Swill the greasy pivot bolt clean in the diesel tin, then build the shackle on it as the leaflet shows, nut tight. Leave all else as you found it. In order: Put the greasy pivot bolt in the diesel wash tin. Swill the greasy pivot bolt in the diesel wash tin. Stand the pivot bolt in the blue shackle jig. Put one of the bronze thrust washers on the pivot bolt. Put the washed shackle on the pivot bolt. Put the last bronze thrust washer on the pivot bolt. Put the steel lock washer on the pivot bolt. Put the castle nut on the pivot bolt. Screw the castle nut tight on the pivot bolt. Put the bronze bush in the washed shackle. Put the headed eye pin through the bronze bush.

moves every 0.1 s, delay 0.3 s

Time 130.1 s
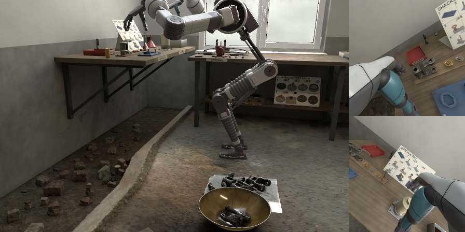C517 R497492948500600500401500517119t521486652i530630654m506630655e591506999 L433509812500600500599500484119t522514652i530370654m506370654e499507713

hold
B504502496
B515505485
B529510470
B543515457
B553518449
B557519444
B556518445
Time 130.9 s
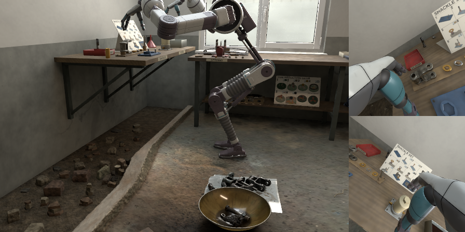C517 R496491954499600500403499523119t521486652i530630654m506630655e592506999 L425508822499600501598501478119t522514652i530370654m506370654e489507717

B550516450
B540513460
B526510472
B512505487
hold
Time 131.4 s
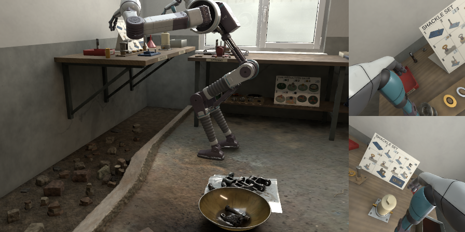C517 R490492974500600500409500541119t521486652i530630654m506630655e596506999 L396509858500600500592500460119t522514652i530370654m506370654e440507743

hold
hold
hold
hold
hold
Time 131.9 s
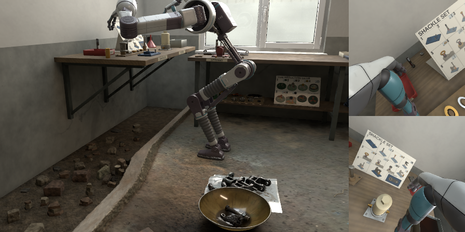C517 R492491977499600500410499544119t521486652i530630654m506630655e598506999 L393508865500600500590500457119t522514652i530370654m506370654e428507751

hold
hold
hold
hold
hold
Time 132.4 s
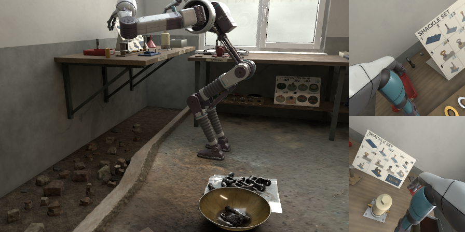C517 R491492978500600500410500544119t521486652i530630654m506630655e598506999 L392509865500600500590500457119t522514652i530370654m506370654e428507751

Ri501500500
Ri502500500m502500500
Ri503500500m503500500
hold
hold
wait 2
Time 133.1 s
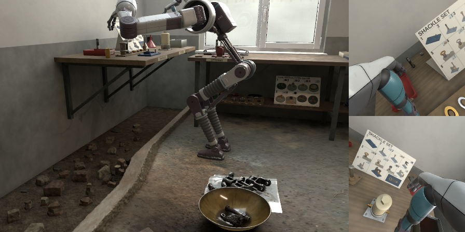C517 R491492978500600500410500544119t521486652i532629654m507630655e598506999 L392509865500600500590500457119t522514652i530370654m506370654e428507751

Ri501500500
R499496500t500503501i501494501m500497500e499497501 L500497499
R498489499t500506501i500491501m500493500e496490502 L500490497
R492481496500501500500t500509501i500489500m500490500e482488503 L500483490
R483474490t500510501i500490500m500490500 L500478479
R472472485500502500500t500510500i500490500m500490500 L499477466
R462474480500503500500t500511500i500490500m500489500 L499480456
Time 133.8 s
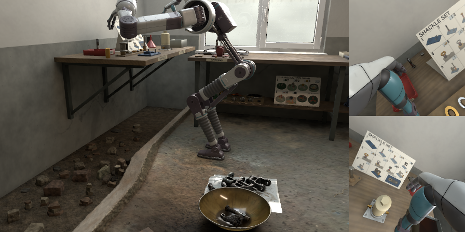C517 R490489978500600500410500544112t522491653i534622655m509625654e597504999 L392506865500600500590500456119t522514652i530370654m506370654e428506751

R455478476500503500500t500510500i500489500m500489500e437480496 L499484451
R453482475501503500500t500510500i500489500m501489500e453466496 L499487448
R453486475501504500500t500511500i500489500m501489500e464457495 L500489447
R453489475500504501500t500510500i500495500m500489500e469457493 L501491447
R452492475500503501500t500509500i500495500m500494500e471458491 L500495447
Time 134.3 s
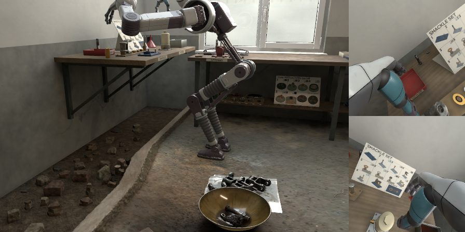C517 R472476968500600500412500548079t522507653i533605655m509608654e568498999 L392496844500600501590500456119t522514652i530370654m506370654e434501738

R451494475500503501500t500508500i500496500m500495500e472458489 L500497447
R450496475500504501500t500502500m500496500 L500498447
R450497474500504502500t500503500e473458484 L500498447
R450501474500503501500t500503500i500497500e470462481 L500501447
R452499476500504502500t500500499i500499500e464476479 L501502447
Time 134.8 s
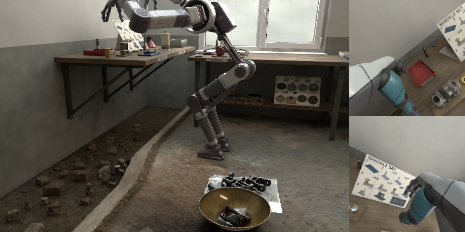C517 R448471955501600500416501554054t522521653i533595655m509596655e550476999 L392493817500600500590500456119t522514652i530370654m506370654e450497714

R451503475499503502500t500501500 L500504450
R450504475500503501500i500501500 L499506457500500500500
R450507475500504501500 L500509466
R450508475500504501500 L500509478e523490488
R450509475500503501500 L500507488e512496495
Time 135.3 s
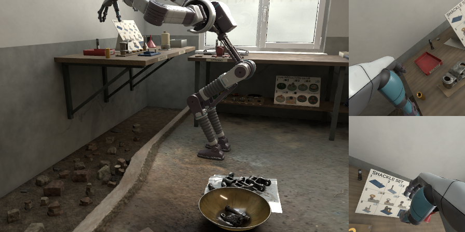C517 R422470941500600500419500559050t522522653i533592655m509593655e530461993 L392494790500600500590500456119t522514652i530370654m506370654e474487694

R450511475500503501500 L500504496500500500500e505499498
R451512475500504501500 Le501498500
R452514475500504501500
R452515475500503501500 L500499500
R452518476500503501500
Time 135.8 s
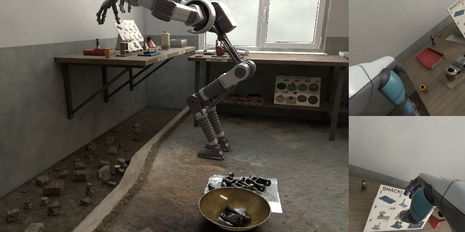C517 R396474928501600500423501564050t522523653i533593655m509593655e507459976 L392497781500600500590500456119t522514652i530370654m506370654e486481687

R452520476500503502500
R454524477501504502500
R455526477500503501500
R456528477500503501500
R458532478500503501500
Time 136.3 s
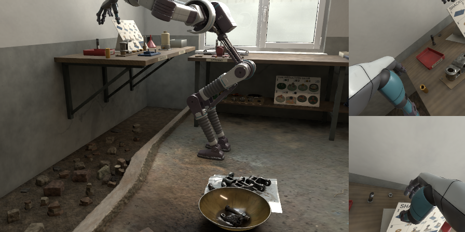C517 R371482915501600500428501569050t522523653i533593655m509593655e489460955 L392497781500600500590500456119t522514652i530370654m506370654e486481687

R461537480501503502500e479512456
R465542483501503502500e483511459
R470545485
R476548488500501501500
R483547492500501501500
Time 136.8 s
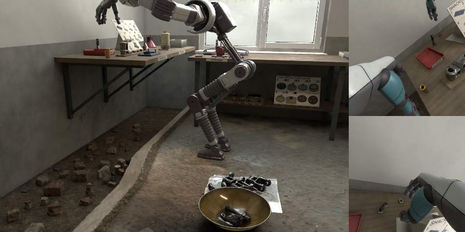C517 R350497904501600500432501573050t522523653i533593655m509593655e475464930 L392497781500600500590500456119t522514652i530370654m506370654e486481687

R490540496
R496529499
R499517500
hold
hold
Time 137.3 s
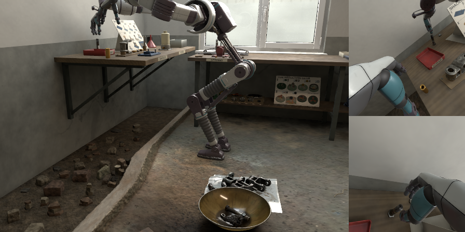C517 R340519899501600501433500574050t522523653i533593655m509593655e469474915 L392497781500600500590500456119t522514652i530370654m506370654e486481687

hold
hold
hold
R500509501499501500500t500504500i500497500m500497500
R499518501t500505500i500495500m500495500
R499525501t500505500i500495500m500495500
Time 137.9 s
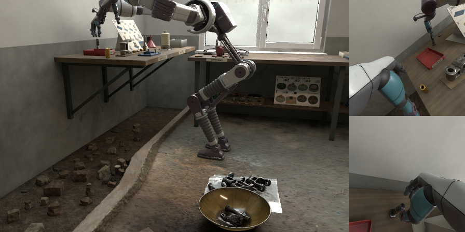C517 R340521899500600500433500574050t522523653i533593655m509593655e469476916 L392497781500600500590500456119t522514652i530370654m506370654e486481687

R499525500t500505500i500495500m500495500
R500521500t500501500i500499500m500499500
R501515500t500507498i500496499m500497499
R501508500t499501500i500499500m500499500
R500503500t500503500i500498500m500498500
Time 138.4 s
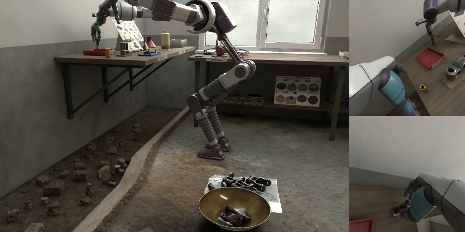C517 R340531899500600500434500575037t522529654i533587655m509587655e468481917 L392497781500600500590500456119t522514652i530370654m506370654e486481687

Rt500508498i500496499m500496499
Rt500501500i500498500m500498500
Ri500497500m500496500
Rt500496501i500498501m500497501
Ri500496500m500496500
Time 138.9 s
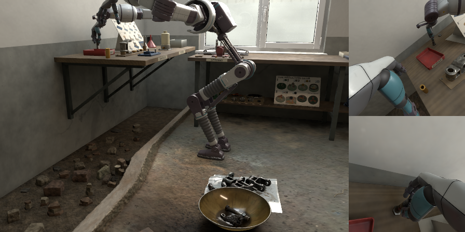C517 R340534899500600500434500575027t522536652i533583654m509584654e468483917 L392497781500600500590500456119t522514652i530370654m506370654e486481687

Ri500496500m500495500
Rt500499500i500495500m500495500
Ri500496500m500495500
Ri500495500m500495500
Ri500495500m500495500
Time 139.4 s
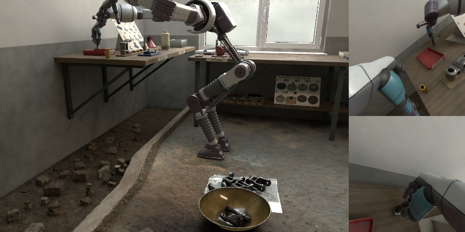C517 R340534899500600500434500575025t522532653i533578654m509578654e468483917 L392497781500600500590500456119t522514652i530370654m506370654e486481687

Ri500495500m500495500
Ri500495500m500495500
Ri500497500m500495500
Rt500504499m500499499
Rt501513498i499496498m499496498
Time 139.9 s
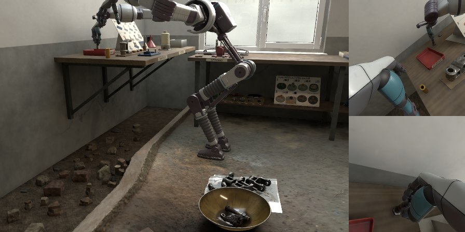C517 R340534899500600500434500575019t521532653i534571655m509570655e468483917 L392497781500600500590500456119t522514652i530370654m506370654e486481687

Rt501519496i498493497m499494496
hold
Rt501516496i498490497m500492497
hold
hold
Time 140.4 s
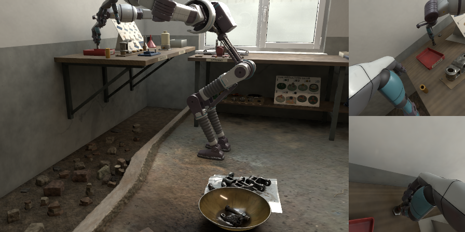C517 R340534899500600500434500575011t522536653i533570655m508567654e468483917 L392497781500600500590500456119t522514652i530370654m506370654e486481687

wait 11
Rt500508498i499495498m500497498
Rt500501500i500499500m500499500
Rt500499500i500501500m500501500
hold
Rt500499500i500501500m500501500
Ri500501500m500501500
Rt500496500i500505500m500506500
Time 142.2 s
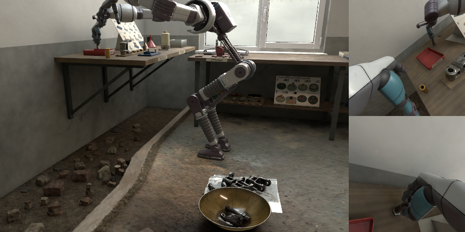C517 R340534899500600500434500575015t522534653i534570655m509568654e468483917 L392497781500600500590500456119t522514652i530370654m506370654e486481687

Rt500492499i499513499m500514499
Rt500494500i500512500m500516500
Rt500498500i500508500m500510500
Rt500502500m500503500
Rt500503500m500499500
Rt500503500
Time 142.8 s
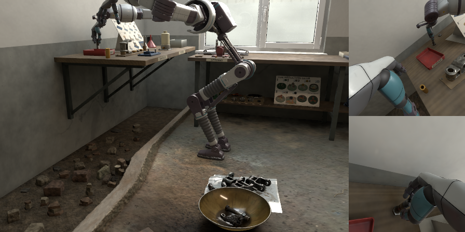C517 R340534899500600500434500575035t521527653i533583655m509583654e468483917 L392497781500600500590500456119t522514652i530370654m506370654e486481687

R500500499500499500500t500503501
Rt500503500
hold
Rt500502500i500498500m500499501
Rt500505500i500494500m500496500
Rm500495500
Rt500505500i500494500m500495500
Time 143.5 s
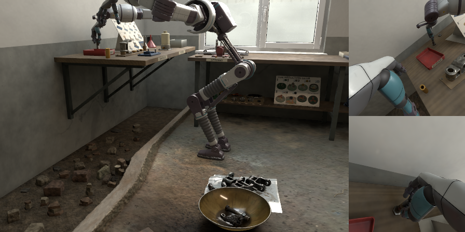C517 R340534899500600500433500574031t522532653i534584655m509583654e468483918 L392497781500600500590500456119t522514652i530370654m506370654e486481687

Rt500499500i500494500m500495500
Ri500494500m500495500
Ri500494500m500495500
Ri500494500m500495500
Ri500499500m500495500
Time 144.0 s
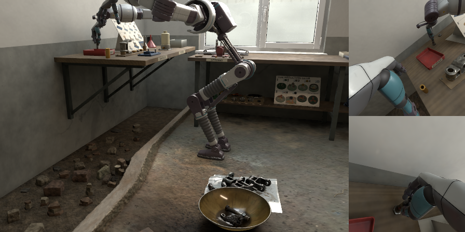C517 R340534899500600500433500574019t522536653i534575655m509576655e468483918 L392497781500600500590500456119t522514652i530370654m506370654e486481687

Ri500500499m500495500
Rt500503500i500497499m500499500
Rt501511498i499493498m500497498
Rt501518495i498490497m499494496
Rt501519495i498490497m499492496
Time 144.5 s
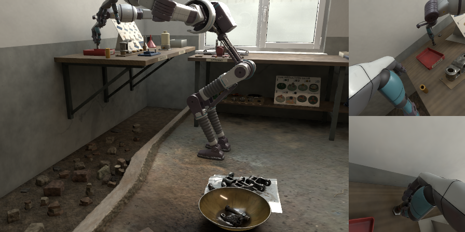C517 R340534899500600500433500574016t522534653i534571655m509569655e468483918 L392497781500600500590500456119t522514652i530370654m506370654e486481687

Rt502519495i498489497
Rt502518495
Ri497489496
hold
hold
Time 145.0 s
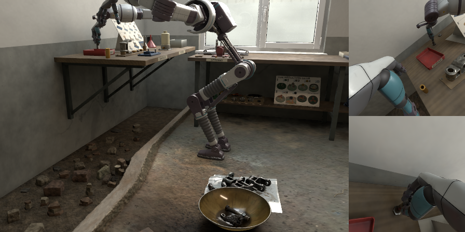C517 R340534899500600500433500574011t521537653i535568655m508568654e468483918 L392497781500600500590500456119t522514652i530370654m506370654e486481687

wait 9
Rt501509498i499494498m500497499
Rt500501500i500499500m500499500
Rt500499500i500501500m500501500
hold
Rt500500499i499501500m500501500
Rt500499500i500501500m500501500
Rt500496500i500505500m500506500
Rt501492500i500508498m500514500
Rt501494500i499515499m500514500
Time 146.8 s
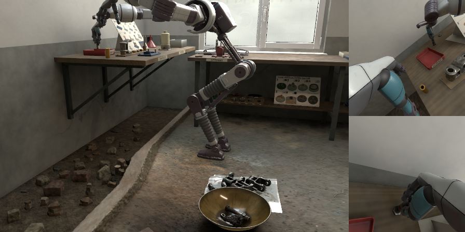C517 R340534899500600500433500574015t521535653i534570656m508570654e468483918 L392497781500600500590500456119t522514652i530370654m506370654e486481687

Rt501498500i499510500m500508500
Rt500502500m500501500
Rt500503500
Rt500503500i500499500
R500500499501500500500t500503500
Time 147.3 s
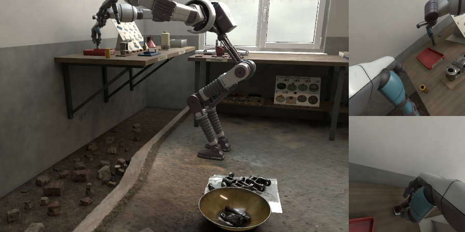C517 R340534899500600500433500574034t521529653i533584655m508584654e468483918 L392497781500600500590500456119t522514652i530370654m506370654e486481687

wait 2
Rt500501500i500497500m501499500
Rt500505500i500494500m501496500
Ri500494500
Rt500505500i500494500m500496501
Rt500499500i500494500m500496501
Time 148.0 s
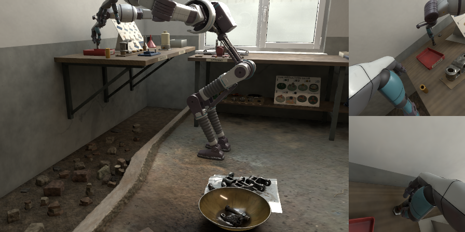C517 R340534899500600501433500574030t522533653i533583655m509583654e468483917 L392497781500600500590500456119t522514652i530370654m506370654e486481687

Ri500494500m500495500
Ri500494500m500494500
Ri500494500m500494500
Ri500499500m500494500
Ri500500499m500494499
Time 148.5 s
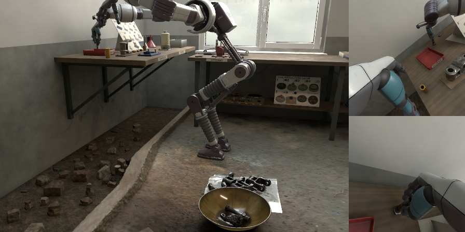C517 R340534899500600500433500574019t522536653i533573655m509576655e468483917 L392497781500600500590500456119t522514652i530370654m506370654e486481687

Rt501511498i499494498m499496498
Rt501520495i498489497m499494496
Rt501521494i498490497m499494496
Ri498489496m499493496
Rm499492497
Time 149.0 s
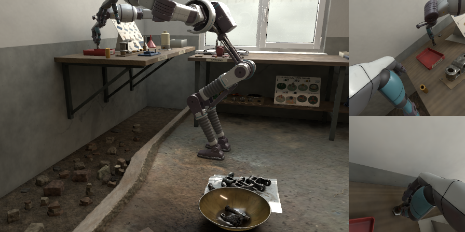C517 R340534899500600500433500574014t522535653i534569655m509570655e468483917 L392497781500600500590500456119t522514652i530370654m506370654e486481687

Rt502519495
Ri497489496
Rt503520494m500492496
Ri497488495
Rt503521494m500491496
Ri497487495
Rt503522493
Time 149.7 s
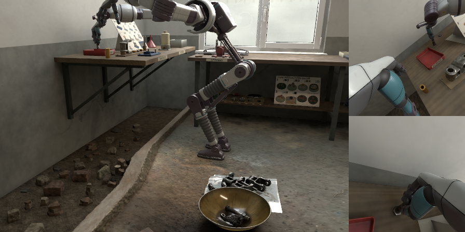C517 R340534899500600501433500574010t521538653i534568655m508569654e468483917 L392497781500600500590500456119t522514652i530370654m506370654e486481687

hold
Rt503523493i497487495
Rt503524492i496486494m499490495
hold
hold
Rt504525492i497485494
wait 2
R501491500
R501481500
R505466499
R511455498
R522449497
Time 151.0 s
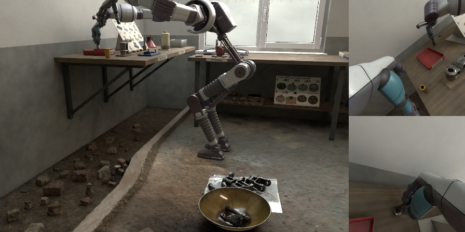C517 R340534899500600500433500574010t521539653i535568655m508569654e468483917 L392497781500600500590500456119t522514652i530370654m506370654e486481687

R532452496
R541458495
R545462495e517483538
R549467494i496484494e518485537 Le499500501
R551471494
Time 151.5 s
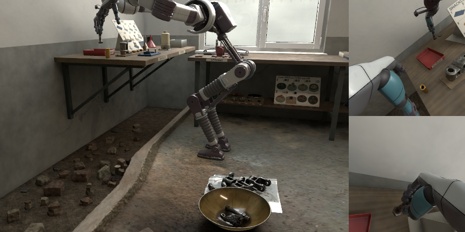C517 R348513897499600501433499574010t521539653i535568655m508569654e472471926 L392497781500600500590500456119t522514652i530370654m506370654e486481687

R553472496
R555476497
R555478498e526473529
R555479499e527472527
R556480501i495484493m500490496e530470526
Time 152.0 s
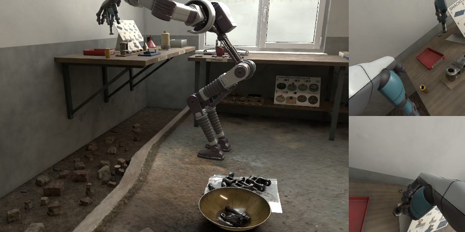C517 R374497895498600501433498574009t521539653i535567655m508569654e483462946 L392497781500600500590500456119t522514652i530370654m506370654e486481687

R556483503e532470525
R556483505e532475525
R557484507e530485525
R556486509e529493526
R556487511e530495526
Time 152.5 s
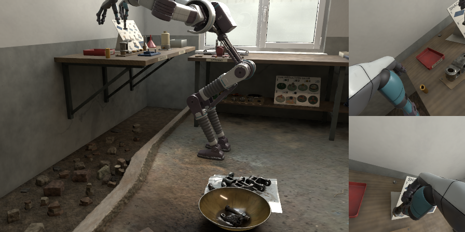C517 R403487895498600501433498574009t521538653i535567655m508569655e498448962 L392497781500600500590500456119t522514652i530370654m506370654e486481687

R555487514e534492526
R555489516
R555490519
R554491522
R552492526
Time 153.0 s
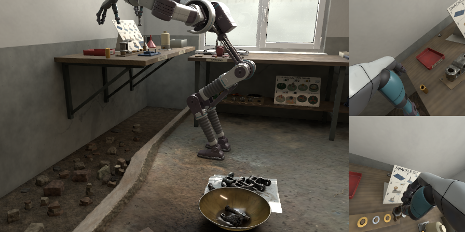C517 R432481900499600501433499574009t521538653i534567655m508569655e514443975 L392497781500600500590500456119t522514652i530370654m506370654e486481687

R550493529t505525491i495483492m500491495
R548494532e551507528
R547495535e555509527
R545496538e557513525
R542497541e559518524
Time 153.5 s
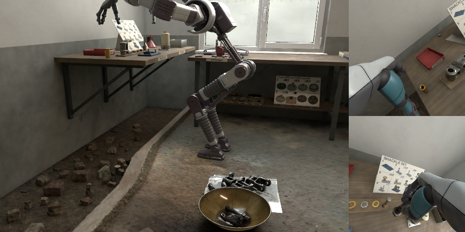C517 R460477912499600500433499574009t521538653i534567655m508569655e536444990 L392497781500600500590500456119t522514652i530370654m506370654e486481687

R538499544e561522522
R536500546e562524518
R533501548e562526514
R530501550e559531511
R527502551
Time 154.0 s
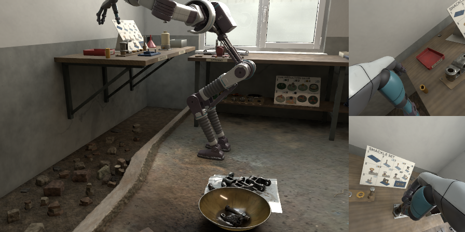C517 R482476933499600500433500574010t521538653i533568655m508569654e566452999 L392497781500600500590500456119t522514652i530370654m506370654e486481687

R524504552
R522505553
R520506554
R517507554
R515507555
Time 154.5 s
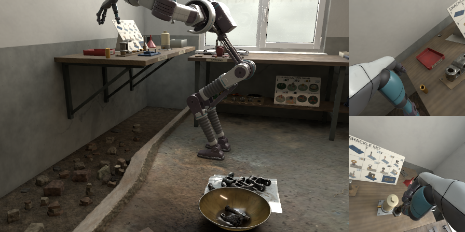C517 R497477959500600500433500574010t521538653i533568655m508569654e597468999 L392497781500600500590500456119t522514652i530370654m506370654e486481687

R513508555t505525492m500491496
R511509555
R509511556
R507512556
R505513555
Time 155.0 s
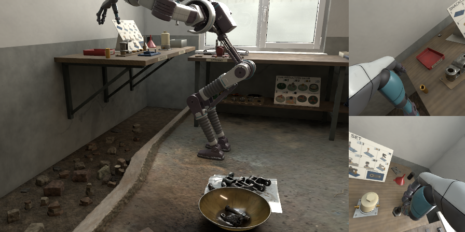C517 R506482988501600499433501574010t521538653i533568655m509569654e620480999 L392497781500600500590500456119t522514652i530370654m506370654e486481687

R504515554
R503517554
R501519553
R500523552
R499527549
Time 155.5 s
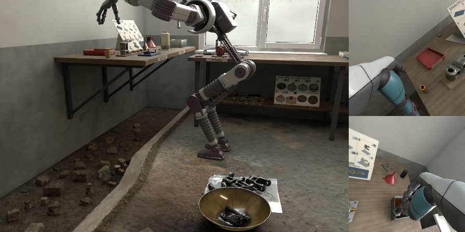C517 R510489999501600499433501574010t521538653i533568655m509570654e631485999 L392497781500600500590500456119t522514652i530370654m506370654e486481687

R499531540
R498532529m500492497
R498526516
R498518506
R498508501
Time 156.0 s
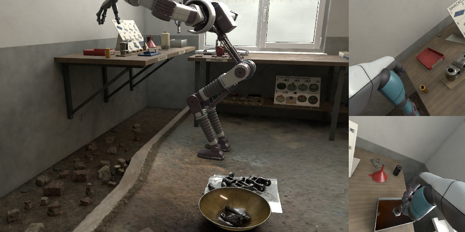C517 R510502999501600499433502574010t521538653i533568655m509570654e634486999 L392497782500600500590500456119t522514652i530370654m506370654e486481687

R499502499
hold
hold
hold
hold
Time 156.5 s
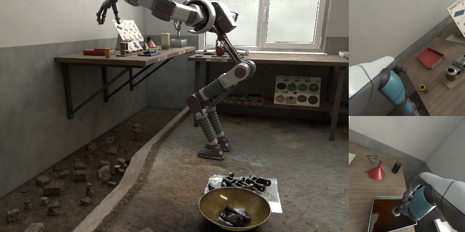C517 R510511999501600500433501574011t521538653i533568655m510570655e635487999 L392497781500600500590500456119t522514652i530370654m506370654e486481687

hold
R500498499
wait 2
R500498500
hold
R500499500
R499504502
R498510505
R497518507
R498525511
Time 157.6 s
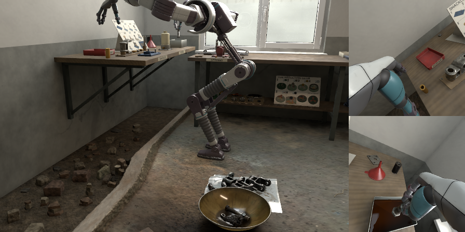C517 R510511999500600500433500574011t521538653i533568655m510570655e635487999 L392497781500600500590500456119t522514652i530370654m506370654e486481687

R504530524
R510530536
R511527535
R508523523
R502514504
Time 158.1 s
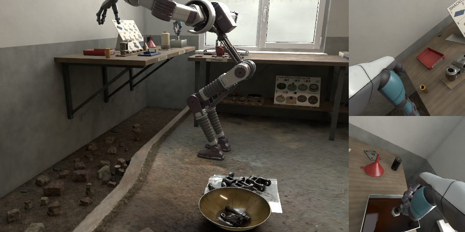C517 R510524999501600499433501574011t521538653i533568655m510570655e635487999 L392497781500600500590500456119t522514652i530370654m506370654e486481687

R496505487
R490499470
R487499460
R486499456
R487499458
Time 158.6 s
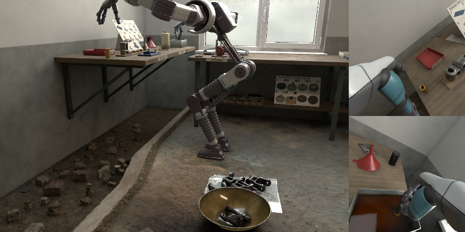C517 R511533999500600499433501574011t521538653i533568655m510570655e636488999 L392497782500600500590500456119t522514652i530370654m506370654e486481687

R489498466
R493499478
R498499496
R504499512
R509498528
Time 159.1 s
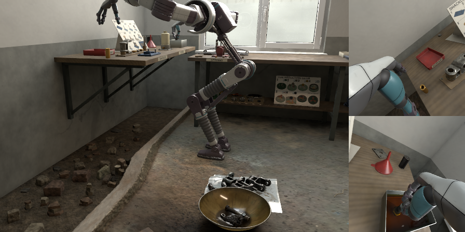C517 R505533999500600500433500574011t521538653i533568655m510570655e637487998 L392497781500600500590500456119t522514652i530370654m506370654e486481687

R513498539
R515499544
R514499543
R511498533
R507498521
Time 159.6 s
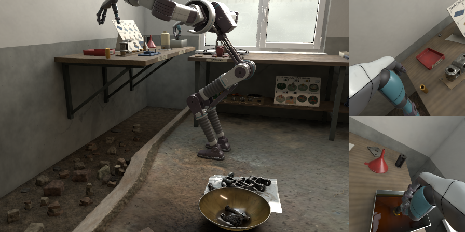C517 R508533999501600499433501574011t521538653i533568655m510570655e637487998 L392497781500600500590500456119t522514652i530370654m506370654e486481687

R501498503
R496498487
R491498471e503502499
R488499461e503503499
R486499456 Le500499500
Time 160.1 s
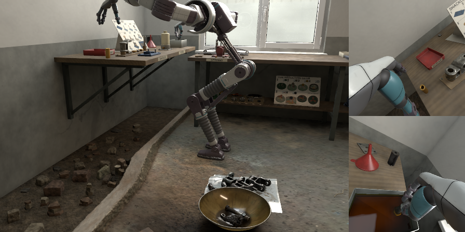C517 R512533999500600499433501574011t521538653i533568655m510570655e636487999 L392497782500600500590500456119t522514652i530370654m506370654e486481687

R486498457t506525492i497482492m499490496
R489498466
R493500478
R499499496
R504499512e501503501
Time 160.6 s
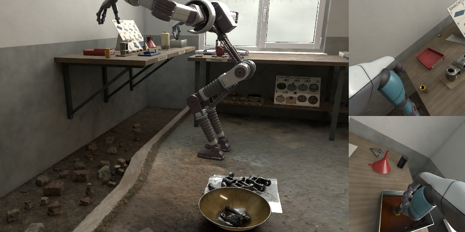C517 R506533999500600500433500574010t522538653i534567655m510570655e637487998 L392497781500600500590500456119t522514652i530370654m506370654e486481687

R509498528i494482492m499491495e501503501
R512499539e501501501
R514498544
R515499542
R511499533
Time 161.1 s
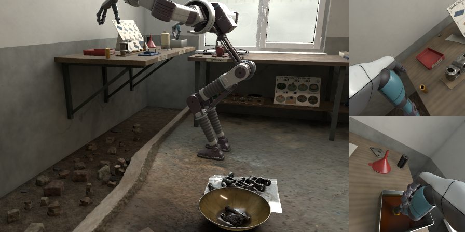C517 R507533999500600500433501574010t523538653i535566655m509569655e636488998 L392497781500600500590500456119t522514652i530370654m506370654e486482688

R507498521
R501498504
R496498487
R491498471
R488498461
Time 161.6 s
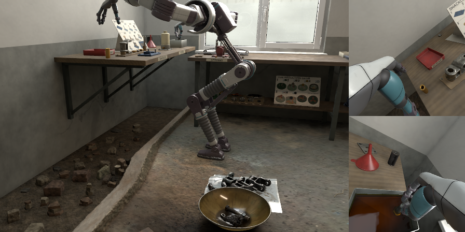C517 R512533999500600499433501574010t523538653i534567655m509569655e636488999 L392497782500600500590500456119t522514652i530370654m506370654e486481687

R486499456
R486499457
R489499466
R493499478
R499499496t502525492
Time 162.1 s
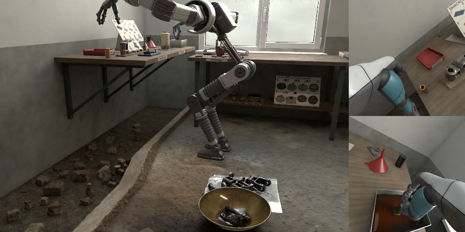C517 R507533999500600500433500574010t523538653i534567655m509569655e637487998 L392497781500600500590500456119t522514652i530370654m506370654e486481687

R504499512t498521493i499495499m498487494
R510501529i499494498
R512502538t497496502i501505502m501506504e501504500 Le500500499
R509501527t498497502m501506505
R503499510t498500502
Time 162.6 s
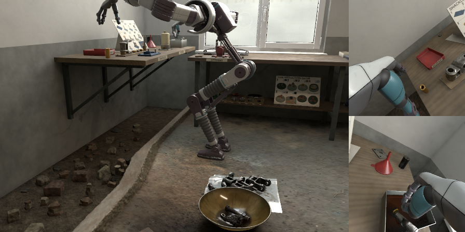C517 R506532999500600500433500574000t524548651i533560653m508559650e636487998 L392497781500600500590500456119t522514652i530370654m506370654e486481687

Rt499504501
Rt500505500
Rt501505499i500498500m500498499
Rt502513495i499493498m500493497
R500499499500501500500t502514494m500493496
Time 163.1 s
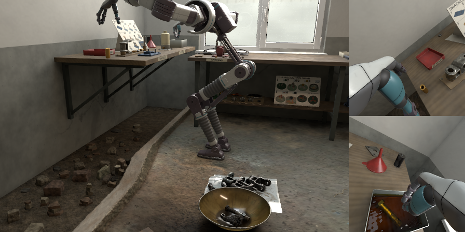C517 R508532999500600499433501574000t521548653i533564654m509564655e637488998 L392497781500600500590500456119t522514652i530370654m506370654e486481687

R501494493500505500500t501503498i500502499m500503499
R501489488500510500500t500486501i500514501m500515501
R502486485500512500500t500480501i500521500m500518501
R502487484500512500500t499479501i499515500m500518501
R501489487501510500500i500512500m500512500
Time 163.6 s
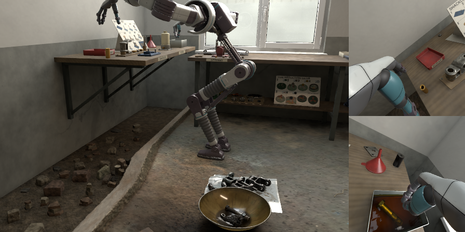C517 R509531999500600499437501577000t522552652i534565654m509565653e637488998 L392497781500600500590500456119t522514652i530370654m506370654e486481687

R501493491500507500500
R500496496500504499500
R500499499
hold
hold
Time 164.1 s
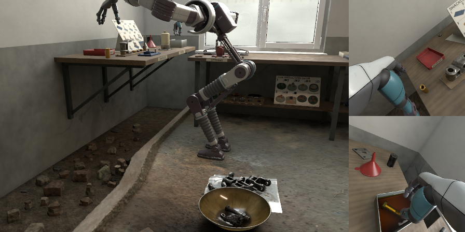C517 R510525999499600500451500587036t521530653i534586655m509586654e637487998 L392497781500600500590500456119t522514652i530370654m506370654e486481687

hold
hold
hold
R500501500
hold
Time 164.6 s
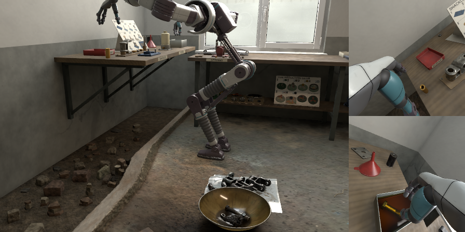C517 R510525999500600500452500588037t521529653i534587655m509587654e636488999 L392497781500600500590500456119t522514652i530370654m506370654e486481687

hold
hold
Ri500501500
Rt500493502i499509502m499493496
Rt500480503i496524503m498476479
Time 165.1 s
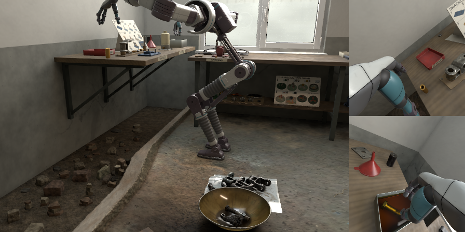C517 R510526999500600500452500588037t521529653i534587655m509587654e636488999 L392497781500600500590500456119t522514652i530370654m506370654e486481687

Rt501470501i493534500m498469459
Rt501469498i491531496m500477448
Rt501475496i493519495m501491466
Rt500486497i495509497m501500482
Rm501500494
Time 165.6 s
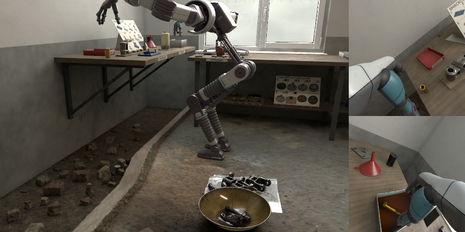C517 R510526999500600500452500588061t521505655i528616657m507558622e636488999 L392497781500600500590500456119t522514652i530370654m506370654e486481687

Rm500500496
hold
Rt500507501i500497501m500500499
Rt500511501i500494502
Rt500513501i500491502
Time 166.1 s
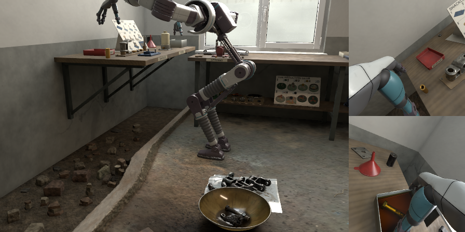C517 R510526999500600500452500588085t522487652i522630653m508554594e636488999 L392497781500600500590500456119t522514652i530370654m506370654e486481687

Rt499511500i499490501
Rt499511500i499490500
Rt500511500i500490500
Rt500511500i500490500
Rt500511500i500490500
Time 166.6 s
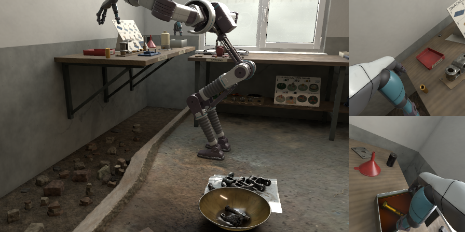C517 R510526999500600500452500588063t521502653i522618655m508554593e636488999 L392497781500600500590500456119t522514652i530370654m506370654e486481687

Rt500511500i500489500
Rt500510500i500489500
Rt500509500i500489500
Rt500508500i500489500
Rt500498500i500498500
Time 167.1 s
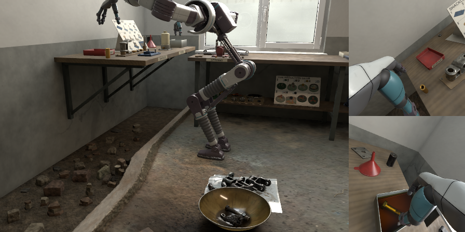C517 R510526999500600500452500588038t521519653i521602655m508554593e636488999 L392497781500600500590500456119t522514652i530370654m506370654e486481687

Rt501505499i501492499m500500498
Rt500499500i500497500m500501500
Rt500503500i500496500
Rt500504499i501495499m500500501
Rt500499500i500499500
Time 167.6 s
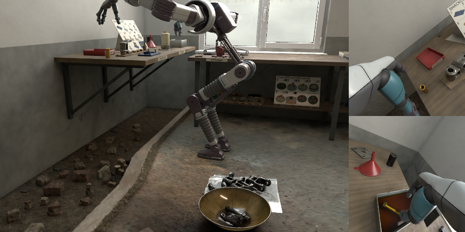C517 R510526999500600500452500588025t522526653i522590655m509554592e636488999 L392497781500600500590500456119t522514652i530370654m506370654e486481687

Rt500499500
R500503500t500505499i500494499m500500498
R500506500t500499500i500501500m500500499
R500507500t500499500i500501500m500500501
R499507500t500498501
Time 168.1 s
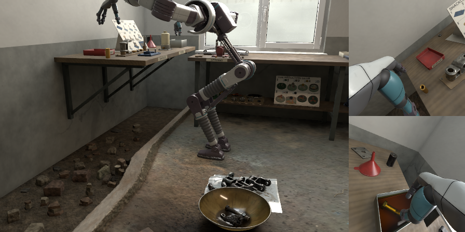C517 R510526999500600500452500588023t521527653i522587655m509554593e636488999 L392497781500600500590500456119t522514652i530370654m506370654e486481687

R499507499m500500501
R500507499
R500507500
R500506500
hold
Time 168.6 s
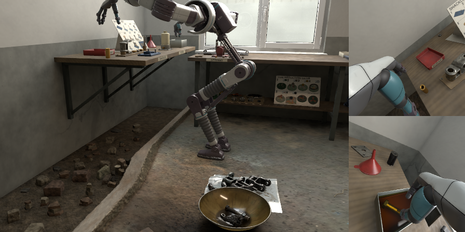C517 R509529999500600500452500588022t521528653i523587654m509554593e636488998 L392497781500600500590500456119t522514652i530370654m506370654e486481687

hold
hold
hold
hold
R500508501
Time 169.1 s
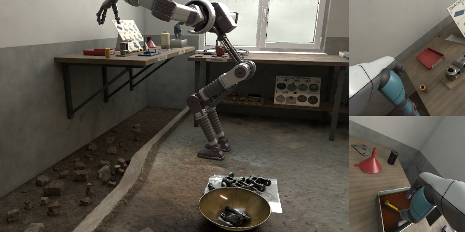C517 R509531999500600500452500588022t521528653i523587654m509554593e636488998 L392497781500600500590500456119t522514652i530370654m506370654e486481687

R500517501
R500523501
R500523501
R500523501
R500523501
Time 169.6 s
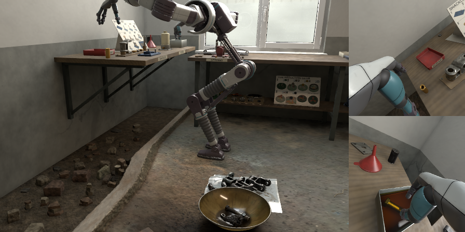C517 R509536999500600500452500588022t521528653i523587654m509554593e637488998 L392497781500600500590500456119t522514652i530370654m506370654e486481687

R500520501
R500515500
R500508500
hold
hold
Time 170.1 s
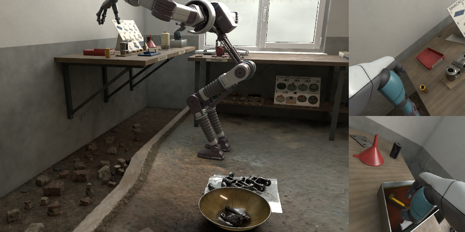C517 R509547999500600500452500588022t521528653i523587654m509554593e637488998 L392497781500600500590500456119t522514652i530370654m506370654e486481687

hold
R500501500
R500504500
R500506500499499501500
R500506500
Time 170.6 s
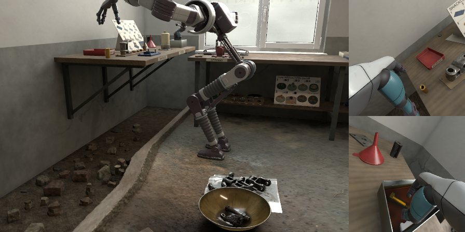C517 R509548999500600500452500588022t521528653i523587654m509554593e637488998 L392497781500600500590500456119t522514652i530370654m506370654e486481687

R500505500500500500500
R500505500
R499506500
R500506500
R500506500
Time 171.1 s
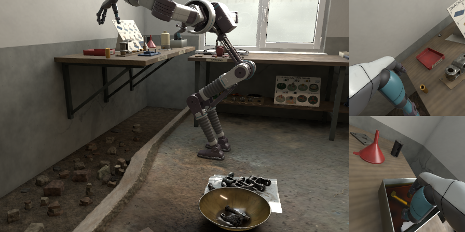C517 R509551999500600500451500587022t521528653i523587654m509554593e637488998 L392497781500600500590500456119t522514652i530370654m506370654e486481687

R500506500
R500500500
hold
hold
hold
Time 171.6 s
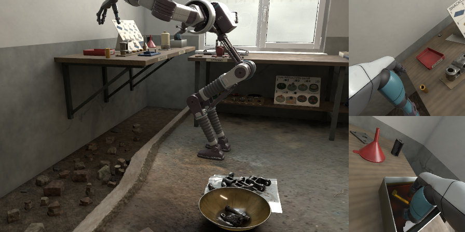C517 R509553999499600500451500587022t521528653i522587654m509554593e637488998 L393497781500600500590500456119t522514652i530370654m506370654e486481687

hold
hold
hold
Rt500502500i500499500
Rt500505500i500496500
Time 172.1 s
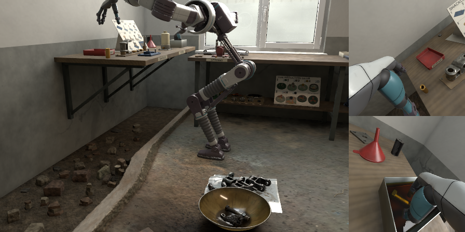C517 R509553999500600500451500587022t521528653i522587654m509554593e637488998 L392497781500600500590500456119t522514652i530370654m506370654e486481687

hold
Rt500504500i501496500
Rt500504500i501496500
Ri501496500
R500500500t500499500i500496500
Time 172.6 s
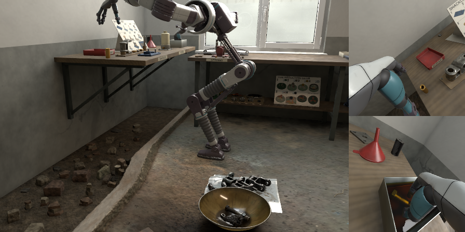C517 R509553999500600500451500587016t522533653i523584655m509554593e637488998 L392497781500600500590500456119t522514652i530370654m506370654e486481687

Ri500496500
Ri500496500
Ri500496500
Ri500496500
Ri501496500
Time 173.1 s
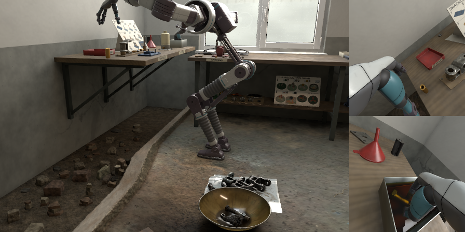C517 R509553999500600500451500587012t522533653i524578655m509554593e637488998 L392497781500600500590500456119t522514652i530370654m506370654e486481687

Rt500503500i500498500
Rt501511498i502491497m500500497
Rt502521495i503482494m500499496
Rt502527491i504476490m500499496
Rt502526492m500500496
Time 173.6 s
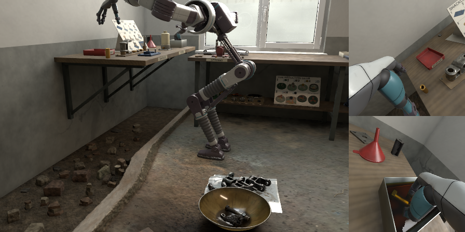C517 R509553999500600500451500587010t522534653i524574655m509554593e637488998 L392497781500600500590500456119t522514652i530370654m506370654e486481687

Rm500500496
Rm500500496
Rt504526492i504476491m500500496
hold
Rm500500496
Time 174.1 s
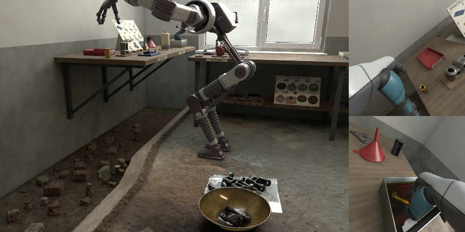C517 R509553999500600500451500587006t520537653i524572654m509554586e637488998 L392497781500600500590500456119t522514652i530370654m506370654e486481687

R500498500
R500496501t504527492i505475490m500501497
R502495506
R504495512
R507497519i499474489m500501499
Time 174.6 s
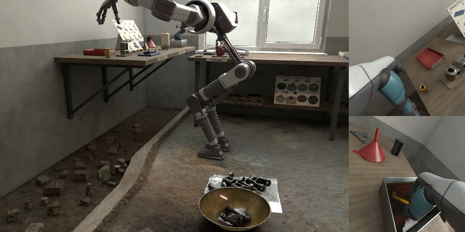C517 R509553999500600500451500587006t520537653i524572655m509554581e637488998 L392497781500600500590500456119t522514652i530370654m506370654e486481687

R508497524
R508498525
R507498522t510523492i492478490m500500499
R504498513
R501498503
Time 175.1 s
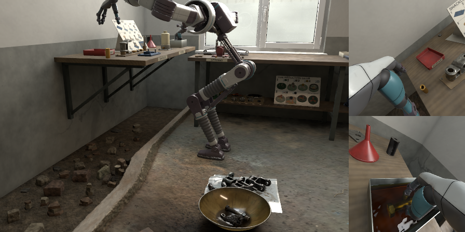C517 R512551999500600499451500587000t513542652i538568654m509556579e637488998 L392497781500600500590500456119t522514652i530370654m506370654e486481687

R497499491
R495499482
R493499476
R492499475
R493499479
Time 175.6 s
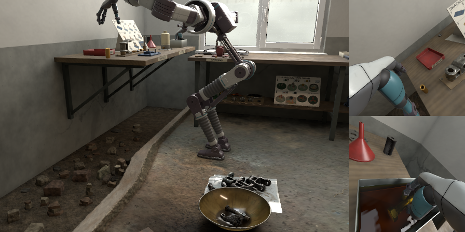C517 R513551999500600499451500587000t511547650i540567654m509556578e637488998 L392497781500600500590500456119t522514652i530370654m506370654e486481687

R495499486
R499499497
R503499508
R506499518
R508499524
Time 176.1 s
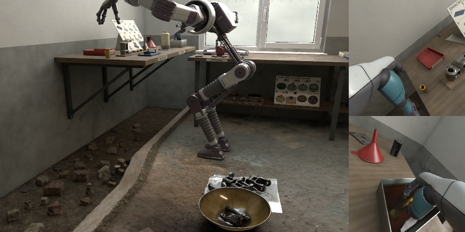C517 R509551999500600500451500587000t511547650i540567654m509556578e637488998 L392497781500600500590500456119t522514652i530370654m506370654e486481687

R508499524
R507499521
R504499513
R501499503
R497499491
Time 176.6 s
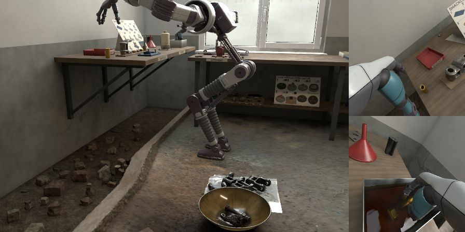C517 R513551999500600499451501587000t511547650i540567654m509556578e637488998 L392497781500600500590500456119t522514652i530370654m506370654e486481687

R495499482
R493499476
R492499475
R493499479
R495498486
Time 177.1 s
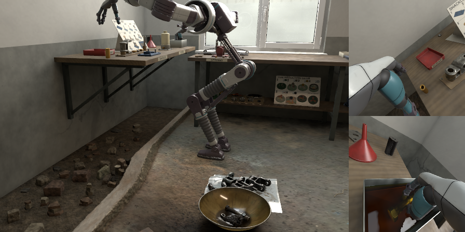C517 R512551999500600500451500587000t511547650i540567654m509556578e637488998 L392497781500600500590500456119t522514652i530370654m506370654e486481687

R499498497
R503499508
R506499518
R508499524
R508499524
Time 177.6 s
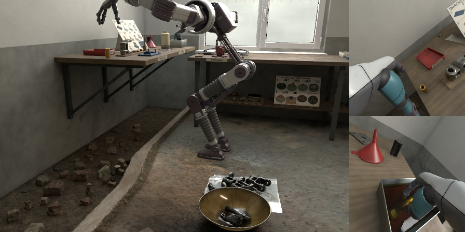C517 R510551999500600500451500587000t511547650i540567654m509556578e637488998 L392497781500600500590500456119t522514652i530370654m506370654e486481687

R507499521
R504499513
R501499503
R497499491
R495498482
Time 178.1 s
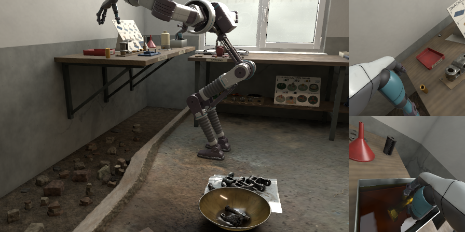C517 R513551999500600499451501587000t511547650i540567654m509556578e637487998 L392497781500600500590500456119t522514652i530370654m506370654e486481687

R493498476e501504500 Le500500499
R492499475
R492499479
R495500486
R500499497
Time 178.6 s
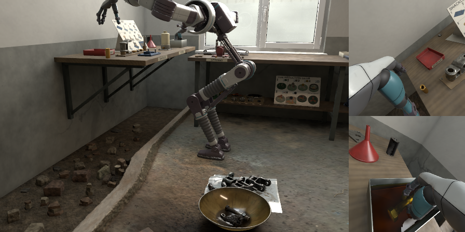C517 R511551999500600500451500587000t511547650i540567654m509556578e637488998 L392497781500600500590500456119t522514652i530370654m506370654e486481687

R503499507
R506499517
R507499524
R508499525
R507499521
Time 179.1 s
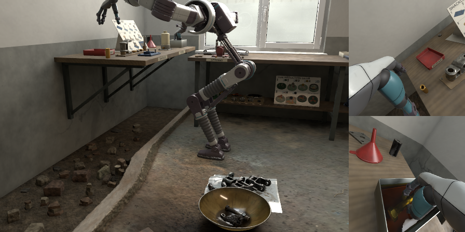C517 R510551999500600500451500587000t511547650i540567654m509556578e637488998 L392497781500600500590500456119t522514652i530370654m506370654e486481687

R505498513
R501498503
R497499491
R495499483
R495499485
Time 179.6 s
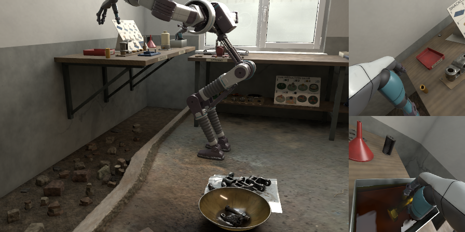C517 R513551999500600499451500587000t511547650i540567654m509556578e637488998 L392497781500600500590500456119t522514652i530370654m506370654e486481687

R497499490
hold
R500499498
R500495499
R500491499
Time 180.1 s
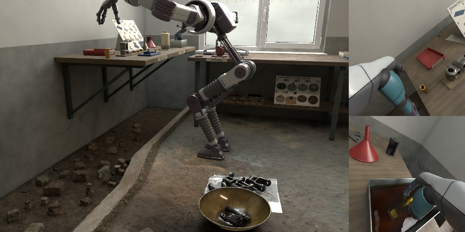C517 R511551999500600500451500587000t511547650i540567654m509556578e637488998 L392497781500600500590500456119t522514652i530370654m506370654e486481687

R500485500
R500481500
R500476500
R500474500
R500472500
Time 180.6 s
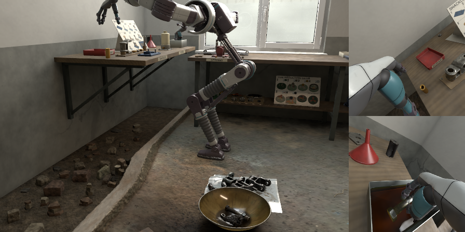C517 R511547999500600500451500587000t511547650i540567654m509556578e637488998 L392497781500600500590500456119t522514652i530370654m506370654e486481687

R500473500
R500474499
R500477499
R499481500
R499485500
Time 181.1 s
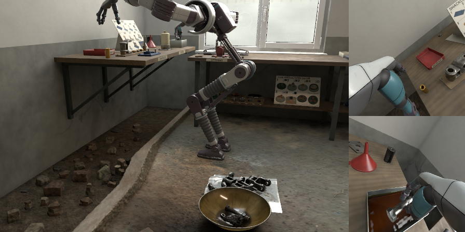C517 R512534999500600500451500587000t511547650i540567654m509556578e637487998 L392497781500600500590500456119t522514652i530370654m506370654e486481687

R500490500
R500495500
hold
hold
hold
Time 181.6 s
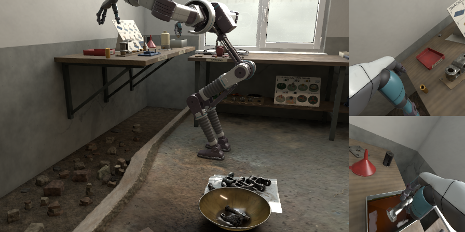C517 R511527999500600500451500587000t511547650i540567654m509556578e636487998 L392497781500600500590500456119t522514652i530370654m506370654e486481687

R500498499
hold
hold
hold
hold
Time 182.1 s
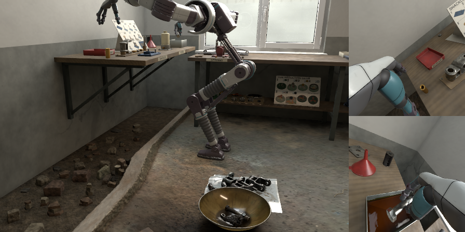C517 R511527999500600500451500587000t511547650i540567654m509556578e636487998 L392497781500600500590500456119t522514652i530370654m506370654e486481687

hold
hold
hold
hold
hold
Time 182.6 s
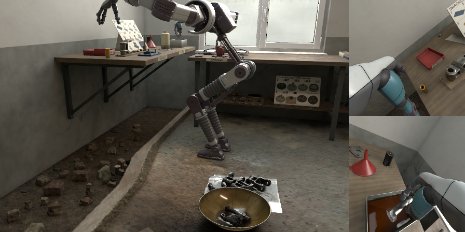C517 R511527999500600500451500587000t511547650i540567654m509556578e636487998 L392497781500600500590500456119t522514652i530370654m506370654e486481687

hold
hold
R500497500
R500490499
R500481498
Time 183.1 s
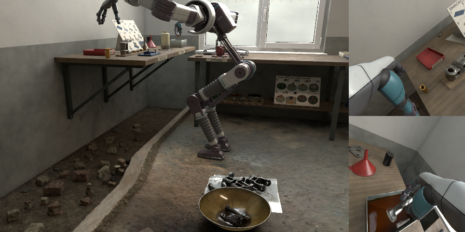C517 R511527999500600500451500587000t511547650i540567654m509556578e636487998 L392497781500600500590500456119t522514652i530370654m506370654e486481687

R499469495
R497460490
R494456484
R493458478
R491462473499499500500
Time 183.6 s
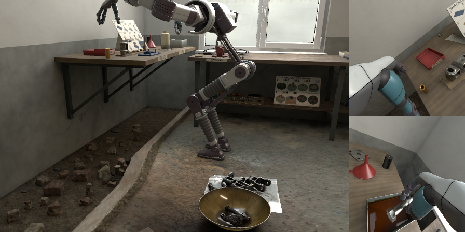C517 R511518999500600500451500587000t511547649i540567654m509556578e635487999 L392497781500600500590500456119t522514652i530370654m506370654e486481687

R490465469
R489469466
R487472462e480496507 Le500500501
R486476460500499499500
R486479458
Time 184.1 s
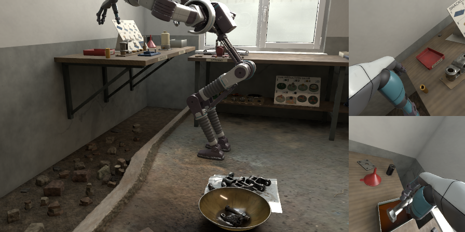C517 R507498999499600500451500587000t511547649i540567654m509556578e629486999 L392497781500600500590500456119t522514652i530370654m506370654e486481688

R486484457
R486486457e476495507 Le500500501
R485489456
R485490455499499500500
R485494454
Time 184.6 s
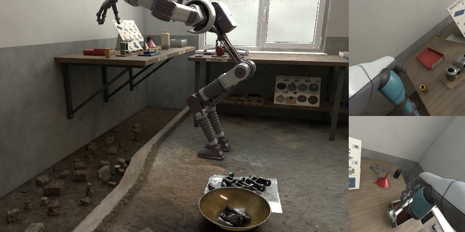C517 R500487999499600500450499587000t511547649i540567654m509556578e618485999 L392497781500600500590500456119t522514652i530370654m506370654e486481687

R485496455
R485498455499499499500
R485501455e466492504
R485503455e470488502 Le501499500
R485504455e472481500
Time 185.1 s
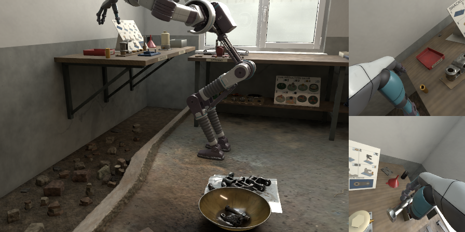C517 R492484992499600500449499586000t511547649i540567654m509556578e604483999 L392497781500600500590500456119t522514652i530370654m506370654e486481688

R485507455499499500500e475475498
R486509456e475475497
R487512457499499500500e472479496
R486514458e470481496
R486517459e468485496
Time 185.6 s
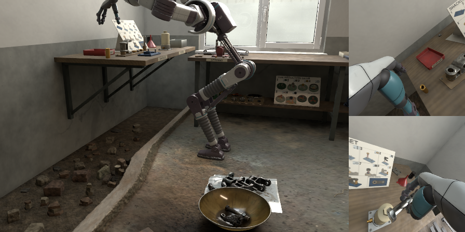C517 R485487969500600500448500586000t511547649i540567654m509556578e588475999 L392497781500600500590500456119t522514652i530370654m506370654e486481687

R487518459500499500500e467485495
R488521460e466485493
R488524462e465488492
R488527464499499500500e467488491
R489530467e468489490
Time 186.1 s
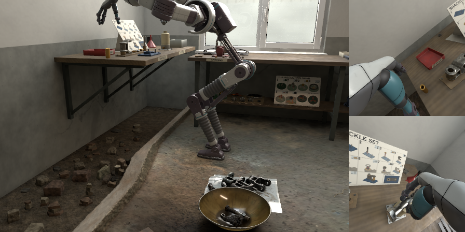C517 R478496947500600500447499585000t511547649i540567654m509556578e572465999 L392497781500600500590500456119t522514652i530370654m506370654e486481687

R490532470e468495491
R492535472e467502491
R493538475e471497490
R493539479e473499490
R495541483e475509493
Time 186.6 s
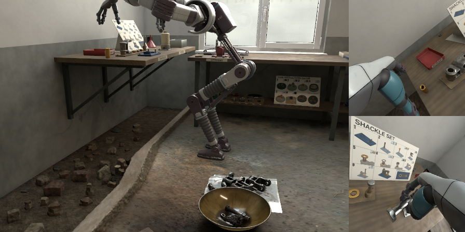C517 R472513929500600500447500585000t511547649i540567654m509556578e554460999 L392497781500600500590500456119t522514652i530370654m506370654e486481687

R496543486e476516494
R498543490
R498539494
R499530497
R500520499
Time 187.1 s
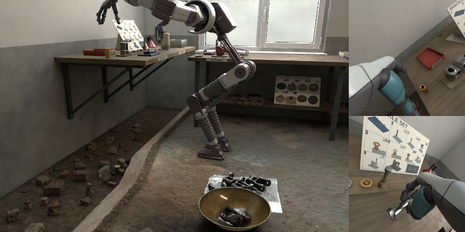C517 R469535920500600500447500584000t511547649i540567654m509556578e538463997 L392497781500600500590500456119t522514652i530370654m506370654e486481687

R501509499
hold
hold
hold
hold
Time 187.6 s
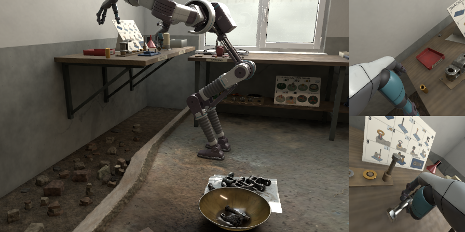C517 R469547918500600500446500584000t511547649i540567654m509556578e533472997 L392497781500600500590500456119t522514652i530370654m506370654e486481687

R500500501
R500502501
R500504501500499500500
R500505500
R500505500
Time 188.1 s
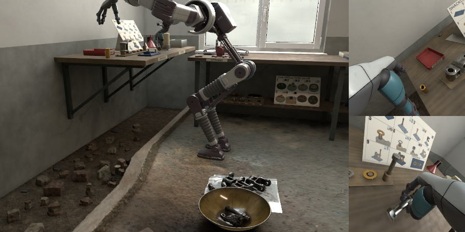C517 R469547919500600500446500584000t511547649i540567654m509556578e533472997 L392497781500600500590500456119t522514652i530370654m506370654e486481687

R500505500
R500505500
R500505500
R500504500
R501504500
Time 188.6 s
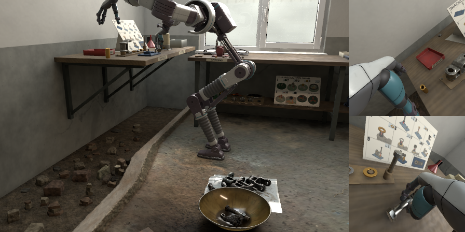C517 R469551919500600500446500584000t511547649i540567654m509556578e533474997 L392497781500600500590500456119t522514652i530370654m506370654e486481687

R501505500
R500506500
R500505500e498500498
R500499500
hold
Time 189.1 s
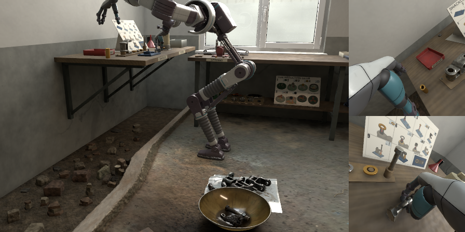C517 R469553919500600500446500584000t510548649i540567654m509556578e533476997 L392497781500600500590500456119t522514652i530370654m506370654e486481687

hold
hold
hold
hold
hold
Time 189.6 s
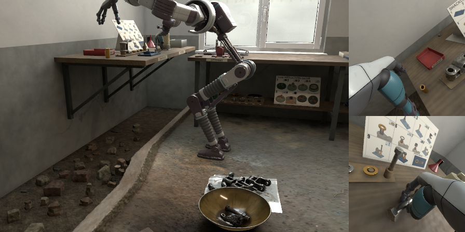C517 R469553919500600500446500584000t510549649i540566654m509556578e533475997 L392497781500600500590500456119t522514652i530370654m506370654e486480687

R500501500t513515496i489481492
Rt511506499i488491495m500499503
Rt508486504i488509500m500499507
Rt510474504i494523500m500499512
Rt510474503i496527500m500500511
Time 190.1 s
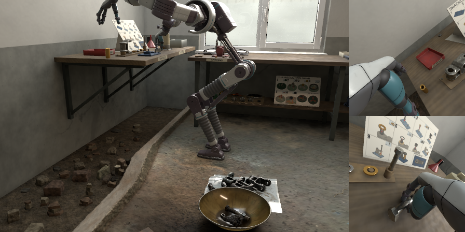C517 R469553919500600500446500584000t507548649i534569655m509556578e533475997 L392497781500600500590500456119t522514652i530370654m506370654e486480687

Rt510479501i495524499
Rt506493500i496510499m500500503
Rt503500500i498502500
hold
Ri500498500
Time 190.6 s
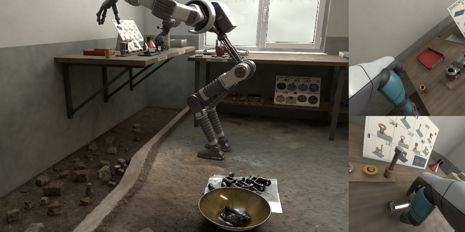C517 R469553919500600500446500584039t521516653i522598654m509554592e533475997 L392497781500600500590500456119t522514652i530370654m506370654e486480687

Ri500499500
hold
hold
hold
R500493500
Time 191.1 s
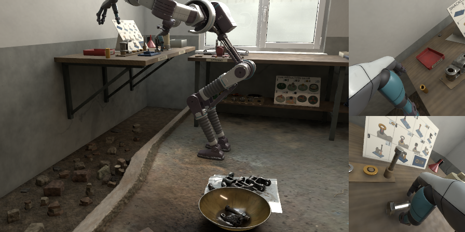C517 R469553919500600500446500584037t522518653i521597654m509554593e533475997 L392497781500600500590500456119t522514652i530370654m506370654e486480687

R500485500
R500479500
R500477500
R500481500
R500487500
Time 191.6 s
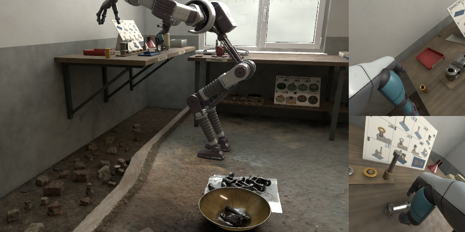C517 R469549919500600500446500584037t522518653i521597654m509554593e534473997 L392497781500600500590500456119t522514652i530370654m506370654e486480687

R500494501
hold
hold
hold
Ri501502501m500500501
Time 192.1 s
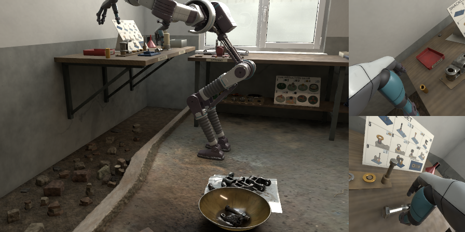C517 R469542919500600500446500584037t522518653i521597654m509554593e535469997 L392497781500600500590500456119t522514652i530370654m506370654e486480687

Rt500493501i502510502m499501514
Rt500481501i505517502m498515539
Rt500473499i509525499m499551556
Ri507521498m501566546
Rt500485497i507514497m502553520
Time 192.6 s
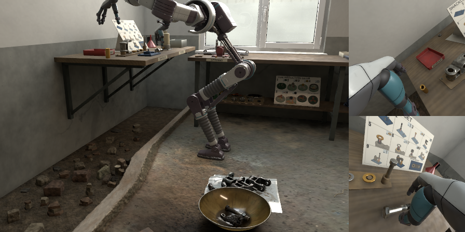C517 R469542919500600500446500584044t522514654i522604656m508554602e535469997 L392497781500600500590500456119t522514652i530370654m506370654e486480687

Rm502532503
Rt500496499m501515499
hold
hold
hold
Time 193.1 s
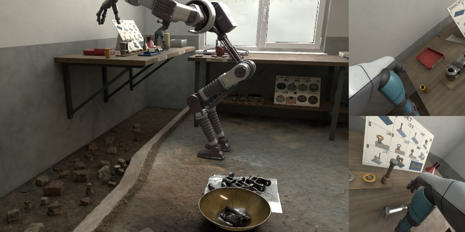C517 R469542919500600500446500584118t522487652i533626655m509626655e535469997 L392497781500600500590500456119t522514652i530370654m506370654e486480687

hold
hold
hold
hold
hold
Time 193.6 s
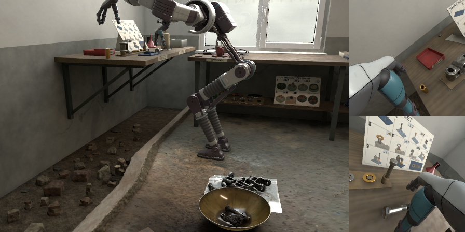C517 R469542919500600500446500584119t521486652i533625655m509630654e535469997 L392497781500600500590500456119t522514652i530370654m506370654e486480687

hold
hold
hold
hold
hold
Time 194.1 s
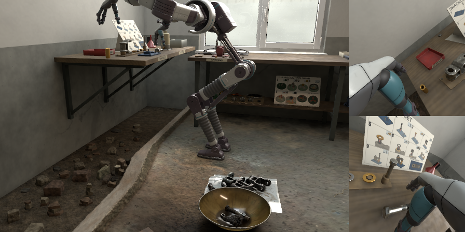C517 R469542919500600500446500584119t521486652i533625655m509630654e535469997 L392497781500600500590500456119t522514652i530370654m506370654e486480687

hold
hold
hold
hold
hold
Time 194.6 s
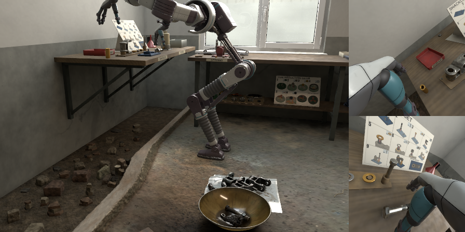C517 R469542919500600500446500584119t521486652i533625655m509630654e535469997 L392497781500600500590500456119t522514652i530370654m506370654e486480687

hold
hold
hold
hold
hold
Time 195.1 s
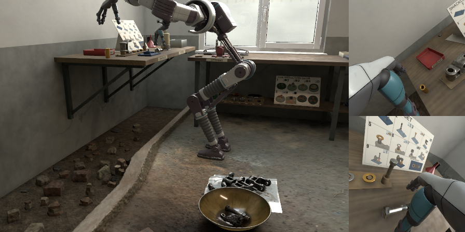C517 R469542919500600500446500584119t521486652i533625655m509630654e535469997 L392497781500600500590500456119t522514652i530370654m506370654e486480687

hold
hold
hold
hold
hold
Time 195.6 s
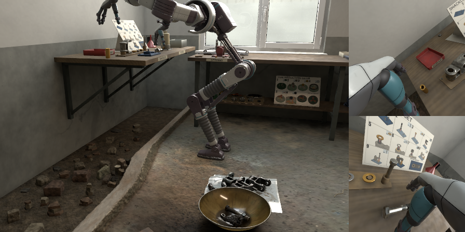C517 R469542919500600500446500584119t521486652i533625655m509630654e535469997 L392497781500600500590500456119t522514652i530370654m506370654e486480687

hold
hold
hold
hold
hold
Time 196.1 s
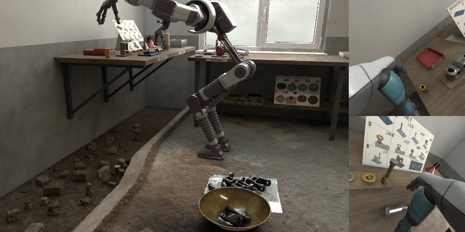C517 R469542919500600500446500584119t521486652i533625655m509630654e535469997 L392497781500600500590500456119t522514652i530370654m506370654e486480687

hold
hold
hold
hold
hold
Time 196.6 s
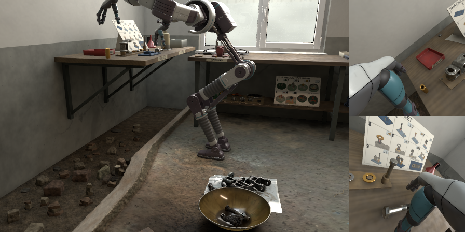C517 R469542919500600500446500584119t521486652i533625655m509630654e535469997 L392497781500600500590500456119t522514652i530370654m506370654e486480687

hold
hold
hold
hold
hold
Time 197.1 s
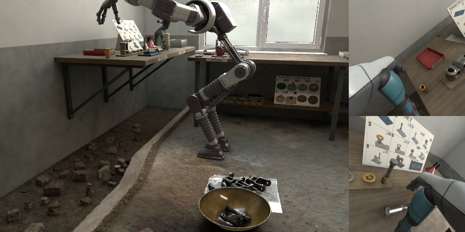C517 R469542919500600500446500584119t521486652i533625655m509630654e535469997 L392497781500600500590500456119t522514652i530370654m506370654e486480687

hold
hold
hold
hold
hold
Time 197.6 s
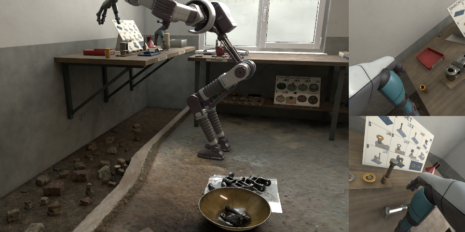C517 R469542919500600500446500584119t521486652i533625655m509630654e535469997 L392497781500600500590500456119t522514652i530370654m506370654e486480687

hold
hold
hold
hold
hold
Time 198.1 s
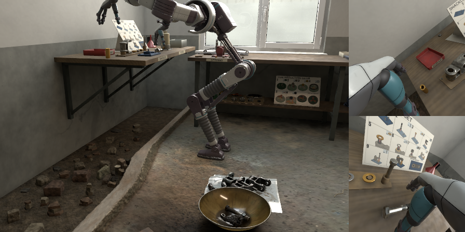C517 R469542919500600500446500584119t521486652i533625655m509630654e535469997 L392497781500600500590500456119t522514652i530370654m506370654e486480687

hold
hold
R500501500500496500500t500509501i501500499m500497500
R501501500500492500500t500512501i501496499m500493500
R501502501500489500500t500514501i501494499m500490500
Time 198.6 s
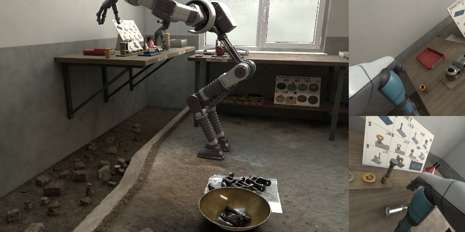C517 R469542919500600500446500584119t521486652i533625655m509630654e535469997 L392497781500600500590500456119t522514652i530370654m506370654e486480687

R501502501500488500500t500511500i500493498m500489500
R502502502500488500500t500511500i500493499m500489500
R502502502500488500500t500511500i500492500m500489500
R501502502500489501500t500511500i500490500m500489500
R501502501499489501500t500511500i500489500m500489500
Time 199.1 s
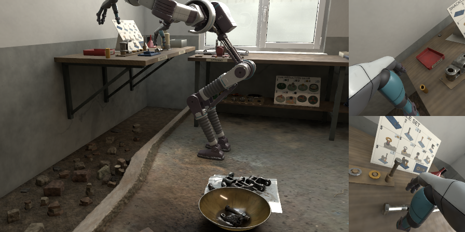C517 R469543919500600500433500574094t522503653i534616654m509619654e540470999 L392497781500600500590500456119t522514652i530370654m506370654e486480687

R501502501499488500500t500511500i500489500m500489500
R502502501499488500500t500509500i500489500m500489500
R501502501500489500500t500508500i500489500m500489500
R501502501500488500500t500507500i500489500m500489500
R501502502499488500500t500501500i500499500m500499500e520502506
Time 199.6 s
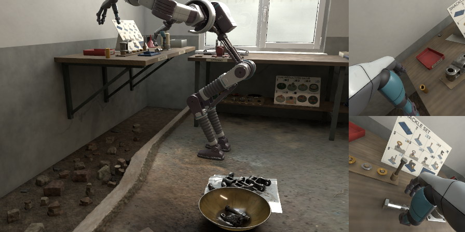C517 R470544920501600500418500558061t522520653i534601654m509601654e549472999 L392497781500600500590500456119t522514652i530370654m506370654e486480687

R501502502499489501500t500509499i500496500m500496499
R501501501499490501500t500499500i500498500m500498500
R501501501500492500500t500499500i500499500m500499500
R501501501500496500500t500507499i500495499m500495499
R500500500t500500501i500499500m500499500
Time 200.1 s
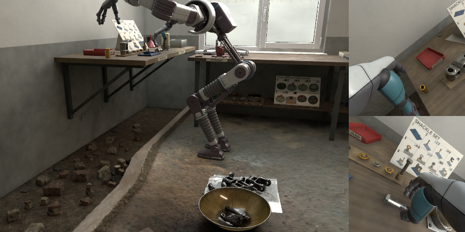C517 R470545920500600500408500539041t522529653i534590654m509591654e558474999 L392497781500600500590500456119t522514652i530370654m506370654e486481687

Rt500503500i500498500m500498500
Rt500496501i500502501m500501501
hold
hold
R500502500
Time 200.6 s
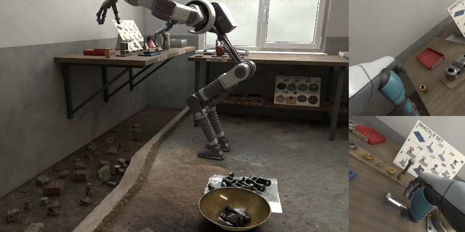C517 R471545921500600500406500534037t522530653i534587654m509588654e561474999 L392497781500600500590500456119t522514652i530370654m506370654e486481687

R500504500
R500506500
R500506500
R501506499
R500506499
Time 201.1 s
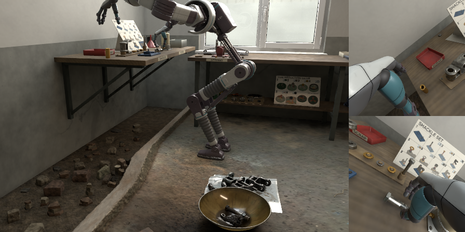C517 R471546921500600500406500535040t522528653i534589655m509588654e561475999 L392497781500600500590500456119t522514652i530370654m506370654e486481687

R500506500
R500506500
R501506500
R500506500
R500505500
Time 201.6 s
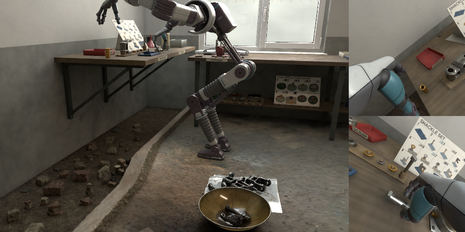C517 R471549921500600500406500535040t522528653i534589655m509588654e561477999 L392497781500600500590500456119t522514652i530370654m506370654e486481687

R500506500
R500506500e500500501
R500506500
R500506500
R500506500
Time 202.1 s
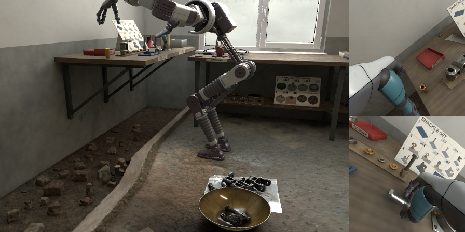C517 R471552920500600500406500534040t522528653i534589655m509588654e560479999 L392497781500600500590500456119t522514652i530370654m506370654e486481687

R500506500
R500500500
hold
Ri500499500
hold
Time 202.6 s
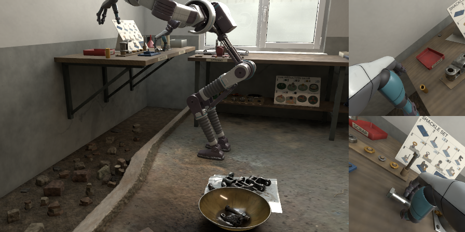C517 R471554920500600500406500534040t521528653i533589655m509588654e560479999 L393497781500600500590500456119t522514652i530370654m506370654e486481687

hold
hold
hold
Rt500503500i500497500m500498500
Rt500506500i500494500m500495500
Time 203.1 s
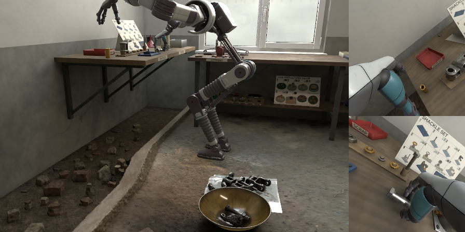C517 R471554920500600500406500534040t522528653i534588655m509588654e560479999 L392497781500600500590500456119t522514652i530370654m506370654e486481687

Rm500495500
Rt500505500i500494500m500495500
Rt500505500i500494500m500495500
Rt500505500i500494500m500495500
Rt500505500i500494500m500495500
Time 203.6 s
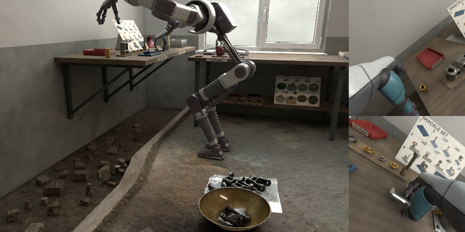C517 R471554920500600500406500534030t522533654i534583655m509583655e560479999 L392497781500600500590500456119t522514652i530370654m506370654e486481687

Rt500505500i500499500m500495500
Rt500501500m500495500
Rt500506498i499495498m500498499
Rt501514496i499490497m499494497
Rt502523492i498487496m499491495
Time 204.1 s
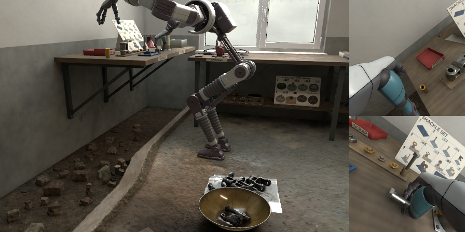C517 R471554920500600500406500535019t522538654i534578655m509577655e560479999 L392497781500600500590500456119t522514652i530370654m506370654e486481687

Rt502524492i498487496m499490495
Rt502524492
hold
hold
R498497499504498499500m500490496
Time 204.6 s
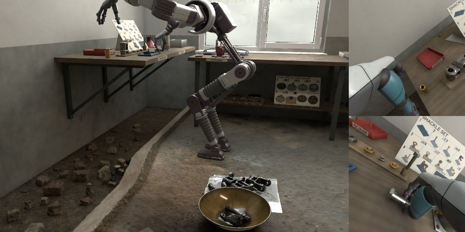C517 R471554920500600500406500534016t521539653i533575655m509576654e560479999 L392497781500600500590500456119t522514652i530370654m506370654e486481687

R497493497509496498500
R495490495512495497500
R495490494513494496500
R494489494513494496500
R495489493513494496500
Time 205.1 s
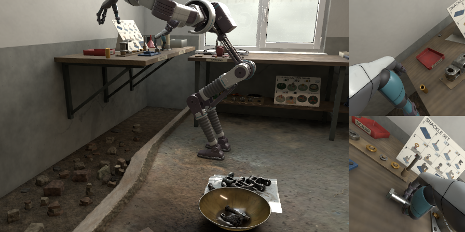C517 R470552920502600508405499531016t521539653i533576655m509576654e556477999 L392497782500600500590500456119t522514652i530370654m506370654e486481687

R495490493514494496500e465478482
R496491492514494497500e466480481
R496491491513494497500e468482480
R496492491513494498500e469484480
R496493491514494498500e468483478
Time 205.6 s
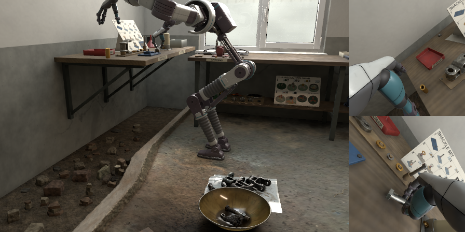C517 R468547918507594532402500521016t521539653i534576655m509576654e539468999 L392497781500600500590500456119t522514652i530370654m506370654e486481688

R497493490514494498500e468484476
R497494489513495498500e469486475
R497494489513495499500e470485474
R498496490514494499500
R499496489514494499500
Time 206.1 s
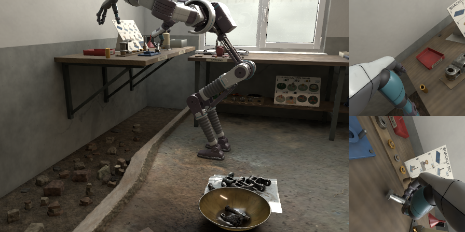C517 R466544915505583555401500510016t521539653i534576655m509576654e522460988 L392497781500600500590500456119t522514652i530370654m506370654e486481688

R499496488514494499500
R499497488514494500500e472479465
R500498488513494500500e474472459
R501498488513495500500e474479457
R501499488514495501500e474488462
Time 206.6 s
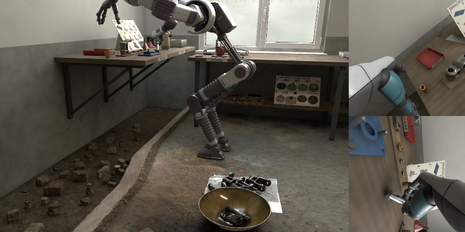C517 R464541910499567575400500499016t521539653i534576655m509576654e507453974 L392497781500600500590500456119t522514652i530370654m506370654e486481687

R501500489514494501500
R502501489513494501500
R502500488513494501500e478493457
R503502488514494502500e477484444
R503502488514494502500e480477432
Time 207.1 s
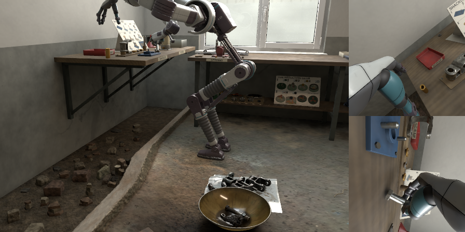C517 R464540905490546588401500489016t521539653i534576655m510576654e493445953 L392497781500600500590500456119t522514652i530370654m506370654e486481688

R504503488513495502500e484477425
R504503489512495502500e488482425
R504503491511496502500t504523492e490489436
R503503494508497502500e494495450
R502502497504498501500e498498472
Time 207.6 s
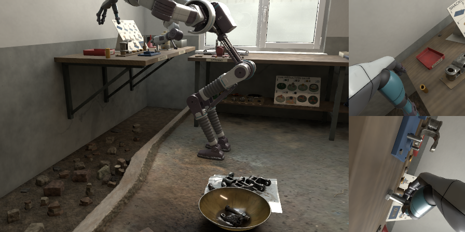C517 R465540900479522595402500478016t521540653i533576655m509576654e482436923 L392497781500600500590500456119t522514652i530370654m506370654e486481687

hold
hold
hold
hold
hold
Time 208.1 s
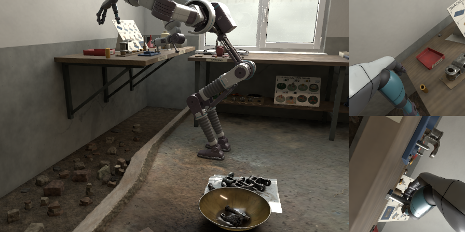C517 R466541897474512596403500474016t522540653i534576655m509576654e480433901 L392497781500600500590500456119t522514652i530370654m506370654e486481688

R500499500
hold
hold
R500500500
R500499500
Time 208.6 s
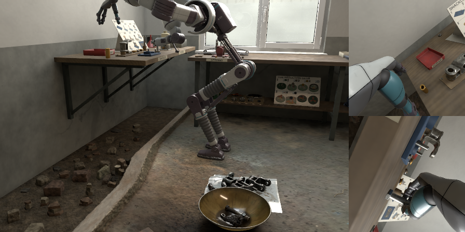C517 R466540897474512596403500474016t522540653i534576655m510576654e480433901 L392497781500600500590500456119t522514652i530370654m506370654e486481687

hold
hold
hold
R500500500t501516495i499491497m499492497
Rt500505499i500497499m500498499
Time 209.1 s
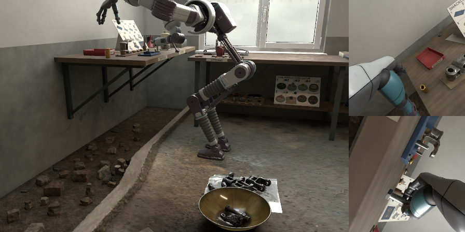C517 R466540897474513596403500474016t522540653i534576655m510576654e480433901 L392497781500600500590500456119t522514652i530370654m506370654e486481687

Rt500499500i500501500m500501500
hold
Ri500501500m500501500
Rt500499500i500501500m500501500
Rt500497500i500504500m500503500
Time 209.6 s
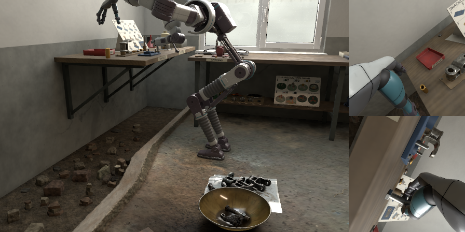C517 R466540897474513596403500474019t522538653i534577655m510577654e480433901 L392497781500600500590500456119t522514652i530370654m506370654e486481687

Rt500492500i500507500m500507500
Rt500490500i500510500m500510500
Rt499489500i500510500m500511500
Rt499490500i500510500m500510500
Rt500494500
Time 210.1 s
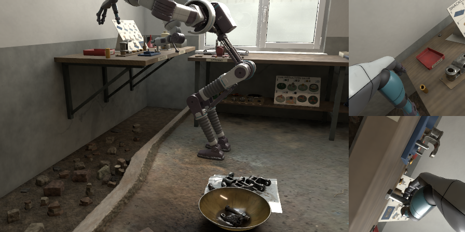C517 R466540897474513596403500474029t522533653i534583655m510582654e480433901 L392497781500600500590500456119t522514652i530370654m506370654e486481687

Rt500497500
hold
hold
hold
R500498500
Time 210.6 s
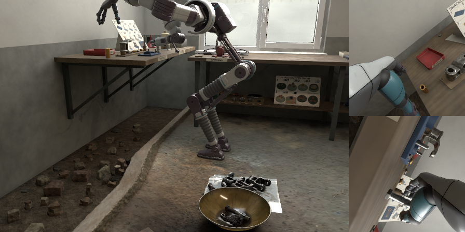C517 R466540897474513596403500474052t521522653i534594655m510594654e480433901 L392497781500600500590500456119t522514652i530370654m506370654e486481687

R500490500497500499500e507493521
R500482500493500498500e514488542
R499478501489501498500e519487556
R498481501489501498500e518494556
R498489501493501499500
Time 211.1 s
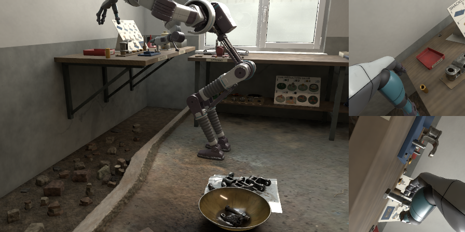C517 R466538897475515595403500474052t521522653i534594655m510594654e481432904 L392497781500600500590500456119t522514652i530370654m506370654e486481687

hold
R499500499500500500500
hold
hold
hold
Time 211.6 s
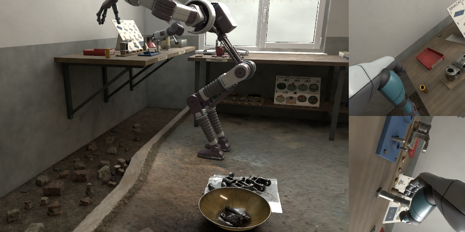C517 R466532897476528593403499476052t521522653i534594655m510594654e488428925 L392497781500600500590500456119t522514652i530370654m506370654e486481687

hold
R500499500500501500500
R499496500498505500500
R498493500496509500500
R498491500495513500500
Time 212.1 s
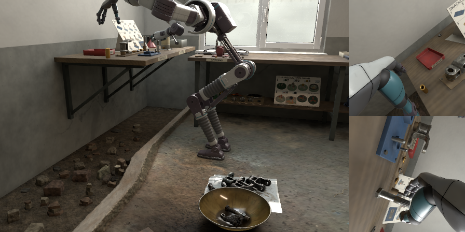C517 R466532897476528593403499476052t521522653i534594655m510594654e488428925 L392497781500600500590500456119t522514652i530370654m506370654e486481687

R498490500495515500500
R497490500493514500500
R497490500491512500500
R499491502488508501500
R500492503485504502500
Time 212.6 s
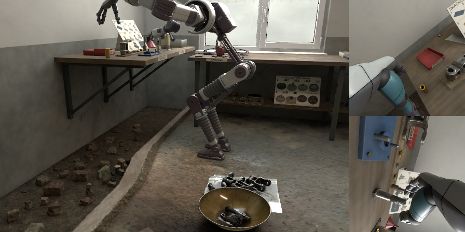C517 R465528897495535593400498495052t521522653i534595655m510594654e489429929 L392497781500600500590500456119t522514652i530370654m506370654e486481687

R501493503484503502500
R501493503484503502500
R500494503484503503500
R500494503483503503500
R501494504483502502500
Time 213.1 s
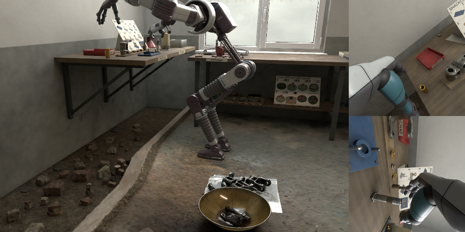C517 R466525898505557582400497508052t521522653i534595655m510594654e496429944 L392497781500600500590500456119t522514652i530370654m506370654e486481687

R501493504484502502500
R501493504484503503500
R500494503483503503500
R500496504483503502500
R500498504484503502500
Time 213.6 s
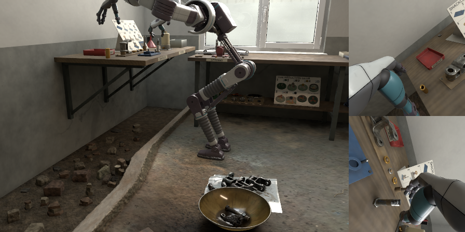C517 R466523898505579561401496513052t521522653i534595655m510594654e509432963 L392497781500600500590500456119t522514652i530370654m506370654e486481687

R500499504484503502500
R500499503483503502500
R501500504483503502500
R501500504483502503500
R500500504484502503500
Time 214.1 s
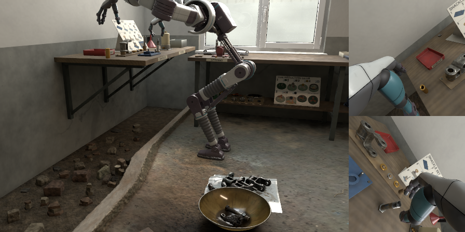C517 R466522899504594535402497520052t521522653i534595655m510594654e523440980 L392497781500600500590500456119t522514652i530370654m506370654e486481687

R500500503484503502500e529518521
R500501502487503502500
R500500502491502502500
R500500501495501501500
hold
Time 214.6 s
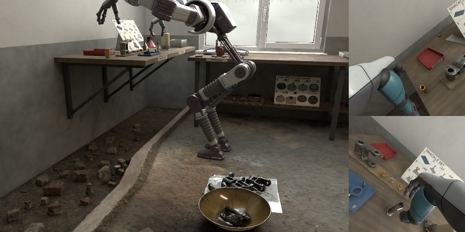C517 R466522899501600506403500525052t521522653i534595655m510594654e538452993 L392497781500600500590500456119t522514652i530370654m506370654e486481687

R500500500
hold
hold
hold
R499509499t500505500i500495500m499497500
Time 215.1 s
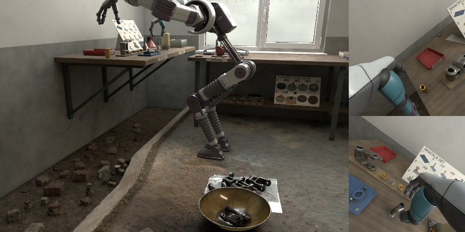C517 R466522899500600500403500526052t521522653i534595655m510594654e542455997 L392497781500600500590500456119t522514652i530370654m506370654e486481687

R499518498500499500500t500506500i500494500m499495500
R499525498i500494500
R499526499t500504500i500494500m500495500
R500523500t500504500m500495500
R501516500e497508501
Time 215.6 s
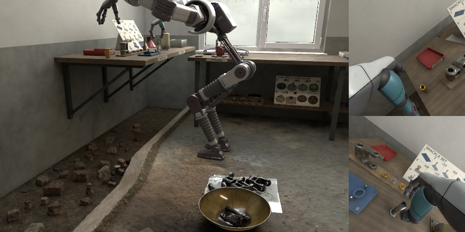C517 R466527898500600500403500525043t521526653i534590655m509591654e541457997 L392497781500600500590500456119t522514652i530370654m506370654e486481687

R501508500i500497499m500499499e499501500
Rt500507499i499495499m500497499
Rt500499500i500499500m500501500
Rt500503499i500498500m500498500
Rt500499500i500500501m500501501
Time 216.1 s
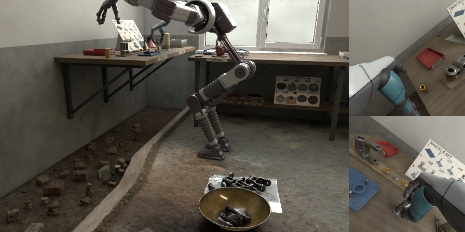C517 R466535898500600500403500525033t522531653i534584655m509585654e538462997 L392497781500600500590500456119t522514652i530370654m506370654e486481688

Rt500503500i500496500m500496501
Rt500503501i500495500
Ri500494500m500495500
Rt500504500i500494500m500494500
Rt500505500i500494500m500495500
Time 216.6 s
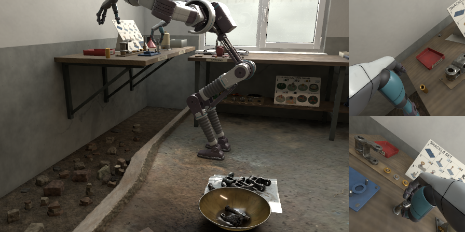C517 R466535898500600500403500525027t522534653i534580655m509583655e538462997 L392497781500600500590500456119t522514652i530370654m506370654e486481687

Rt500505500i500494500m500495500
Rt499500500i500499500m500494500
hold
Rm500494499
Rt501510497i499494498m500497498
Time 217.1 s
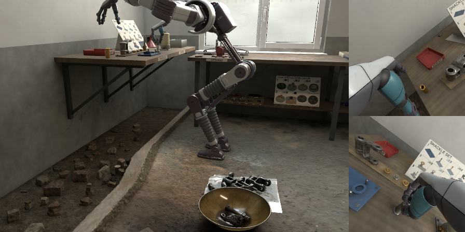C517 R466535898500600500403500525015t522538654i534573656m509575655e538462997 L392497781500600500590500456119t522514652i530370654m506370654e486481687

Rt502520495i498489497m500495497
Rt502521494i498489496m500495496
Rt502519495m500494497
Ri498489496
hold
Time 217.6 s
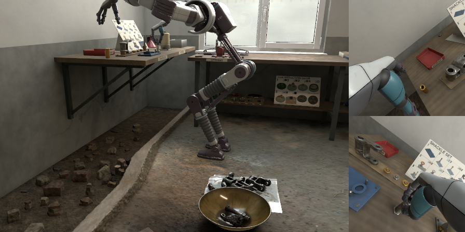C517 R466535898500600500403500525011t521540653i534572655m509571654e538462997 L392497781500600500590500456119t522514652i530370654m506370654e486481687

hold
hold
hold
hold
hold
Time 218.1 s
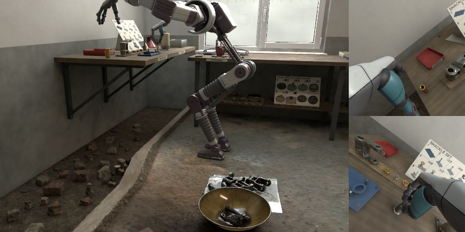C517 R466535898500600500403500525011t521540653i535572655m509571654e538462997 L392497781500600500590500456119t522514652i530370654m506370654e486481687

hold
hold
hold
hold
hold
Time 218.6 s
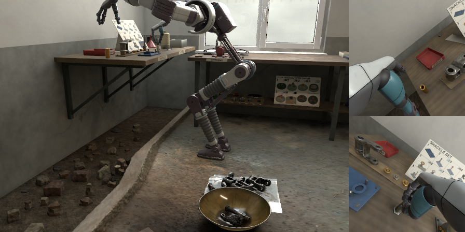C517 R466535898500600500403500525011t521540653i535572655m509571654e538462997 L392497781500600500590500456119t522514652i530370654m506370654e486481687

hold
hold
hold
hold
hold
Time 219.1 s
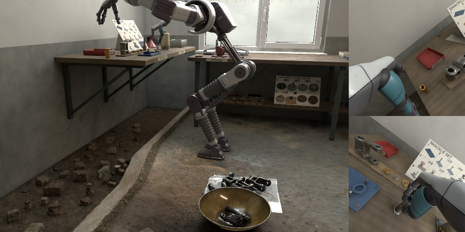C517 R466535898500600500403500525011t521540653i535572655m509571654e538462997 L392497781500600500590500456119t522514652i530370654m506370654e486481687

hold
hold
hold
Rt504517494i497489496
hold
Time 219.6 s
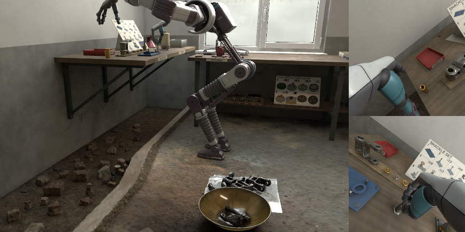C517 R466535898500600500403500525011t521540653i535572655m509571654e538462997 L392497781500600500590500456119t522514652i530370654m506370654e486481687

hold
hold
hold
hold
hold
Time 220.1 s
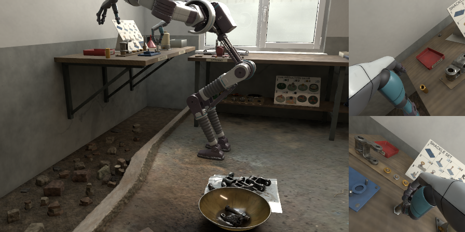C517 R466535898500600500403500525011t522540653i534572655m509571654e538462997 L392497781500600500590500456119t522514652i530370654m506370654e486481687

hold
hold
hold
hold
hold
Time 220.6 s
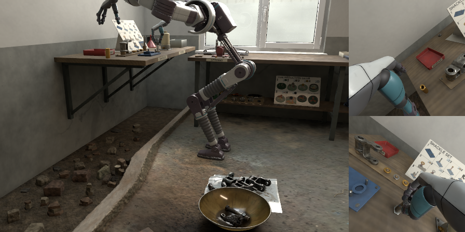C517 R466535898500600500403500525011t522540653i534572655m509571654e538462997 L392497781500600500590500456119t522514652i530370654m506370654e486481687

hold
hold
Rt503520494i498487495
Rt503521494m499493497
hold
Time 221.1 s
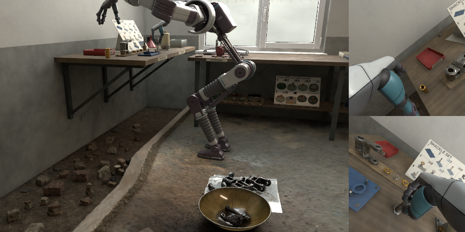C517 R466535898500600500403500525011t522540653i534572655m509571654e538462997 L392497781500600500590500456119t522514652i530370654m506370654e486481687

hold
Rt503521493i496487495
Rt503522493m500492497
Ri496486495
hold
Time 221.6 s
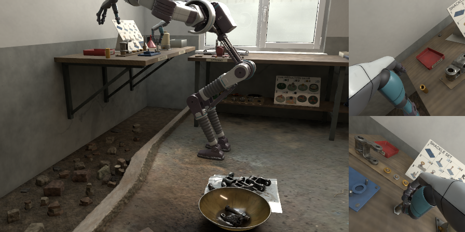C517 R466535898500600500403500525010t522541653i535571655m509571654e538462997 L392497781500600500590500456119t522514652i530370654m506370654e486481687

hold
Rt503521493i497486495
hold
hold
hold
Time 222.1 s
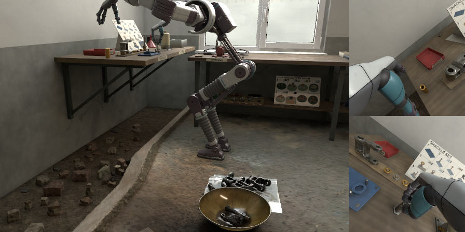C517 R466535898500600500403500525010t522541653i535572655m509571654e538462997 L392497781500600500590500456119t522514652i530370654m506370654e486481687

hold
hold
hold
hold
hold
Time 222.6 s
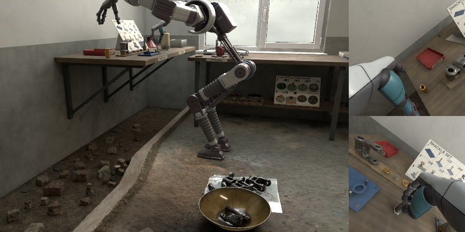C517 R466535898500600500403500525010t522541653i535571655m509571654e538462997 L392497781500600500590500456119t522514652i530370654m506370654e486481687

hold
R500497500
R499495500
Rt504522493i496485495
Rt504525491i496484494m499490495
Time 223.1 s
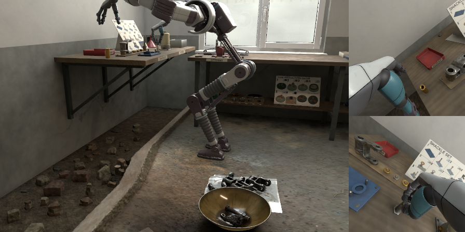C517 R466535898500600500403500525010t522541653i535571655m509571654e538462997 L392497781500600500590500456119t522514652i530370654m506370654e486481687

Rt505528490i495483493m499489495
Rt505529489i495482492m499488494
hold
hold
hold
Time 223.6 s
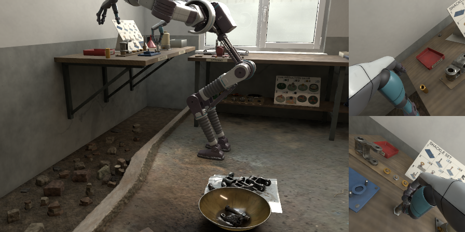C517 R466534898500600500403500525010t522541653i534572655m508571654e538462997 L392497781500600500590500456119t522514652i530370654m506370654e486481687

hold
hold
R501490500
R500480499
R499467496
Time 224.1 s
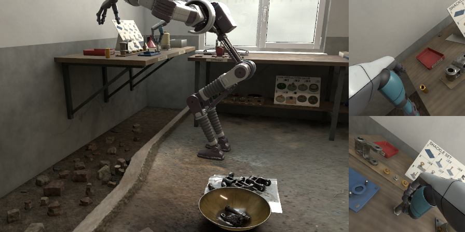C517 R466534898500600500403500525010t522541653i534572655m508571654e538462997 L392497781500600500590500456119t522514652i530370654m506370654e486481687

R498460491e500475492
R494460478500501500500e485468482
R490465463500502499500e467468473
R487473452500503499500e454470463
R486481447e446484459
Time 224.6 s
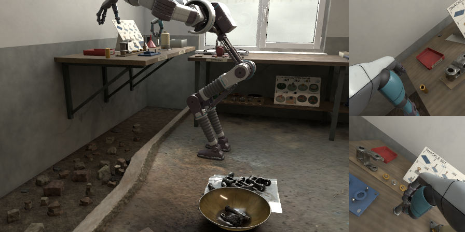C517 R465521896500600500403500525010t522541653i534572655m508571654e539455996 L392497782500600500590500456119t522514652i530370654m506370654e486481687

R486488445500502500500e442496457
R485493445499503500500
R485499445499503500500
R486502444500503500500
R487508445e459494444
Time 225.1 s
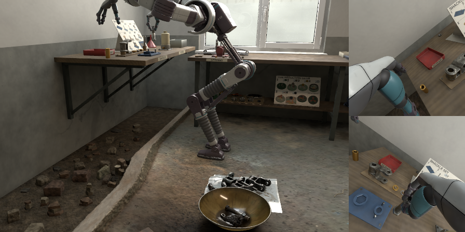C517 R458510870500600500405500530010t522541653i534572655m508571654e516444977 L392497781500600500590500456119t522514652i530370654m506370654e486481688

R487513447500502501500e463498446
R488520456499502501500e469505454
R491523466499502501500e475509463
R495522480e484510479
R498517491e491509489
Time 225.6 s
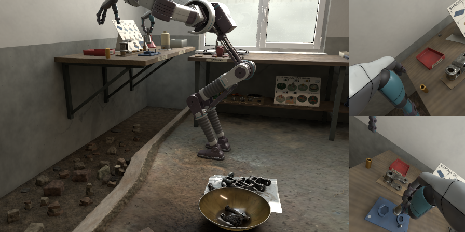C517 R451514841501600500406501535010t522541653i534572655m508571654e492442949 L392497781500600500590500456119t522514652i530370654m506370654e486481688

R500509499e497505498
R500502501500500500500e500500501
hold
hold
hold
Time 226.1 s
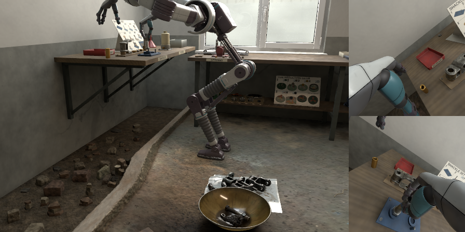C517 R449524834500600500407500536010t522541653i534572655m508571654e484446938 L392497781500600500590500456119t522514652i530370654m506370654e486481687

hold
Rt503529489i496481492m500489495
R501501501500499501500
R501503501500498502500
R501505501500497503500
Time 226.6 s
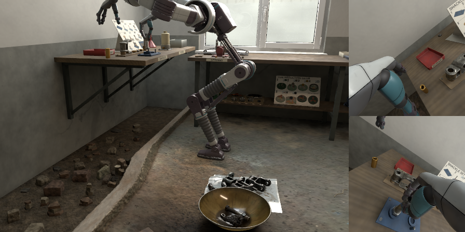C517 R449524834500600500407500536010t522541653i534572655m508571654e484446938 L392497781500600500590500456119t522514652i530370654m506370654e486481687

R501505501501497503500
R501505501
R500505501500499501500
R500505500
R501505500
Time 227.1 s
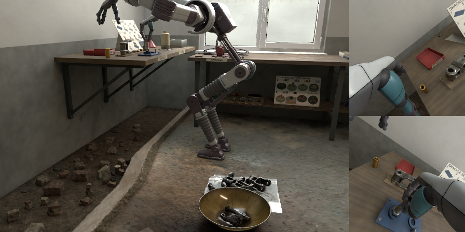C517 R449526835496600500405496532010t521541653i534572655m509571654e484446939 L392497781500600500590500456119t522514652i530370654m506370654e486481687

R501504500
R500504500
R500505500
R500505500
R501504500
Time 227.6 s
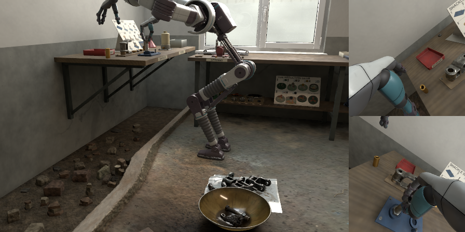C517 R449529835496600500405496532010t521541653i534572655m509571654e483448939 L392497781500600500590500456119t522514652i530370654m506370654e486481687

R500499500
hold
hold
hold
hold
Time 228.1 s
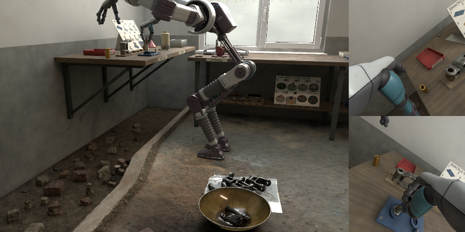C517 R449530835496600500405496532010t521541653i534572655m509571654e483449938 L392497781500600500590500456119t522514652i530370654m506370654e486481687

hold
R500500500t503516495i498489496m499494497
Rt500502500i500499500m500499500
Rt500499500i500501500m500501500
hold
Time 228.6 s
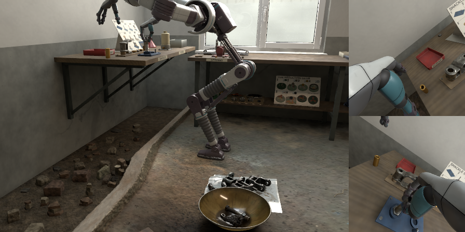C517 R449530835496600500405496532010t521541653i534572655m509571654e483449938 L392497781500600500590500456119t522514652i530370654m506370654e486481687

Rt500500499i499501500m500501500
Rm500501500
Rt500497500i499504500m500505500
Rt500493500i500511500m500511500
Rt500489500i500514499m500512500
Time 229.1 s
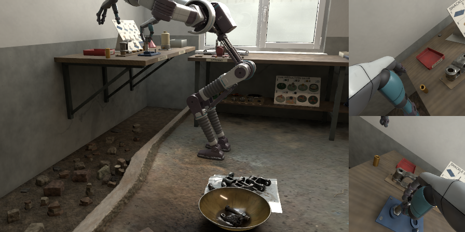C517 R449530835496600500405496532015t521538653i534574655m509573655e483449939 L392497781500600500590500456119t522514652i530370654m506370654e486481687

Rt500489500i500512499m500511500
Rt500492500i500507499m500509500
Rt500497500
hold
hold
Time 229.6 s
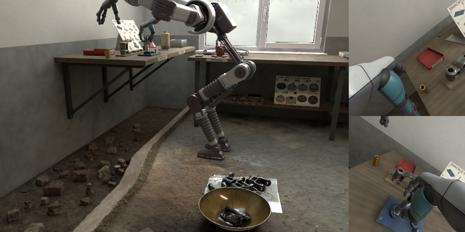C517 R449530835496600500405496532041t521527653i534589655m509587655e483449939 L392497781500600500590500456119t522514652i530370654m506370654e486481687

hold
hold
R500496500
R500488500
R500480500t500497500i500503500m500503500
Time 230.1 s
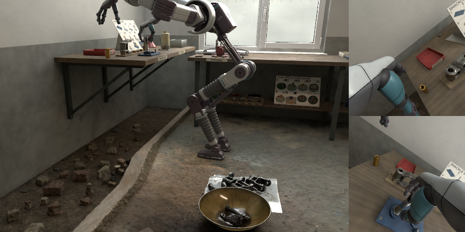C517 R449530835496600500405496532046t521525653i534591654m509591655e483449939 L392497781500600500590500456119t522514652i530370654m506370654e486481687

R500474500i500504500
R499474504
R497479512
R493486524
R489491536500499499500
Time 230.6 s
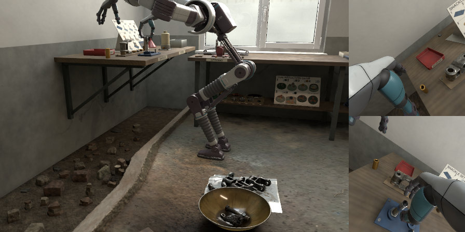C517 R449521835496600500405496532051t521523653i534594654m509594655e485445939 L392497781500600500590500456119t522514652i530370654m506370654e486481687

R487495546
R486499551500500499500e528507545
R485502553e530508544
R485504552500500499500
R485507552
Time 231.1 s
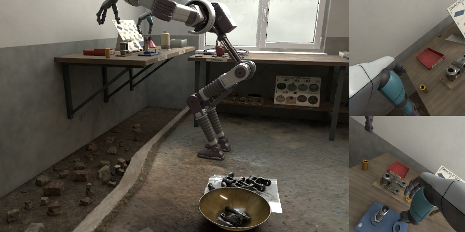C517 R444515852497600500405497531052t521522653i534594654m509594655e494444954 L392497781500600500590500456119t522514652i530370654m506370654e486481687

R485511552
R486515551500500499500
R486518550e527516528
R486523547
R488529543500500500500
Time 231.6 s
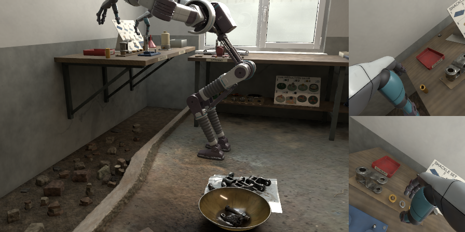C517 R436519879499600500405499531052t521522653i534594654m509594655e509452975 L392497781500600500590500456119t522514652i530370654m506370654e486481687

R490534536
R492537526
R495533516
R498524507
R500514502
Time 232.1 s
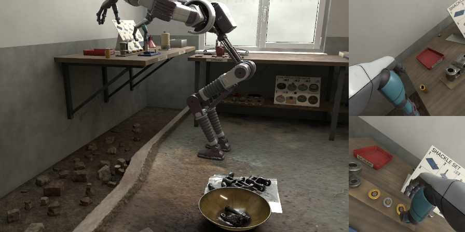C517 R430533901500600500405500531052t521522653i534594654m509594655e521463988 L392497781500600500590500456119t522514652i530370654m506370654e486481687

R501506499
hold
R500500500
hold
hold
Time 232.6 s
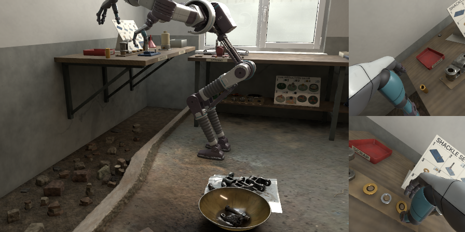C517 R429543904500600500405500531052t521522653i534594654m509594655e522470990 L392497781500600500590500456119t522514652i530370654m506370654e486481687

hold
R500501500e499495498
R500503500e499496499
R500505499e498501499 Le500500500
R500507500500500499500e499505501
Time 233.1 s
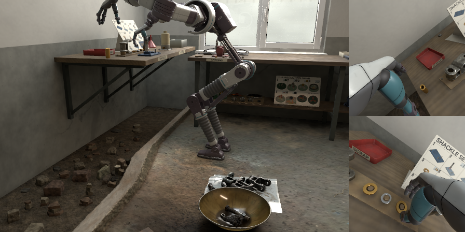C517 R429543904499600500405500531052t521522653i534594654m509594655e522470990 L392497781500600500590500456119t522514652i530370654m506370654e486481688

R500505500
R501507500
R500505499
R500506500
R501506500
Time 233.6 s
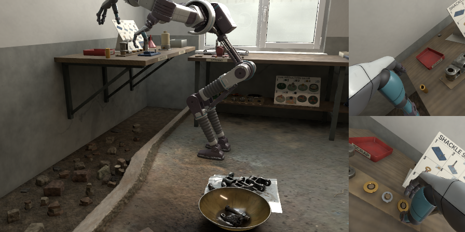C517 R429545904500600500405500531052t521522653i534594654m509594655e521470990 L392497781500600500590500456119t522514652i530370654m506370654e485482688

R501506500
R500506500
R500506500
R500506500
R500506500
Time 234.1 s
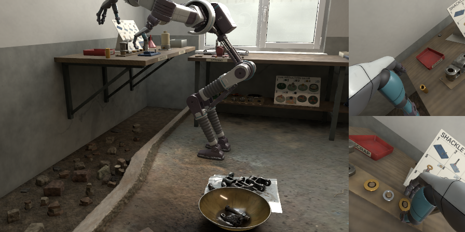C517 R430548904500600500405500531052t521522653i534594654m509594655e521472990 L392497781500600500590500456119t522514652i530370654m506370654e485482688

R500506500
R500506500
R500506500
R500500500
hold
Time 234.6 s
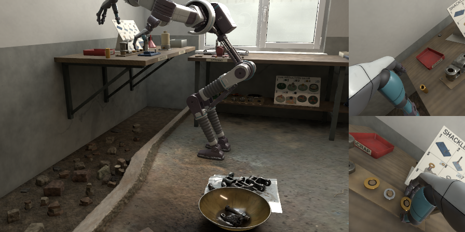C517 R429551904500600500405500531052t521522653i534594654m509594655e520474990 L392497781500600500590500456119t522514652i530370654m506370654e485482688

R500500500
hold
hold
hold
hold
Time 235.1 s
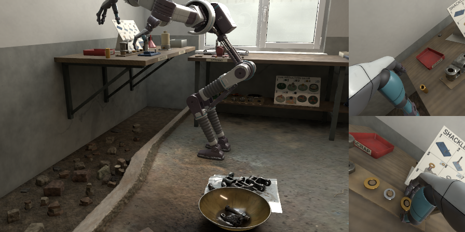C517 R429551904500600500405500531052t521522653i534594654m509594655e520474990 L392497781500600500590500456119t522514652i530370654m506370654e485482688

R500500500t501503500i500499500m500498500
Rt501506500i500496500m500495500
Rm500495500
Rt500504500i500496500m500495500
Rt500503500i500496500m500495500
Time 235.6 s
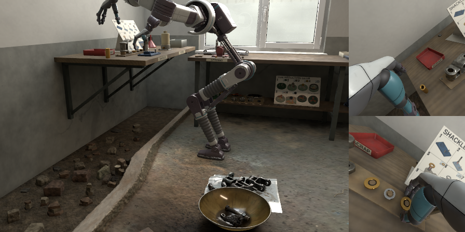C517 R430551904500600500405500531050t521523653i534594654m509593655e520474990 L392497781500600500590500456119t522514652i530370654m506370654e485482688

Rt500503500i500496500m500495500
Rt500499500i500496500m500499500
Ri500496500
Rt500503499i499500500m500498499
Rt501510499i499499500m500495499
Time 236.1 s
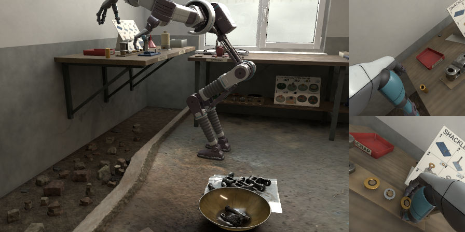C517 R429551904500600500405500531039t522528653i534588654m509587655e520474990 L392497781500600500590500456119t522514652i530370654m506370654e485482688

Rt501511498
Ri500497500m500495499
Ri500495499m500494498
hold
Rt500509499
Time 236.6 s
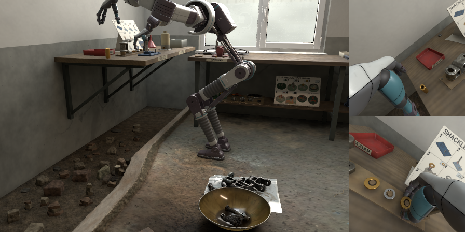C517 R430551904500600500405500531037t522530653i533587655m509586655e520474990 L392497781500600500590500456119t522514652i530370654m506370654e485482688

R500499500m500494498 Le503494498
R500492500t500510498
R500484499t500511498
R501474497
R502462493m500494498
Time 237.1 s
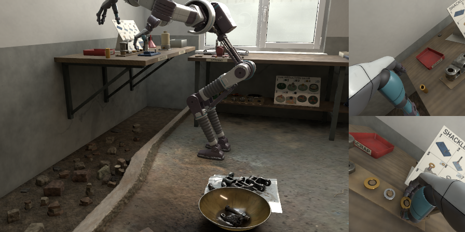C517 R429551904500600500405500531037t522529653i534586654m509586654e520474990 L392497781500600500590500456119t522514652i530370654m506370654e486481688

R504456484t500512498i499495499m500493498e496474491
R507458473e490471486
R509463464t500513497
R511470458
R512475454
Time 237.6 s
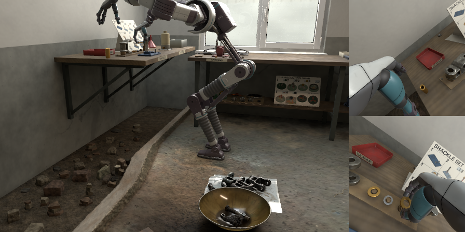C517 R431534899500600500405500531036t522529653i534587654m509586654e521465988 L392497782500600500590500456119t522514652i530370654m506370654e486480687

R513479452
R514485451e473480467
R514488450
R513491449
R513493449
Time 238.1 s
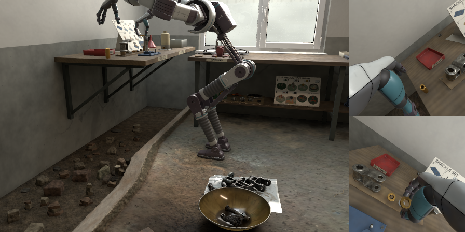C517 R437520876500600500405500531036t522530653i533587654m509586654e510453976 L392497781500600500590500456119t522514652i530370654m506370654e486480687

R514497449
R514500450
R512504455e477492458
R510507462e481495464
R508508474500499500500
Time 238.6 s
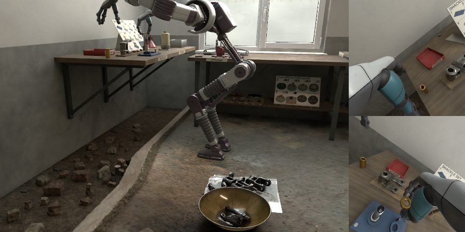C517 R445517850500600500405500531036t522530653i533587654m509586654e495446956 L392497781500600500590500456119t522514652i530370654m506370654e486480687

R504508486
R502506495
hold
hold
hold
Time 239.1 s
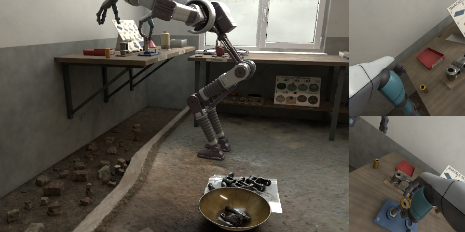C517 R449520835500600501405500530036t522530653i533587654m509586654e486444940 L392497781500600500590500456119t522514652i530370654m506370654e486481687

hold
R500501500
R500503500
R501505499
R501506498
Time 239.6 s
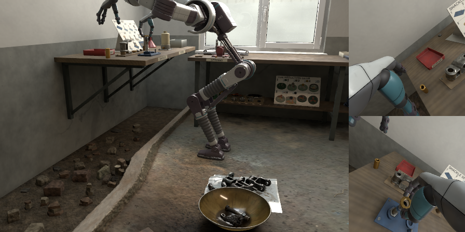C517 R449521835500600500405500530036t522530653i533587654m509586654e485445940 L392497781500600500590500456119t522514652i530370654m506370654e486481687

R501506499
R500505500
R500505500
hold
hold
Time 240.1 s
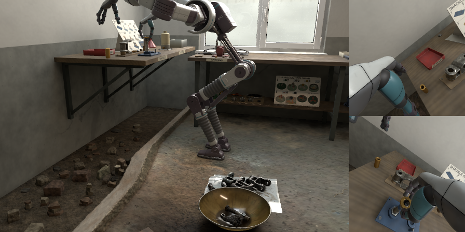C517 R449524834500600500405500530036t522530653i533587654m509586654e485446940 L392497781500600500590500456119t522514652i530370654m506370654e486481687

hold
R500508500
R500517500
R500524500
R500525500
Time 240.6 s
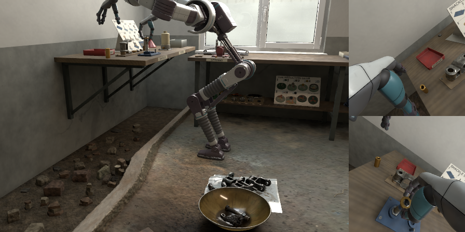C517 R449525834500600500405500530036t522530653i533587654m509586654e484447939 L392497781500600500590500456119t522514652i530370654m506370654e486481687

R501526500
R501525500
R501525500
R500524500
R500520500
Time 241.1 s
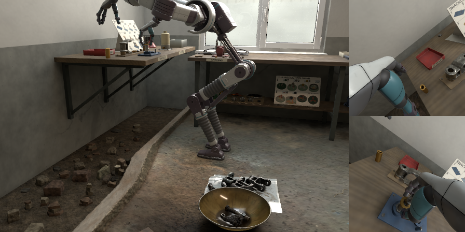C517 R449537834500600500405500530036t522530653i533587654m509586654e481453938 L392497781500600500590500456119t522514652i530370654m506370654e486481687

R500515500
R500508500
hold
hold
hold
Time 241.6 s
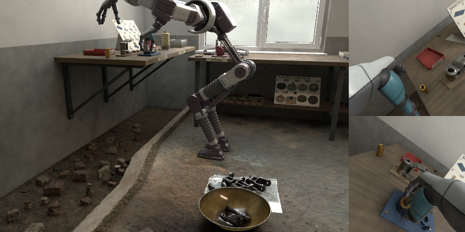C517 R449547834499600500405499530036t522529653i533586654m509585653e479459937 L392497781500600500590500456119t522514652i530370654m506370654e486481687

R499500500500500500500
hold
hold
R500501500
R500500500500500500500
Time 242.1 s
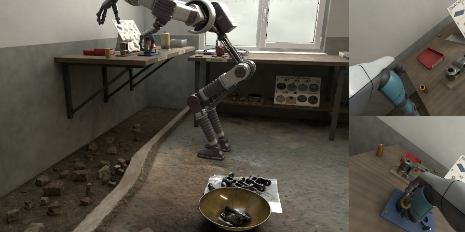C517 R449547834499600501405498530036t522529653i533586654m509585654e479459937 L392497781500600500590500456119t522514652i530370654m506370654e486481687

hold
hold
hold
hold
R500502500t500506499i500497499m499497499
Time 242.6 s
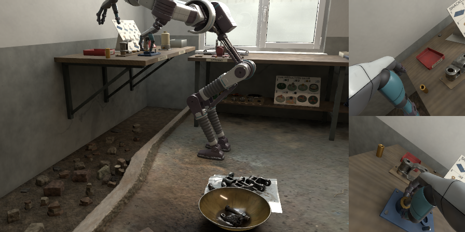C517 R449546834498600501405498530036t522529653i533586654m509585654e479459936 L392497781500600500590500456119t522514652i530370654m506370654e486481687

R501504500499500499500t500501500i500499500m500499500
R501505500499501498500t500499500i500501500m500501500
hold
R501505500t500500499i500502500m500501501
Rt500499500i500502500m500502501
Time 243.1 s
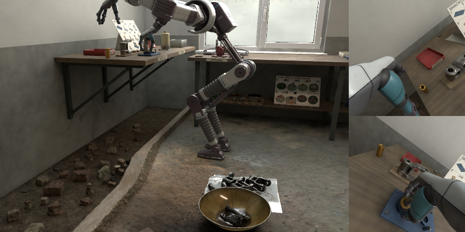C517 R449547834499600501405499530038t522528653i534587654m509586654e479459937 L392497781500600500590500456119t522514652i530370654m506370654e486481687

Rt500496500i500505500m500507502
Rt500493500i500506500m500511502
Rt500495500m500512502
Rm500513503
hold
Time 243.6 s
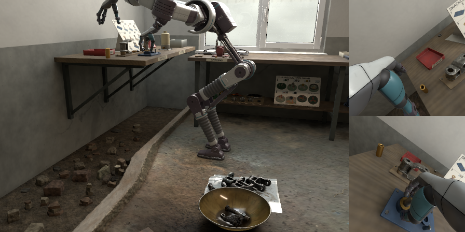C517 R449547834499600501405499531044t521525653i534591655m509587653e478459937 L393497781500600500590500456119t522514652i530370654m506370654e486481687

Rm500499500
Rm500496499
hold
R500495500m500498500
R500488500m500499500
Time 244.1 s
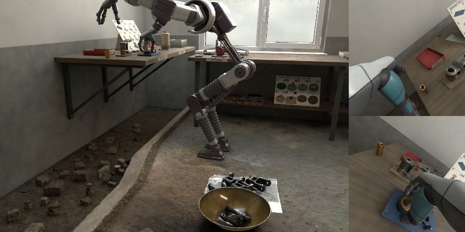C517 R449548834500600500405500531055t521521653i534594655m509598655e478460937 L392497781500600500590500456119t522514652i530370654m506370654e486481687

R500478500
R500468500
R500460500
R500456501
R500458501
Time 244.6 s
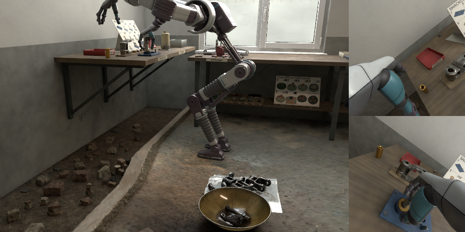C517 R449541834500600500405500531054t521521653i534594655m509595655e479458937 L392497781500600500590500456119t522514652i530370654m506370654e486481687

R500464500
R500473500
R500481500
R500489500
hold
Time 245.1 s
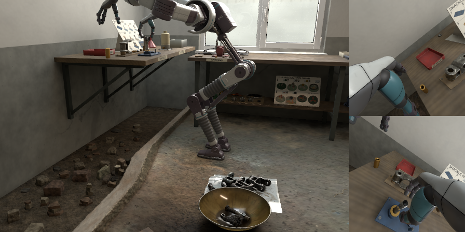C517 R449521834500600500405500531054t521521653i534594655m509595655e484447940 L392497781500600500590500456119t522514652i530370654m506370654e486481687

R499499500
hold
hold
Ri500502501
Rt500492502i499511502m500505501
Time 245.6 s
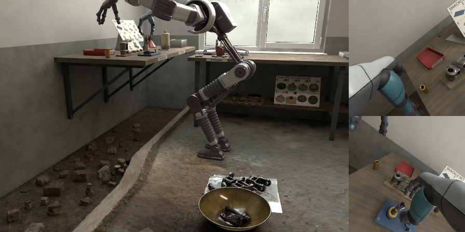C517 R449517834500600500405500531054t521521653i534594655m509595655e486444940 L392497781500600500590500456119t522514652i530370654m506370654e486481687

Rt500480502i498518502m499517502
Rt500475500i497528499m498526501
Rt500475497i497524497m497528499
Rt500483497m498519498
hold
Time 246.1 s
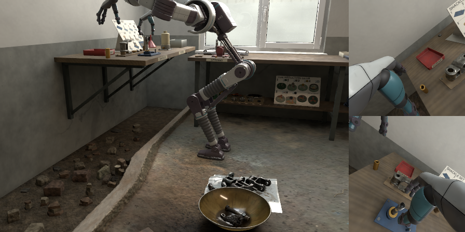C517 R449517834500600500405500531080t521507655i532609657m509606656e486444940 L392497781500600500590500456119t522514652i530370654m506370654e486481687

hold
hold
R495495500t500504501i500497501m500497500
R488490501500499499500t500507502i500493501m500493500e503495501
R475488502500499498500t500510502i500490501m500490500e502497501
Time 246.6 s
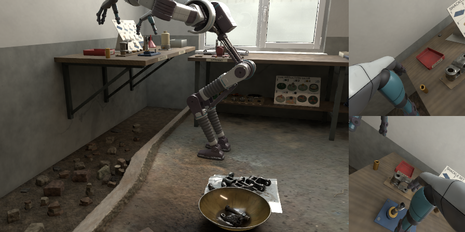C517 R449517834500600500405500531119t521486652i530629654m506630655e486444940 L392497781500600500590500456119t522514652i530370654m506370654e486481687

R463490503499500497500t500511501i500490500m499489500e499503500
R453495503498501497500t500511500i500490500m499489500e495509498
R447500503498500497500t500509500i500490500m500489500
R445505504499500497500t500509500i500490500m500489500
R447511504499500497500t500509500i500493500m500495500
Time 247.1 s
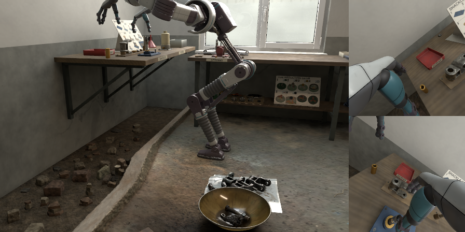C517 R437512835504600500405504530098t521498654i530617655m506618655e486444940 L393497781500600500590500456119t522514652i530370654m506370654e486481687

R455517503498500498500t500502500i500497500m500495500
R465521502t500501500i500498500
R479520502t500502500
R491516500500500501500t500502500
R499509499t500502500
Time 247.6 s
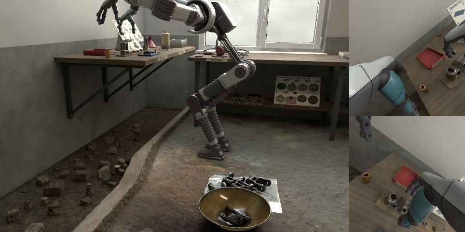C517 R412517837511599497405511530076t521509654i530605655m506606655e481452936 L392497781500600500590500456119t522514652i530370654m506370654e486481687

Ri500498500m500499500
Rt500499500i500500499m500500499
Rt500500499m500499500
Rt500505500i500498500m500498500
Rt500501499i500501500m500501500
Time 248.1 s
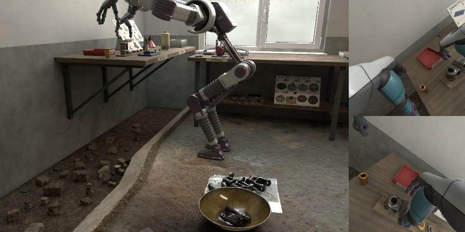C517 R408522837510599497405510530072t522511654i530603655m506604655e479456935 L392497781500600500590500456119t522514652i530370654m506370654e486480687

Rm500501500
Rt500498500
R500501501
R500507501
R500515502499501500500
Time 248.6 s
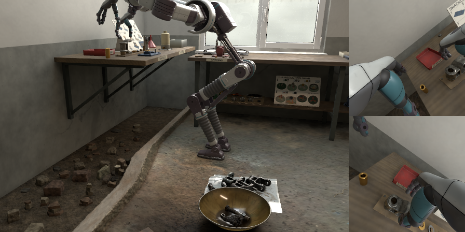C517 R408522837510599497405510530072t522512653i530604654m506604654e479456935 L392497781500600500590500456119t522514652i530370654m506370654e486480687

R500521501
R500523501
R500524500
R500524500
R500519499
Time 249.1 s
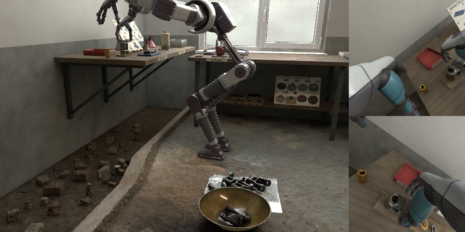C517 R408529837510599496405510531073t521511653i530605654m506604654e478459936 L392497781500600500590500456119t522514652i530370654m506370654e486480687

R500512499
R501506500
hold
hold
Rt500502500i500498500m500498500
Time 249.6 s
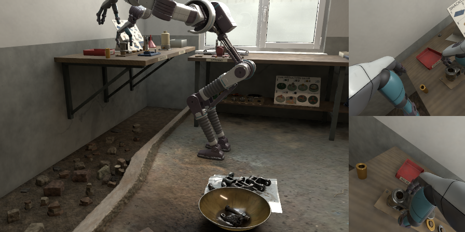C517 R408538837510599496405510531073t521511653i530605654m506604654e477465936 L392497781500600500590500456119t522514652i530370654m506370654e486480687

Rt500505500i500495500m500495500
Ri500495500
Rt500504500i500495500m500495500
Rt500504500i500495500m500495500
Rt500504500i500495500m500495500
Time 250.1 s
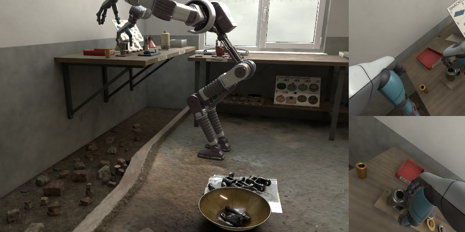C517 R408539837510599496405510531067t522514653i530601654m506601654e477465936 L392497781500600500590500456119t522514652i530370654m506370654e486480687

Rt500504500i500495500m500495500
Rt500504500i500495500m500495500
Rt500504500i500496500m500495500
Rt500504500i500496500m500495500
Rt500504500i500496500m500495500
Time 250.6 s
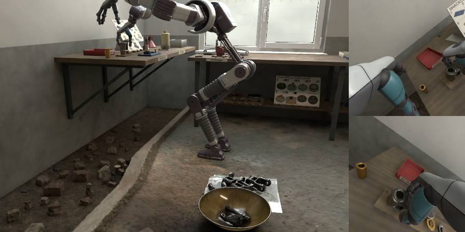C517 R408539837510599496405510531053t522520653i529594654m506594654e477465936 L392497781500600500590500456119t522514652i530370654m506370654e486480687

Rt500504500i500496500m500495500
Rt500505500i500496500m500495500
Rt500505500i500501500m500495500
Rt499505500m500495500
Rt499505500m500495500
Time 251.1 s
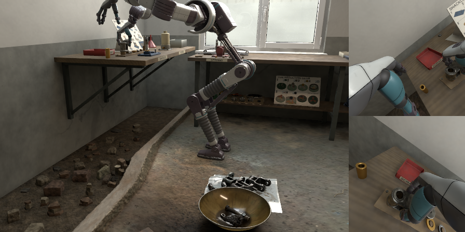C517 R408539837510599496405510531041t522526653i529589654m506586654e477465936 L392497781500600500590500456119t522514652i530370654m506370654e486480687

Rt499500500m500495500
Rt500499500m500495500
Rm500495500
Rm500495500
Rm500495500
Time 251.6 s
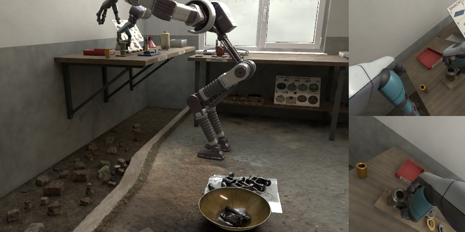C517 R408538837510599496405510531034t521530654i530590655m506578654e477465936 L392497781500600500590500456119t522514652i530370654m506370654e486480687

Rm500495500
Rm500495500
Rm500495500
Rm500495500
Rt501513497i500493499m500497498
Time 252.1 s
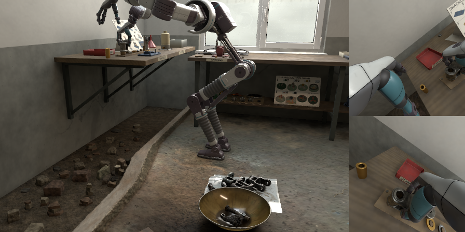C517 R408539837510599496405510531031t521529654i530590655m506570655e477465936 L392497781500600500590500456119t522514652i530370654m506370654e486480687

Rt502525494i500485497m500495497
Rt503533490i500480495m501493495
Ri500480495
Ri499479495m500495498
R498500502t504528491i498487497m500494498
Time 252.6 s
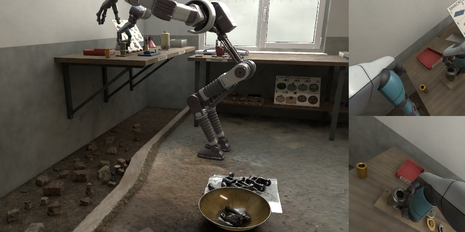C517 R408539837510599496405510531022t521533653i530589654m506563652e477465936 L392497781500600500590500456119t522514652i530370654m506370654e486480687

hold
hold
R498493502
R499483502
R498469502e504480498
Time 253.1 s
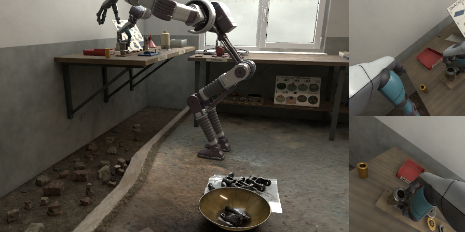C517 R408539837510599496405511530016t520536653i530582653m506562652e477465936 L392497781500600500590500456119t522514652i530370654m506370654e486480687

R500453503i499486495
R507443504
R515435505
R528443504i499483496m501495498
R537454505501500500500
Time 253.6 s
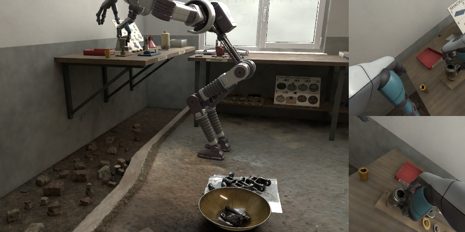C517 R409528837511599496405511530016t521537653i530584654m506562652e478460936 L392497781500600500590500456119t522514652i530370654m506370654e486480687

R545468506
R549474507
R552483507e517484518
R551488508501500500500e516486516
R547496507e513490513
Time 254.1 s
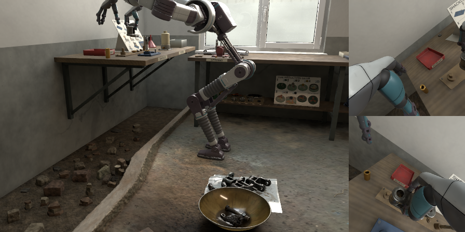C517 R426508840510599496406511531015t521538653i530584654m506562652e485447942 L392497781500600500590500456119t522514652i530370654m506370654e486480687

R538500505e509494510
R525504503e504499505
R514504502e502500503
R505501501e501499500
R501496500e501497499
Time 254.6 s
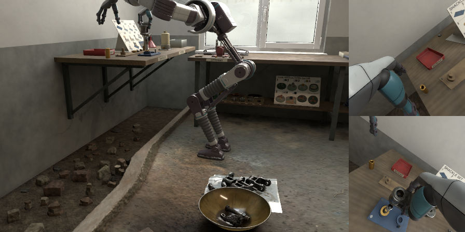C517 R449507844510599497405510531015t521537653i530584654m506562652e492443951 L392497781500600500590500456119t522514652i530370654m506370654e486480687

Re501496498
hold
hold
hold
hold
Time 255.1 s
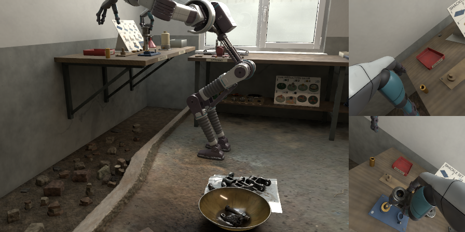C517 R451510844511599497406511531015t521537653i530584654m506562652e493443951 L392497781500600500590500456119t522514652i530370654m506370654e486481687

R501494500
hold
hold
hold
R502494500499500500500
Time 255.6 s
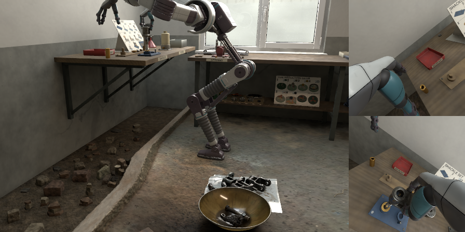C517 R451510844511599497406511531015t521537653i530584654m506562652e493443951 L392497781500600500590500456119t522514652i530370654m506370654e486481687

R503494499497499500500
R504494499495499499500
R504494499494499498500
R503494499495499498500
R502494499497499499500
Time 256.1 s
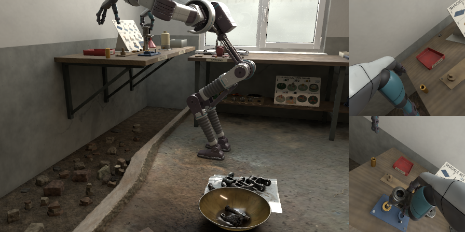C517 R452509843511599494405513530015t521537653i530584654m506562652e493444952 L392497781500600500590500456119t522514652i530370654m506370654e486481687

hold
hold
hold
hold
hold
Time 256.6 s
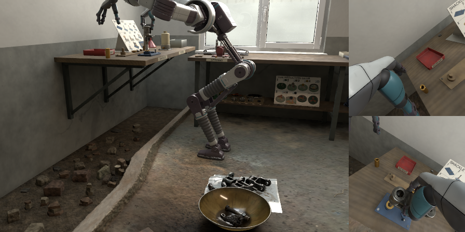C517 R453509843514598488405517528015t521538653i530584654m506562652e494448956 L392497781500600500590500456119t522514652i530370654m506370654e486481687

R500495500
R500498500500500500500
R500500500
R500501500
R500500500
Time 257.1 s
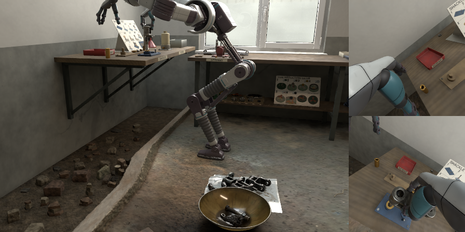C517 R453509843514598488405517528015t521538653i530584654m506562652e494448956 L392497781500600500590500456119t522514652i530370654m506370654e486481687

R500500500
R500500500
R501500500
R501500501
R500500501
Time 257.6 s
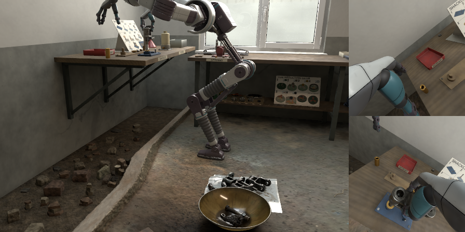C517 R453513843515598488406518528015t521538653i530584654m506562652e493450956 L392497781500600500590500456119t522514652i530370654m506370654e486481687

R500498500
hold
hold
hold
R501502501e500501500
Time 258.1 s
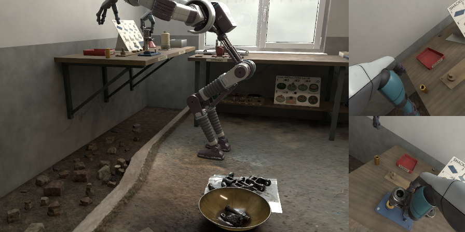C517 R453515843515598488406518528015t521538653i530584654m506562652e492451956 L392497781500600500590500456119t522514652i530370654m506370654e486481687

R501510500e498506501
R500516500e497508501
R500516500e497508500
R501515500e497509501
R501514500e498506501
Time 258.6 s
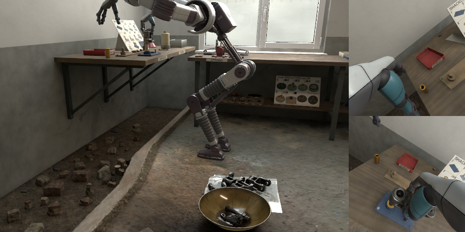C517 R453519843515598488406518528015t521538653i530584654m506562652e492453956 L392497781500600500590500456119t522514652i530370654m506370654e486481687

R500511500e499503501
R501508500e499503501
R501505500e499503501
R500504500e499502500
R501506500e499502500
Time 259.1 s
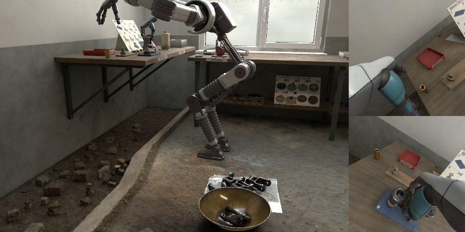C517 R453529843515598488406518527015t521538653i530584654m506562652e490458956 L392497781500600500590500456119t522514652i530370654m506370654e486481687

R501506500e499503501
R500504500e499503500
R500503500e499504500 Le499501500
Re501500501
hold
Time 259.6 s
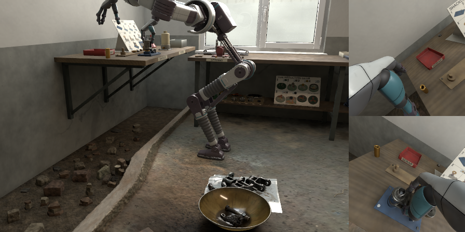C517 R453535843515598488405518527015t521538653i530584654m506562652e489461956 L392497781500600500590500456119t522514652i530370654m506370654e486481687

hold
R500498500500500500500
R500495500
hold
hold
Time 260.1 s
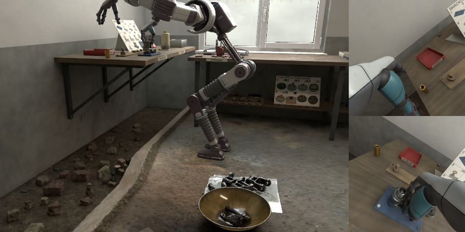C517 R453536843514598488405517528015t521538653i530584654m507561652e488462956 L392497781500600500590500456119t522514652i530370654m506370654e486481687

hold
hold
hold
hold
hold
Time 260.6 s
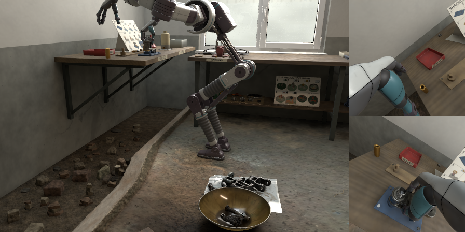C517 R453536843515598488405518528015t521538653i530584654m507562652e488462956 L392497781500600500590500456119t522514652i530370654m506370654e486481687

Rt503525492i499485496m500496498
R501501500t501512496i499493498m500498499
R501502500500500500500t500499500i500499500m501500500
R501502500i500501500m500501500
Rm500501500
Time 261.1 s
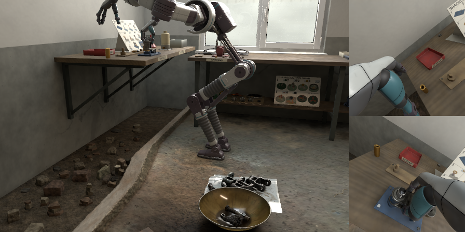C517 R453536843515598488405518528015t521538653i530584654m506562652e488462956 L392497781500600500590500456119t522514652i530370654m506370654e486481687

Rt500500499i500501500m500502500
Rt500499500i500502501m500503501
Rt500495500i500506500m500508501
Rt500492500i499512500m500516501
Rt501490500i498517500m500525502
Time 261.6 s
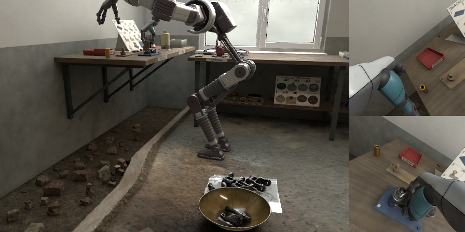C517 R453536843514598488405517528018t521535653i531586654m507562652e488463956 L392497781500600500590500456119t522514652i530370654m506370654e486481687

Rt501490500i498520500m500531501
Rt500490501i499515500m500533500
Rt500490500i500508500m500528498
Rt500492500m500512500
Ri501499500m500497501
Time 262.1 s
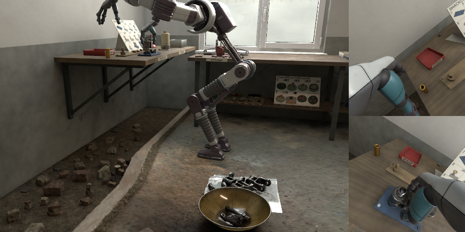C517 R453536843515598488405518528055t521524653i529606654m506592653e488463956 L392497781500600500590500456119t522514652i530370654m506370654e486481687

Rm500491502
Ri500497500
R500494500
R500484500i500497500
R500474500i500497500
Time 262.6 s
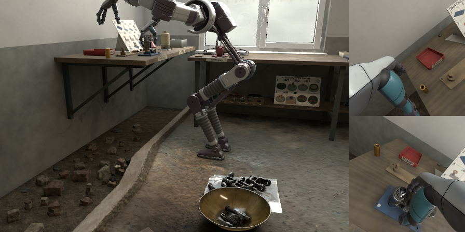C517 R453536843515598488405518528073t521514653i530610654m506605654e488463956 L392497781500600500590500456119t522514652i530370654m506370654e486481687

R500467500i500497500
R500469500i500497500
R500477500i500497500
R500488500i500497500
hold
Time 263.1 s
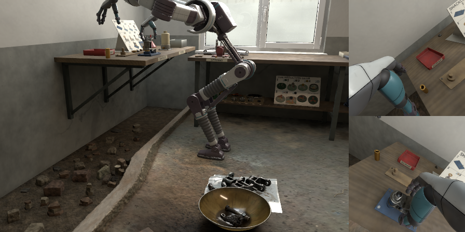C517 R453525843514598488405517528070t521514653i530606654m506603654e490458956 L392497781500600500590500456119t522514652i530370654m506370654e486481687

R500499500
hold
hold
Rt500498501i500502501
Rt500492501i501508502m500505501
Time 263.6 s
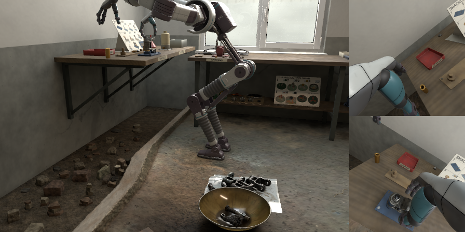C517 R453520843515598488406518528068t521514653i530603654m506603654e491455956 L392497781500600500590500456119t522514652i530370654m506370654e486481687

Rt500483501i503518501m501514501
Rt501480500i503519500m502522501
Rt500481498i503517498m503522500
Ri501509498m502514499
hold
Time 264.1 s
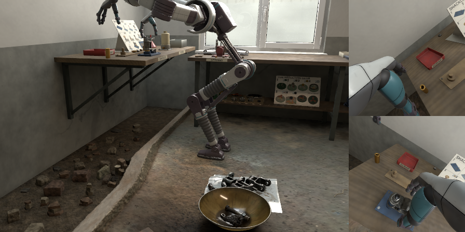C517 R453520842515598488406518528092t521502654i532616656m507612655e491454956 L392497781500600500590500456119t522514652i530370654m506370654e486481687

Rt500498499
Rt500503501
R499495501t500507501i500496501m500496500
R498487502500501500500t500510501i500493501m500493500
R491478508501504501500t500511501i500491501m500490500e507484501
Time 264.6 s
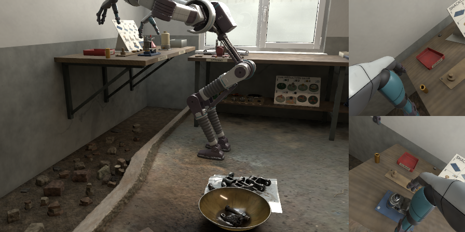C517 R453520842515598488406518528119t521487652i533629654m509630655e491454956 L392497781500600500590500456119t522514652i530370654m506370654e486481687

R483473516502508502500t500511500i501490500m500489500e509481501
R474477524504512502500t500511500i501490500m500489500e509481501
R466486530505516503500t500510500i500491500m500489500
R461498534505518503500t500510500i500491500m500489500
R461509534506518504500t500510500i500490500m500489500
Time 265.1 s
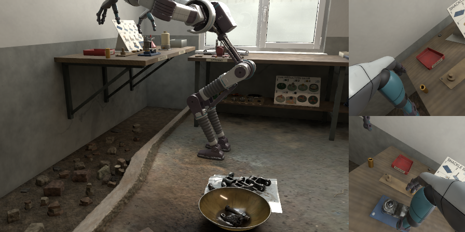C517 R448511847512599489408515535094t521502654i534616655m509618655e494449957 L392497781500600500590500456119t522514652i530370654m506370654e486481687

R463522533506517504500t500510500i500491500m500489500
R467531529505516504500t500508500i500491500m500489500
R472540525504513503500t500501500i500496500m500495500
R477547520504510503500t500501500i500495500m500495500e488520494
R484550513503507502500t500498500i500499500m500499500e488521494
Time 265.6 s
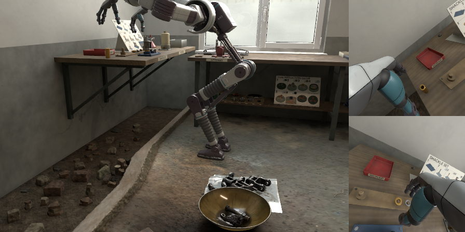C517 R429514865504600495423506563063t521518654i534602655m509601655e494447956 L392497781500600500590500456119t522514652i530370654m506370654e486481687

R491547507502505502500t501506499i500496499m500496499e489522495
R496538504t500501500m500499500e492519497
R499527502t500502500m500499500
R500514500t500508499i500495499m500496499
Rt500501500i500500501m500501500
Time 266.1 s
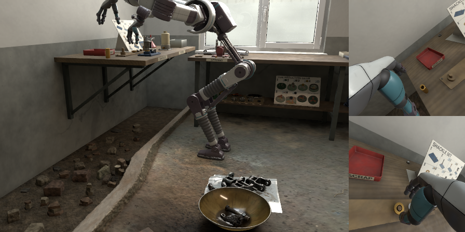C517 R419537873501600499433501574053t522521653i534595655m509594654e489458954 L392497781500600500590500456119t522514652i530370654m506370654e486481687

Rt500499500m500501500
Ri500502501
R500501500
hold
hold
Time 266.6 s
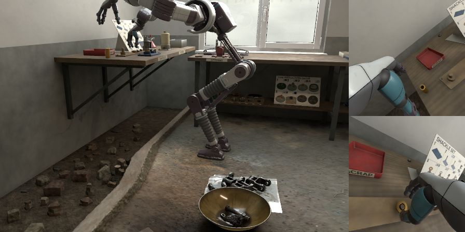C517 R419542873500600499433500574051t521523653i534594655m509594654e487461954 L392497781500600500590500456119t522514652i530370654m506370654e486481687

hold
hold
R500502500
R500505500
R500507500501501500500
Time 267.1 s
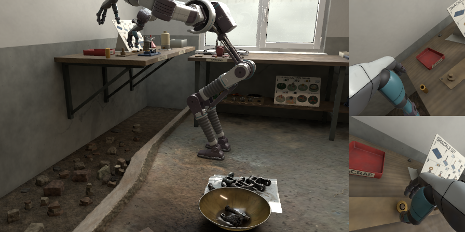C517 R419543873500600499433500574052t521522653i534594655m509594654e487462954 L392497781500600500590500456119t522514652i530370654m506370654e486481687

R500506500
R500505499
R500505500
R501506500
R501506500
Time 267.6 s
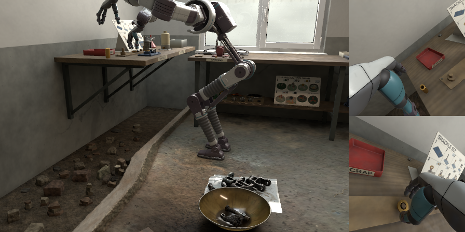C517 R419545873500600500433500575052t521522653i534594655m509594654e487463953 L392497781500600500590500456119t522514652i530370654m506370654e486481687

R500506500500500499500
R500506500
R500506500
R500506500
R500506500
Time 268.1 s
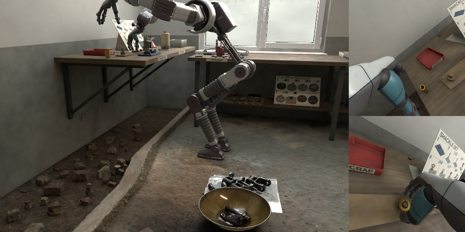C517 R419548873501600500433500575052t521522653i534594655m509594654e486464953 L392497781500600500590500456119t522514652i530370654m506370654e486481687

R500506500
R500506500
R500506500
R500500500
hold
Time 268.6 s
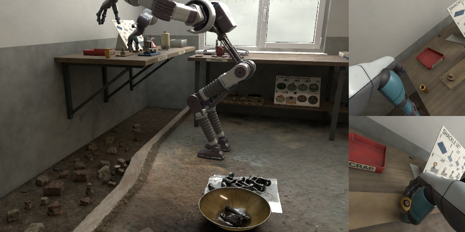C517 R419551873501600500433500575052t521522653i534594655m509594654e485466953 L392497781500600500590500456119t522514652i530370654m506370654e486481687

hold
hold
hold
Ri500500499
hold
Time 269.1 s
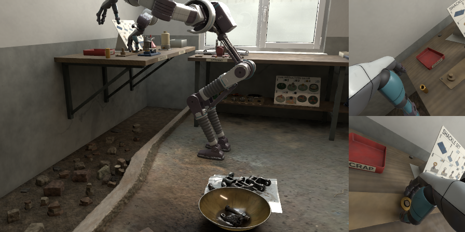C517 R419551873500600500433500575052t521522653i534594655m509594654e485466953 L392497781500600500590500456119t522514652i530370654m506370654e486481687

hold
Rt500503500i500497500m500498500
R500499500t500505500m500496500
Rt500505500i500496500m500496500
Rt500504500i500496500m500496500
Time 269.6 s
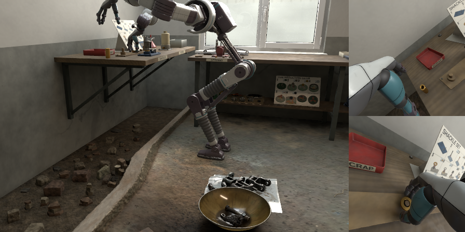C517 R419551873501600500433500575052t521522653i534594654m509594654e485466953 L392497781500600500590500456119t522514652i530370654m506370654e486481687

Rt500504500m500496500
Rt500504500i500497500m500496500
Rt500504500i500497500m500496500
Rt500499500i500496500m500501500
Rt500503499i499500500m500499499
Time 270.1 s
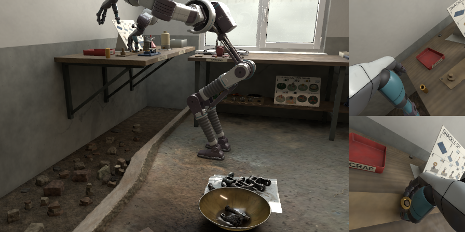C517 R419551873501600500433500575040t522528653i534588654m509588654e485466953 L392497781500600500590500456119t522514652i530370654m506370654e486481687

Rt500509498i499499500m500497499
Rt501513498i499497500m500495499
Rt501511498i500496499
Ri500494499m500494499
Rt500510498m500493498
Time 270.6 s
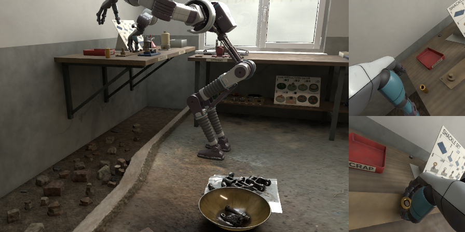C517 R419551873501600500433500575037t521529653i533587655m509587654e485466953 L392497781500600500590500456119t522514652i530370654m506370654e486481687

Rt501511498
hold
hold
Rt501512498
hold
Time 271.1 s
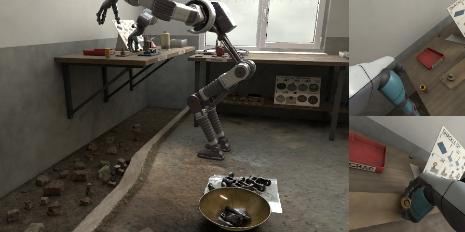C517 R419551873501600500433500575036t522530653i534587655m509587654e485466953 L392497781500600500590500456119t522514652i530370654m506370654e486481687

R500501500
hold
hold
R500493500
R500483500
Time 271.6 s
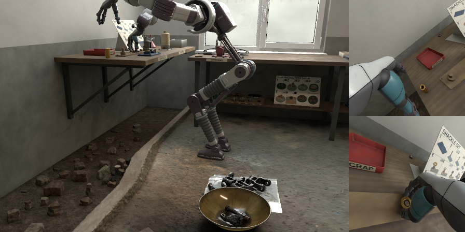C517 R419551873501600500433500575036t522530653i534587655m509587654e485466953 L392497781500600500590500456119t522514652i530370654m506370654e486481687

R501470499
R502460497500499500500
R505452493500497500500
R509450488500495500500
R513451482500493500500
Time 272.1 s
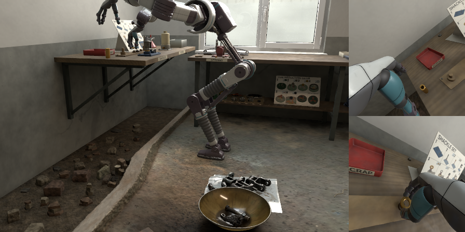C517 R419543873500600500433500574036t522530653i534587655m509587654e487463953 L392497781500600500590500456119t522514652i530370654m506370654e486481687

R517454477500491500500
R522461471500488500500e505476492
R526468465500486500500e503478489
R529477461500485500500e500483488
R531486459500484500500e497488486
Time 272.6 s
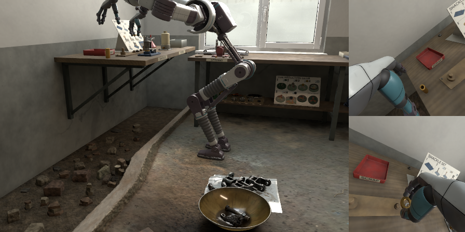C517 R426518864500600500425500566036t522530653i534587655m509587654e490449952 L392497781500600500590500456119t522514652i530370654m506370654e486481687

R532497458499484500500
R531509459499484499500
R525520467500487499500
R517525476500491500500
R510523487499495500500
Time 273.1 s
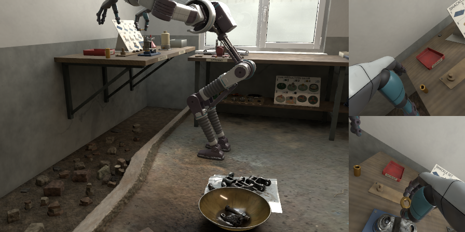C517 R442510843499600501409499542036t522530653i534587655m509587654e490441945 L392497781500600500590500456119t522514652i530370654m506370654e486481687

R504518495
R501510499499499499500
hold
hold
hold
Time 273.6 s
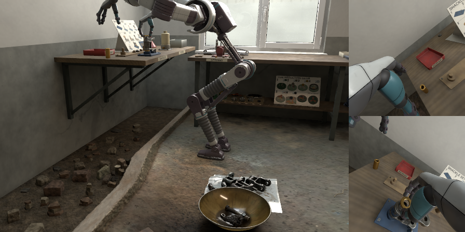C517 R449521834499600500405499531036t522530653i534587655m509587654e485446940 L392497781500600500590500456119t522514652i530370654m506370654e486481687

hold
hold
R500501501
R500503501
R500505501
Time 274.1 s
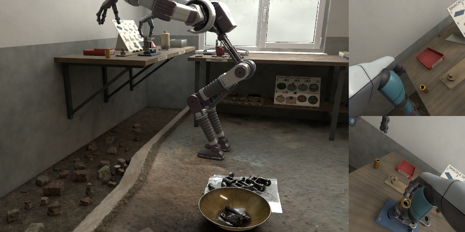C517 R449521834500600500405500531036t522530653i534587655m509587654e484447940 L392497781500600500590500456119t522514652i530370654m506370654e486481687

R501506500
R501506500
R500507501
R499507501
R499506501
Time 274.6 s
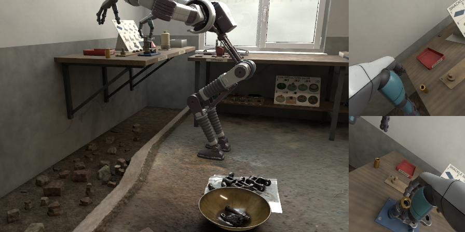C517 R449523834500600500405500530036t522530653i534587655m509587654e484448940 L392497781500600500590500456119t522514652i530370654m506370654e486481687

R500506500
R500506500
R499506500
R499506501
R500506501
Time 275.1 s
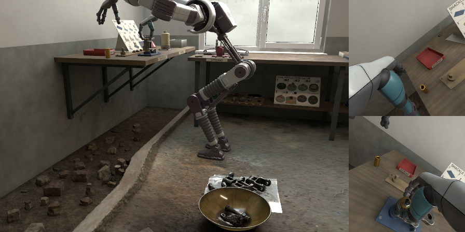C517 R449526834500600500405500531036t522530653i534586655m509586654e483449940 L392497781500600500590500456119t522514652i530370654m506370654e486481687

R500505501
R500500500
hold
hold
hold
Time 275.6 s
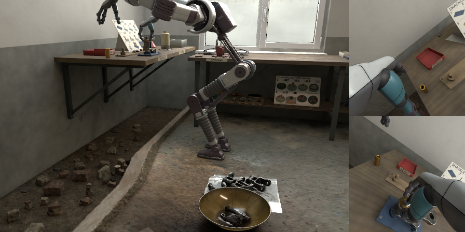C517 R449528834500600500405500531036t522529653i534586655m509586654e483451940 L393497781500600500590500456119t522514652i530370654m506370654e486481687

hold
hold
Rt500510498i500496499m500496499
R499500501t500503500i500499500m500498500
Rt500499500i500501500m500501500
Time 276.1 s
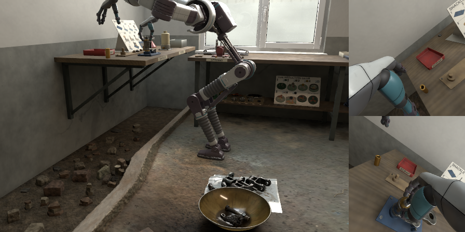C517 R449528834500600500405500531036t522530653i534586655m509586654e483451940 L392497781500600500590500456119t522514652i530370654m506370654e486481687

hold
Ri500501500m500501500
Rt500500499i500502500m500502500
Rt500498500i500504500m500504500
Rt500493500i500507500m500507500
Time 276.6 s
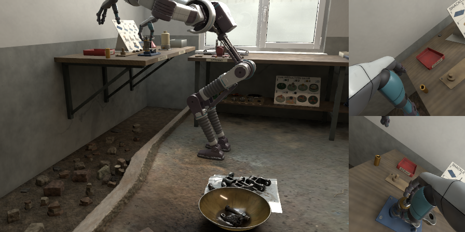C517 R449528835500600500405500531040t522527654i534587655m509587654e483451940 L392497781500600500590500456119t522514652i530370654m506370654e486481687

Rt500493500
Rt500496500
hold
hold
hold
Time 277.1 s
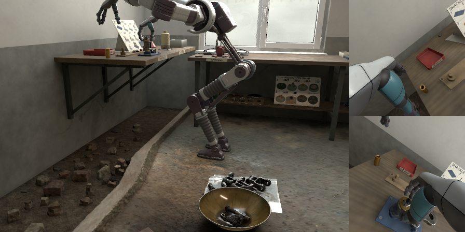C517 R449528835500600500405500531053t522521653i534594655m509594654e483451940 L392497781500600500590500456119t522514652i530370654m506370654e486481687

hold
R500499500
R500492500
R500483500
R500475500
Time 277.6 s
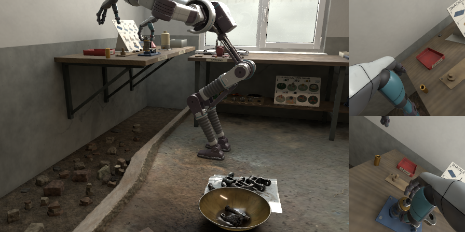C517 R449528835500600500405500531053t522521653i534595655m509595654e483451940 L392497781500600500590500456119t522514652i530370654m506370654e486481687

R500472500
R500476500
R500484500
R500493500
hold
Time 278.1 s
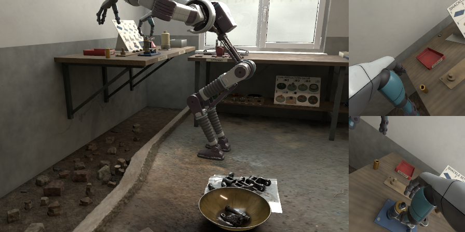C517 R449517835500600500405500531053t522521653i534595655m509595654e485446941 L392497781500600500590500456119t522514652i530370654m506370654e486481687

hold
hold
Rt499499500i499502500m500499500
Rt499492501i497510502m499489496
Rt499480501i494518502m498470475
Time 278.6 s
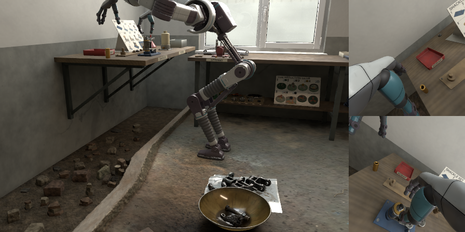C517 R449514835500600500405500531053t522521653i534595655m509595654e486444941 L392497781500600500590500456119t522514652i530370654m506370654e486481687

Rt500471499i493525500m499462451
Rt501477498i492521497m500476453
Rt500484497i493516496m501490470
Rm501499486
Rt500496499m500498492
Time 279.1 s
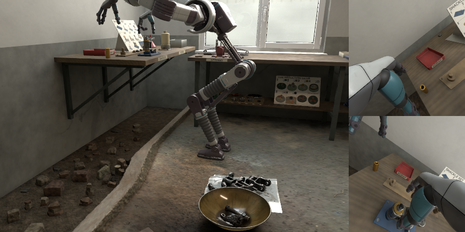C517 R449515835500600500405500531071t521497654i527619656m507558617e486444941 L392497781500600500590500456119t522514652i530370654m506370654e486481687

Rm500500495
R499497502500501500500t500508501i500497501
R497493507500502500500t500512501i500493502
R493490516500504500500t500514501i500490502
R488491527500507500500t500512500i500490501
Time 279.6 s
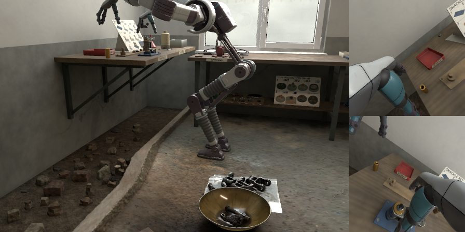C517 R449515835500600500405500531085t521486652i521630653m508554593e486444941 L392497781500600500590500456119t522514652i530370654m506370654e486481687

R483495537500510500500t500511500i500490500
R480499543500512500500t500511500i500490500
R479504546500513500500t500510496i500490500e515502524
R479508547501513500500t501511489i500490497
R480512546501513500500t502511482i500490491
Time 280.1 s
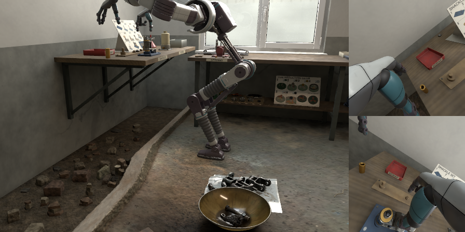C517 R443511847500600500409500542058t521506653i522614655m508555593e490444948 L392497781500600500590500456119t522514652i530370654m506370654e486481687

R480516545501513500500i502490486
R480522543500512500500t502504491i503491484
R481527540500511500500t501503496i500501504m500500499
R484533535501510500500t500505498i498501510m500500497
R487539529501508501500t500500499i501497494m501500500
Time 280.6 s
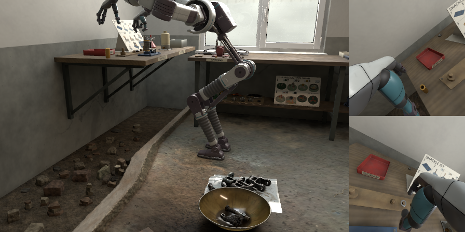C517 R432517871500600500422500562032t524523636i523596643m508555593e497447960 L392497781500600500590500456119t522514652i530370654m506370654e486481687

R490541522501506501500t500500502i501495493
R494539514500504501500t500502501i501495494m500500498
R497532507500502500500t500506499i500495499m500499496e497514502
R499522503t500506498
R500512500m500500496
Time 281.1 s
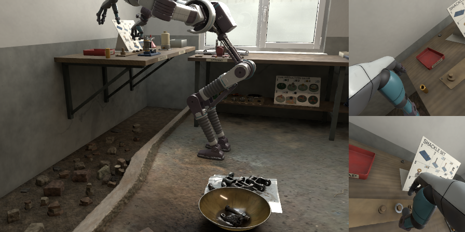C517 R425535887500600500432500573028t524525634i524592640m509555592e498459967 L392497781500600500590500456119t522514652i530370654m506370654e486481687

Rt500494500i500505496m500501504
hold
hold
hold
R500500500
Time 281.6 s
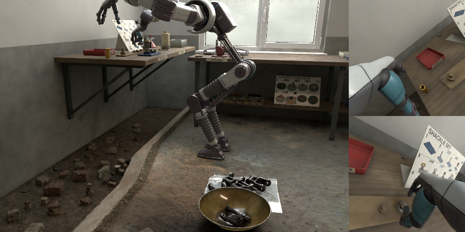C517 R424544888500600500432500574023t524528633i525589636m509554590e497464968 L392497781500600500590500456119t522514652i530370654m506370654e486481687

hold
hold
R500501500
R500504501
R500506501
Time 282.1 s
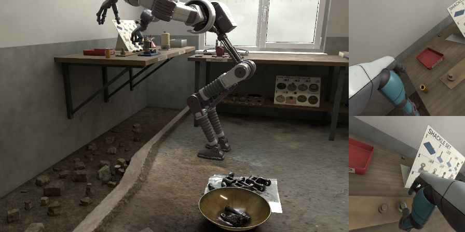C517 R424543888500600500432500574029t524524633i524592635m509555593e497464968 L392497781500600500590500456119t522514652i530370654m506370654e486481687

R500506501
R500505500
R501506500
R501506501
R500506501
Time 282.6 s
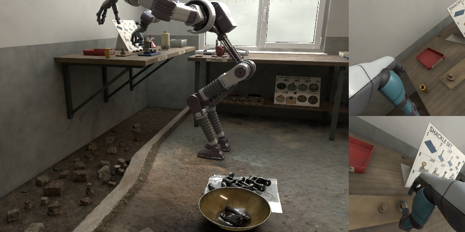C517 R424546889500600500432500574029t524524633i524592635m509555593e497465968 L392497781500600500590500456119t522514652i530370654m506370654e486481687

R500506501
R500506500
R500506501
R500506501
R501506501500501500500
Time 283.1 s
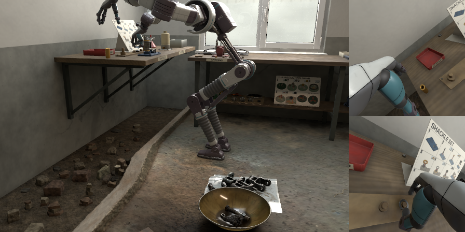C517 R424549889500600500432500574029t524524633i524592635m509555593e497467968 L392497781500600500590500456119t522514652i530370654m506370654e486481687

R501506500
R500506500
R500506500
R500506501
R500506501
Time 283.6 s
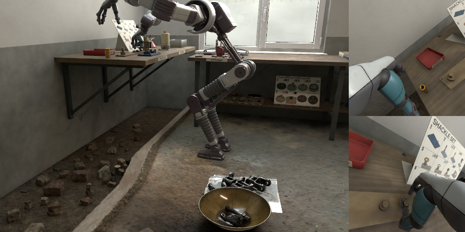C517 R425552889500600500433500574029t524524633i524592635m509555593e496469968 L392497781500600500590500456119t522514652i530370654m506370654e486481687

R500506500
R500506500
R500506500
R500506500
R500506500
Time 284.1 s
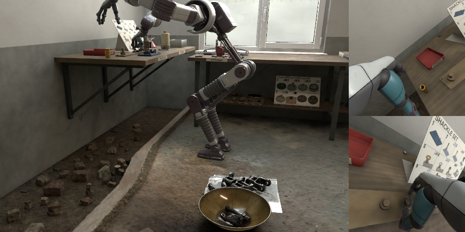C517 R425555890500600500433500574029t524524633i524592635m509555593e496470968 L392497781500600500590500456119t522514652i530370654m506370654e486481687

R500500500
Ri500500501
hold
hold
hold
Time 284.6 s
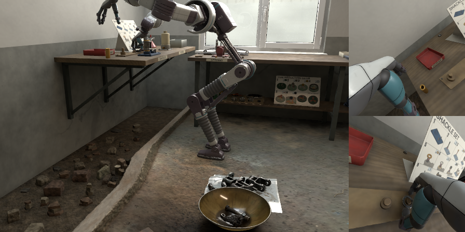C517 R425556890500600500433500574029t524524633i524592635m509555593e495472968 L392497781500600500590500456119t522514652i530370654m506370654e486481687

hold
R500497500
R500495500t500501500i500498500
R500496500t500504500i500495500
Rt500505500
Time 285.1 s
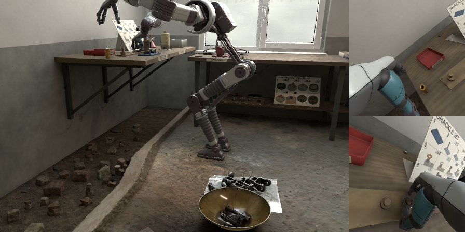C517 R425556890500600500433500574029t524524633i525592635m509555593e495471968 L392497781500600500590500456119t522514652i530370654m506370654e486481687

Ri501495500
Rt500503500i501495500
Rt500502500i501495500
Rt500502500i500495500
Rt500498500i499500500
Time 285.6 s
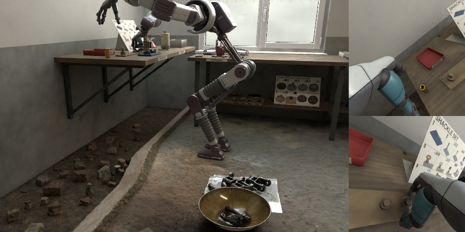C517 R425555890500600500433500574021t524529633i525586635m509555593e496471968 L392497781500600500590500456119t522514652i530370654m506370654e486481687

Rt500500499i500499499m500499499
Rt500502499i500498499m500499497
R500500500t500504500i501496499m500499496
Rt500503500m500500496
Rm500500496
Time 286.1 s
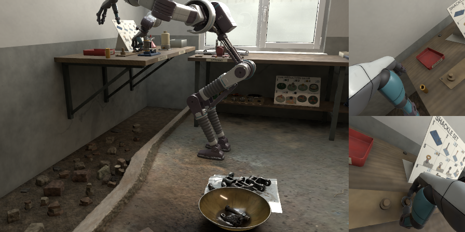C517 R425555890500600500433500574019t524530633i526583635m509554592e496471968 L392497781500600500590500456119t522514652i530370654m506370654e486481687

Rt500503499i500496499m500500496
Rm500500496
R500500500t500504498i500495499m500500497
R500494500i501495499m500501497
R500485500
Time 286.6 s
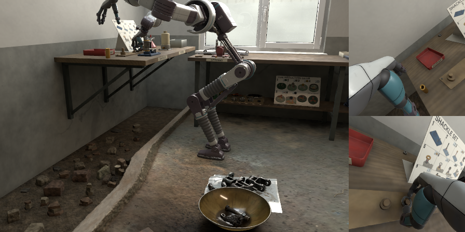C517 R425555890500600500433500574016t524531634i526582635m509554586e496471968 L392497781500600500590500456119t522514652i530370654m506370654e486481687

R500471499i501494498m500501497
R502461497501499500500
R504453491501497500500m500501497
R506451485500496500500
R509453478500494500500
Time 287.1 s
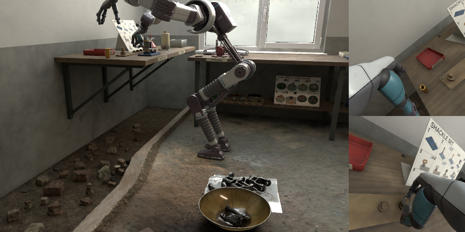C517 R425546889500600500433500574016t525532633i526582636m509555581e497467968 L392497781500600500590500456119t522514652i530370654m506370654e486481687

R512457472500492500500e501472489
R515463465500490500500
R517468460500489500500
R518476456500488499500
R519482455500488499500
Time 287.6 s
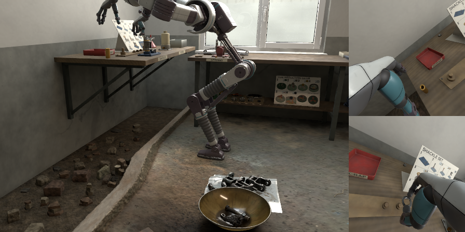C517 R429522879499600500425499567016t525532633i526582636m509556579e499454965 L392497781500600500590500456119t522514652i530370654m506370654e486481687

R520489453499487500500
R521495451499486500500
R521504452499487500500
R520511454500488500500e483499472
R516519462500489499500
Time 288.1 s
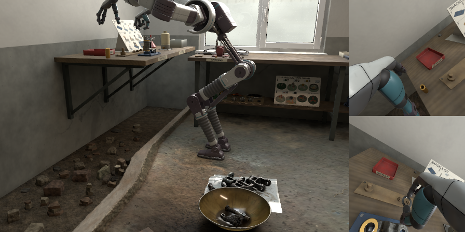C517 R440513855499600501412499548016t525532633i526582636m509556579e494445955 L392497781500600500590500456119t522514652i530370654m506370654e486481687

R512524471499492499500
R507522485499496500500
R503517494499498500500
hold
R500503500
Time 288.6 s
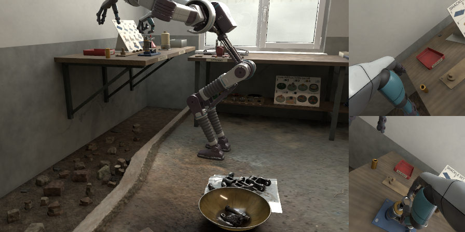C517 R448521835500600501405500531016t525533633i526582636m509556579e485447941 L392497781500600500590500456119t522514652i530370654m506370654e486481687

hold
hold
hold
hold
R500502501
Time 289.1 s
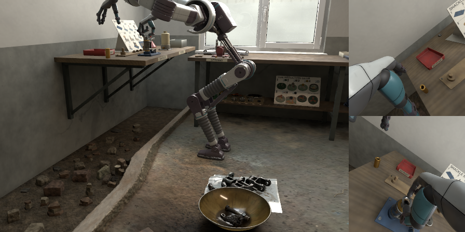C517 R449524834500600500405500530016t525533633i526582636m509556579e484449940 L392497781500600500590500456119t522514652i530370654m506370654e486481687

R501505502
R501506502
R500505502
R500505502
R500506501
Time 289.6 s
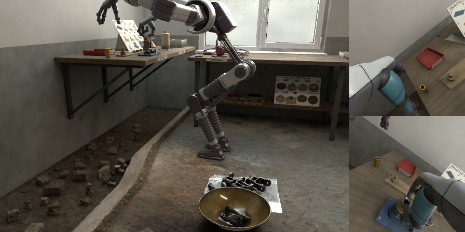C517 R449525835500600500405500530016t525533633i526582636m509556579e484450941 L392497781500600500590500456119t522514652i530370654m506370654e486481687

R500507500
R500506500
R500506500t499502499i501495498m500499501
R500506500
R500506500
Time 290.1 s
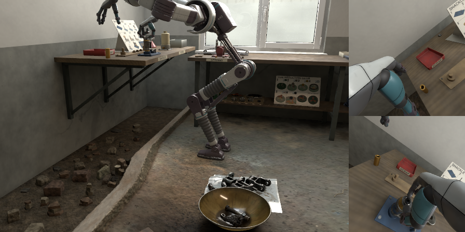C517 R449528835500600500405500530016t525532633i526582636m509556579e483452941 L392497781500600500590500456119t522514652i530370654m506370654e486481687

R500505500
hold
Rt500501499i501496499m500500502
hold
Rm500500503
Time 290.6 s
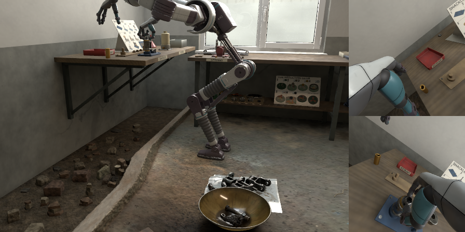C517 R449531836499600500405499530016t524532634i526582635m509555580e482453941 L392497781500600500590500456119t522514652i530370654m506370654e486481687

Lm500501500
Li498500500m500515501
Li495500500m500553484
Li493500499m502570455
Li494500499m503554446
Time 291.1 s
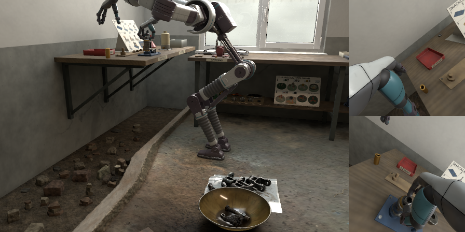C517 R449531836499600500405499530016t524532633i526582635m509555583e482453941 L392497781500600500590500456119t522514652i530370654m506371655e486481687

Lm502523460
hold
Lm500502492
Lm500500494
hold
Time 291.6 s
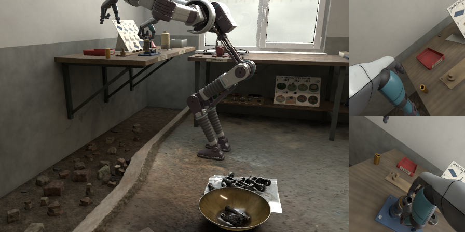C517 R449531836499600500405499530016t524532633i526582635m509555583e482453941 L392497781500600500590500456085t522514652i522371653m508445600e486481687

hold
hold
hold
hold
R500500500500500500500
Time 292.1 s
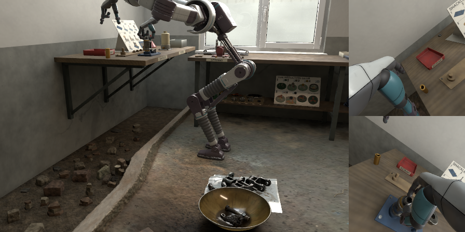C517 R449531836499600500405499530016t524532633i526582635m509555583e482453941 L392497781500600500590500456085t522514652i522371653m508446593e486481687

hold
hold
hold
R500501500i500497499m500500501 L497496506500501500500t500499500i500505501
R500502500i500498500 L493493515500503500500t500496501i500511502
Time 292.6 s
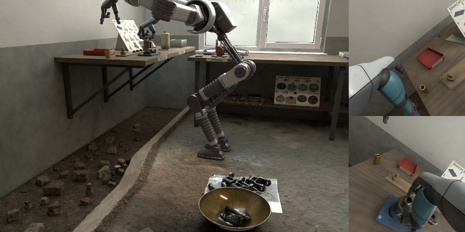C517 R449530836499600500405499530016t524532633i526582635m509555583e482453941 L392497781500600500590500456085t522514652i522371653m508446593e486481687

Rt500499500i501500500m500500499 L487493528500506500500t500493502i500513502
R499500500i500501500m500500499 L482495538500508500500t500491501i500513501
R499493500 L478496546500509500500t500489500i500511500
R500483500t500499500i499502500 L476498550500510500500t500489500i500511500
R500470502t500497500i499504500m500500503 L476499553499510500500t500490500i500511500e448520546
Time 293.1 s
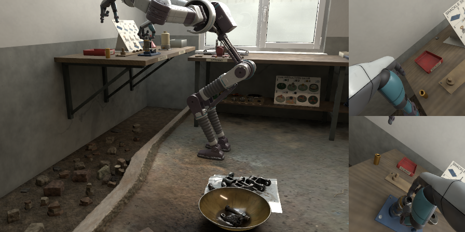C517 R449531836499600500405499530017t524532633i527582635m509555583e482453941 L389494789500600500587500451074t522509653i522383655m508446593e477485692

R501461505t500494500i499507500m500499506 L477500553499510500500t500490500i500511500
R503458517t499491504i498509502m500500507 L477500552500511501500t500489500i500510500
R505461530t498492507i498509506m500500506 L477503552500511501500t500490500i500505500
R506467542t498495505m500500504 L477504552500510501500t500490500i500504500
R507473549t499498502 L477504553500510501500t500499500i500503500
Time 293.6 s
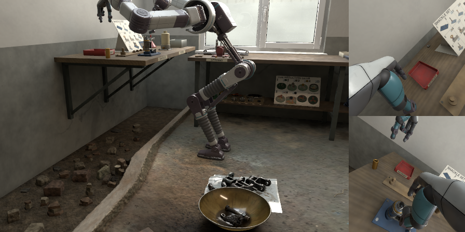C517 R449517837499600500405499530024t524527634i525588635m509554587e485447942 L376493816501600500577499436048t522492653i522401655m508446593e450497714

R508479553e540497547 L477505552500510501500t500491499i501513498m500500498
R508483554m500500501e543500547 L477506552500510501500t499500500i499500500m500500501e476502547
R509486554 L477508551500510501500t499496500m500500501e479500546
R508488555t501500500 L477508551501510501500t500499500i499494501
R509490556 L478510551501510501500
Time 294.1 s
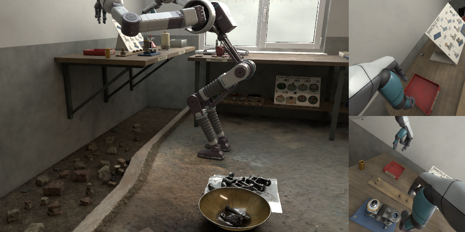C517 R452502861499600500405499530034t523520639i523596641m509554592e502442963 L364496843501600500563499422031t522481653i523412654m508446591e432502740

R508491556 L478511551500510501500
R508493556e551513535 L478513550500510501500
R508494556e553513532 L478514550500510501500
R509494556e553516529 L478516549500509501500
R509495556e553518526 L478517549501509501500
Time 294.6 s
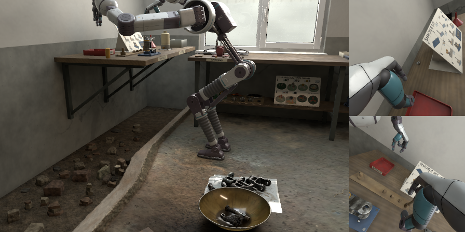C517 R457496889499600500405499530034t523520639i523596641m509554593e527448987 L352500870501600499547499412032t522479653i522406655m508446593e422502766

R509497557 L479520548501509501500
R509498557 L480524547500509501500
R508498556 L480528546500508502500
R508499556501500499500e547516512 L482531544500508502500
R509500556e546515509 L484536539501507501500
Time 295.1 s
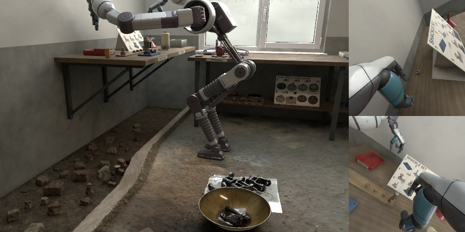C517 R461494919499600500405500530034t523520639i523596641m509554593e555457999 L341509896501600500531499405032t522479653i522406655m508446593e419500795

R509500556e545516507 L488540533501505501500
R509503556e541519505 L492541523500503502500
R508503555e539516503 L496537517500502502500
R508505550 L501530518
R507506543 L506523525
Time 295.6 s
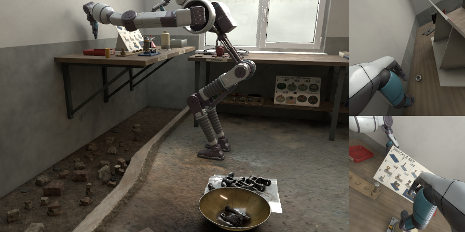C517 R466494949501600500405500530034t523520639i523596641m509554593e580467999 L334528917501600500518500402032t522479653i522406655m508446593e422496824

R505508531 L510520532
R503508519 L511521533
R501504508 L508517526
R500501502 L505511516
L502504507
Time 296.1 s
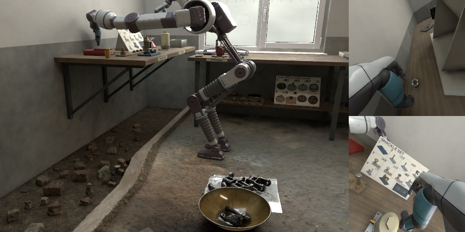C517 R469497971501600500405500530034t523520639i523596641m509554593e596474999 L337542930500600500517500401032t522479653i522406655m508446593e426500836

R500500499
hold
L500500501
hold
hold
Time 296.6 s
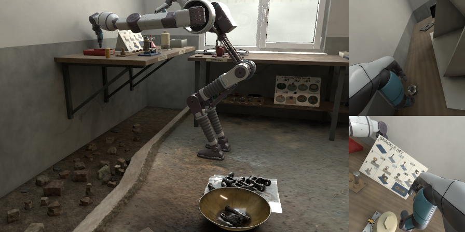C517 R469497972500600500405500530034t523520639i523596641m509554593e597475999 L338546936500600500517500402032t522479653i522406655m508446593e429500843

hold
hold
L500502500500499500500
L501505500500498500500
L501506499500498500500
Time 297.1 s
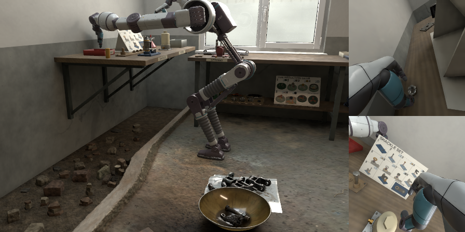C517 R469497972500600500405500530034t523520639i523596641m509554593e597475999 L338546936500600500517500402032t522479653i522406655m508446593e429500843

L500506499500498500500
L501506499500498500500
L501507500500498500500
L501506500
L501505501500499499500e501499498
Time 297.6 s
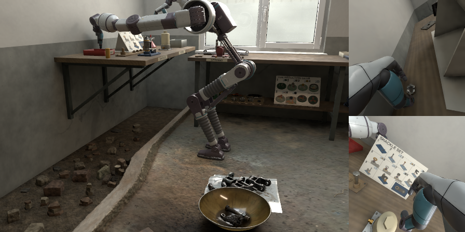C517 R469497972500600500405500530034t523520639i523596641m509554593e597475999 L339548936500600500521500402032t522479653i522406655m508446593e428503841

L500506500
L499505500
L500506500
L500506500
L500506500
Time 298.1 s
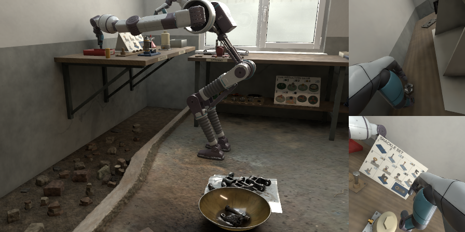C517 R469497972500600500405500530034t523520639i523596641m509554593e597475999 L339551936500600500522499403032t522479653i522406655m508446593e428504839

L500506500
L500500500
hold
hold
hold
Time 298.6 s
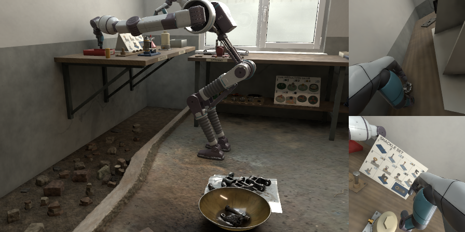C517 R469497972500600501405500530034t523520639i523596641m509554593e597475999 L339553936500600500522500403032t522479653i521406655m508446593e428506840

hold
hold
hold
Lt500498500i500502500
L500499500t500495500i501506500
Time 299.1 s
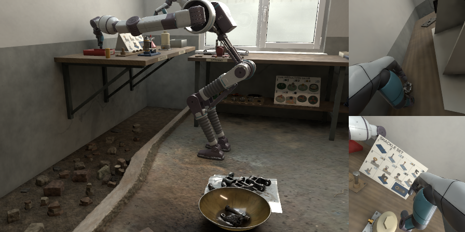C517 R469497972500600500405500530034t523520639i523596641m509554593e597475999 L339553936501600500522500403032t522479653i522406655m508446593e428505840

hold
Lt500496500i501506500
Lt500496500i500505500
Li500505500
Lt499496500i500505500
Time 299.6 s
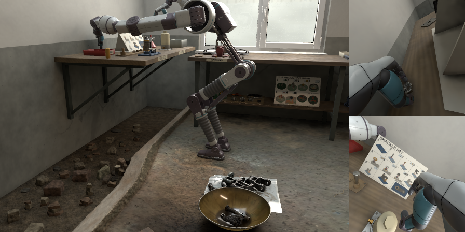C517 R469497972500600500405500530034t523520639i523596641m509554593e597475999 L339553936501600500522500403025t522474653i523411655m508446593e428505840

Lt499496500i500505500
Lt500496500i501506500
Lt500496500i500506500
Lt500497499i500504499
Lt501490498i501510497m500500497
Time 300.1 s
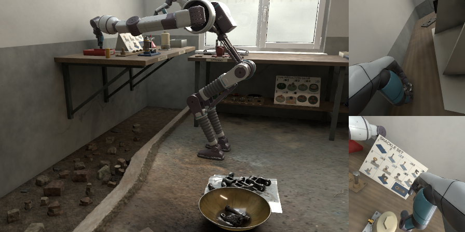C517 R469497972500600500405500530034t523520639i523596641m509554593e597475999 L339553936501600500522500403017t521469653i523418655m508446593e428505840

L500501500t502483496i503516495m500501496
Lt502481495i503518494
Lt502480495i503518494m500500496
Lm501500496
Lm501500496
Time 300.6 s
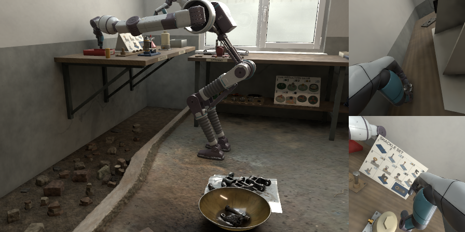C517 R469497972500600500405500530034t523520639i523596641m509554593e597475999 L339553936501600500522500403014t521468653i524421655m508446590e428505840

Lm500500496
hold
L500499499m500500496
L501494493
L501487486m500499497
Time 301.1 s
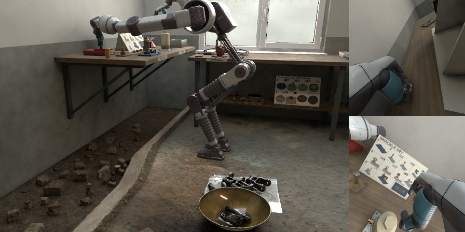C517 R469497972500600500405500530034t523520639i523596641m509554593e597475999 L339553936501600500522500403013t521468653i524421655m509446584e428505840

L501478476
L502471469501500500500
L502466464t503480495m500499499
L502465462
L502464462
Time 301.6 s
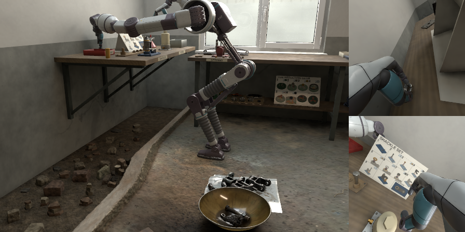C517 R469497972500600500405500530034t523520639i523596641m509554593e597475999 L340546929500600500523500403014t521468653i524421654m509445580e425507831

L502464462e493490464
L502464462
L502464462
L502466466
L502471472
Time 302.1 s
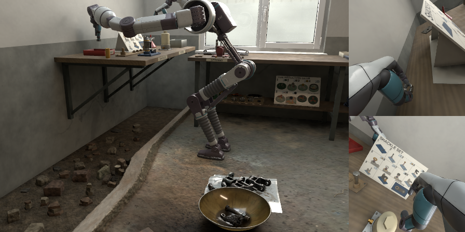C517 R469498972500600500405500530034t523520639i523596641m509554593e597475999 L341528909499600500523500403014t521468653i524421654m509444579e420507810

L501479482
L500485491
L500492497
hold
hold
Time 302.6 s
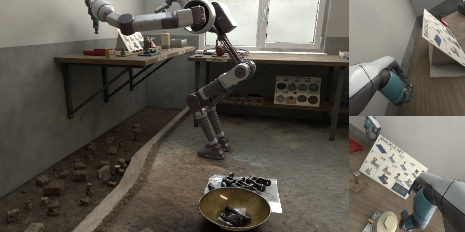C517 R469497972500600500405500530034t523520639i523596641m509554593e597475999 L342514895500600501523501403014t521468653i524421654m509444579e419502797

Lt504480495i502517495
L500499500
B493501502
B482503506
B469505511
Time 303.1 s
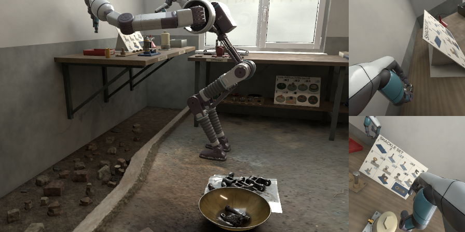C517 R469497972500600500405500530034t523520639i523596641m509554593e597475999 L342512895500600500523500403014t521468653i523421655m509444579e419501797

B457507514
B447509517
B440510520
B436510522
B435510522
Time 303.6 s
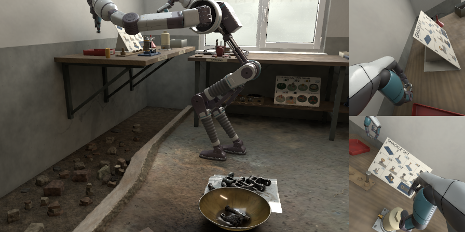C517 R476498960501600500404501527034t523520639i523596641m509554593e601475999 L351513879500600500526500403014t522467653i523421655m509444579e429501786

B437510521
B441509519
B448508517
B458507514
L498502502 B469505511
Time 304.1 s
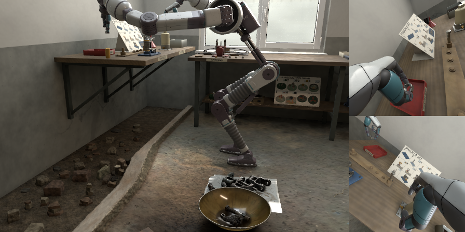C517 R495497932500600501402500519034t523520639i523596641m509554593e616475984 L377512841500600500533500406014t522467653i523421655m509444579e461501756

B482503506
hold
hold
hold
hold
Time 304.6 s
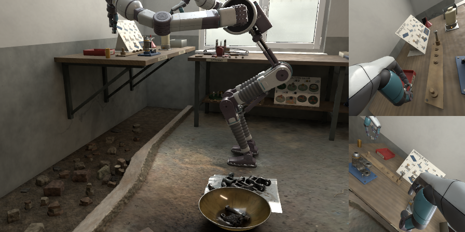C517 R506497918500600501401500515034t523520639i523596641m509554593e626475974 L391512823500600501537501407014t522467653i523421655m509444579e481501738

hold
hold
hold
hold
hold
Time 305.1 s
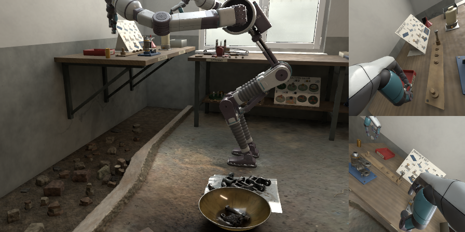C517 R505497919500600501401500516034t523520639i523596641m509554593e626475974 L390512823500600500537500407014t522467653i523421655m509444579e481501739

hold
L507494501500499500500
L515489503500497500500
L528488505500495500500
L541490508500493500500
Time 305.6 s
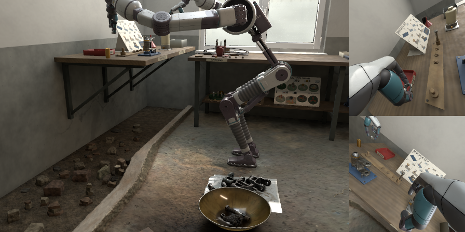C517 R505497919500600501401500516034t523520639i523596641m509554593e626475974 L390512823500600500537500407014t522467653i523421655m509444579e481501739

L551493509500491500500
L556497510500490499500e508512472
L557500511500490499500e508510475
L557504511500490499500e507510480
L557507511500490499500e507511483
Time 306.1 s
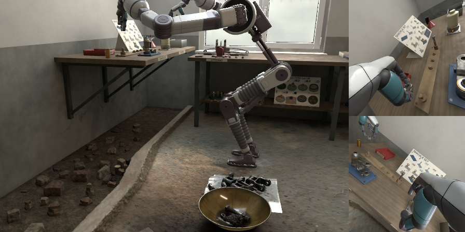C517 R505497919500600500401500515034t523520639i523596641m509554593e626475974 L410507827499600500548500412014t522467653i523421655m509444579e483506728

L556511510500491499500e506511487
L550514509500492499500e505510491
L541519508500493498500e505512493
L525519505500495498500
L512516503
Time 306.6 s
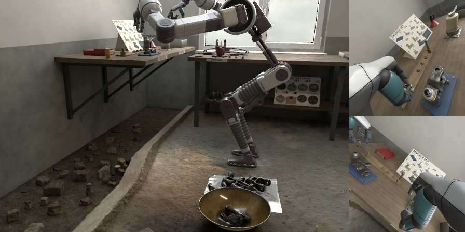C517 R505497919500600500401500515034t523520639i523596641m509554593e626475974 L439511832499600500563501422014t522467653i523421655m509444579e487511718

L504510501
hold
hold
hold
hold
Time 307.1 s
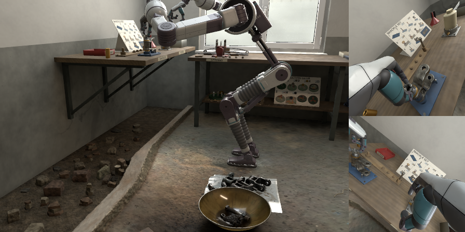C517 R505498919500600500401500516034t523520639i523596641m509554593e626475974 L449519834500600500568500426014t522467653i523421655m509444579e489516715

hold
L499501500
L497503501
L496505501
L496505501
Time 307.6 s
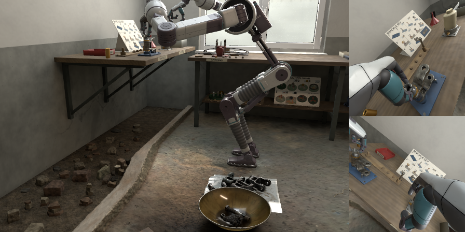C517 R505497919500600501401500516034t523520639i523596641m509554593e626475974 L449519834500600500567500426014t522467653i523421655m509444579e489516715

L500500500
hold
hold
hold
hold
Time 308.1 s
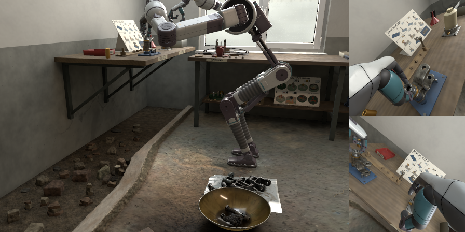C517 R505497919500600501401500516034t523520639i523596641m509554593e626475974 L448520835500600500567499426014t522468653i523421655m509444579e489517716

hold
L499500500500515500500
L499500500500531500500
L499500500500542500500
L499500500500547499500
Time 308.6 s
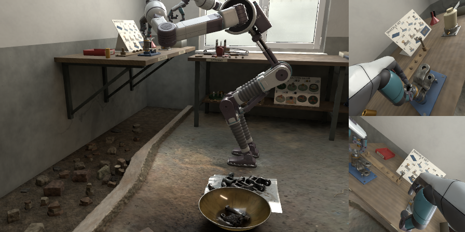C517 R505497919500600501401500516034t523520639i523596641m509554593e626475974 L448520835500600500566499425014t522468653i523421655m509444579e489517716

L499500500500550499500t500480495
L499500500500552499500
L498501500500553499500
L498501500500553499500
L499501501500553499500e487473540
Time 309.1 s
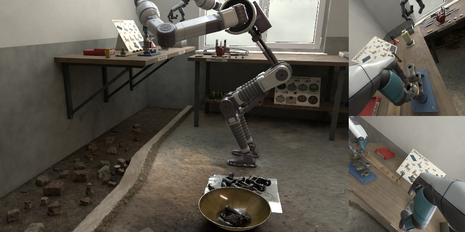C517 R505497919500600501401500516034t523520639i523596641m509554593e626475974 L448520835500600499492499400014t523467653i523420655m509444579e488518720

L499501501499552500500e486451531
L499500500499549500500t499482495i503519494e488442527
L499501500499543500500e492446525
L498500500499527500500e496463517
L498500500499511500500
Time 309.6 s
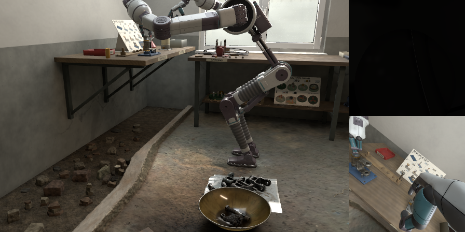C517 R505497919500600501401500516034t523520639i523596641m509554593e626475974 L448520835499600501414500448014t523466653i523419655m509444579e482507739

hold
hold
L500501499t500486496i502516496
L500501499499501501500t500495499i501506499e500493498
L500501499t501500500i500499500e500493498
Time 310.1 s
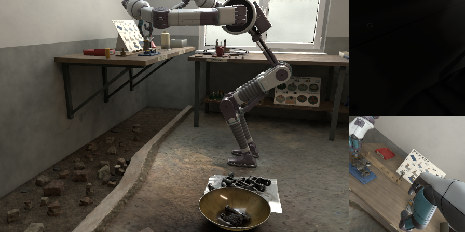C517 R505497919500600501401500515034t523520639i523596641m509554593e626475974 L448520835500600500402500478014t522466653i523419655m509444579e480493745

L500501499500498500500t500501500e500496496
L500501499500484500500t500501500
L500500499500467500500t500501500i500500499
L500500498500454500500t500503500i500498500e508506451
L500499498501446500500t500506500i499495500m500501503
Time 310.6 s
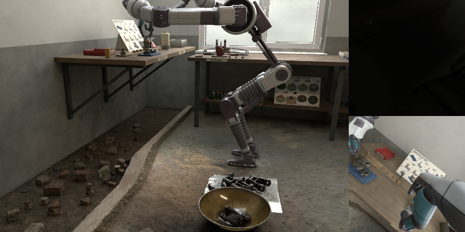C517 R505497919500600500401500516034t523520639i523596641m509554593e626475974 L449520835500600500403500476016t522467653i523417655m509444579e480491745

L500499498502445500500t500506500i499495500m500500507e514500441
L500500499502446500500t500503500m500500507
L500500500502450501500t500499500i500499500m500500508e516492452
L501499500502455501500i500501500m500500506
L501498500502457501500m500501505
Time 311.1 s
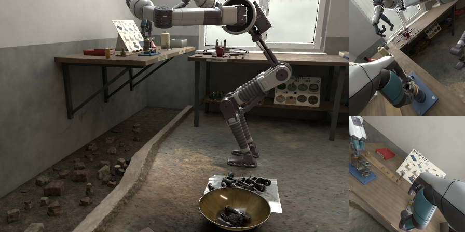C517 R505497919500600500401500515034t523520639i523596641m509554593e626475974 L448520834500600498456498410024t522473653i522411655m509445584e484492722

L501500500502458501500m500500503e510485478
L501500500502459501500
L501500500501459501500m500500501e502499496
L501500500500457501500e496516508
L500501501500456501500
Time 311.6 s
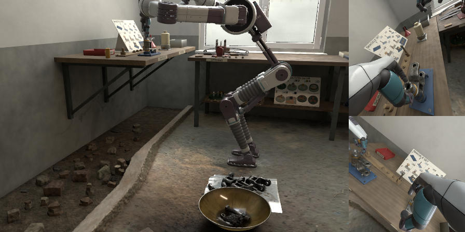C517 R505497919500600500401500515034t523520639i523596641m509554593e626475974 L448520834501600499535498406023t522472653i522412655m509446592e490486705

L500500501500453501500
L500499501499450501500
L501499501499449501500i500502500e486488540
L501500501498451501500t500496499i501505499m500500499
L500499501498463501500t499499500i500502500m500500501e490484535
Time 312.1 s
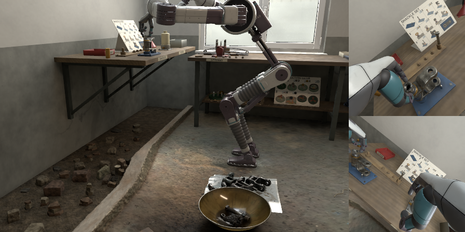C517 R505497919500600501401500515034t523520639i523596641m509554593e626475974 L448520834502600501592499460022t522472653i522412655m509446592e489488708

L500501500498481501500t499498500i500503500m499500500
Lt500495499i501506499m500500498
Lt500500501i500499500m500500501
L500499500t500501500i500498500m500500501
Lt500502501i499497501
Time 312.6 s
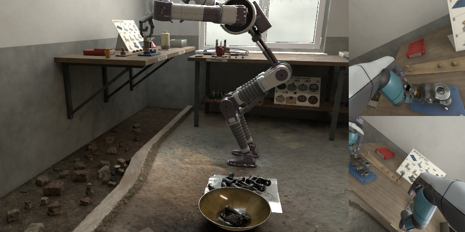C517 R505498919500600500401500515034t523520639i523596641m509554593e626475974 L449520834501600501598499521019t521470653i523415655m508446592e483482724

Lt500501500
Lt500496500i500503500
Lt500496499
L500500500500499500500t501490498i502511498m500500498
Lt500499500i500502500m500499500
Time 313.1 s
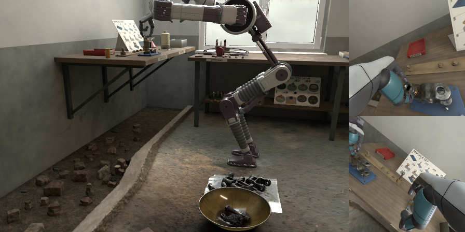C517 R505497919500600501401500516034t523520639i523596641m509554593e626475974 L449520834500600500598500520020t521470653i522414655m508446593e483482725

L500500500500508500500t500493499i501507499m500500498
L500500500500525500500t501487497i502513497m500500496e507501475
L500501500500540500500t501485497i502515496
L500500499501549500500t502486497m500500496e514508457
L500500499501551499500t501490498i501511497m500500496e515504458
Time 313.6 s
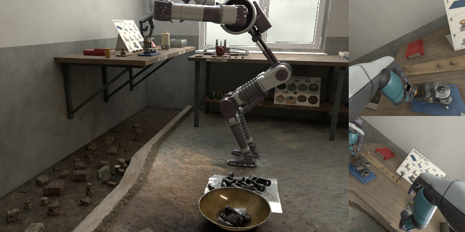C517 R505498919500600500401500515034t523520639i523596641m509554593e626475974 L449520834500600500599500512014t521467653i523418655m509445591e483482724

L500500499501549499500t501491498i501509498m500500496
L500500500502546499500t500493498i501508498m500500496e510509476
L500501499502544499500t500494499i501507499m500500496
L500500499502542499500t501494499m500500496
L499500500501541499500m500499497
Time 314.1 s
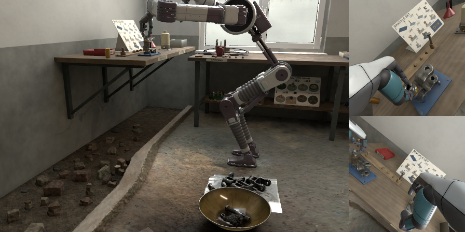C517 R505497919500600500401500516034t523520639i523596641m509554593e626475974 L449520834500600498575498433014t522466653i523418655m509445584e489484707

L499501500501542499500t501495499i501507498m500499499e495509511
L500501500501543499500t500497499i501506498m500500501e492504519
L500501500500544499500t500498499i501504499m500501503
L500501500499548499500t500497499i501506499m500501504
L500501500499551499500t500493499i501509498e484506547
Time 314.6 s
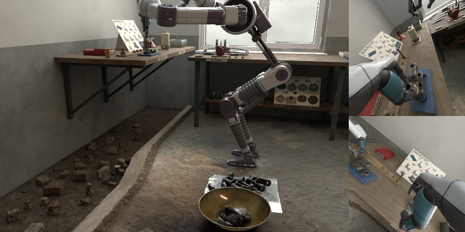C517 R505497919500600501401500516034t523520639i523596641m509554593e626475974 L448520834499600499507499400014t522466653i523417655m509445580e490490706

L500501501499555499500t500489498i502514497m500499500
L500500500499556499500i502514497m500499497e486497560
L500501500498553499500e489491558
L500500500498545500500t500493498i501509498e493479546
L501500500498527500500t500498500i500503500m500500501e496478527
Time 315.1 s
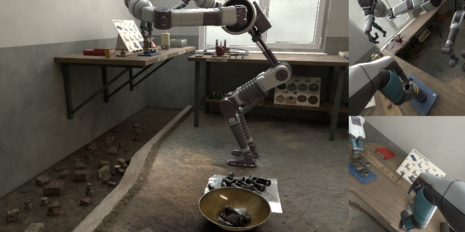C517 R505497919500600501401500516034t523520639i523596641m509554593e626475974 L448520834499600501426500433013t522465653i523417655m509445583e483493725

L500500500498507500500t501500500i500499500m500500502e500480506
L500500499498484500500t500501500e502487485
L500500499499466500500i500499500
L500501498500453500500t500501500i500499500
L500500498500446500500t500503500i499496500
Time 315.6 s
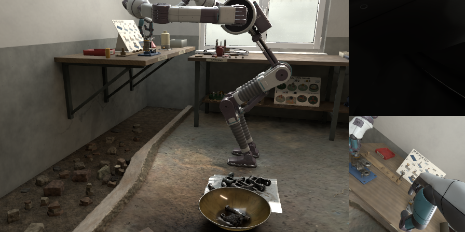C517 R505497919500600501401500515034t523520639i523596641m509554593e626475974 L449520834499600501403500475015t522466653i523416655m509445582e480486742

L500499499501444500500t500504500i499496499e515499443
L500498500502446500500i500497499
L501498500503451500500e517487454
L501500499503456501500i500501500m500501505
L501499499502459501500i500501500m500501507
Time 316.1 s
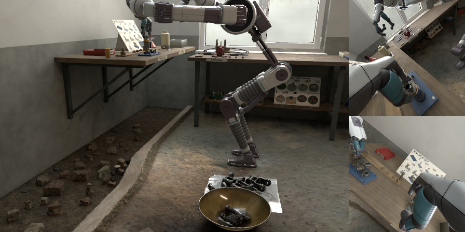C517 R505497919500600500401500515034t523520639i523596641m509554593e626475974 L448520834500600497458497409022t521470653i522412655m509445583e485485720

L501500500501460501500m500500507
L501499500501461501500m500500503e508482487
L501499500501461501500m500500503
L501499501501461501500e499501502
L501500501500460501500m500500502e493518510
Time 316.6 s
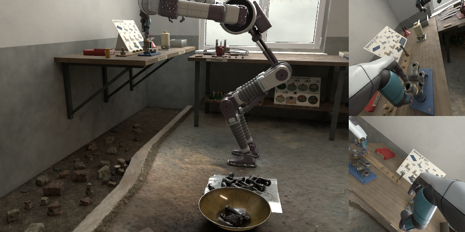C517 R505497919500600500401500516034t523520639i523596641m509554593e626475974 L448520834501600498534498406022t521471653i522412654m509446590e491477704

L500501501500457501500e487531523
L499500501500451501500e484525534
L500501501499447501500t500498500i500501500m500500501
L500498501499449501500t500495500i500504500
L501498501498457501500e487492544
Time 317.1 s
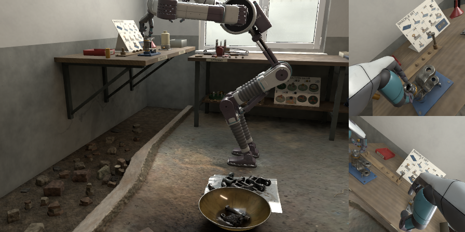C517 R505497919500600501401500516034t523520639i523596641m509554593e626475974 L449520834502600500588499453022t521471653i522412654m509446592e490480706

L501499501498475501500t500501500i500504500
L500500501498491501500t500502500i500504500
Lt501493499i501506499m500500499
L500500499499504500500t502482496i502515496m500500496
L501500500499519500500t503473492i504522492
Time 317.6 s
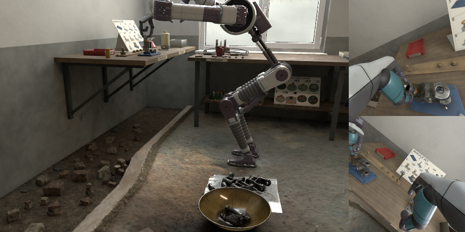C517 R505498919500600500401500516034t523520639i523596641m509554593e626475974 L449520834501600501598499520018t521469653i523415655m509446593e483482724

L500500500500535500500t502477493i503520493m500500496e510503466
L500500499501547500500t502478494i503520494m500500496
L500499499501552500500m500500496e516503456
L500499499502549500500t503479494i503519495m500500496
L500499499502545499500t503481495i503518495m500500496e511507473
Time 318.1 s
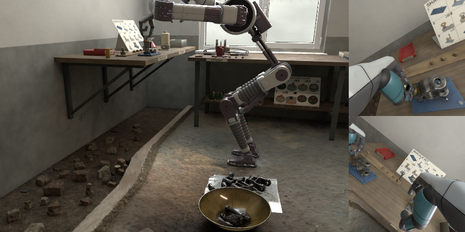C517 R505497919500600500401500515034t523520639i523596641m509554593e626475974 L449520834501600499599499487013t521466653i523419654m509446588e485483719

L499500499502543499500t502483496i502517496m500500496
L499499500502542499500t502484496i502516496m500500496
L500499500501541499500t502485496i502515496m500499497
L500500500501542499500t502486497i502513497m500499498e496511509
L499500500501542499500t502488497i502512497e493505516
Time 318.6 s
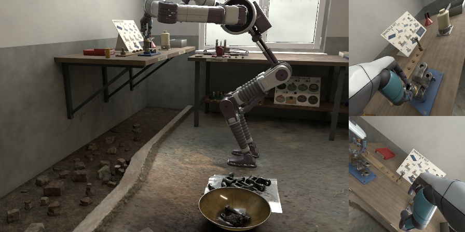C517 R505498919500600500401500516034t523520639i523596641m509554593e626475974 L449520834500600499556499417013t521465653i523418654m509446582e490486704

L499500500501543499500t502489497i502511497m500499499
L500500500500545499500t501490498i501510498e487507533
L500500500499548499500
L500500500499552499500t501489497i502513497
L500501500499555499500e485500558
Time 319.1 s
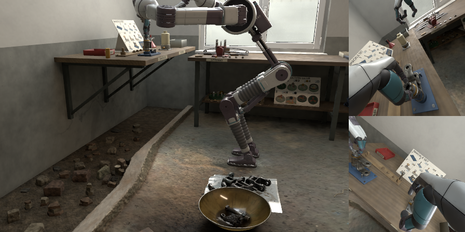C517 R505497919500600501401500516034t523520639i523596641m509554593e626475974 L449520834499600500482500402014t522465653i523417654m509444579e488491709

L500501501499554500500t501491497i502511497
L500500501498551500500t501491498i501510498e491483554
L500500500498537500500t500496499i500505499e495475536
L500499500498518500500t500499500i500499500
L500500499498495500500t499500500e501484495
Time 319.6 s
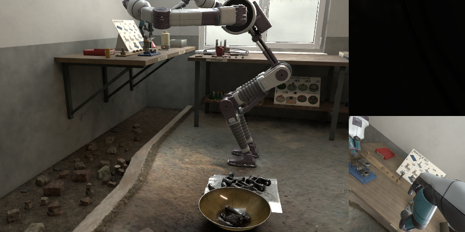C517 R505497919500600501401500516034t523520639i523596641m509554593e626475974 L449521834499600502410500456014t521466653i523417654m509444579e481493734

L500500499498474500500i500499500
L500499498499458500500t499500500i500499500
L500500498500448500500t500501500i499498500
L500499499501445500500t501503500i500497500e514501441
L500498499502446500500t501504500
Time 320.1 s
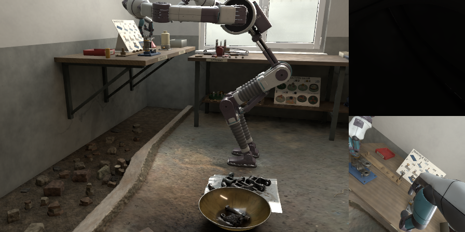C517 R505498919500600500401500515034t523520639i523596641m509554593e626475974 L449520834499600499410499456017t521467653i523415655m509444579e481484738

L501499499502449501500i500499500e517491450
L501499499502453501500t500501500m500500501
L501498500502457501500t500501500i499500500m500501506e515483467
L501499500502459501500m500500507
L501499500502461501500m500500507
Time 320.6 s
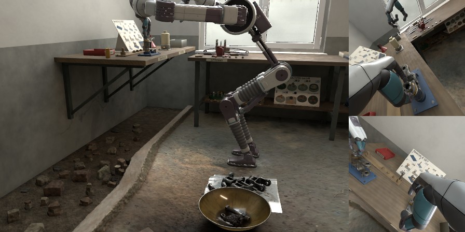C517 R505497919500600500401500515034t523520639i523596641m509554593e626475974 L448521834500600497483497402022t521471653i522412655m509444579e487483713

L501500500502461501500m500500507e507483490
Re500499500 L500500501501461501500m500500503e502491498
L501500501500460501500m499500503e496510505
L501500501500459501500m499500502e490524516
L500501501500454501500e486529526
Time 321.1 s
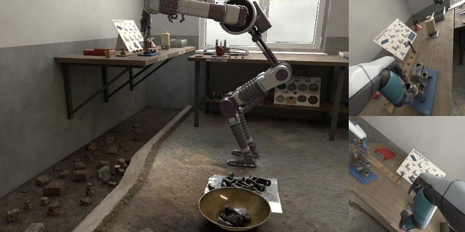C517 R505497919500600500401500515034t523520639i523596641m509554593e626475974 L449521834501600499553499415022t521471653i522412655m509445589e492475702

L499499501499449501500i500501500m500501503
L500500501499448501500t500499500
L501498501499451501500t501495499i501506499m500501500
L501499501498466501500t500499500i500502500m500500501
L500499500498484501500t500497500i500504500m500500499
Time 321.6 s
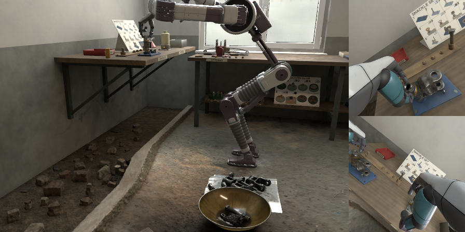C517 R505497919500600501401500515034t523520639i523596641m509554593e626475974 L448521834502600501598498481022t521471653i522412655m508446592e487483712

Lt500494499i501507499m500500497
Lt500501500i500499500m500500499
L500500500t500501500i500500501m500500502
Lt500491498i501510498m500500501
Lt501479495i503522494m500500497
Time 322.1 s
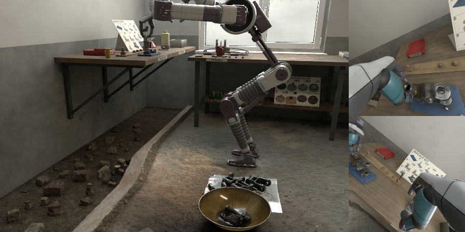C517 R505497919500600501401500515034t523520639i523596641m509554593e626475974 L449520834501600501598499521016t522468653i523417654m508446590e483482725

L500500500500499500500t502473492i504527490
Lt502476493i504523492m500500496
L500500500500511500500t502478494i503521493m500500496
L500500500500528500500t503480495i503520494m500500496e507502474
L500500499500543500500t504481495i503518495m500500496
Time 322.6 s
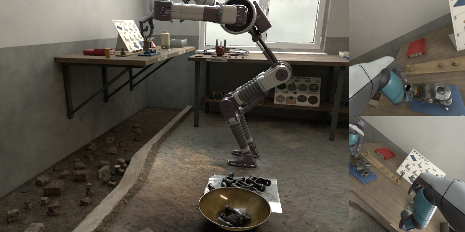C517 R505497919500600501401500516034t523520639i523596641m509554593e626475974 L449521834501600501598499521013t521466652i523419654m509446589e483482725

L500500499501551500500t504482496i503517496m500500496e515506456
L500500499501551500500t503484496i502516496m500500496e516501458
L501500499502547500500i502515496m500500497
L500500500502544499500t502488497i502513496m500499497
L500500500502542499500t502489498i502512497
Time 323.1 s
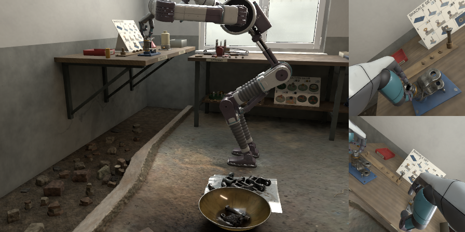C517 R505497919500600501401500515034t523520639i523596641m509554593e626475974 L448521834500600498591499459013t521466653i523418655m509446582e487483712

L499500499502542499500t502490498i502511497m500498499e502511495
L500500500501542499500
L500500500501542499500i501512497e494509513
L500501500500542499500e492507519
L500500500500544499500
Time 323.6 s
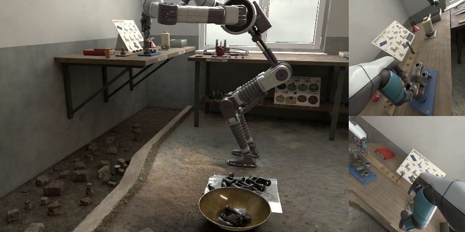C517 R505497919500600501401500516034t523520639i523596641m509554593e626475974 L448521834499600499536499407014t522466653i523417655m509444579e491487703

L500500500500547499500t501489498i502513497
L500501500499550499500e485506546
L500501500499553499500
L500500500498555499500t502490498i502513497e486496559
L500501501498552499500e489491557
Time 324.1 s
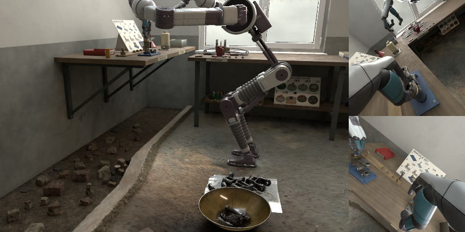C517 R505497919500600501401500516034t523520639i523596641m509554593e626475974 L449521834499600500457500410014t522465653i523417655m509444579e486493715

L500500501498544500500t501494498i501508498e493480546
L500500500498527500500t500498500i500502500e497479527
L501500499498507500500t499500500i500499500e499480507
L500500499498484500500t499500500e502486484
L500501499498466500500t499500500i500499500
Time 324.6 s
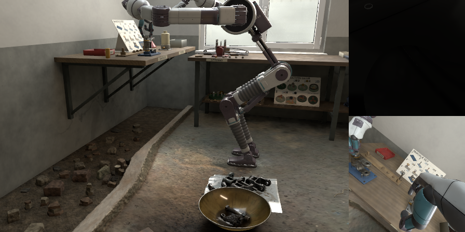C517 R505497919500600501401500515034t523520639i523596641m509554593e626475974 L449521834500600502403500475015t522466653i523417655m509444579e480490740

L499500498499453500500t500501500i500499500
L500499498501446500500t500503500i499496500
L500499498502444501500
L500500499502446501500e518494444
L501499500502451500500i500499500
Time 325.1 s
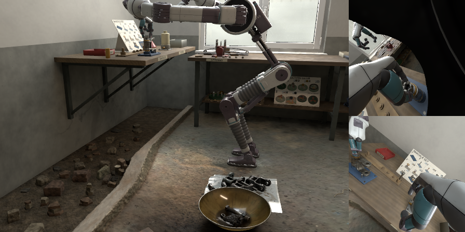C517 R505498919500600500401500515034t523520639i523596641m509554593e626475974 L448521834500600498426498433018t521468653i523414655m509444579e482485731

L501499500502456500500t500502500i500501500m500501506e516484463
L501499500502458501500i500501500m500500507
L501499500502460501500m500500507
L501499500502461501500m500500505
L500499500501461501500
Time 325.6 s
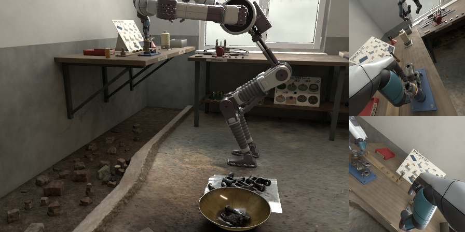C517 R505497919500600500401500516034t523520639i523596641m509554593e626475974 L448521834501600498505498400022t521471653i522412655m509445582e489481707

L501500501500460501500m500500503e499500502
L501500501500459501500m500500503e493517510
L500500501500457501500e487531522
L499500501500451501500m500500502e484524534
L500500501499448501500t500498500i500504500m500501502
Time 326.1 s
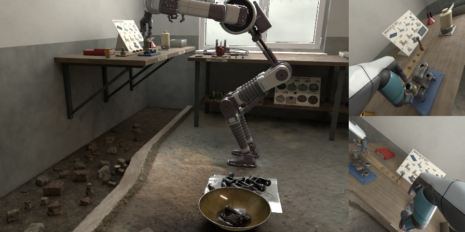C517 R505497919500600501401500516034t523520639i523596641m509554593e626475974 L449521834501600499570499428023t521471653i522412655m509445589e492474702

L501498502499449501500t501495500i501506500
L501498501498457502500i501506500e487493544
L500499501498475502500t500499500i500501500
L500499500498490501500t500495499i501508498m500500499
Lt501486497i502516496m500500496
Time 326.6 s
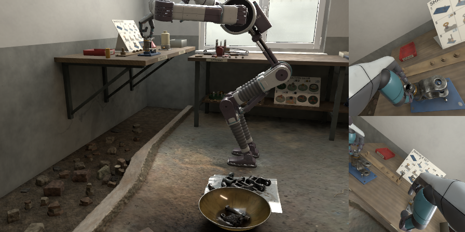C517 R505497919500600501401500516034t523520639i523596641m509554593e626475974 L449521834502600502600498506018t521469653i523415655m509446592e485483718

L500500500499504500500t501485496i502517495
L500500501500520500500t500492498i501508498m500500496e505501482
L500500500500535500500t500495499i501505499m500500496
L500499499501546500500t502495499m500500496e513508459
L500500499501550500500t502492498i501508498m500500496e515502459
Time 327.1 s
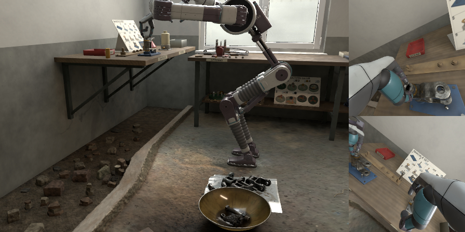C517 R505497919500600501401500515034t523520639i523596641m509554593e626475974 L449521834501600500599499516014t521467653i523419654m509446589e483482725

L500500499502548500500t501491498i501510498m500500496
L500499499502545499500t501490498i502511497m500500496e511507474
L500500499502543499500t501488497i502513496m500500496
L500500500502542499500t501488497i502514496m500499497
L500500500502541499500t501487497
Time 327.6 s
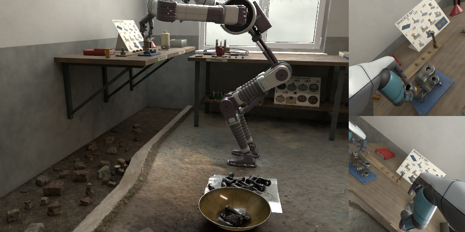C517 R505497919500600500401500516034t523520639i523596641m509554593e626475974 L449521834500600498579499439014t522467653i523418655m509445583e489483707

L500499500501541499500t501486496i502516496m500499499e496511508
L500499500500542499500t501485496e493505516
L500499500500543499500i503517495e491505522
L500499500500545499500
L500500500500548499500e485508541
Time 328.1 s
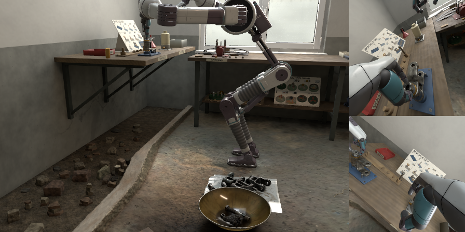C517 R505498919500600501401500516034t523520639i523596641m509554593e626475974 L449521834499600499515499401014t521466652i523418654m509444579e490489705

L500500500499552499500t502486497i502516496
L500500500499555499500e485500557
L500500500498554499500
L500500500498551499500e490486556
L500500500498538500500t501493498i501508498e494478539
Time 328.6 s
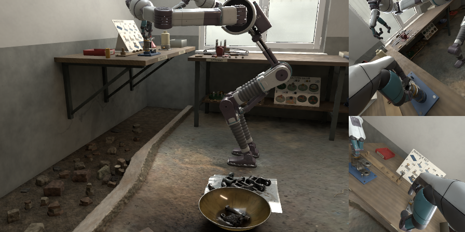C517 R505497919500600501401500516034t523520639i523596641m509554593e626475974 L449521834499600501434500424014t521466652i523418654m509444579e484493721

L500499500498520500500t500500499i500499500e498479519
L500499499498498500500t499500500e501482497
L500500499499476500500t500501500e503489476
L500499498499460500500i500499500
L500500498500449500500t500501500
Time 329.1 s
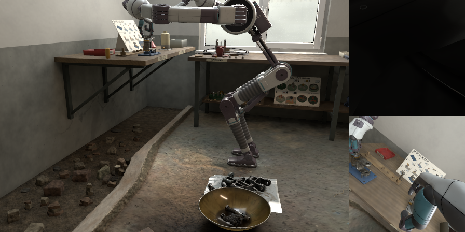C517 R505498919500600501401500515034t523520639i523596641m509554593e626475974 L449521834500600501402500478016t521467652i523416655m509444579e480487742

L500499499501445500500t500503500i499497500
L500499499502445500500
L500499499502448500500e517491450
L500499499502453501500
L501498500502457501500m500501504
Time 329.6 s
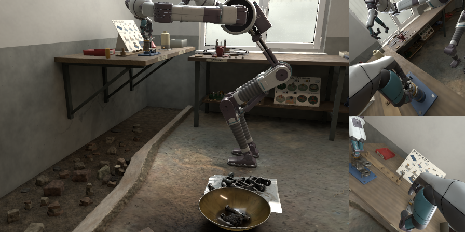C517 R505497919500600500401500515034t523520639i523596641m509554593e626475974 L449521834500600498447498415020t521469653i522413655m509444579e484485723

L501499500502459501500t500501501m500500507e513483474
L501499500502460501500m500500507
L501499500501461501500m500500508
Re500499500 L501500501501461501500e502491498
L501500501501460501500m500501504e497508504
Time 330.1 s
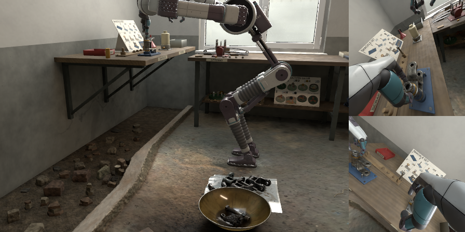C517 R505497919500600500401500515034t523520639i523596641m509554593e626475974 L448521834501600498525498403022t521471653i522413655m509445584e491478704

L501500501500459501500m500500502e491522513
L500500501500455501500m500500502e486530525
L500500501499449501500t500498500m499500502
L500500501499447501500i500502500
L501499502499450501500m500500501
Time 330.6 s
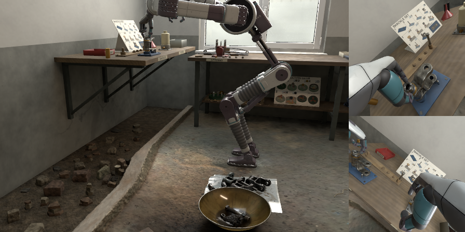C517 R505497919500600501401500516034t523520639i523596641m509554593e626475974 L449521834501600500583499444022t521471654i522412655m509446591e491478704

L501499501498464501500
L500499500498483501500t501500500
hold
hold
L500500500t500499500
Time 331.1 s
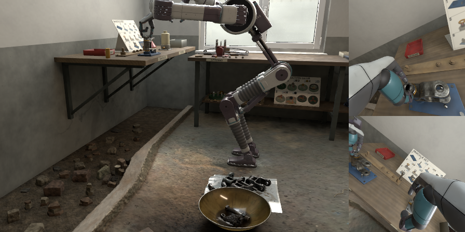C517 R505498919500600501401500516034t523520639i523596641m509554593e626475974 L449521834501600501598499519019t521470654i522414655m509446593e484481723

Lt500495500i501504500
L500500501500499500500t500495499i501504499
L500500500t501488497i502511497m500500497
L500500500500502500500t501484496i502515496m500501496
L500500500500516500500t501484496i502516496
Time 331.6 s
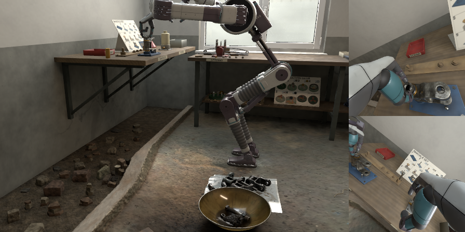C517 R505497919500600501401500516034t523520639i523596641m509554593e626475974 L449521834500600500598500520017t522468654i523416655m509446593e483481725

L500500500500532500500t501481495i502518495m500500496e509502468
L500500499500544500500t503480495i503519495m500500496
L500500499501550500500i503518495m500500496e515503458
L500500499501549500500t503481495m500500496e516488462
L500500499502545499500t503483495i502516496m500500496e515477470
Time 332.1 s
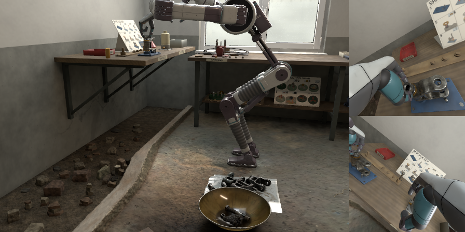C517 R505497919500600500401500515034t523520639i523596641m509554593e626475974 L449521834500600499600499490014t520466653i523418654m509446587e485482719

L500499499502542499500t503484496i502515496m500500496e511487479
L499499499502540499500t503485496m500500497
L499500499502540499500t503486496i502514496m500499497
L499500500501540499500e497512504
L499500500501539499500m500498499e494509511
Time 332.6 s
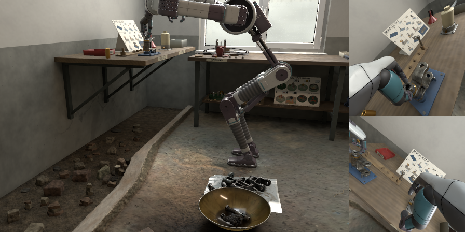C517 R505497919500600500401500516034t523520639i523596641m509554593e626475974 L449521834500600498560499420014t521466653i523417654m509446581e492477703

L500500500500539499500i502515496
L500500500500541499500t501483496i503517496e488513526
L500500500500545499500t501483495i503518495
L500500500499549499500t502482495i503519495e484509545
L500500500499553499500
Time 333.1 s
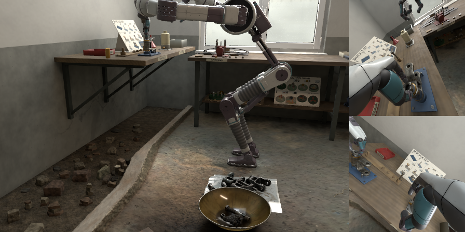C517 R505497919500600501401500516034t523520639i523596641m509554593e626475974 L449521834499600499493499400015t522466653i523417654m509444579e490483706

L500500501498555499500e485502560
L500500501498553499500t502484496i502518495e488497559
L500500500498548500500t502487497i502514497
L500499500498531500500t501495499i501505499
Lt500500499i500499500
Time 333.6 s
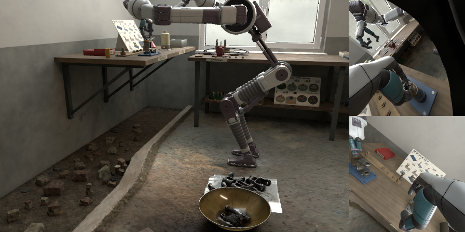C517 R505497919500600501401500516034t523520639i523596641m509554593e626475974 L449521834499600501416500445014t521465653i523417654m509444579e482488728

L500500499498489500500t499500500e501498492
L500500499499469500500
L500500498499454500500t500501500i500499500e508500452
L500500499500447500500t500502500i499498500
L500499499501445500500i499497500e515496441
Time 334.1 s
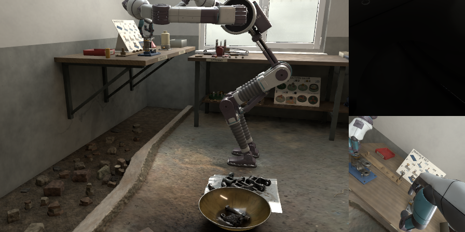C517 R505498919500600500401500515034t523520639i523596641m509554593e626475974 L448521834499600500406499466017t521467653i523415654m509444579e480487741

L501499499502446500500i500498500
L501499499502450500500e517488452
L501499500502455501500t500502500m500501502
L501499500502458501500t500503500i500501500m500501507
L501499500502459501500m500500507e512484476
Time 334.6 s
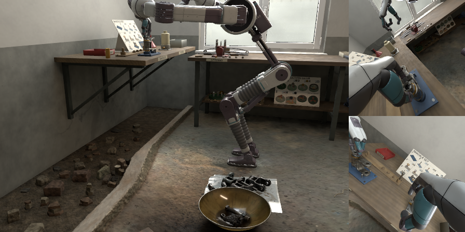C517 R505497919500600500401500515034t523520639i523596641m509554593e626475974 L448521834500600497471498404020t521468653i522412655m509444579e486485716

L501499500502461501500m500500507
L501500500501462501500m500500507
L501500501501461501500m500502505e500497501
L501500501500459501500m500501504e494515509
L500500501500457501500e489528518
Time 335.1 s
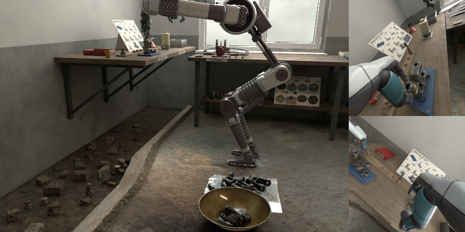C517 R505497919500600500401500515034t523520639i523596641m509554593e626475974 L449521834501600499544499410022t521471653i522413655m509445587e492477702

L500500501500452501500e485528531
L500500500499448501500t500499500i500501500
L500500501499449501500t500496500i500504500
L500499502498455501500e486493546
L501500501498471501500t500501500i500504500
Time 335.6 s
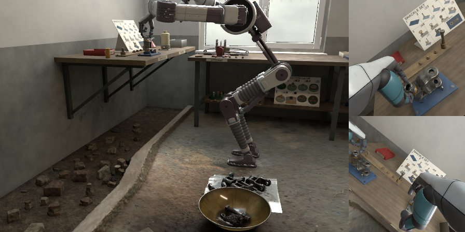C517 R505497919500600501401500516034t523520639i523596641m509554593e626475974 L449521834502600501595499468021t521471653i522413655m509446592e488484709

L500500500498488501500t501496499i501504499
Lt502485497i502515496m500500497
L500500500499502500500t502480495i503519494m500501496
L500500500499516500500
L500500500500532500500t502481495i503519495m500500496e509501469
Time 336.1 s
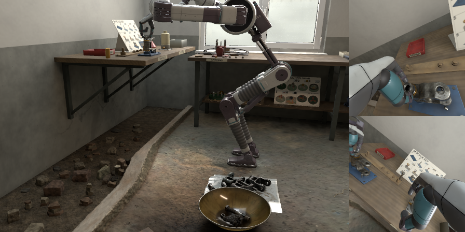C517 R505498919500600501401500515034t523520639i523596641m509554593e626475974 L448521834501600501598499521017t521469653i523417654m509446592e483484725

L501499499501545500500t503479495i503520495m500500496
L501499499501551500500t504476493i504523493m500500496e516503455
L500500499501550500500i504524492m500500496
L500500499502546499500t503479494i503521493m500500496e512506471
L500500499502544499500t502483496i502518495m500500496
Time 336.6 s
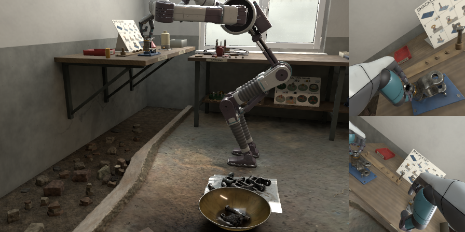C517 R505497919500600500401500515034t523520639i523596641m509554593e626475974 L449522834501600499596499472013t521466652i523418654m509446586e486484715

L500500499502542499500t502484496i502517495m500499497
L499500499501541499500t503485496i503516496
L499500500501541499500t502486496i502515496m500498499
L500500500501542499500i502514496m500498499e494505513
L500500499500543499500t502487497
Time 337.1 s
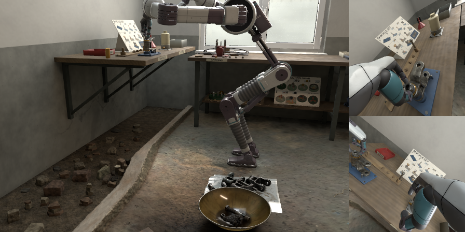C517 R505497919500600500401500516034t523520639i523596641m509554593e626475974 L449522834500600499545499411014t521466653i523418654m509446580e491488703

L499500500500545499500t502486497i502515496e488506531
L499500500500548499500t502485496i503517495
L500500500499551499500
L500500500498555499500t501484496i503518495e485500557
L500500500498555499500t502484496
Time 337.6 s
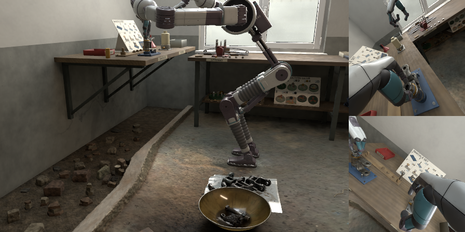C517 R505497919500600501401500516034t523520639i523596641m509554593e626475974 L449522834499600500469500405015t522466653i523418654m509444579e487492712

L500500500498551499500i502519495e490487555
L500500500498540500500t501491498i501510498e494477540
L500500500498522500500t500499500i500501500e497477522
L500500499498500500500t500501500i501500500e500481500
L499500499499478500500i501499500e502489479
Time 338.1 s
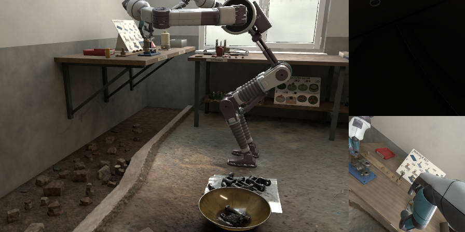C517 R505497919500600501401500516034t523520639i523596641m509554593e626475974 L449522834500600501405500468015t521466652i523418654m509444579e481493738

L500500499500461500500t500501500i500499500
L500500498500450500500
L500500498501445500500t500502500i499498500
L500499499502445500500e516498443
L500498499502448500500
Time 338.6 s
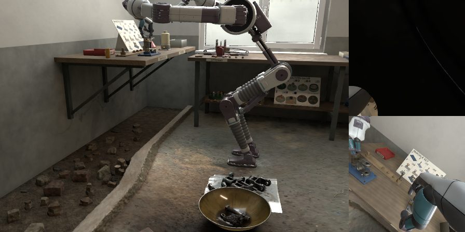C517 R505498919500600500401500515034t523520639i523596641m509554593e626475974 L449522834499600499417499444017t521468653i523415655m509444579e481485734

L501498500502453500500i500501499
L501500500502457501500t500501500m500500501e515484466
L501500500502459501500t500502500m500501506
L501499500502460501500i500499500m500500507
L501500500501461501500i500499501m499500507
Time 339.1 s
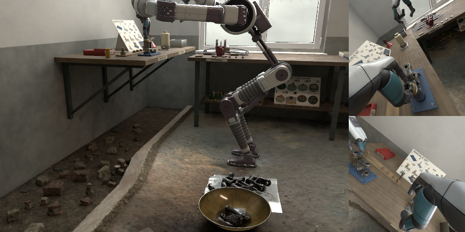C517 R505497919500600500401500515034t523520639i523596641m509554593e626475974 L448522834501600498495498400020t521469653i523414654m509444579e488483710

L501499500501461501500m499500507
L501500500500460501500m500501505e497506505
L501500501500459501500t501501501m500501504e491525513
L500501501500455501500e486534525
L500500501500450501500m500500502
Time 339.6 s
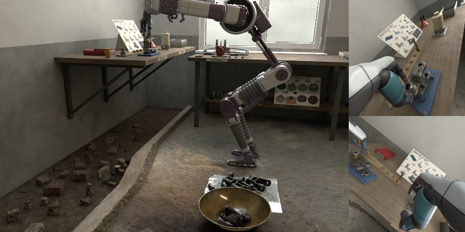C517 R505497919500600500401500515034t523520639i523596641m509554593e626475974 L449522834501600499562499421022t521471653i523412655m508445589e492475702

L500500501499448501500t500499500i500501500
L501499501498450501500t500495499i500505499m500501500
L501499501498462501500t500498500i500501500m500500501
L500499501498481501500
hold
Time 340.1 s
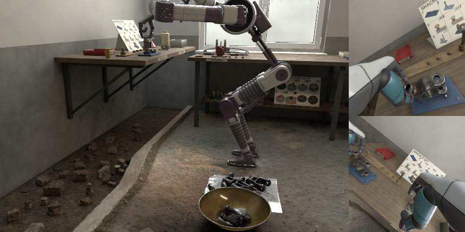C517 R505497919500600501401500516034t523520639i523596641m509554593e626475974 L448522834501600502600499495022t521472653i523413655m509445592e486484715

hold
hold
L500500501500499500500t500496500i500504500
Lt500496499i500504499
Lt501487497i502513497m500500497
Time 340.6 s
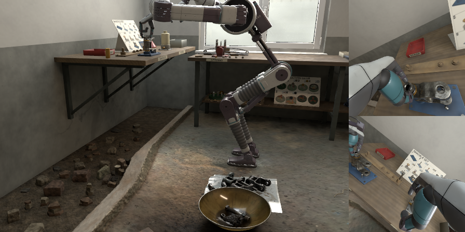C517 R505497919500600501401500515034t523520639i523596641m509554593e626475974 L449522834501600500598499520020t521470653i523414655m509446593e483483725

L500500499500502500500t502480495i503520495m500501496
L500500500500516500500t502478494i503521494
L500500500500533500500t502478494i503521494m500500496e509502469
L500500499500545500500t503479494i503519494m500500496
L500500499501551500500t503482495i502517495m500500496e516502455
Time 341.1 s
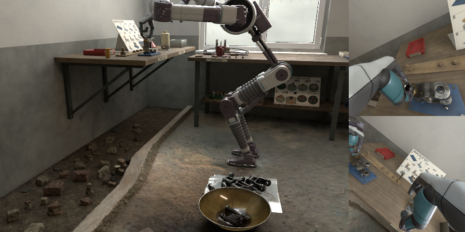C517 R505497919500600500401500516034t523520639i523596641m509554593e626475974 L449522834501600500598499518014t521467653i523418654m509446590e483483725

L500500499502550500500t503483496i502516496m500500496
L500499499502546499500t502484496i502515496m500500496e512507470
L500500499502543499500t502485496i502514496m500500496
L500500499501542499500t502486497i502513497m500500496
L499500499501542499500t502487497m500499497
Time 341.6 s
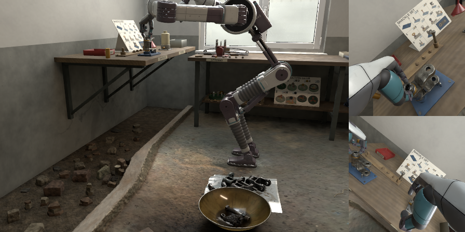C517 R505497919500600501401500516034t523520639i523596641m509554593e626475974 L449522834500600499580499440014t521466653i523418654m509446584e489485708

L499500500501542499500i502513497e497511507
L499500500501542499500m500499499e494505514
L499500500500542499500t501488497i502512497
L500500500500545499500e488506530
L500500500500548499500t501489497
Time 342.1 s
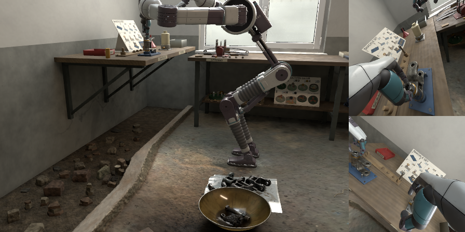C517 R505497919500600501401500516034t523520639i523596641m509554593e626475974 L449522834499600499516499401015t522466653i523417655m509445579e490490705

L499500500499551499500
L500501500498555499500t501488497e484501559
L500500500498555499500i502514496
L500500501498551499500t501487497i502515496e490488556
L500500500498540500500t501493498i501508498e494477540
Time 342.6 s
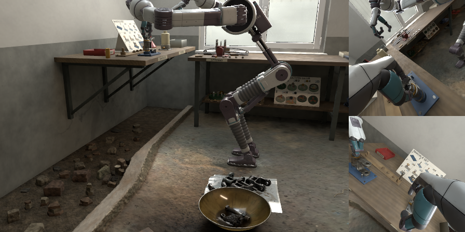C517 R505497919500600501401500516034t523520639i523596641m509554593e626475974 L449522834499600501436500423015t522466653i523417655m509445579e484494721

L500499500498522500500t500499500i500501500e497476522
L500499499498500500500t500501500i500499500e500481500
L500500499499478500500i500499500e503489477
L500500499500462500500t500501500i500499500
L500500498500450500500i500499500
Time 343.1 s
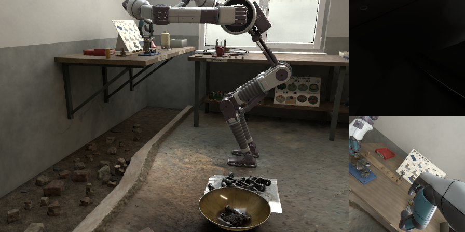C517 R505498919500600501401500515034t523520639i523596641m509554593e626475974 L449522834500600500402500478016t522467653i523416655m509445579e480488742

L500500499500445500500t500503500i500497500
L500499499501445500500
L501499500502448500500e517492449
L501499499503453501500
L501499499502457501500t500501500i499500500m500501506
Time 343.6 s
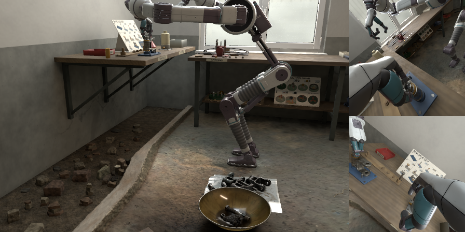C517 R505497919500600500401500515034t523520639i523596641m509554593e626475974 L448522834500600497446497416020t521469653i523413655m509445579e484486723

L501499500502459501500m500500507e513484473
L501500501502460501500t500501500m500499509
L501500500501461501500t500501500m500500507e508482487
L501500500501461501500m500501506e503489497
L501499500501460501500m500501504e497507505
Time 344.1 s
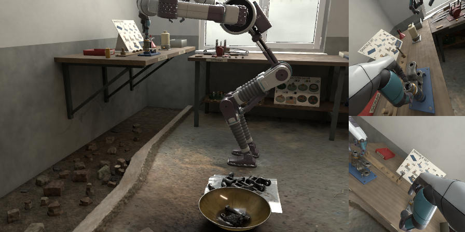C517 R505497919500600500401500515034t523520639i523596641m509554593e626475974 L448522834501600498524498403021t521471653i522412655m509445585e491479705

L501500501500459501500e491523514
L500501501500455501500e486533526
L500500501499450501500m500500501
L501501501499448500500t500498500i500503500
L501499502499450501500t500496500i501505500
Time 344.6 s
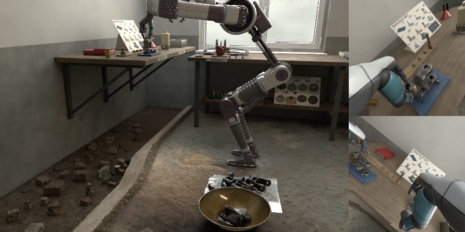C517 R505497919500600501401500516034t523520639i523596641m509554593e626475974 L449522834501600500582499443022t521471653i522412655m509446592e491479704

L501500501498462501500
L500500500498481501500t500501500i500501500
L500500500498494501500t501491498i501510497m500500498
L500499499t502480495i503521494m500500496
L500499500499508500500t503472492i505527491
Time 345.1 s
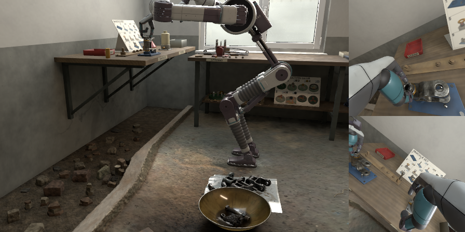C517 R505498919500600501401500516034t523520639i523596641m509554593e626475974 L449522834501600502598499519017t521468653i523415655m509446593e484484723

L500499500500524500500t502473492m500500496e507499476
L501499500500540500500t503473492i504526492m500500496
L501499499501549500500t505475492i503524492m500500496e514507458
L500499499501551500500t505478494i502521494m500500496e515503459
L500499499501548500500t505481495i502519494m500500496
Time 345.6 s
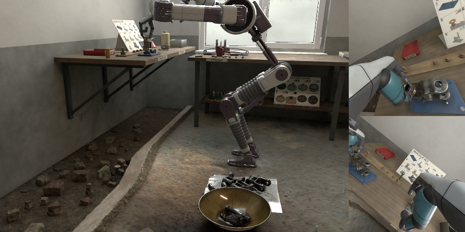C517 R505497919500600500401500515034t523520639i523596641m509554593e626475974 L448522834501600500600499499013t520466652i525419654m509446588e484483721

L500499499502545499500t504484496i501516495m500500496
L500500499502543498500t503486496i501515496m500500496e506510486
L500500499502541499500t503487497i502514497m500499497
L500500500501541499500i502514497
L500500500501542499500t501488497m500499499e495511511
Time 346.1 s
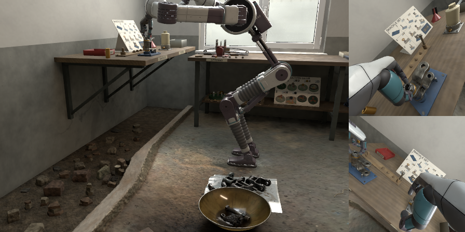C517 R505497919500600500401500516034t523520639i523596641m509554593e626475974 L449522834500600498564499423013t521466653i523418654m509446581e490486705

L500500500500542499500t501489497i502513496e492505519
L500500500500543499500t501490498i502511497
L500500500500546498500e486509537
L500500500499549498500t501488497i502514497
L500500500499553499500t501487496i502515496e484502553
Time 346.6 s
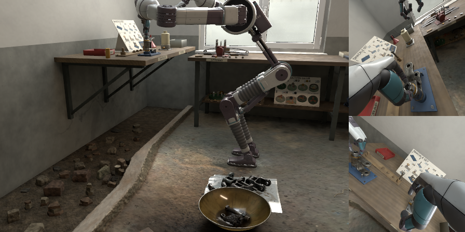C517 R505497919500600501401500516034t523520639i523596641m509554593e626475974 L449522834499600499494499400015t522466653i523417654m509445579e489491707

L500500500499556499500t501487497
L500500500498554500500t501488497e488493559
L500500500498547500500t501490498i502512497e492481549
L500500500498531500500t500496499i500504499e496476530
L500500500498512500500t500499500i500499500e499481512
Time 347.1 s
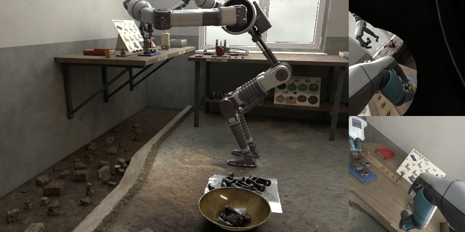C517 R505497919500600501401500516034t523520639i523596641m509554593e626475974 L449522834499600502416500446014t522466653i523417654m509445579e482494730

L500500499498488500500t500500499e502485488
L500500499498469500500t500501500i500499500
L500500498499455500500i500499500
L500500499501447500500t500503500i500497500
L500499499502444500500
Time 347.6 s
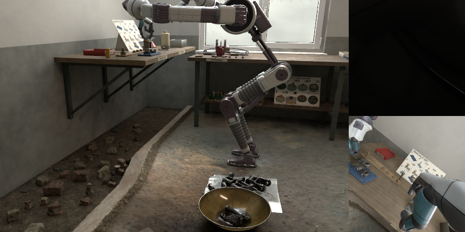C517 R505498919500600500401500515034t523520639i523596641m509554593e626475974 L448522834499600500406499466016t522467653i523416655m509445579e480485740

L500499499502445500500e517494444
L501499499502450500500i499500500
L501499499502455500500t500501500m500501505e516486461
L501499500502458501500m500500507
L501500500502460501500t499502501m500500507
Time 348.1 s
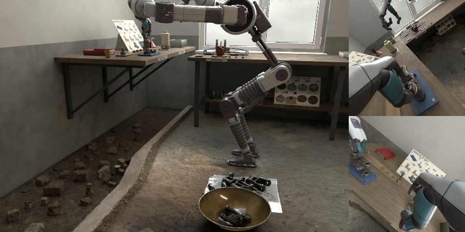C517 R505498919500600500401500515034t523520639i523596641m509554593e626475974 L448523834500600498472498404021t522470652i523413655m509445579e486485715

L502500500502461501500m500500508e509480486
L501499500501461500500m500500507
L501499500500461501500m500501505e500497501
L501501501500460501500m499500502e493520510
L500501501500457501500m499500501e488531520
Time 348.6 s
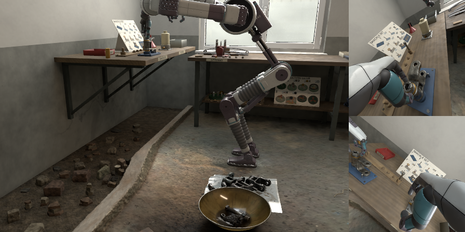C517 R505497919500600500401500515034t523520639i523596641m509554593e626475974 L448522834501600499544499410022t521472653i522412655m509445589e492476702

L499501501500452501500e485528530
L500500501499448501500t500498500i500502500m500500501
L501500501499449501500t500496499i500503499
L501499501498454501500t500498500i500501500e486493546
L500500501498471501500
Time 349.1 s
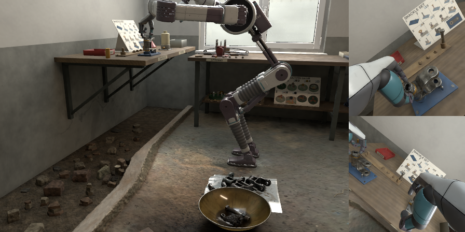C517 R505497919500600501401500515034t523520639i523596641m509554593e626475974 L448523834502600501595499468022t521472653i522413655m508446592e489484709

Lt500498500i500501500
L500500499t501500500i500501500
Lt500501500
Lt500501500
hold
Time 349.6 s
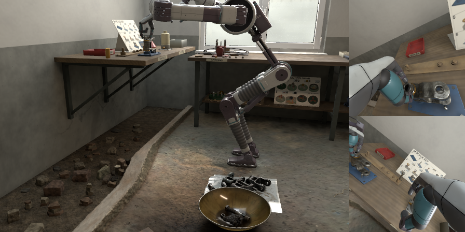C517 R505498919500600501401500515034t523520639i523596641m509554593e626475974 L448522834501600501598499520019t521469653i522414655m508446593e483483725

Lt500497500i500503500
L500500500500499500500i500502500
Lt501488498i502511498m500500498
L500500500500499500500t499500500i500501500m500500501
L500500500500508500500t500491498i501509498m500500499
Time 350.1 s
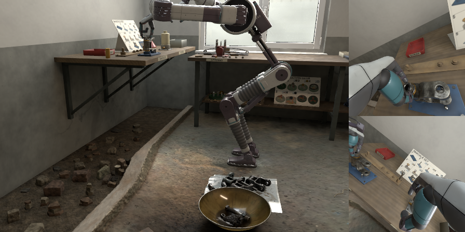C517 R505497919500600501401500516034t523520639i523596641m509554593e626475974 L449522834500600500598500520018t522469653i523415655m508446593e483483725

L500500500500524500500t501482495i502518495m500500496
L500500499500539500500t502478494i503522494e511504463
L500500499501548500500t503480494i503520494m500500496
L500499499501550499500t503482495i503518495m500500496e515502459
L500500499502548499500t502483496i502516496m500500496e514499466
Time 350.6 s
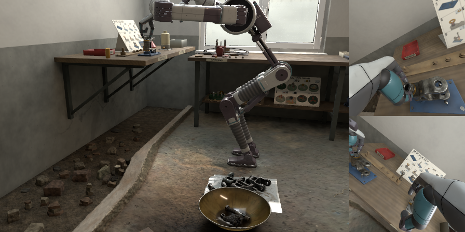C517 R505498919500600500401500515034t523520639i523596641m509554593e626475974 L449523834500600499600500499014t521466653i523418654m508446590e484484721

L500500499502546499500t502485496m500500496e513488472
L500499499502544499500i502514496m500500496e509489482
L499499499502541499500t502487497i502513497m500500496
L499500500501540499500t501488497i502513497m500500497
L499500500501540499500i502512497m500499497e495514509
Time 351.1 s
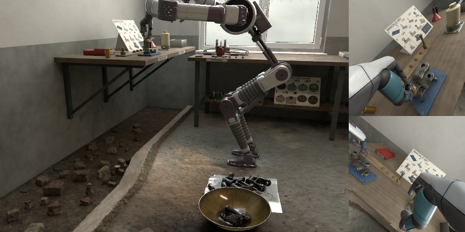C517 R505497919500600500401500516034t523520639i523596641m509554593e626475974 L449522834500600498564499423013t522466653i523418655m509446584e491482704

L500500500501541499500t501489497
L500500500500542499500m500499499
L499500500500545499500t501489498e487512533
L499500500499548499500i502513497
L500500500499552499500t501488497
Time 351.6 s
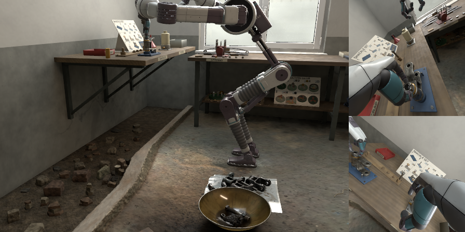C517 R505497919500600501401500516034t523520639i523596641m509554593e626475974 L449523834499600500496500400014t522466653i523417655m509445579e490486706

L500501500498555499500e484501560
L500500501498554499500
L500500501498550499500t501491498i501511497e491490555
L500500500498535500500t500496499i500505499e495487537
L500499500498516500500t500499500i500499500
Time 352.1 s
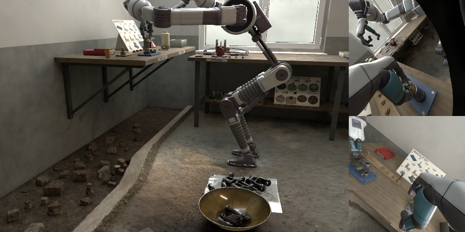C517 R505497919500600501401500516034t523520639i523596641m509554593e626475974 L449523834499600501418500442014t522465653i523417655m509444579e483491728

L500500499498493500500t499500500
L500500500499473500500i500499500e503501475
L500500499499457500500t500501500i500499500
L500499499500447500500t500502500i500498500e511500444
L500499498501444500500t501504500i500497500
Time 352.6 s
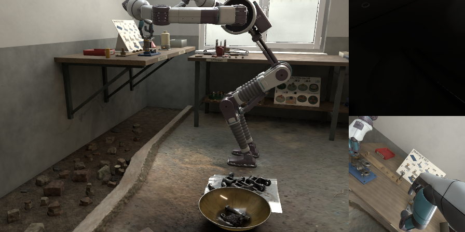C517 R505498919500600500401500515034t523520639i523596641m509554593e626475974 L449523834500600500405499469016t522467653i523415655m509444579e480488741

L501498499502446500500e517493442
L501499499502450500500i500499500
L501499500502454501500t500501500m500501502
L501499500502457501500i499500500m500501507e514486468
L501500500502459501500t499501500m500502509
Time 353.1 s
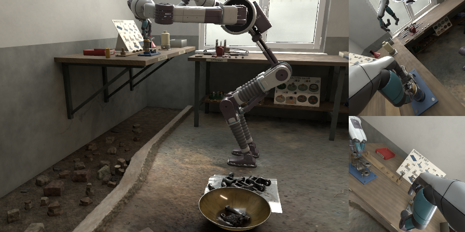C517 R505497919500600500401500515034t523520639i523596641m509554593e626475974 L448523834500600497468498405021t522470653i523412655m509444579e486487717

L501499500502461501500m500501509e509482484
L501499500501462501500m500500507
L501500500501461501500m500499504e501496499
L501501501501460501500e495515508
L500501501500458501500m500499502e490528517
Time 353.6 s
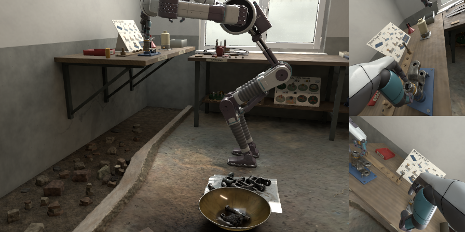C517 R505497919500600500401500515034t523520639i523596641m509554593e626475974 L448523834501600499541498409021t522471653i522412655m509447589e491479703

L500500501499454501500e486529529
L500500501499449501500i500502500
L501500501499448501500t500496500i501505500
L501499501498452501500i501506500e486489545
L501500501498467501500t500496500i501505500e491482532
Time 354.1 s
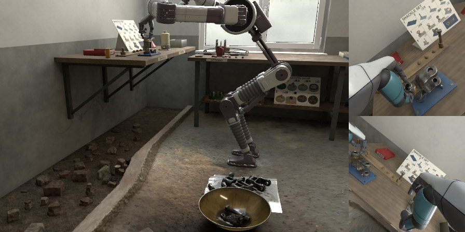C517 R505497919500600501401500516034t523520639i523596641m509554593e626475974 L448523834502600501593499464022t521471653i522412655m509445593e489486708

L500499500498485501500t501493499i501509498m500500499
L500500499t501483496i502518495m500501496e499491506
Lt502478493i503523492e500494501
L500499500500513500500t501480494i503520494m500500496
L501499500500530500500m500500496
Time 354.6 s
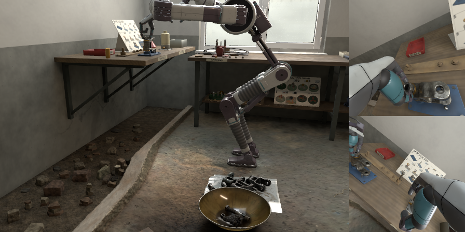C517 R505498919500600500401500516034t523520639i523596641m509554593e626475974 L449523834501600501598499521016t522467653i523417655m509445592e483483724

L501499499500543500500m500500496
L500499499501549500500t503482496i503518495m500500496
L500499499501550500500t503483496m500500496e515505460
L500499499501547500500t503484496i503517495m500500496e515484466
L500499499502543499500t502485496i502515496m500500496e512480476
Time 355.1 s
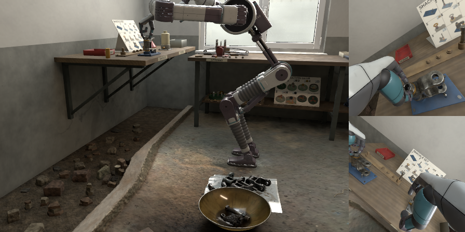C517 R505497919500600500401500515034t523520639i523596641m509554593e626475974 L449523834501600499597499476013t521466652i523419654m509446586e486483716

L500499499502541499500t502486497e507494486
L500499499502540499500i501514497m500499498
L499499499501540499500t501487497m500498498e498514502
L499500499501541499500t501488497i502514497
L499500500501541499500t501490498i502513497e491514519
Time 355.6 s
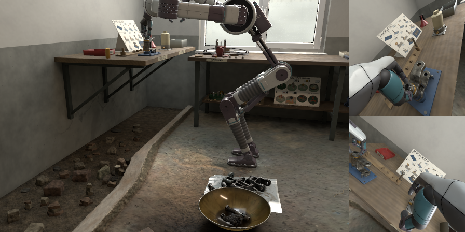C517 R505497919500600500401500516034t523520639i523596641m509554593e626475974 L449523834499600498550499413014t521466653i523418654m509446580e491480703

L499500500500542498500t500492498i501511497
L499500500499545499500t500493499i501509498
L500500500499549499500e484509545
L500500500499553499500t499494499i501509498
L499501500499556499500e485500559
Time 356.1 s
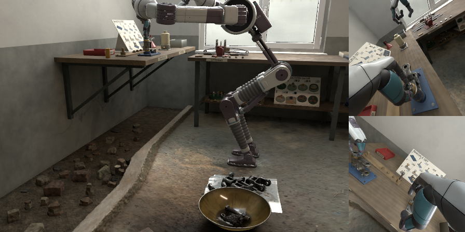C517 R505497919500600501401500516034t523520639i523596641m509554593e626475974 L449523834499600500477500403015t522466653i523417655m509444578e488487709

L499501500499554499500i501508498
L500500500498548500500t500496499i501506499e492489551
L500500500498531500500t500498500i500503500
Lt501500500i500499500
L500500500498488500500t500501500e501497491
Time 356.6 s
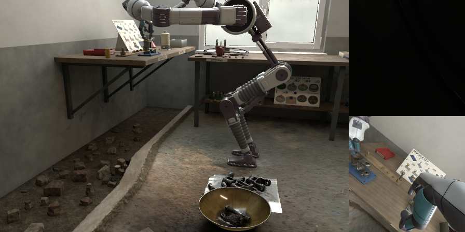C517 R505497919500600501401500516034t523520639i523596641m509554593e626475974 L449523834500600502408500461015t521466653i523417655m509444578e481490734

L500500500499469500500i500499500
L499500499500455500500t500501500i500499500e508501453
L500500498500447500500t500503500i500497500
L500499498501444500500t500504500i500496500m500501503e515496441
L501500499502446500500
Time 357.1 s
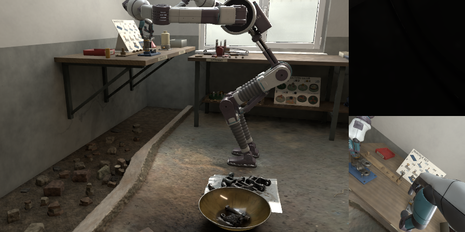C517 R505498919500600500401500515034t523520639i523596641m509554593e626475974 L449523834499600499412499452018t522468653i523415655m509444578e481488737

L501499500503450500500i499498500e517489452
L501499500503455500500i499500500m500501504
L501499499502458501500m500501507
L501500499501460501500m500500507e511484478
L501500500501461501500m500500507
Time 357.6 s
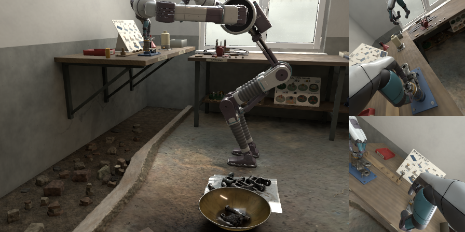C517 R505497919500600500401500515034t523520639i523596641m509554593e626475974 L448523834501600498488498401023t522472653i522411655m509445581e488484711

L501499501501461501500i500501499m500500503
L501500501501461501500m500500503e500497501
L501500500501460501500m500500502e495514508
L501501500500458501500e489530519
L500500501499452501500e484530533
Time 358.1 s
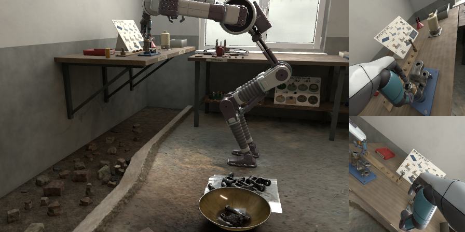C517 R505497919500600500401500515034t523520639i523596641m509554593e626475974 L448523834501600499556498417022t522472653i522412655m509446590e492476702

L500501501499448501500t500498500
L500499502499449501500
L501499501498455501500t500493499i501506499m500500499e487491544
L501499501498471501500t499500500i500502500m500500501
Lt500496499i500503500m499500500
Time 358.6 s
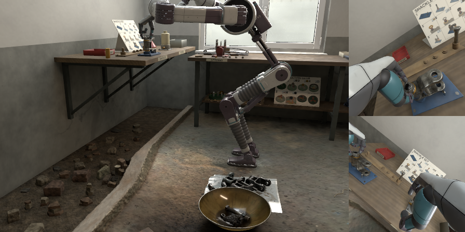C517 R505498919500600501401500516034t523520639i523596641m509554593e626475974 L448523834502600502599499486021t522471653i522412654m509446592e487486713

L500501499t500494499i500504500m500500496
Lt500501500i500500501m500500501
Li500499500
Lt500491498i501509498m500500501
L500500500500499500500t501478494i503521494m500500496
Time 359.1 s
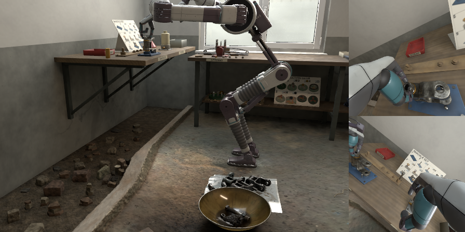C517 R505497919500600501401500515034t523520639i523596641m509554593e626475974 L449523834501600501598499520016t522467653i523416654m509446590e483484725

Lt503471491i505528491
L500500500500502500500t502475493i504523493m500500496
L500500500500516500500t502482496i502516496m500500496
L500500500500533500500t502489498i500509498m500500496
L500500499500545500500t503490498i500508498m500500496e513505458
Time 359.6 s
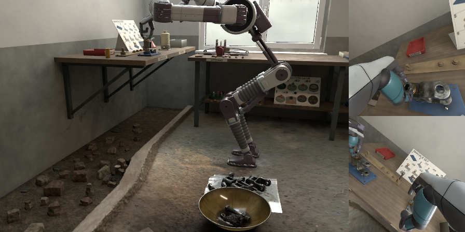C517 R505497919500600501401500516034t523520639i523596641m509554593e626475974 L449523834500600500598500521013t521466652i524418654m509446589e483484725

L500500499501551500500t503489498i501510498m500500496e515503457
L500500499501550499500i502511497m500500496e515501461
L500500499502546499500t502486497i502514497m500500496
L499501500502544499500t502485496i502515496m500499497
L499501500502542499500t502486496
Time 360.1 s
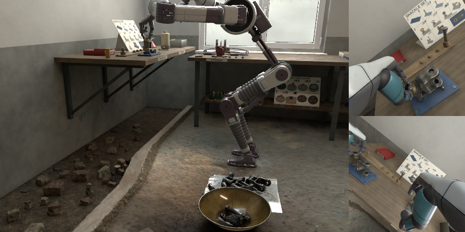C517 R505497919500600501401500515034t523520639i523596641m509554593e626475974 L449523834500600498589499454014t522466653i523417654m509446582e488486711

L499501500501541499500t502487497i502513497m500498499e501510497
L500500500501542499500
L500501500501542499500e494507513
L499501500501543499500
L500501500500545499500t502488497i502512497e488507531
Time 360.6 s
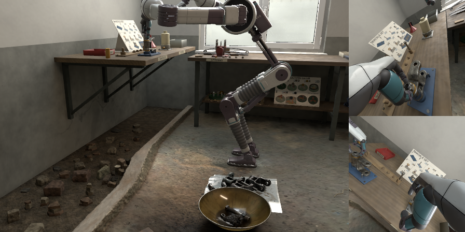C517 R505497919500600501401500516034t523520639i523596641m509554593e626475974 L449523834499600499532499405014t522465653i523417654m509444578e491490704

L500501501499548499500
L500501501499551499500t501489497
L500501501499554499500e485500556
L500501500498555499500t501488497
L500501500498551500500i502513497e490488554
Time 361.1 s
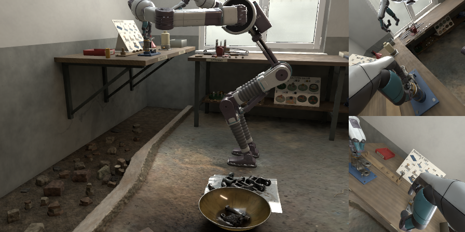C517 R505497919500600501401500516034t523520639i523596641m509554593e626475974 L449523834499600500452500412014t522465653i523417655m509444578e486494716

L500501501498540500500t501493499i501508499e494478540
L501500500498522500500t500499500i500501500e497478521
L500500500498500500500t500501500i500499500e500481501
L500501499498478500500e503489478
L500501499499461500500t500500499i500499500
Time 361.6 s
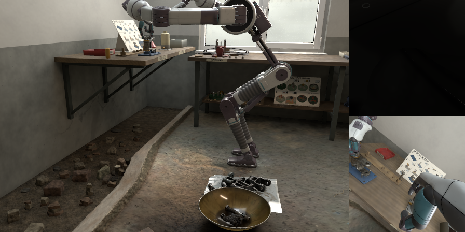C517 R505498919500600501401500516034t523520639i523596641m509554593e626475974 L449523834500600501403500477015t522466653i523417655m509444578e480491741

L500500498500450500500t500501500i500498500
L500499498501445500500t500503500i499497500
L500498499501445500500t500503500
L500499499502448500500i500499500e517492449
L501499500502452501500
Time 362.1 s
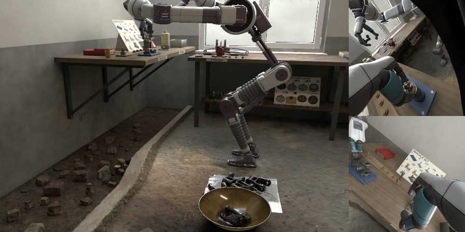C517 R505497919500600500401500515034t523520639i523596641m509554593e626475974 L448524834500600498430498429019t521468653i523414655m509444578e482487729

L501499500502456501500t500501500m500501506
L501499500502459501500m500503509e513483473
L501500499502461501500m500502509
L501499500501461501500m500500507
L501499500501461501500m500499506
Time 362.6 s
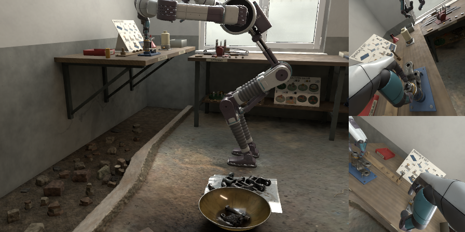C517 R505497919500600500401500516034t523520639i523596641m509554593e626475974 L448523834501600498510498401022t521471653i523412655m509445582e489482707

L501499501500460501500e497508504
L500500501500459501500i499500500e491526514
L500501501500455501500e486535526
L499500500499450501500
L500500501499448501500i500501500
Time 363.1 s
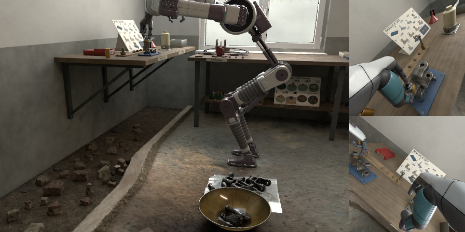C517 R505497919500600501401500516034t523520639i523596641m509554593e626475974 L449523834501600500573499431022t521471653i523412655m509446592e492477703

L500498502499450501500t501497500i501505499m500500499
L501500501498462501500t500500501i500502500m499500501
L500500500498481501500t500499500i500503500m499500500
L500500500498494501500t500495499i501506499m500500498
Lt500499500i500499500m500500501
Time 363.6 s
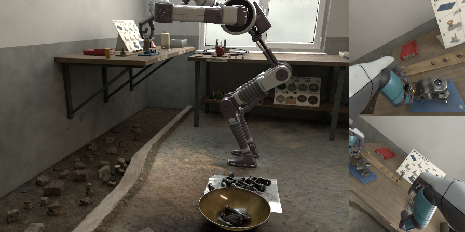C517 R505497919500600501401500516034t523520639i523596641m509554593e626475974 L449523834502600502599498510019t522470653i523414654m509445592e485485719

Lt500501500i500498500m500500501
L500500501499494500500t500492498i501509498m500501500e499488507
L500501500500481500500t502480495i503522494m500501496e499469516
L500500500500478500500t503471491i505529490e499467517
Li504526491m500500496
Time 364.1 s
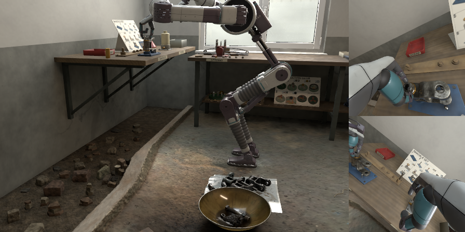C517 R505497919500600501401500516034t523520639i523596641m509554593e626475974 L449523834501600500598499521018t522469653i523415655m508446593e483485725

L500500500499497500500t504473492i504527491m500500496
Lm500500496
Lm500500496
Lt505472491m500500496
hold
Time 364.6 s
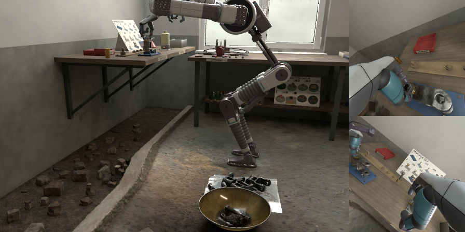C517 R505497919500600501401500516034t523520639i523596641m509554593e626475974 L448524834500600500591500542012t520466652i523420654m509446586e483475731

L501500499500506500500m500500497e502494494
L501500499500516500500e505490483
L500500500500527500500t505473491m500499498
L500500500501534500500
L500500499501534500500e510505463
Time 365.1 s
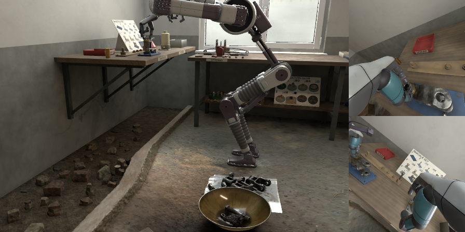C517 R505498919500600500401500515034t523520639i523596641m509554593e626475974 L449524834500600500593500536012t521466652i523419654m509446581e483474730

L500500499501530500500m500499499
L500500500501526499500
L500500500501524499500
L500500500501523500500
L500500499501524500500e507506481
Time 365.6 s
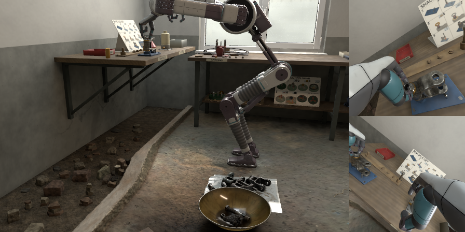C517 R505497919500600501401500516034t523520639i523596641m509554593e626474974 L448524834500600499598500483013t522465652i523419654m509445579e487474716

L500500499501524499500
L500500499501523499500
L500500500501523500500
L500500499501524500500e504505491
L500500499501524499500
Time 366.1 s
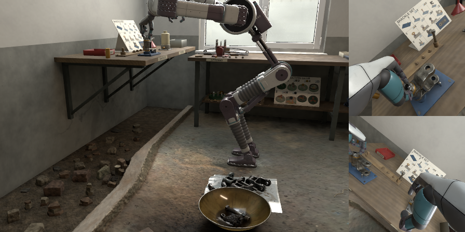C517 R505497919500600500401500516034t523520639i523596641m509554593e626475974 L449524834500600499583499444013t522465652i523419654m509445579e490478706

L500500500501523499500
L500500500501523499500
L500500499500524500500
L500500499500524500500e498505504
L500500500500523499500
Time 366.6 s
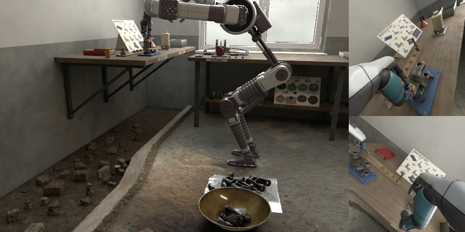C517 R505497919500600500401500515034t523520639i523596641m509554593e626475974 L449524834500600500552500415013t521465652i523419654m509445579e492481702

L500500500500523499500
L500500500500523499500
L500500500500523500500
L500500500500524500500
L501500500499521500500e494504514
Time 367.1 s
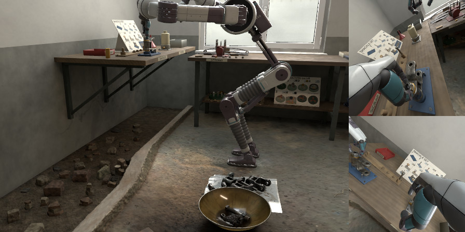C517 R505497919500600501401500516034t523520639i523596641m509554593e626475974 L449524834500600500512500401013t523465652i523419654m509445579e491485704

L500500500500498500500
Lt498473492i505528490
hold
hold
L500500500
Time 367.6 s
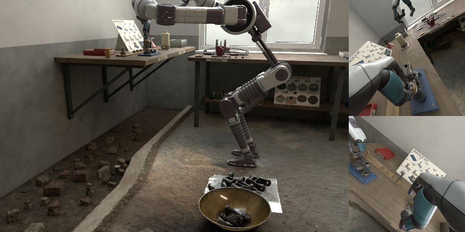C517 R505498919500600500401500515034t523520639i523596641m509554593e626475974 L448524834500600500492500400013t525465652i523419654m509445579e488488709

hold
L500500500500504500500
L500500500500508500500
L500500500500511500500
L500500500500512500500
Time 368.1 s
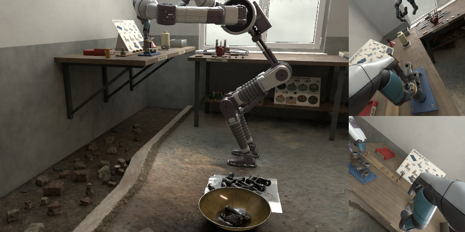C517 R505497919500600501401500516034t523520639i523596641m509554593e626475974 L448524834499600500493500400013t524465653i523419654m509445579e489488707

L500500500500512500500
L501500499500512500500t497473491
L501500499500512500500
L500500500500512499500
L500500500500510499500t495474491
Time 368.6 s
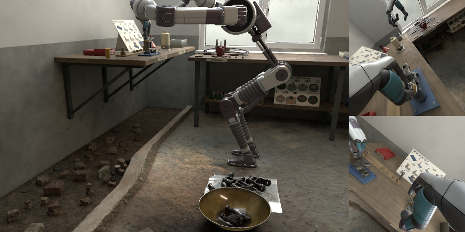C517 R505497919500600501401500516034t523520639i523596641m509554593e626475974 L448523834499600501474500403013t526465653i523419655m509445579e487490711

L501500500500507500500
L501500499499505500500
L501500499499505500500
L501500499500505500500t493474491i505529489
L501500499500505500500
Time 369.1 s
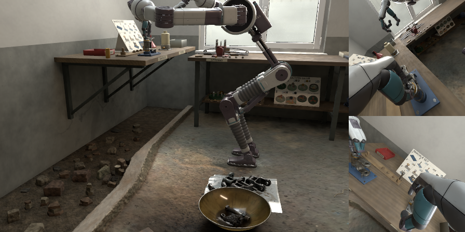C517 R505498919500600501401500515034t523520639i523596641m509554593e626475974 L448524834499600501460501408013t527465653i523418655m509445579e486492715

L500500500500499500500
hold
Lt491474491
hold
hold
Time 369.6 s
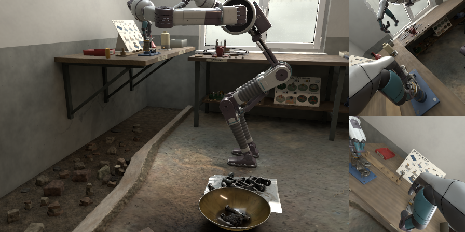C517 R505498919500600501401500515034t523520639i523596641m509554593e626475974 L448524834499600501459500409013t527465653i523418654m509445579e486492716

Rt500499501i500502501
Rt501493507i499509508
Rt500482513i498521513
Rt498473512i498528510
Rt496475505i500522502 Lt490474491i505530489
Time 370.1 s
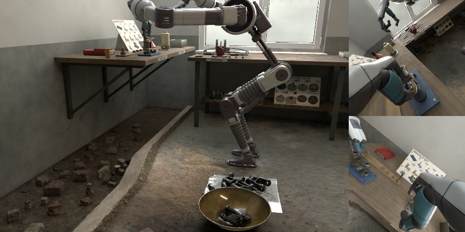C517 R505497919500600501401500515036t523520640i523597642m509554593e626475974 L448524834499600501459500409013t526465653i523418655m509445579e486492716

Rt501486500i501511499
Rt500493498
Ri500501500
hold
hold
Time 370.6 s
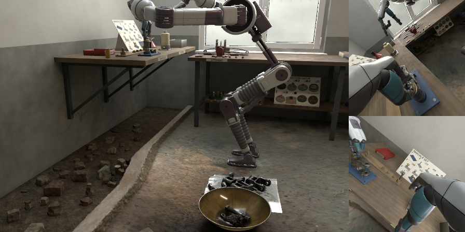C517 R505497919500600501401500516083t523489653i522629653m509554593e626475974 L448524834499600501459500409013t526465653i523418655m509445579e486492716

hold
Lt489474491
hold
Rt500502501i500496501 Lt492476492i505529490
R497498497t500510502i500490502 Lt495488496i503514496
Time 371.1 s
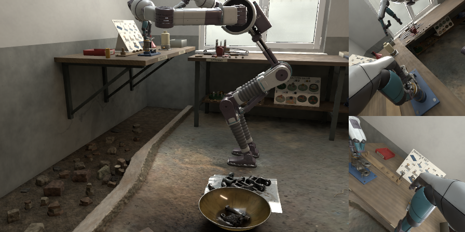C517 R505497919500600501401500516085t522486652i522630653m509554593e626475974 L448524834499600501460500409013t526465653i523418655m509445579e486492716

R492494492499501500500t500513502i500487502 Lt501500500i500500501
R483492482498503501500t500514501i500487501 Lt500501500i500499500
R474493472497505502500t499510500i499489500 L500499499
R467495465497506502500t499509500i499489500 L500495500t499500500i500500499
R463497462496506502500t500509500i500490500e453485489 L499487500t499501500i500499500
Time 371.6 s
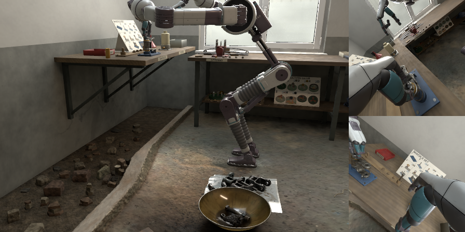C517 R503496917500600499401500517069t522497654i522618655m509554593e624474974 L448523834499600501459500409016t527467653i523417655m509445579e486492716

R461498460496506503500t500510500i500489500 L500476498500499500500t499505500i500496500m500500501
R462499459496507503500t500509500i500490500 L501466494500498500500t497508500i499493500m500501507
R462500458495507503500t500509500i500496500 L502462483500495500500t496507500m500502509e505482486
R461501459495507503500t500501500 L502464469500492500500m500501509e511481472
R461502459496506503500t500501499i501495499m500500499 L503470457500489499500m500500507e517485460
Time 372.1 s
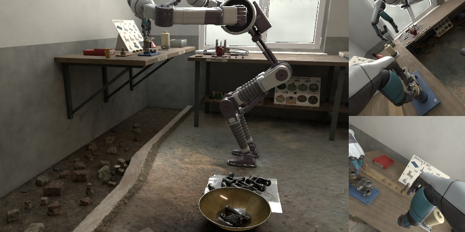C517 R484494898496600493404498527045t521512654i521600655m509554593e601468969 L448516834499600501459500409021t526470653i522413655m509445580e486490716

R462502458496506503500i500498500m499500500 L505475451500487499500
R462504458496507503500t500504500e454495473 L505481448500486499500t499500500
R461505459496507504500t500502500i500499500e458495473 L505484448500485500500m500499502
R461506459496507504500t500506500i501494499m500500498 L504487447500485500500
R462506460496507503500t500502500i500499500m501500500 L505490447500485499500m500500501
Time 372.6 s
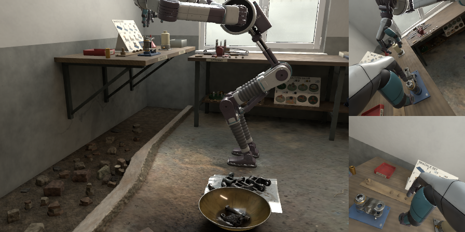C517 R464494875491599485408497539037t521517653i522595655m508554592e575464958 L450500815499600500476500403028t522475653i522408655m509446592e492482701

R462506460496507503500i500502500m500500501 L505491446500485499500e533497458
R462508460496506503500 L505494446499485499500e536498458
R462510459496506503500 L505494445499485500500e537500461
R462511460496507503500 L505496446500485500500e538503463
R461510460496507504500 L504497446500485500500e539502466
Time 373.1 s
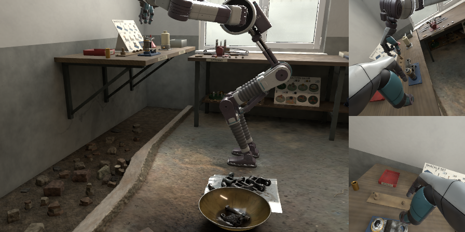C517 R443497854484597479414497550033t522521653i522594654m508554593e553463941 L452494787500600500504500400028t521475653i522408655m509446593e508481677

R462513460496507504500 L505500445500485499500e540503468
R462513460496506503500 L505500445500485499500
R463516461496506503500 L505502446499485500500
R463517461496506503500 L504504450499486500500
R463520462496507504500 L504506455500487500500
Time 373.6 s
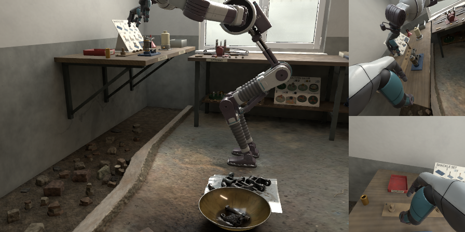C517 R423503832478594475420497560034t522521653i522595654m508554593e534466921 L455493758500600501531501405028t521475653i522408655m509446593e528482658

R464523463496507504500 L503508466500491500500
R465526464496506503500 L502508479499494500500
R466530466497505503500 L501507490
R468535469497505503500
R474538473498504503500 L500501500500500500500
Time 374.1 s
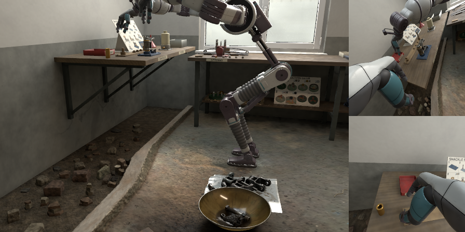C517 R404513811471591470427499569034t522521653i522595654m508554593e520472896 L457496735500600501551501414028t521475653i522408655m509446593e547485646

R480538480498503503500
R487533488499502502500
R493525495
R497514499
hold
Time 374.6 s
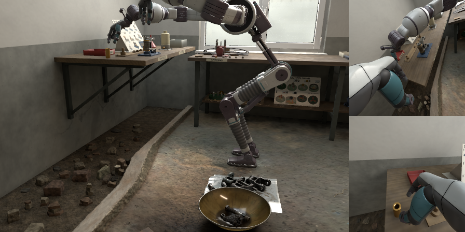C517 R390531797466589468432501574034t522521653i522595654m508554593e513483874 L457497733500600500553500415028t521475653i522408655m509446593e550485645

hold
hold
hold
R497508497500501500500t500502500i500499500
R494516493t500505500i500496500
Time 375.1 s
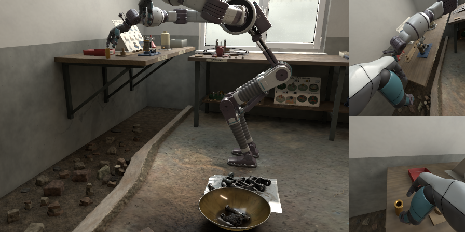C517 R389536796465588468433500574034t522521653i522595654m508554593e513487871 L457497734500600500552500415028t521475653i522408655m509446593e550485645

R492523490
R491523491i500496500
R493520493t500502500
R495514496t501509499i501491499m500500497
R497507497t500501500i500499500m501500500
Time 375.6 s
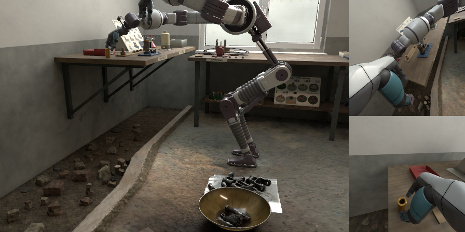C517 R386543793465588469433500574028t522525653i522592654m508554593e512490866 L457497734500600500553500415028t521475653i522408655m509446593e550485645

Rt500505499i500495499m500500499
Rt499496501i499503501m500500502
Rt499500501i499501501
Rt499503501i500498501
Rt500506500i501495500
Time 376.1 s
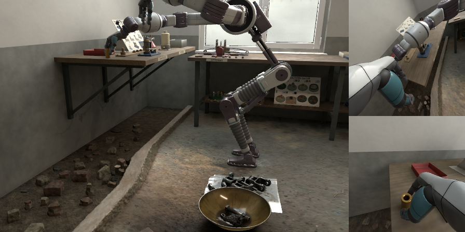C517 R384548792465588469433500574020t522530653i522587654m509554592e512494861 L457497734500600500552500415028t521475653i522408655m509446593e550485645

Rt500507500i501494500
Rt500506500i501494500
Rt500500499i500494500
Rt500502499i500498500
Rt501511497i501490497m500500498
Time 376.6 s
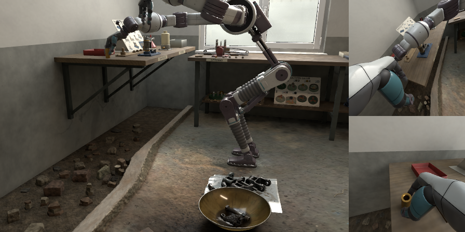C517 R384548791465588469433500574015t521534654i523584655m508554593e512494861 L457497734500600500553500415028t521475653i522408655m509446593e550485645

Rt502522494i503482494m500499496
Rt503529491i504475491
Ri504476492m500500496
Rt503527492m500500496
Rm500500496
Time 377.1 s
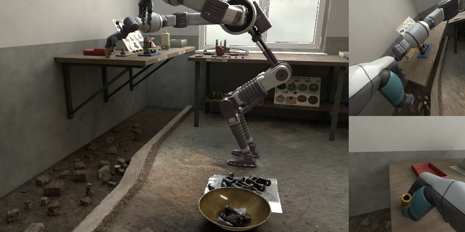C517 R384548791465588469433500574011t521535653i523581655m509554590e512494861 L457497734500600500553500415028t521475653i522408655m509446593e550485645

Rm500500496
hold
R500498501m500500496
R500492501
R500482501m500500497
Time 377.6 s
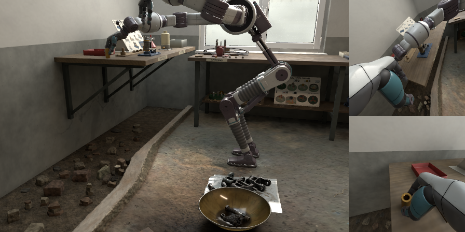C517 R384548791465588469433500574011t521536653i523581655m509554584e512494861 L457497734500600500553500415028t521475653i522408655m509446593e550485645

R501468505m500501498
R502458512499499501500
R505456525499497501500m500502498
R508460536498496501500
R510466545498495501500
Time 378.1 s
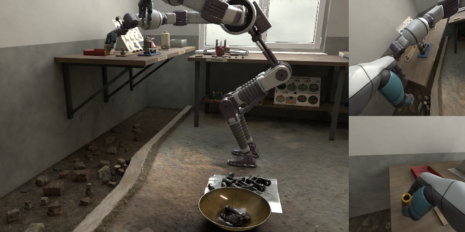C517 R384539793465588469433500574011t521536653i523581655m509554580e512491863 L457497734500600500552500415028t521475653i522408655m509446593e550485645

R512471549498494501500
R515476550498494501500
R517480551497493501500
R520482551497493501500
R523484551497493501500 L500499500
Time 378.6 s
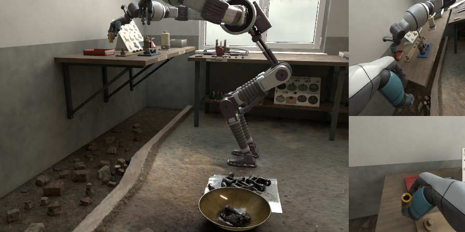C517 R389521813465587464428500569012t521536653i523581655m509556578e516481886 L457497734500600500552500415028t521475653i522408655m509446593e550485645

R527487549497493501500
R530489548497493501500
R533490546497492501500
R535491544497492501500
R538493542497492501500
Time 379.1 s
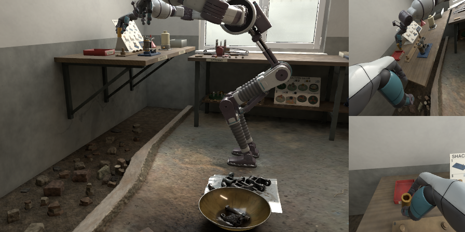C517 R401514839468584456420500560012t521536653i523581655m509556578e529480916 L457497734500600500552500415028t521475653i522408655m509446593e550485645

R541495539497492501500
R544497536497492500500
R546498534497493501500e548505540
R548499530497493501500
R550501527498492501500
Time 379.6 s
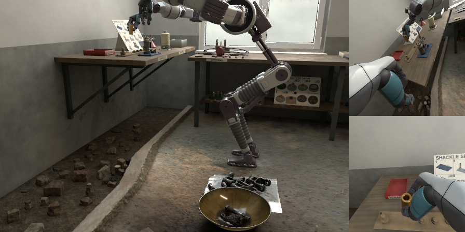C517 R420510860472581449413501549012t520536653i523581655m509556578e549483942 L457497734500600500552500415028t521475653i522408655m509446593e550485645

R551502523498492501500
R551504521497493500500
R549507516497493500500e549507523
R543509511498494500500e543505518
R530513504498496500500t505526492e529506511
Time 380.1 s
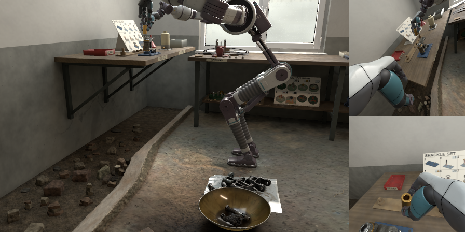C517 R446510874476579443408500538012t520536653i523581655m509556578e575487961 L457497734500600500552500415028t521475653i522408655m509446593e550485645

R516517498498497500500e515507505
R505528492e503511501
R498535488e495514498
R496540487e492516497
R496537487
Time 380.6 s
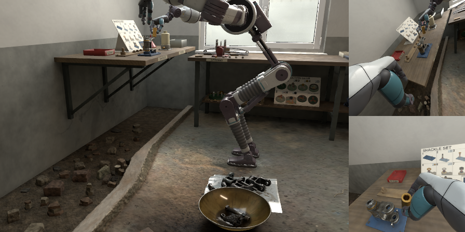C517 R462517877480576439405500531012t521536653i523581655m509556578e593490969 L457497734500600500553500415028t521475653i522408655m509446593e550485645

R498529490
R498518494
R499508497
hold
hold
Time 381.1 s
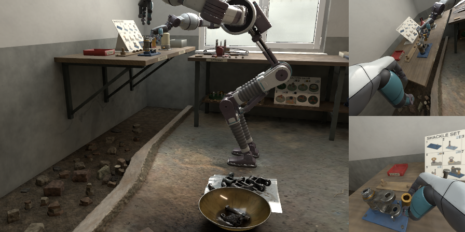C517 R460535871480576438405500531012t521536653i523581655m509556578e590498967 L457497734500600500553500415028t521475653i522408655m509446593e549485645

hold
hold
R500499499
R500499497
R500500495
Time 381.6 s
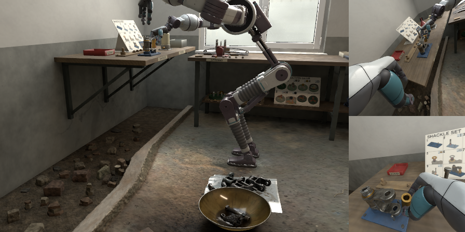C517 R460537871480576438405500531012t521536653i523581655m509556578e589500967 L457497734500600500552500415028t521475653i522408655m509446593e549485645

R500500494
R500500494
R500501495
R500502495
R500502495
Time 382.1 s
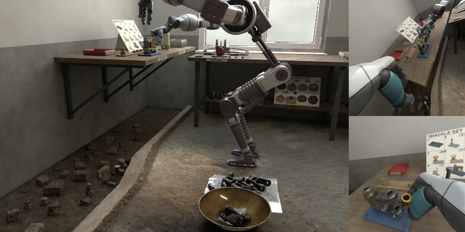C517 R460537868480576438405500531012t521536653i523581655m509556578e588500966 L457497734500600500553500415028t521475653i522408655m509446593e549485645

R501503497
R501505499
R500505500
R500505500
R500499500
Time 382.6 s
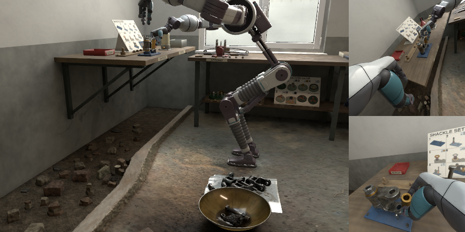C517 R460539866480576438405500531012t521536653i523581655m509556578e587501966 L457497734500600500552500415028t521475653i522408655m509446593e549485645

hold
hold
hold
hold
hold
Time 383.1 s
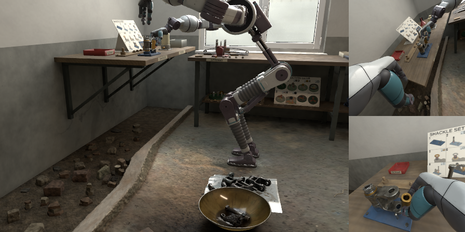C517 R460539866480576438405500531012t521536653i523581655m509556578e587502966 L457497734500600500553500415028t521475653i522408655m509446593e549485645

R500499499502500500500
R500497497506500498500
R499496495509500497500
R498495494511500497500
R498496494511500497500
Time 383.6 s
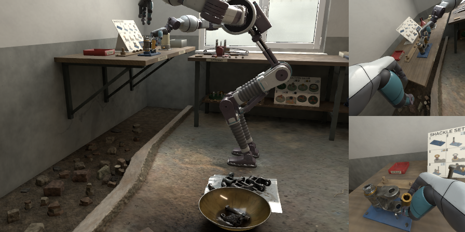C517 R460539866480578440405500531012t521536653i523581655m509556578e586502965 L457497734500600500552500415028t521475653i522408655m509446593e549485645

R498497493508500497500
R498498494505500498500
R498498494503500499500
R498498495
R498499495501500500500
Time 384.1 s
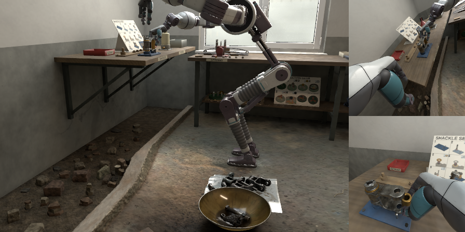C517 R459538864485587453405500531012t521536653i523581655m509556578e578497962 L457497734500600500553500415028t521475653i522408655m509446593e549485645

R498499494
R498499494
R498499495
R498499495
R498499495
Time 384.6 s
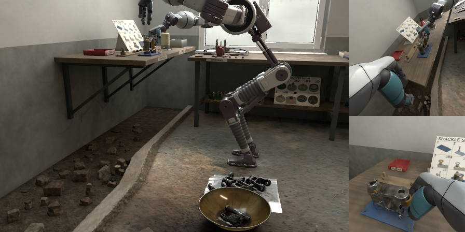C517 R458538861485588455405500531012t521536653i523581655m509556578e574496960 L457497734500600500552500415028t521475653i522408655m509446593e549485645

R498499494
R498499494
R499499496
hold
hold
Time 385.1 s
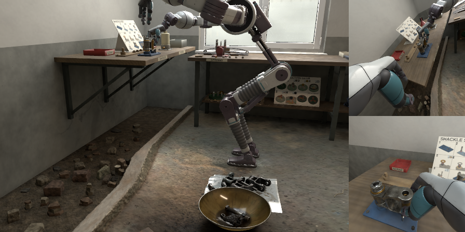C517 R457538858485588455405500531012t521536653i523581655m509556578e572497959 L457497734500600500553500415028t521475653i522408655m509446593e549485645

hold
R500499500t505525492i504477492
Rt502512497i501489497
Rt499500500i499500500
Rt500499500i500501500
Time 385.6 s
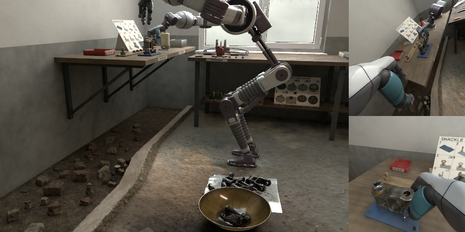C517 R457538857485588455405500531012t521536653i523581655m509556578e571497958 L457497734500600500552500415028t521475653i522408655m509446593e549485645

hold
Rt500499500i500500499
Rt500499500i500501500
Rt500494500i499504500m500500502
Rt500491500i499509500m500499507
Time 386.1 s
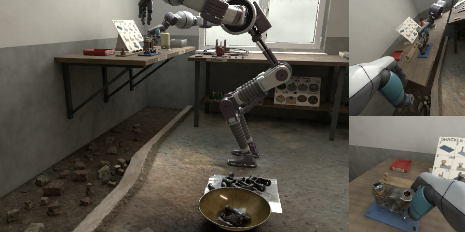C517 R457538857485588455405500531015t522534654i523584655m509556578e571497958 L457497734500600500553500415028t521475653i522408655m509446593e549485645

Rt500491500m500498509
Ri500504500m500498509
Rt500498500m500500507
Rm500501505
hold
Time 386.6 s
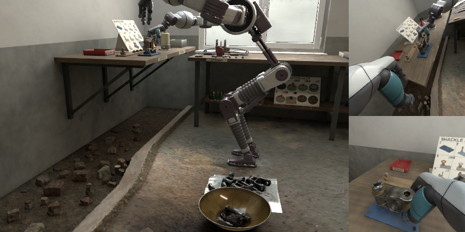C517 R457538857485588455405500531028t521525654i522592655m509554586e571497958 L457497734500600500553500415028t521475653i522408655m509446593e549485645

hold
R501497503m500500501
R503492509e507491504
R506483518
R509475525
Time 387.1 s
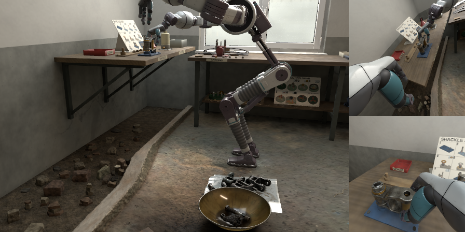C517 R457538857485588455405500531029t521524654i522592655m509555592e571497958 L457497734500600500553500415028t521475653i522408655m509446593e549485645

R511470531
R511468534
R506467534501499499500
R500469533503499498500
R490472534507500497500
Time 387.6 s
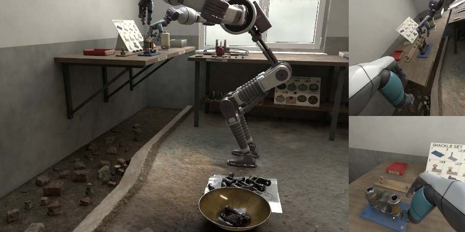C517 R461527869485588456405499531029t521524654i522592655m509554593e579491963 L457497734500600500552500415028t521475653i522408655m509446593e550485645

R481478538511500496500e492480496
R474483541513500496500e485478492
R470488543515500495500
R468493542516500495500
R467499541516500495500
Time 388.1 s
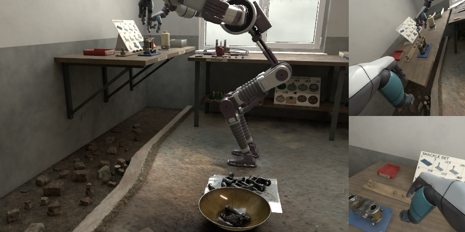C517 R457513889489593466405500530029t521524654i522592655m509554593e584483965 L457497734500600500553500415028t521475653i522408655m509446593e550485645

R468504537516500496500
R471508532514500496500
R479510524511501497500
R488512514507501499500
R495510506504500500500
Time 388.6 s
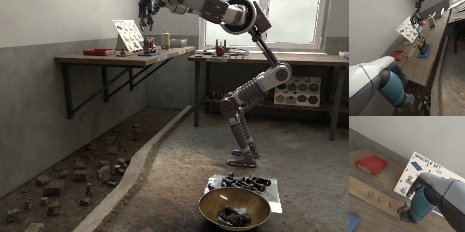C517 R441512911498600491405501530029t521524654i522592655m509554593e572476958 L457497734500600500553500415028t521475653i522408655m509446593e550485645

hold
hold
R499500500
hold
hold
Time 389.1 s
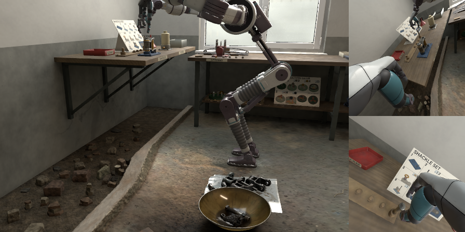C517 R436515917501600500405501530029t521524654i522592655m509554593e567476955 L457497734500600500552500415028t521475653i522408655m509446593e550485645

hold
R501506500
R501512500500500501500t500503500i500498500
R501517500t500505500i500495500e504504503
R500517500t500506499i500495499m500500499
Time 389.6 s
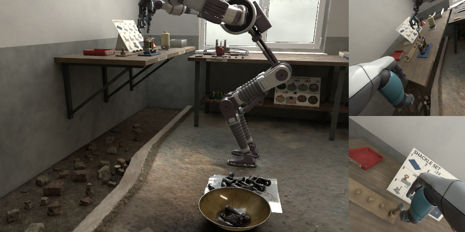C517 R436515917500600500405500530029t521524654i522592655m509554593e567476955 L457497734500600500552500415028t521475653i522408655m509446593e550485645

R500514500t500502500i500499500m499500500
R500511500t500501500i500499500m500500501
Rt501506499i501494499m500500499
R500503500t500501500i500499500m501500500
R500500500t500499500
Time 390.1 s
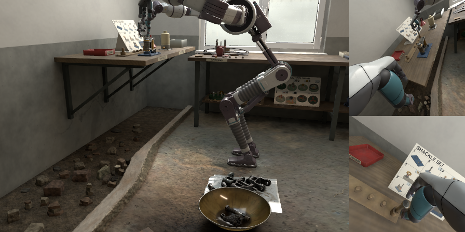C517 R436523917500600500405500530022t522529653i522588654m508554592e568478956 L457497734500600500553500415028t521475653i522408655m509446593e550485645

Rt499501500i499500501m500500501
Rt499504500i500497500
Ri501496500
Rt500504500i501495500
Rt500504500
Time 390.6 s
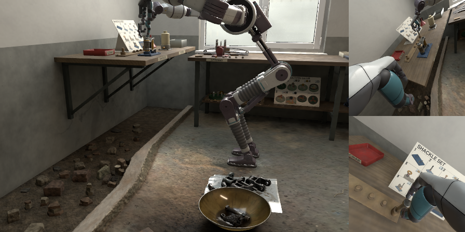C517 R436524917500600500405500530019t521531653i522586655m509554593e568479956 L457497734500600500553500415028t521475653i522408655m509446593e550485645

Ri500496500
Rt500504500i500495500
Rt500502499i500497499
Rt501509497i501491497m500500497
Rt502516495i503485495m500499496
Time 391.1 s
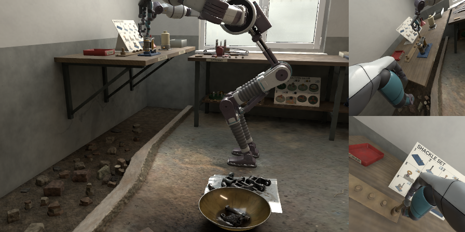C517 R436524917500600500405500530010t521537653i523580655m509554593e568479956 L457497734500600500552500415028t521475653i522408655m509446593e550485645

Rt502518495i503483495
Rm500500496
Rm500500496
Rm500500496
Rm500500496
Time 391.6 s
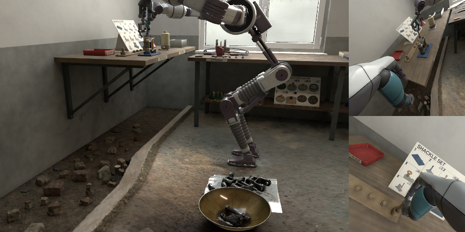C517 R436525917500600500405500530007t521538653i524578654m509554589e568479956 L457497734500600500552500415028t521475653i522408655m509446593e549485645

R500495500
R500487500m500500496
R500475500
R500463499m500501497
R501454499
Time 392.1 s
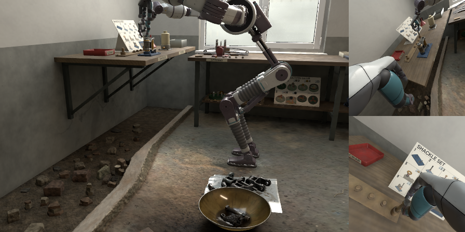C517 R436523917500600500405500530008t521538653i524578654m509554583e568479956 L457497734500600500552500415028t521475653i522408655m509446593e550485645

R500451499
R503456492500499500500m500501499
R506462480500496500500e497480494
R510469467500492500500
R514475457500489499500
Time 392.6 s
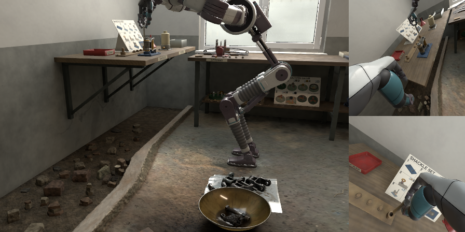C517 R436503917499600500405499530008t521538653i524578654m509555580e567472955 L457497734500600500553500415028t521475653i522408655m509446593e549485645

R516481452500488499500
R517487449500487500500
R517491448500487500500
R517494447500487499500e492495493
R517496447499487499500e492495493
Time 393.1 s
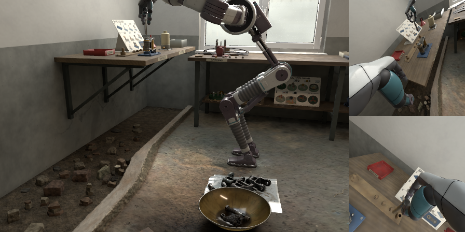C517 R443490897500600500401500514008t521538653i524578654m509556579e566464952 L457497734500600500553500415028t521475653i522408655m509446593e549485645

R517499447499487500500e492496493
R516503451499487500500
R514507457499489499500
R511509467499492499500
R507510479500495500500
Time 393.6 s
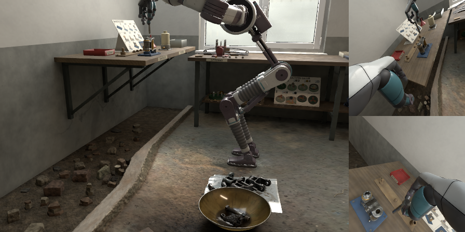C517 R452488869499600501400499490008t521538653i524578654m509556579e562462949 L457497734500600500552500415028t521475653i522408655m509446593e549485645

R503507490500497500500
hold
hold
R500500500499500500500
hold
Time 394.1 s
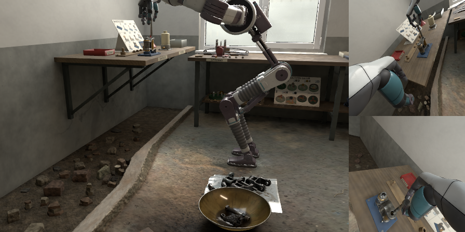C517 R456492856500600501402500479008t521538653i524578654m509556579e558464946 L457497734500600500552500415028t521475653i522408655m509446593e549485645

hold
hold
R501500500
R501502500
R502504500501500501500
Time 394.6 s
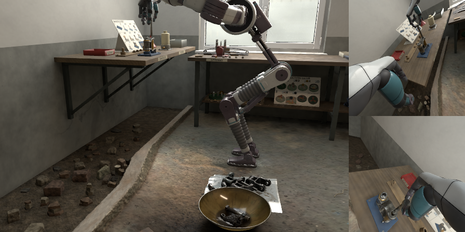C517 R456493856500600500402500479008t521538653i524578654m509556579e558464946 L457497734500600500552500415028t521475653i522408655m509446593e549485645

R502505500
R501505500
R500505500
R500506500
R500506500
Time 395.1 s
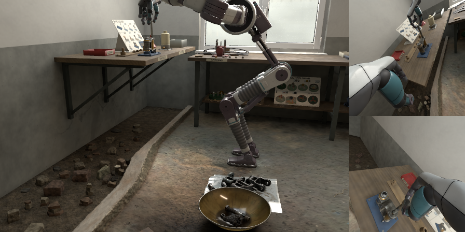C517 R457495856499600501402499479008t521538653i524578654m509556579e558465947 L457497734500600500552500415028t521475653i522408655m509446593e549485645

R500505500
R500505499
R501505499
R501506500
R500505500
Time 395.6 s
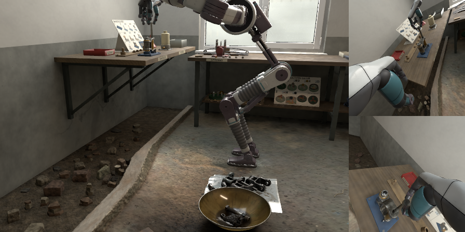C517 R457498856499600501402499479008t521538653i524578654m509556579e558466947 L457497734500600500553500415028t521475653i522408655m509446593e549485645

R500505500
hold
hold
R500499500
hold
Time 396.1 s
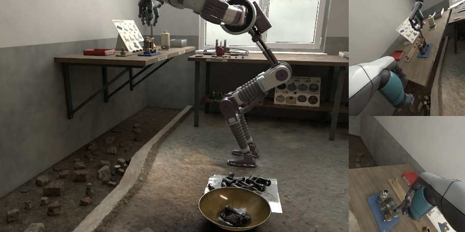C517 R457501856499600501402499479008t521538653i524578654m509556579e558468948 L457497734500600500552500415028t521475653i522408655m509446593e549485645

R500501500
R500507500
R500514500
R500519500e501506502
R500519500
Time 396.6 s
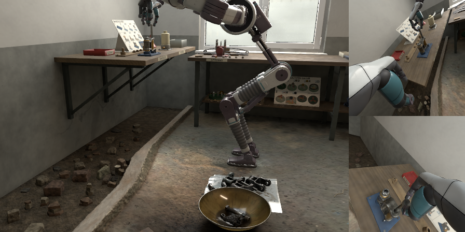C517 R457502856499600501402499479008t521538653i524578654m509556579e558468948 L457497734500600500552500415028t521475653i522408655m509446593e549485645

R500519500
R501519500
R501517500
R500514500
R500513500
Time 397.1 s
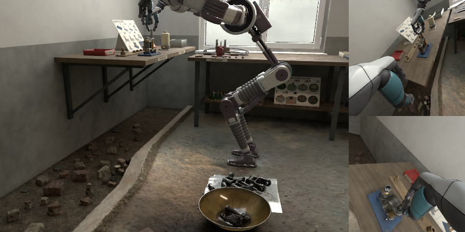C517 R457512856499600501402499479008t521538653i524578654m509556579e559472949 L457497734500600500553500415028t521475653i522408655m509446593e549485645

R500512500
R500511500
R501510500
R501506500
hold
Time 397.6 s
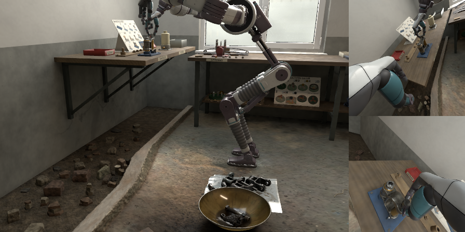C517 R456519856499600501402499479008t521538653i524578654m509556579e559476949 L457497734500600500553500415028t521475653i522408655m509446593e550485645

R500499500
hold
R500500500t502513497i501487497
Rt501504499i501496499
Rt500499500i501500500
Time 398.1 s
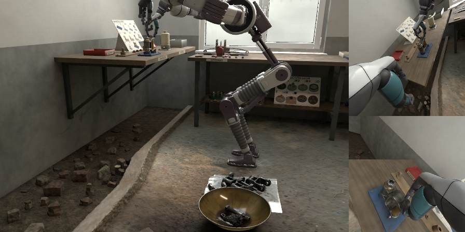C517 R457521856499600501402499479008t521538653i524578654m509556579e559478950 L457497734500600500553500415028t521475653i522408655m509446593e550485645

Ri501501500
Rt500499500
Ri499501500
Rt500497500i499503500
Rt500493500i498507499m500499504
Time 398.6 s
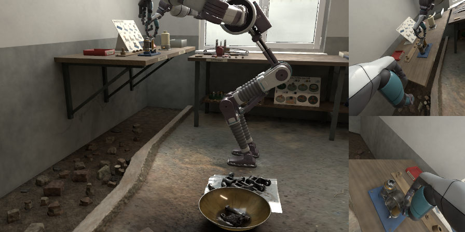C517 R457522856499600501402499479011t522537653i524580655m509556579e559478950 L457497734500600500552500415028t521475653i522408655m509446593e550485645

Rt500490500i498510499m500500507
Ri499507500m500500507
Rt500495500m500500507
Rm500499506
Rm500499505
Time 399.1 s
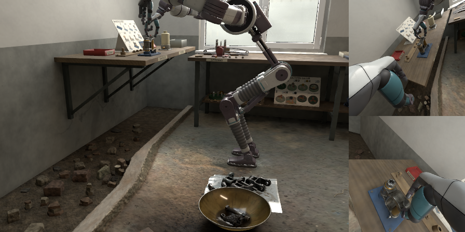C517 R457521856499600501402499479023t521529653i522589654m509555584e559478950 L457497734500600500552500415028t521475653i522408655m509446593e550485645

Rm500500503
R500498500t500498500i499501500m500500502
R500490500t500495500i499505500
R500480500t500492500i499508500e501486499
R501467500t500490500i500510500
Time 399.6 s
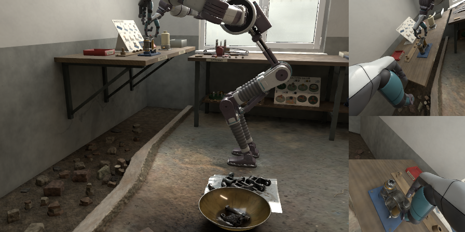C517 R457521856499600501402499479027t521525653i522591655m509554592e559478949 L457497734500600500552500415028t521475653i522408655m509446593e550485645

R503458501t500491500i500508500
R509453504
R516454507
R521461509
R522469510
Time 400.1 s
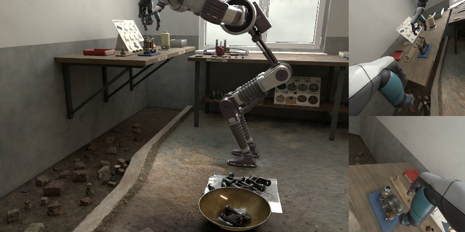C517 R457506856499600501402499479044t521514653i521602655m509554593e559471949 L457497734500600500553500415028t521475653i522408655m509446593e549485645

R518479508
R512487505
R505494502e504494501
hold
R500500500
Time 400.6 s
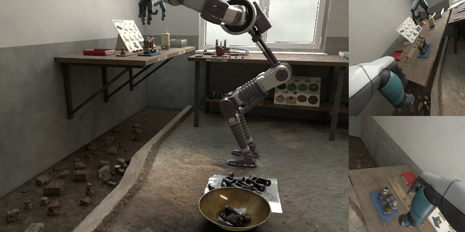C517 R467490861498600501402499479046t521512653i521603655m509554593e566464952 L458497734500600500552500415028t521475653i522408655m509446593e549485645

hold
hold
hold
hold
hold
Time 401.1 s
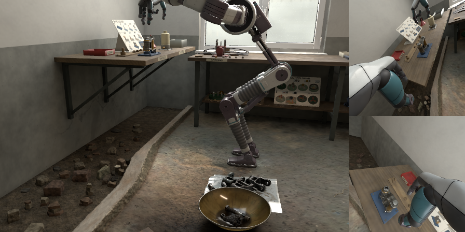C517 R468489861499600501402499479046t521512653i521603655m509554593e567463953 L457497734500600500553500415028t521475653i522408655m509446593e549485645

hold
hold
hold
hold
hold
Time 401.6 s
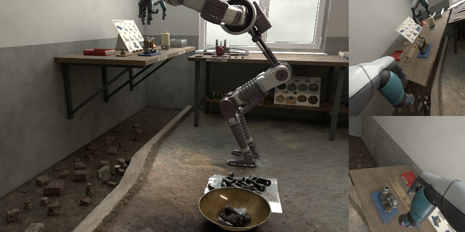C517 R468489861499600501402499479046t521512653i521603655m509554593e567463953 L457497734500600500553500415028t521475653i522408655m509446593e549485645

hold
hold
hold
hold
hold
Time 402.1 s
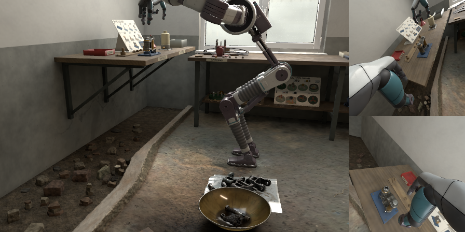C517 R468489861499600501402499479046t521512653i521603655m509554593e567463953 L457497734500600500552500415028t521475653i522408655m509446593e549485645

hold
hold
hold
hold
hold
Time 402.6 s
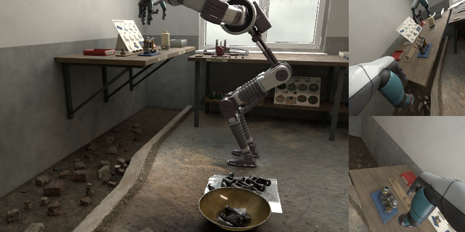C517 R468489861499600501402499479046t521512653i521603655m509554593e567463953 L457497734500600500552500415028t521475653i522408655m509446593e549485645

done
